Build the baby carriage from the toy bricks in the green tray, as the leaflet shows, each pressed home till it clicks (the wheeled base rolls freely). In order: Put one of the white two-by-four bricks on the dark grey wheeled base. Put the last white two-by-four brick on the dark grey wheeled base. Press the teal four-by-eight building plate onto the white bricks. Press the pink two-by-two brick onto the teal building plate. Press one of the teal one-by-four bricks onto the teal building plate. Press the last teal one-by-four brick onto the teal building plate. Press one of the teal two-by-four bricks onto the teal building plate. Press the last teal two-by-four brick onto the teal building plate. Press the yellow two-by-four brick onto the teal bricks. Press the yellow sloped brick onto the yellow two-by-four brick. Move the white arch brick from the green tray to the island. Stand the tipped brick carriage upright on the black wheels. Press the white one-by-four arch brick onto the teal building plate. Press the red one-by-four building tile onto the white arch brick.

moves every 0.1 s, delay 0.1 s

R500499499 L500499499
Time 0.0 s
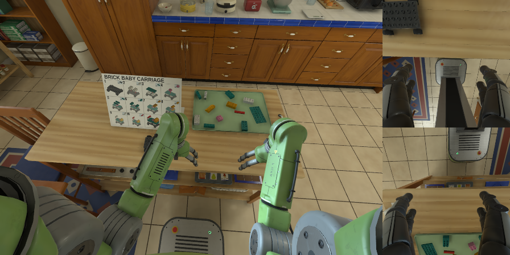C556 R571664312500600500400500507126t518426647i518574647m482574647r482426647e550628242 L487664319500600500600500493126t518574647i518426647m482426647r482574647e454618252

hold
Re500505501 Le500499500
L499500499
hold
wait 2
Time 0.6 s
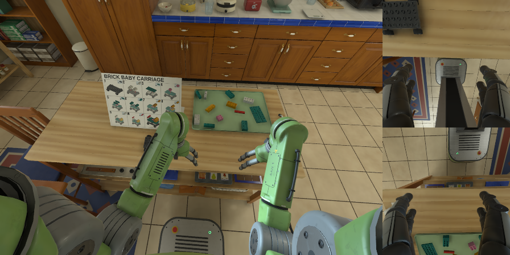C556 R571663312500600500400500507126t518426647i518574647m482574647r482426647e551628243 L487664319500600500600500493126t518574647i518426647m482426647r482574647e454617252

B500499502
B500498507
B500496516
R500500499 B500493524
B499490532
B499488540
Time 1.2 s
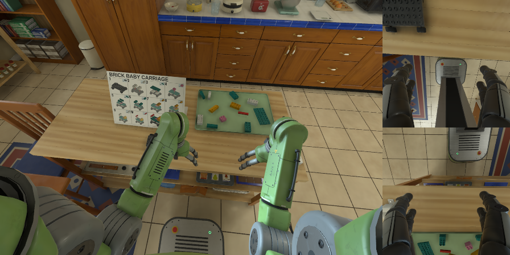C556 R571664312500600500400500507126t518426647i518574647m482574647r482426647e551628243 L487664319500600500600500493126t518574647i518426647m482426647r482574647e454617252

B500486547
B500485553
B500483560
B500481565
B500479570
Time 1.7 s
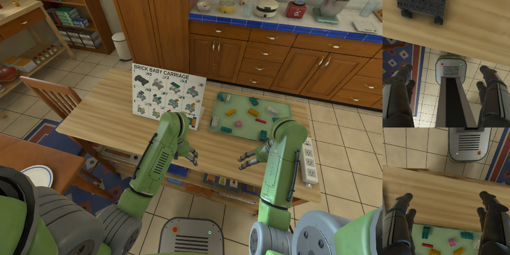C556 R571664312500600500400500507126t518426647i518574647m482574647r482426647e551628243 L487664319500600500600500493126t518574647i518426647m482426647r482574647e454617252

B500479574
B500478577
B500477580
B500476581
B500476582
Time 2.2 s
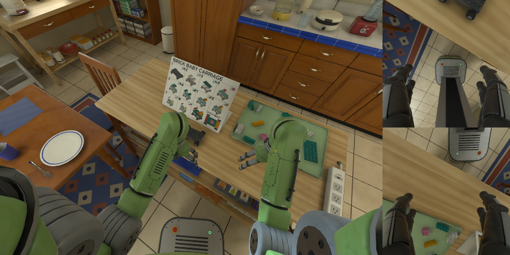C556 R571664312500600500400500507126t518426647i518574647m482574647r482426647e551628243 L487664319500600500600500493126t518574647i518426647m482426647r482574647e454617252

B500476582
B500477581
B500477579
B500478576
B500479573
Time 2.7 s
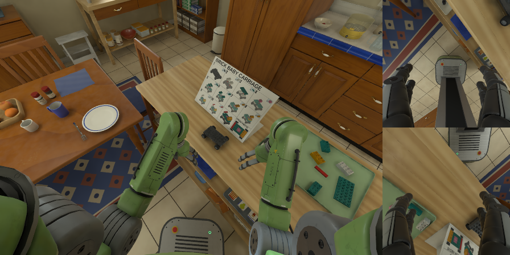C556 R571664312500600500400500507126t518426647i518574647m482574647r482426647e550628243 L486664319500600500600500493126t518574647i518426647m482426647r482574647e453617252

B500480568
B500481564
B500483558
B499485552
B499487544
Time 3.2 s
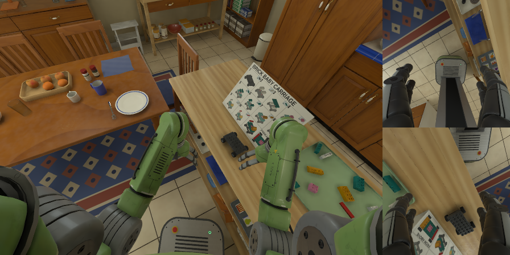C556 R571664312500600500400500507126t518426647i518574647m482574647r482426647e551628244 L486664319500600500600500493126t518574647i518426647m482426647r482574647e453617251

B500489537
B500492530
B500494522
B500496513
hold
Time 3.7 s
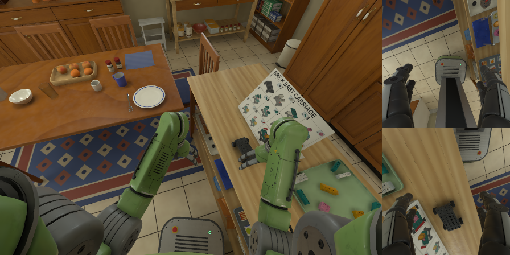C556 R571664312500600500400500507126t518426647i518574647m482574647r482426647e550628243 L486664319500600500600500493126t518574647i518426647m482426647r482574647e453617252

hold
hold
hold
R511499496500505500500t500505500i500495500m500495500r500505500
R524499492500511500500t500511500i500489500m500489500r500511500e501497500
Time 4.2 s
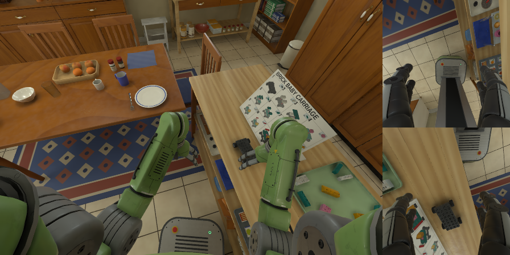C556 R572664312500600500400500508126t518426647i518574647m482574647r482426647e551628243 L487664319500600500600500493126t518574647i518426647m482426647r482574647e454617252

R539499489500520500500t500511500i500489500m500489500r500511500
R550500486500528500500t500509499i500489499m500489499r500511499
R556500486500535499500t500507500i500489500m500489500r500511500
R559499487500540499500t500506500i500489500m500489500r500511500
R560498489500542499500t500506500i500488500m500488500r500512500
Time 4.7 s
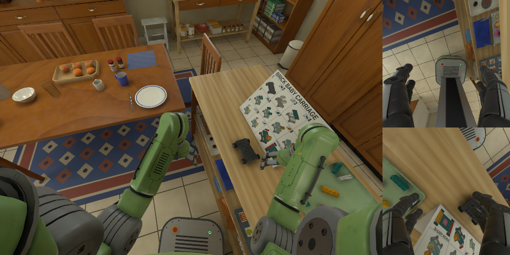C556 R593664306499600500412499548101t518441647i518558647m482558647r482442647e554629246 L487664319500600500600500493126t518574647i518426647m482426647r482574647e454618252

R559499492500540499500t500506500i500489500m500489500r500511500
R555499496500534499500t500507500i500490500m500490500r500510500
R547498500500527499500t500508500i500495500m500495500r500505500
R535498503500519498500t500509500i500497500m500497500r500503500
R523498504500511498500t500501500i500495500m500495500r500505500
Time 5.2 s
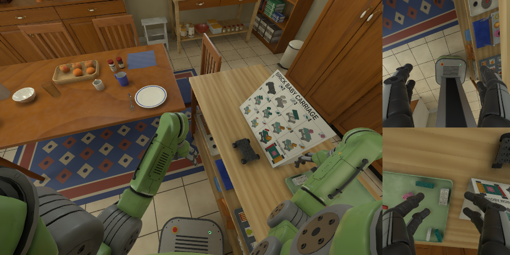C556 R623664303498600500462499592076t518451647i518543647m482543647r482457647e569629256 L486664319500600500600500493126t518574647i518426647m482426647r482574647e453618251

R511498503500505499500t500511499i500478496m500478496r500522496
Rt500501500i500499500m500499500r500501500
R499498499t500505500i500499500m500499500r500501500
R499498499500500499500t500499500i500511501m500511501r500489501
Re494483495
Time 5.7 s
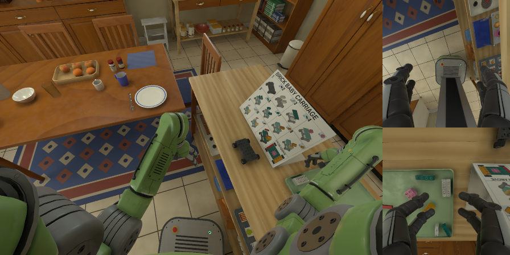C556 R630664304499600500472500596060t518459647i518535646m482535646r482465646e574629259 L486664319500600500600500493126t518574647i518426647m482426647r482574647e453618251

Rr500495500
hold
R499500499 L499500499
R498504499e499505500 L499504499e500505500
R498511499e500512500 L499512499e500513500
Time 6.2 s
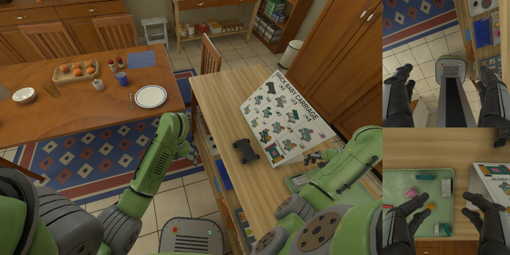C556 R630664305500600500472500596066t518459646i518540646m482540646r482459646e574629259 L486664319500600500600500493126t518574647i518426647m482426647r482574647e453618251

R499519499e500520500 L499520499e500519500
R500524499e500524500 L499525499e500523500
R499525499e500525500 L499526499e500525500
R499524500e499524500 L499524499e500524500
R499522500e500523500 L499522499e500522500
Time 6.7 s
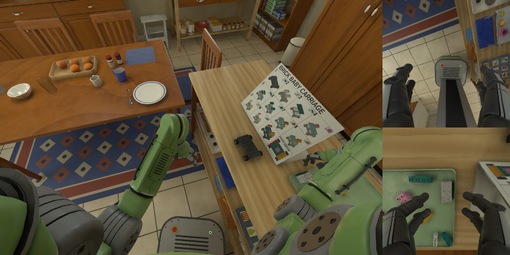C556 R630666304500600500472500596066t518459646i518540646m482540646r482459646e574630259 L486666319500600500600500493126t518574647i518426647m482426647r482574647e453618251

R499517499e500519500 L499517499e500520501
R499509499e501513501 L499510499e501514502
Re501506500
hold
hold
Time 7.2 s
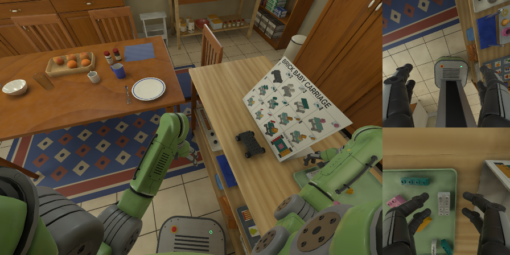C556 R630664305500600500472500596066t518459646i518540646m482540646r482459646e574630259 L486664319500600500600500493126t518574647i518426647m482426647r482574647e453618251

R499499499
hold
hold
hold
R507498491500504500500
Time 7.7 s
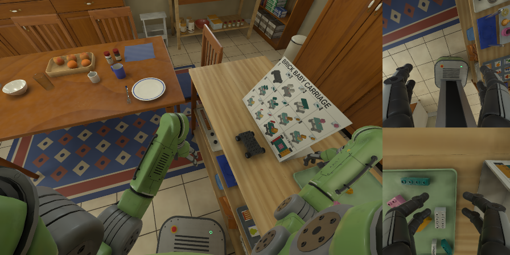C556 R630664305500600500472500596066t518459646i518540646m482540646r482459646e574630259 L486665319500600500600500493126t518574647i518426647m482426647r482574647e453618251

R516497482500509500500
R526496471500517500500 L499499499
R534496463500524500500
R539495458500530499500
R541494457500535499500
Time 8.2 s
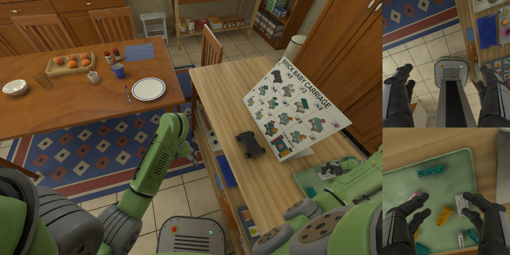C556 R643663291499600500502500600066t518459646i518540646m482540646r482459646e579628257 L486664319500600500600500493126t518574647i518426647m482426647r482574647e453618251

R540494457500538500500
R540494456500540500500
R540495456500541499500
R540494456499541499500
R540494456499540499500
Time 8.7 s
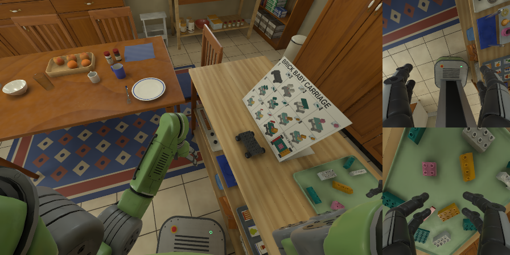C556 R666661267499600501569500572066t518459646i518540646m482540646r482459646e595626251 L486665319500600500600500493126t518574647i518426647m482426647r482574647e453618251

R540494456499539499500
R541494457500537499500
R540495458500533498500
R536498461500527498500
R529502468500520499500
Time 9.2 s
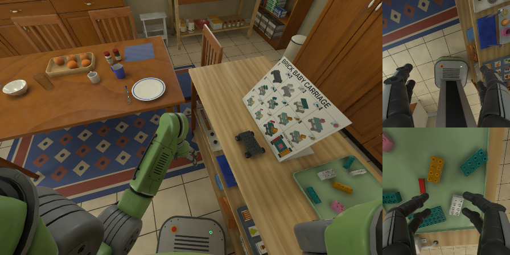C556 R690659242499600501600501508066t518459646i518540646m482540646r482459646e616615240 L486665319500600500600500493126t518574647i518426647m482426647r482574647e453618252

R519508479499512498500
R509512490499505498500
R502509498
R500503500500500499500
R499500500
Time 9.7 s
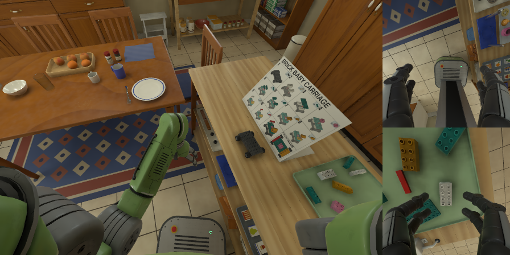C556 R696663236499600500600501496066t518459646i518540646m482540646r482459646e619611238 L486665319500600500600500493126t518574647i518426647m482426647r482574647e453618252

hold
hold
hold
R498499500
R497498500
hold
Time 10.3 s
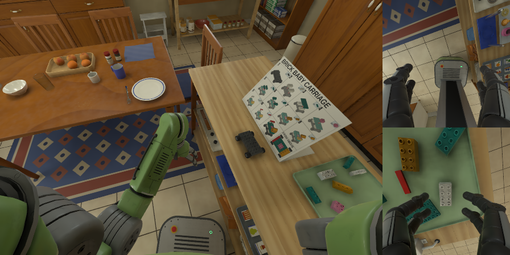C556 R696663236500600500600500496066t518459646i518540646m482540646r482459646e619611238 L486665319500600500600500493126t518574647i518426647m482426647r482574647e453618252

hold
hold
R499503500t500505500i500495500m500495500r500505500
R499508500
R498511500t500505500r500505500
R498512500t500505500i500495500m500495500r500505500
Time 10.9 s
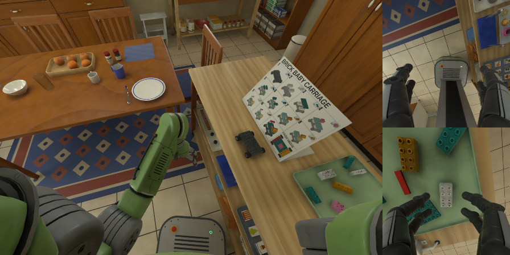C556 R695665237500600500600500496058t518463646i518537646m482537646r482463646e619612238 L486665319500600500600500493126t518574647i518426647m482426647r482574647e453618252

R498513500500500499500t500505500i500495500m500495500r500505500
R499513500t500505500r500505500
R499511500t500505500i500495500m500495500r500505500
R499507500t500505500i500496500m500496500r500505500
R498504500t500505500i500495500m500495500r500505500
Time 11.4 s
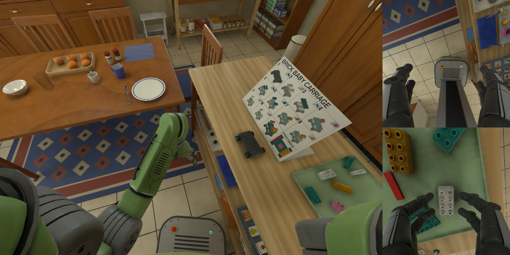C556 R695672237500600500600500496046t518470646i518532646m482532646r482469646e618613238 L486665319500600500600500493126t518574647i518426647m482426647r482574647e453618252

R498503499t500505500i500496500m500496500r500505500
R499501499t500505500i500496500m500496500r500505500
Rt500505500i500496500m500496500r500505500
Rt500505500i500496500m500496500r500505500
R499497499t500505500i500496500m500496500r500505500
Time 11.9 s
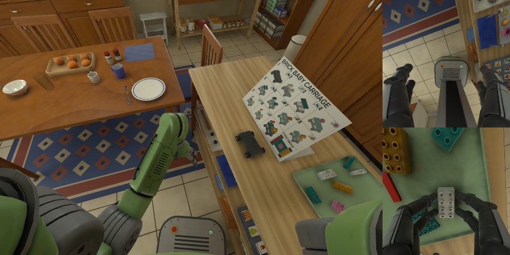C556 R695674237500600500600500496032t518477646i518525646m482525646r482476646e618613238 L486665319500600500600500493126t518574647i518426647m482426647r482574647e453618252

R499487499t500499500i500501500m500496500r500505500
R498474500t500506498i500491498m500491498r500509498
R493459501500496500500t500519492i500472489m500473489r500526489
R487451503500492501500t500530484i500458477m500459477r500540476
R483462505500492501500t500532482i500456473m500456473r500543472
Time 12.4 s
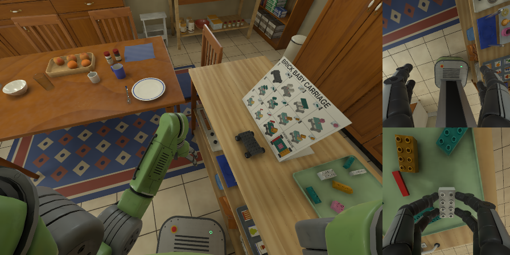C556 R693661237501600500600499500026t518481646i518522646m482522646r482480646e617613238 L486665319500600500600500493126t518574647i518426647m482426647r482574647e453618252

R481479505500494501500t500531483i500456474m500457474r500543473
R481488505500495501500r500542474
R482489506500494501500
R481488506500494501500
R475490509500493501500
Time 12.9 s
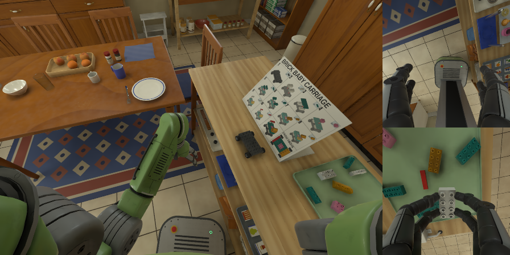C556 R684650240501600500599499512025t518482645i518522646m482522646r482481645e611615240 L486665319500600500600500493126t518574647i518426647m482426647r482574647e453618252

R463494514500490501500
R456497519500487501500
R452499527500484501500
R450499535500482501500
R451500539500480502500
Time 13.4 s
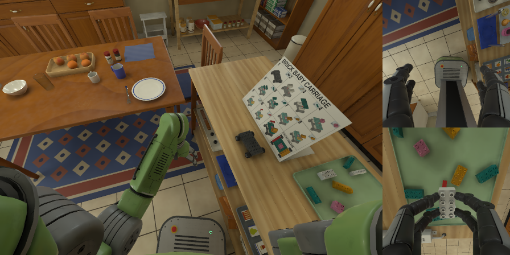C556 R666648249502600500595498532025t518482645i518522646m482522646r482481645e594614243 L486665319500600500600500493126t518574647i518426647m482426647r482574647e453618252

R452500541500479502500
R453500542500479502500
R454500543500478501500
R455499544500477501500
R455499545500477502500e475492504 Le500501500
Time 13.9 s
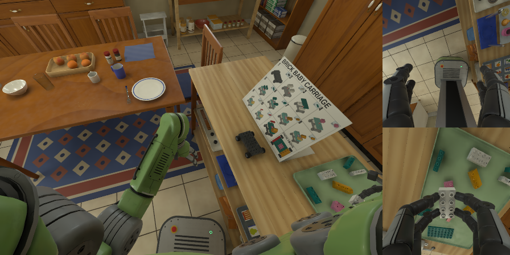C556 R641647272502600500576499565025t518482645i518522646m482522646r482481645e573614248 L486665319500600500600500493126t518574647i518426647m482426647r482574647e453618252

R455499545500477502500e479492503 Le500502500
R456500546501477501500e484498504
R457500547501478501500e489503507
R457499547501478501500
R457499546500478501500
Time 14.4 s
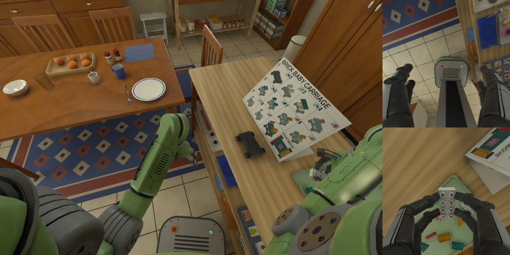C556 R615647300501600500538500592025t518482645i518522646m482522646r482481645e562612252 L486665319500600500600500493126t518574647i518426647m482426647r482574647e454619252

R457499546500478501500
R457499547501479501500
R457499547501480501500
R457499547501481501500
R457499547501482501500
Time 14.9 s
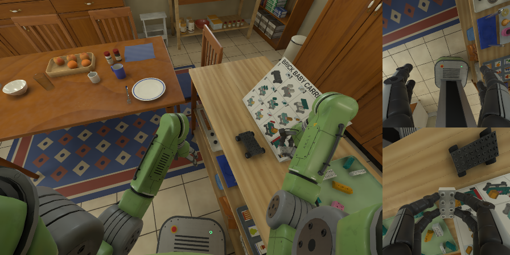C556 R595647323501600499503501600025t518482645i518522646m482522646r482481645e561612260 L486665319500600500600500493126t518574647i518426647m482426647r482574647e454619252

R457502546501483500500e494498530
R458507545501485500500e492496529
R466519536502487501500e493503522
R476531526502489501500 Le500496500
R487532514
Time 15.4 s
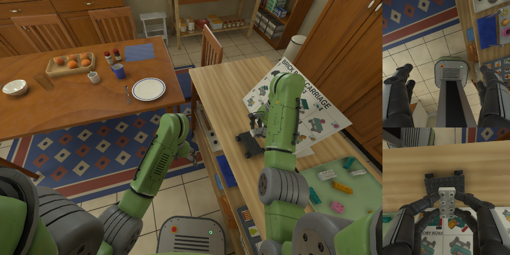C556 R574651347500600499474501597025t518482645i518522646m482522646r482481645e558610275 L487665319500600500600500493126t518574647i518426647m482426647r482574647e454619251

R495525505502497500500
R499517500
R500510499
R499505499
R499504499
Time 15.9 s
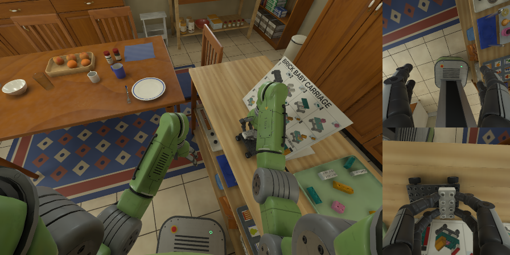C556 R570662351500600500468500595025t518482645i518522646m482522646r482481645e556617277 L486664319500600500600500493126t518574647i518426647m482426647r482574647e453617251

hold
R500500499
hold
hold
Rt500530485r500541475
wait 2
R500499498
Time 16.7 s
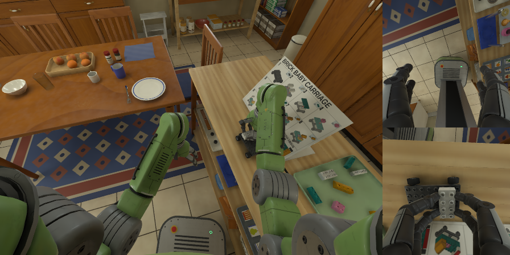C556 R570664351500600500468500595025t518482646i518522646m482522646r482481645e556617276 L486664319500600500600500493126t518574647i518426647m482426647r482574647e453617251

hold
hold
hold
R499501499501500501500
R498503499501499501500
R499503499
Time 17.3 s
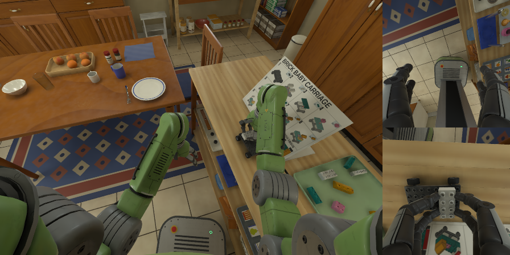C556 R570664350499600501467499594025t518482646i518522646m482522646r482481645e556618275 L486664319500600500600500493126t518574647i518426647m482426647r482574647e453617251

R500502499
R500502499
R500502499
R499505499
R499509499
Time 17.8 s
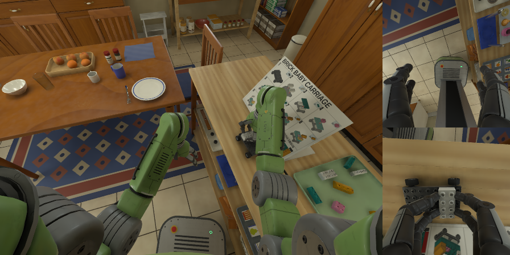C556 R570666351499600502467498594025t518482645i518522646m482522646r482481645e556619275 L487664319500600500600500493126t518574647i518426647m482426647r482574647e454617251

R500514498
R500518498
R500516498t500530483i500457475m500457475r500542474
hold
hold
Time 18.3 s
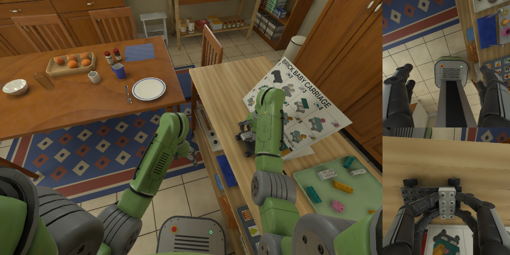C556 R571667352500600503467497594025t518482645i518523645m482522645r482481645e557620277 L487664320500600500600500493126t518574647i518426647m482426647r482574647e454618252

hold
hold
hold
R500506496t500516494i500475491m500476491r500523491
R500499496t500499500i500499500m500499500r500501500
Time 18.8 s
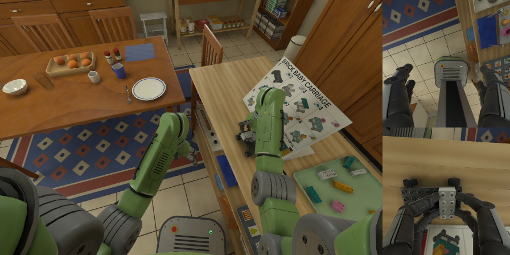C556 R571667351500600502467498594025t518482645i518523646m482522646r482481645e557620276 L487664319500600500600500493126t518574647i518426647m482426647r482574647e454618252

R500498498i500501500m500501500r500499500
R499498499t500499500i500501500m500501500
Rt500499500i500501500m500501500r500499500
R499497498t500498500i500501500m500501500r500499500
R500488498t500490500i500509500m500508500r500490500
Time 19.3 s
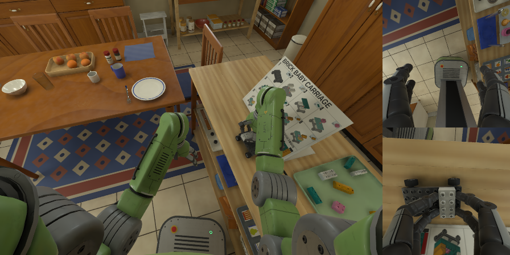C556 R570666350499600501467499594031t518478645i518525646m482525646r482478646e556619275 L487664319500600500600500493126t518574647i518426647m482426647r482574647e454617251

R502478496500499500500t500484500i500514500m500515500r500483500
R510472484500494500500t500480501i500518501m500518501r500480501
R519472470500487500500t500483501i500515501m500516501r500482501
R526481458500482500500i500509500
R531492451499478500500
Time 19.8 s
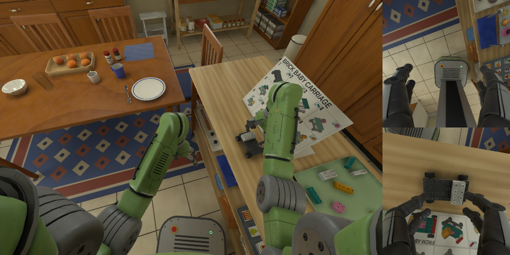C556 R576654341499600502455497589073t518456647i518544647m482544647r482457647e557614270 L487664319500600500600500493126t518574647i518426647m482426647r482574647e453617251

R535499450498475499500e502498468
R539502453498472499500i500501500e502505475 Le500499501
R543502458499471499500e504506482 Le500498500
R547502463499470499500e507501489
R551502470498470499500e513497498
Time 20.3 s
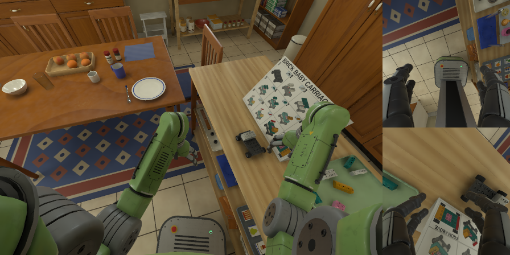C556 R597653317499600502417498556078t518453647i518547647m482547647r482453647e558614254 L487664319500600500600500493126t518574647i518426647m482426647r482574647e453617251

R555502477498470499500e519497507 Le500504501
R558501485499471499500
R560501493500472498500
R560503498500474498500
R558506500500476498500
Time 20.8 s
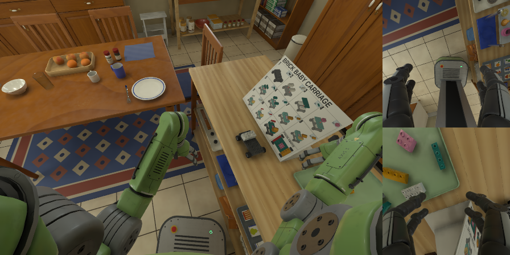C556 R627654309499600500400499505078t518453647i518547647m482547647r482453647e570611258 L486663319500600500600500493126t518574647i518426647m482426647r482574647e453617251

R549514501500480498500e531494513
R536522500501485498500
R520524499501491498500
R507519499501496498500
R501511500
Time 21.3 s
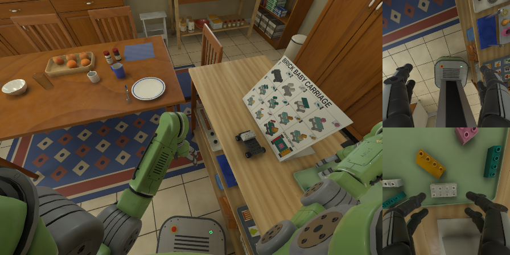C556 R647665309499600500403499477078t518453647i518547647m482547647r482453647e585610264 L486663319500600500600500493126t518574647i518426647m482426647r482574647e453617251

hold
hold
R499499499
R499500499
R500504499
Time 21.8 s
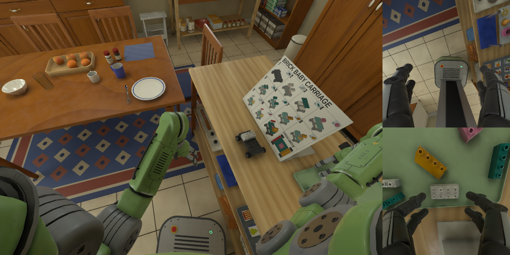C556 R647666309500600500403500477078t518453647i518547647m482547647r482453647e585611264 L486663319500600500600500493126t518574647i518426647m482426647r482574647e453617251

R500508499500499500500
R500509499
R500509499
R500507500
R499505499
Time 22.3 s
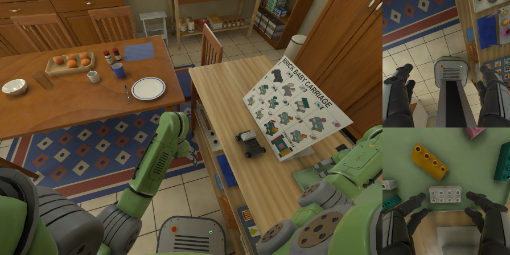C556 R648672309500600500403500476078t518453647i518547647m482547647r482453647e585613264 L486663319500600500600500493126t518574647i518426647m482426647r482574647e453617251

hold
hold
hold
R499500500t500506500i500495500m500495500r500505500
R499501500t500511500i500489500m500490500r500511500
R499501499t500512500i500488500m500489500r500511500
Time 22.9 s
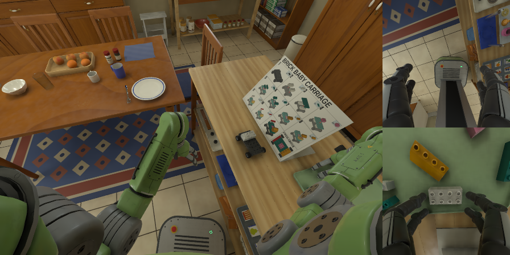C556 R648672309500600500403500476073t518456647i518545647m482545647r482455647e585614264 L486663319500600500600500493126t518574647i518426647m482426647r482574647e453617251

Rt500512500i500488500m500488500r500512500
Rt500499500i500500499m500488500r500512500
R499498499m500487500r500512500
R499489499t500501499i500499499
R497477498t500516497i500480497m500484495r500516495
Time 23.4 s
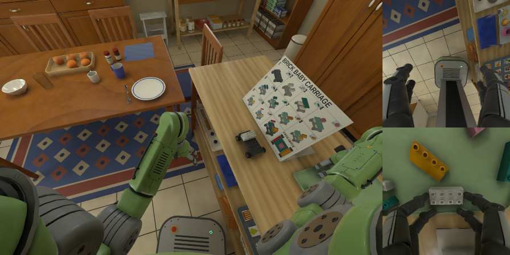C556 R648672309500600500403500476063t518461647i518539646m482527647r482473647e585614264 L486663319500600500600500493126t518574647i518426647m482426647r482574647e453617251

R487468491t500529492i500462489m500470486r500530486
R474466483500499500500t500537487i500449479m500462477r500539477
R460477477m500473483r500527484
R449491475499499500500t500538486i500447477m500479488r500521489e460508474
R443498481499498501500
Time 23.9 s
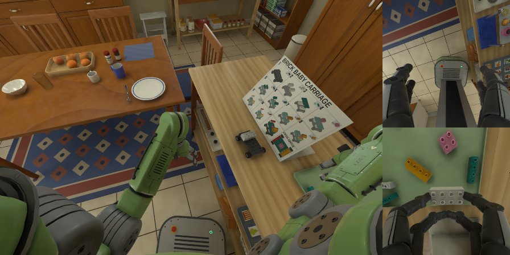C556 R632658300502600501403502475057t518465646i518538646m482505638r482495638e570612255 L486663319500600500600500493126t518574647i518426647m482426647r482574647e453617251

R441499491
R441498502499498501500
R441498511
R444497522499498502500
R499501499500500501500
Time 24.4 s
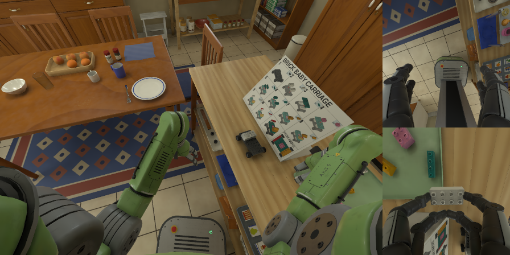C556 R611656300503600501404503473057t518466646i518538646m482505639r482495639e557614247 L487663319500600500600500493126t518574647i518426647m482426647r482574647e454617252

hold
hold
hold
hold
hold
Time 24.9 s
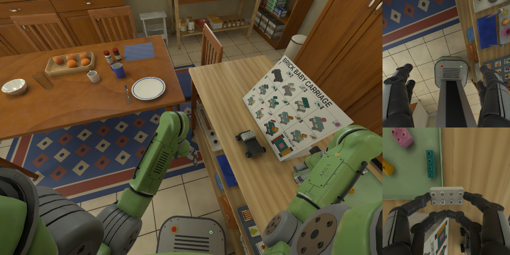C556 R610657300502600501404502472057t518466646i518538646m482505639r482495639e557614247 L487663319500600500600500493126t518574647i518426647m482426647r482574647e454617252

R500499499 B499499501
R500499500500501500500 B497498503
R500499501 B494498504
R500499502500501500500 B492497505
R499499502500502500500 B490495507
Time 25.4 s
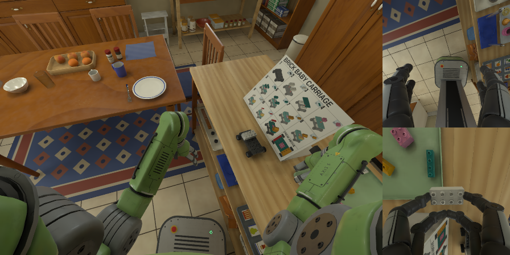C556 R610657301502600501404502473057t518466646i518538646m482505639r482495639e557614247 L486663319500600499600500493126t518574647i518426647m482426647r482574647e453617251

R499499504 B489494508
R500499505501502500500 B488494509
R500500505501502500500 B488494510
R500500506500502500500 B487494510
R499499506500502500500 B487494509
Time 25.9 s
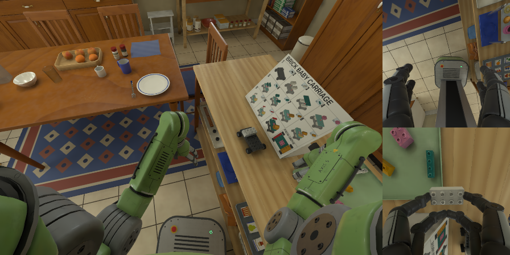C556 R610657304502600501403502477057t518466646i518538646m482505639r482495639e558614249 L486663319500600500600500493126t518574647i518426647m482426647r482574647e453617253

R499499504500502500500 B487494509
R500499504 B488494509
R500499504501502500500 B489494509
R500499504 B490495507
R500499504500501499500 B492496506
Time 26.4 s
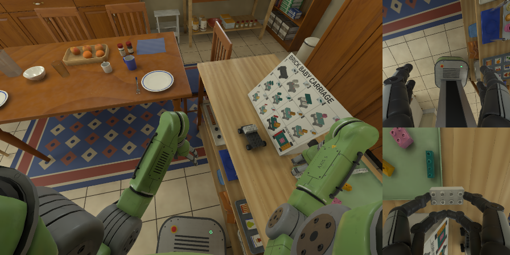C556 R611657307502600501402502481057t518466646i518538646m482505639r482495639e560615251 L486663319500600500600500493126t518574647i518426647m482426647r482574647e453617252

B494497505
R499499501 B496498503
hold
hold
R499500500
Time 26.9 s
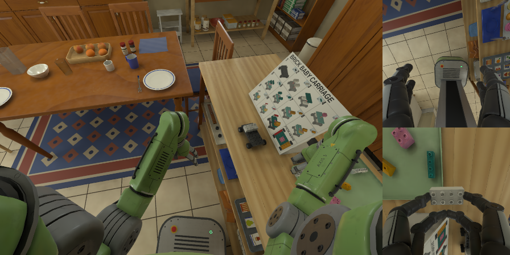C556 R611657308503600501402503481057t518466646i518538646m482505639r482495639e560615252 L486663319500600500600500493126t518574647i518426647m482426647r482574647e453617252

hold
hold
hold
R494494506
R487489515e502499509
R480483525500499500500
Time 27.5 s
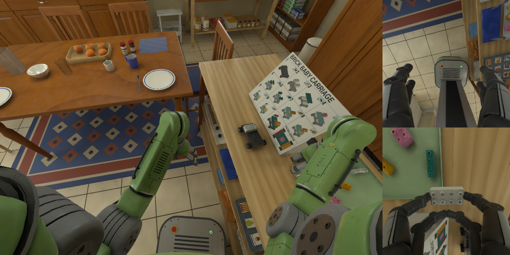C556 R610656309503600501402503481057t518466646i518538646m482505639r482495639e560614252 L486663319500600500600500493126t518574647i518426647m482426647r482574647e453617252

R474479533
R470478538500499501500
R468480541500498501500
R466484543500498501500
R466490543
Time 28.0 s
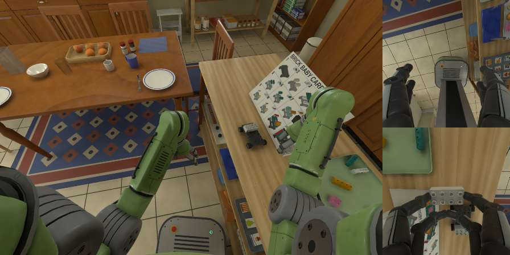C556 R596645328502600500402502479057t518466646i518538646m482505639r482495639e562608263 L486662319500600500600500493126t518574647i518426647m482426647r482574647e454616252

R467502542501499502500
R469515538501498502500
R478526527e496513517
R487533516
R494530506
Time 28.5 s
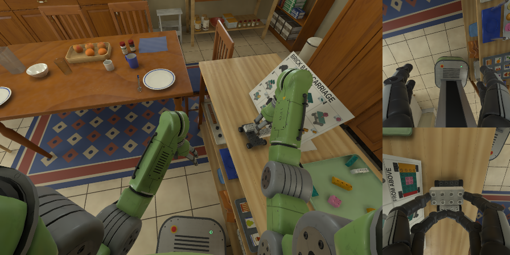C556 R580649349500600499403500476057t518466646i518538646m482505639r482495639e560609278 L487662319500600500600500493126t518574647i518426647m482426647r482574647e454616251

R498523500
R500515498
R501509499
R501505499
R500503499
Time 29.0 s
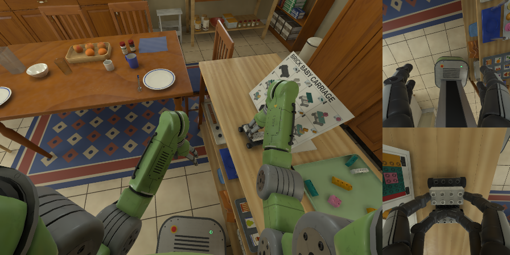C556 R578661351500600500403500476057t518466646i518538646m482505639r482495639e560616278 L486662319500600500600500493126t518574647i518426647m482426647r482574647e454616251

R499502499
hold
hold
R499501498501499500500
R498502498
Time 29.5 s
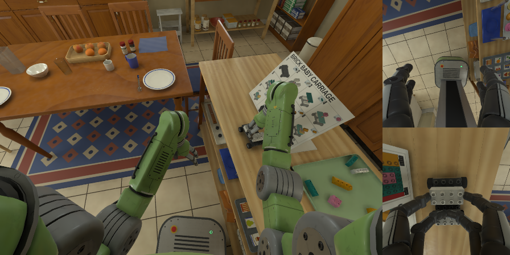C556 R578662351500600500403500476057t518466646i518538646m482505639r482495639e560616278 L487662319500600500600500493126t518574647i518426647m482426647r482574647e454616251

R499502499501499500500
R500501500
R500502499
R499503499
R499504499
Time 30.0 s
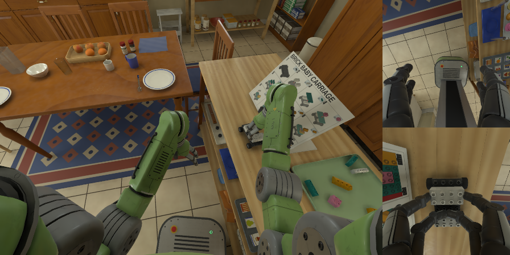C556 R578663351500600501403500475057t518466646i518538646m482505639r482495639e559617277 L487662319500600500600500493126t518574647i518426647m482426647r482574647e454616251

R499505499
hold
R500505498
hold
hold
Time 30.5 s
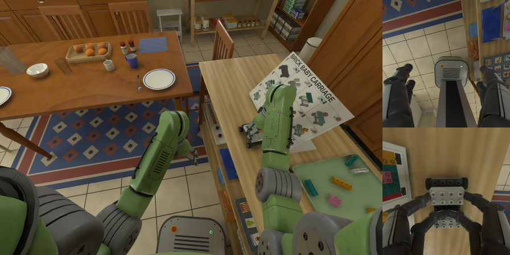C556 R578664351500600502403501475057t518466646i518538646m482505639r482495639e560618278 L487662319500600500600500493126t518574647i518426647m482426647r482574647e454616252

R500509498e500499497
R500514498
R499517498
R500517498
R500517497
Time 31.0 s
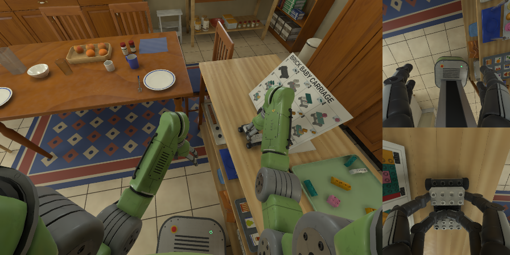C556 R579666352500600502403501475057t518466646i518538646m482505639r482495639e560618278 L487663319500600500600500493126t518574647i518426647m482426647r482574647e454617252

hold
hold
R500507496t500520495i500471494m500488494r500511494
R500498496t500499500i500499501m500499500r500501500
R500498498i500501500m500501500r500499500
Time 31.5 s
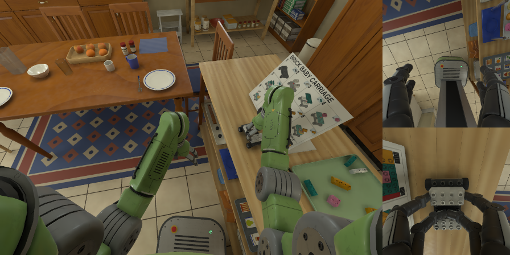C556 R579666352500600501403501475057t519465646i518538646m482505640r482495639e560618278 L487663319500600500600500493126t518574647i518426647m482426647r482574647e454617252

R500498499t500499500i500501500m500501500r500499500
Rt500499500i500501500m500501500r500499500
Rt500498500i500501500m500502500r500498500
R499495498t500491500i500507500m500516503r500484503
R499491499t500486500i500512500m500530505r500470505
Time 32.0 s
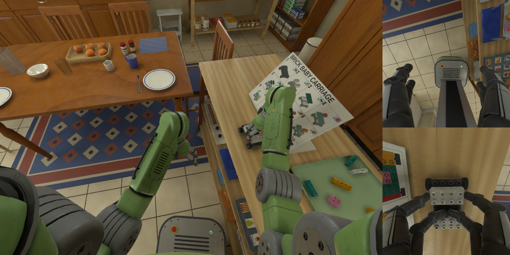C556 R578665351500600501403500475063t519462646i518541646m482508640r482493640e559618277 L487663319500600500600500493126t518574647i518426647m482426647r482574647e454617251

R500486500t500490500i500509500m500531505r500468505
R500483499t500497500i500504500m500523503r500476503
R500483499t500502500i500499500m500512501
R499486499t500504500i500497500
R499492499i500495500m500503500r500497500
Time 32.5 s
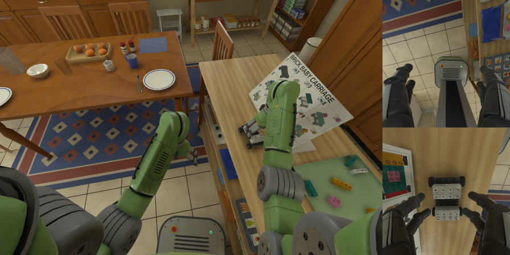C556 R578658351500600502403500475083t519452646i518550646m482543646r482457646e559614277 L487663319500600500600500493126t518574647i518426647m482426647r482574647e453617251

R499497499i500495500
hold
hold
hold
Rt500496501i500504501m500505501r500495501
Rt500487503i500513502m500514502r500486502
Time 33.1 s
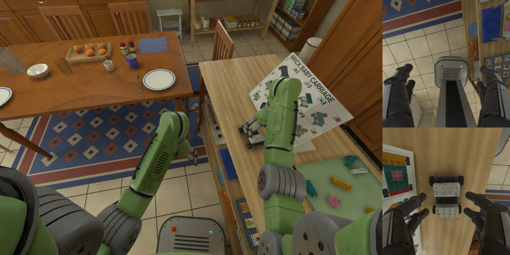C556 R578656351500600501403500475075t519454646i518545646m482545646r482455646e559613277 L486663319500600500600500493126t518574647i518426647m482426647r482574647e453617251

Rt500478501i500523501m500523501r500477501
Rt500478500i500524499m500524499r500476499
Rt500487499
Rt500491499
Rt500496499
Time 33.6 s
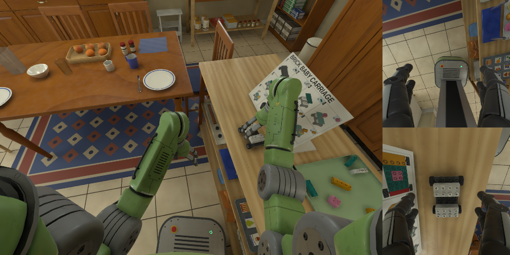C556 R578656351500600501403500475126t519428647i518573647m482572647r482427647e559613277 L487663319500600500600500493126t518574647i518426647m482426647r482574647e453617251

Rt500499499
R501499497t500504500i500497500m500497500r500503500
R505494491500502500500t500509500i500492500m500492500r500509500
R510488482500504500500t500512500i500488500m500488500r500512500
R519482470500507500500t500510500i500489500m500489500r500511500
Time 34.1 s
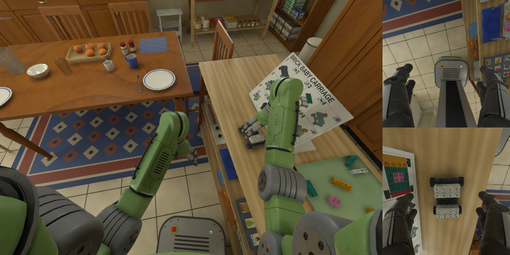C556 R580655348500600501403500477120t519432647i518568647m482568647r482433647e560612274 L487663319500600500600500493126t518574647i518426647m482426647r482574647e454617251

R527479460499509500500t500508500i500489500m500489500r500511500
R533480456499512500500t500506500i500489500m500489500r500511500
R537486455499514500500t500505500i500489500m500489500r500511500
R540496456499514500500t500506500i500489500m500489500r500511500
R543505459499515500500t500507500i500489496m500489496r500512495
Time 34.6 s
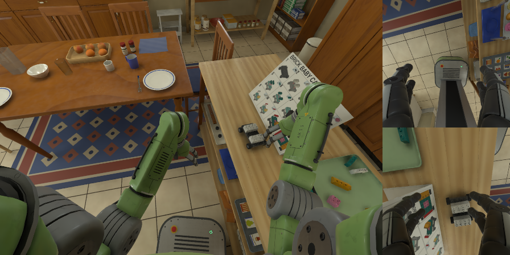C556 R594646329500600502400500495093t519444647i518552647m482552647r482448647e561609263 L487663319500600500600500493126t518574647i518426647m482426647r482574647e454617252

R544514462499517500500t500508499i500489491m500489491r500512490
R543520463498518500500t500508500i500491490m500491490r500507492
R542519460499518499500t500509495r500504493
R539516456499518499500t500509492i500497494m500497494r500503495
R536513452499518500500t500508490
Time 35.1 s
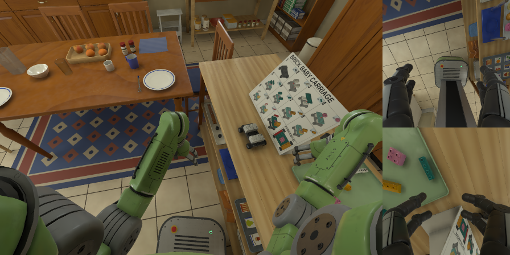C556 R620654305500600501404499530063t519458644i518536637m482536637r482464637e566615254 L486663319500600500600500493126t518574647i518426647m482426647r482574647e453617251

R534510450499519499500t500505493i500499498m500499498r500501498
R532507448499519499500t500504495
R530505447499518499500t500503501i500495499m500495499r500505499
R529503446499518500500t500499502i500499500m500500501r500499500
R528501446499518500500t500501500i500499500m500499500r500501500
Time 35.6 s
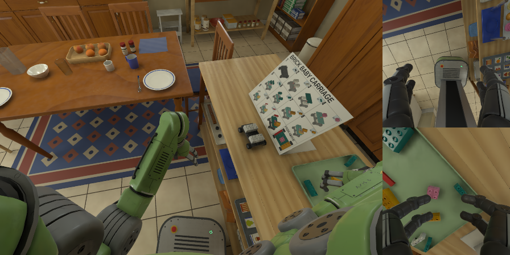C556 R636659281500600501418499558053t518465635i518534634m482534634r482467634e569618249 L486663319500600500600500493126t518574647i518426647m482426647r482574647e453617252

R527501445499518499500t500500496i500502500m500502500r500498500
R526500444499517499500t500501497i500502500
R525499444499516500500
R526499445499515499500m500501500r500499500
R526500445499514499500
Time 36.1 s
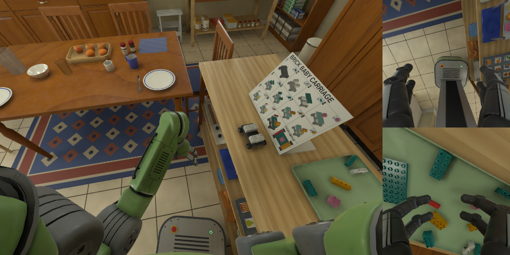C556 R651659251499600501441499581052t518466634i518534634m482534634r482466634e578618242 L486663319500600500600500493126t518574647i518426647m482426647r482574647e453617252

R525501445499513499500
R522504451499511499500
R519507459499508499500
R512512473499505499500
R505514487
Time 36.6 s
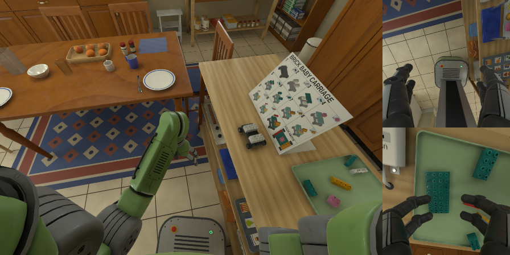C556 R664662224499600501460499592053t518466634i518534634m482534634r482466634e589617234 L486663319500600500600500493126t518574647i518426647m482426647r482574647e453617252

R501509496
hold
R499500500500500500500
hold
hold
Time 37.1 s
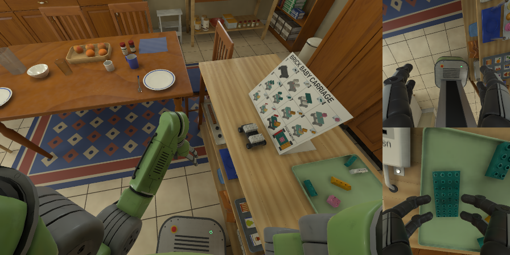C556 R665666221500600500462500593053t518466634i518534634m482534634r482466634e591618233 L486663319500600500600500493126t518574647i518426647m482426647r482574647e453617252

R499503500
R499508500
R498511500500500499500
R498512500
R498513499
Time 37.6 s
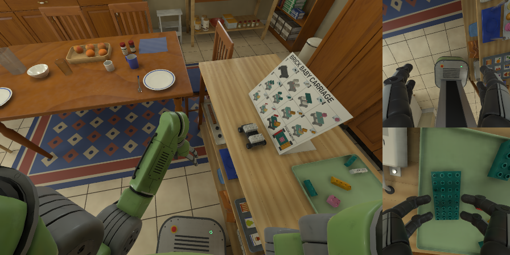C556 R665670221500600500462500593053t518466634i518534634m482534634r482466634e590621233 L486663319500600500600500493126t518574647i518426647m482426647r482574647e453617252

R500512499
R499511500
R499508500
R499505500
R499503499
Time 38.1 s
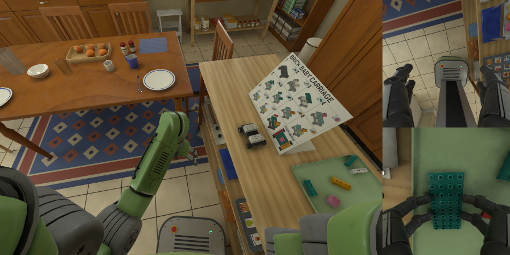C556 R665676221500600500462500593053t518466634i518534633m482534634r482466634e589623233 L486663319500600500600500493126t518574647i518426647m482426647r482574647e453617252

hold
hold
R499504500t500502498i500497498m500497498r500503497
R498505500t500505497i500494497m500495497r500505497
R498505500m500495498r500500499
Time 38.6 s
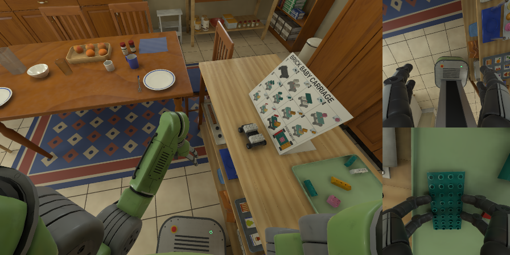C556 R666676221501600500462500593051t518467632i518533632m482533632r482467632e590623233 L487663319500600500600500493126t518574647i518426647m482426647r482574647e454617252

R499504499t500500501i500498500m500499500r500501500
R499504499t500503500i500494499m500494499r500505499
hold
R499502499t500503500
R499499499t500504500i500493499m500493499r500506499
R499496499t500505500i500492499m500492499r500507499
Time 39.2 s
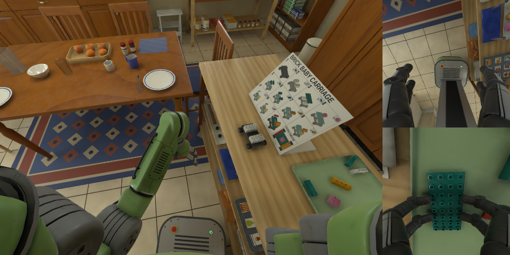C556 R666676221501600500462500593050t518467632i518533631m482532631r482468631e590623233 L487663319500600500600500493126t518574647i518426647m482426647r482574647e454617252

R498493499i500491498r500508498
R498490500t500506498i500490497m500491497r500510497
R498488500
R498482501t500508498i500489497m500489497r500512496
R497475505
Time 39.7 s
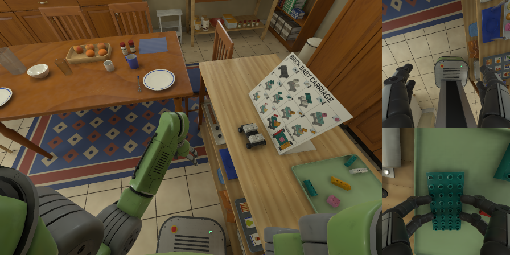C556 R665673221501600500462500593049t518467633i518532632m482532632r482468632e589622233 L486663319500600500600500493126t518574647i518426647m482426647r482574647e453617252

R490473522500497500500
R481475540500493501500
R476480551500490501500
R473485555500488501500
R472488557500486501500
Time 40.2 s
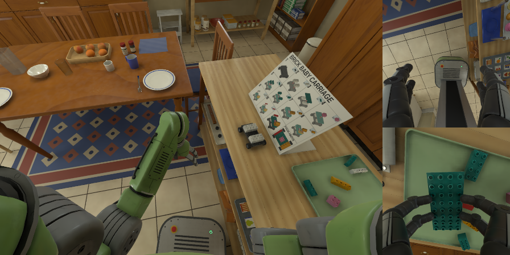C556 R658660236501600500454501589049t518468633i518532632m482532632r482468632e583618238 L486663319500600500600500493126t518574647i518426647m482426647r482574647e453617252

R473489557501486501500
R472489556501485501500
R471489555501484501500
R470490555501483501500
R469490555501483501500e488489511
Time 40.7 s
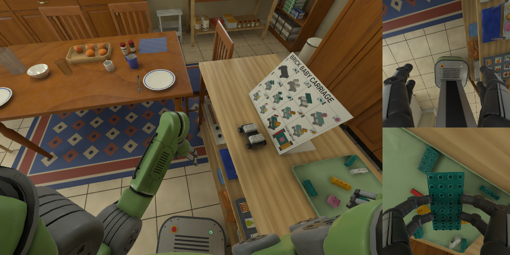C556 R642653270501600499430501571049t518468633i518532632m482532632r482468632e572616248 L486663319500600500600500493126t518574647i518426647m482426647r482574647e453617252

R468490555501483501500
R466492554501482501500
R464493552501482501500
R462493551501482500500
R458496547501482500500
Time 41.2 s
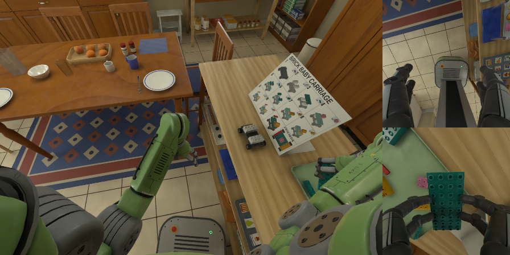C556 R627651296500600500412501547049t518468633i518532632m482532632r482468632e568613253 L486665319500600500600500493126t518574647i518426647m482426647r482574647e453618252

R454499543500482501500
R451501539500482501500
R449503538501482501500
R452503541501483501500
R457501546501484501500
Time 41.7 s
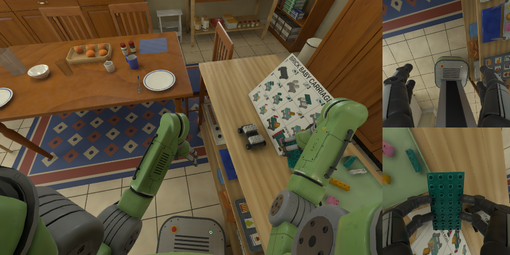C556 R602651320501600499401501516049t518468633i518532632m482532632r482468632e562613259 L486665319500600500600500493126t518574647i518426647m482426647r482574647e453618251

R463499551501485501500
R467498554501486500500
R470497556501487500500
R472498555502488501500t500508497i500488496
R475506549502490501500
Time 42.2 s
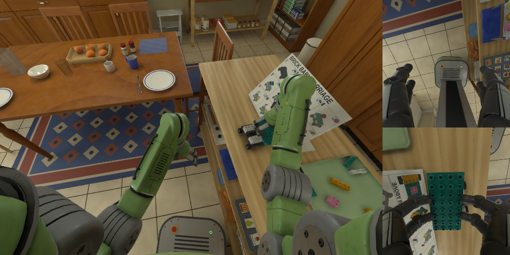C556 R581651351500600498401500486049t518468633i518532632m482532632r482468632e561610283 L486665319500600500600500493126t518574647i518426647m482426647r482574647e453618251

R480515539502492500500
R488520523502495500500
R495521508502497500500
R498516501
R500509499
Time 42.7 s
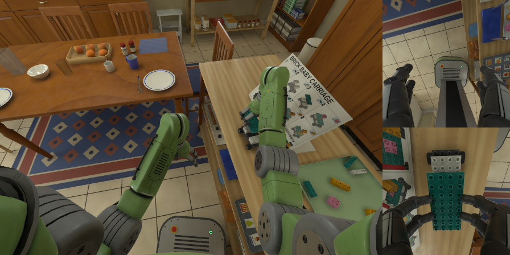C556 R574660365500600499403500475049t518468633i518532632m482532632r482468632e560613291 L487665318500600500600500493126t518574647i518426647m482426647r482574647e453618250

R500504499
R499503499
hold
R500500499
hold
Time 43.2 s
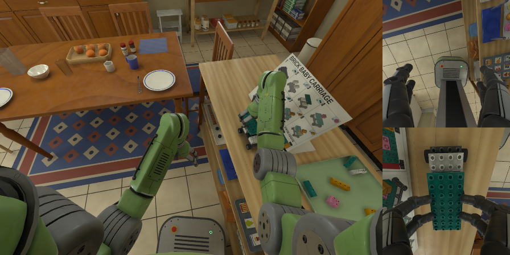C556 R574662366500600500403500475049t518468633i518532632m482532632r482468632e560615291 L487665319500600500600500493126t518574647i518426647m482426647r482574647e453618251

R500499499
R500499498
R501499494
R502499489
R503499483
R503499480
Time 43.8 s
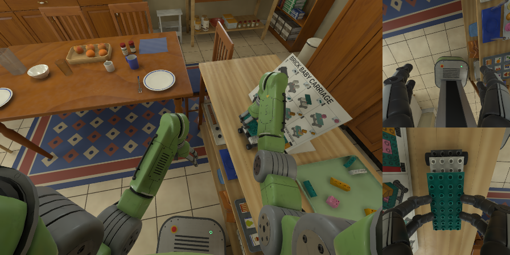C556 R575662363500600500403500475049t518468633i518532632m482532632r482468632e560616289 L487665319500600500600500493126t518574647i518426647m482426647r482574647e453618251

R504499481
R503500483499501500500
R502502488
R501503493
R500502497
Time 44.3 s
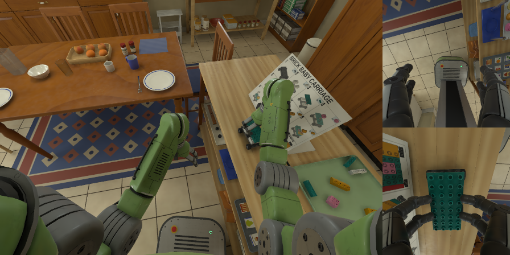C556 R577663355500600500403500476049t518468633i518532632m482532632r482468632e560619282 L487665319500600500600500493126t518574647i518426647m482426647r482574647e453618251

hold
hold
hold
R500500499t500508496
R500501499500499500500
hold
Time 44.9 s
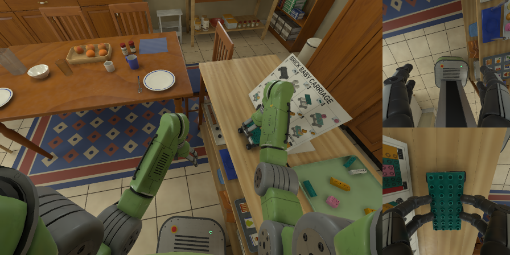C556 R577664354500600500403500475049t518468633i518532632m482532632r482469632e560619281 L487665319500600500600500493126t518574647i518426647m482426647r482574647e453618251

R499501499
R499502498
R500503498
R500508499
R500514499
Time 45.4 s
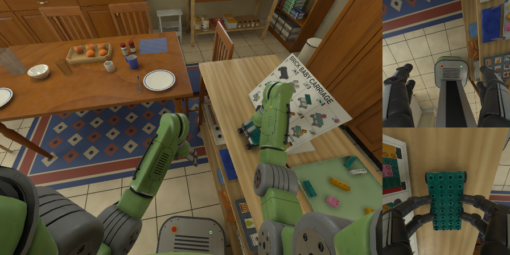C556 R577665354500600500403500475049t518468632i518533632m482532632r482469632e560620281 L487665319500600500600500493126t518574647i518426647m482426647r482574647e453618251

R500523498
R500530497t500507499m500488497
R500530497
R501527496
hold
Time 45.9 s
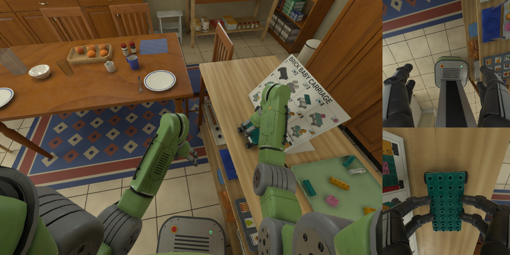C556 R578667357501600502403501475050t518467630i518533629m482532630r482468630e561621284 L487665320500600500600500493126t518574647i518426647m482426647r482574647e455618253

hold
hold
hold
hold
R501524495t500508500i500489499m500489499r500511498
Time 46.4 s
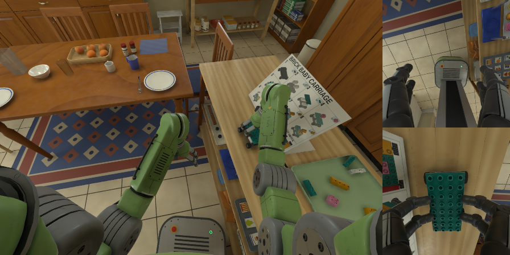C556 R578667357501600502403501475050t518467630i518533629m482532629r482468630e561621284 L487665320500600500600500493126t518574647i518426647m482426647r482574647e455618253

R501512495t500504500i500494500m500494500r500505499
R501498496t500500501i500500501m500500501r500501500
R501493498i500501502m500501502r500499502
R500491499t500498502i500502502m500502502r500498503
R499490498t500497503i500503504m500503504r500497505
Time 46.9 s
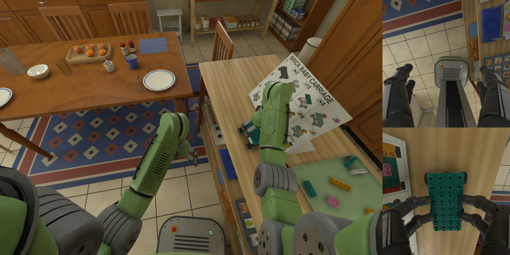C556 R577665354500600499403500475052t518466631i518534631m482533631r482467632e559620280 L486665319500600499600500493126t518574647i518426647m482426647r482574647e453618250

R499490497t500497503i500503504m500503504r500497504
R499489498t500499503i500502504m500502504r500498503
R500487499
R500486500t500501501
R500487500
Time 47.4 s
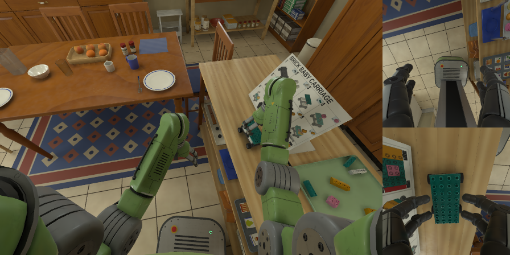C556 R577658354500600500403500475057t518464636i518537636m482536636r482464636e560616282 L487665319500600500600500493126t518574647i518426647m482426647r482574647e453618251

R499492499t500499501
R499497498
hold
hold
hold
Rt500495504i500505504m500505504r500495504
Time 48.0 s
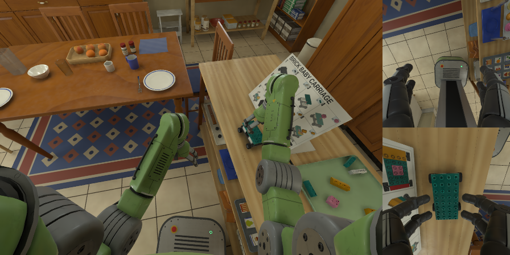C556 R577656354500600499403500475058t518463637i518537636m482536636r482464636e560615282 L487665319500600500600500493126t518574647i518426647m482426647r482574647e453618251

Rt500483509i500517509m500517509r500483509
Rt500475510i500529510m500529510r500471510
Rt500472506i500527507m500527507r500473507
Ri500519502m500520502r500480502
Rt501488500i500510500m500510500r500490500
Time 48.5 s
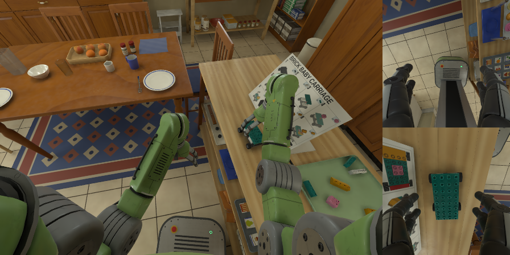C556 R577656354500600499403500475118t518434648i518567647m482567647r482433647e560615282 L487665319500600500600500493126t518574647i518426647m482426647r482574647e453618251

Rt501495499
hold
R500498498t500505500i500497500m500498500r500502500
R504495490t500513500i500491500m500492500r500508500
R510492480500501500500i500488500m500489500r500511500
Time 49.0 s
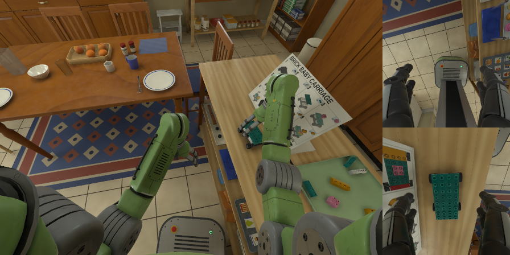C556 R577656353500600500403500475126t519429647i518572647m482572647r482428647e560615282 L486665319500600500600500493126t518574647i518426647m482426647r482574647e453618251

R518488469500503500500t500509499i500489499m500490499r500510499
R525486459500504500500t500505499i500489499m500490499r500510499
R530486454500504500500t500505500i500489500m500490500r500511500
R533488453499505500500t500505500i500488500m500489500r500512500
R536492455499505500500t500505500i500487500m500488500r500512500
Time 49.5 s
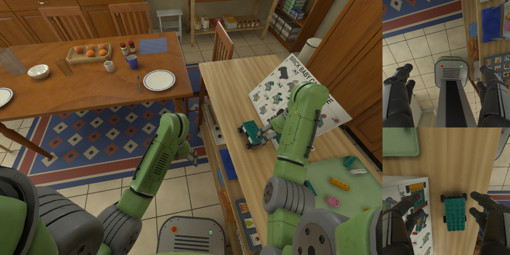C556 R592649331500600501402500482092t519444647i518552647m482554647r482447647e561613265 L486665319500600500600500493126t518574647i518426647m482426647r482574647e453618251

R539497458499506500500t500507500i500488500m500489500r500512500
R544505463499506500500t500508500i500488500m500489500r500512500
R546512467499506500500t500508500i500489500m500488500r500512500e511503491
R546515467499506499500t500508500i500495500m500490500r500505500e512503493
R545516465499506499500t500509500i500496500m500495500r500505500e511504492
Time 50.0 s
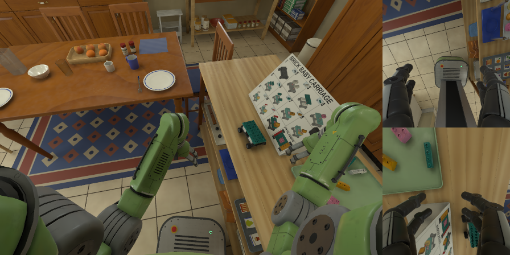C556 R613652313499600501400499492066t519454647i518536646m482538647r482463647e565613258 L487665319500600500600500493126t518574647i518426647m482426647r482574647e453618251

R542515461499506499500t500510500m500497500r500503500
R538512457500506499500t500503500i500493499m500494499r500507499
R534511453500505499500t500513498i500478495m500477495r500523495
R531510452500505499500t500503500i500500501m500499500r500501500
R526511457499504499500i500506501m500505501r500495501
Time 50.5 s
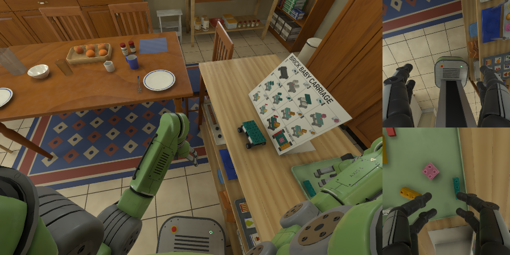C556 R635660288499600501400499503037t519470646i518522644m482522645r482478644e571616251 L486664319500600500600500493126t518574647i518426647m482426647r482574647e453618251

R520513465499503499500t500497501
R512516477
R505516489
R501509496
Rm500501500r500499500
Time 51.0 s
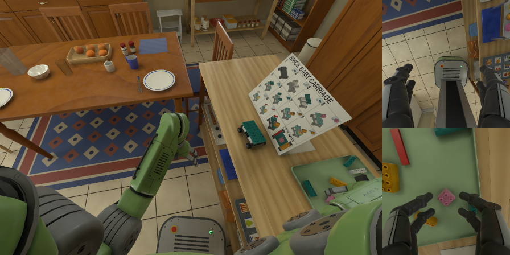C556 R642667278499600500400499506051t519467647i518533646m482533647r482467647e572619249 L486664319500600500600500493126t518574647i518426647m482426647r482574647e453618252

R499499499
hold
R499500499t500503500i500498500m500497500r500503500
R499504500t500505500i500495500m500495500r500505500
R498509500t500505500m500495500
R498510499t500505500i500495500m500495500r500505500
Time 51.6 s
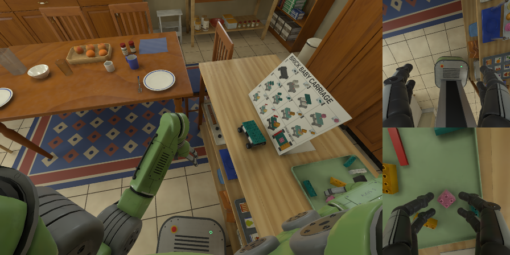C556 R642669278500600500400500506045t519470647i518531646m482530647r482470647e572620249 L486664319500600500600500493126t518574647i518426647m482426647r482574647e453618252

R499509499t500505500i500495500m500495500r500505500
R499507499t500505500i500495500m500495500r500505500
R499505499501500499500t500505500i500495500m500495500r500505500
R499503499t500505500i500495500m500495500r500505500
R499501499t500505500i500496500m500495500r500505500
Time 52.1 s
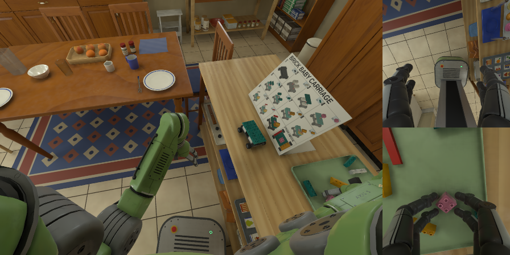C556 R642673278500600500400500506030t519478647i518524646m482523647r482477647e571622248 L486664319500600500600500493126t518574647i518426647m482426647r482574647e453618252

Rt500505500i500496500m500495500r500505500
R499500499t500505500i500496500m500495500r500505500
Rt500505500i500496500m500495500r500505500
R499497499t500505500i500496500m500495500r500505500
R499487500t500505500i500496500m500495500r500505500
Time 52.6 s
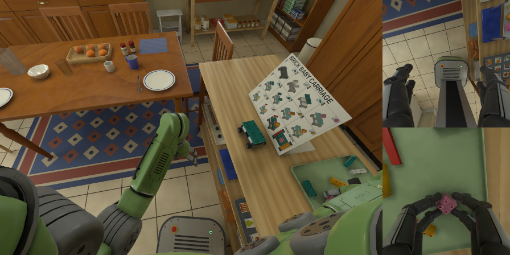C556 R642673278501600501400501506015t519486647i518517646m482515647r482485647e571623248 L486664319500600500600500493126t518574647i518426647m482426647r482574647e453618252

R498476501t500505500i500496500m500495500r500505500
R490465510500496500500t499500500i500496500m500499500r500505500
R480460521499491500500t500501499i500499500m500498499r500501499
R470469533499486500500t500513494i500483493m500480491r500518492
R463482542500483501500t500525486i500468481m500464479r500533480
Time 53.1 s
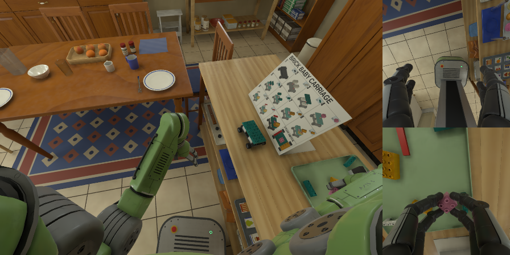C556 R634657287501600500400501493009t519489646i518514646m482513647r482488646e569615250 L486664319500600500600500493126t518574647i518426647m482426647r482574647e453618252

R460490547500481501500t500532480i500458470m500456468r500543469
R459493548500479501500m500459470r500541470
R459494547500478501500m500461472r500540471
R460494547501478501500t497528482
R459494547501477501500t496525484i500459472r500541470
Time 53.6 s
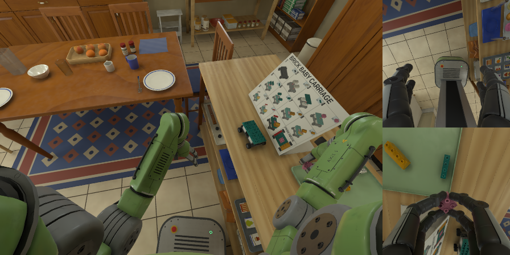C556 R613653313501600499410501456002t522495644i518513645m482508645r482490646e564612257 L486664319500600500600500493126t518574647i518426647m482426647r482574647e453618251

R459495547501477501500
R459495547501478501500
R459494547501479501500
R459494548501480500500
R459495547501481500500
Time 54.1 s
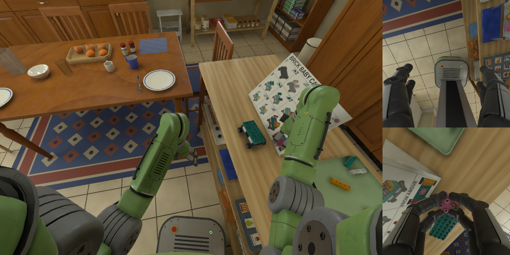C556 R593651336500600499432500426003t522494644i518513645m482508645r482490646e563609267 L486664319500600500600500493126t518574647i518426647m482426647r482574647e453618251

R462499543501485501500
R468504536501489501500
R479511523501493500500
R490516510502497500500t495525484i501459471m501462472r501541470
R497514502i501459471m501462472r501541470
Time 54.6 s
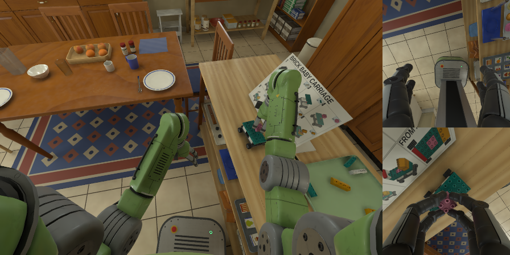C556 R577655355500600499450499413003t521494644i518513645m482508645r482490646e560609282 L487665319500600500600500493126t518574647i518426647m482426647r482574647e454618251

R500509499i501459471m501462472r501541470
R500505499i502459471m502462472r502541470
R500503499i502459471m502462472r502541470
R499501500i502459471m502462472r502541470
Ri502459471m502462472r502541470
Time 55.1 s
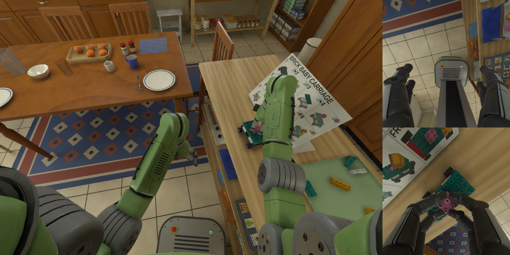C556 R577658355500600500450500413003t521494644i518513645m482509645r482490646e560611282 L487664319500600500600500493126t518574647i518426647m482426647r482574647e453618251

Ri502459471m502462473r502541470
Ri502459471m502462473r502541470
Ri502459471m502462473r502541470
Ri502459471m502462472r502541470
R500499499499498501500t495525484i502459470m502462472r502541469
R499499499499495502500i502459470m502462472r502541469
R498499500499493503500i502459470m503462472r502541469
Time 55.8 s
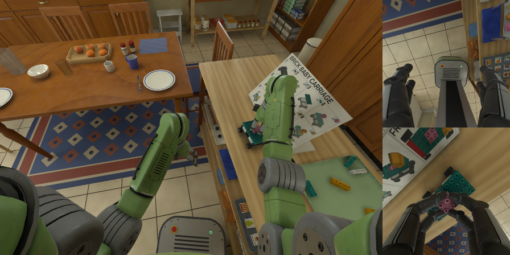C556 R577658355499600499452499412003t521494644i518513645m482509645r482490646e560611282 L487664319500600500600500493126t518574647i518426647m482426647r482574647e453618251

R498500500498492504500i503459470m503462472r503541469
R499500500499494503500i503459470m503462472r503541469
R499500499500497501500i503459470m503462472r503541469
Ri503459470m503462472r503541469
Ri503459470m503462472r503541469
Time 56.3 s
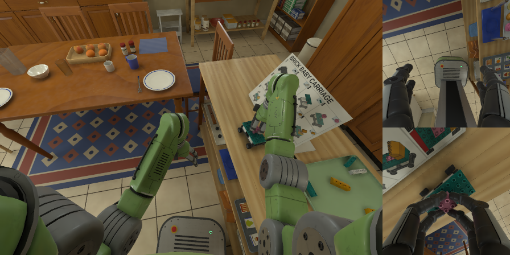C556 R577658355495600497461495408003t521494644i518513645m482509645r482490646e561609283 L486664319500600500600500493126t518574647i518426647m482426647r482574647e453618251

Rt494525484i503459470m503462472r503541469
R500499499i503459470m503462472r503541469
Ri503459470m503462472r503541469
Ri503459470m503462472r503541469
Ri503459470m504462472r503541469
Ri503459470m504462472r503541469
R500500499500501500500i504459470m504462472r503541469
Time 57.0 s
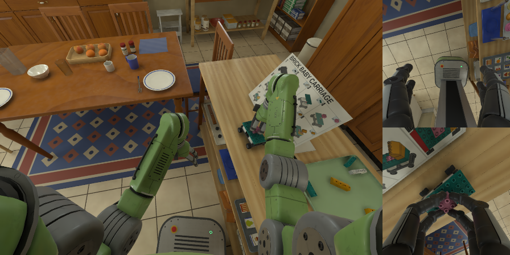C556 R577658355495600497461496408003t521494645i518513645m482509645r482490646e561609283 L486664319500600500600500493126t518574647i518426647m482426647r482574647e453618251

R500501499i504459470m504462472r504541469
R500501499i504459470m504462472r504541469
R499502499i504458470m504462472r504541469
R499503499t494525484i504458469m504462472r504541468
R499505499i504458469m504462472r504541468
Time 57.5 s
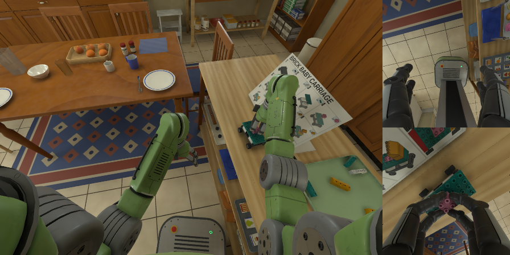C556 R577659356495600497460496408003t521494645i518513645m482509645r482490646e561610283 L486664319500600500600500493126t518574647i518426647m482426647r482574647e453618251

R500507499i504458469m504462472r504541468
R500510498i504458470m504462473r504541469
R500512498i504458470m504462473r504541469
R500510498i504458470m504461473r504541469
Rt498527482i500459472m500460470r500540470
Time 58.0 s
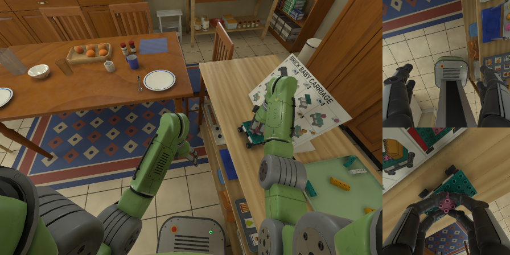C556 R577661357495600498460496408003t521494645i518513645m482509645r482490645e562611285 L487665319500600500600500493126t518574647i518426647m482426647r482574647e454618252

hold
hold
R500504497499500500500t498514493i500477489m500478488r500523488
R500499497t499500500i500499500m500500501r500501500
Rt499499500i500501500m500501500r500499500
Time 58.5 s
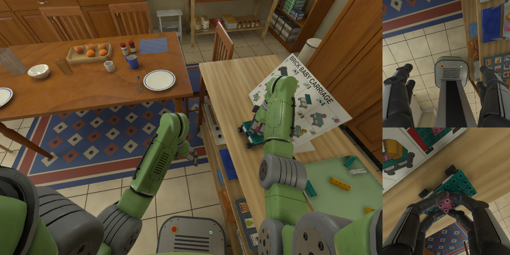C556 R577660356495600497460496408003t522494645i518513645m482509645r482490646e561611284 L487664319500600500600500493126t518574647i518426647m482426647r482574647e454618252

R500499499t499498500i500501500m500501500r500499500
Rt499498500i500501500m500501500r500499500
R500497498t499497500i500501500m500502500r500498500
R500487498t498489501i500509500m500510500r500491500
R501474498500502500500t498481501i500517500m500518500r500483500
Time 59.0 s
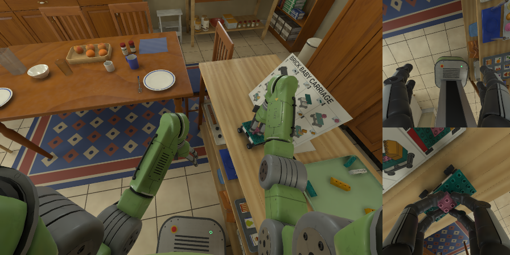C556 R577659355495600497460495408012t521489645i518516646m482513647r482486646e561610283 L487664319500600500600500493126t518574647i518426647m482426647r482574647e453618251

R504460494500512500500t498476500i500520500m500522499r500481500
R510451486500523499500t499480500i500519500m500520500r500481500
R520459472500533499500t499483500i500518500m500517500r500482500
R530475459500540500500t499488500i500514500m500514500r500485500
R537491453499545500500i500508500m500509500e506499469
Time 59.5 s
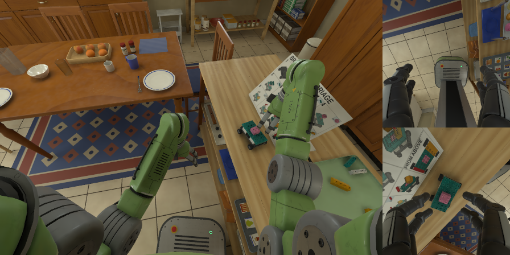C556 R584639347496600501428497431068t519459646i518543646m482540646r482460647e562601279 L487664319500600499600500493126t518574647i518426647m482426647r482574647e454618251

R539501451498548499500t500496500i500502500e505504467
R539506451498550499500e504510470
R538508453498551499500
R538508454498551499500
R538508452498552500500
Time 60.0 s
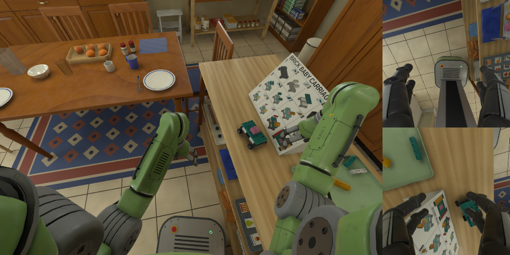C556 R605640322498600503401498516078t518453646i518547646m482546646r482454646e565605262 L486664319500600500600500493126t518574647i518426647m482426647r482574647e453617251

R538508450498551500500
R537509450498550500500
R534520455498547500500
R529534462498542500500
R519543474498535500500e500525493
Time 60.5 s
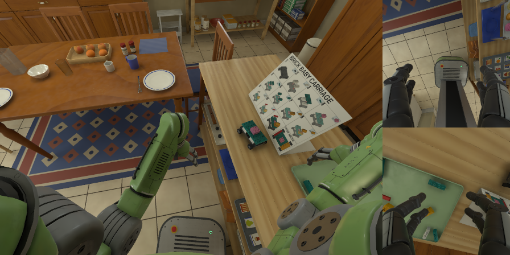C556 R624648297500600502453498588078t518453646i518547646m482547646r482454646e567612253 L487664319500600500600500493126t518574647i518426647m482426647r482574647e454617252

R511544485498527500500
R504536493499517499500
R500525498500508498500
R499513499
hold
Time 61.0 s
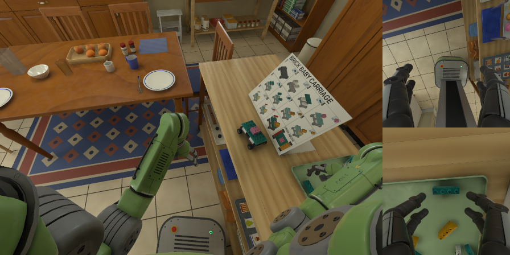C556 R629667291500600500487500599078t518453646i518547646m482547646r482454646e567625251 L486664319500600500600500493126t518574647i518426647m482426647r482574647e453618251

R499500499500500500500
hold
R499499499
R499500499
R498504499
R498508499
R499510499
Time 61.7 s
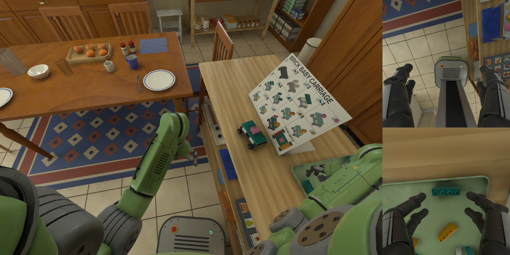C556 R629669291500600500487500599078t518453646i518547646m482547646r482454646e566627250 L486664319500600500600500493126t518574647i518426647m482426647r482574647e453618252

R499510499
R499507499
R499504499
hold
hold
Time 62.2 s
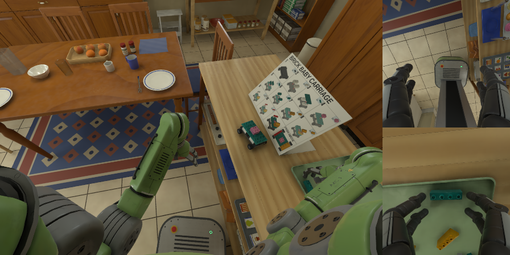C556 R628673291500600500487500599078t518453646i518547646m482547646r482454646e566629250 L486664319500600500600500493126t518574647i518426647m482426647r482574647e453618252

hold
R499501499t500504500i500497500m500497500r500503500
R499502499t500509500i500491500m500491500r500509500
Rt500513500i500488500m500488500r500512500
Rt500512500i500488500m500488500r500512500
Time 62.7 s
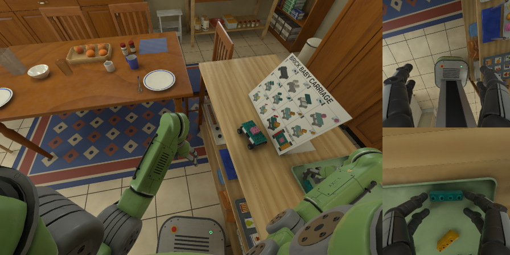C556 R628674291500600500487500599063t518461646i518540646m482540646r482460646e566629250 L486664319500600500600500493126t518574647i518426647m482426647r482574647e453618252

Rt500511500i500488500m500488500r500512500
R499497499t500498500i500501500m500488500r500512500
R499488499m500488500r500512500
R499475500t500508498i500489498m500493498r500507498
R494461507500498500500t500523494i500469492m500478491r500522491
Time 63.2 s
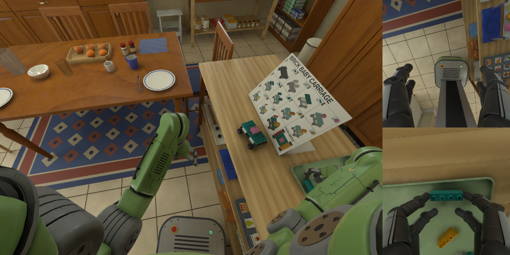C556 R628670291500600500487500599063t518462647i518540647m482524646r482476646e566628250 L486664319500600500600500493126t518574647i518426647m482426647r482574647e453618252

R487453516500497500500t500536488i500453482m500465481r500535481
R476460528500496500500t500537487i500449479m500466481r500535481
R467472539500496501500t500538486i500447477m500478488r500522488
R464483546500495501500t500538486m500480490
R463489549500494500500m500480489
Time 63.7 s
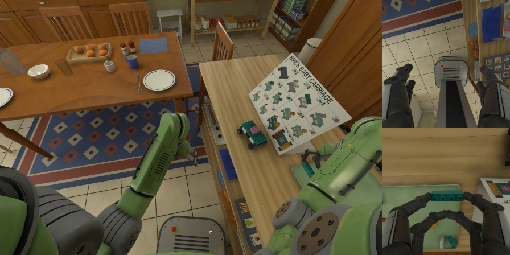C556 R617651306500600500481500598057t518466646i518539646m482505638r482495639e566616255 L487664319500600500600500493126t518574647i518426647m482426647r482574647e454618252

R462491550501494500500
R463492549501495501500
R464492550501495501500
R465491551501494501500
R469491553501494500500
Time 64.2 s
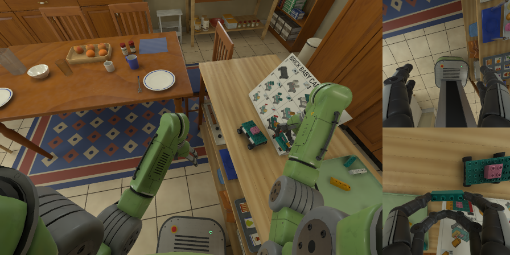C556 R596646336500600499469501595057t518466646i518539646m482505639r482495639e565611272 L486664319500600500600500493126t518574647i518426647m482426647r482574647e453618251

R475494554501495500500
R484506547
R492518536502498500500
R498523520502498500500
R500521506
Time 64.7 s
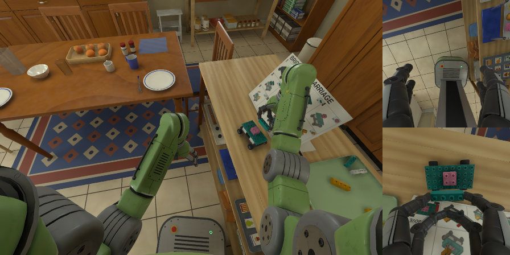C556 R588650358500600498464502593057t518466646i518539646m482505639r482495639e566612288 L486664319500600500600500493126t518574647i518426647m482426647r482574647e453618251

R500515499
R500509497
R500505498
R500503499
R500501500
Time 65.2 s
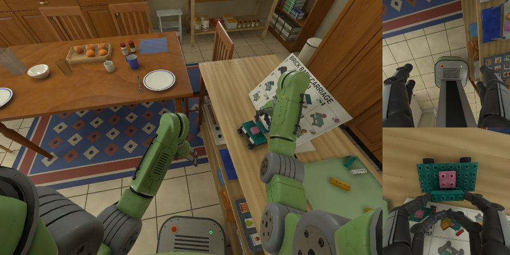C556 R588657358500600500464500593057t518466646i518539646m482505639r482495639e566618289 L487664319500600500600500493126t518574647i518426647m482426647r482574647e453618251

hold
hold
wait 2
R497501498501500500500
R494502497
R495502497
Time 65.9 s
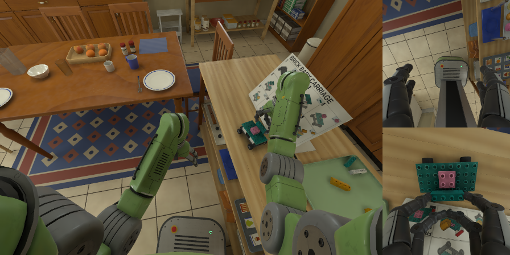C556 R588658358500600500463500593057t518466646i518539646m482505639r482495639e565619288 L486664319500600500600500493126t518574647i518426647m482426647r482574647e453618251

R497501498
hold
R499501499
R499502499
R500502499
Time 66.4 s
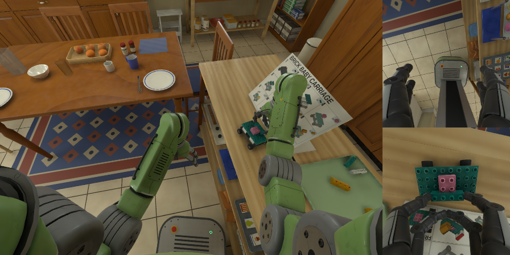C556 R587659358500600501464500593057t518466646i518539646m482505639r482495639e565620287 L486664319500600500600500493126t518574647i518426647m482426647r482574647e453618251

R500504499
R499506499
R499509499
R500511499
hold
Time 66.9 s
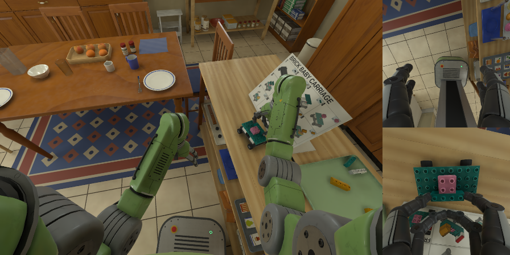C556 R587661359500600501464499593057t518467646i518539646m482505639r482495639e565621288 L487664319500600500600500493126t518574647i518426647m482426647r482574647e454618252

hold
hold
R500503497t500520495i500470493m500489494r500511494
R500499497t500499500i500499500m500499500r500501500
R500498498i500501500m500501500r500499500
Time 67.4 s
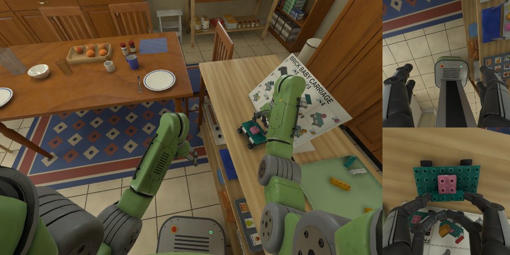C556 R587660359500600501463499593057t518466646i518539646m482505639r482495639e565620288 L487664319500600500600500493126t518574647i518426647m482426647r482574647e454618252

Rt500499500i500501500m500501500r500499500
Rt500499500i500501500m500501500r500499500
R499497498t500498500i500501500m500502500r500498500
R499488499t500491500i500508500m500516503r500484503
R501478496500499500500t500486501i500513501m500531506r500469506
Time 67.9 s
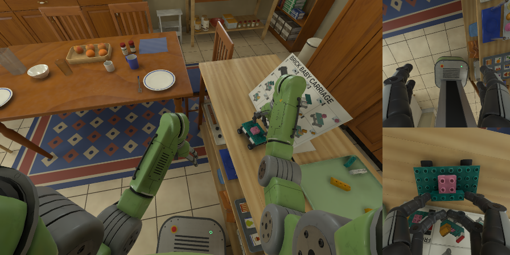C556 R587659358500600501464500593064t518463646i518542646m482508640r482492640e565619287 L486664319500600500600500493126t518574647i518426647m482426647r482574647e453617251

R508472483500494499500m500533506r500467506
R516473466500488499500t500495500i500505500m500525503r500475503
R522483453499483500500t500501500i500499500
R526494447499480500500t500503500i500497500m500506500r500494500
R529501446498477500500i500496500m500503500r500497500
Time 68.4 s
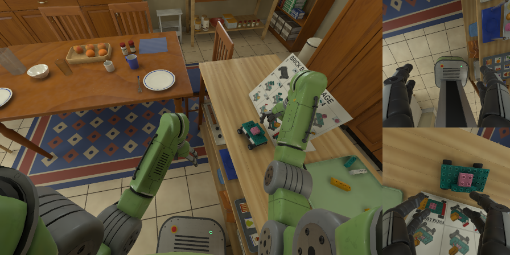C556 R593648345501600501449499586087t518451647i518553647m482543646r482457646e565614277 L487664319500600499600500493126t518574647i518426647m482426647r482574647e453617251

R532504448498475500500i500495500
R535505451498474500500i500495500
R539505454498473499500i500497500r500499500
R544505459498472499500
R548505465499471499500
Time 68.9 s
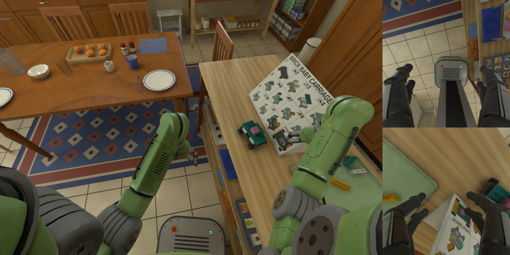C556 R614650316501600501413500549079t518453647i518547647m482546646r482454646e567612259 L486664319500600500600500493126t518574647i518426647m482426647r482574647e453618251

R554505475499470499500
R558505486499470498500
R559504500500471498500
R558504510500472498500
R557503517500473498500
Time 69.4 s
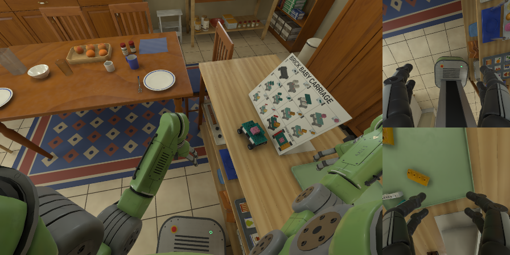C556 R640653308501600500400501501078t518453647i518547647m482546646r482454646e580608263 L486664319500600500600500493126t518574647i518426647m482426647r482574647e453618252

R556502521501475497500
R553503522502477497500
R550506522502480497500
R543513519501483497500
R534522515501486498500
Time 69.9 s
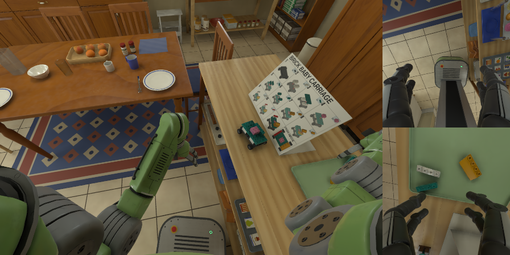C556 R670656319501600500410501457078t518453647i518547647m482546646r482453646e605596276 L486664319500600500600500493126t518574647i518426647m482426647r482574647e453618251

R521524509502491498500
R509520504502495497500
R501512501
R499503499
R499500499
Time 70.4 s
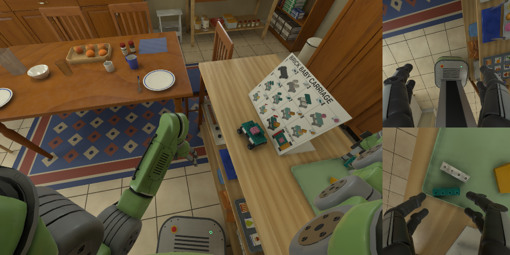C556 R680667323502600501418503443078t518453647i518547647m482546646r482453646e614591281 L486664319500600500600500493126t518574647i518426647m482426647r482574647e453618251

hold
hold
R499504499
R498508499
R497509499501500501500
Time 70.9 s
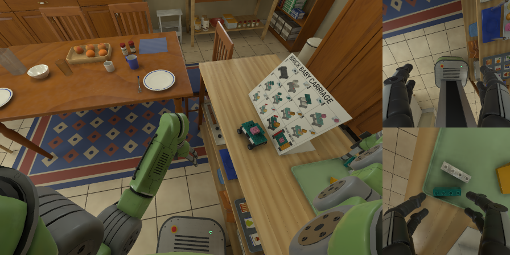C556 R680669323503600502418503444078t518453647i518547647m482546646r482453646e614592281 L486664319500600500600500493126t518574647i518426647m482426647r482574647e453618251

R498507499
R499505498e499506500
R499503498
R498501499
R498499499
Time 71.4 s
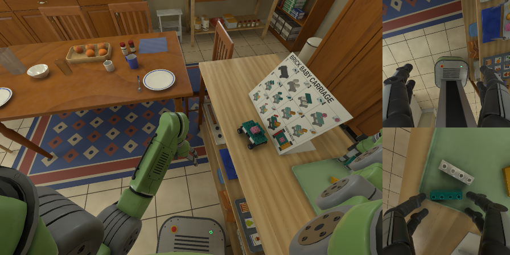C556 R680672324502600502418503444078t518453647i518547647m482546646r482453646e614593281 L486663319500600500600500493126t518574647i518426647m482426647r482574647e453617251

hold
hold
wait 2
R498498498
hold
hold
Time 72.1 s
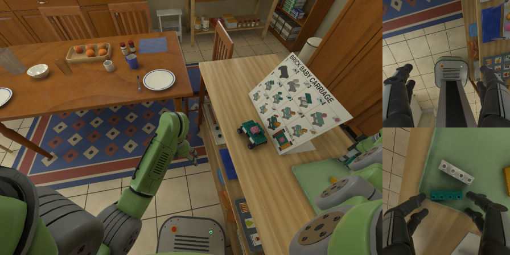C556 R680672323502600502418503444078t518453647i518547647m482546646r482453646e614594281 L486663319500600500600500493126t518574647i518426647m482426647r482574647e453617251

hold
R498500499t500502500i500498500m500497500r500503500
R498501499t500508500i500492500m500491500r500509500
Rt500511500i500489500m500488500r500512500
Rt500511500i500488500m500488500r500512500
Rt500512500i500488500m500488500r500512500
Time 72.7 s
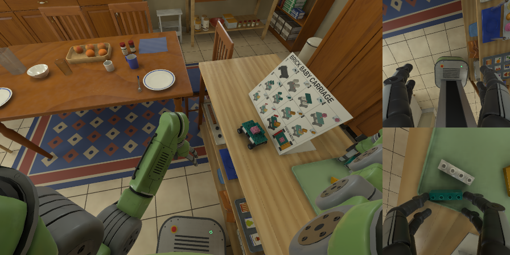C556 R680672323502600502418503444062t518461647i518539647m482537646r482462646e614594281 L486663319500600500600500493126t518574647i518426647m482426647r482574647e453617251

R498497498t500499499i500500499m500488500r500512500
R498487498m500488500r500512500
R498473497500499500500t500508498i500489498m500493498r500507498
R492459490500496499500t500524495i500470493m500478491r500522491e490509492
R483453481500492500500t500536488i500454483m500465481r500535481
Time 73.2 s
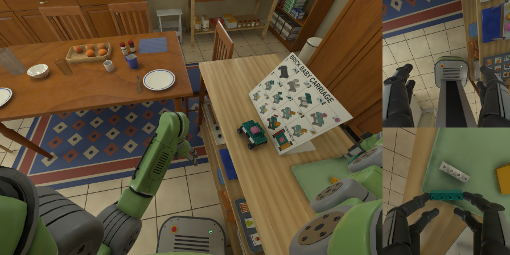C556 R679665323503600503418504442060t518463646i518538646m482522645r482478645e613594280 L486664319500600500600500493126t518574647i518426647m482426647r482574647e453617251

R473464469499489500500t500537486i500450479m500466480r500534480
R466478460499488501500t500539485i500447477m500478488r500522488
R458489457499486501500
R452494459499484501500t500538486
R444497470499482502500
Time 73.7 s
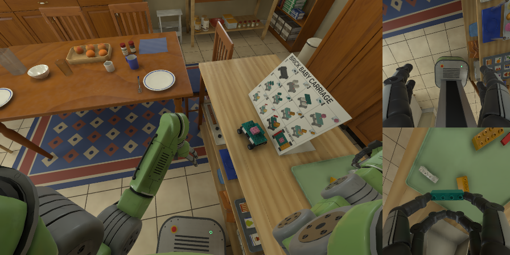C556 R659651303504600504436506424057t518466646i518538646m482505639r482495639e592608263 L486664319500600500600500493126t518574647i518426647m482426647r482574647e453618251

R439496483498481502500
R437495498498481502500
R437495509498480502500e462504490
R439496520499480501500
R442496527499480501500
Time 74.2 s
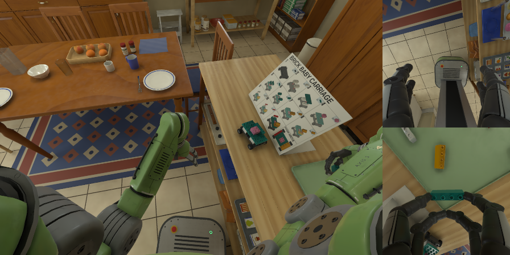C556 R630649302503600504463504407057t518466646i518538646m482505639r482495639e572610255 L487664319500600500600500493126t518574647i518426647m482426647r482574647e454617252

R445495533499480502500
R447495537500479502500
R448496539500480501500
R449496540500481501500
R449495541500482501500
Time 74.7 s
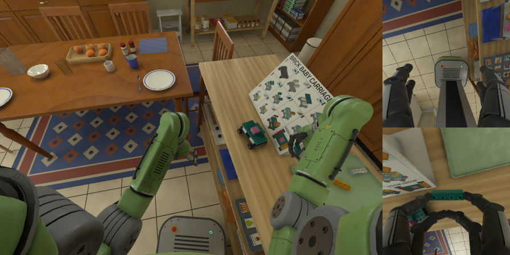C556 R601646321501600503500503400057t518466646i518538646m482505639r482495639e562609257 L486664319500600500600500493126t518574647i518426647m482426647r482574647e453617252

R450495541500482501500
R450496541501484501500
R450497541501485501500
R455506536501487501500
R462517530501490501500
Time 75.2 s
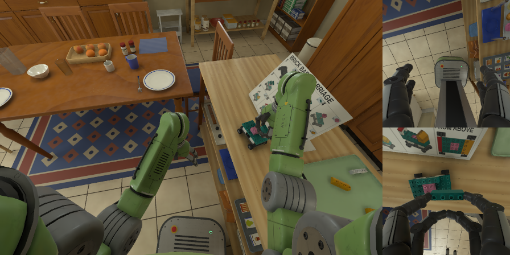C556 R575645344499600502530502405057t518466646i518538646m482505639r482495639e558606270 L487664319500600500600500493126t518574647i518426647m482426647r482574647e453617251

R476522519501494500500
R490523507
R498518500502499501500
R500511498
R500505499
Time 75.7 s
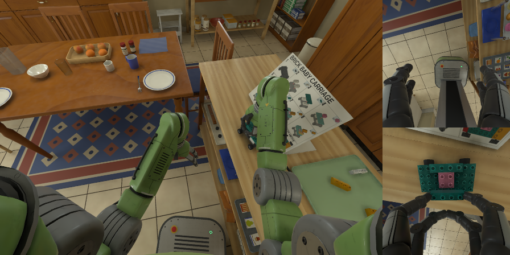C556 R566656350498600503537504407057t518466646i518538646m482505639r482495639e555613275 L486664319500600500600500493126t518574647i518426647m482426647r482574647e453617251

R499504500
hold
hold
hold
R500499498
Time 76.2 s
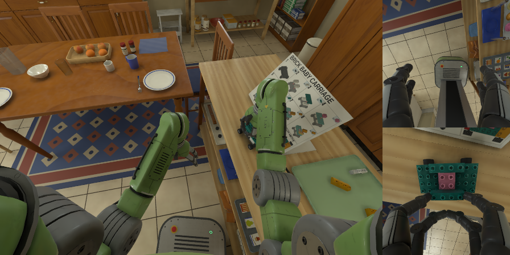C556 R566657351498600503537504407057t518466646i518538646m482505639r482495639e555614275 L487664319500600500600500493126t518574647i518426647m482426647r482574647e454617251

Re501504503
R500500499
R501501501499500500500
R501501501
R501501500
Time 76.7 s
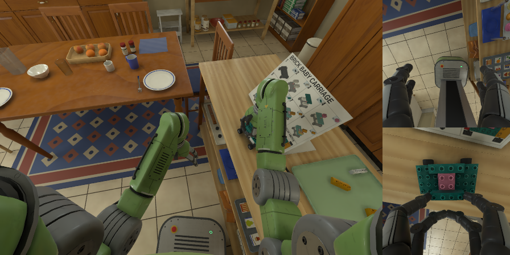C556 R567657351498600503537503407057t518466646i518538646m482505639r482495639e555615276 L487664319500600500600500493126t518574647i518426647m482426647r482574647e454617251

R500501499
R500501499
R500502499
R500502499
R499504499
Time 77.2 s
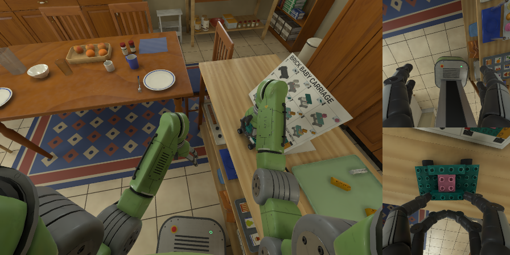C556 R567659351498600503537503407057t518466646i518538646m482505639r482495639e556615276 L487664319500600500600500493126t518574647i518426647m482426647r482574647e454617251

R499506499
R499508498
R499510498
R500511498
hold
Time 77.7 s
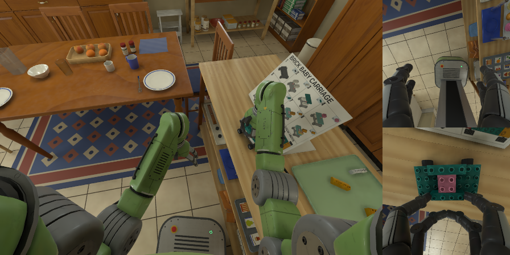C556 R567660352499600504537504407057t519466646i518538646m482505639r482495639e556616276 L487664319500600500600500493126t518574647i518426647m482426647r482574647e454617252

hold
R499503498t500524494i500465491m500487493r500513493
R499498498t500504499i500493500m500497499r500503499
R500498498t500499500i500501500m500501500r500499500
Rt500499500i500501500m500501500r500499500
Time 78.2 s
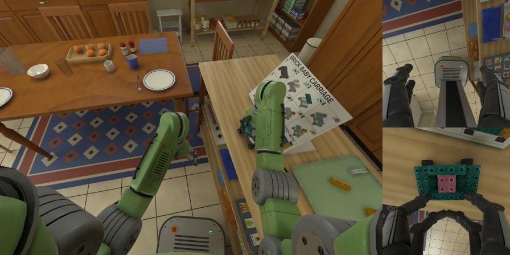C556 R567660351499600503537503407059t519465646i518540646m482506640r482494640e555616276 L487664319500600500600500493126t518574647i518426647m482426647r482574647e453617251

Rt500499500i500501500m500501500r500499500
R499496499t500498500i500501500m500502500r500498500
R499487499t500493500i500506500m500513503r500487503
R501475498500501500500t500487500i500513500m500528505r500472505
R511464489499504500500t500488500m500534506r500467506
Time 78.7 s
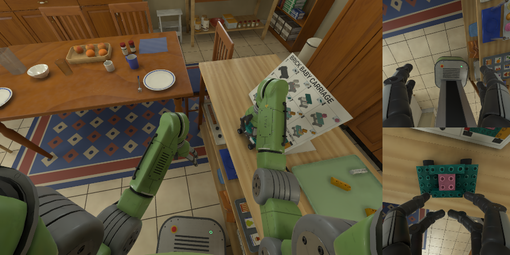C556 R567654351498600503536503407074t519457646i518547647m482518643r482481643e556613276 L487664319500600500600500493126t518574647i518426647m482426647r482574647e453617251

R521460479499507500500t500494500i500507500m500527503r500474503
R533472467500509500500t500500501i500501500m500516501r500485501
R542488459499510499500t500503500i500497500r500493500e509496473
R547499456499511500500i500495500r500496500e509503474
R548503457499513500500i500495500m500502500
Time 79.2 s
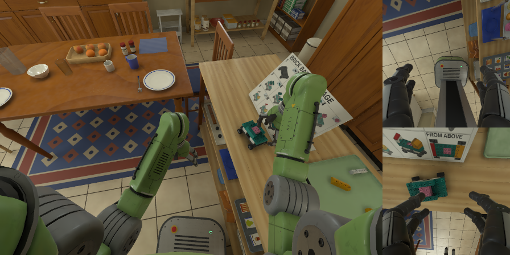C556 R583642336499600503522503403084t519452647i518552647m482545646r482455646e559607268 L487664319500600500600500493126t518574647i518426647m482426647r482574647e454617251

R548504458498514499500i500496500
R548504458498514499500
R549504458498514500500
R551504459499515500500
R552504461499516499500
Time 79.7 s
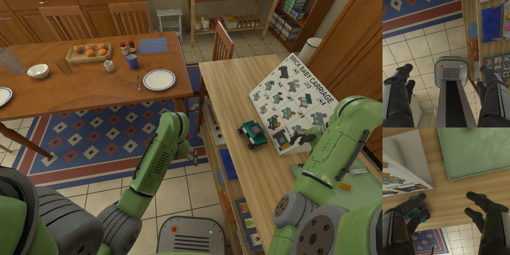C556 R609644313499600502496502400078t519453646i518547647m482547646r482454646e563608257 L487664319500600500600500493126t518574647i518426647m482426647r482574647e454617251

R552504462499516499500
R553504464499516499500
R555503466499516499500
R556503467499516499500
R556503469499516499500
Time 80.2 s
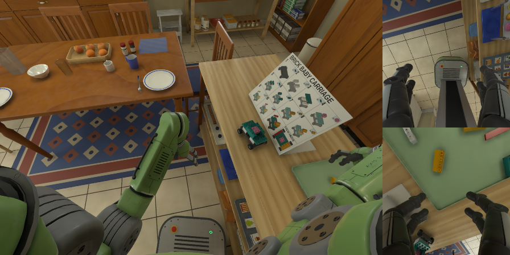C556 R639646295499600502467501406078t519453646i518547647m482547646r482454646e575608256 L486664319500600500600500493126t518574647i518426647m482426647r482574647e453617252

R558503472499515499500e537492501
R559503474499514498500
R559503475499514498500
R559504476500514498500
R558507476500512498500
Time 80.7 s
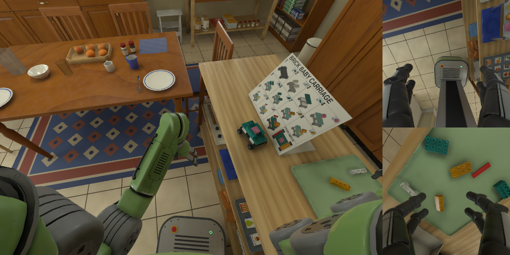C556 R670649281498600500442499418078t519453646i518547647m482547646r482454646e597605256 L486664319500600500600500493126t518574647i518426647m482426647r482574647e453618251

R554514477500511498500
R542526482500510498500
R527534488500508498500
R514532494
R505524498501502497500
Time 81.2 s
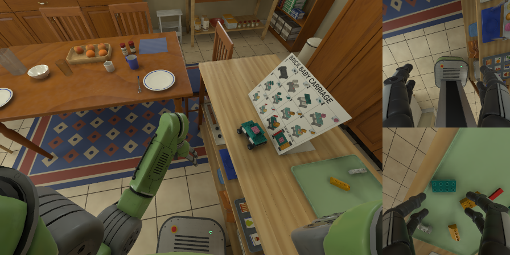C556 R692662272498600499429498429078t519453646i518547647m482547646r482454646e617600255 L486664319500600500600500493126t518574647i518426647m482426647r482574647e452618252

R500513499
hold
hold
hold
R499500499
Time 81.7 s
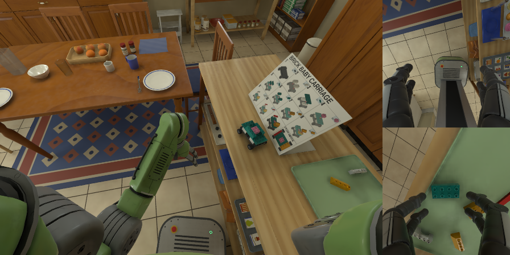C556 R694667272500600500428500430078t519453646i518547647m482547646r482454646e618602254 L486664319500600500600500493126t518574647i518426647m482426647r482574647e453618251

hold
hold
R499500500
hold
hold
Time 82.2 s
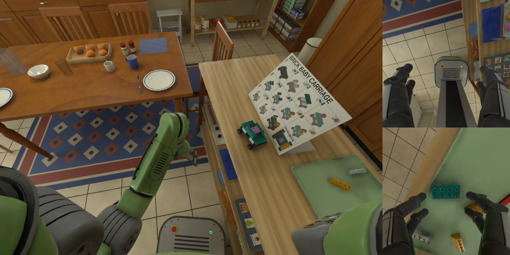C556 R694667272500600500428500430078t519453646i518547647m482547646r482454646e618602255 L486664319500600500600500493126t518574647i518426647m482426647r482574647e453618251

hold
R498503498
R498507498
R498509499
R499508499
R499506499
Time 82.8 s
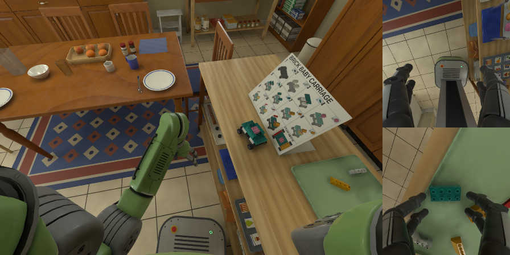C556 R693671272500600500428500430078t519453646i518547647m482547646r482454646e618603255 L486664319500600500600500493126t518574647i518426647m482426647r482574647e453618251

R499503499
hold
hold
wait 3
R498498499
hold
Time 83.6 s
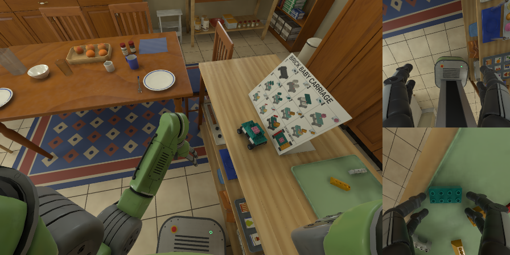C556 R693672272500600500428500430078t519453646i518547647m482547646r482454646e618604254 L486664319500600500600500493126t518574647i518426647m482426647r482574647e453618251

hold
hold
R499500499t500505500i500494500m500494500r500506500
R499501499t500511500i500489500m500488500r500512500
Rt500511500i500488500m500487500r500512500
Rt500512500i500488500m500488500r500512500
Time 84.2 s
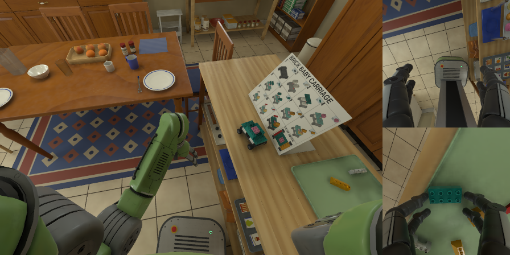C556 R693673272500600500428500430062t519462646i518539647m482537646r482463646e618604254 L486664319500600500600500493126t518574647i518426647m482426647r482574647e453618251

R499499499t500499500i500501500m500488500r500512500
R499497499i500501500m500488500r500512500
R498487499t500501499i500499499m500496500r500504500
R497473500500501500500t500516497i500479496m500486495r500514495
R493457502t500530492i500460487m500470486r500530486
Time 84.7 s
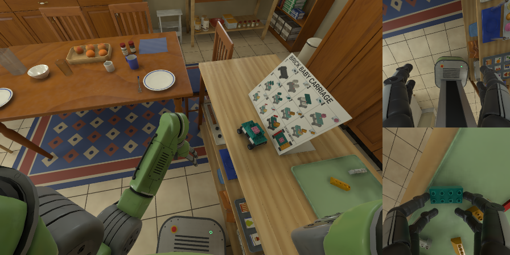C556 R693669272500600500428500430062t519462646i518539646m482525646r482475646e618604254 L486664319500600500600500493126t518574647i518426647m482426647r482574647e453618251

R485447505500502500500t500537487i500449479m500460478r500540478
R469452510499503501500m500472484r500528484
R454465517499503501500t500538486i500447477m500480489r500521489
R445479522500503501500
R440490524500504502500
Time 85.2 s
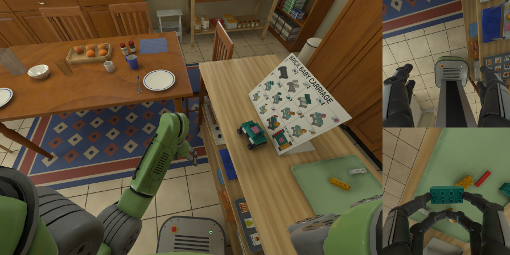C556 R675646279502600500425502434057t519466646i518538646m482505639r482495639e603604256 L486664319500600500600500493126t518574647i518426647m482426647r482574647e453618252

R439496525500504502500
R440497526500504502500
R441497527500504502500
R442496529499504502500
R442496532499505502500
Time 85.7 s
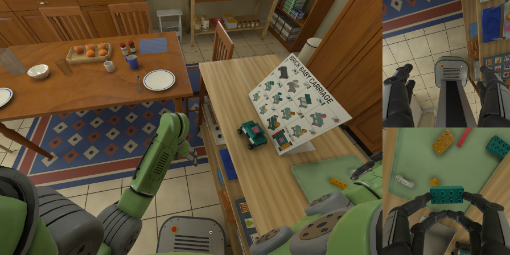C556 R647644292502600500420502440057t519466646i518538646m482505639r482495639e584609257 L486664319500600500600500493126t518574647i518426647m482426647r482574647e453618252

R443497533500505502500
R445497535500505502500
R447496537500505501500
R448496539500505501500
R449496542500504502500
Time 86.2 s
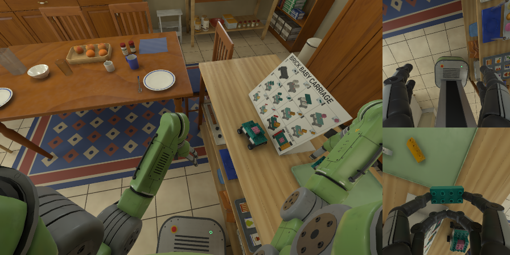C556 R617642312501600500415501448057t519466646i518538646m482505639r482495639e569608259 L486664319500600500600500493126t518574647i518426647m482426647r482574647e453618251

R452496545501504501500
R455497547501505501500
R458497550501505501500
R461496552501504501500e496493535
R462495553501504501500e495488538
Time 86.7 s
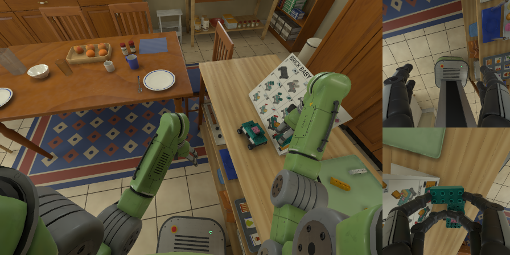C556 R592641340500600499410500456057t519466646i518538646m482505639r482495639e564605274 L486665319500600500600500493126t518574647i518426647m482426647r482574647e453618251

R463496553501504500500
R463500552501503500500
R464505551502503500500
R471519540502503500500
R480531527502502500500
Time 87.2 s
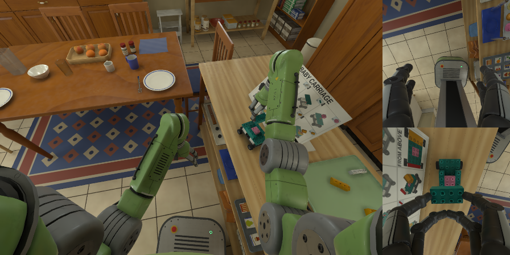C556 R575642366500600498408500462057t519466646i518538646m482505639r482495639e561603292 L487665319500600500600500493126t518574647i518426647m482426647r482574647e453618251

R489533513
R496526503
R499517499
R500509499
R499505499
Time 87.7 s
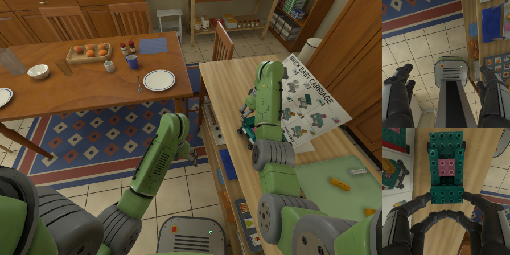C556 R571656371500600499407500463057t519466646i518538646m482505639r482495639e559611297 L486665319500600500600500493126t518574647i518426647m482426647r482574647e453618251

R500503499
hold
R499500499
hold
hold
R500499499
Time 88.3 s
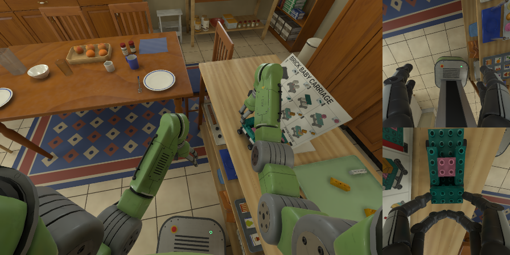C556 R571658371500600500407500463057t519466646i518538646m482505639r482495639e559612297 L487665319500600500600500493126t518574647i518426647m482426647r482574647e453618251

hold
hold
R501499499
hold
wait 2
R499499497501501500500
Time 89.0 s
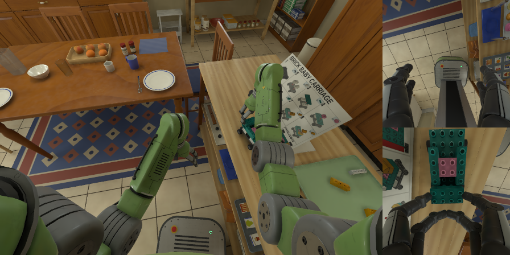C556 R571658371500600500407500463057t519466646i518538646m482505639r482495639e559612297 L486665319500600500600500493126t518574647i518426647m482426647r482574647e453618251

R499499496
R500500496
R500500497
R500501498
R500502499
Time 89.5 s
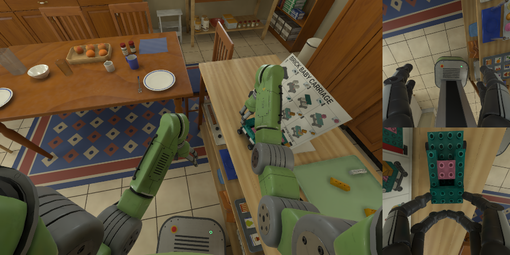C556 R571658370500600501407500463057t519466646i518538646m482505639r482495639e559614295 L487665319500600500600500493126t518574647i518426647m482426647r482574647e453618251

R499502499
R499502499
R500503499
R500505499
R500505498
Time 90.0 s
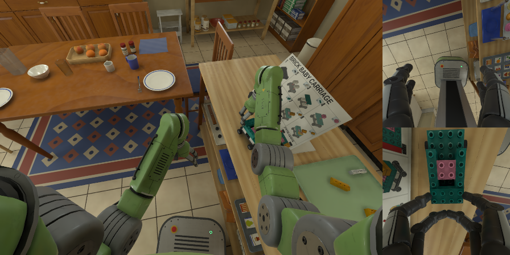C556 R572660370500600501407501463057t519466646i518538646m482505639r482495639e559614296 L487665319500600500600500493126t518574647i518426647m482426647r482574647e454618251

R500505498500500501500
hold
hold
hold
hold
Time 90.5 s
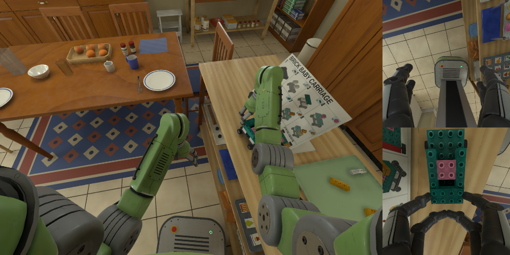C556 R572660370500600501407500463057t519466646i518538646m482505639r482495639e559614296 L487665319500600500600500493126t518574647i518426647m482426647r482574647e454618251

R500510498
R500514498
R500517497
R500519497
R500517498
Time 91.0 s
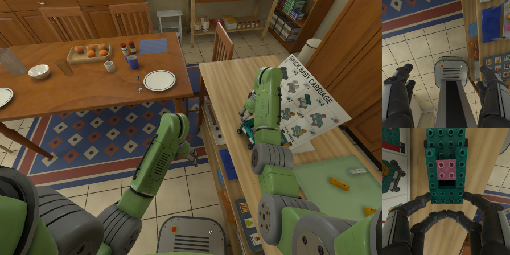C556 R572661371500600501407500463056t519466646i518538646m482505639r482495639e560615297 L487665319500600500600500493126t518574647i518426647m482426647r482574647e454618252

hold
hold
hold
R500504496t500529491i500458486m500484491r500516491
R500499497t500510498i500485498m500494497r500506497
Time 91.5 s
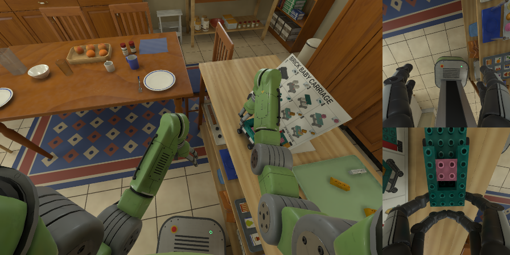C556 R572663371500600501407500463056t519466646i518538646m482506639r482495639e559615296 L487665319500600500600500493126t518574647i518426647m482426647r482574647e454618252

R500499498t500499500i500500501m500501500r500499500
R500499498i500501500
Rt500499500i500501500m500501500r500499500
R499497498t500499500i500501500m500501500r500498500
R499487499t500495500i500504500m500508502r500492502
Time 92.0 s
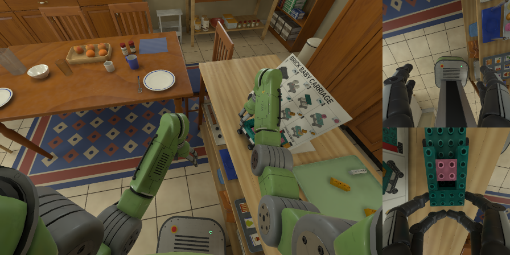C556 R571662370499600501407500463062t519463646i518541646m482508640r482493640e559615295 L487665319500600500600500493126t518574647i518426647m482426647r482574647e453618251

R501475498500501500500t500488500i500511500m500524505r500476505
R506463492500507500500t500485500i500513500m500534506r500466506
R512456483500514500500t500492500i500509500m500529504r500470504
R522466469500520500500t500499501i500502500m500518502r500481502
R532482457499526500500t500503500i500498500m500509500r500491500
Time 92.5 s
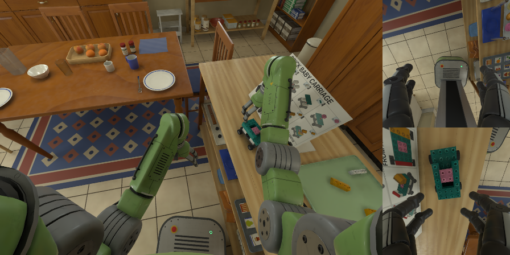C556 R577644362500600502402500481088t519450646i518553646m482542646r482458646e561609290 L487665318500600499600500493126t518574647i518426647m482426647r482574647e454618251

R537494451499530500500t500503500i500496500m500504500r500496500
R539501451499532500500t500502500i500495500
R538504451498535500500
R537504450498538500500i500497500r500499500
R537504449498539500500
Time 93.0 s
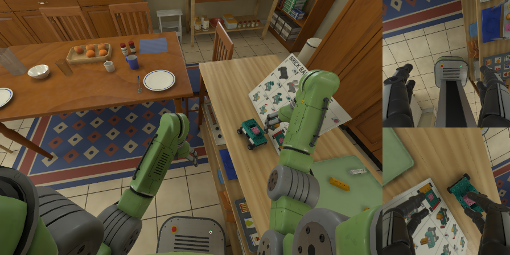C556 R595644339500600502407500536080t519453646i518548646m482546646r482454646e565610275 L486665319500600500600500493126t518574647i518426647m482426647r482574647e453618251

R537504449499540500500
R536504449499542500500
R535504449499543500500
R535504448499543500500
R535504447499543500500
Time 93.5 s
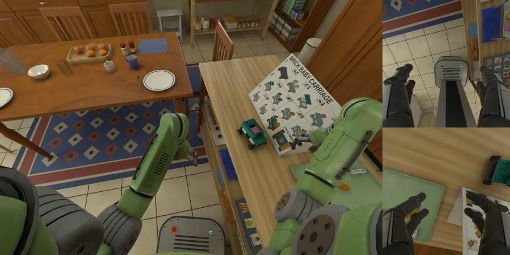C556 R617646309501600501466499594078t519453647i518547646m482546646r482454646e567612257 L486665319500600500600500493126t518574647i518426647m482426647r482574647e453618251

R534504447499543500500
R532504447499543500500
R531504445499542500500
R530504444499541500500
R527504443499540500500
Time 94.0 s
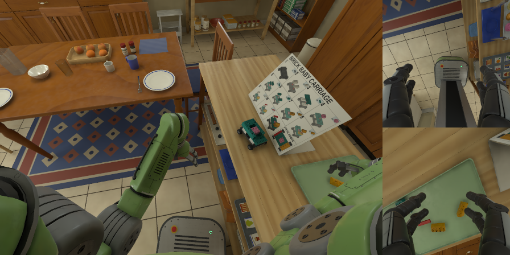C556 R633648284500600501536499593078t519453647i518547646m482546646r482454646e569614250 L486665319500600500600500493126t518574647i518426647m482426647r482574647e453618252

R523503442499539500500
R514503440499537500500
R505504439499535500500
R495509440499532499500e486506485
R489516444499529499500e483511487
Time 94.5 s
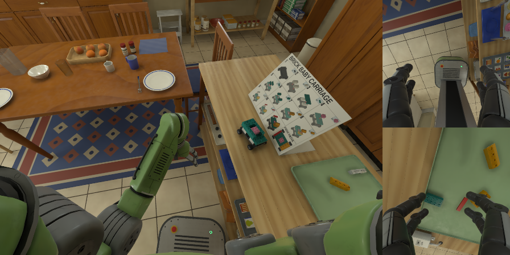C556 R640651249500600501590500543078t519453647i518547646m482546646r482454646e568616241 L486665319500600500600500493126t518574647i518426647m482426647r482574647e453618252

R489527457499524500500
R492535473499519500500
R497532486499512500500e492515498
R499524495499506500500e492504500
R499513499e495503500
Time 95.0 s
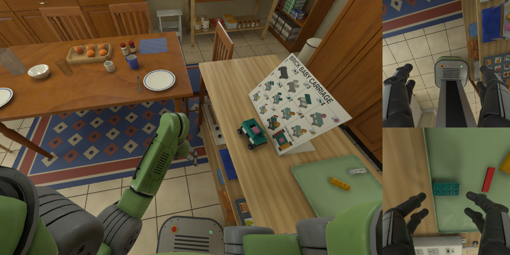C556 R637665236500600500599500514078t519453647i518547646m482546646r482454646e564624239 L486665319500600500600500493126t518574647i518426647m482426647r482574647e453618252

Re497503500
hold
hold
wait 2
R499500500
hold
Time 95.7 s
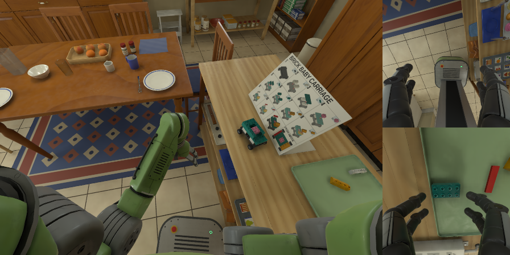C556 R637667236500600500599500514078t519453647i518547646m482546646r482454646e563624239 L486664319500600500600500493126t518574647i518426647m482426647r482574647e453618252

hold
hold
R499505499501500500500
R499509499
R499510500
R499509500
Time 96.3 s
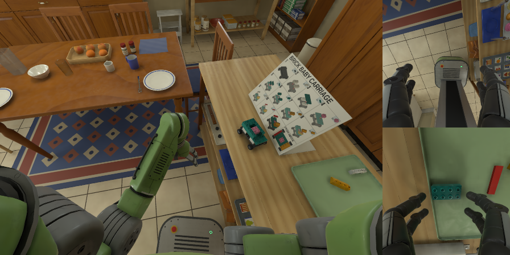C556 R637670236500600500599500514078t519453647i518547646m482546646r482454646e562626239 L486664319500600500600500493126t518574647i518426647m482426647r482574647e453618252

R499506499
R499504499
hold
hold
hold
R499501500t500505500i500494500m500494500r500506500
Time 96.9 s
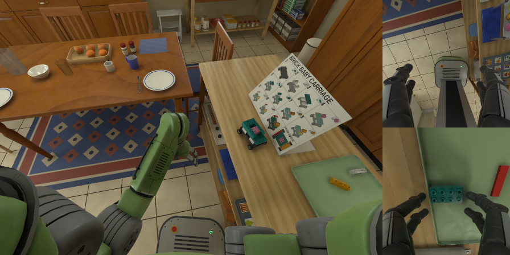C556 R637673236500600500599500514078t519453647i518547646m482546646r482454646e562627239 L486664319500600500600500493126t518574647i518426647m482426647r482574647e453618252

R499502500t500511500i500489500m500488500r500512500
Rt500511500i500488500m500487500r500512500
Rt500512500i500488500m500488500r500512500
Rt500499500i500501500m500488500r500512500
R500498499i500501500m500489500r500499500
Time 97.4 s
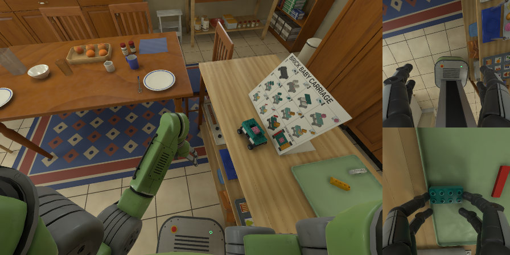C556 R637673236500600500599500514060t519463647i518539647m482532646r482464647e562628239 L486664319500600500600500493126t518574647i518426647m482426647r482574647e453618252

R500489499t500507499i500491499m500494499r500506499
R500477501t500517497i500476496m500485495r500519495
R503463507t500518496i500476495m500485494r500522494
R508455516500499500500t500516496i500477494m500482494r500521494
R515463529500498500500t500513497i500483495m500485496r500516495
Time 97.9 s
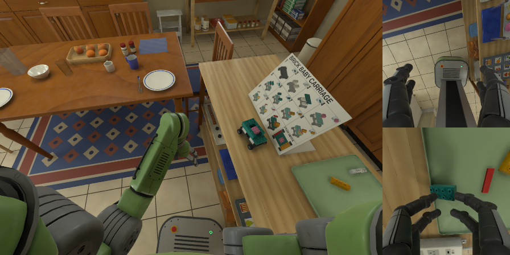C556 R638661238500600500599500514025t519478644i518519643m482513642r482484642e564623239 L486664319500600500600500493126t518574647i518426647m482426647r482574647e453618252

R513482524t500493503i500508504m500510505r500491505
Rt500495505i500509506m500514507r500489507
Rt500501501i500498501m500501501r500502501e499494500
Rt500498501i500503502m500506502r500496502
R498499499t500500501i500502501
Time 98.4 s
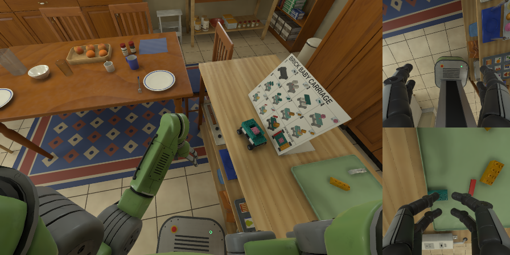C556 R642656245500600500599500515017t519482645i518515645m482513644r482487645e569617240 L486666319500600500600500493126t518574647i518426647m482426647r482574647e453618252

Rt500498501r500493502
hold
Rt500499500i500502500m500502500r500498500
R497504495t500493500i500507500m500507500r500493500
R492509487500499500500t500488500i500512500m500512500r500488500
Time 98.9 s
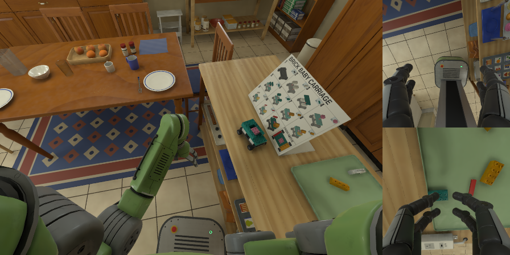C556 R642656245500600500599500515028t519478647i518522646m482522646r482478647e569617240 L486666319500600500600500493126t518574647i518426647m482426647r482574647e453618251

R489516481500498500500t500484500i500516500m500516500r500484500
R487523478500497500500t500483500i500518500m500518500r500482500
R489524483500497500500t500485500i500517500m500516500r500484500
R494520492i500511500m500511500r500489500
R498512497
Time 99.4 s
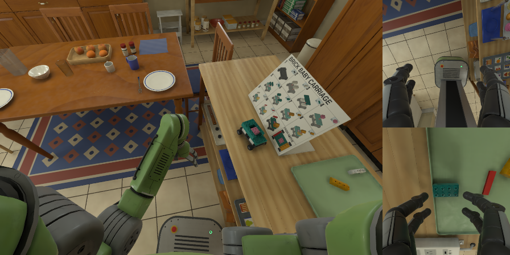C556 R637667237500600500598500519074t519455647i518545647m482544647r482456647e563624239 L487666319500600500600500493126t518574647i518426647m482426647r482574647e453618252

hold
hold
R499500500
hold
hold
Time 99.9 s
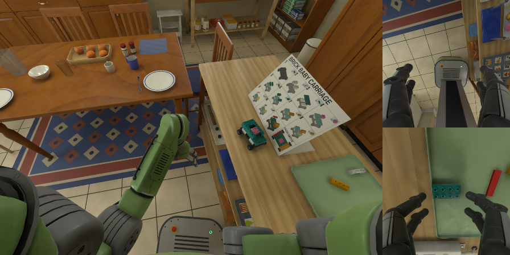C556 R637669236500600500598500519077t519454647i518546647m482546647r482454647e563625239 L486666319500600500600500493126t518574647i518426647m482426647r482574647e453618252

R500502499
R500507499
R499510499
R499509500
R499507500
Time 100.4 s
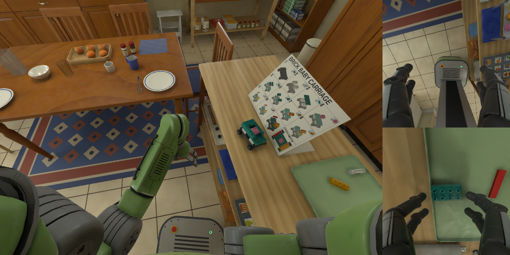C556 R637672236500600500598500519077t519454647i518546647m482546647r482454647e562627239 L486666319500600500600500493126t518574647i518426647m482426647r482574647e453618252

R499505499
R499502499
hold
R499500500
hold
Rt500501500i500499500m500499500r500501500
Rt500507500i500493500m500493500r500506500
R499501499t500512500i500488500m500488500r500511500
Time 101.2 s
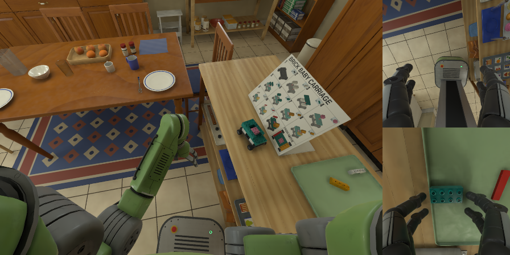C556 R637674236500600500598500519076t519454647i518546647m482546647r482454647e562628239 L486666319500600500600500493126t518574647i518426647m482426647r482574647e453618252

Rt500512500i500488500m500488500r500512500
Rt500512500i500488500m500488500r500512500
R500500500t500499500i500501500m500488500r500512500
Rm500488500r500501500
Rt500504499i500495499m500497499r500505499
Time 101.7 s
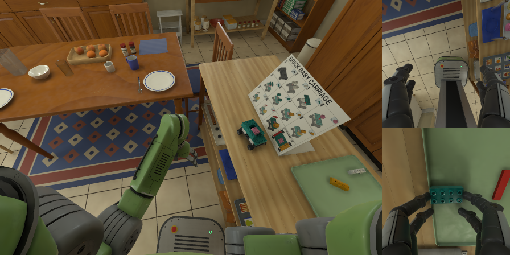C556 R637675236500600500598500519062t519463647i518540647m482528647r482466648e562628239 L487666319500600500600500493126t518574647i518426647m482426647r482574647e453618252

Rt500519496i500474495m500482494r500524493
Rt500532490i500456485m500468484r500541483
Rt500536487i500447478m500462479r500549476
Rt500531488i500443476m500476486r500545477
R499499499t500526490i500443479m500493498r500541479
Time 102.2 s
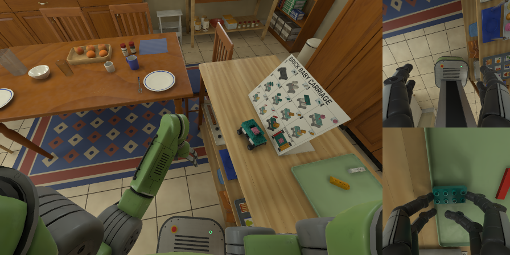C556 R637675236500600500598500519057t519474645i518547646m482493630r482475646e562628239 L486666319500600500600500493126t518574647i518426647m482426647r482574647e453618252

Rt500524490m500505507
hold
Rm500502502
R498498500i500440479m500498498
hold
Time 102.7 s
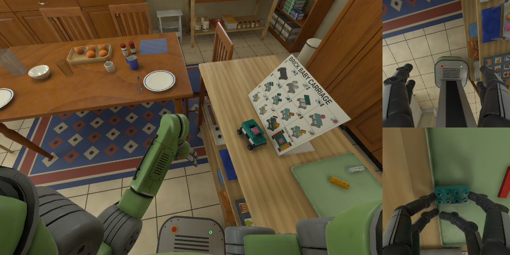C556 R637675236500600500598499519057t518475645i518548646m482493634r482476646e562628239 L486666319500600500600500493126t518574647i518426647m482426647r482574647e453618252

hold
R499498499
R499496499
R499495500
R499492500m500501501
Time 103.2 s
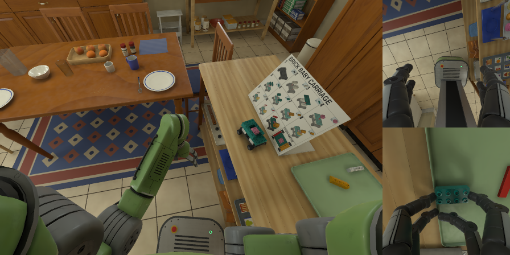C556 R637674236500600500598499519057t518475645i518548646m482491632r482476646e561628239 L486666319500600500600500493126t518574647i518426647m482426647r482574647e453618252

R499484500
R500474501
R503462507
R508455516500498501500
R516462531500497501500
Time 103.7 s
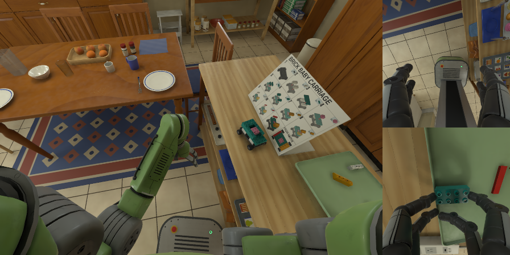C556 R639658240500600500598500519057t518475645i518548646m482492633r482477646e566619239 L486666319500600500600500493126t518574647i518426647m482426647r482574647e453618252

R522474545500497500500
R520486553500497500500
R513493557500496500500e520491517
R499495558t500523491i500439476m500498499r500529483e509493518
R485496556501497499500t500528490i500443476m500490494r500523486e499499516
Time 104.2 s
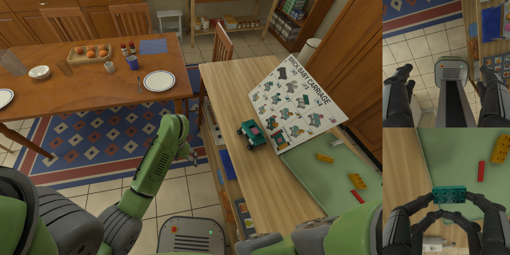C556 R647652265499600499597501524057t518469646i518542647m482501637r482491641e576614245 L486666319500600500600500493126t518574647i518426647m482426647r482574647e453619251

R474497553501497499500t500530489i500445477m500488493e492502514
R468496550501497500500t500533488i500448478r500520487
R462496546501497500500
R459496544501497500500
R457497541501497501500
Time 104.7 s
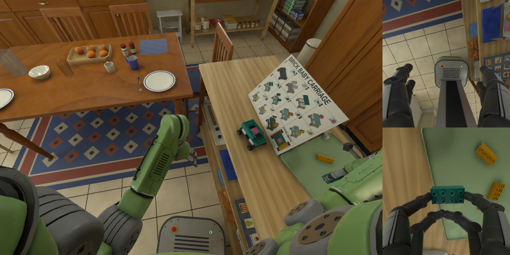C556 R632650293501600499596500529057t518467646i518539646m482501637r482491641e572614253 L486667319500600500600500493126t518574647i518426647m482426647r482574647e453619251

R455497539501497501500
R453496538
R453496538501498501500
R453496538501497501500
R453496538501497501500
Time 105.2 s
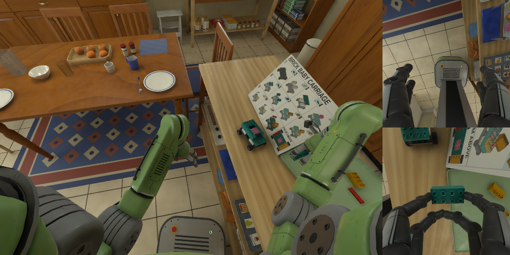C556 R608648315500600499594500534057t518467646i518539646m482501637r482491641e565613258 L487666319500600500600500493126t518574647i518426647m482426647r482574647e453619251

R453498538501498501500
R455502537501498501500
R462511531
R470520523501499500500
R483523512
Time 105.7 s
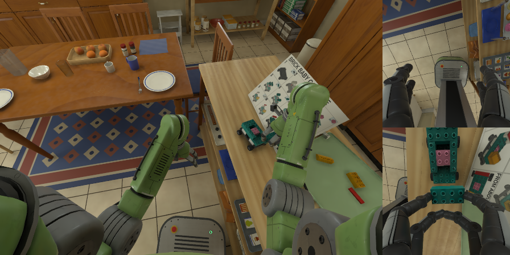C556 R585650335500600499593500537057t518467646i518539646m482501637r482491641e560614267 L487667319500600500600500493126t518574647i518426647m482426647r482574647e453619251

R495521503
R500515498
R500509498
R500506499
R500503499
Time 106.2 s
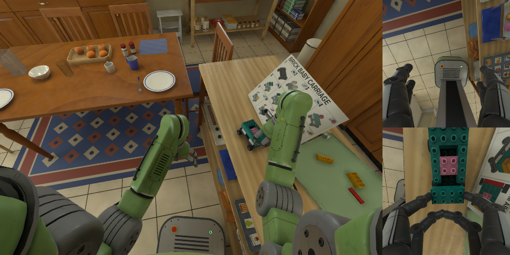C556 R582659337500600500593500537057t518467646i518539646m482501637r482491641e559623268 L486666319500600500600500493126t518574647i518426647m482426647r482574647e453619251

R499502499
R499500499
Re500494500
hold
hold
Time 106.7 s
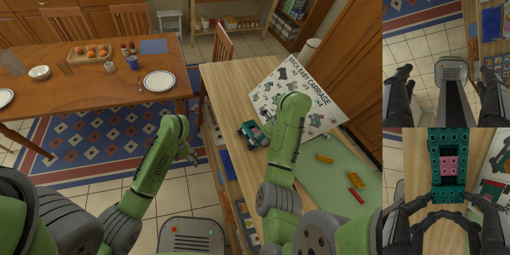C556 R582660337500600500593500537057t518467646i518539646m482501637r482491641e559623268 L486667319500600500600500493126t518574647i518426647m482426647r482574647e453619251

hold
hold
R500499502499501500500
R500499505498501500500
R499500504
R499501502
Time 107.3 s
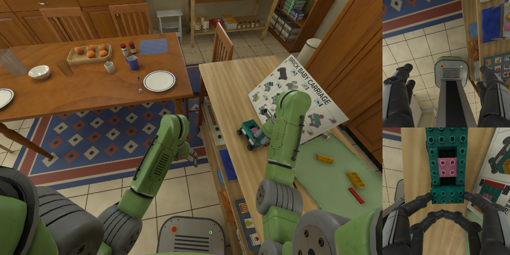C556 R582660338500600499593501537057t518467646i518539646m482501637r482491641e560622270 L487666319500600500600500493126t518574647i518426647m482426647r482574647e453619251

hold
R500501499
R500502498
R500502499
R500504499
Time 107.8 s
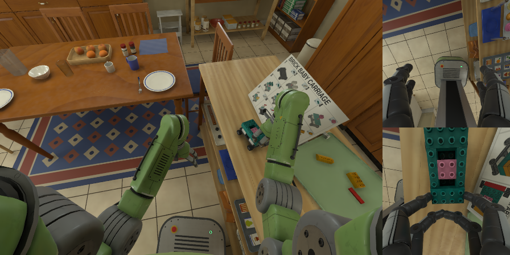C556 R582661339500600498593501536057t518467646i518539646m482501637r482491641e560623270 L487666319500600500600500493126t518574647i518426647m482426647r482574647e453619251

R500505499
R500505499
Ri499449479
hold
hold
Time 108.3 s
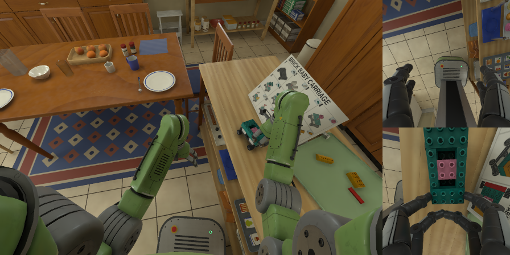C556 R583662339500600499593500536057t518467646i518539646m482501637r482491641e560624271 L487667319500600500600500493126t518574647i518426647m482426647r482574647e454619252

hold
hold
R500509498
R500514498
R500516497t500534487i500449480
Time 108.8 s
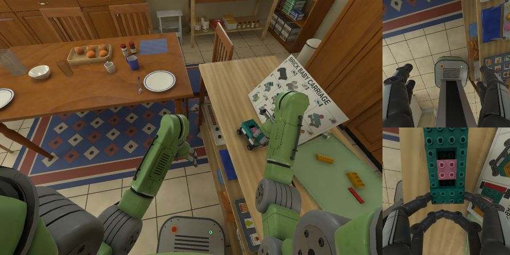C556 R583662340500600500593500537057t518467646i518539646m482501637r482491641e560625271 L487667319500600500600500493126t518574647i518426647m482426647r482574647e454619252

R500517497
R500517497
hold
hold
R500506497t500518496i500472495m500494497r500511495
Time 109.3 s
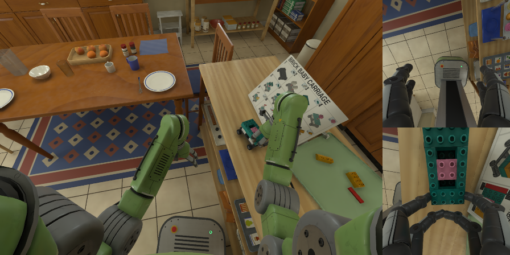C556 R583663340500600502593499537057t518467645i518539646m482501637r482491641e560626271 L487667319500600500600500493126t518574647i518426647m482426647r482574647e454619252

R500499497t500500501i500499501m500499500r500501500
R500498498t500499500i500500501m500501500r500499500
Rt500499499i500501500m500501500r500499499
Rt500499499i500501499m500502500r500499499
R499497498t500498500i500502500m500503501r500498500
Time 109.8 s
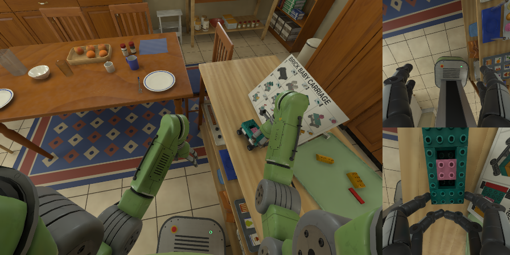C556 R582662339500600499593501536062t518464646i518541647m482502637r482489642e559624270 L486666319500600499600500493126t518574647i518426647m482426647r482574647e453619251

R500487499t500491501i500508500m500518506r500485503
R502476497t500487501i500514500m500533508r500471504
R514471485t500491500i500510500m500535507r500472504
R528473471t500497500i500503500m500526504r500480502
R538484462t500502500i500497500m500514501r500490501
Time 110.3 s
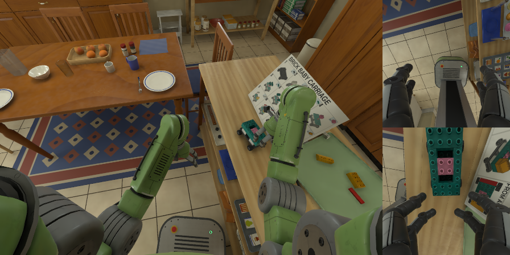C556 R585654336500600499593500537085t518453646i518553646m482530645r482466646e560618268 L487667319500600500600500493126t518574647i518426647m482426647r482574647e453619251

R544495457i500495500
R546502455500499500500i500495500m500503500
R546504455i500495500r500499500
R545504455i500496500r500499500
R545503455499499499500i500497500m500501500
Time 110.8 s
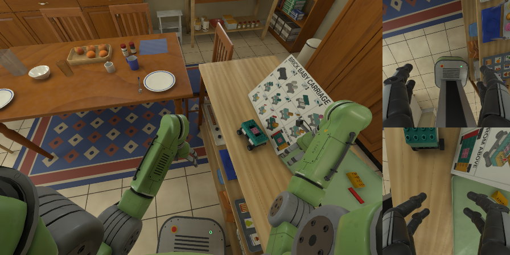C556 R608651314499600500593501537078t518454646i518548646m482544646r482456647e564615257 L486666319500600500600500493126t518574647i518426647m482426647r482574647e453619251

R545504454
R545504453
R545503454
R546503455500499499500
R546504455
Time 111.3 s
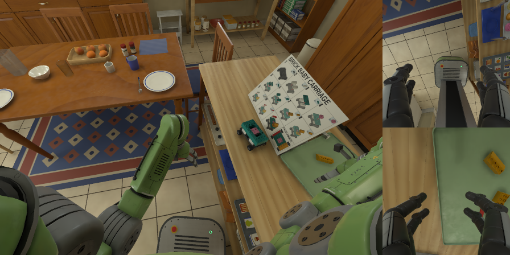C556 R633652290499600500592501538075t518454646i518546646m482545646r482455647e571615252 L486666319500600500600500493126t518574647i518426647m482426647r482574647e453619251

R545504454499499499500
R545505454499499499500
R544507456500499499500
R537516462
R528524470
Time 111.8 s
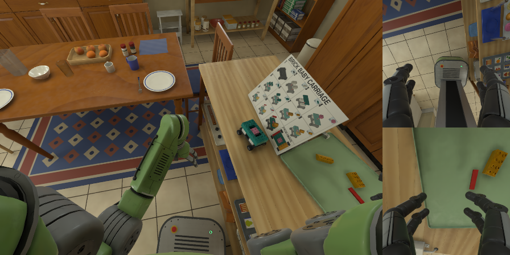C556 R657656266499600500592501540075t518455646i518545646m482545646r482455647e586614248 L486666319500600500600500493126t518574647i518426647m482426647r482574647e453619251

R516525482
R506521493
R500512498
hold
R499500499
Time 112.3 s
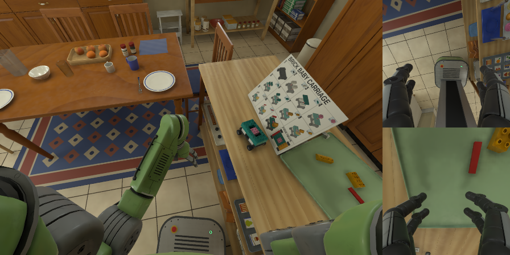C556 R665667258499600500592501540075t518455646i518545646m482545646r482455647e591619246 L486666319500600500600500493126t518574647i518426647m482426647r482574647e453619251

hold
R500501499t500498500i500502500m500503500r500497500e502506500
R500506499t500492500i500508500m500509500r500491500e501509500
R499511500t500487500i500513500m500514500r500486500e499507500
R499514500t500484500i500517500m500517500r500483500
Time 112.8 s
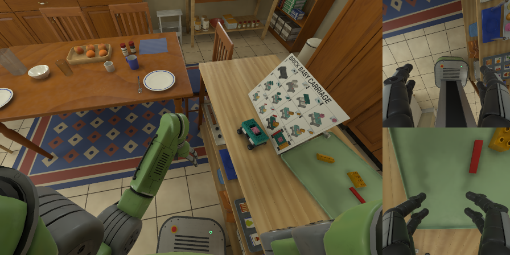C556 R665667257500600500592500540080t518452646i518548646m482548646r482452647e591619246 L486665319500600500600500493126t518574647i518426647m482426647r482574647e453618252

R499515499t500487500i500514500m500514500r500486500
R499512499t500492500
R499510499
R499507500
R499504499
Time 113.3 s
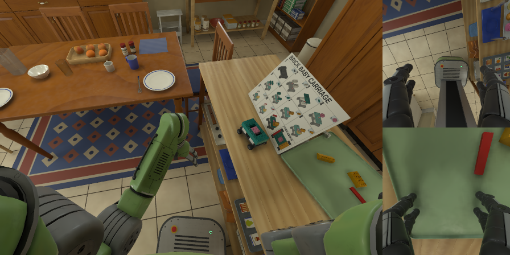C556 R665674258499600500592501540116t519434647i518566647m482566647r482434647e590622246 L486665319500600500600500493126t518574647i518426647m482426647r482574647e453618252

R499503499
R499502499
hold
hold
hold
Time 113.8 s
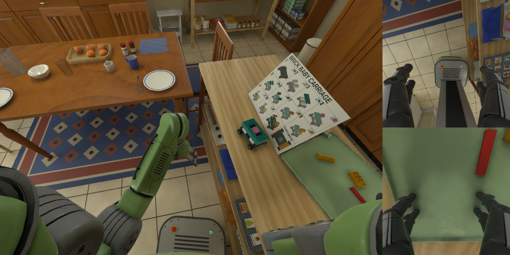C556 R666676258500600500592500540116t519434646i518566647m482566647r482434647e590623246 L486665319500600500600500493126t518574647i518426647m482426647r482574647e453618252

R499502499
Rr500500499
R499503499
Ri500501500
R498502498
R497502496
R496502493500501500500
R494502490500502500500
R493502487499503500500
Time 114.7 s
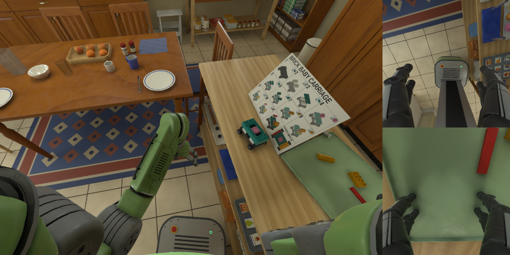C556 R665676256500600500592500540118t519434646i518567646m482567646r482434646e590623245 L486665319500600500600500493126t518574647i518426647m482426647r482574647e453618251

R491502484499503500500i500499501r500500501
R490502482500503500500i500498501
R490502480500504500500
R489502479500504500500i500497500
R488503478500504500500i500498500
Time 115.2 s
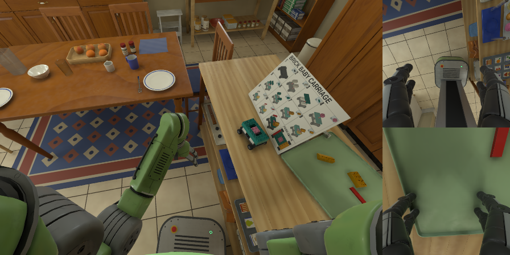C556 R662676248500600500594500534118t519434646i518567647m482567646r482434647e586625242 L486665319500600500600500493126t518574647i518426647m482426647r482574647e453618252

R488503478500505500500
R489502478500505500500
R489503478500504500500
R489503479500504500500r500499499
R490503481500504500500
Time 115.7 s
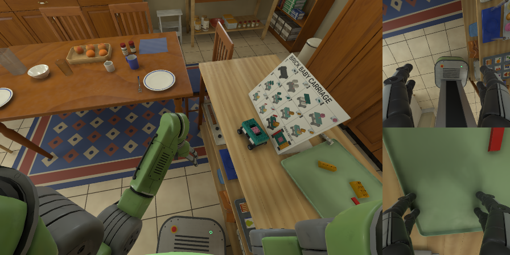C556 R656676238500600500597500526117t519434646i518566647m482567646r482435647e581626239 L486665319500600500600500493126t518574647i518426647m482426647r482574647e453618252

R491503483500503500500r500498499
R492502485499503500500
R493502488
R495502492500501500500r500497500
R496502494500501500500
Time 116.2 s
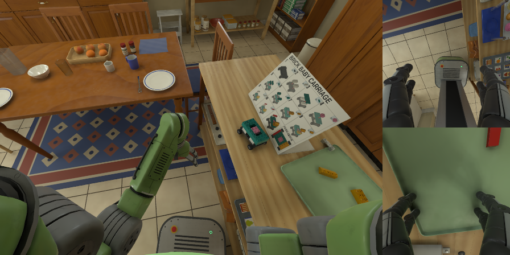C556 R653676230500600500598500520117t519434646i518566646m482567646r482435646e577627237 L486665319500600500600500493126t518574647i518426647m482426647r482574647e453618252

Rr500497500
hold
Ri500500501r500497499
Rr500496499
hold
R499503497500501500500
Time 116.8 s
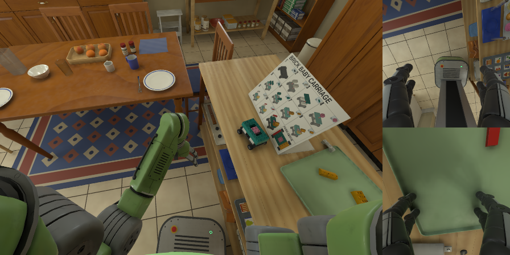C556 R652676229500600500598500519117t519434646i518566647m482567646r482435647e577627236 L487665319500600500600500493126t518574647i518426647m482426647r482574647e453618252

R500503495500502500500i500500499
R500503491500504500500r500496499
R501503489500505500500
R502503488500505500500
R502503488500505500500
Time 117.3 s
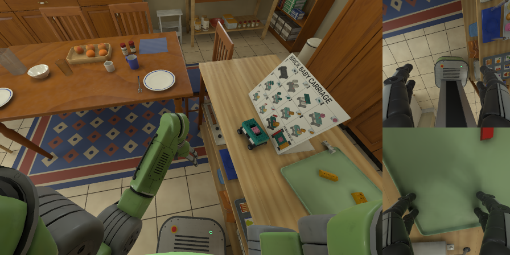C556 R653676225500600500599500512117t519433646i518566646m482567646r482432646e578627235 L487665319500600500600500493126t518574647i518426647m482426647r482574647e453618252

R501503490500504500500
R500503492500503500500r500499500
hold
Rm500498501r500500501
Ri500499501r500501500
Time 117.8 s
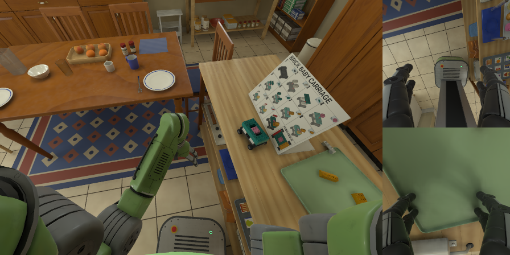C556 R654676222500600500600500507118t519433646i518567646m482567647r482432646e579627234 L487665319500600500600500493126t518574647i518426647m482426647r482574647e454618252

Rt500502501
hold
R499502496r500502501
R500502493r500501500
R502501490r500501500
R504501487t499501500m500498500r500501500
R504502485
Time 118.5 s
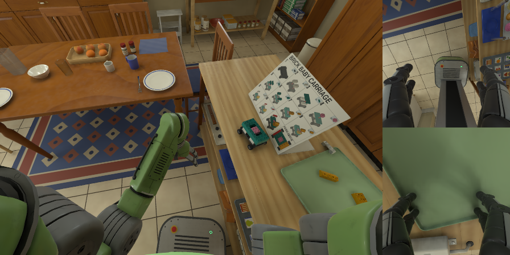C556 R655676220500600500600500507117t519434647i518566647m482566647r482433646e580627233 L487665319500600500600500493126t518574647i518426647m482426647r482574647e454618252

R503502485t499501500
R502502488
R502502491
hold
hold
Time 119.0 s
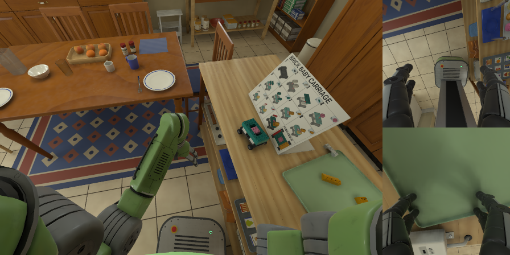C556 R657676214500600500600500508116t518434647i518566647m482565647r482433646e583626231 L487665319500600500600500493126t518574647i518426647m482426647r482574647e454618252

hold
R499499499t500506500i500495500m500494500r500507500
R499498499t501511500i500490500m500489500r500512500
R500495499t501511500i500489500m500488500r500513500
R499490499t500508500i500489500m500488500r500513500
R499482500t500505500i500489500m500488500r500513500
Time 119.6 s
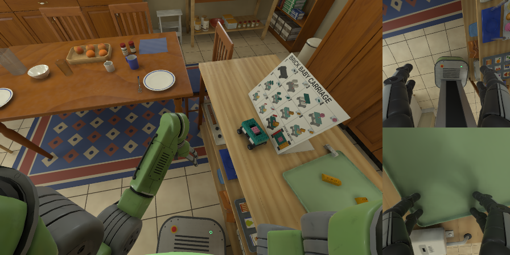C556 R657674214500600500600500508096t519445647i518556647m482554647r482445646e583625231 L486664319500600500600500493126t518574647i518426647m482426647r482574647e453618252

R500477505t500504500i500489500m500488500r500513500
R504475521500501500500t500505500i500489500m500495500r500506500
R509477537t500507500i500496500m500495500r500505500
R512485549500501501500t500509500i500495500m500497500
R514493555500502501500t500498500i500498500m500498500
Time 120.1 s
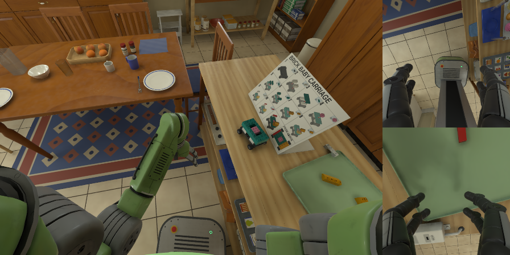C556 R660663225500600500600500507074t518453647i518543647m482542647r482458646e587620236 L486664319500600500600500493126t518574647i518426647m482426647r482574647e453618252

R514498557500503500500t500511499i500477496m500478496r500522496
R514499557t500502500i500498500m500499500r500501500
R513500556501502499500t500504500
R513500555501502499500t500501500i500508501m500508501r500491501
R512503550t500501500i500505500m500504500r500495501e515495521
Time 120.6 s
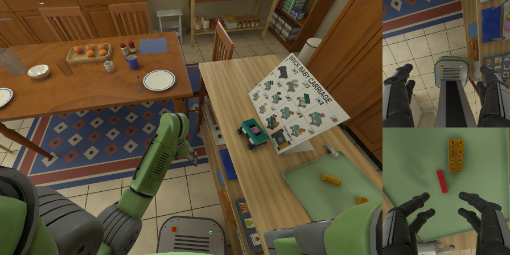C556 R668663256499600499600501502062t518459647i518537647m482537646r482463646e595619247 L486665319500600500600500493126t518574647i518426647m482426647r482574647e453618252

R510507541501501499500i500502500m500502500
R506511527
R503512513
R500508504
R499502500
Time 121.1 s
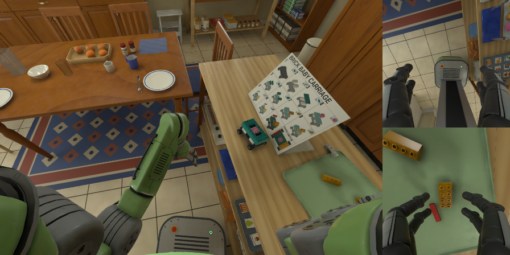C556 R672668272499600499600501501063t518461647i518539647m482540646r482460647e599620253 L486665319500600500600500493126t518574647i518426647m482426647r482574647e453618251

hold
hold
R498504499t500503500i500497500m500497500r500503500
R497509500t500505500i500495500m500495500r500505500
R497510500t500505500
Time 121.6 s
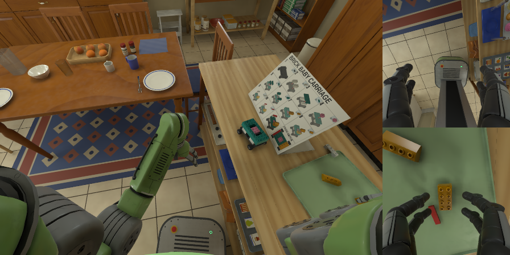C556 R672669273500600499600500501061t518462647i518538647m482539646r482461647e598621253 L486665319500600500600500493126t518574647i518426647m482426647r482574647e453618251

R498509499t500505500i500495500m500495500r500505500
R499506499t500505500i500495500m500495500r500505500
R499504499t500505500i500495500m500495500r500505500
R499503499t500505500i500495500m500495500r500506500
Rt500505500i500495500m500495500r500506500
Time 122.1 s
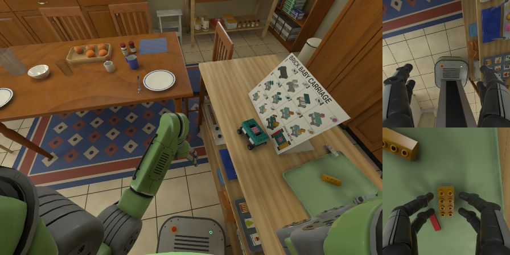C556 R671673273500600500600500501047t518469647i518532647m482532647r482468647e598622253 L486665319500600500600500493126t518574647i518426647m482426647r482574647e453618251

R499500499t500505500i500495500m500495500r500506500
Rt500505500i500495500m500495500r500506500
Rt500505500i500495500m500495500r500506500
Rt500505500i500495500m500495500r500506500
Rt500505500i500495500m500495500r500506500
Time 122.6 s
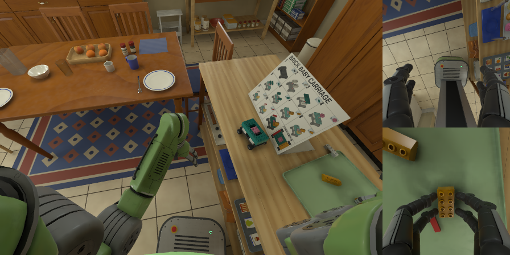C556 R671674273500600500600500501032t518477647i518525647m482525647r482476647e598623253 L486665319500600500600500493126t518574647i518426647m482426647r482574647e453618251

R499497499t500501500i500499500m500499500r500502500
R499487499t500513495i500481493m500482493r500519492
R497475501501499500500t500525488i500464482m500465483r500535481
R486464507501493500500t500533482i500454472m500455473r500545471
R474459513500486500500r500544473
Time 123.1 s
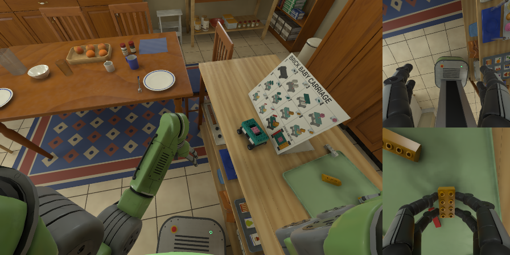C556 R670667273500600500600500503026t518481646i518522646m482522646r482481646e596620253 L486665319500600500600500493126t518574647i518426647m482426647r482574647e453618251

R460468521499480500500r500543474
R450480528499475501500t500530484
R446488532500472501500
R447491533500469501500
R447493533499467502500
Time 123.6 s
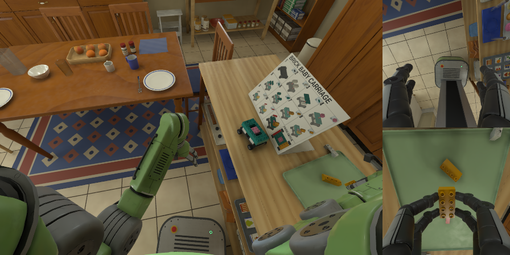C556 R650654286502600500592498540025t519481646i518522646m482522646r482481646e583618255 L486665319500600500600500493126t518574647i518426647m482426647r482574647e453618251

R447493534500466502500
R448493535500465501500
R448493536500464501500
R449492538500464501500
R450492539500465501500
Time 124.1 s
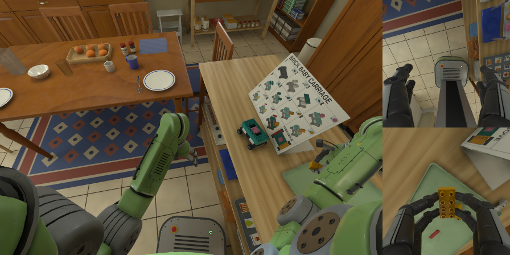C556 R622651305501600500550499587025t519481646i518522646m482522646r482481646e568615256 L486665319500600500600500493126t518574647i518426647m482426647r482574647e453618252

R452493540500466501500
R453493542500468501500
R454492544500470501500
R455493543501473501500
R458497540501477501500
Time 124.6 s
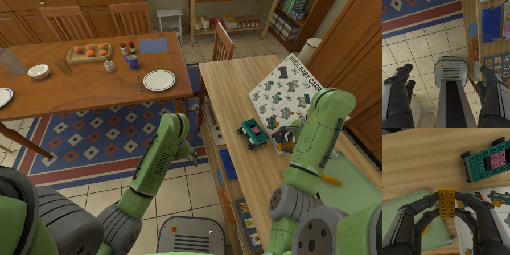C556 R597647328501600499490501600025t519481646i518522646m482522646r482481646e562610264 L486665319500600500600500493126t518574647i518426647m482426647r482574647e453618251

R464503534501482501500
R477510522501490501500
R489516510501496501500
R496514502
R499508499501499500500
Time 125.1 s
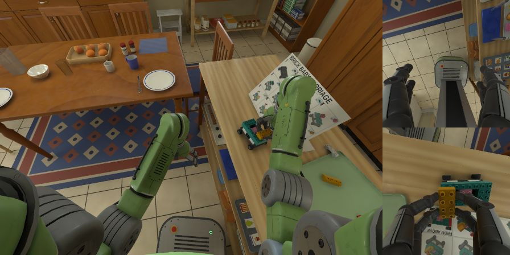C556 R582650343500600499464501593025t519481646i518522646m482522646r482481646e560611273 L487665319500600500600500493126t518574647i518426647m482426647r482574647e454618251

R500505499
R499503499
R499501499
hold
hold
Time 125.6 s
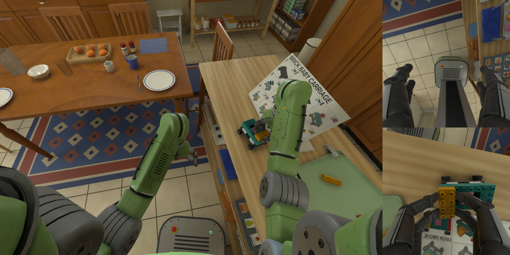C556 R581654343500600500463500593025t519481646i518522646m482522646r482481646e560614272 L487665319500600500600500493126t518574647i518426647m482426647r482574647e453618251

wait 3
R500499499
hold
hold
R501501499501500501500
R502502499
R502502499
R501501499501500500500
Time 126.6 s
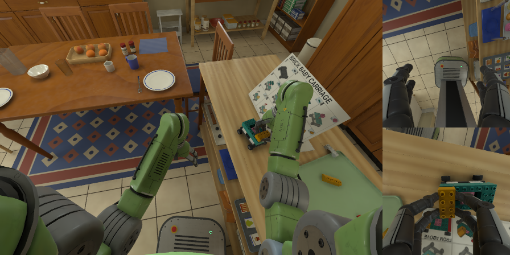C556 R582654343499600501463499593025t519481646i518522646m482522646r482481646e560615272 L487665319500600500600500493126t518574647i518426647m482426647r482574647e453618251

R500501499
R499501499
R499501499
R499503499
R500507499
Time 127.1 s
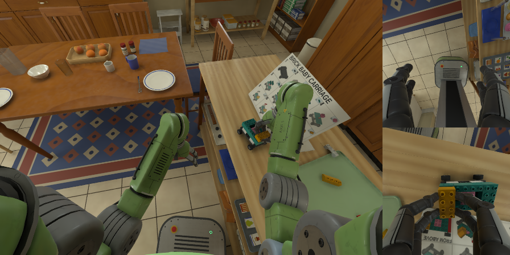C556 R582655343499600502463498593025t519481646i518522646m482522646r482481646e560616272 L487665319500600500600500493126t518574647i518426647m482426647r482574647e453618251

R500511499
R500517498
R500522498
R500522497
hold
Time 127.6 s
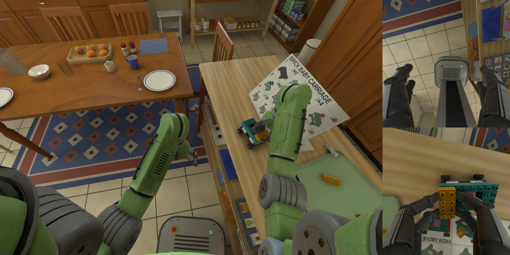C556 R583656345500600504463496593025t519482645i518522645m482522645r482482645e561618274 L487665320500600500600500493126t518574647i518426647m482426647r482574647e455618253

hold
hold
hold
hold
R501520497
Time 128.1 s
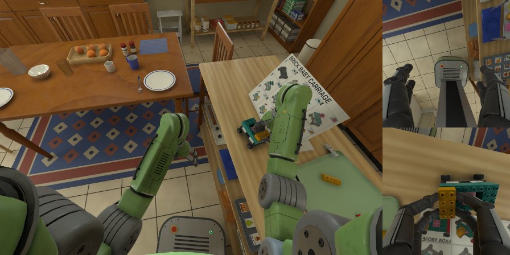C556 R583656345500600504463496593025t519482645i518522645m482522645r482482645e561618274 L487665320500600500600500493126t518574647i518426647m482426647r482574647e454618253

R501509497
R500497497
R499496499500500500500
R499496501502500498500
R498497499502500498500
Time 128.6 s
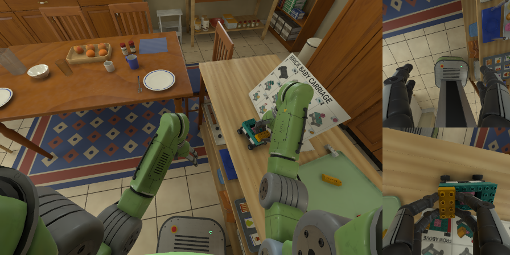C556 R582655343499600502463497593025t519481645i518522646m482522645r482481646e560616271 L486665319500600499600500493126t518574647i518426647m482426647r482574647e453618251

hold
hold
hold
hold
hold
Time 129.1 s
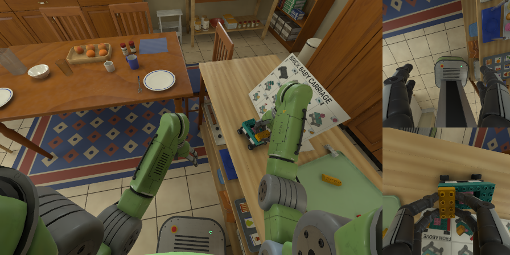C556 R582654344501600504463496593025t519481645i518522646m482522645r482481646e560617272 L487665319500600500600500493126t518574647i518426647m482426647r482574647e454618251

hold
R499500499t500530484i500456474m500457475r500543473
hold
hold
hold
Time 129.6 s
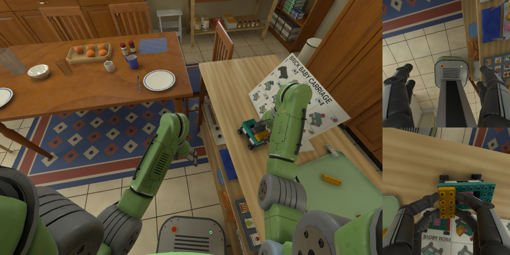C556 R582655344501600504463497593025t519481645i518522646m482522645r482481645e560617271 L487665319500600500600500493126t518574647i518426647m482426647r482574647e453618251

R501499498499500501500
R501499497498500502500
hold
R500500498
R500501498
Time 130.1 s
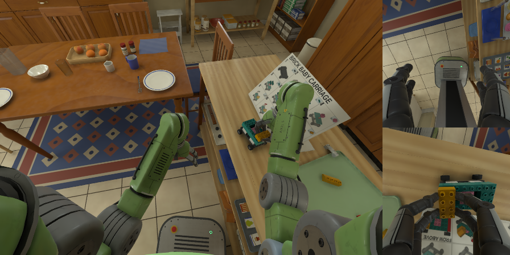C556 R582655343499600502463498593025t519481645i518522646m482522645r482481645e560616272 L486665319500600500600500493126t518574647i518426647m482426647r482574647e453618251

R500502499
R499502499
R499502499
R499507499
R500511499
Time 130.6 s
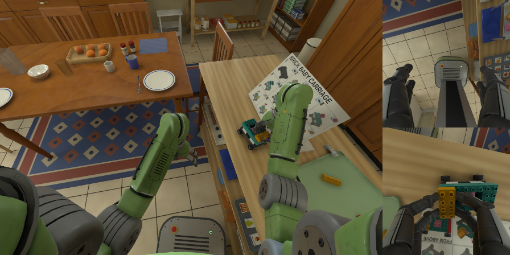C556 R582656343499600503463497593025t519481645i518522646m482522645r482481645e560617272 L487665319500600500600500493126t518574647i518426647m482426647r482574647e454618251

R500516498
R500520498
R500519498
hold
hold
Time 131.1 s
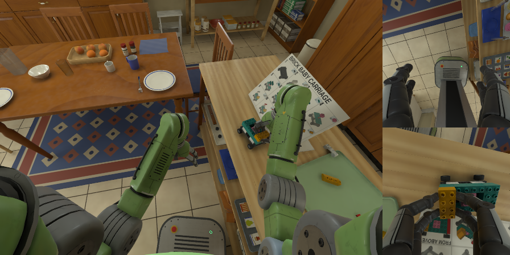C556 R583657345500600504463496593025t519482645i518522645m482522645r482482645e561619273 L487665320500600500600500493126t518574647i518426647m482426647r482574647e454618253

hold
R501509497t500517493i500472489m500473489r500525489
R501500497t500502500i500497500m500497500r500503500
R500499499t500499500i500500501m500500501r500499500
Rt500499500i500501500m500501500
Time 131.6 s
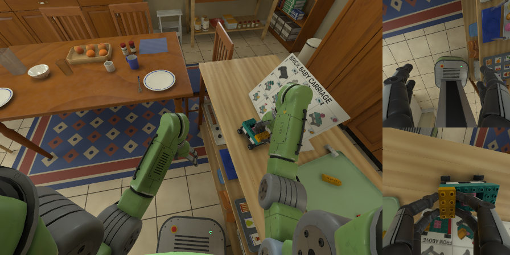C556 R582656343499600502463497593028t519480645i518524646m482524646r482480646e560617272 L486665319500600500600500493126t518574647i518426647m482426647r482574647e453618251

R500500498t500499499i500501499m500501499r500499499
R500498497t500498499i500502499m500502499r500499499
R500488498t500491500i500508500m500508500r500490500
R502478496500499500500t500484501i500514500m500514500r500483501
R513474484500496499500t500481502i500517501m500518501r500480502
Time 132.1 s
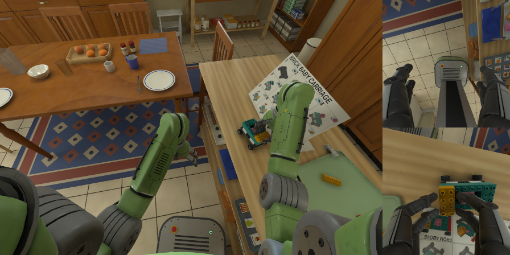C556 R582653343499600502463497593039t519474645i518529646m482529646r482475645e560616272 L486665319500600500600500493126t518574647i518426647m482426647r482574647e453618251

R525477469499492499500t500483501i500516500m500516500r500482501
R534489459499488500500i500510500m500510500
R539501455499485500500
R543507456499484500500t500498500
R546509459499483500500
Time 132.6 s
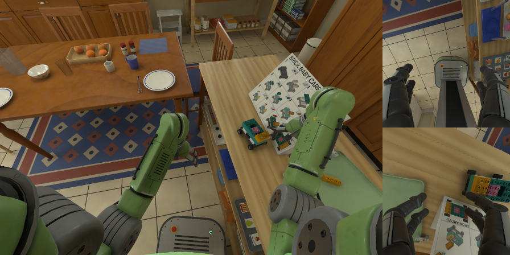C556 R599647325499600502445498583076t519454646i518546646m482547646r482454647e562610262 L487665319500600500600500493126t518574647i518426647m482426647r482574647e453618251

R549510464499482499500
R552510469499481499500
R556510476499482499500
R558510481499482498500
R559511485499483498500
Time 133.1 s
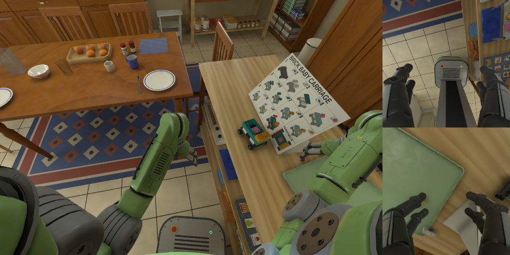C556 R627652308498600501420498561077t519454646i518547646m482547646r482454646e570608258 L487665319500600500600500493126t518574647i518426647m482426647r482574647e454618252

R557514488500485498500
R548520491500488498500
R536526494500490498500
R519526496501494498500
R506521498
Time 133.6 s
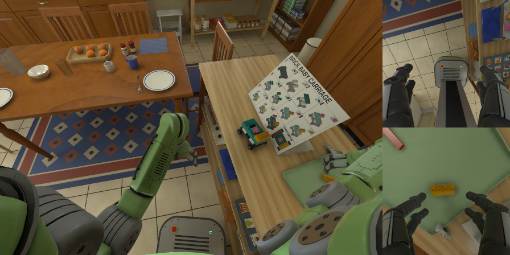C556 R652663303498600499408499540077t519454646i518547646m482547646r482454646e587608263 L486665319500600500600500493126t518574647i518426647m482426647r482574647e453618251

R500512499
R499503499500499499500
hold
hold
R500505500
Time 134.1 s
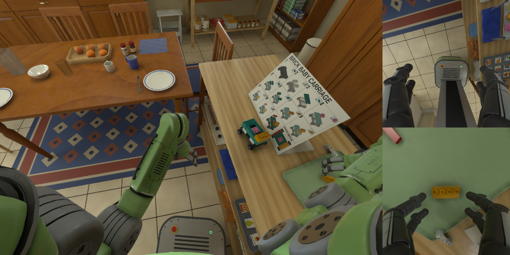C556 R653668303499600500408500539077t519454646i518547646m482547646r482454646e588611263 L486665319500600500600500493126t518574647i518426647m482426647r482574647e453618251

R500510500
R499510499501500499500
R499509499
R499507499
R499504499
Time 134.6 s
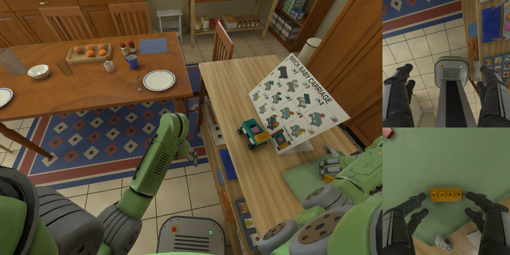C556 R653673303500600501408500539077t519454646i518547646m482547646r482454646e587614262 L486665319500600500600500493126t518574647i518426647m482426647r482574647e453618251

R499502499
hold
hold
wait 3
R498498499
hold
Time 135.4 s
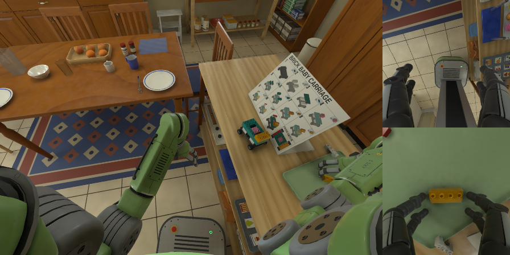C556 R653674303500600501408500539077t519454646i518547646m482547646r482454646e587614262 L486665319500600500600500493126t518574647i518426647m482426647r482574647e453618251

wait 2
R499500499t500506500i500494500m500494500r500506500
R499501499t500512500i500488500m500488500r500511500
Rt500512500i500488500m500487500r500512500
Rt500512500i500488500m500488500r500512500
Rt500499500i500501500m500488500r500512500
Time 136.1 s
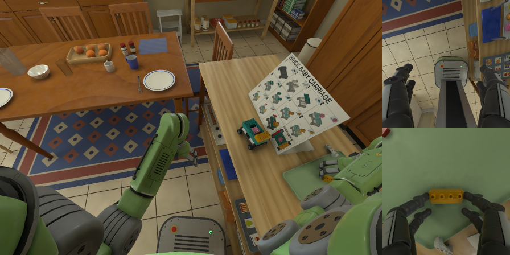C556 R653674303500600501408500539060t519463647i518539647m482536646r482464647e587615262 L486665319500600500600500493126t518574647i518426647m482426647r482574647e453618251

R499497499m500488500r500512500
R499488499t500501500i500499500m500492501r500508500
R497475499500502500500t500516497i500480496m500486495r500515495
R486462501500512500500t500530491i500460488m500471486r500530486
R471457502499525500500t500538486i500448478m500461477r500539477
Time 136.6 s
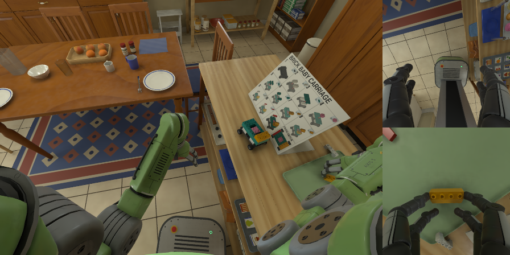C556 R652669303500600501408500540060t519464647i518539647m482522646r482478646e586613262 L486665319500600500600500493126t518574647i518426647m482426647r482574647e453618251

R455464504499537501500t500536487i500449479m500473485r500527484
R444475506500545501500t500538486i500446477m500479489r500521489
R441482509500549501500
R443486512500551502500
R446488516500552502500
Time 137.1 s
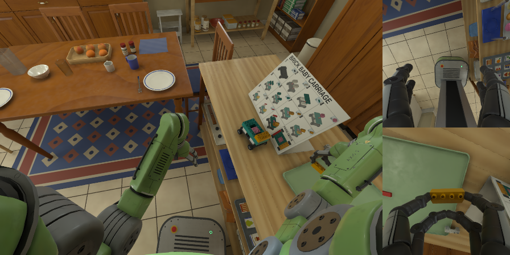C556 R629652306502600500455500589057t519466646i518539646m482505639r482495639e572613258 L486665319500600500600500493126t518574647i518426647m482426647r482574647e453618251

R449489521500552502500
R451488526500552502500i500447477m500479487r500521486
R453487531500552501500
R454487537500550501500
R456488541501548501500
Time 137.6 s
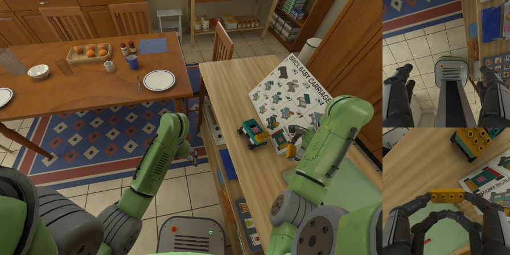C556 R602646319501600500549500587057t519466646i518539646m482505639r482495639e562611259 L486665319500600500600500493126t518574647i518426647m482426647r482574647e453618252

R460491541501541501500
R465497536501531501500
R477507523501519501500
R489515510501508501500
R496513503
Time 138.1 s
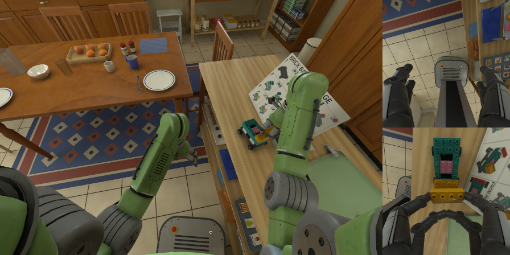C556 R583644338500600499592500539057t519466646i518539646m482505639r482495639e560609270 L487665319500600500600500493126t518574647i518426647m482426647r482574647e454618251

R498508500501501500500
R499505499
R500504499501500500500
hold
hold
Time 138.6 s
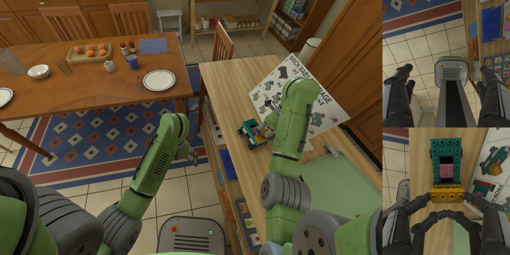C556 R582649340500600500593500536057t519466646i518539646m482505639r482495639e560614271 L487665319500600500600500493126t518574647i518426647m482426647r482574647e453618251

hold
R498500499499499499500
R498501500497499498500
R499502500
hold
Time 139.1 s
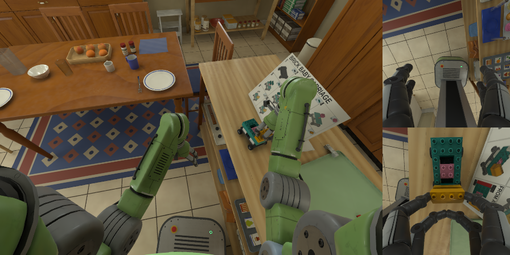C556 R582650340501600498593500537057t519466646i518539646m482505639r482495639e560613272 L486665319500600500600500493126t518574647i518426647m482426647r482574647e453618251

R499501499
R499502499
R500504499
R500505499
R499505499
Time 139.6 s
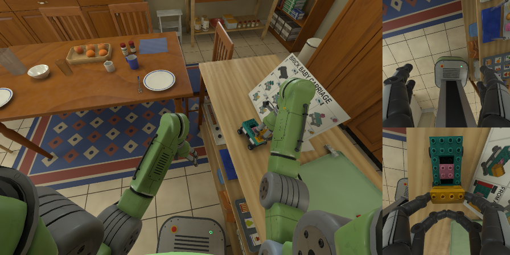C556 R582651340501600498593499537057t519466646i518539646m482505639r482495639e560614272 L487665319500600500600500493126t518574647i518426647m482426647r482574647e453618251

hold
hold
hold
hold
hold
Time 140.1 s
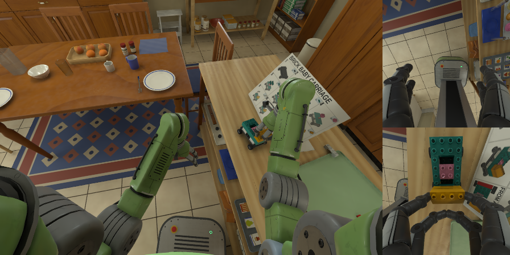C556 R582651340502600498593499537057t519466646i518539646m482505639r482495639e560615272 L487665319500600500600500493126t518574647i518426647m482426647r482574647e454618252

R500499498
R500494498
R499494498501500501500
R499495499503500501500
hold
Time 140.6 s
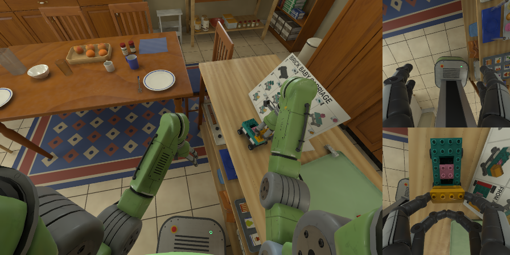C556 R582649340501600499593500537057t519466646i518539646m482505639r482495639e560614271 L486665319500600500600500493126t518574647i518426647m482426647r482574647e453618251

R499499498501500500500
hold
hold
hold
hold
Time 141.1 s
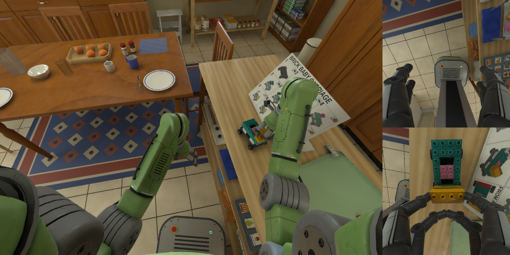C556 R582649340501600501593499537057t519466646i518539646m482505639r482495639e560615271 L487665319500600500600500493126t518574647i518426647m482426647r482574647e453618251

R500500499
hold
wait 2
R500500499499501500500
R500500499497501500500
R500500499
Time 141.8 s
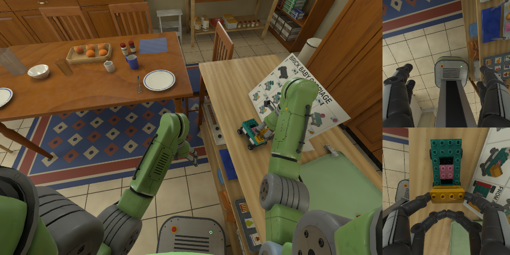C556 R582650340500600499593500537057t519466646i518539646m482505639r482495639e560614272 L487665319500600500600500493126t518574647i518426647m482426647r482574647e453618251

R499501499
R499502499
R500502499
R500503499e499501500
R500505499e499502499
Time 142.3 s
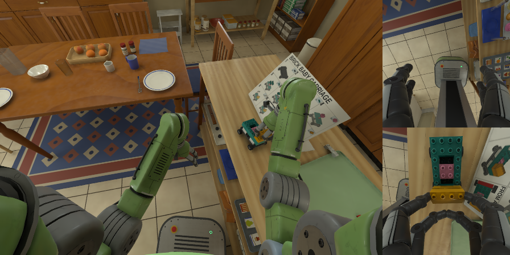C556 R582651340500600498593500537057t519466646i518539646m482505639r482495639e560614272 L487665319500600500600500493126t518574647i518426647m482426647r482574647e453618251

R500505499e499503499
hold
hold
R500499499
R500494498499500499500
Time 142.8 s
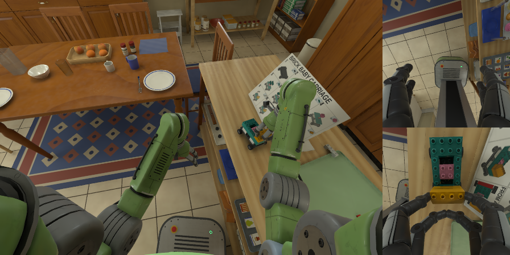C556 R582651340500600499593500537057t519466646i518539646m482505639r482495639e560614272 L487665319500600500600500493126t518574647i518426647m482426647r482574647e454618252

R500494499
R499496498500500498500
hold
hold
hold
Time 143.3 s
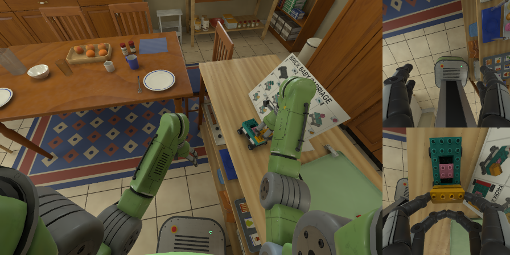C556 R582649340503600498593498537057t519466646i518539646m482505639r482495639e559613271 L486665319500600500600500493126t518574647i518426647m482426647r482574647e453618251

hold
R500500500500499501500
R501501500500498502500
hold
R500501499500500500500
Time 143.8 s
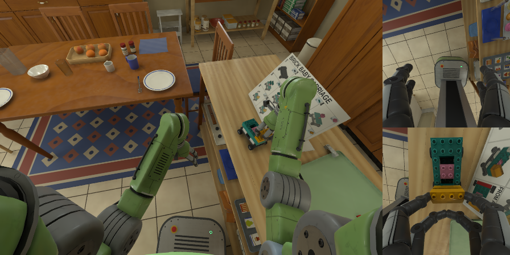C556 R582650340501600498592500538057t519466646i518539646m482505639r482495639e560613272 L486665319500600500600500493126t518574647i518426647m482426647r482574647e453618251

R500502499
R499502499
R499504499
R500506499
hold
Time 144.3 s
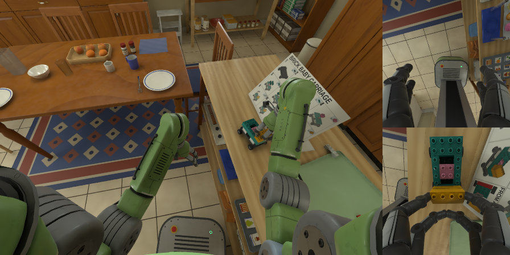C556 R583651340501600498592500538057t519466646i518539646m482505639r482495639e560614272 L487665319500600500600500493126t518574647i518426647m482426647r482574647e454618251

hold
R500505499
hold
hold
hold
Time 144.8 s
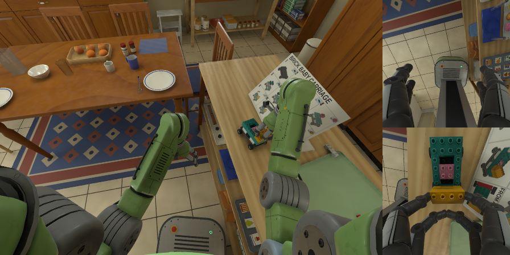C556 R583651341501600499592500538057t519466646i518539646m482505639r482495639e560614272 L487665319500600500600500493126t518574647i518426647m482426647r482574647e454618252

R500499498
R500494498
R500494499
hold
hold
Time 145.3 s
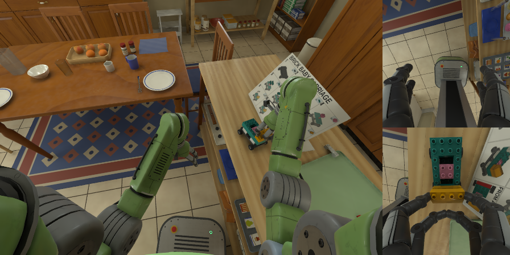C556 R582650340501600498592500538057t519466646i518539646m482505639r482495639e560613272 L486665319500600500600500493126t518574647i518426647m482426647r482574647e453618251

hold
hold
hold
R500500499
R500501498
hold
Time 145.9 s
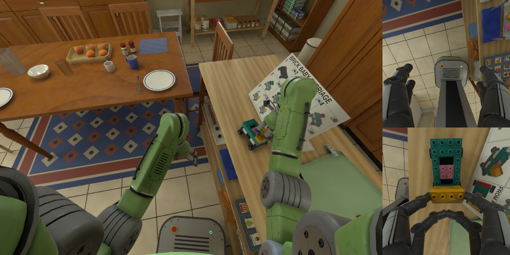C556 R583649340501600498592500538057t519466646i518539646m482505639r482495639e560613272 L486665319500600500600500493126t518574647i518426647m482426647r482574647e453618251

R499501498
R499502499
R500503499
R500504499
R500505499
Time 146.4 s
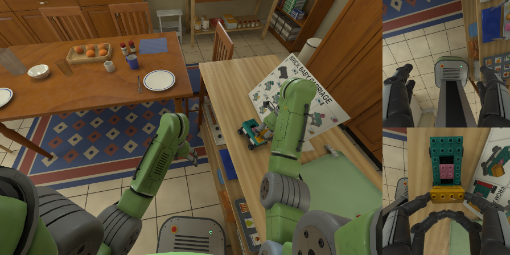C556 R583651340501600498592500538057t519466646i518539646m482505639r482495639e560614272 L487665319500600500600500493126t518574647i518426647m482426647r482574647e453618251

R500505499
R500505499499501500500
hold
hold
hold
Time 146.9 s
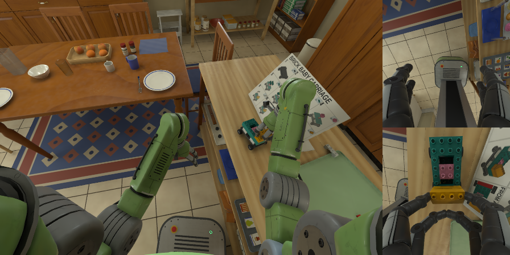C556 R583651340501600498593500538057t519466646i518539646m482505639r482495639e560614273 L487665319500600500600500493126t518574647i518426647m482426647r482574647e454618252

hold
Ri501447478
R501507498i501447478
R500512498i501447478
R500515498i501447478
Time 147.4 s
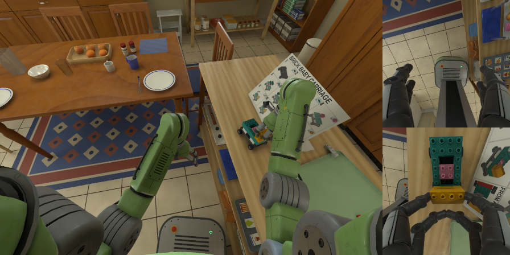C556 R583651341501600499593500538057t519466646i518539646m482505639r482495639e560615273 L487665319500600500600500493126t518574647i518426647m482426647r482574647e454618252

R501516498
R501518497
hold
hold
hold
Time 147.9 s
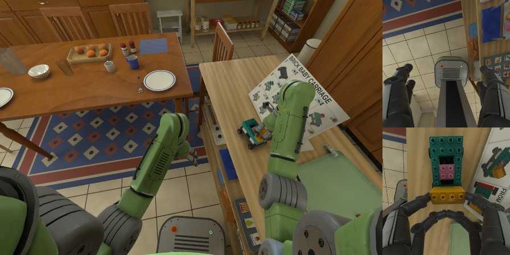C556 R583652341501600500593499538056t519467646i518539646m482505639r482495639e561617273 L487665319500600500600500493126t518574647i518426647m482426647r482574647e454618252

R501507497t500520495i500470494m500489494r500511494
R501499497t500501500i500499501m500499500r500501500
R501498499t500499500i500500501m500501500r500499500
Rt500499500i500501500m500501500r500499500
R500499498499500499500t500499500i500501500m500501500r500499500
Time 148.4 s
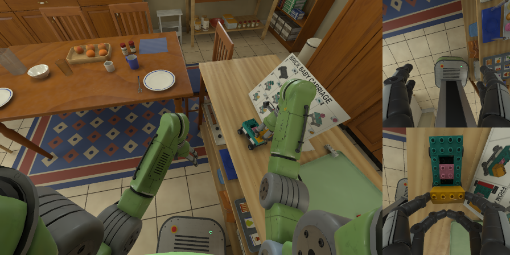C556 R582651340501600498593500538061t519465646i518541647m482507640r482494640e560615272 L486665319500600500600500493126t518574647i518426647m482426647r482574647e453618251

R500497498t500499500i500502500m500502500r500498500
R500488498t500492500i500508500m500516504r500484504
R502478496500498500500t500485500i500513500m500531506r500469506
R514482482500488500500t500489500i500510500m500531505r500468505
R528491467500476500500t500496500i500504499m500523502r500477502
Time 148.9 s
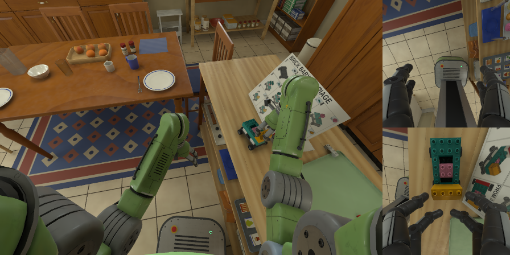C556 R584646338502600498591500541082t519453646i518550647m482527645r482473645e560609269 L487665319500600500600500493126t518574647i518426647m482426647r482574647e453618251

R537500460500466500500t500503500i500498499r500488500
R542506459500460500500t500504500i500496500m500506500r500494500e505504476
R545508462499455500500i500496500
R547507466499451499500i500495500
R547506470499449499500i500496500
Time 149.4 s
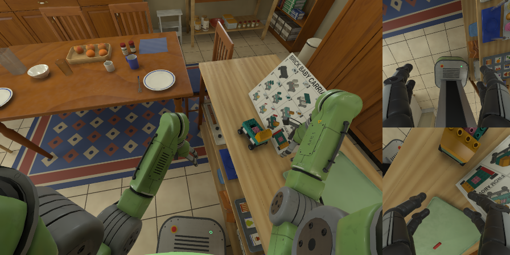C556 R606646318502600500541499591079t519454646i518549646m482544646r482456646e563608258 L486664319500600500600500493126t518574647i518426647m482426647r482574647e453617252

R547506474499449498500
R549507481500450495500
R550509489502450492500
R550513501505449490500
R549515511507449489500
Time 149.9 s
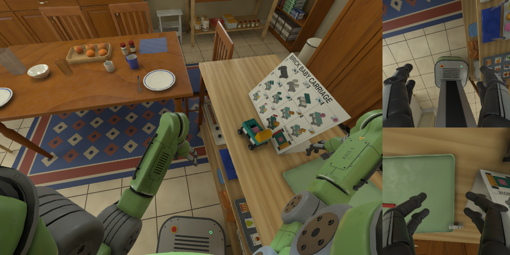C556 R630650308507600504458499591076t519454646i518546646m482544646r482455646e569608257 L486664319500600500600500493126t518574647i518426647m482426647r482574647e453617251

R548515520508450490500
R546514527509451493500
R543510532507455496500
R539506535504460497500
R532502537502466498500
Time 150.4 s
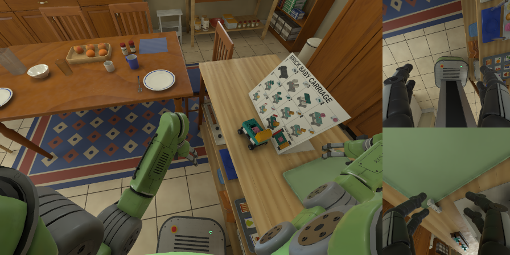C556 R655658321504597524402499520075t519454646i518546646m482544646r482455646e588607264 L486664319500600500600500493126t518574647i518426647m482426647r482574647e453617252

R524500538502472499500
R516503532502480498500
R508510518501489498500
R502511507501496499500
R500505502501499499500
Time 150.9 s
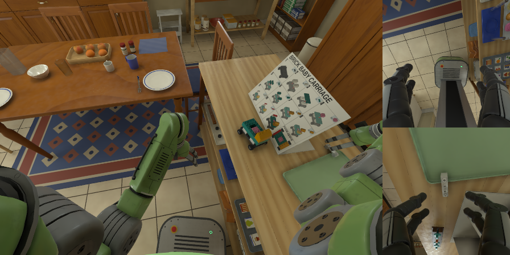C556 R667662337493597525403500474075t519454646i518546646m482544646r482455646e607594278 L486664319500600500600500493126t518574647i518426647m482426647r482574647e453617251

hold
hold
hold
hold
R498505500t500503500i500497500m500497500r500503500
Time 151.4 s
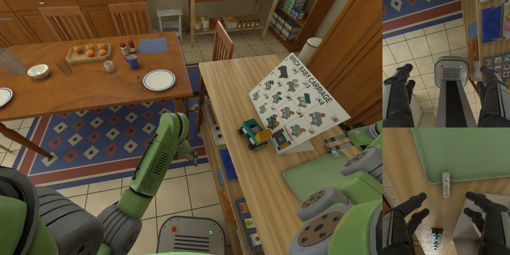C556 R667664338494596526404501473075t519454646i518546646m482544646r482455646e608595279 L486664319500600500600500493126t518574647i518426647m482426647r482574647e453617251

R498511500t500509500i500491500m500491500r500509500
R498513500t500512500i500488500m500488500r500512500
R498512500t500512500i500488500m500488500r500512500
R498510500t500511500i500488500m500489500r500511500
R499507499t500504499i500493499m500494499r500507499
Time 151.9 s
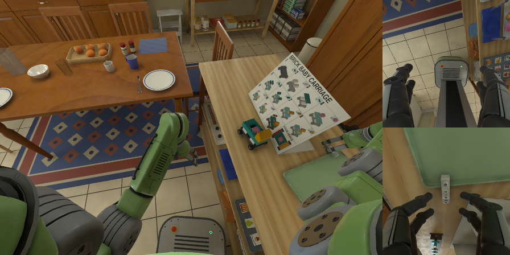C556 R667671339494596526404501473047t519469646i518532646m482531646r482469646e608597279 L486664319500600500600500493126t518574647i518426647m482426647r482574647e453617251

R499504499t500515496i500478494m500478494r500522494
R499502499t500502500i500497500m500498500r500502500
R499501499t500509498i500488497m500488497r500512497
Rt500495502i500508503m500508503r500492503
Ri500506502
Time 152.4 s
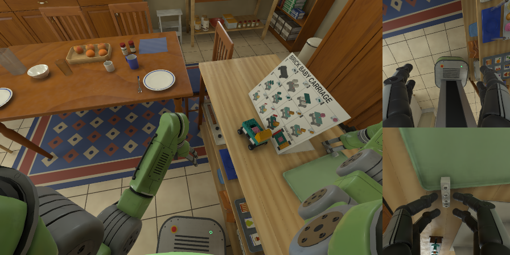C556 R667673339494596526404501473024t519479645i518519644m482519644r482482644e608598279 L486664319500600500600500493126t518574647i518426647m482426647r482574647e453617251

Rt500495502
hold
hold
R498498499
Re497513498
R498498498
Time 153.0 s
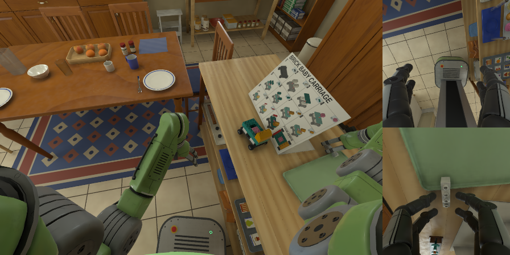C556 R667672339494596526404501474037t519474646i518526646m482526646r482474647e608599279 L486664319500600500600500493126t518574647i518426647m482426647r482574647e453617251

hold
hold
hold
Rt500505500i500495500m500496500r500505500
hold
Rt500505500m500495500r500505500
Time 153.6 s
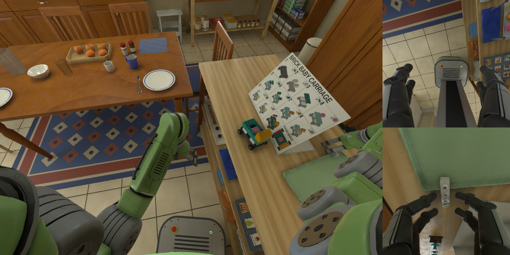C556 R667672338494596526404501473030t519477647i518523647m482524646r482477647e608600279 L486664319500600500600500493126t518574647i518426647m482426647r482574647e453617251

Rt500505500i500495500m500495500r500505500
Rt500505500i500495500m500496500r500505500
Rt500505500i500495500m500496500r500505500
Rt500505500i500495500m500496500r500505500
Rt500505500i500495500m500496500r500505500
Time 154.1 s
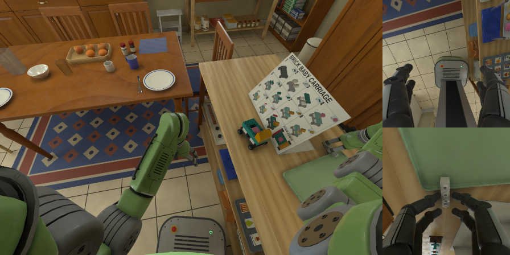C556 R667672338494596526404501473017t519484646i518517646m482518646r482483647e608600279 L486664319500600500600500493126t518574647i518426647m482426647r482574647e453617251

Rt500505500i500495500m500496500r500505500
Rt500499500i500500499m500496500r500505500
Rt500499500m500496500r500505500
Ri500500499m500495500r500505500
Rm500495500r500505500
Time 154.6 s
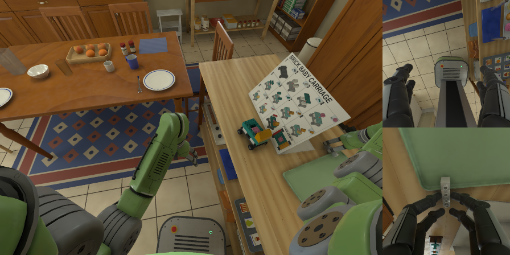C556 R667672338494596526404501473015t519485647i518516646m482513646r482490647e608600279 L486664319500600500600500493126t518574647i518426647m482426647r482574647e453617251

Ri500501501m500495500r500505500
Rm500495500
Rm500495500
Rt500507498i500491497m500492497r500509496
Rt500503499i500497499m500497499r500502499
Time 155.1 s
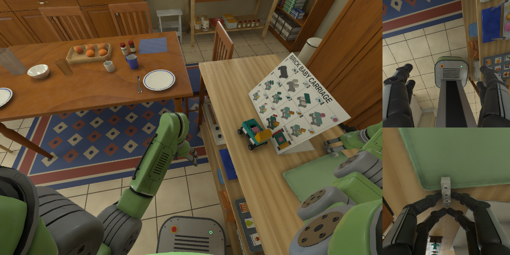C556 R667672338494596526404501473016t519485647i518517647m482507647r482494647e608600279 L486664319500600500600500493126t518574647i518426647m482426647r482574647e453617251

Rm500497498r500504498
Rt500507497i500490496m500488494r500512494
Rt500513494i500481492m500480490r500520489
Rt500516493i500476489m500476487r500524486
Ri500478490
hold
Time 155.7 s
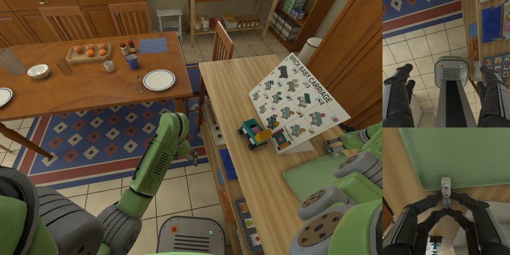C556 R667672338494596526404501473010t519488646i518514646m482506646r482495646e608600279 L486664319500600500600500493126t518574647i518426647m482426647r482574647e453617251

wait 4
R499499499
hold
hold
hold
R498499499
hold
hold
hold
R499497499
R499495499
R499492499
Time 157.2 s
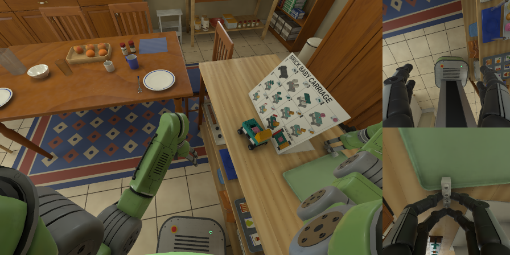C556 R667672338494596526404501473010t519488646i518514646m482505646r482495646e607600279 L486664319500600500600500493126t518574647i518426647m482426647r482574647e453617251

R499488499
R498481499e499501500
R496474496500499500500e497501498
R486467487500495500500
R474465476500490500500
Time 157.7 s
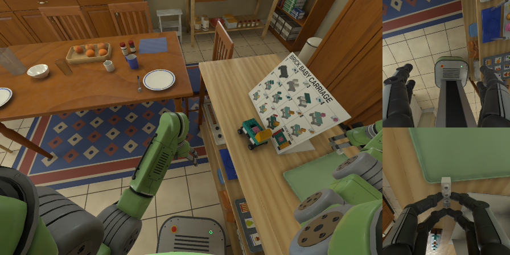C556 R666662337494596526404501472010t519488646i518514646m482505646r482495646e606600278 L486664319500600500600500493126t518574647i518426647m482426647r482574647e453618251

R463474467500486501500
R456484464500483501500
R451492467500482502500
R447495472500481503500
R444497480500479503500
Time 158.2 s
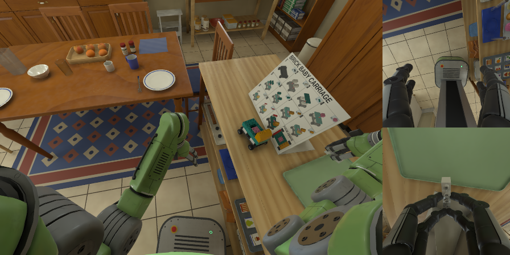C556 R641652320486596525417502444010t519488646i518514646m482505646r482495646e586607263 L486664319500600500600500493126t518574647i518426647m482426647r482574647e453617252

R442497487501478502500
R441497495501477503500e470505490
R441495503500476503500
R446491517500476503500
R453487530500476503500
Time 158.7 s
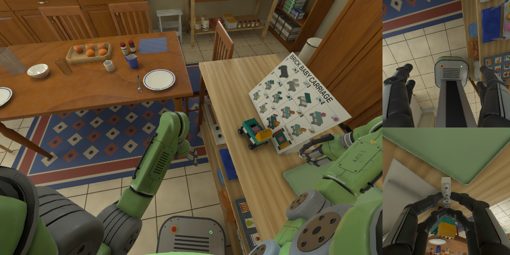C556 R613649318476595519444502417010t519488646i518514646m482505646r482495646e572608258 L487663319500600500600500493126t518574647i518426647m482426647r482574647e454617252

R462484541501476504500
R470481548501476504500
R476480552501476503500
R478481553501477502500
R473484551501478502500
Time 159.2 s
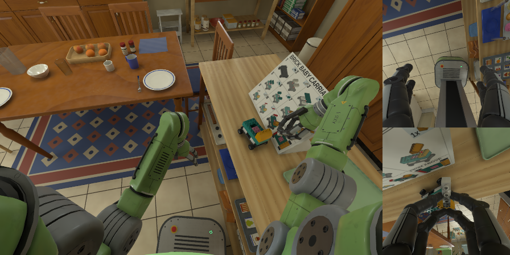C556 R595640343465593505485500401010t519488646i518514646m482505646r482495646e574597273 L486664319500600500600500493126t518574647i518426647m482426647r482574647e453617251

R466489546502479502500
R457501535502480501500
R451514523501481500500
R454530513501482501500
R464542506501484501500
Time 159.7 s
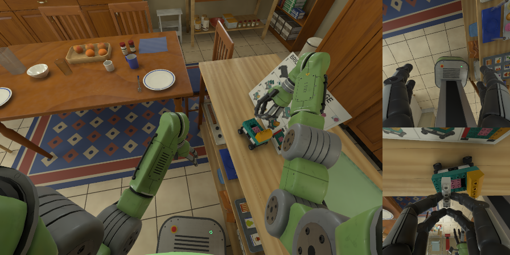C556 R575641362463592491524500403010t519488646i518514646m482505646r482495646e572589294 L486663318500600500600500493126t518574647i518426647m482426647r482574647e453617251

R477549502501486500500
R487548501501489500500
R494541499501494500500
R497544495499497501500i500489496
R499528500
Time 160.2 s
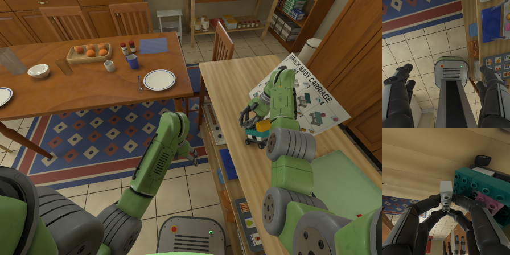C556 R566664363466593484542500409000t519494644i518504642m482506646r482495646e567599300 L487664319500600500600500493126t518574647i518426647m482426647r482574647e454617252

R501509501i500488495m500476487
R500504497
R499502496t500497502i500506504m500499500r500501500
Rt500500502i500503504
Rm500498500
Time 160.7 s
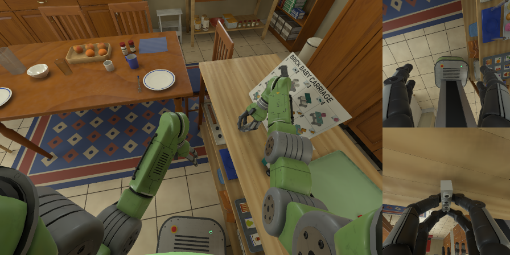C556 R566669363465592484543501410000t519492645i518506644m482506647r482494647e567604299 L486663319500600500600500493126t518574647i518426647m482426647r482574647e453617251

Rt500503501i500498502
Ri500498500m500498499
Rt500506497i500491496m500488495r500512495
Rt500513493i500482490m500479489r500520489
Rt500516491i500477487m500474486r500525486
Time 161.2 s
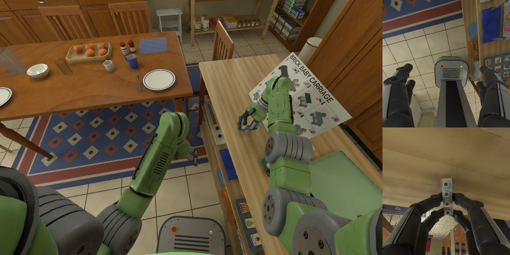C556 R566669363465592484543501410000t519494646i518506646m482506647r482495647e567604298 L486664318500600500600500493126t518574647i518426647m482426647r482574647e453617251

R500499498
hold
hold
hold
R498501498
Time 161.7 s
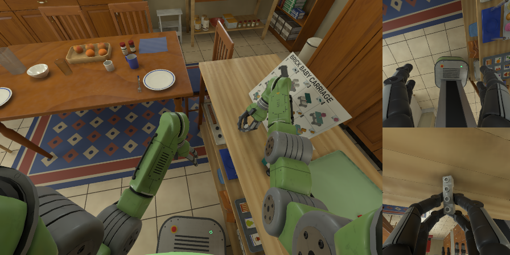C556 R566669363465592484543501410000t519495646i518505646m482505647r482495647e567604298 L486663319500600500600500493126t518574647i518426647m482426647r482574647e453617251

R497502497
R496503497
R495504497
R495505497
R496505498
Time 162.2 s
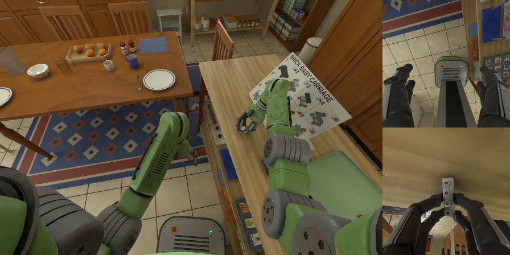C556 R564672362465592484543501410000t519495646i518505646m482505647r482495647e566606297 L486663319500600500600500493126t518574647i518426647m482426647r482574647e453617251

R497504498
R498503498
hold
hold
R499499499502500496500
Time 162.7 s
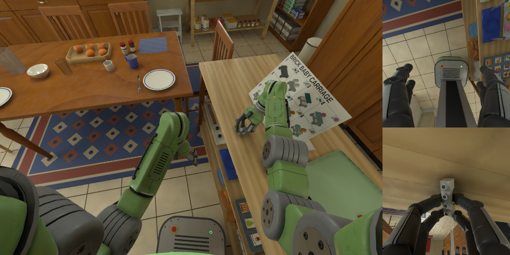C556 R564673362465592484543501410000t519497645i518503645m482505647r482495647e565607297 L486663319500600500600500493126t518574647i518426647m482426647r482574647e453617251

R498500498503500492500
R497501498505500490500i500481489
R497501498506500488500
R497501498506500487500
R497501498505500487500
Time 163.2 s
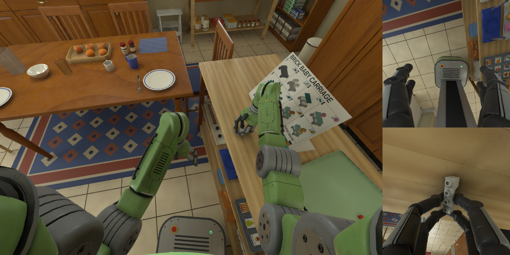C556 R563674362483598493543501410000t519495646i518505645m482505647r482495647e559612290 L487663319500600500600500493126t518574647i518426647m482426647r482574647e453617251

R497501498504500488500
R498501499504500491500
R499500499503500495500
hold
hold
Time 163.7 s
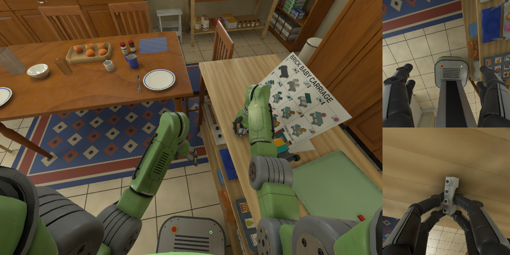C556 R563675361497600499543500410000t519495646i518504645m482505647r482495647e555615285 L487663319500600500600500493126t518574647i518426647m482426647r482574647e454617251

hold
hold
hold
R500500499
hold
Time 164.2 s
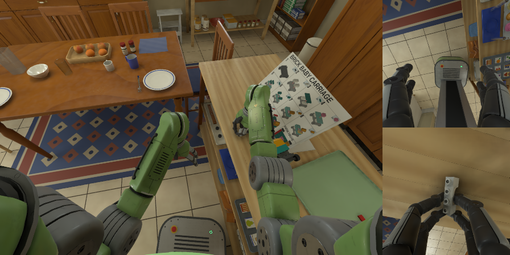C556 R563675361497600499543500410000t519495646i518504645m482505647r482495647e555615285 L487663319500600500600500493126t518574647i518426647m482426647r482574647e454617251

R500500499
hold
hold
R501499495t499514493i500481490m500477487r500524487
R503499491t499504497i500492495m500489493r500511493
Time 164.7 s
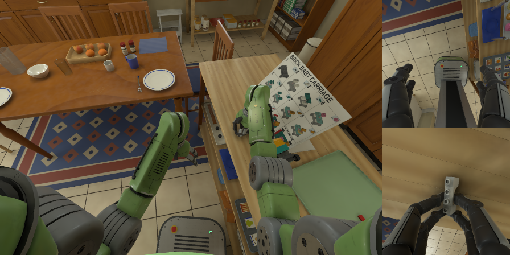C556 R563675361497600499543500410000t519495646i518504645m482505647r482495647e555615285 L487663319500600500600500493126t518574647i518426647m482426647r482574647e454617251

R504499491t500484501i500515501m500513500r500487500
R504499492t500474501i500530502m500530500r500470500
R503499494t500475501i500531502m500531501r500470501
R501500495t500481500r500478500
Ri500512500
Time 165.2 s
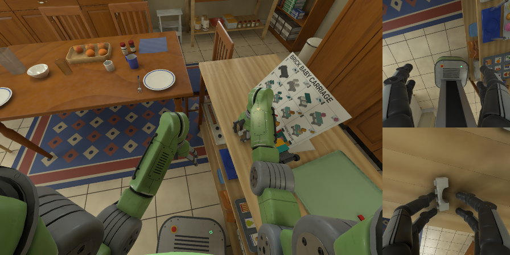C556 R565675358497600499543501410045t518470647i518530647m482531647r482469647e556616282 L487663319500600500600500493126t518574647i518426647m482426647r482574647e453617251

Ri500508500
hold
hold
hold
R500489499500502500500t500497500i500505500m500503500r500497500 L495499501500498500500
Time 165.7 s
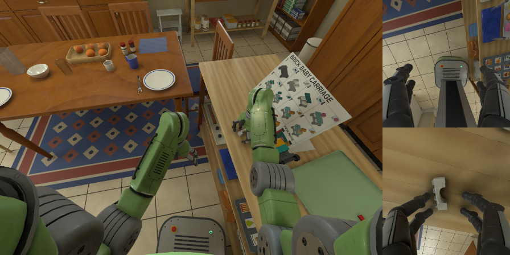C556 R565675357497600499543500410060t518463647i518539646m482537647r482463647e556616281 L487663319500600500600500493126t518574647i518426647m482426647r482574647e454617251

R500479499500508500500t500492500i500511500m500508500r500491500 L490499503500496500500
R500478501500525499500t500489500m500511500r500489500e500494501 L483500506500494500500e499506502
R500483502500542499500i500505500r500491500 L476500508500491500500
R500489506500550499500 L472499509500490500500
R501493509500552499500 L470499509500489500500
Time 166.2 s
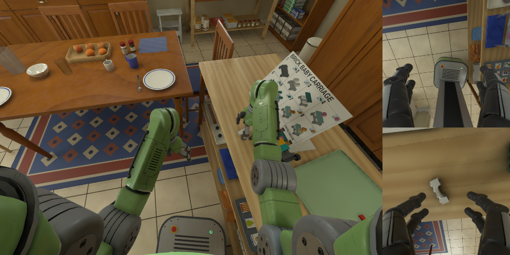C556 R565665358498600501498500400081t518452647i518549647m482547647r482453647e556613282 L478662322500600499600500504126t518574647i518426647m482426647r482574647e453618252

R502497511499552499500 L471500507500489501500
R502499511499551499500 L473500505500490501500
R502502511500546499500 L480500503501493501500
R501505509500538500500 L487500501501495501500
R501503505500523500500 L493499500
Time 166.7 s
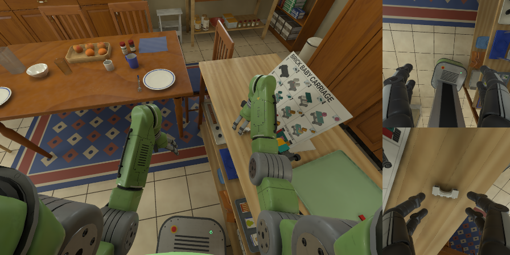C556 R566665364500600500419500441081t518452647i518549647m482548647r482452647e556615288 L465663326500600500598500521126t518574647i518426647m482426647r482574647e452618252

hold
L500499499500500500500
hold
hold
hold
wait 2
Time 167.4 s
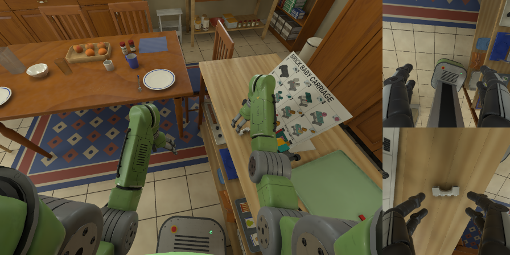C556 R567666366500600500412500452081t518452647i518549647m482548647r482452647e556616290 L463662326500600500597500523126t518574647i518426647m482426647r482574647e452618252

hold
R499504499
R499508499
R500510499
R500511499501501500500
R500511498
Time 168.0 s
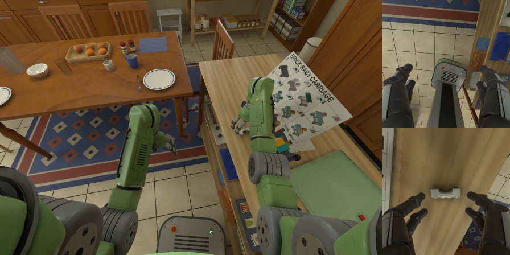C556 R566670366500600500412500452081t518452647i518549647m482548647r482452647e556617290 L463662326500600500597500523126t518574647i518426647m482426647r482574647e452618252

R500509499
R500507499e500497499
R500504499e500496500
R500502499e500499500
Re500501500 L500500498
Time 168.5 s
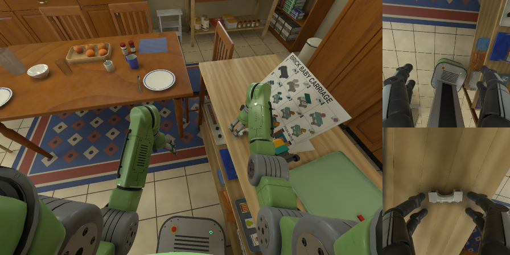C556 R566676365500600500412500453081t518452647i518549647m482548647r482452647e556619289 L463664326500600500597500523126t518574647i518426647m482426647r482574647e452618252

hold
hold
Rt500504500i500497500m500498500r500503500
Rt500509500i500492500m500492500r500508500
Rt500512500i500488500m500488500r500512500
Rt500510500i500488500m500488500r500512500
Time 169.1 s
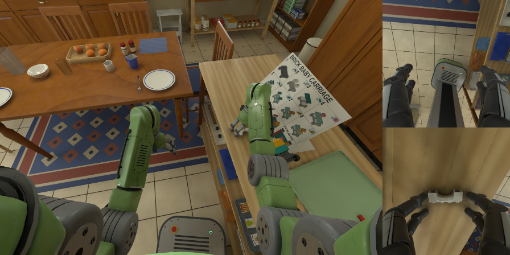C556 R566675366500600500412500453071t518458647i518545647m482545647r482456647e556619289 L463664326500600500597500523126t518574647i518426647m482426647r482574647e452618251

Rt500511500i500488500m500488500r500512500
Rt500499500i500501500m500488500r500512500
Ri500501500m500488500r500512500
Rt500501500i500499500r500508500
Rt500508499i500492499m500496499r500503499
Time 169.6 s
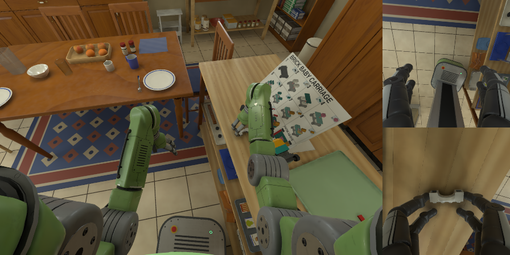C556 R566675366500600500412500453063t518462647i518540647m482526647r482475647e556619289 L463664326500600500597500523126t518574647i518426647m482426647r482574647e452618251

Rt500513498i500485498m500493497r500507497
Rt500514497i500480497m500489496r500511496
hold
Rt500514497i500477496m500492498r500508498
Ri500478496
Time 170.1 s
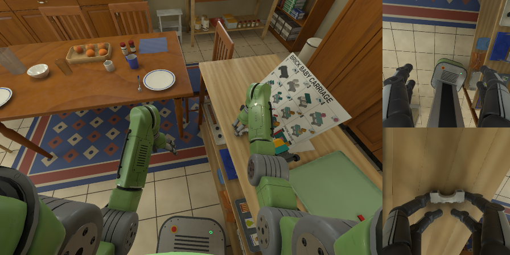C556 R566675366500600500412500453059t518465647i518540647m482515643r482486643e556619289 L463664326500600500597500523126t518574647i518426647m482426647r482574647e452618251

hold
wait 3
R500498499
R500490499501501500500
R499481500503503501500
R497479502508510504500
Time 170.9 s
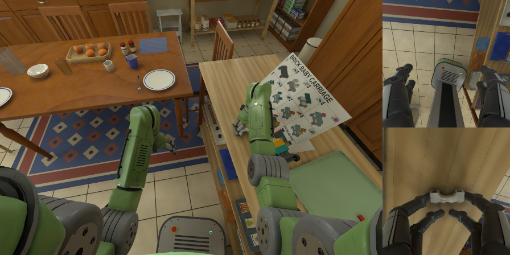C556 R566673365500600502411500454058t518465647i518539647m482512642r482489642e556619288 L463664326500600500597500523126t518574647i518426647m482426647r482574647e452618251

R495481504513517506500
R493487505515519506500
R492491507517520504500
R491494507517520503500
R490496507517520502500
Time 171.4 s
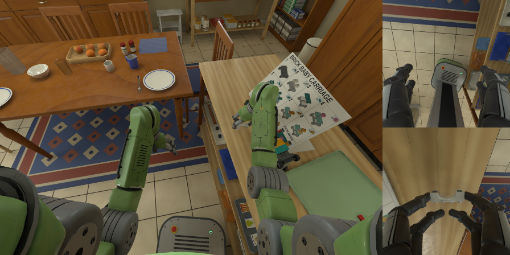C556 R563665369496597525402501481058t518465647i518539647m482512642r482489642e555626280 L463664326500600500597500523126t518574647i518426647m482426647r482574647e452618252

R491497507518520501500
R491497507518520499500
R490498507518520498500
R490499507517520497500
R491500507517520495500
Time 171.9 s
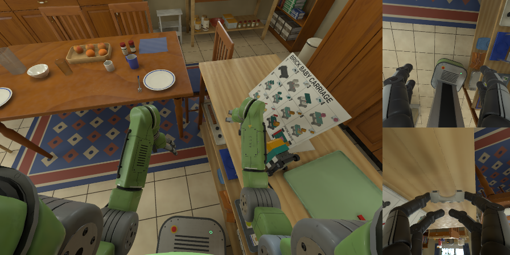C556 R559663375514582556403501523058t518465647i518539647m482512642r482489642e549636266 L463664326500600500597500523126t518574647i518426647m482426647r482574647e452618252

R490499508517520494500
R490500508517520493500
R490501509516520492500
R489503510515520490500
R488504511514521489500
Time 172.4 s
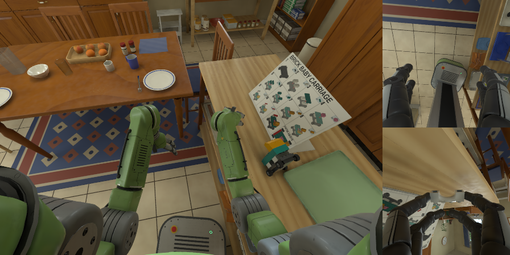C556 R555663380543561566416500555058t518465647i518539647m482512642r482489642e544639265 L464664326500600500597500523126t518574647i518426647m482426647r482574647e452618252

R488507510513521488500
R490511509512519488500
R494513506509514491500
R497513502505509494500
R499508499502504497500
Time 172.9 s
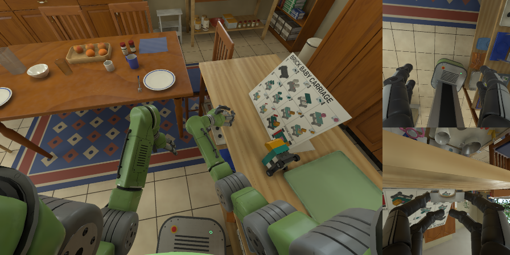C556 R551668385575535556440500580058t518465647i518539647m482512642r482489642e533634279 L464664326500600500597500523126t518574647i518426647m482426647r482574647e452618251

R501503498
hold
hold
hold
hold
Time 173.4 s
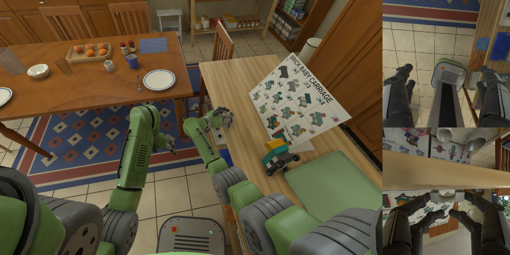C556 R550670385578531554443500582058t518465647i518539647m482512642r482489642e531632283 L464664326500600500597500523126t518574647i518426647m482426647r482574647e452618252

hold
R501499499
hold
R501499499
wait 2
R500501499
R500503499
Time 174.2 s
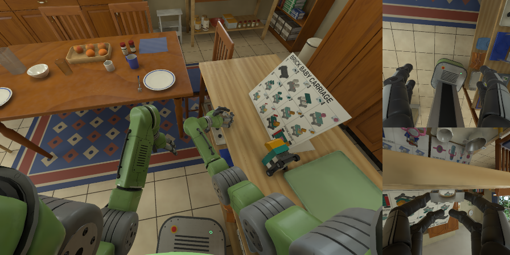C556 R550670385578532554443500582058t518465647i518539647m482512642r482489642e531632282 L464664326500600500597500523126t518574647i518426647m482426647r482574647e452618251

hold
R501501499
hold
hold
hold
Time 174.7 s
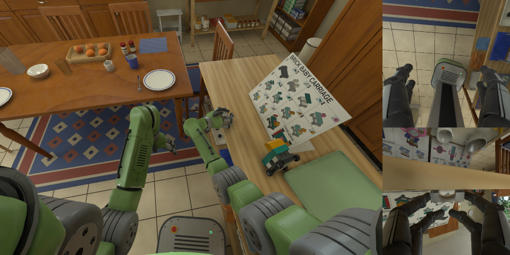C556 R551671385578532554443500582058t518465647i518539647m482512642r482489642e531632283 L464664326500600500597500523126t518574647i518426647m482426647r482574647e452618251

Rt500507499i500489499
Rt500499500i500499500
Ri500501500m500501500r500499500
Rt500499500i500502500m500502500r500498500
Rt500499500i500502500m500503500r500497500
Rt500497500i500502500m500504500r500496500
Rt500492500i500508500m500516503r500484503
Rt500487500i500513500m500528504r500471504
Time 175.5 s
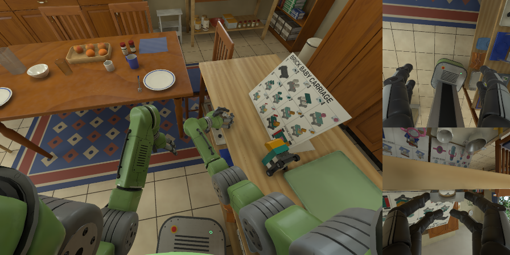C556 R550671385578532554443500582068t518460647i518544647m482518643r482483643e531632283 L464664326500600500597500523126t518574647i518426647m482426647r482574647e452618251

Rt500488500i500512500m500529503r500470503
Rt500494500i500506500m500521501r500479501
Rt500501500i500501500r500489500
Ri500497500
Ri500496500m500502500
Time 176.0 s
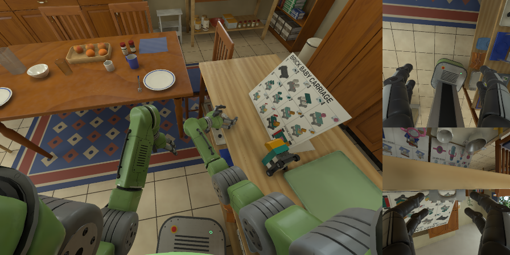C556 R550671385578532554443500582088t518450647i518554647m482547646r482453646e531632283 L464664326500600500597500523126t518574647i518426647m482426647r482574647e452618251

Ri500495500
Ri500496500
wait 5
R500497499e499496501 L500497499e500497501
R500490499e499490501 L500490499e500490501
R500482499e500483501 L501482499e500483501
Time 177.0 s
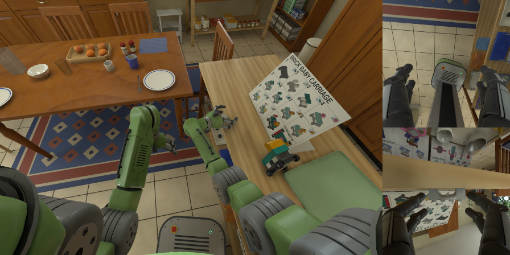C556 R550671385578532554443501582081t518452647i518549647m482548646r482452646e531633283 L463664326500600500597500523126t518574647i518426647m482426647r482574647e452619251

R501477499e500480500 L501477499e500479502
R501475499e500480500 L500475499e500478502
R501478499e500480500 L500478499e500480501
R501484499e499479502 L500484499e500482501
R500492499e499485503 L500492499e500489500
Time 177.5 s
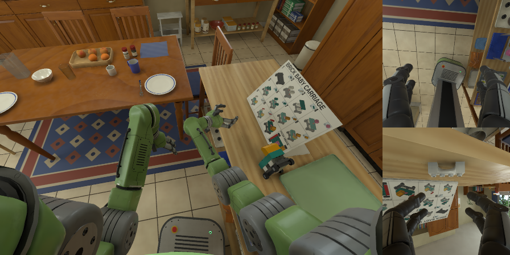C556 R551671385578532554443500582081t518452647i518549647m482548646r482452646e531632283 L463663326500600500597500523126t518574647i518426647m482426647r482574647e452618252

Re499494502
R500499499
hold
hold
R508495491493496510500t500497500i500502500m500503500r500497500
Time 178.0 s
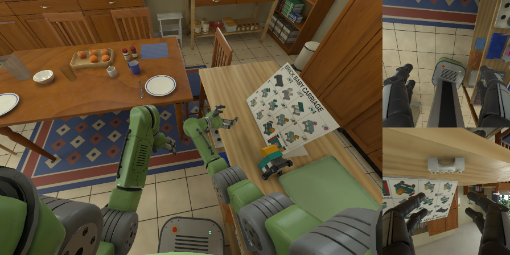C556 R550671385578532554443501582081t518452647i518549647m482548646r482452646e531632283 L463664326500600500597500523126t518574647i518426647m482426647r482574647e452618251

R515490483486491520500t500496500i500504500m500504500r500495500 L501499499
R517487478483487521500m500504500r500496500
R517487479483485518500
R517490481484484516500
R515491484484484514500
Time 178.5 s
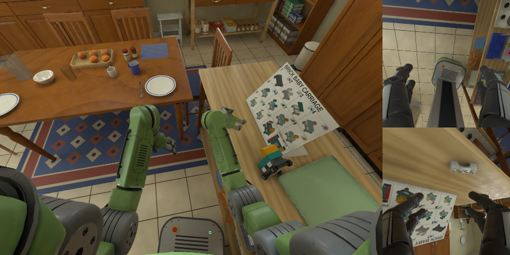C556 R557667377551567554427500569088t518448647i518552647m482552646r482448646e541637270 L463664326500600500597500523126t518574647i518426647m482426647r482574647e452618252

R514492485484485512500
R513492485484485510500
R513493485484485509500
R513493486484484508500
R513494486485484507500
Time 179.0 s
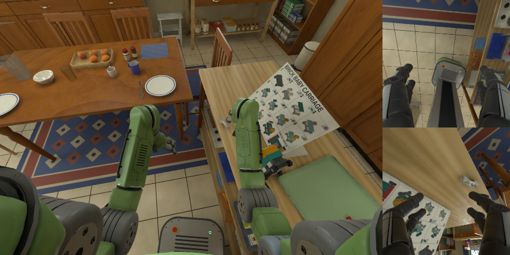C556 R564664367518590540409500541089t518448647i518552647m482552646r482448646e550633270 L463664326500600500597500523126t518574647i518426647m482426647r482574647e452618252

R512494486485485506500
R512495486484485504500
R513495486484485503500
R513496486484485503500
R513496486485485502500
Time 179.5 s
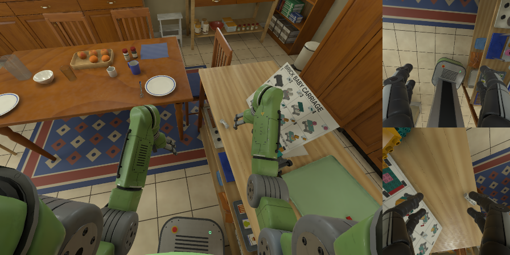C556 R569662360503598519401500516089t518448647i518552647m482552646r482448646e555627276 L463664326500600500597500523126t518574647i518426647m482426647r482574647e452618252

R513497485486485500500
R513497485486484499500
R513498484486484499500
R514499484486485498500
R514500481486485497500
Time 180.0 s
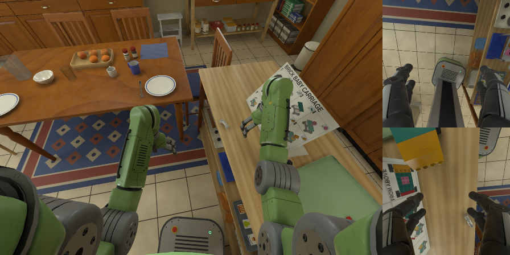C556 R577661350502599490401500483089t518448647i518552647m482552646r482448646e559613283 L463664326500600500597500523126t518574647i518426647m482426647r482574647e452618252

R513500479487485497500
R511501479490488497500
R509501480494491497500e499489493 Le500501501
R505500488
R501500495499499499500
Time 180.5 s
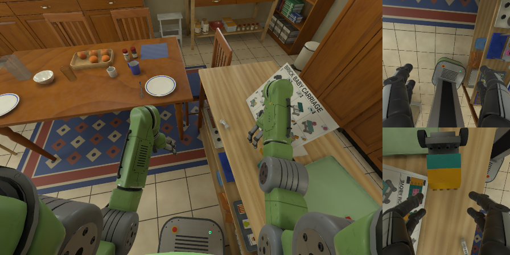C556 R583662341509597476407500464089t518448647i518552647m482552646r482448646e559608280 L463665326500600500597500523126t518574647i518426647m482426647r482574647e452620252

R499501499499500500500
hold
hold
hold
R500498498
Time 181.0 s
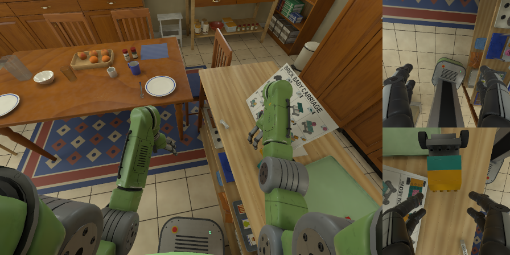C556 R583663341509596475407500464089t518448647i518552647m482552646r482448646e559608281 L463665326500600500597500523126t518574647i518426647m482426647r482574647e452620251

R501499494499500499500
R504501488496500498500
R506503484493500497500
R507502482491500496500
R507503480490500496500
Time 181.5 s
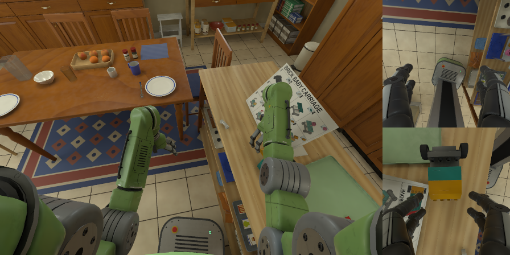C556 R586664334513593467407501464089t518448647i518552647m482552646r482448646e559606280 L463665326500600500597500523126t518574647i518426647m482426647r482574647e452620252

R507503480489500496500
R507503482491500496500
R506502485494500497500
R503502489496500499500
R501500494
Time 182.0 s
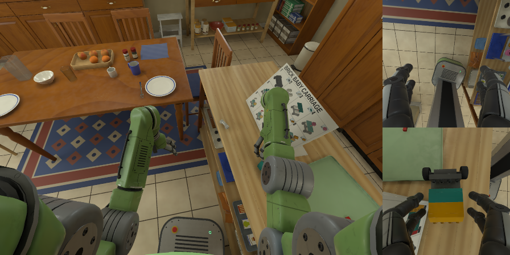C556 R589665326518587454407500464089t518448647i518552647m482552646r482448646e559604279 L463665326500600500597500523126t518574647i518426647m482426647r482574647e452620252

R500499498
hold
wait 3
R499499498
hold
R499500499
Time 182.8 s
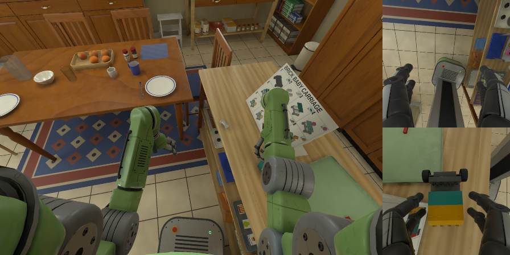C556 R589665325518587454407500464089t518448647i518552647m482552646r482448646e559603279 L463665326500600500597500523126t518574647i518426647m482426647r482574647e452620252

hold
hold
Rt500505500i500498500m500497500r500503500
Rt500508500i500496500m500495500r500505500
Rt500506500m500495500r500505500
Rt500502500i500496500m500495500r500505500
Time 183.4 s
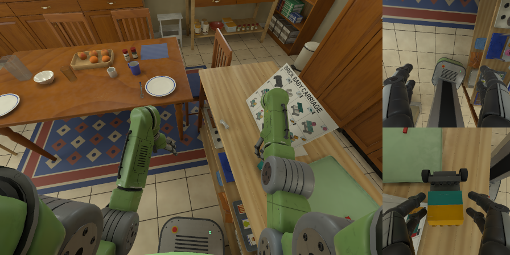C556 R589665325518587454407500464081t518454647i518550647m482549646r482451646e559604279 L463665326500600500597500523126t518574647i518426647m482426647r482574647e452620252

Ri500495500m500495500r500505500
Rm500495500r500505500
Rt500501500i500495500m500495500r500505500
Rt500502500i500495500m500495500r500505500
Rt500504500i500495500m500495500r500505500
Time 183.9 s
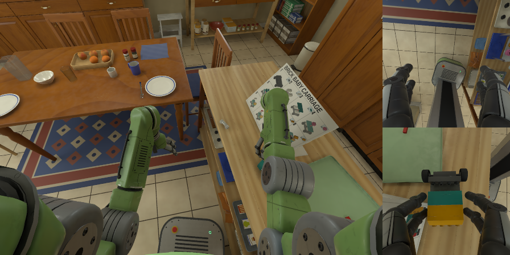C556 R589665325518587454407500464074t518455647i518544647m482542646r482458646e559604279 L463665326500600500597500523126t518574647i518426647m482426647r482574647e452620252

Rt500504500i500495500m500495500r500505500
Rt500505500i500495500m500495500r500505500
Rt500505500i500495500m500495500r500500501
Rt500505500i500495500m500501500r500499500
Rt500501500i500499500m500499500r500502500
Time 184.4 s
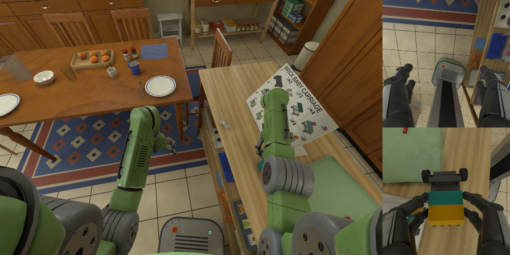C556 R589665325518587454407500464062t518460647i518538647m482538647r482460647e559604279 L463665326500600500597500523126t518574647i518426647m482426647r482574647e452620252

Rt500514497i500481496m500480496r500522495
Rt500527493i500463488m500461488r500540488
Rt500536488i500451479m500450479r500550479
hold
Ri500452479
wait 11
R499497500
R499495500
R498494501501502500500
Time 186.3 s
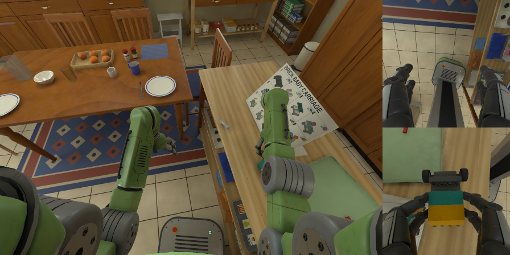C556 R589665325518587454407500464057t518463646i518536646m482536646r482464646e559603279 L463665326500600500597500523126t518574647i518426647m482426647r482574647e452620252

R496493501503504501500
R492491504506507502500
R488489506508510502500
R485488508511513503500
R483488510515515503500
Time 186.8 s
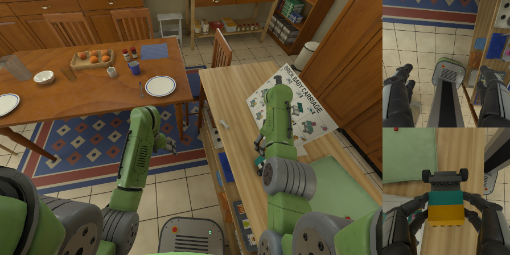C556 R584661328510592461403501476057t518463646i518536646m482536646r482464646e559603277 L463665326500600500597500523126t518574647i518426647m482426647r482574647e452620252

R481491511517517503500
R479492512518518502500
R478494513518518501500e493523483
R477496513518518500500
R478498512518517498500e491524481 Le500500501
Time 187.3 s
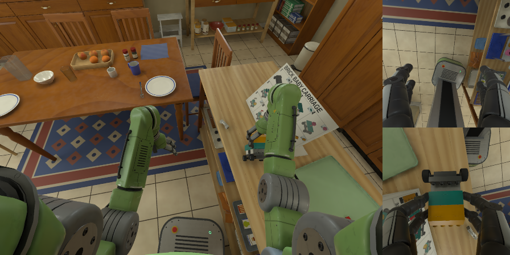C556 R574656336500599489400500506057t518463646i518536646m482536646r482464646e557612269 L463664326500600500597500523126t518574647i518426647m482426647r482574647e452619252

R479499511518516497500
R481500509518514496500
R484501507518511495500
R487504505518508495500
R491505503518505495500
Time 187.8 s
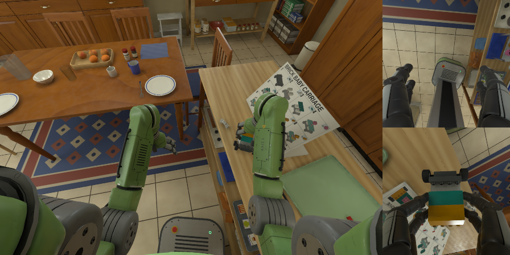C556 R564656343508597522406500533057t518463646i518536646m482536646r482464646e552625259 L463663326500600500597500523126t518574647i518426647m482426647r482574647e452618252

R496506500518502494500
R499507498518499494500
R501508496518497494500
R502510496517496494500
R503512496518496494500
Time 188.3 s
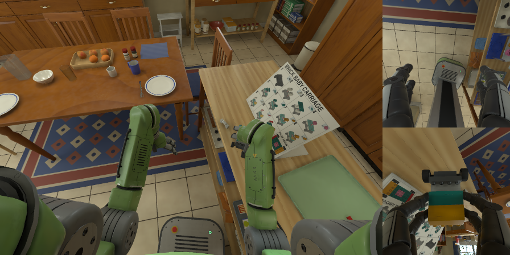C556 R562659344518583552406499535057t518463646i518536646m482536646r482464646e550636240 L463663326500600500597500523126t518574647i518426647m482426647r482574647e452618252

R503513496518495494500
R503513496517495494500
R503514497516496495500
R502513497514497496500
R502511497511497497500
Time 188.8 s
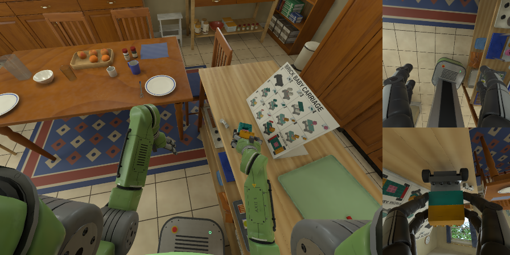C556 R564666344520561576404499527057t518463646i518536646m482536646r482464646e549640220 L463663326500600500597500523126t518574647i518426647m482426647r482574647e452618252

R502509497508498497500
R502506498505499498500
hold
R500500499
hold
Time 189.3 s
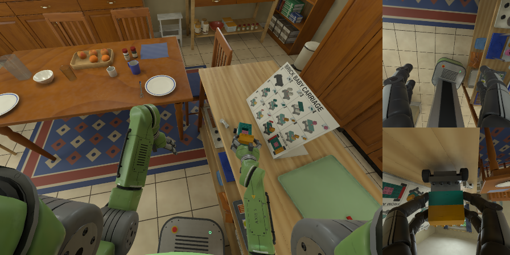C556 R564670343520550584403499524057t518463646i518536646m482536646r482464646e548640214 L463663326500600500597500523126t518574647i518426647m482426647r482574647e452618252

hold
R501502499501498500500
R502504499502497500500
R502504499502498499500
R501503499502499499500
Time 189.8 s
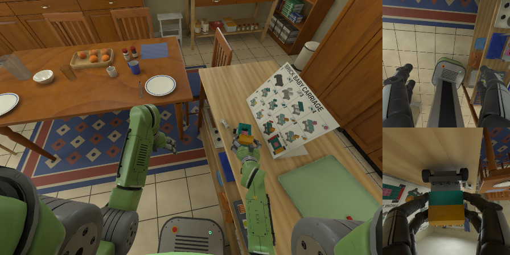C556 R565671343518549585402499521057t518463646i518536646m482536646r482464646e548640213 L463663326500600500597500523126t518574647i518426647m482426647r482574647e452618252

R500502499
R500502499
hold
hold
hold
R500499499500499500500t500518496i500473493m500473493r500527493
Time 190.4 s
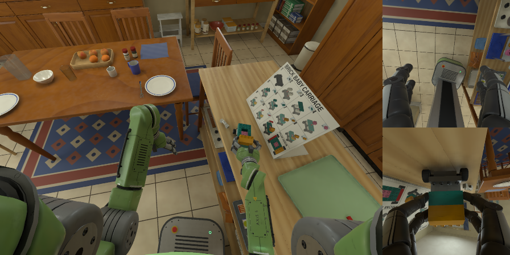C556 R565673343517548586402499520057t518463646i518536646m482536646r482464646e547640213 L463663326500600500597500523126t518574647i518426647m482426647r482574647e452618252

R500500499t500499500i500499500m500499500r500501500
Ri500501500m500501500r500499500
Rt500499500i500501500m500501500r500499500
Rt500499500i500501500m500501500r500499500
Rt500498500i500502500m500502500r500498500
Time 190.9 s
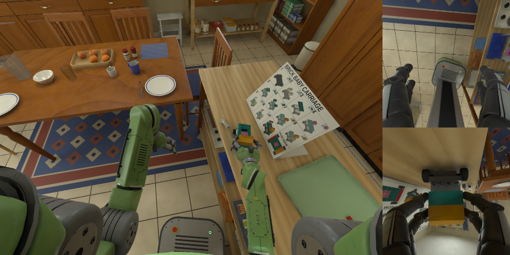C556 R565673344517548586402499520062t518460646i518538646m482539646r482461646e547640213 L463663326500600500597500523126t518574647i518426647m482426647r482574647e452618252

Rt500492500i500509500m500509500r500492500
Rt500487500i500514500m500513500r500488500
Rt500491500i500511500m500510500r500490500
hold
hold
hold
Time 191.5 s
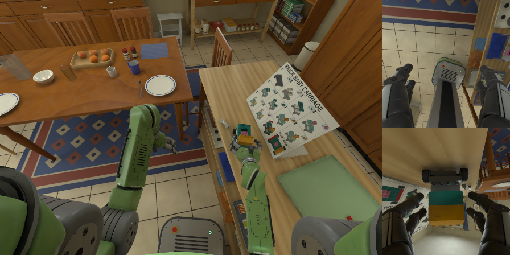C556 R565673343517548586402499520087t518449646i518551647m482551647r482449646e547640213 L463663326500600500597500523126t518574647i518426647m482426647r482574647e452618252

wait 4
R500499499
hold
R500494502497501501500
R501485506492502502500
R502478509487503503500
R502476511483503504500
R501477513482504505500
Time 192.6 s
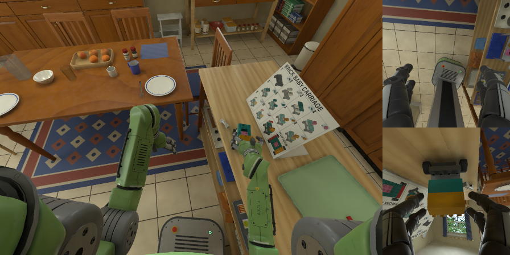C556 R566665347517563576403499523087t518449646i518551647m482551647r482449646e548640224 L463663326500600500597500523126t518574647i518426647m482426647r482574647e452618252

R501478514481504505500
R502478515482504505500
R502478516484503505500
R501482512488502503500
R501490505494501501500
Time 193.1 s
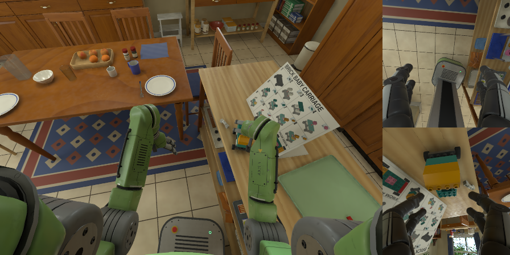C556 R566655354515583553405498530087t518449646i518551647m482551647r482449646e551635251 L463663326500600500597500523126t518574647i518426647m482426647r482574647e452618252

R500497500
hold
hold
R494500509497496501500t500509500i500494500m500494500r500506500
R488502521493490502500t500514500i500489500m500489500r500511500
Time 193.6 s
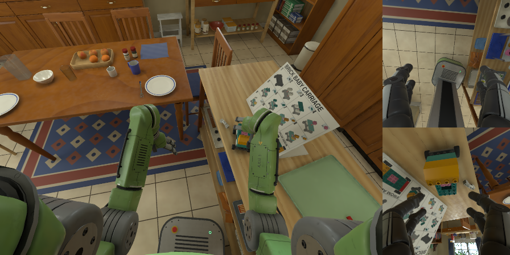C556 R566655355515585551404499529086t518449646i518551647m482551647r482449646e551635253 L463663326500600500597500523126t518574647i518426647m482426647r482574647e452618252

R484504532489482502500t500513500i500488500m500488500r500512500
R481506538485475501500t500506500i500488500m500488500r500512500
R479509538483472500500t500503500i500494500m500495500r500505500
R480513534483471498500t500504500i500495500m500495500r500505500
R482519530483471496500i500496500m500496500r500504500
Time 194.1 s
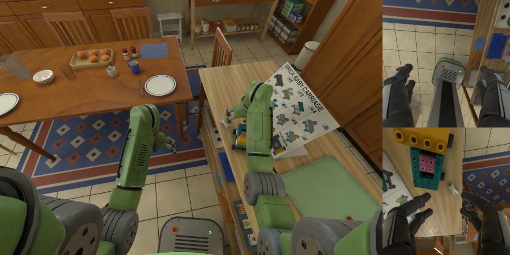C556 R556660372496596529401500489058t518463646i518537647m482537647r482463647e553625277 L463663326500600500597500523126t518574647i518426647m482426647r482574647e452618252

R483525527484472495500t500504500i500493499m500493499r500507499
R486532522486474494500t500513497i500479495m500479495r500521495
R489536517489478494500t500502500i500496500m500496500r500504500
R493531509494486496500t500498501i500504501m500504501r500496501
R497522502499494498500
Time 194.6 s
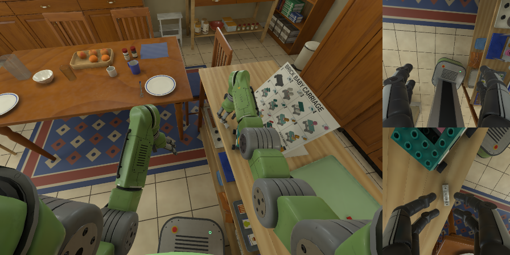C556 R548677384499600499417499444040t518471646i518527646m482526646r482473646e549605308 L464663325500600500597500523126t518574647i518426647m482426647r482574647e452618251

R500512498
hold
Rt500499500
Rm500501500
R500502499t500503500i500498500m500498500r500502500
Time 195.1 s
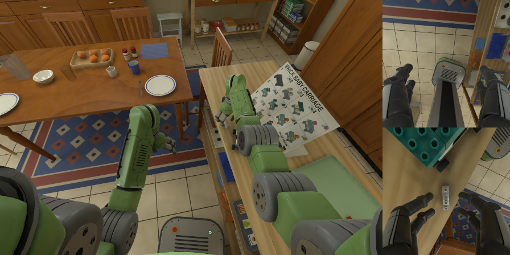C556 R548680385500600500418500443049t518468647i518532646m482532646r482468646e549606308 L463663326500600500597500523126t518574647i518426647m482426647r482574647e452618251

R500506499t500505500i500495500m500495500r500505500
R500509499t500505500
R500509499t500505500i500495500m500495500r500504500
R500509498t500505500i500496500m500496500r500504500
R500508498t500505500i500496500m500496500r500504500
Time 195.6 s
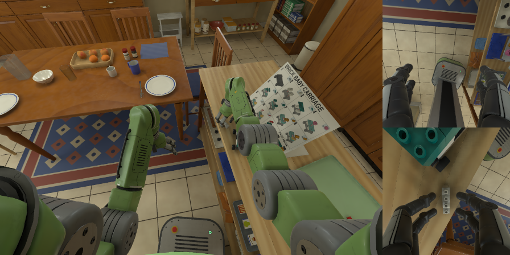C556 R548685385500600500418500443037t518474647i518527646m482527646r482473646e549607308 L463663326500600500597500523126t518574647i518426647m482426647r482574647e452618251

R500505499t500505500i500496500m500496500r500504500
R500503499t500505500i500496500m500496500r500504500e500495501
Rt500505500i500496500m500496500r500504500
R500500498t500505500i500496500m500496500r500504500
Rt500505500i500496500m500496500r500504500
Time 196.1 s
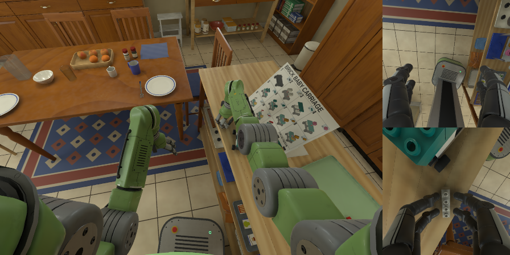C556 R548688384500600500418500443022t518483647i518520646m482520646r482479646e549607309 L463664326500600500597500523126t518574647i518426647m482426647r482574647e452618251

Rt500505500i500496500m500496500r500504500
R500497499t500505500i500496500m500496500r500504500
R500487499t500505500i500496500m500496500r500504500
R501474497500499499500t500503500i500499500m500496500r500504500
R505459489500489499500t500500499i500501500m500496500r500504500
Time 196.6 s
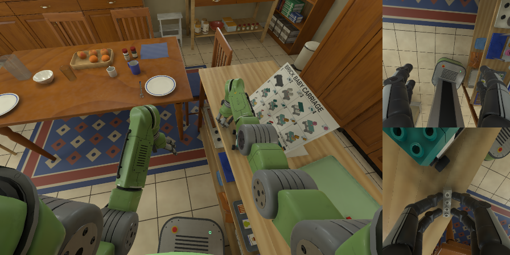C556 R548684384500600500418500443013t518488647i518517647m482515646r482484646e549607309 L463664325500600500597500523126t518574647i518426647m482426647r482574647e452618251

R509450480500477500500m500501500r500504500
R520454469499466500500t500505498i500493498m500495498r500504498
R532464463499461500500t500512496i500485494m500486494r500513494
R541475472498464500500t500517493i500477490m500478490r500520490
R544484486498471499500t500517492i500476489m500477489r500521490
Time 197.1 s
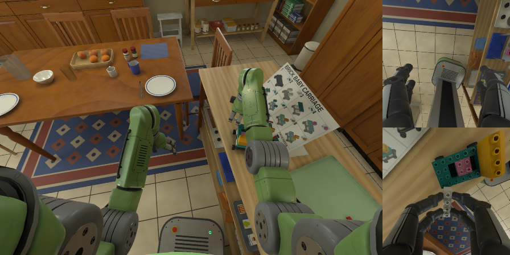C556 R561661371500600502463501407011t518490646i518516646m482514646r482487645e555607294 L463664326500600500597500523126t518574647i518426647m482426647r482574647e452618252

R531500495498482499500
R514514498499492500500m500478490
R504514499
R500508498
R500504498
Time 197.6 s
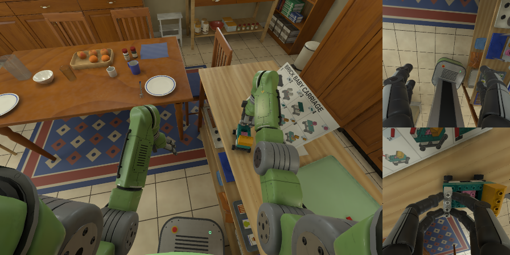C556 R570665369500600500479500402010t518490646i518516646m482514646r482488645e558607293 L463664326500600500597500523126t518574647i518426647m482426647r482574647e452618251

R500502498
R500501499
hold
hold
hold
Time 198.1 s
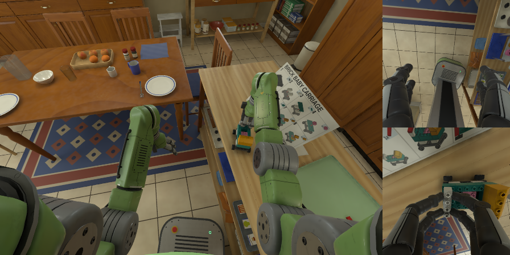C556 R570666369500600500479500402010t518490646i518516646m482514646r482488645e558608293 L463664326500600500597500523126t518574647i518426647m482426647r482574647e452618251

R500500499500497502500
R500500500500495504500
R501500500500495504500
R501500500500495504500
R500500500
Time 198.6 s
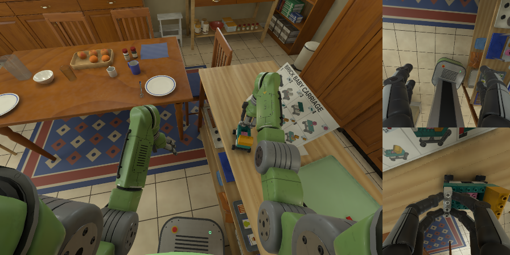C556 R570667370495600500486499401010t518490646i518516646m482514646r482488645e559607294 L463664326500600500597500523126t518574647i518426647m482426647r482574647e452618251

hold
hold
hold
R499500499r500519491
hold
R500501499
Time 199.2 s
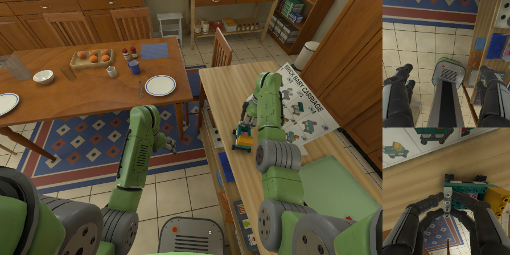C556 R570667370494600500487499401010t518490646i518516646m482514646r482488645e560607294 L463664326500600500597500523126t518574647i518426647m482426647r482574647e452618251

R500502498
R499502498
R499502499
R499503499
R500504499
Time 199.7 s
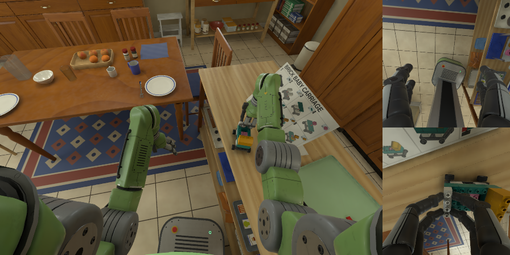C556 R570668370494600500487499401010t518490646i518516646m482514646r482488645e560608294 L463664326500600500597500523126t518574647i518426647m482426647r482574647e452618252

R500505498501500500500
R499505498502500499500
R499503498502500499500
hold
hold
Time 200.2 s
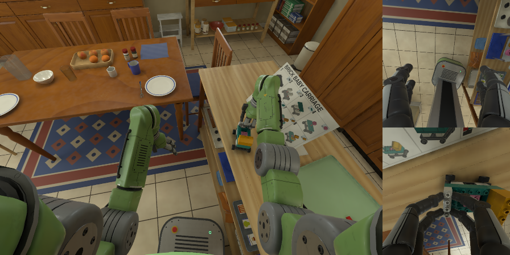C556 R570669370494600502487502401010t519490646i518516646m482513646r482488645e559609293 L463664326500600500597500523126t518574647i518426647m482426647r482574647e452618252

R500503499
Rt500513494i500482493m500484494r500514495
R499501499498500500500t500504498i500494498m500494498r500505498
R499499498497500501500t500499500i500501500m500501500r500499500
Rt500499500i500501500m500501500r500499500
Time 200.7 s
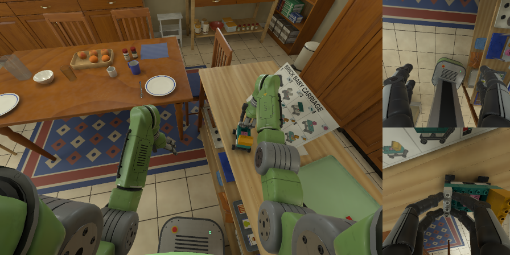C556 R570668370494600500487499401012t519489646i518517646m482514646r482486646e560608294 L463664326500600500597500523126t518574647i518426647m482426647r482574647e452618252

R500500499499500500500t500498500i500502500m500502500r500499500
Rt500498500i500502500m500502500r500498500
R499498499t500493500i500505500m500505500r500494500
R500495499t500493500i500505500m500505500r500494500
R500491499t500494500i500502500m500503500
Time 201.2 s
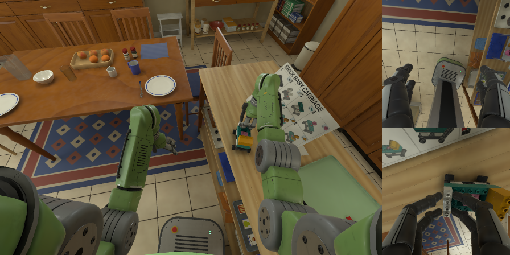C556 R570668370494600499487498401021t519484647i518521646m482518646r482483646e560608294 L463664326500600500597500523126t518574647i518426647m482426647r482574647e452618251

R500486499i500499500r500499501
R500482499r500500501
R500476499i500498500
R499474498
R500482499
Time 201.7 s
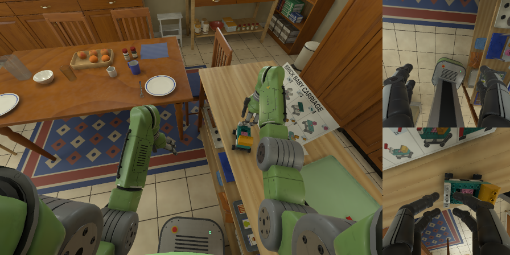C556 R570659370494600500487499401025t519480647i518521646m482520646r482480647e560604295 L463664326500600500597500523126t518574647i518426647m482426647r482574647e452618251

R500494499
R500499499
hold
Rr500499500
Rt500492503i500508503m500508503r500492502
Rt500475505i500525505m500525505r500475504
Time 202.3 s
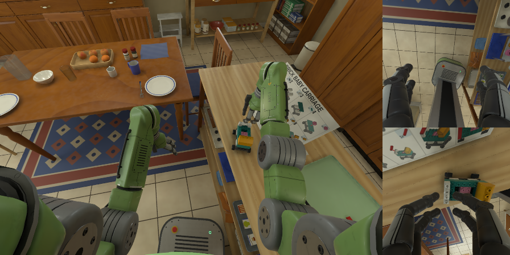C556 R570656370494600499487498401028t519478647i518522647m482522647r482478647e560602295 L463664326500600500597500523126t518574647i518426647m482426647r482574647e452618251

Rt500457502i500542502m500542502r500458502
Rt500458498i500544498m500544498r500455498
Rt500473496i500531495m500532495
Rt500485496i500516496m500516496r500484496
hold
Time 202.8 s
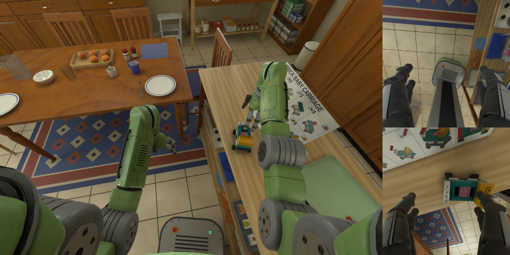C556 R570656370494600499487498401124t519430648i518570648m482571648r482429648e560602295 L463664326500600500597500523126t518574647i518426647m482426647r482574647e452618251

hold
Rt500500499
R500499497500501500500t500506500i500498500m500497500r500503500
R505497488500503500500t500512500i500492500m500492500r500508500
R511495477500507500500t500513500i500489500m500488500r500511500
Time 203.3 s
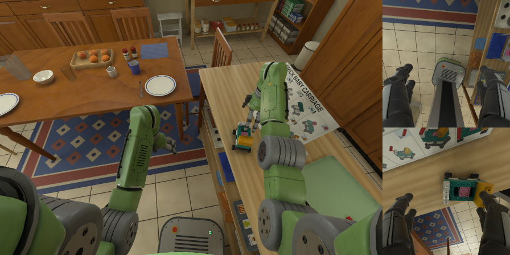C556 R571656368494600499485498401123t519431647i518570647m482570647r482430647e560603293 L463664326500600500597500523126t518574647i518426647m482426647r482574647e452618251

R518494464500514499500t500510500i500489500m500489500r500511500
R525494454500520499500t500507500i500490499m500489499r500511499
R531494449499526499500i500490499m500489499r500511499e504508460
R534494448499530498500t500504500i500489500m500489500r500511500e503504462 Le500500501
R535495449498532498500t500505500i500488500m500487498r500512499e503507465
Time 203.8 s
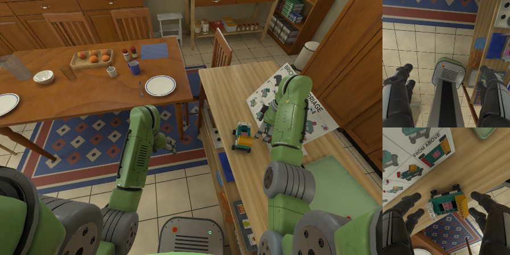C556 R583653348496600503452500412096t519443647i518555646m482553646r482446646e562608277 L463664326500600500597500523126t518574647i518426647m482426647r482574647e452619252

R535497450498532499500t500507500i500487496m500487494r500513495e503509471
R537498452497532499500t500508500i500488492m500487489r500512491e503506474
R538501452497531499500t500509500i500488486m500487487r500513486e503505478
R539505452497528499500t500509496i500489488m500489490r500511489
R540508453498524499500t500509492i500490492m500490494r500510493
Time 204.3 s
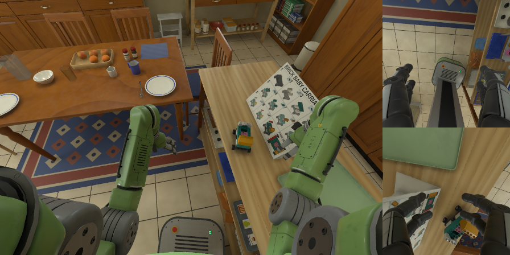C556 R605652319499600502409500458061t519456646i518533634m482531633r482468633e563612258 L463663326500600500597500523126t518574647i518426647m482426647r482574647e452619252

R541511454498517499500t500509489i500490497m500491498r500510498
R541514455498510499500t500511488i500494499m500494500r500506499
R542515455499505499500t500510491i500494499m500495500r500506499
R543516455t500509495
R543515455t500508499i500497500r500502500
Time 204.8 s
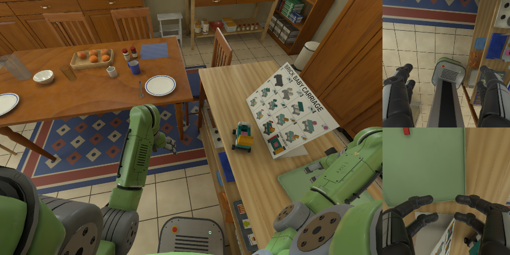C556 R626659297500600501403500475036t519471631i518523631m482522631r482478631e566615252 L463663326500600500597500523126t518574647i518426647m482426647r482574647e452619252

R543514455t500503500i500499500
R543514455499500499500t500505498i500494497m500493497r500506497
R542514455t500501500i500499500m500500499r500501500
R542513455t500502499i500496499m500497499r500504499
R541514457t500501501i500502502m500504502r500497502
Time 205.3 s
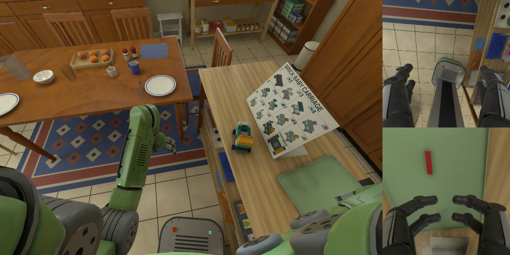C556 R649667273499600500403499475025t519478630i518519629m482518629r482482629e576617249 L463663326500600500597500523126t518574647i518426647m482426647r482574647e452619252

R535519463i500502501
R527523470r500497501
R516523481m500501500
R506520492
R501511498
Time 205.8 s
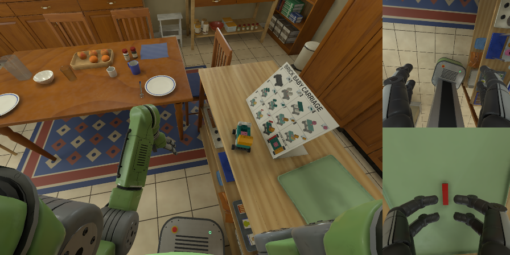C556 R663678258499600500403499475026t519479631i518521631m482521631r482479631e587619246 L463663326500600500597500523126t518574647i518426647m482426647r482574647e451619252

hold
R499499499
hold
R499501499
R499505499
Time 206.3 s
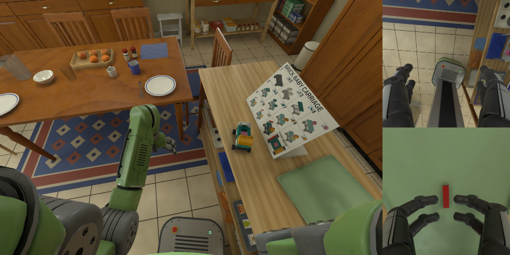C556 R664680258500600500403500475026t519479631i518521631m482521631r482479631e588620245 L463663326500600500597500523126t518574647i518426647m482426647r482574647e452619252

R499509500
R499512500
R499514500
R498515500
R499514499
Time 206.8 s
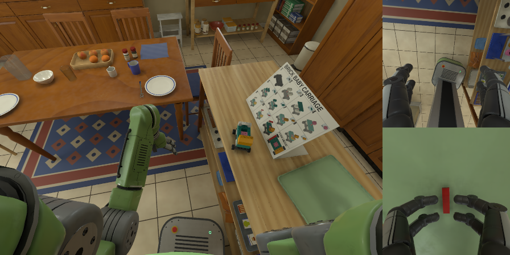C556 R664687258500600500403500475026t519479631i518521631m482521631r482479631e587622245 L463663326500600500597500523126t518574647i518426647m482426647r482574647e452619252

R499512499
R499510499
R499507500
R499504499
R499501499
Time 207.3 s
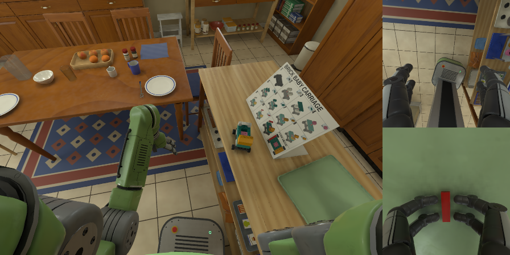C556 R664692258500600500403500475026t519479631i518521630m482521630r482479630e588624246 L463663326500600500597500523126t518574647i518426647m482426647r482574647e452619252

hold
hold
Rt500505500i500495500m500495500r500505500
hold
Rt500505500r500505500
Rt500503500i500495500m500495500r500505500
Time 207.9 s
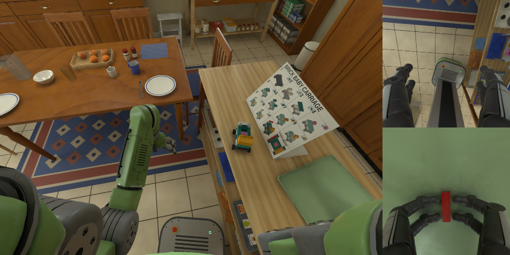C556 R664692258500600500403500475018t519484630i518517630m482517630r482483630e588624246 L463663326500600500597500523126t518574647i518426647m482426647r482574647e452619252

Ri500496500r500505500
Rt500502500i500495500m500496500r500505500
Rt500500499i500498499m500498499r500503499
Rt500504497i500491495m500491495r500509495
Rt500509494i500485490m500485490r500515490
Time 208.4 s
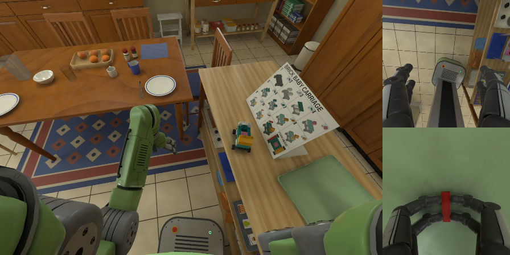C556 R664692258501600500403501475013t519485631i518514631m482514631r482486631e588624246 L463663326500600500597500523126t518574647i518426647m482426647r482574647e452619252

Rt500510494i500484490m500483490r500517489
hold
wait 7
R498499499
R498496499
R499493499
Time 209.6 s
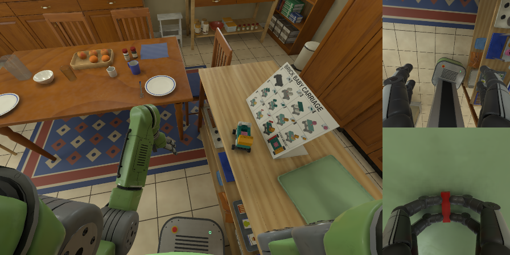C556 R663692258500600500403500475011t519486629i518513629m482513630r482487630e587624245 L463663326500600500597500523126t518574647i518426647m482426647r482574647e452619252

R500490500
R499486500
R499479499
R495468503500498500500
R488458511500495500500
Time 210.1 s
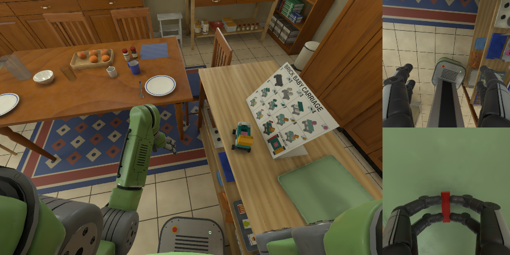C556 R663682259501600500404501474011t519486629i518513629m482513630r482487630e586621246 L463663326500600500597500523126t518574647i518426647m482426647r482574647e451619252

R478459521500493501500
R468469532500491501500
R461480540500489501500
R457488543500488501500
R457492543500487501500
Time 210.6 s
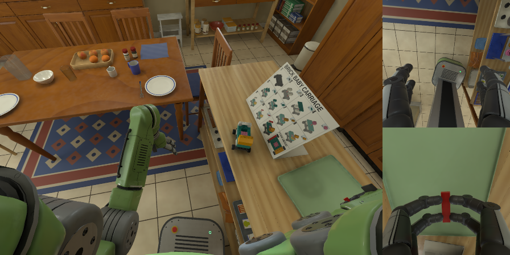C556 R646667276501600500410501457011t519486629i518513629m482513630r482487630e575618249 L463663326500600500597500523126t518574647i518426647m482426647r482574647e452619252

R457493543500487501500
R457493543500486501500
R457493544501485501500
R457493544501485501500
R457493544500485501500
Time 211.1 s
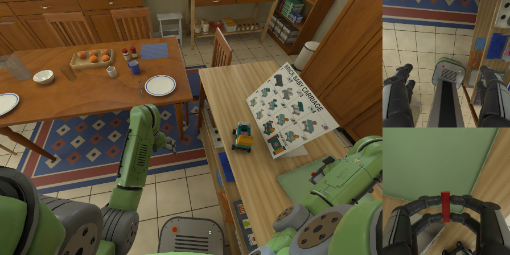C556 R626664298501600500422501437011t519486629i518513629m482513630r482487630e566618251 L463663326500600500597500523126t518574647i518426647m482426647r482574647e452619252

R457493544500485501500
R458493544501484501500
R458493544501484501500
R458493545501485501500
R459493545501486501500
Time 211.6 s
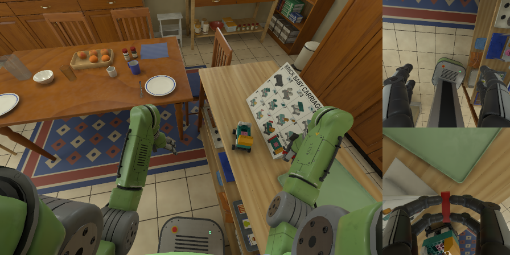C556 R603661322501600499444500417011t519486629i518513629m482513630r482487630e563616258 L463663326500600500597500523126t518574647i518426647m482426647r482574647e452619252

R459493545501486501500
R459493546501486501500
R460492547501487500500
R463492548501488500500t500508496r500518489
R466494550501489500500
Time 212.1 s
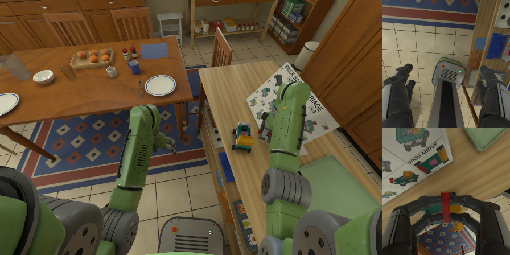C556 R580657350501600499468499405011t519486629i518513629m482513630r482487630e560611278 L463663326500600500597500523126t518574647i518426647m482426647r482574647e452619252

R471500548501490501500
R477510542502492501500
R485517529502495500500
R492520513502497500500
R497517503
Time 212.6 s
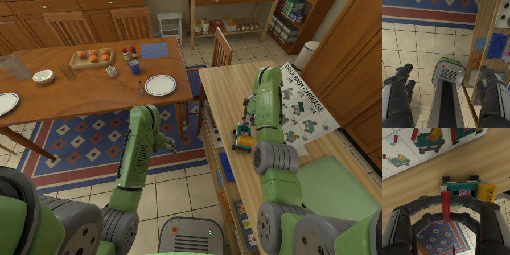C556 R570662368500600499480499402011t519486630i518513629m482513629r482486630e558608293 L463663326500600500597500523126t518574647i518426647m482426647r482574647e452619251

R500512499
R500507498
R500504499
R500503500
hold
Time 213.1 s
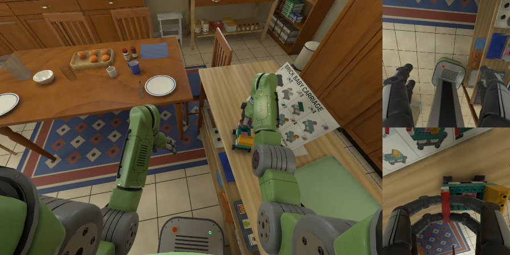C556 R570667369500600500480500402011t519486630i518513629m482513629r482486630e558611293 L463663326500600500597500523126t518574647i518426647m482426647r482574647e452619252

hold
hold
hold
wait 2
R499500499
R499501499
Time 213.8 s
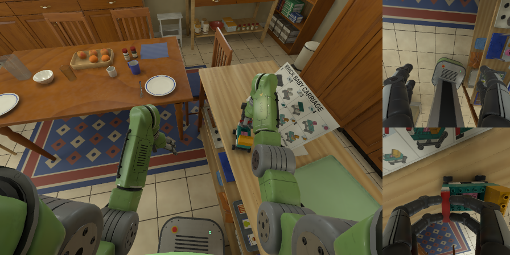C556 R570667369500600500480500402011t519486630i518513629m482513629r482486630e558612293 L463663326500600500597500523126t518574647i518426647m482426647r482574647e452619252

R499502499
R500502499
R500502499
R500503498
R500504498
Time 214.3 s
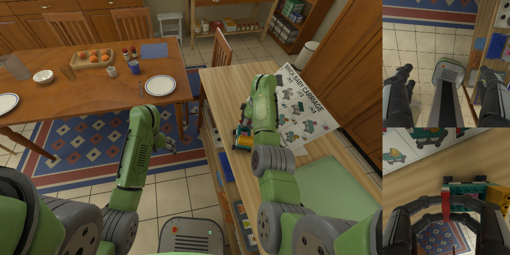C556 R570668369500600500480500402011t519486630i518513629m482513630r482486630e558612293 L463663326500600500597500523126t518574647i518426647m482426647r482574647e452619252

R500505498
R500506499
hold
R500506498499500500500
Ri500485492r500518488
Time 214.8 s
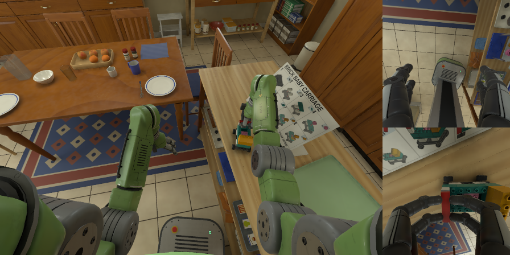C556 R570669370500600501480501402011t519486629i518513629m482513629r482486630e558612294 L464663326500600500597500523126t518574647i518426647m482426647r482574647e452619252

hold
hold
R500501497
R500496497
R501495499
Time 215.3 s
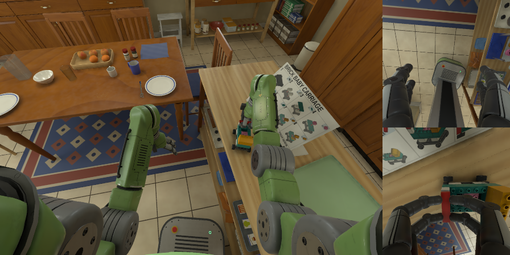C556 R570668370501600500480501402011t519486630i518513629m482513630r482487630e558612294 L464663326500600500597500523126t518574647i518426647m482426647r482574647e452619252

R501496500
hold
R500499499
hold
hold
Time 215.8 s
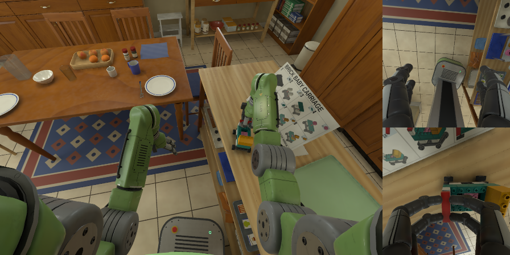C556 R570667370500600500480500402011t519486630i518513630m482513630r482487630e558611294 L463663326500600500597500523126t518574647i518426647m482426647r482574647e452619252

R500500498
hold
R500500498
R499501498
R499502498
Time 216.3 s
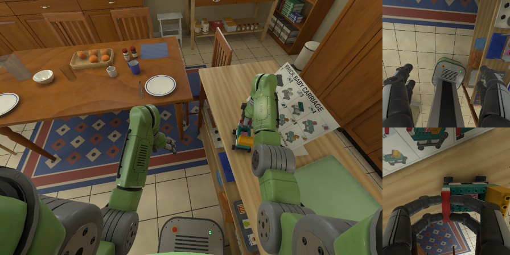C556 R570668369500600500480500402011t519486630i518513630m482513630r482487630e558612293 L463663326500600500597500523126t518574647i518426647m482426647r482574647e452619252

R500503499
R500503499
R500504499
R500505499
R500506498500501500500
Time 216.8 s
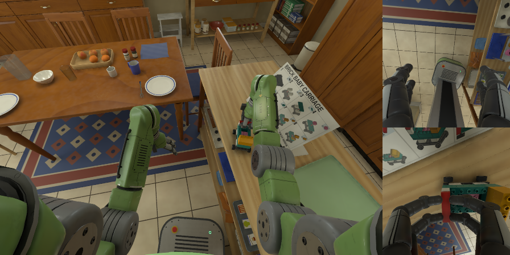C556 R570669370501600501480501402011t519486630i518513630m482513630r482486630e558612294 L464663326500600500597500523126t518574647i518426647m482426647r482574647e452619252

hold
hold
hold
hold
hold
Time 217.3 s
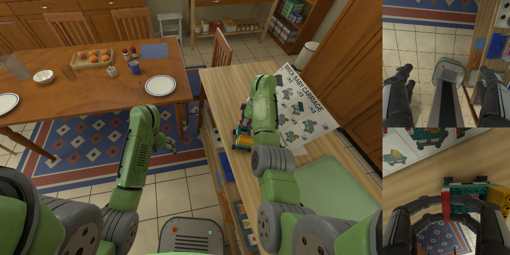C556 R571669370501600501480501402011t519486630i518513630m482513629r482487630e558613293 L464663326500600500597500523126t518574647i518426647m482426647r482574647e452619252

hold
R500504497t500506497i500489494m500488493r500513492
R500502497t500502499i500496498m500496498r500504498
R500502498t500499500i500501500m500501500r500499500
Rt500498500
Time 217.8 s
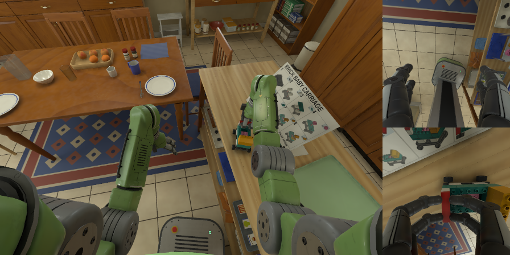C556 R570669370501600501480501402011t519486630i518513630m482513630r482486630e558612293 L463663326500600500597500523126t518574647i518426647m482426647r482574647e452619252

R500501498t500498500i500502500m500502500r500498500
R500499498t500497500i500502500m500502500r500498500
R499495498499500500500t500494500i500507500m500507500r500494500
R499490497498500501500t500489501i500513501m500512501r500488501
R498484494496499501500t500485502i500517502m500516502r500484502
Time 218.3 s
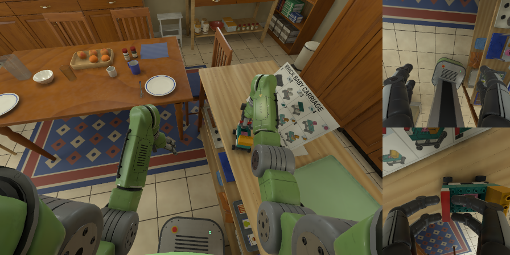C556 R570667369500600499480499402026t519479630i518520630m482520630r482480630e558611293 L463663326500600500597500523126t518574647i518426647m482426647r482574647e452619252

R498480490494499501500t500485507i500518509m500518509r500482509
R497481485492500502500t500485514i500515514m500515514r500485514
R496485482492500502500t500483514i500516513m500517513r500483513
R496492482493500501500i500512508m500512508r500488508
R496499483495500501500
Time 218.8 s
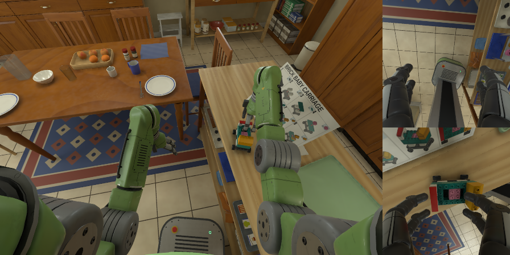C556 R569659362498599488481488403073t519455645i518544645m482544645r482455645e558605294 L463663326500600500597500523126t518574647i518426647m482426647r482574647e452619252

R497503488
R498505493
R499506497499500500500
R500508498498500500500
R500510498498500500500
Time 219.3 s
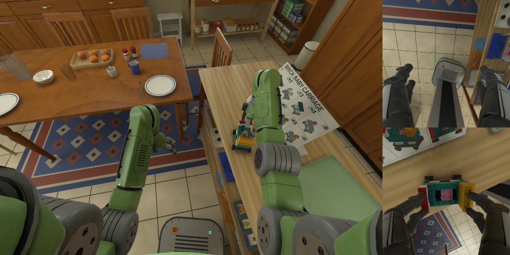C556 R568661358497599485481484403082t519452647i518549646m482549646r482452646e558606292 L463663326500600500597500523126t518574647i518426647m482426647r482574647e452619252

R500512498497500501500
R500516498496500501500
R500519498496500501500t500499500
R500520497i500497501
Rt500498500m500497501r500497502
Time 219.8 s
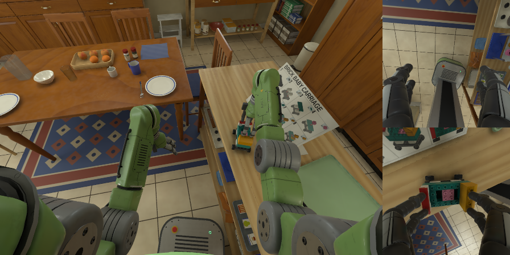C556 R568662361496599484481484403083t519453646i518552646m482551646r482454645e559606296 L464663327500600500597500523126t518574647i518426647m482426647r482574647e453619253

Rt500497500m500496501r500496502
Ri500495501m500495501r500495502
Rt499496500i500494501r500494502
R499519494496500500500i500493501m500494501r500493502
Rt499496501m500494501
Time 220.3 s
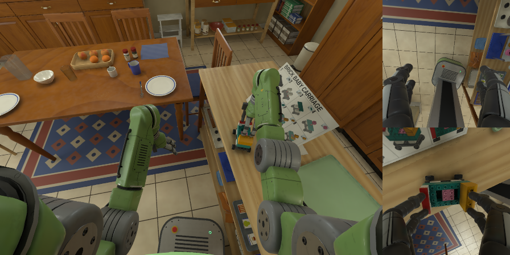C556 R568662361496599484480483403084t518451646i518551646m482551646r482453646e559605296 L464663327500600500597500523126t518574647i518426647m482426647r482574647e452619253

Rt500497501i500493501m500494501r500493502
Rm500494501
Rr500494502
Ri500495501
Rt500500501
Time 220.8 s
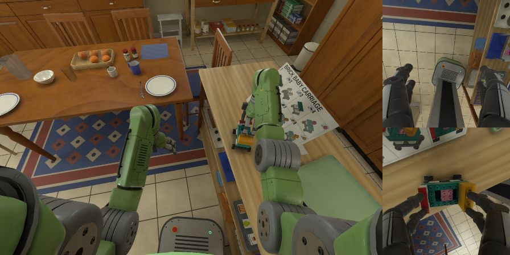C556 R568662361496599484481483403084t518449647i518548646m482548646r482451647e559605296 L464663327500600500597500523126t518574647i518426647m482426647r482574647e453619254

Rt500501500
hold
Rt500502500m500497501
Ri500496501r500495501
R499521495
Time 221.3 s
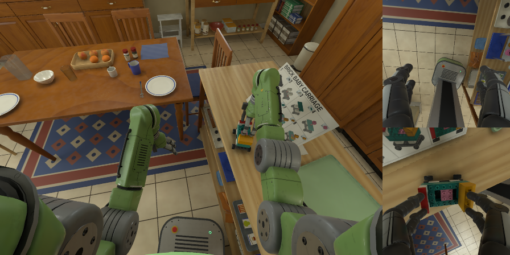C556 R568662361496599484481483403083t518450647i518548646m482548647r482451647e559605296 L464663327500600500597500523126t518574647i518426647m482426647r482574647e452619254

R499522495t500501500m500497501
R499524495495500500500m500497501
R499525495t500501500i500496502
R499526495495500501500r500494501
Rt500501500i500496501
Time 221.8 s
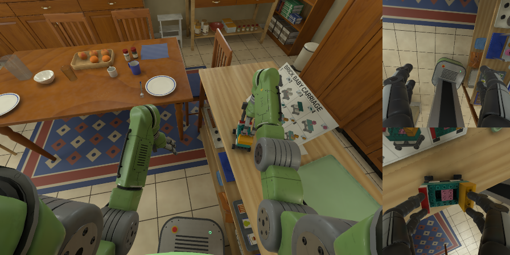C556 R568662361496598483481483403082t518452647i518550647m482550647r482452647e559605297 L464663327500600500597500523126t518574647i518426647m482426647r482574647e453619254

Ri500495501
Rr500492501
hold
Rm500495500
Rt501499500i500494501r500491501
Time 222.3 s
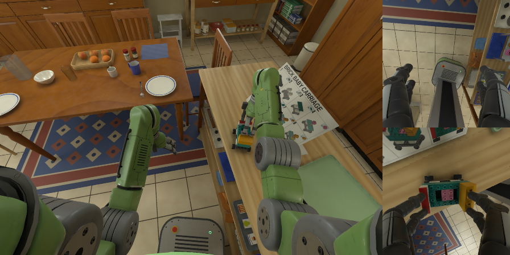C556 R568662361496598483481483403082t518452647i518550647m482550647r482453646e559605297 L464663327500600500597500523126t518574647i518426647m482426647r482574647e453619254

R499524494
R499518494496500500500r500491501
R499512494497500500500i500494500
R499507495498500500500m500496500
R499504496499500500500t499500500
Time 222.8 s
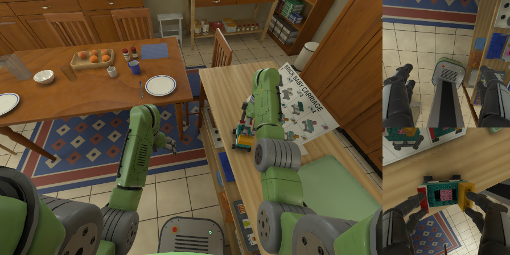C556 R568661360497598483481483403080t519451646i518546647m482546647r482449647e559605295 L464663326500600500597500523126t518574647i518426647m482426647r482574647e452619253

R499502496500500500500i500499500m500500501
R499499496m500501500r500497500
R500495497i500503501m500503500r500499500
R500492498i500504500m500503500r500502500
R500493499i500504500m500503500r500505500
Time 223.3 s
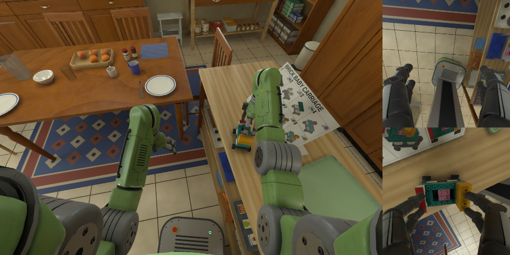C556 R568659358497599483480483403079t518451646i518546647m482547647r482445647e558604292 L463663326500600500597500523126t518574647i518426647m482426647r482574647e452618252

Rr500506500
hold
hold
Rt500503500i500497500m500497500
R500500500t500509495i500491494m500492495r500506499
R500500501501500500500t500512491i500489490m500489490r500511493
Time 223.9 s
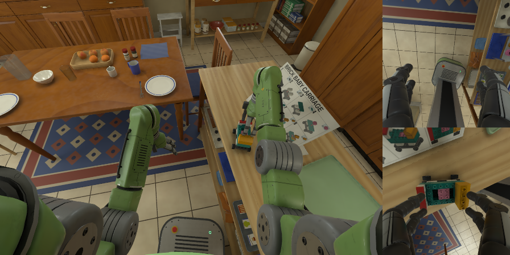C556 R568659358497599483480483403074t518455646i518545646m482545646r482452647e558604293 L463663326500600500597500523126t518574647i518426647m482426647r482574647e452619252

R500500502502500500500t500509491i500488486m500488486r500511491
R500500503502500499500t500510489i500489489m500489488r500512485
R501500504502500499500t500509492i500489493m500489493r500511489
R501501505503500500500i500490497m500489497r500511493
R501501505503500500500i500494499m500494499r500510498
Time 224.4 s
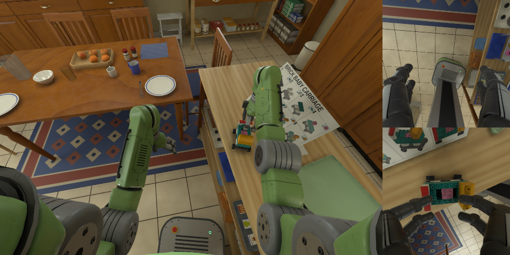C556 R568659360497599486480486403042t518470632i518528631m482528631r482470632e558604293 L463663326500600500597500523126t518574647i518426647m482426647r482574647e452619252

R501501505503500499500t500502500i500495500m500494500r500506500
R501501506503500499500t500504500m500497500r500505500
R501502506503500499500t500506500
R501502506504500499500t500504499i500498499m500498499r500503499
R501503506504500500500t500508496i500490495m500490495r500510495
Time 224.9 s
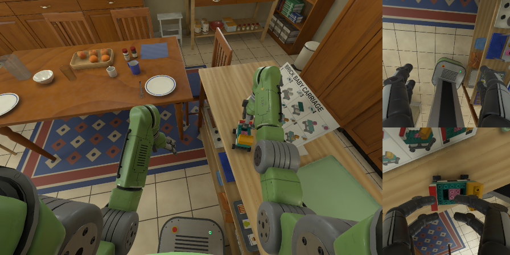C556 R569660364499600491480491402030t518476631i518522631m482521631r482478631e558606294 L463663326500600500597500523126t518574647i518426647m482426647r482574647e452619252

R502504506503500500500t500502500i500499500m500499500r500501500
R502504506503500499500t500503499i500495498m500495498r500505498
R501503505503500499500t500498502i500505502m500505502r500495502
R500503504503500500500
R501503504503500500500i500504502
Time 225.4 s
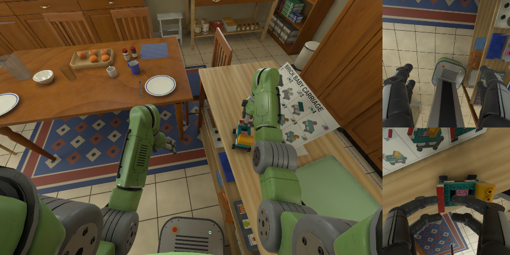C556 R569662368499600497480497402022t518480630i518518629m482518629r482482629e558609294 L463663326500600500597500523126t518574647i518426647m482426647r482574647e452619251

R501503503m500502501
R500502503502500499500
R500501502
R500502500
R500505499
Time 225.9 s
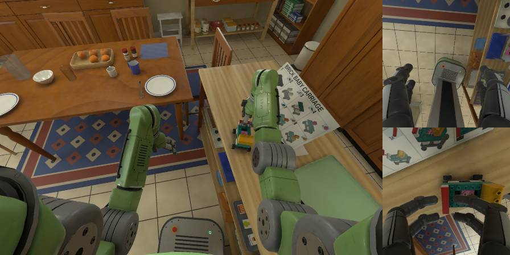C556 R570664370500600500480500402027t518479631i518521631m482521630r482479630e558610294 L463663326500600500597500523126t518574647i518426647m482426647r482574647e452619251

R500510499
R500510499
R500508499
R500504499
R500502498
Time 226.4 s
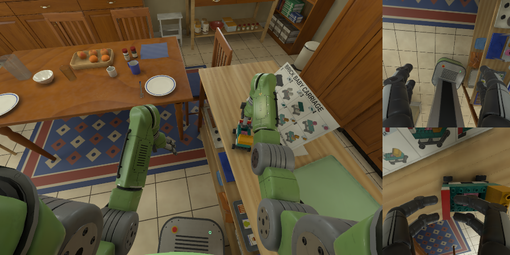C556 R570669370500600500480500402027t518479631i518521631m482521630r482479630e558612294 L463663326500600500597500523126t518574647i518426647m482426647r482574647e452619251

R500501498
hold
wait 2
Rt500506500i500495500m500495500r500504500
R499499500
Rt500505500i500495500m500495500r500505500
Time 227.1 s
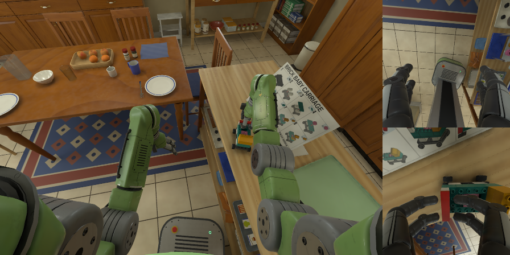C556 R570669370500600500480500402025t518480631i518520631m482520631r482479630e558612294 L463663326500600500597500523126t518574647i518426647m482426647r482574647e452619252

Rt500503500i500495500m500495500r500505500
Ri500495500m500495500r500504500
Rt500503500i500495500m500495500r500505500
Rt500498500i500499500m500500499r500502501
Rt500503497i500494496m500494496r500506497
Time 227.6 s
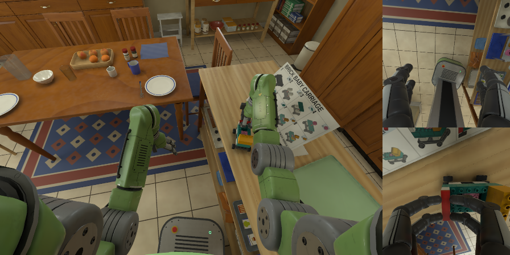C556 R570669371500600500480500402012t518485631i518513631m482513631r482486631e558612294 L463663326500600500597500523126t518574647i518426647m482426647r482574647e452619252

Rt500502498i500495497m500495497r500505497
Ri500495497
hold
hold
hold
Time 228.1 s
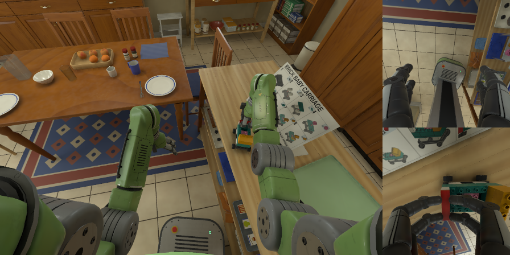C556 R570669371500600500480500402011t518486630i518512630m482513630r482486630e558612295 L463663326500600500597500523126t518574647i518426647m482426647r482574647e452619252

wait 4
R500499499
R500498499
R500497499
R500497499i500495498m500495497r500506497
Rt500502499m500494497
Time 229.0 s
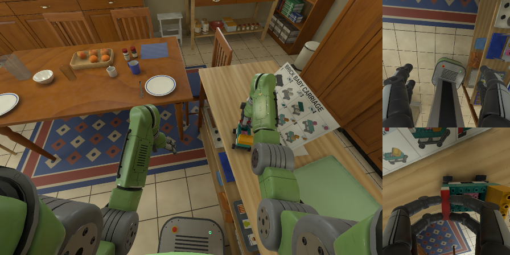C556 R570668371500600500480500402011t518486630i518512630m482512630r482486630e558612294 L463663326500600500597500523126t518574647i518426647m482426647r482574647e452619251

Rt500503498i500494497m500493496r500507496
Ri500493496m500492495r500508495
Rt500504498i500492496m500491495r500509495
R500498499t500505497i500491495r500510494
R500497499m500490494r500511494
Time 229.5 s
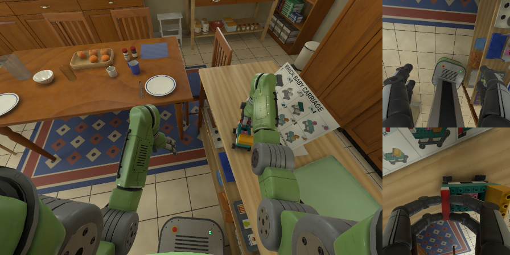C556 R570668371500600500480500402010t518486630i518512630m482512630r482486630e558612294 L463663326500600500597500523126t518574647i518426647m482426647r482574647e452619251

R500496499i500490494m500489493
R500496498t500506497i500489494m500488493r500512493
Rt500507496i500488493m500487492r500513492
Ri500487492r500514492
Rt500508496m500486491
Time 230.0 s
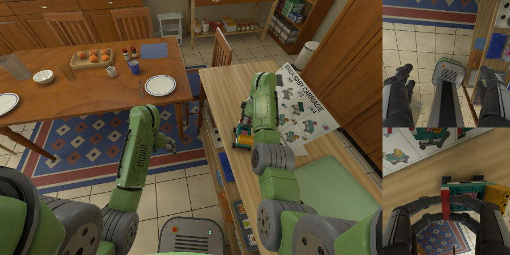C556 R570667370500600500480500402010t518486630i518512630m482512630r482486630e558611294 L463663326500600500597500523126t518574647i518426647m482426647r482574647e452619251

Rt500508495i500486491m500485490r500515491
hold
R500500499t501509495i500484490m500483489r500517490
R500502499
R499502499
R499502499t500510494r500518489
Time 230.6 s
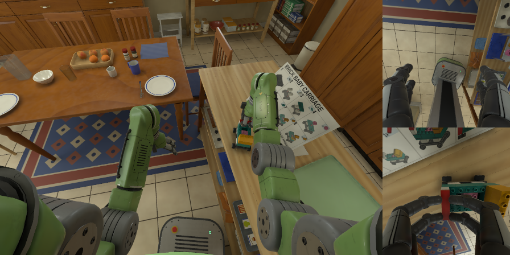C556 R570668371500600500480500402010t519486630i518512630m482512630r482486631e558612294 L463663326500600500597500523126t518574647i518426647m482426647r482574647e452619251

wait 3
Rt500509495i500486492m500485491r500516491
Rt500504498i500494497m500493497r500507497
Rt500499500i500500501m500501500r500499500
Ri500501500
Rt500498500i500502500m500502500r500498500
Rt500497500i500503500m500503500r500497500
Rt500493500i500509500m500508500r500493500
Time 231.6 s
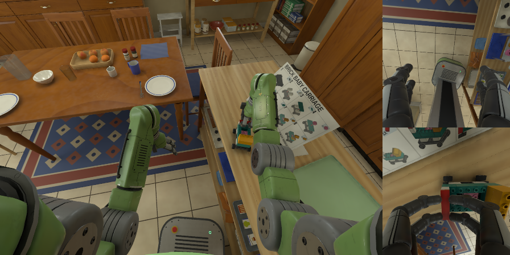C556 R570668371500600500480500402012t519485630i518513630m482513630r482485631e558612294 L463663326500600500597500523126t518574647i518426647m482426647r482574647e452619252

Rt500488500i500514500m500513500r500488500
Rt500488501i500514500m500514501r500488500
hold
hold
Rm500502500
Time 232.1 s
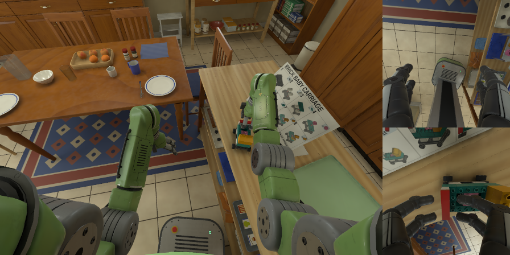C556 R570668371500600500480500402042t519470631i518528631m482528631r482472631e558612294 L463663326500600500597500523126t518574647i518426647m482426647r482574647e452619252

hold
Rt499501499
R500498499
R500489499
R499477498e500487501
R494465493500498500500
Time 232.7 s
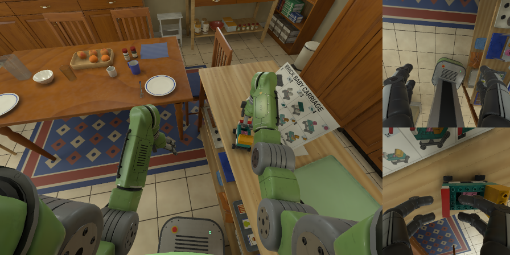C556 R570664370500600500480500402043t518471630i518529631m482529631r482471631e558610294 L463664326500600500597500523126t518574647i518426647m482426647r482574647e452619251

R485458487500495500500
R475463479500494500500
R468471473500493500500
R469481474499494500500
R475488479498496500500
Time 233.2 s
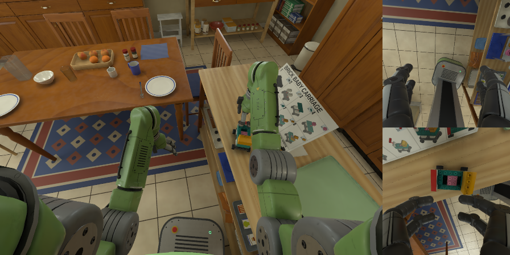C556 R557648360501600502491502400043t518471630i518529631m482529631r482471631e553606285 L463665326500600500597500523126t518574647i518426647m482426647r482574647e452619252

R486494488
R495498495
hold
hold
hold
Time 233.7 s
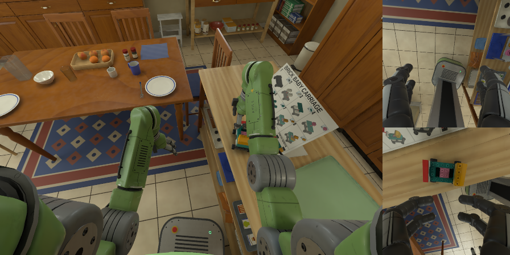C556 R554647357500600500492500400043t518471630i518529631m482529631r482471631e551605283 L463665326500600500597500523126t518574647i518426647m482426647r482574647e452619252

hold
hold
hold
hold
hold
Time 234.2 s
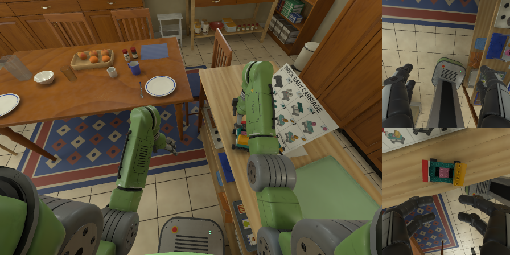C556 R554647357500600500492500400043t518471630i518529631m482529631r482471631e551605283 L463665326500600500597500523126t518574647i518426647m482426647r482574647e452619252

R500499499
hold
hold
hold
hold
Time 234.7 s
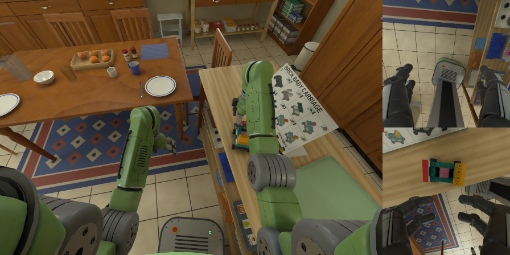C556 R554646357500600500492500400043t518471630i518529631m482529631r482471631e551605283 L463665326500600500597500523126t518574647i518426647m482426647r482574647e452619252

done
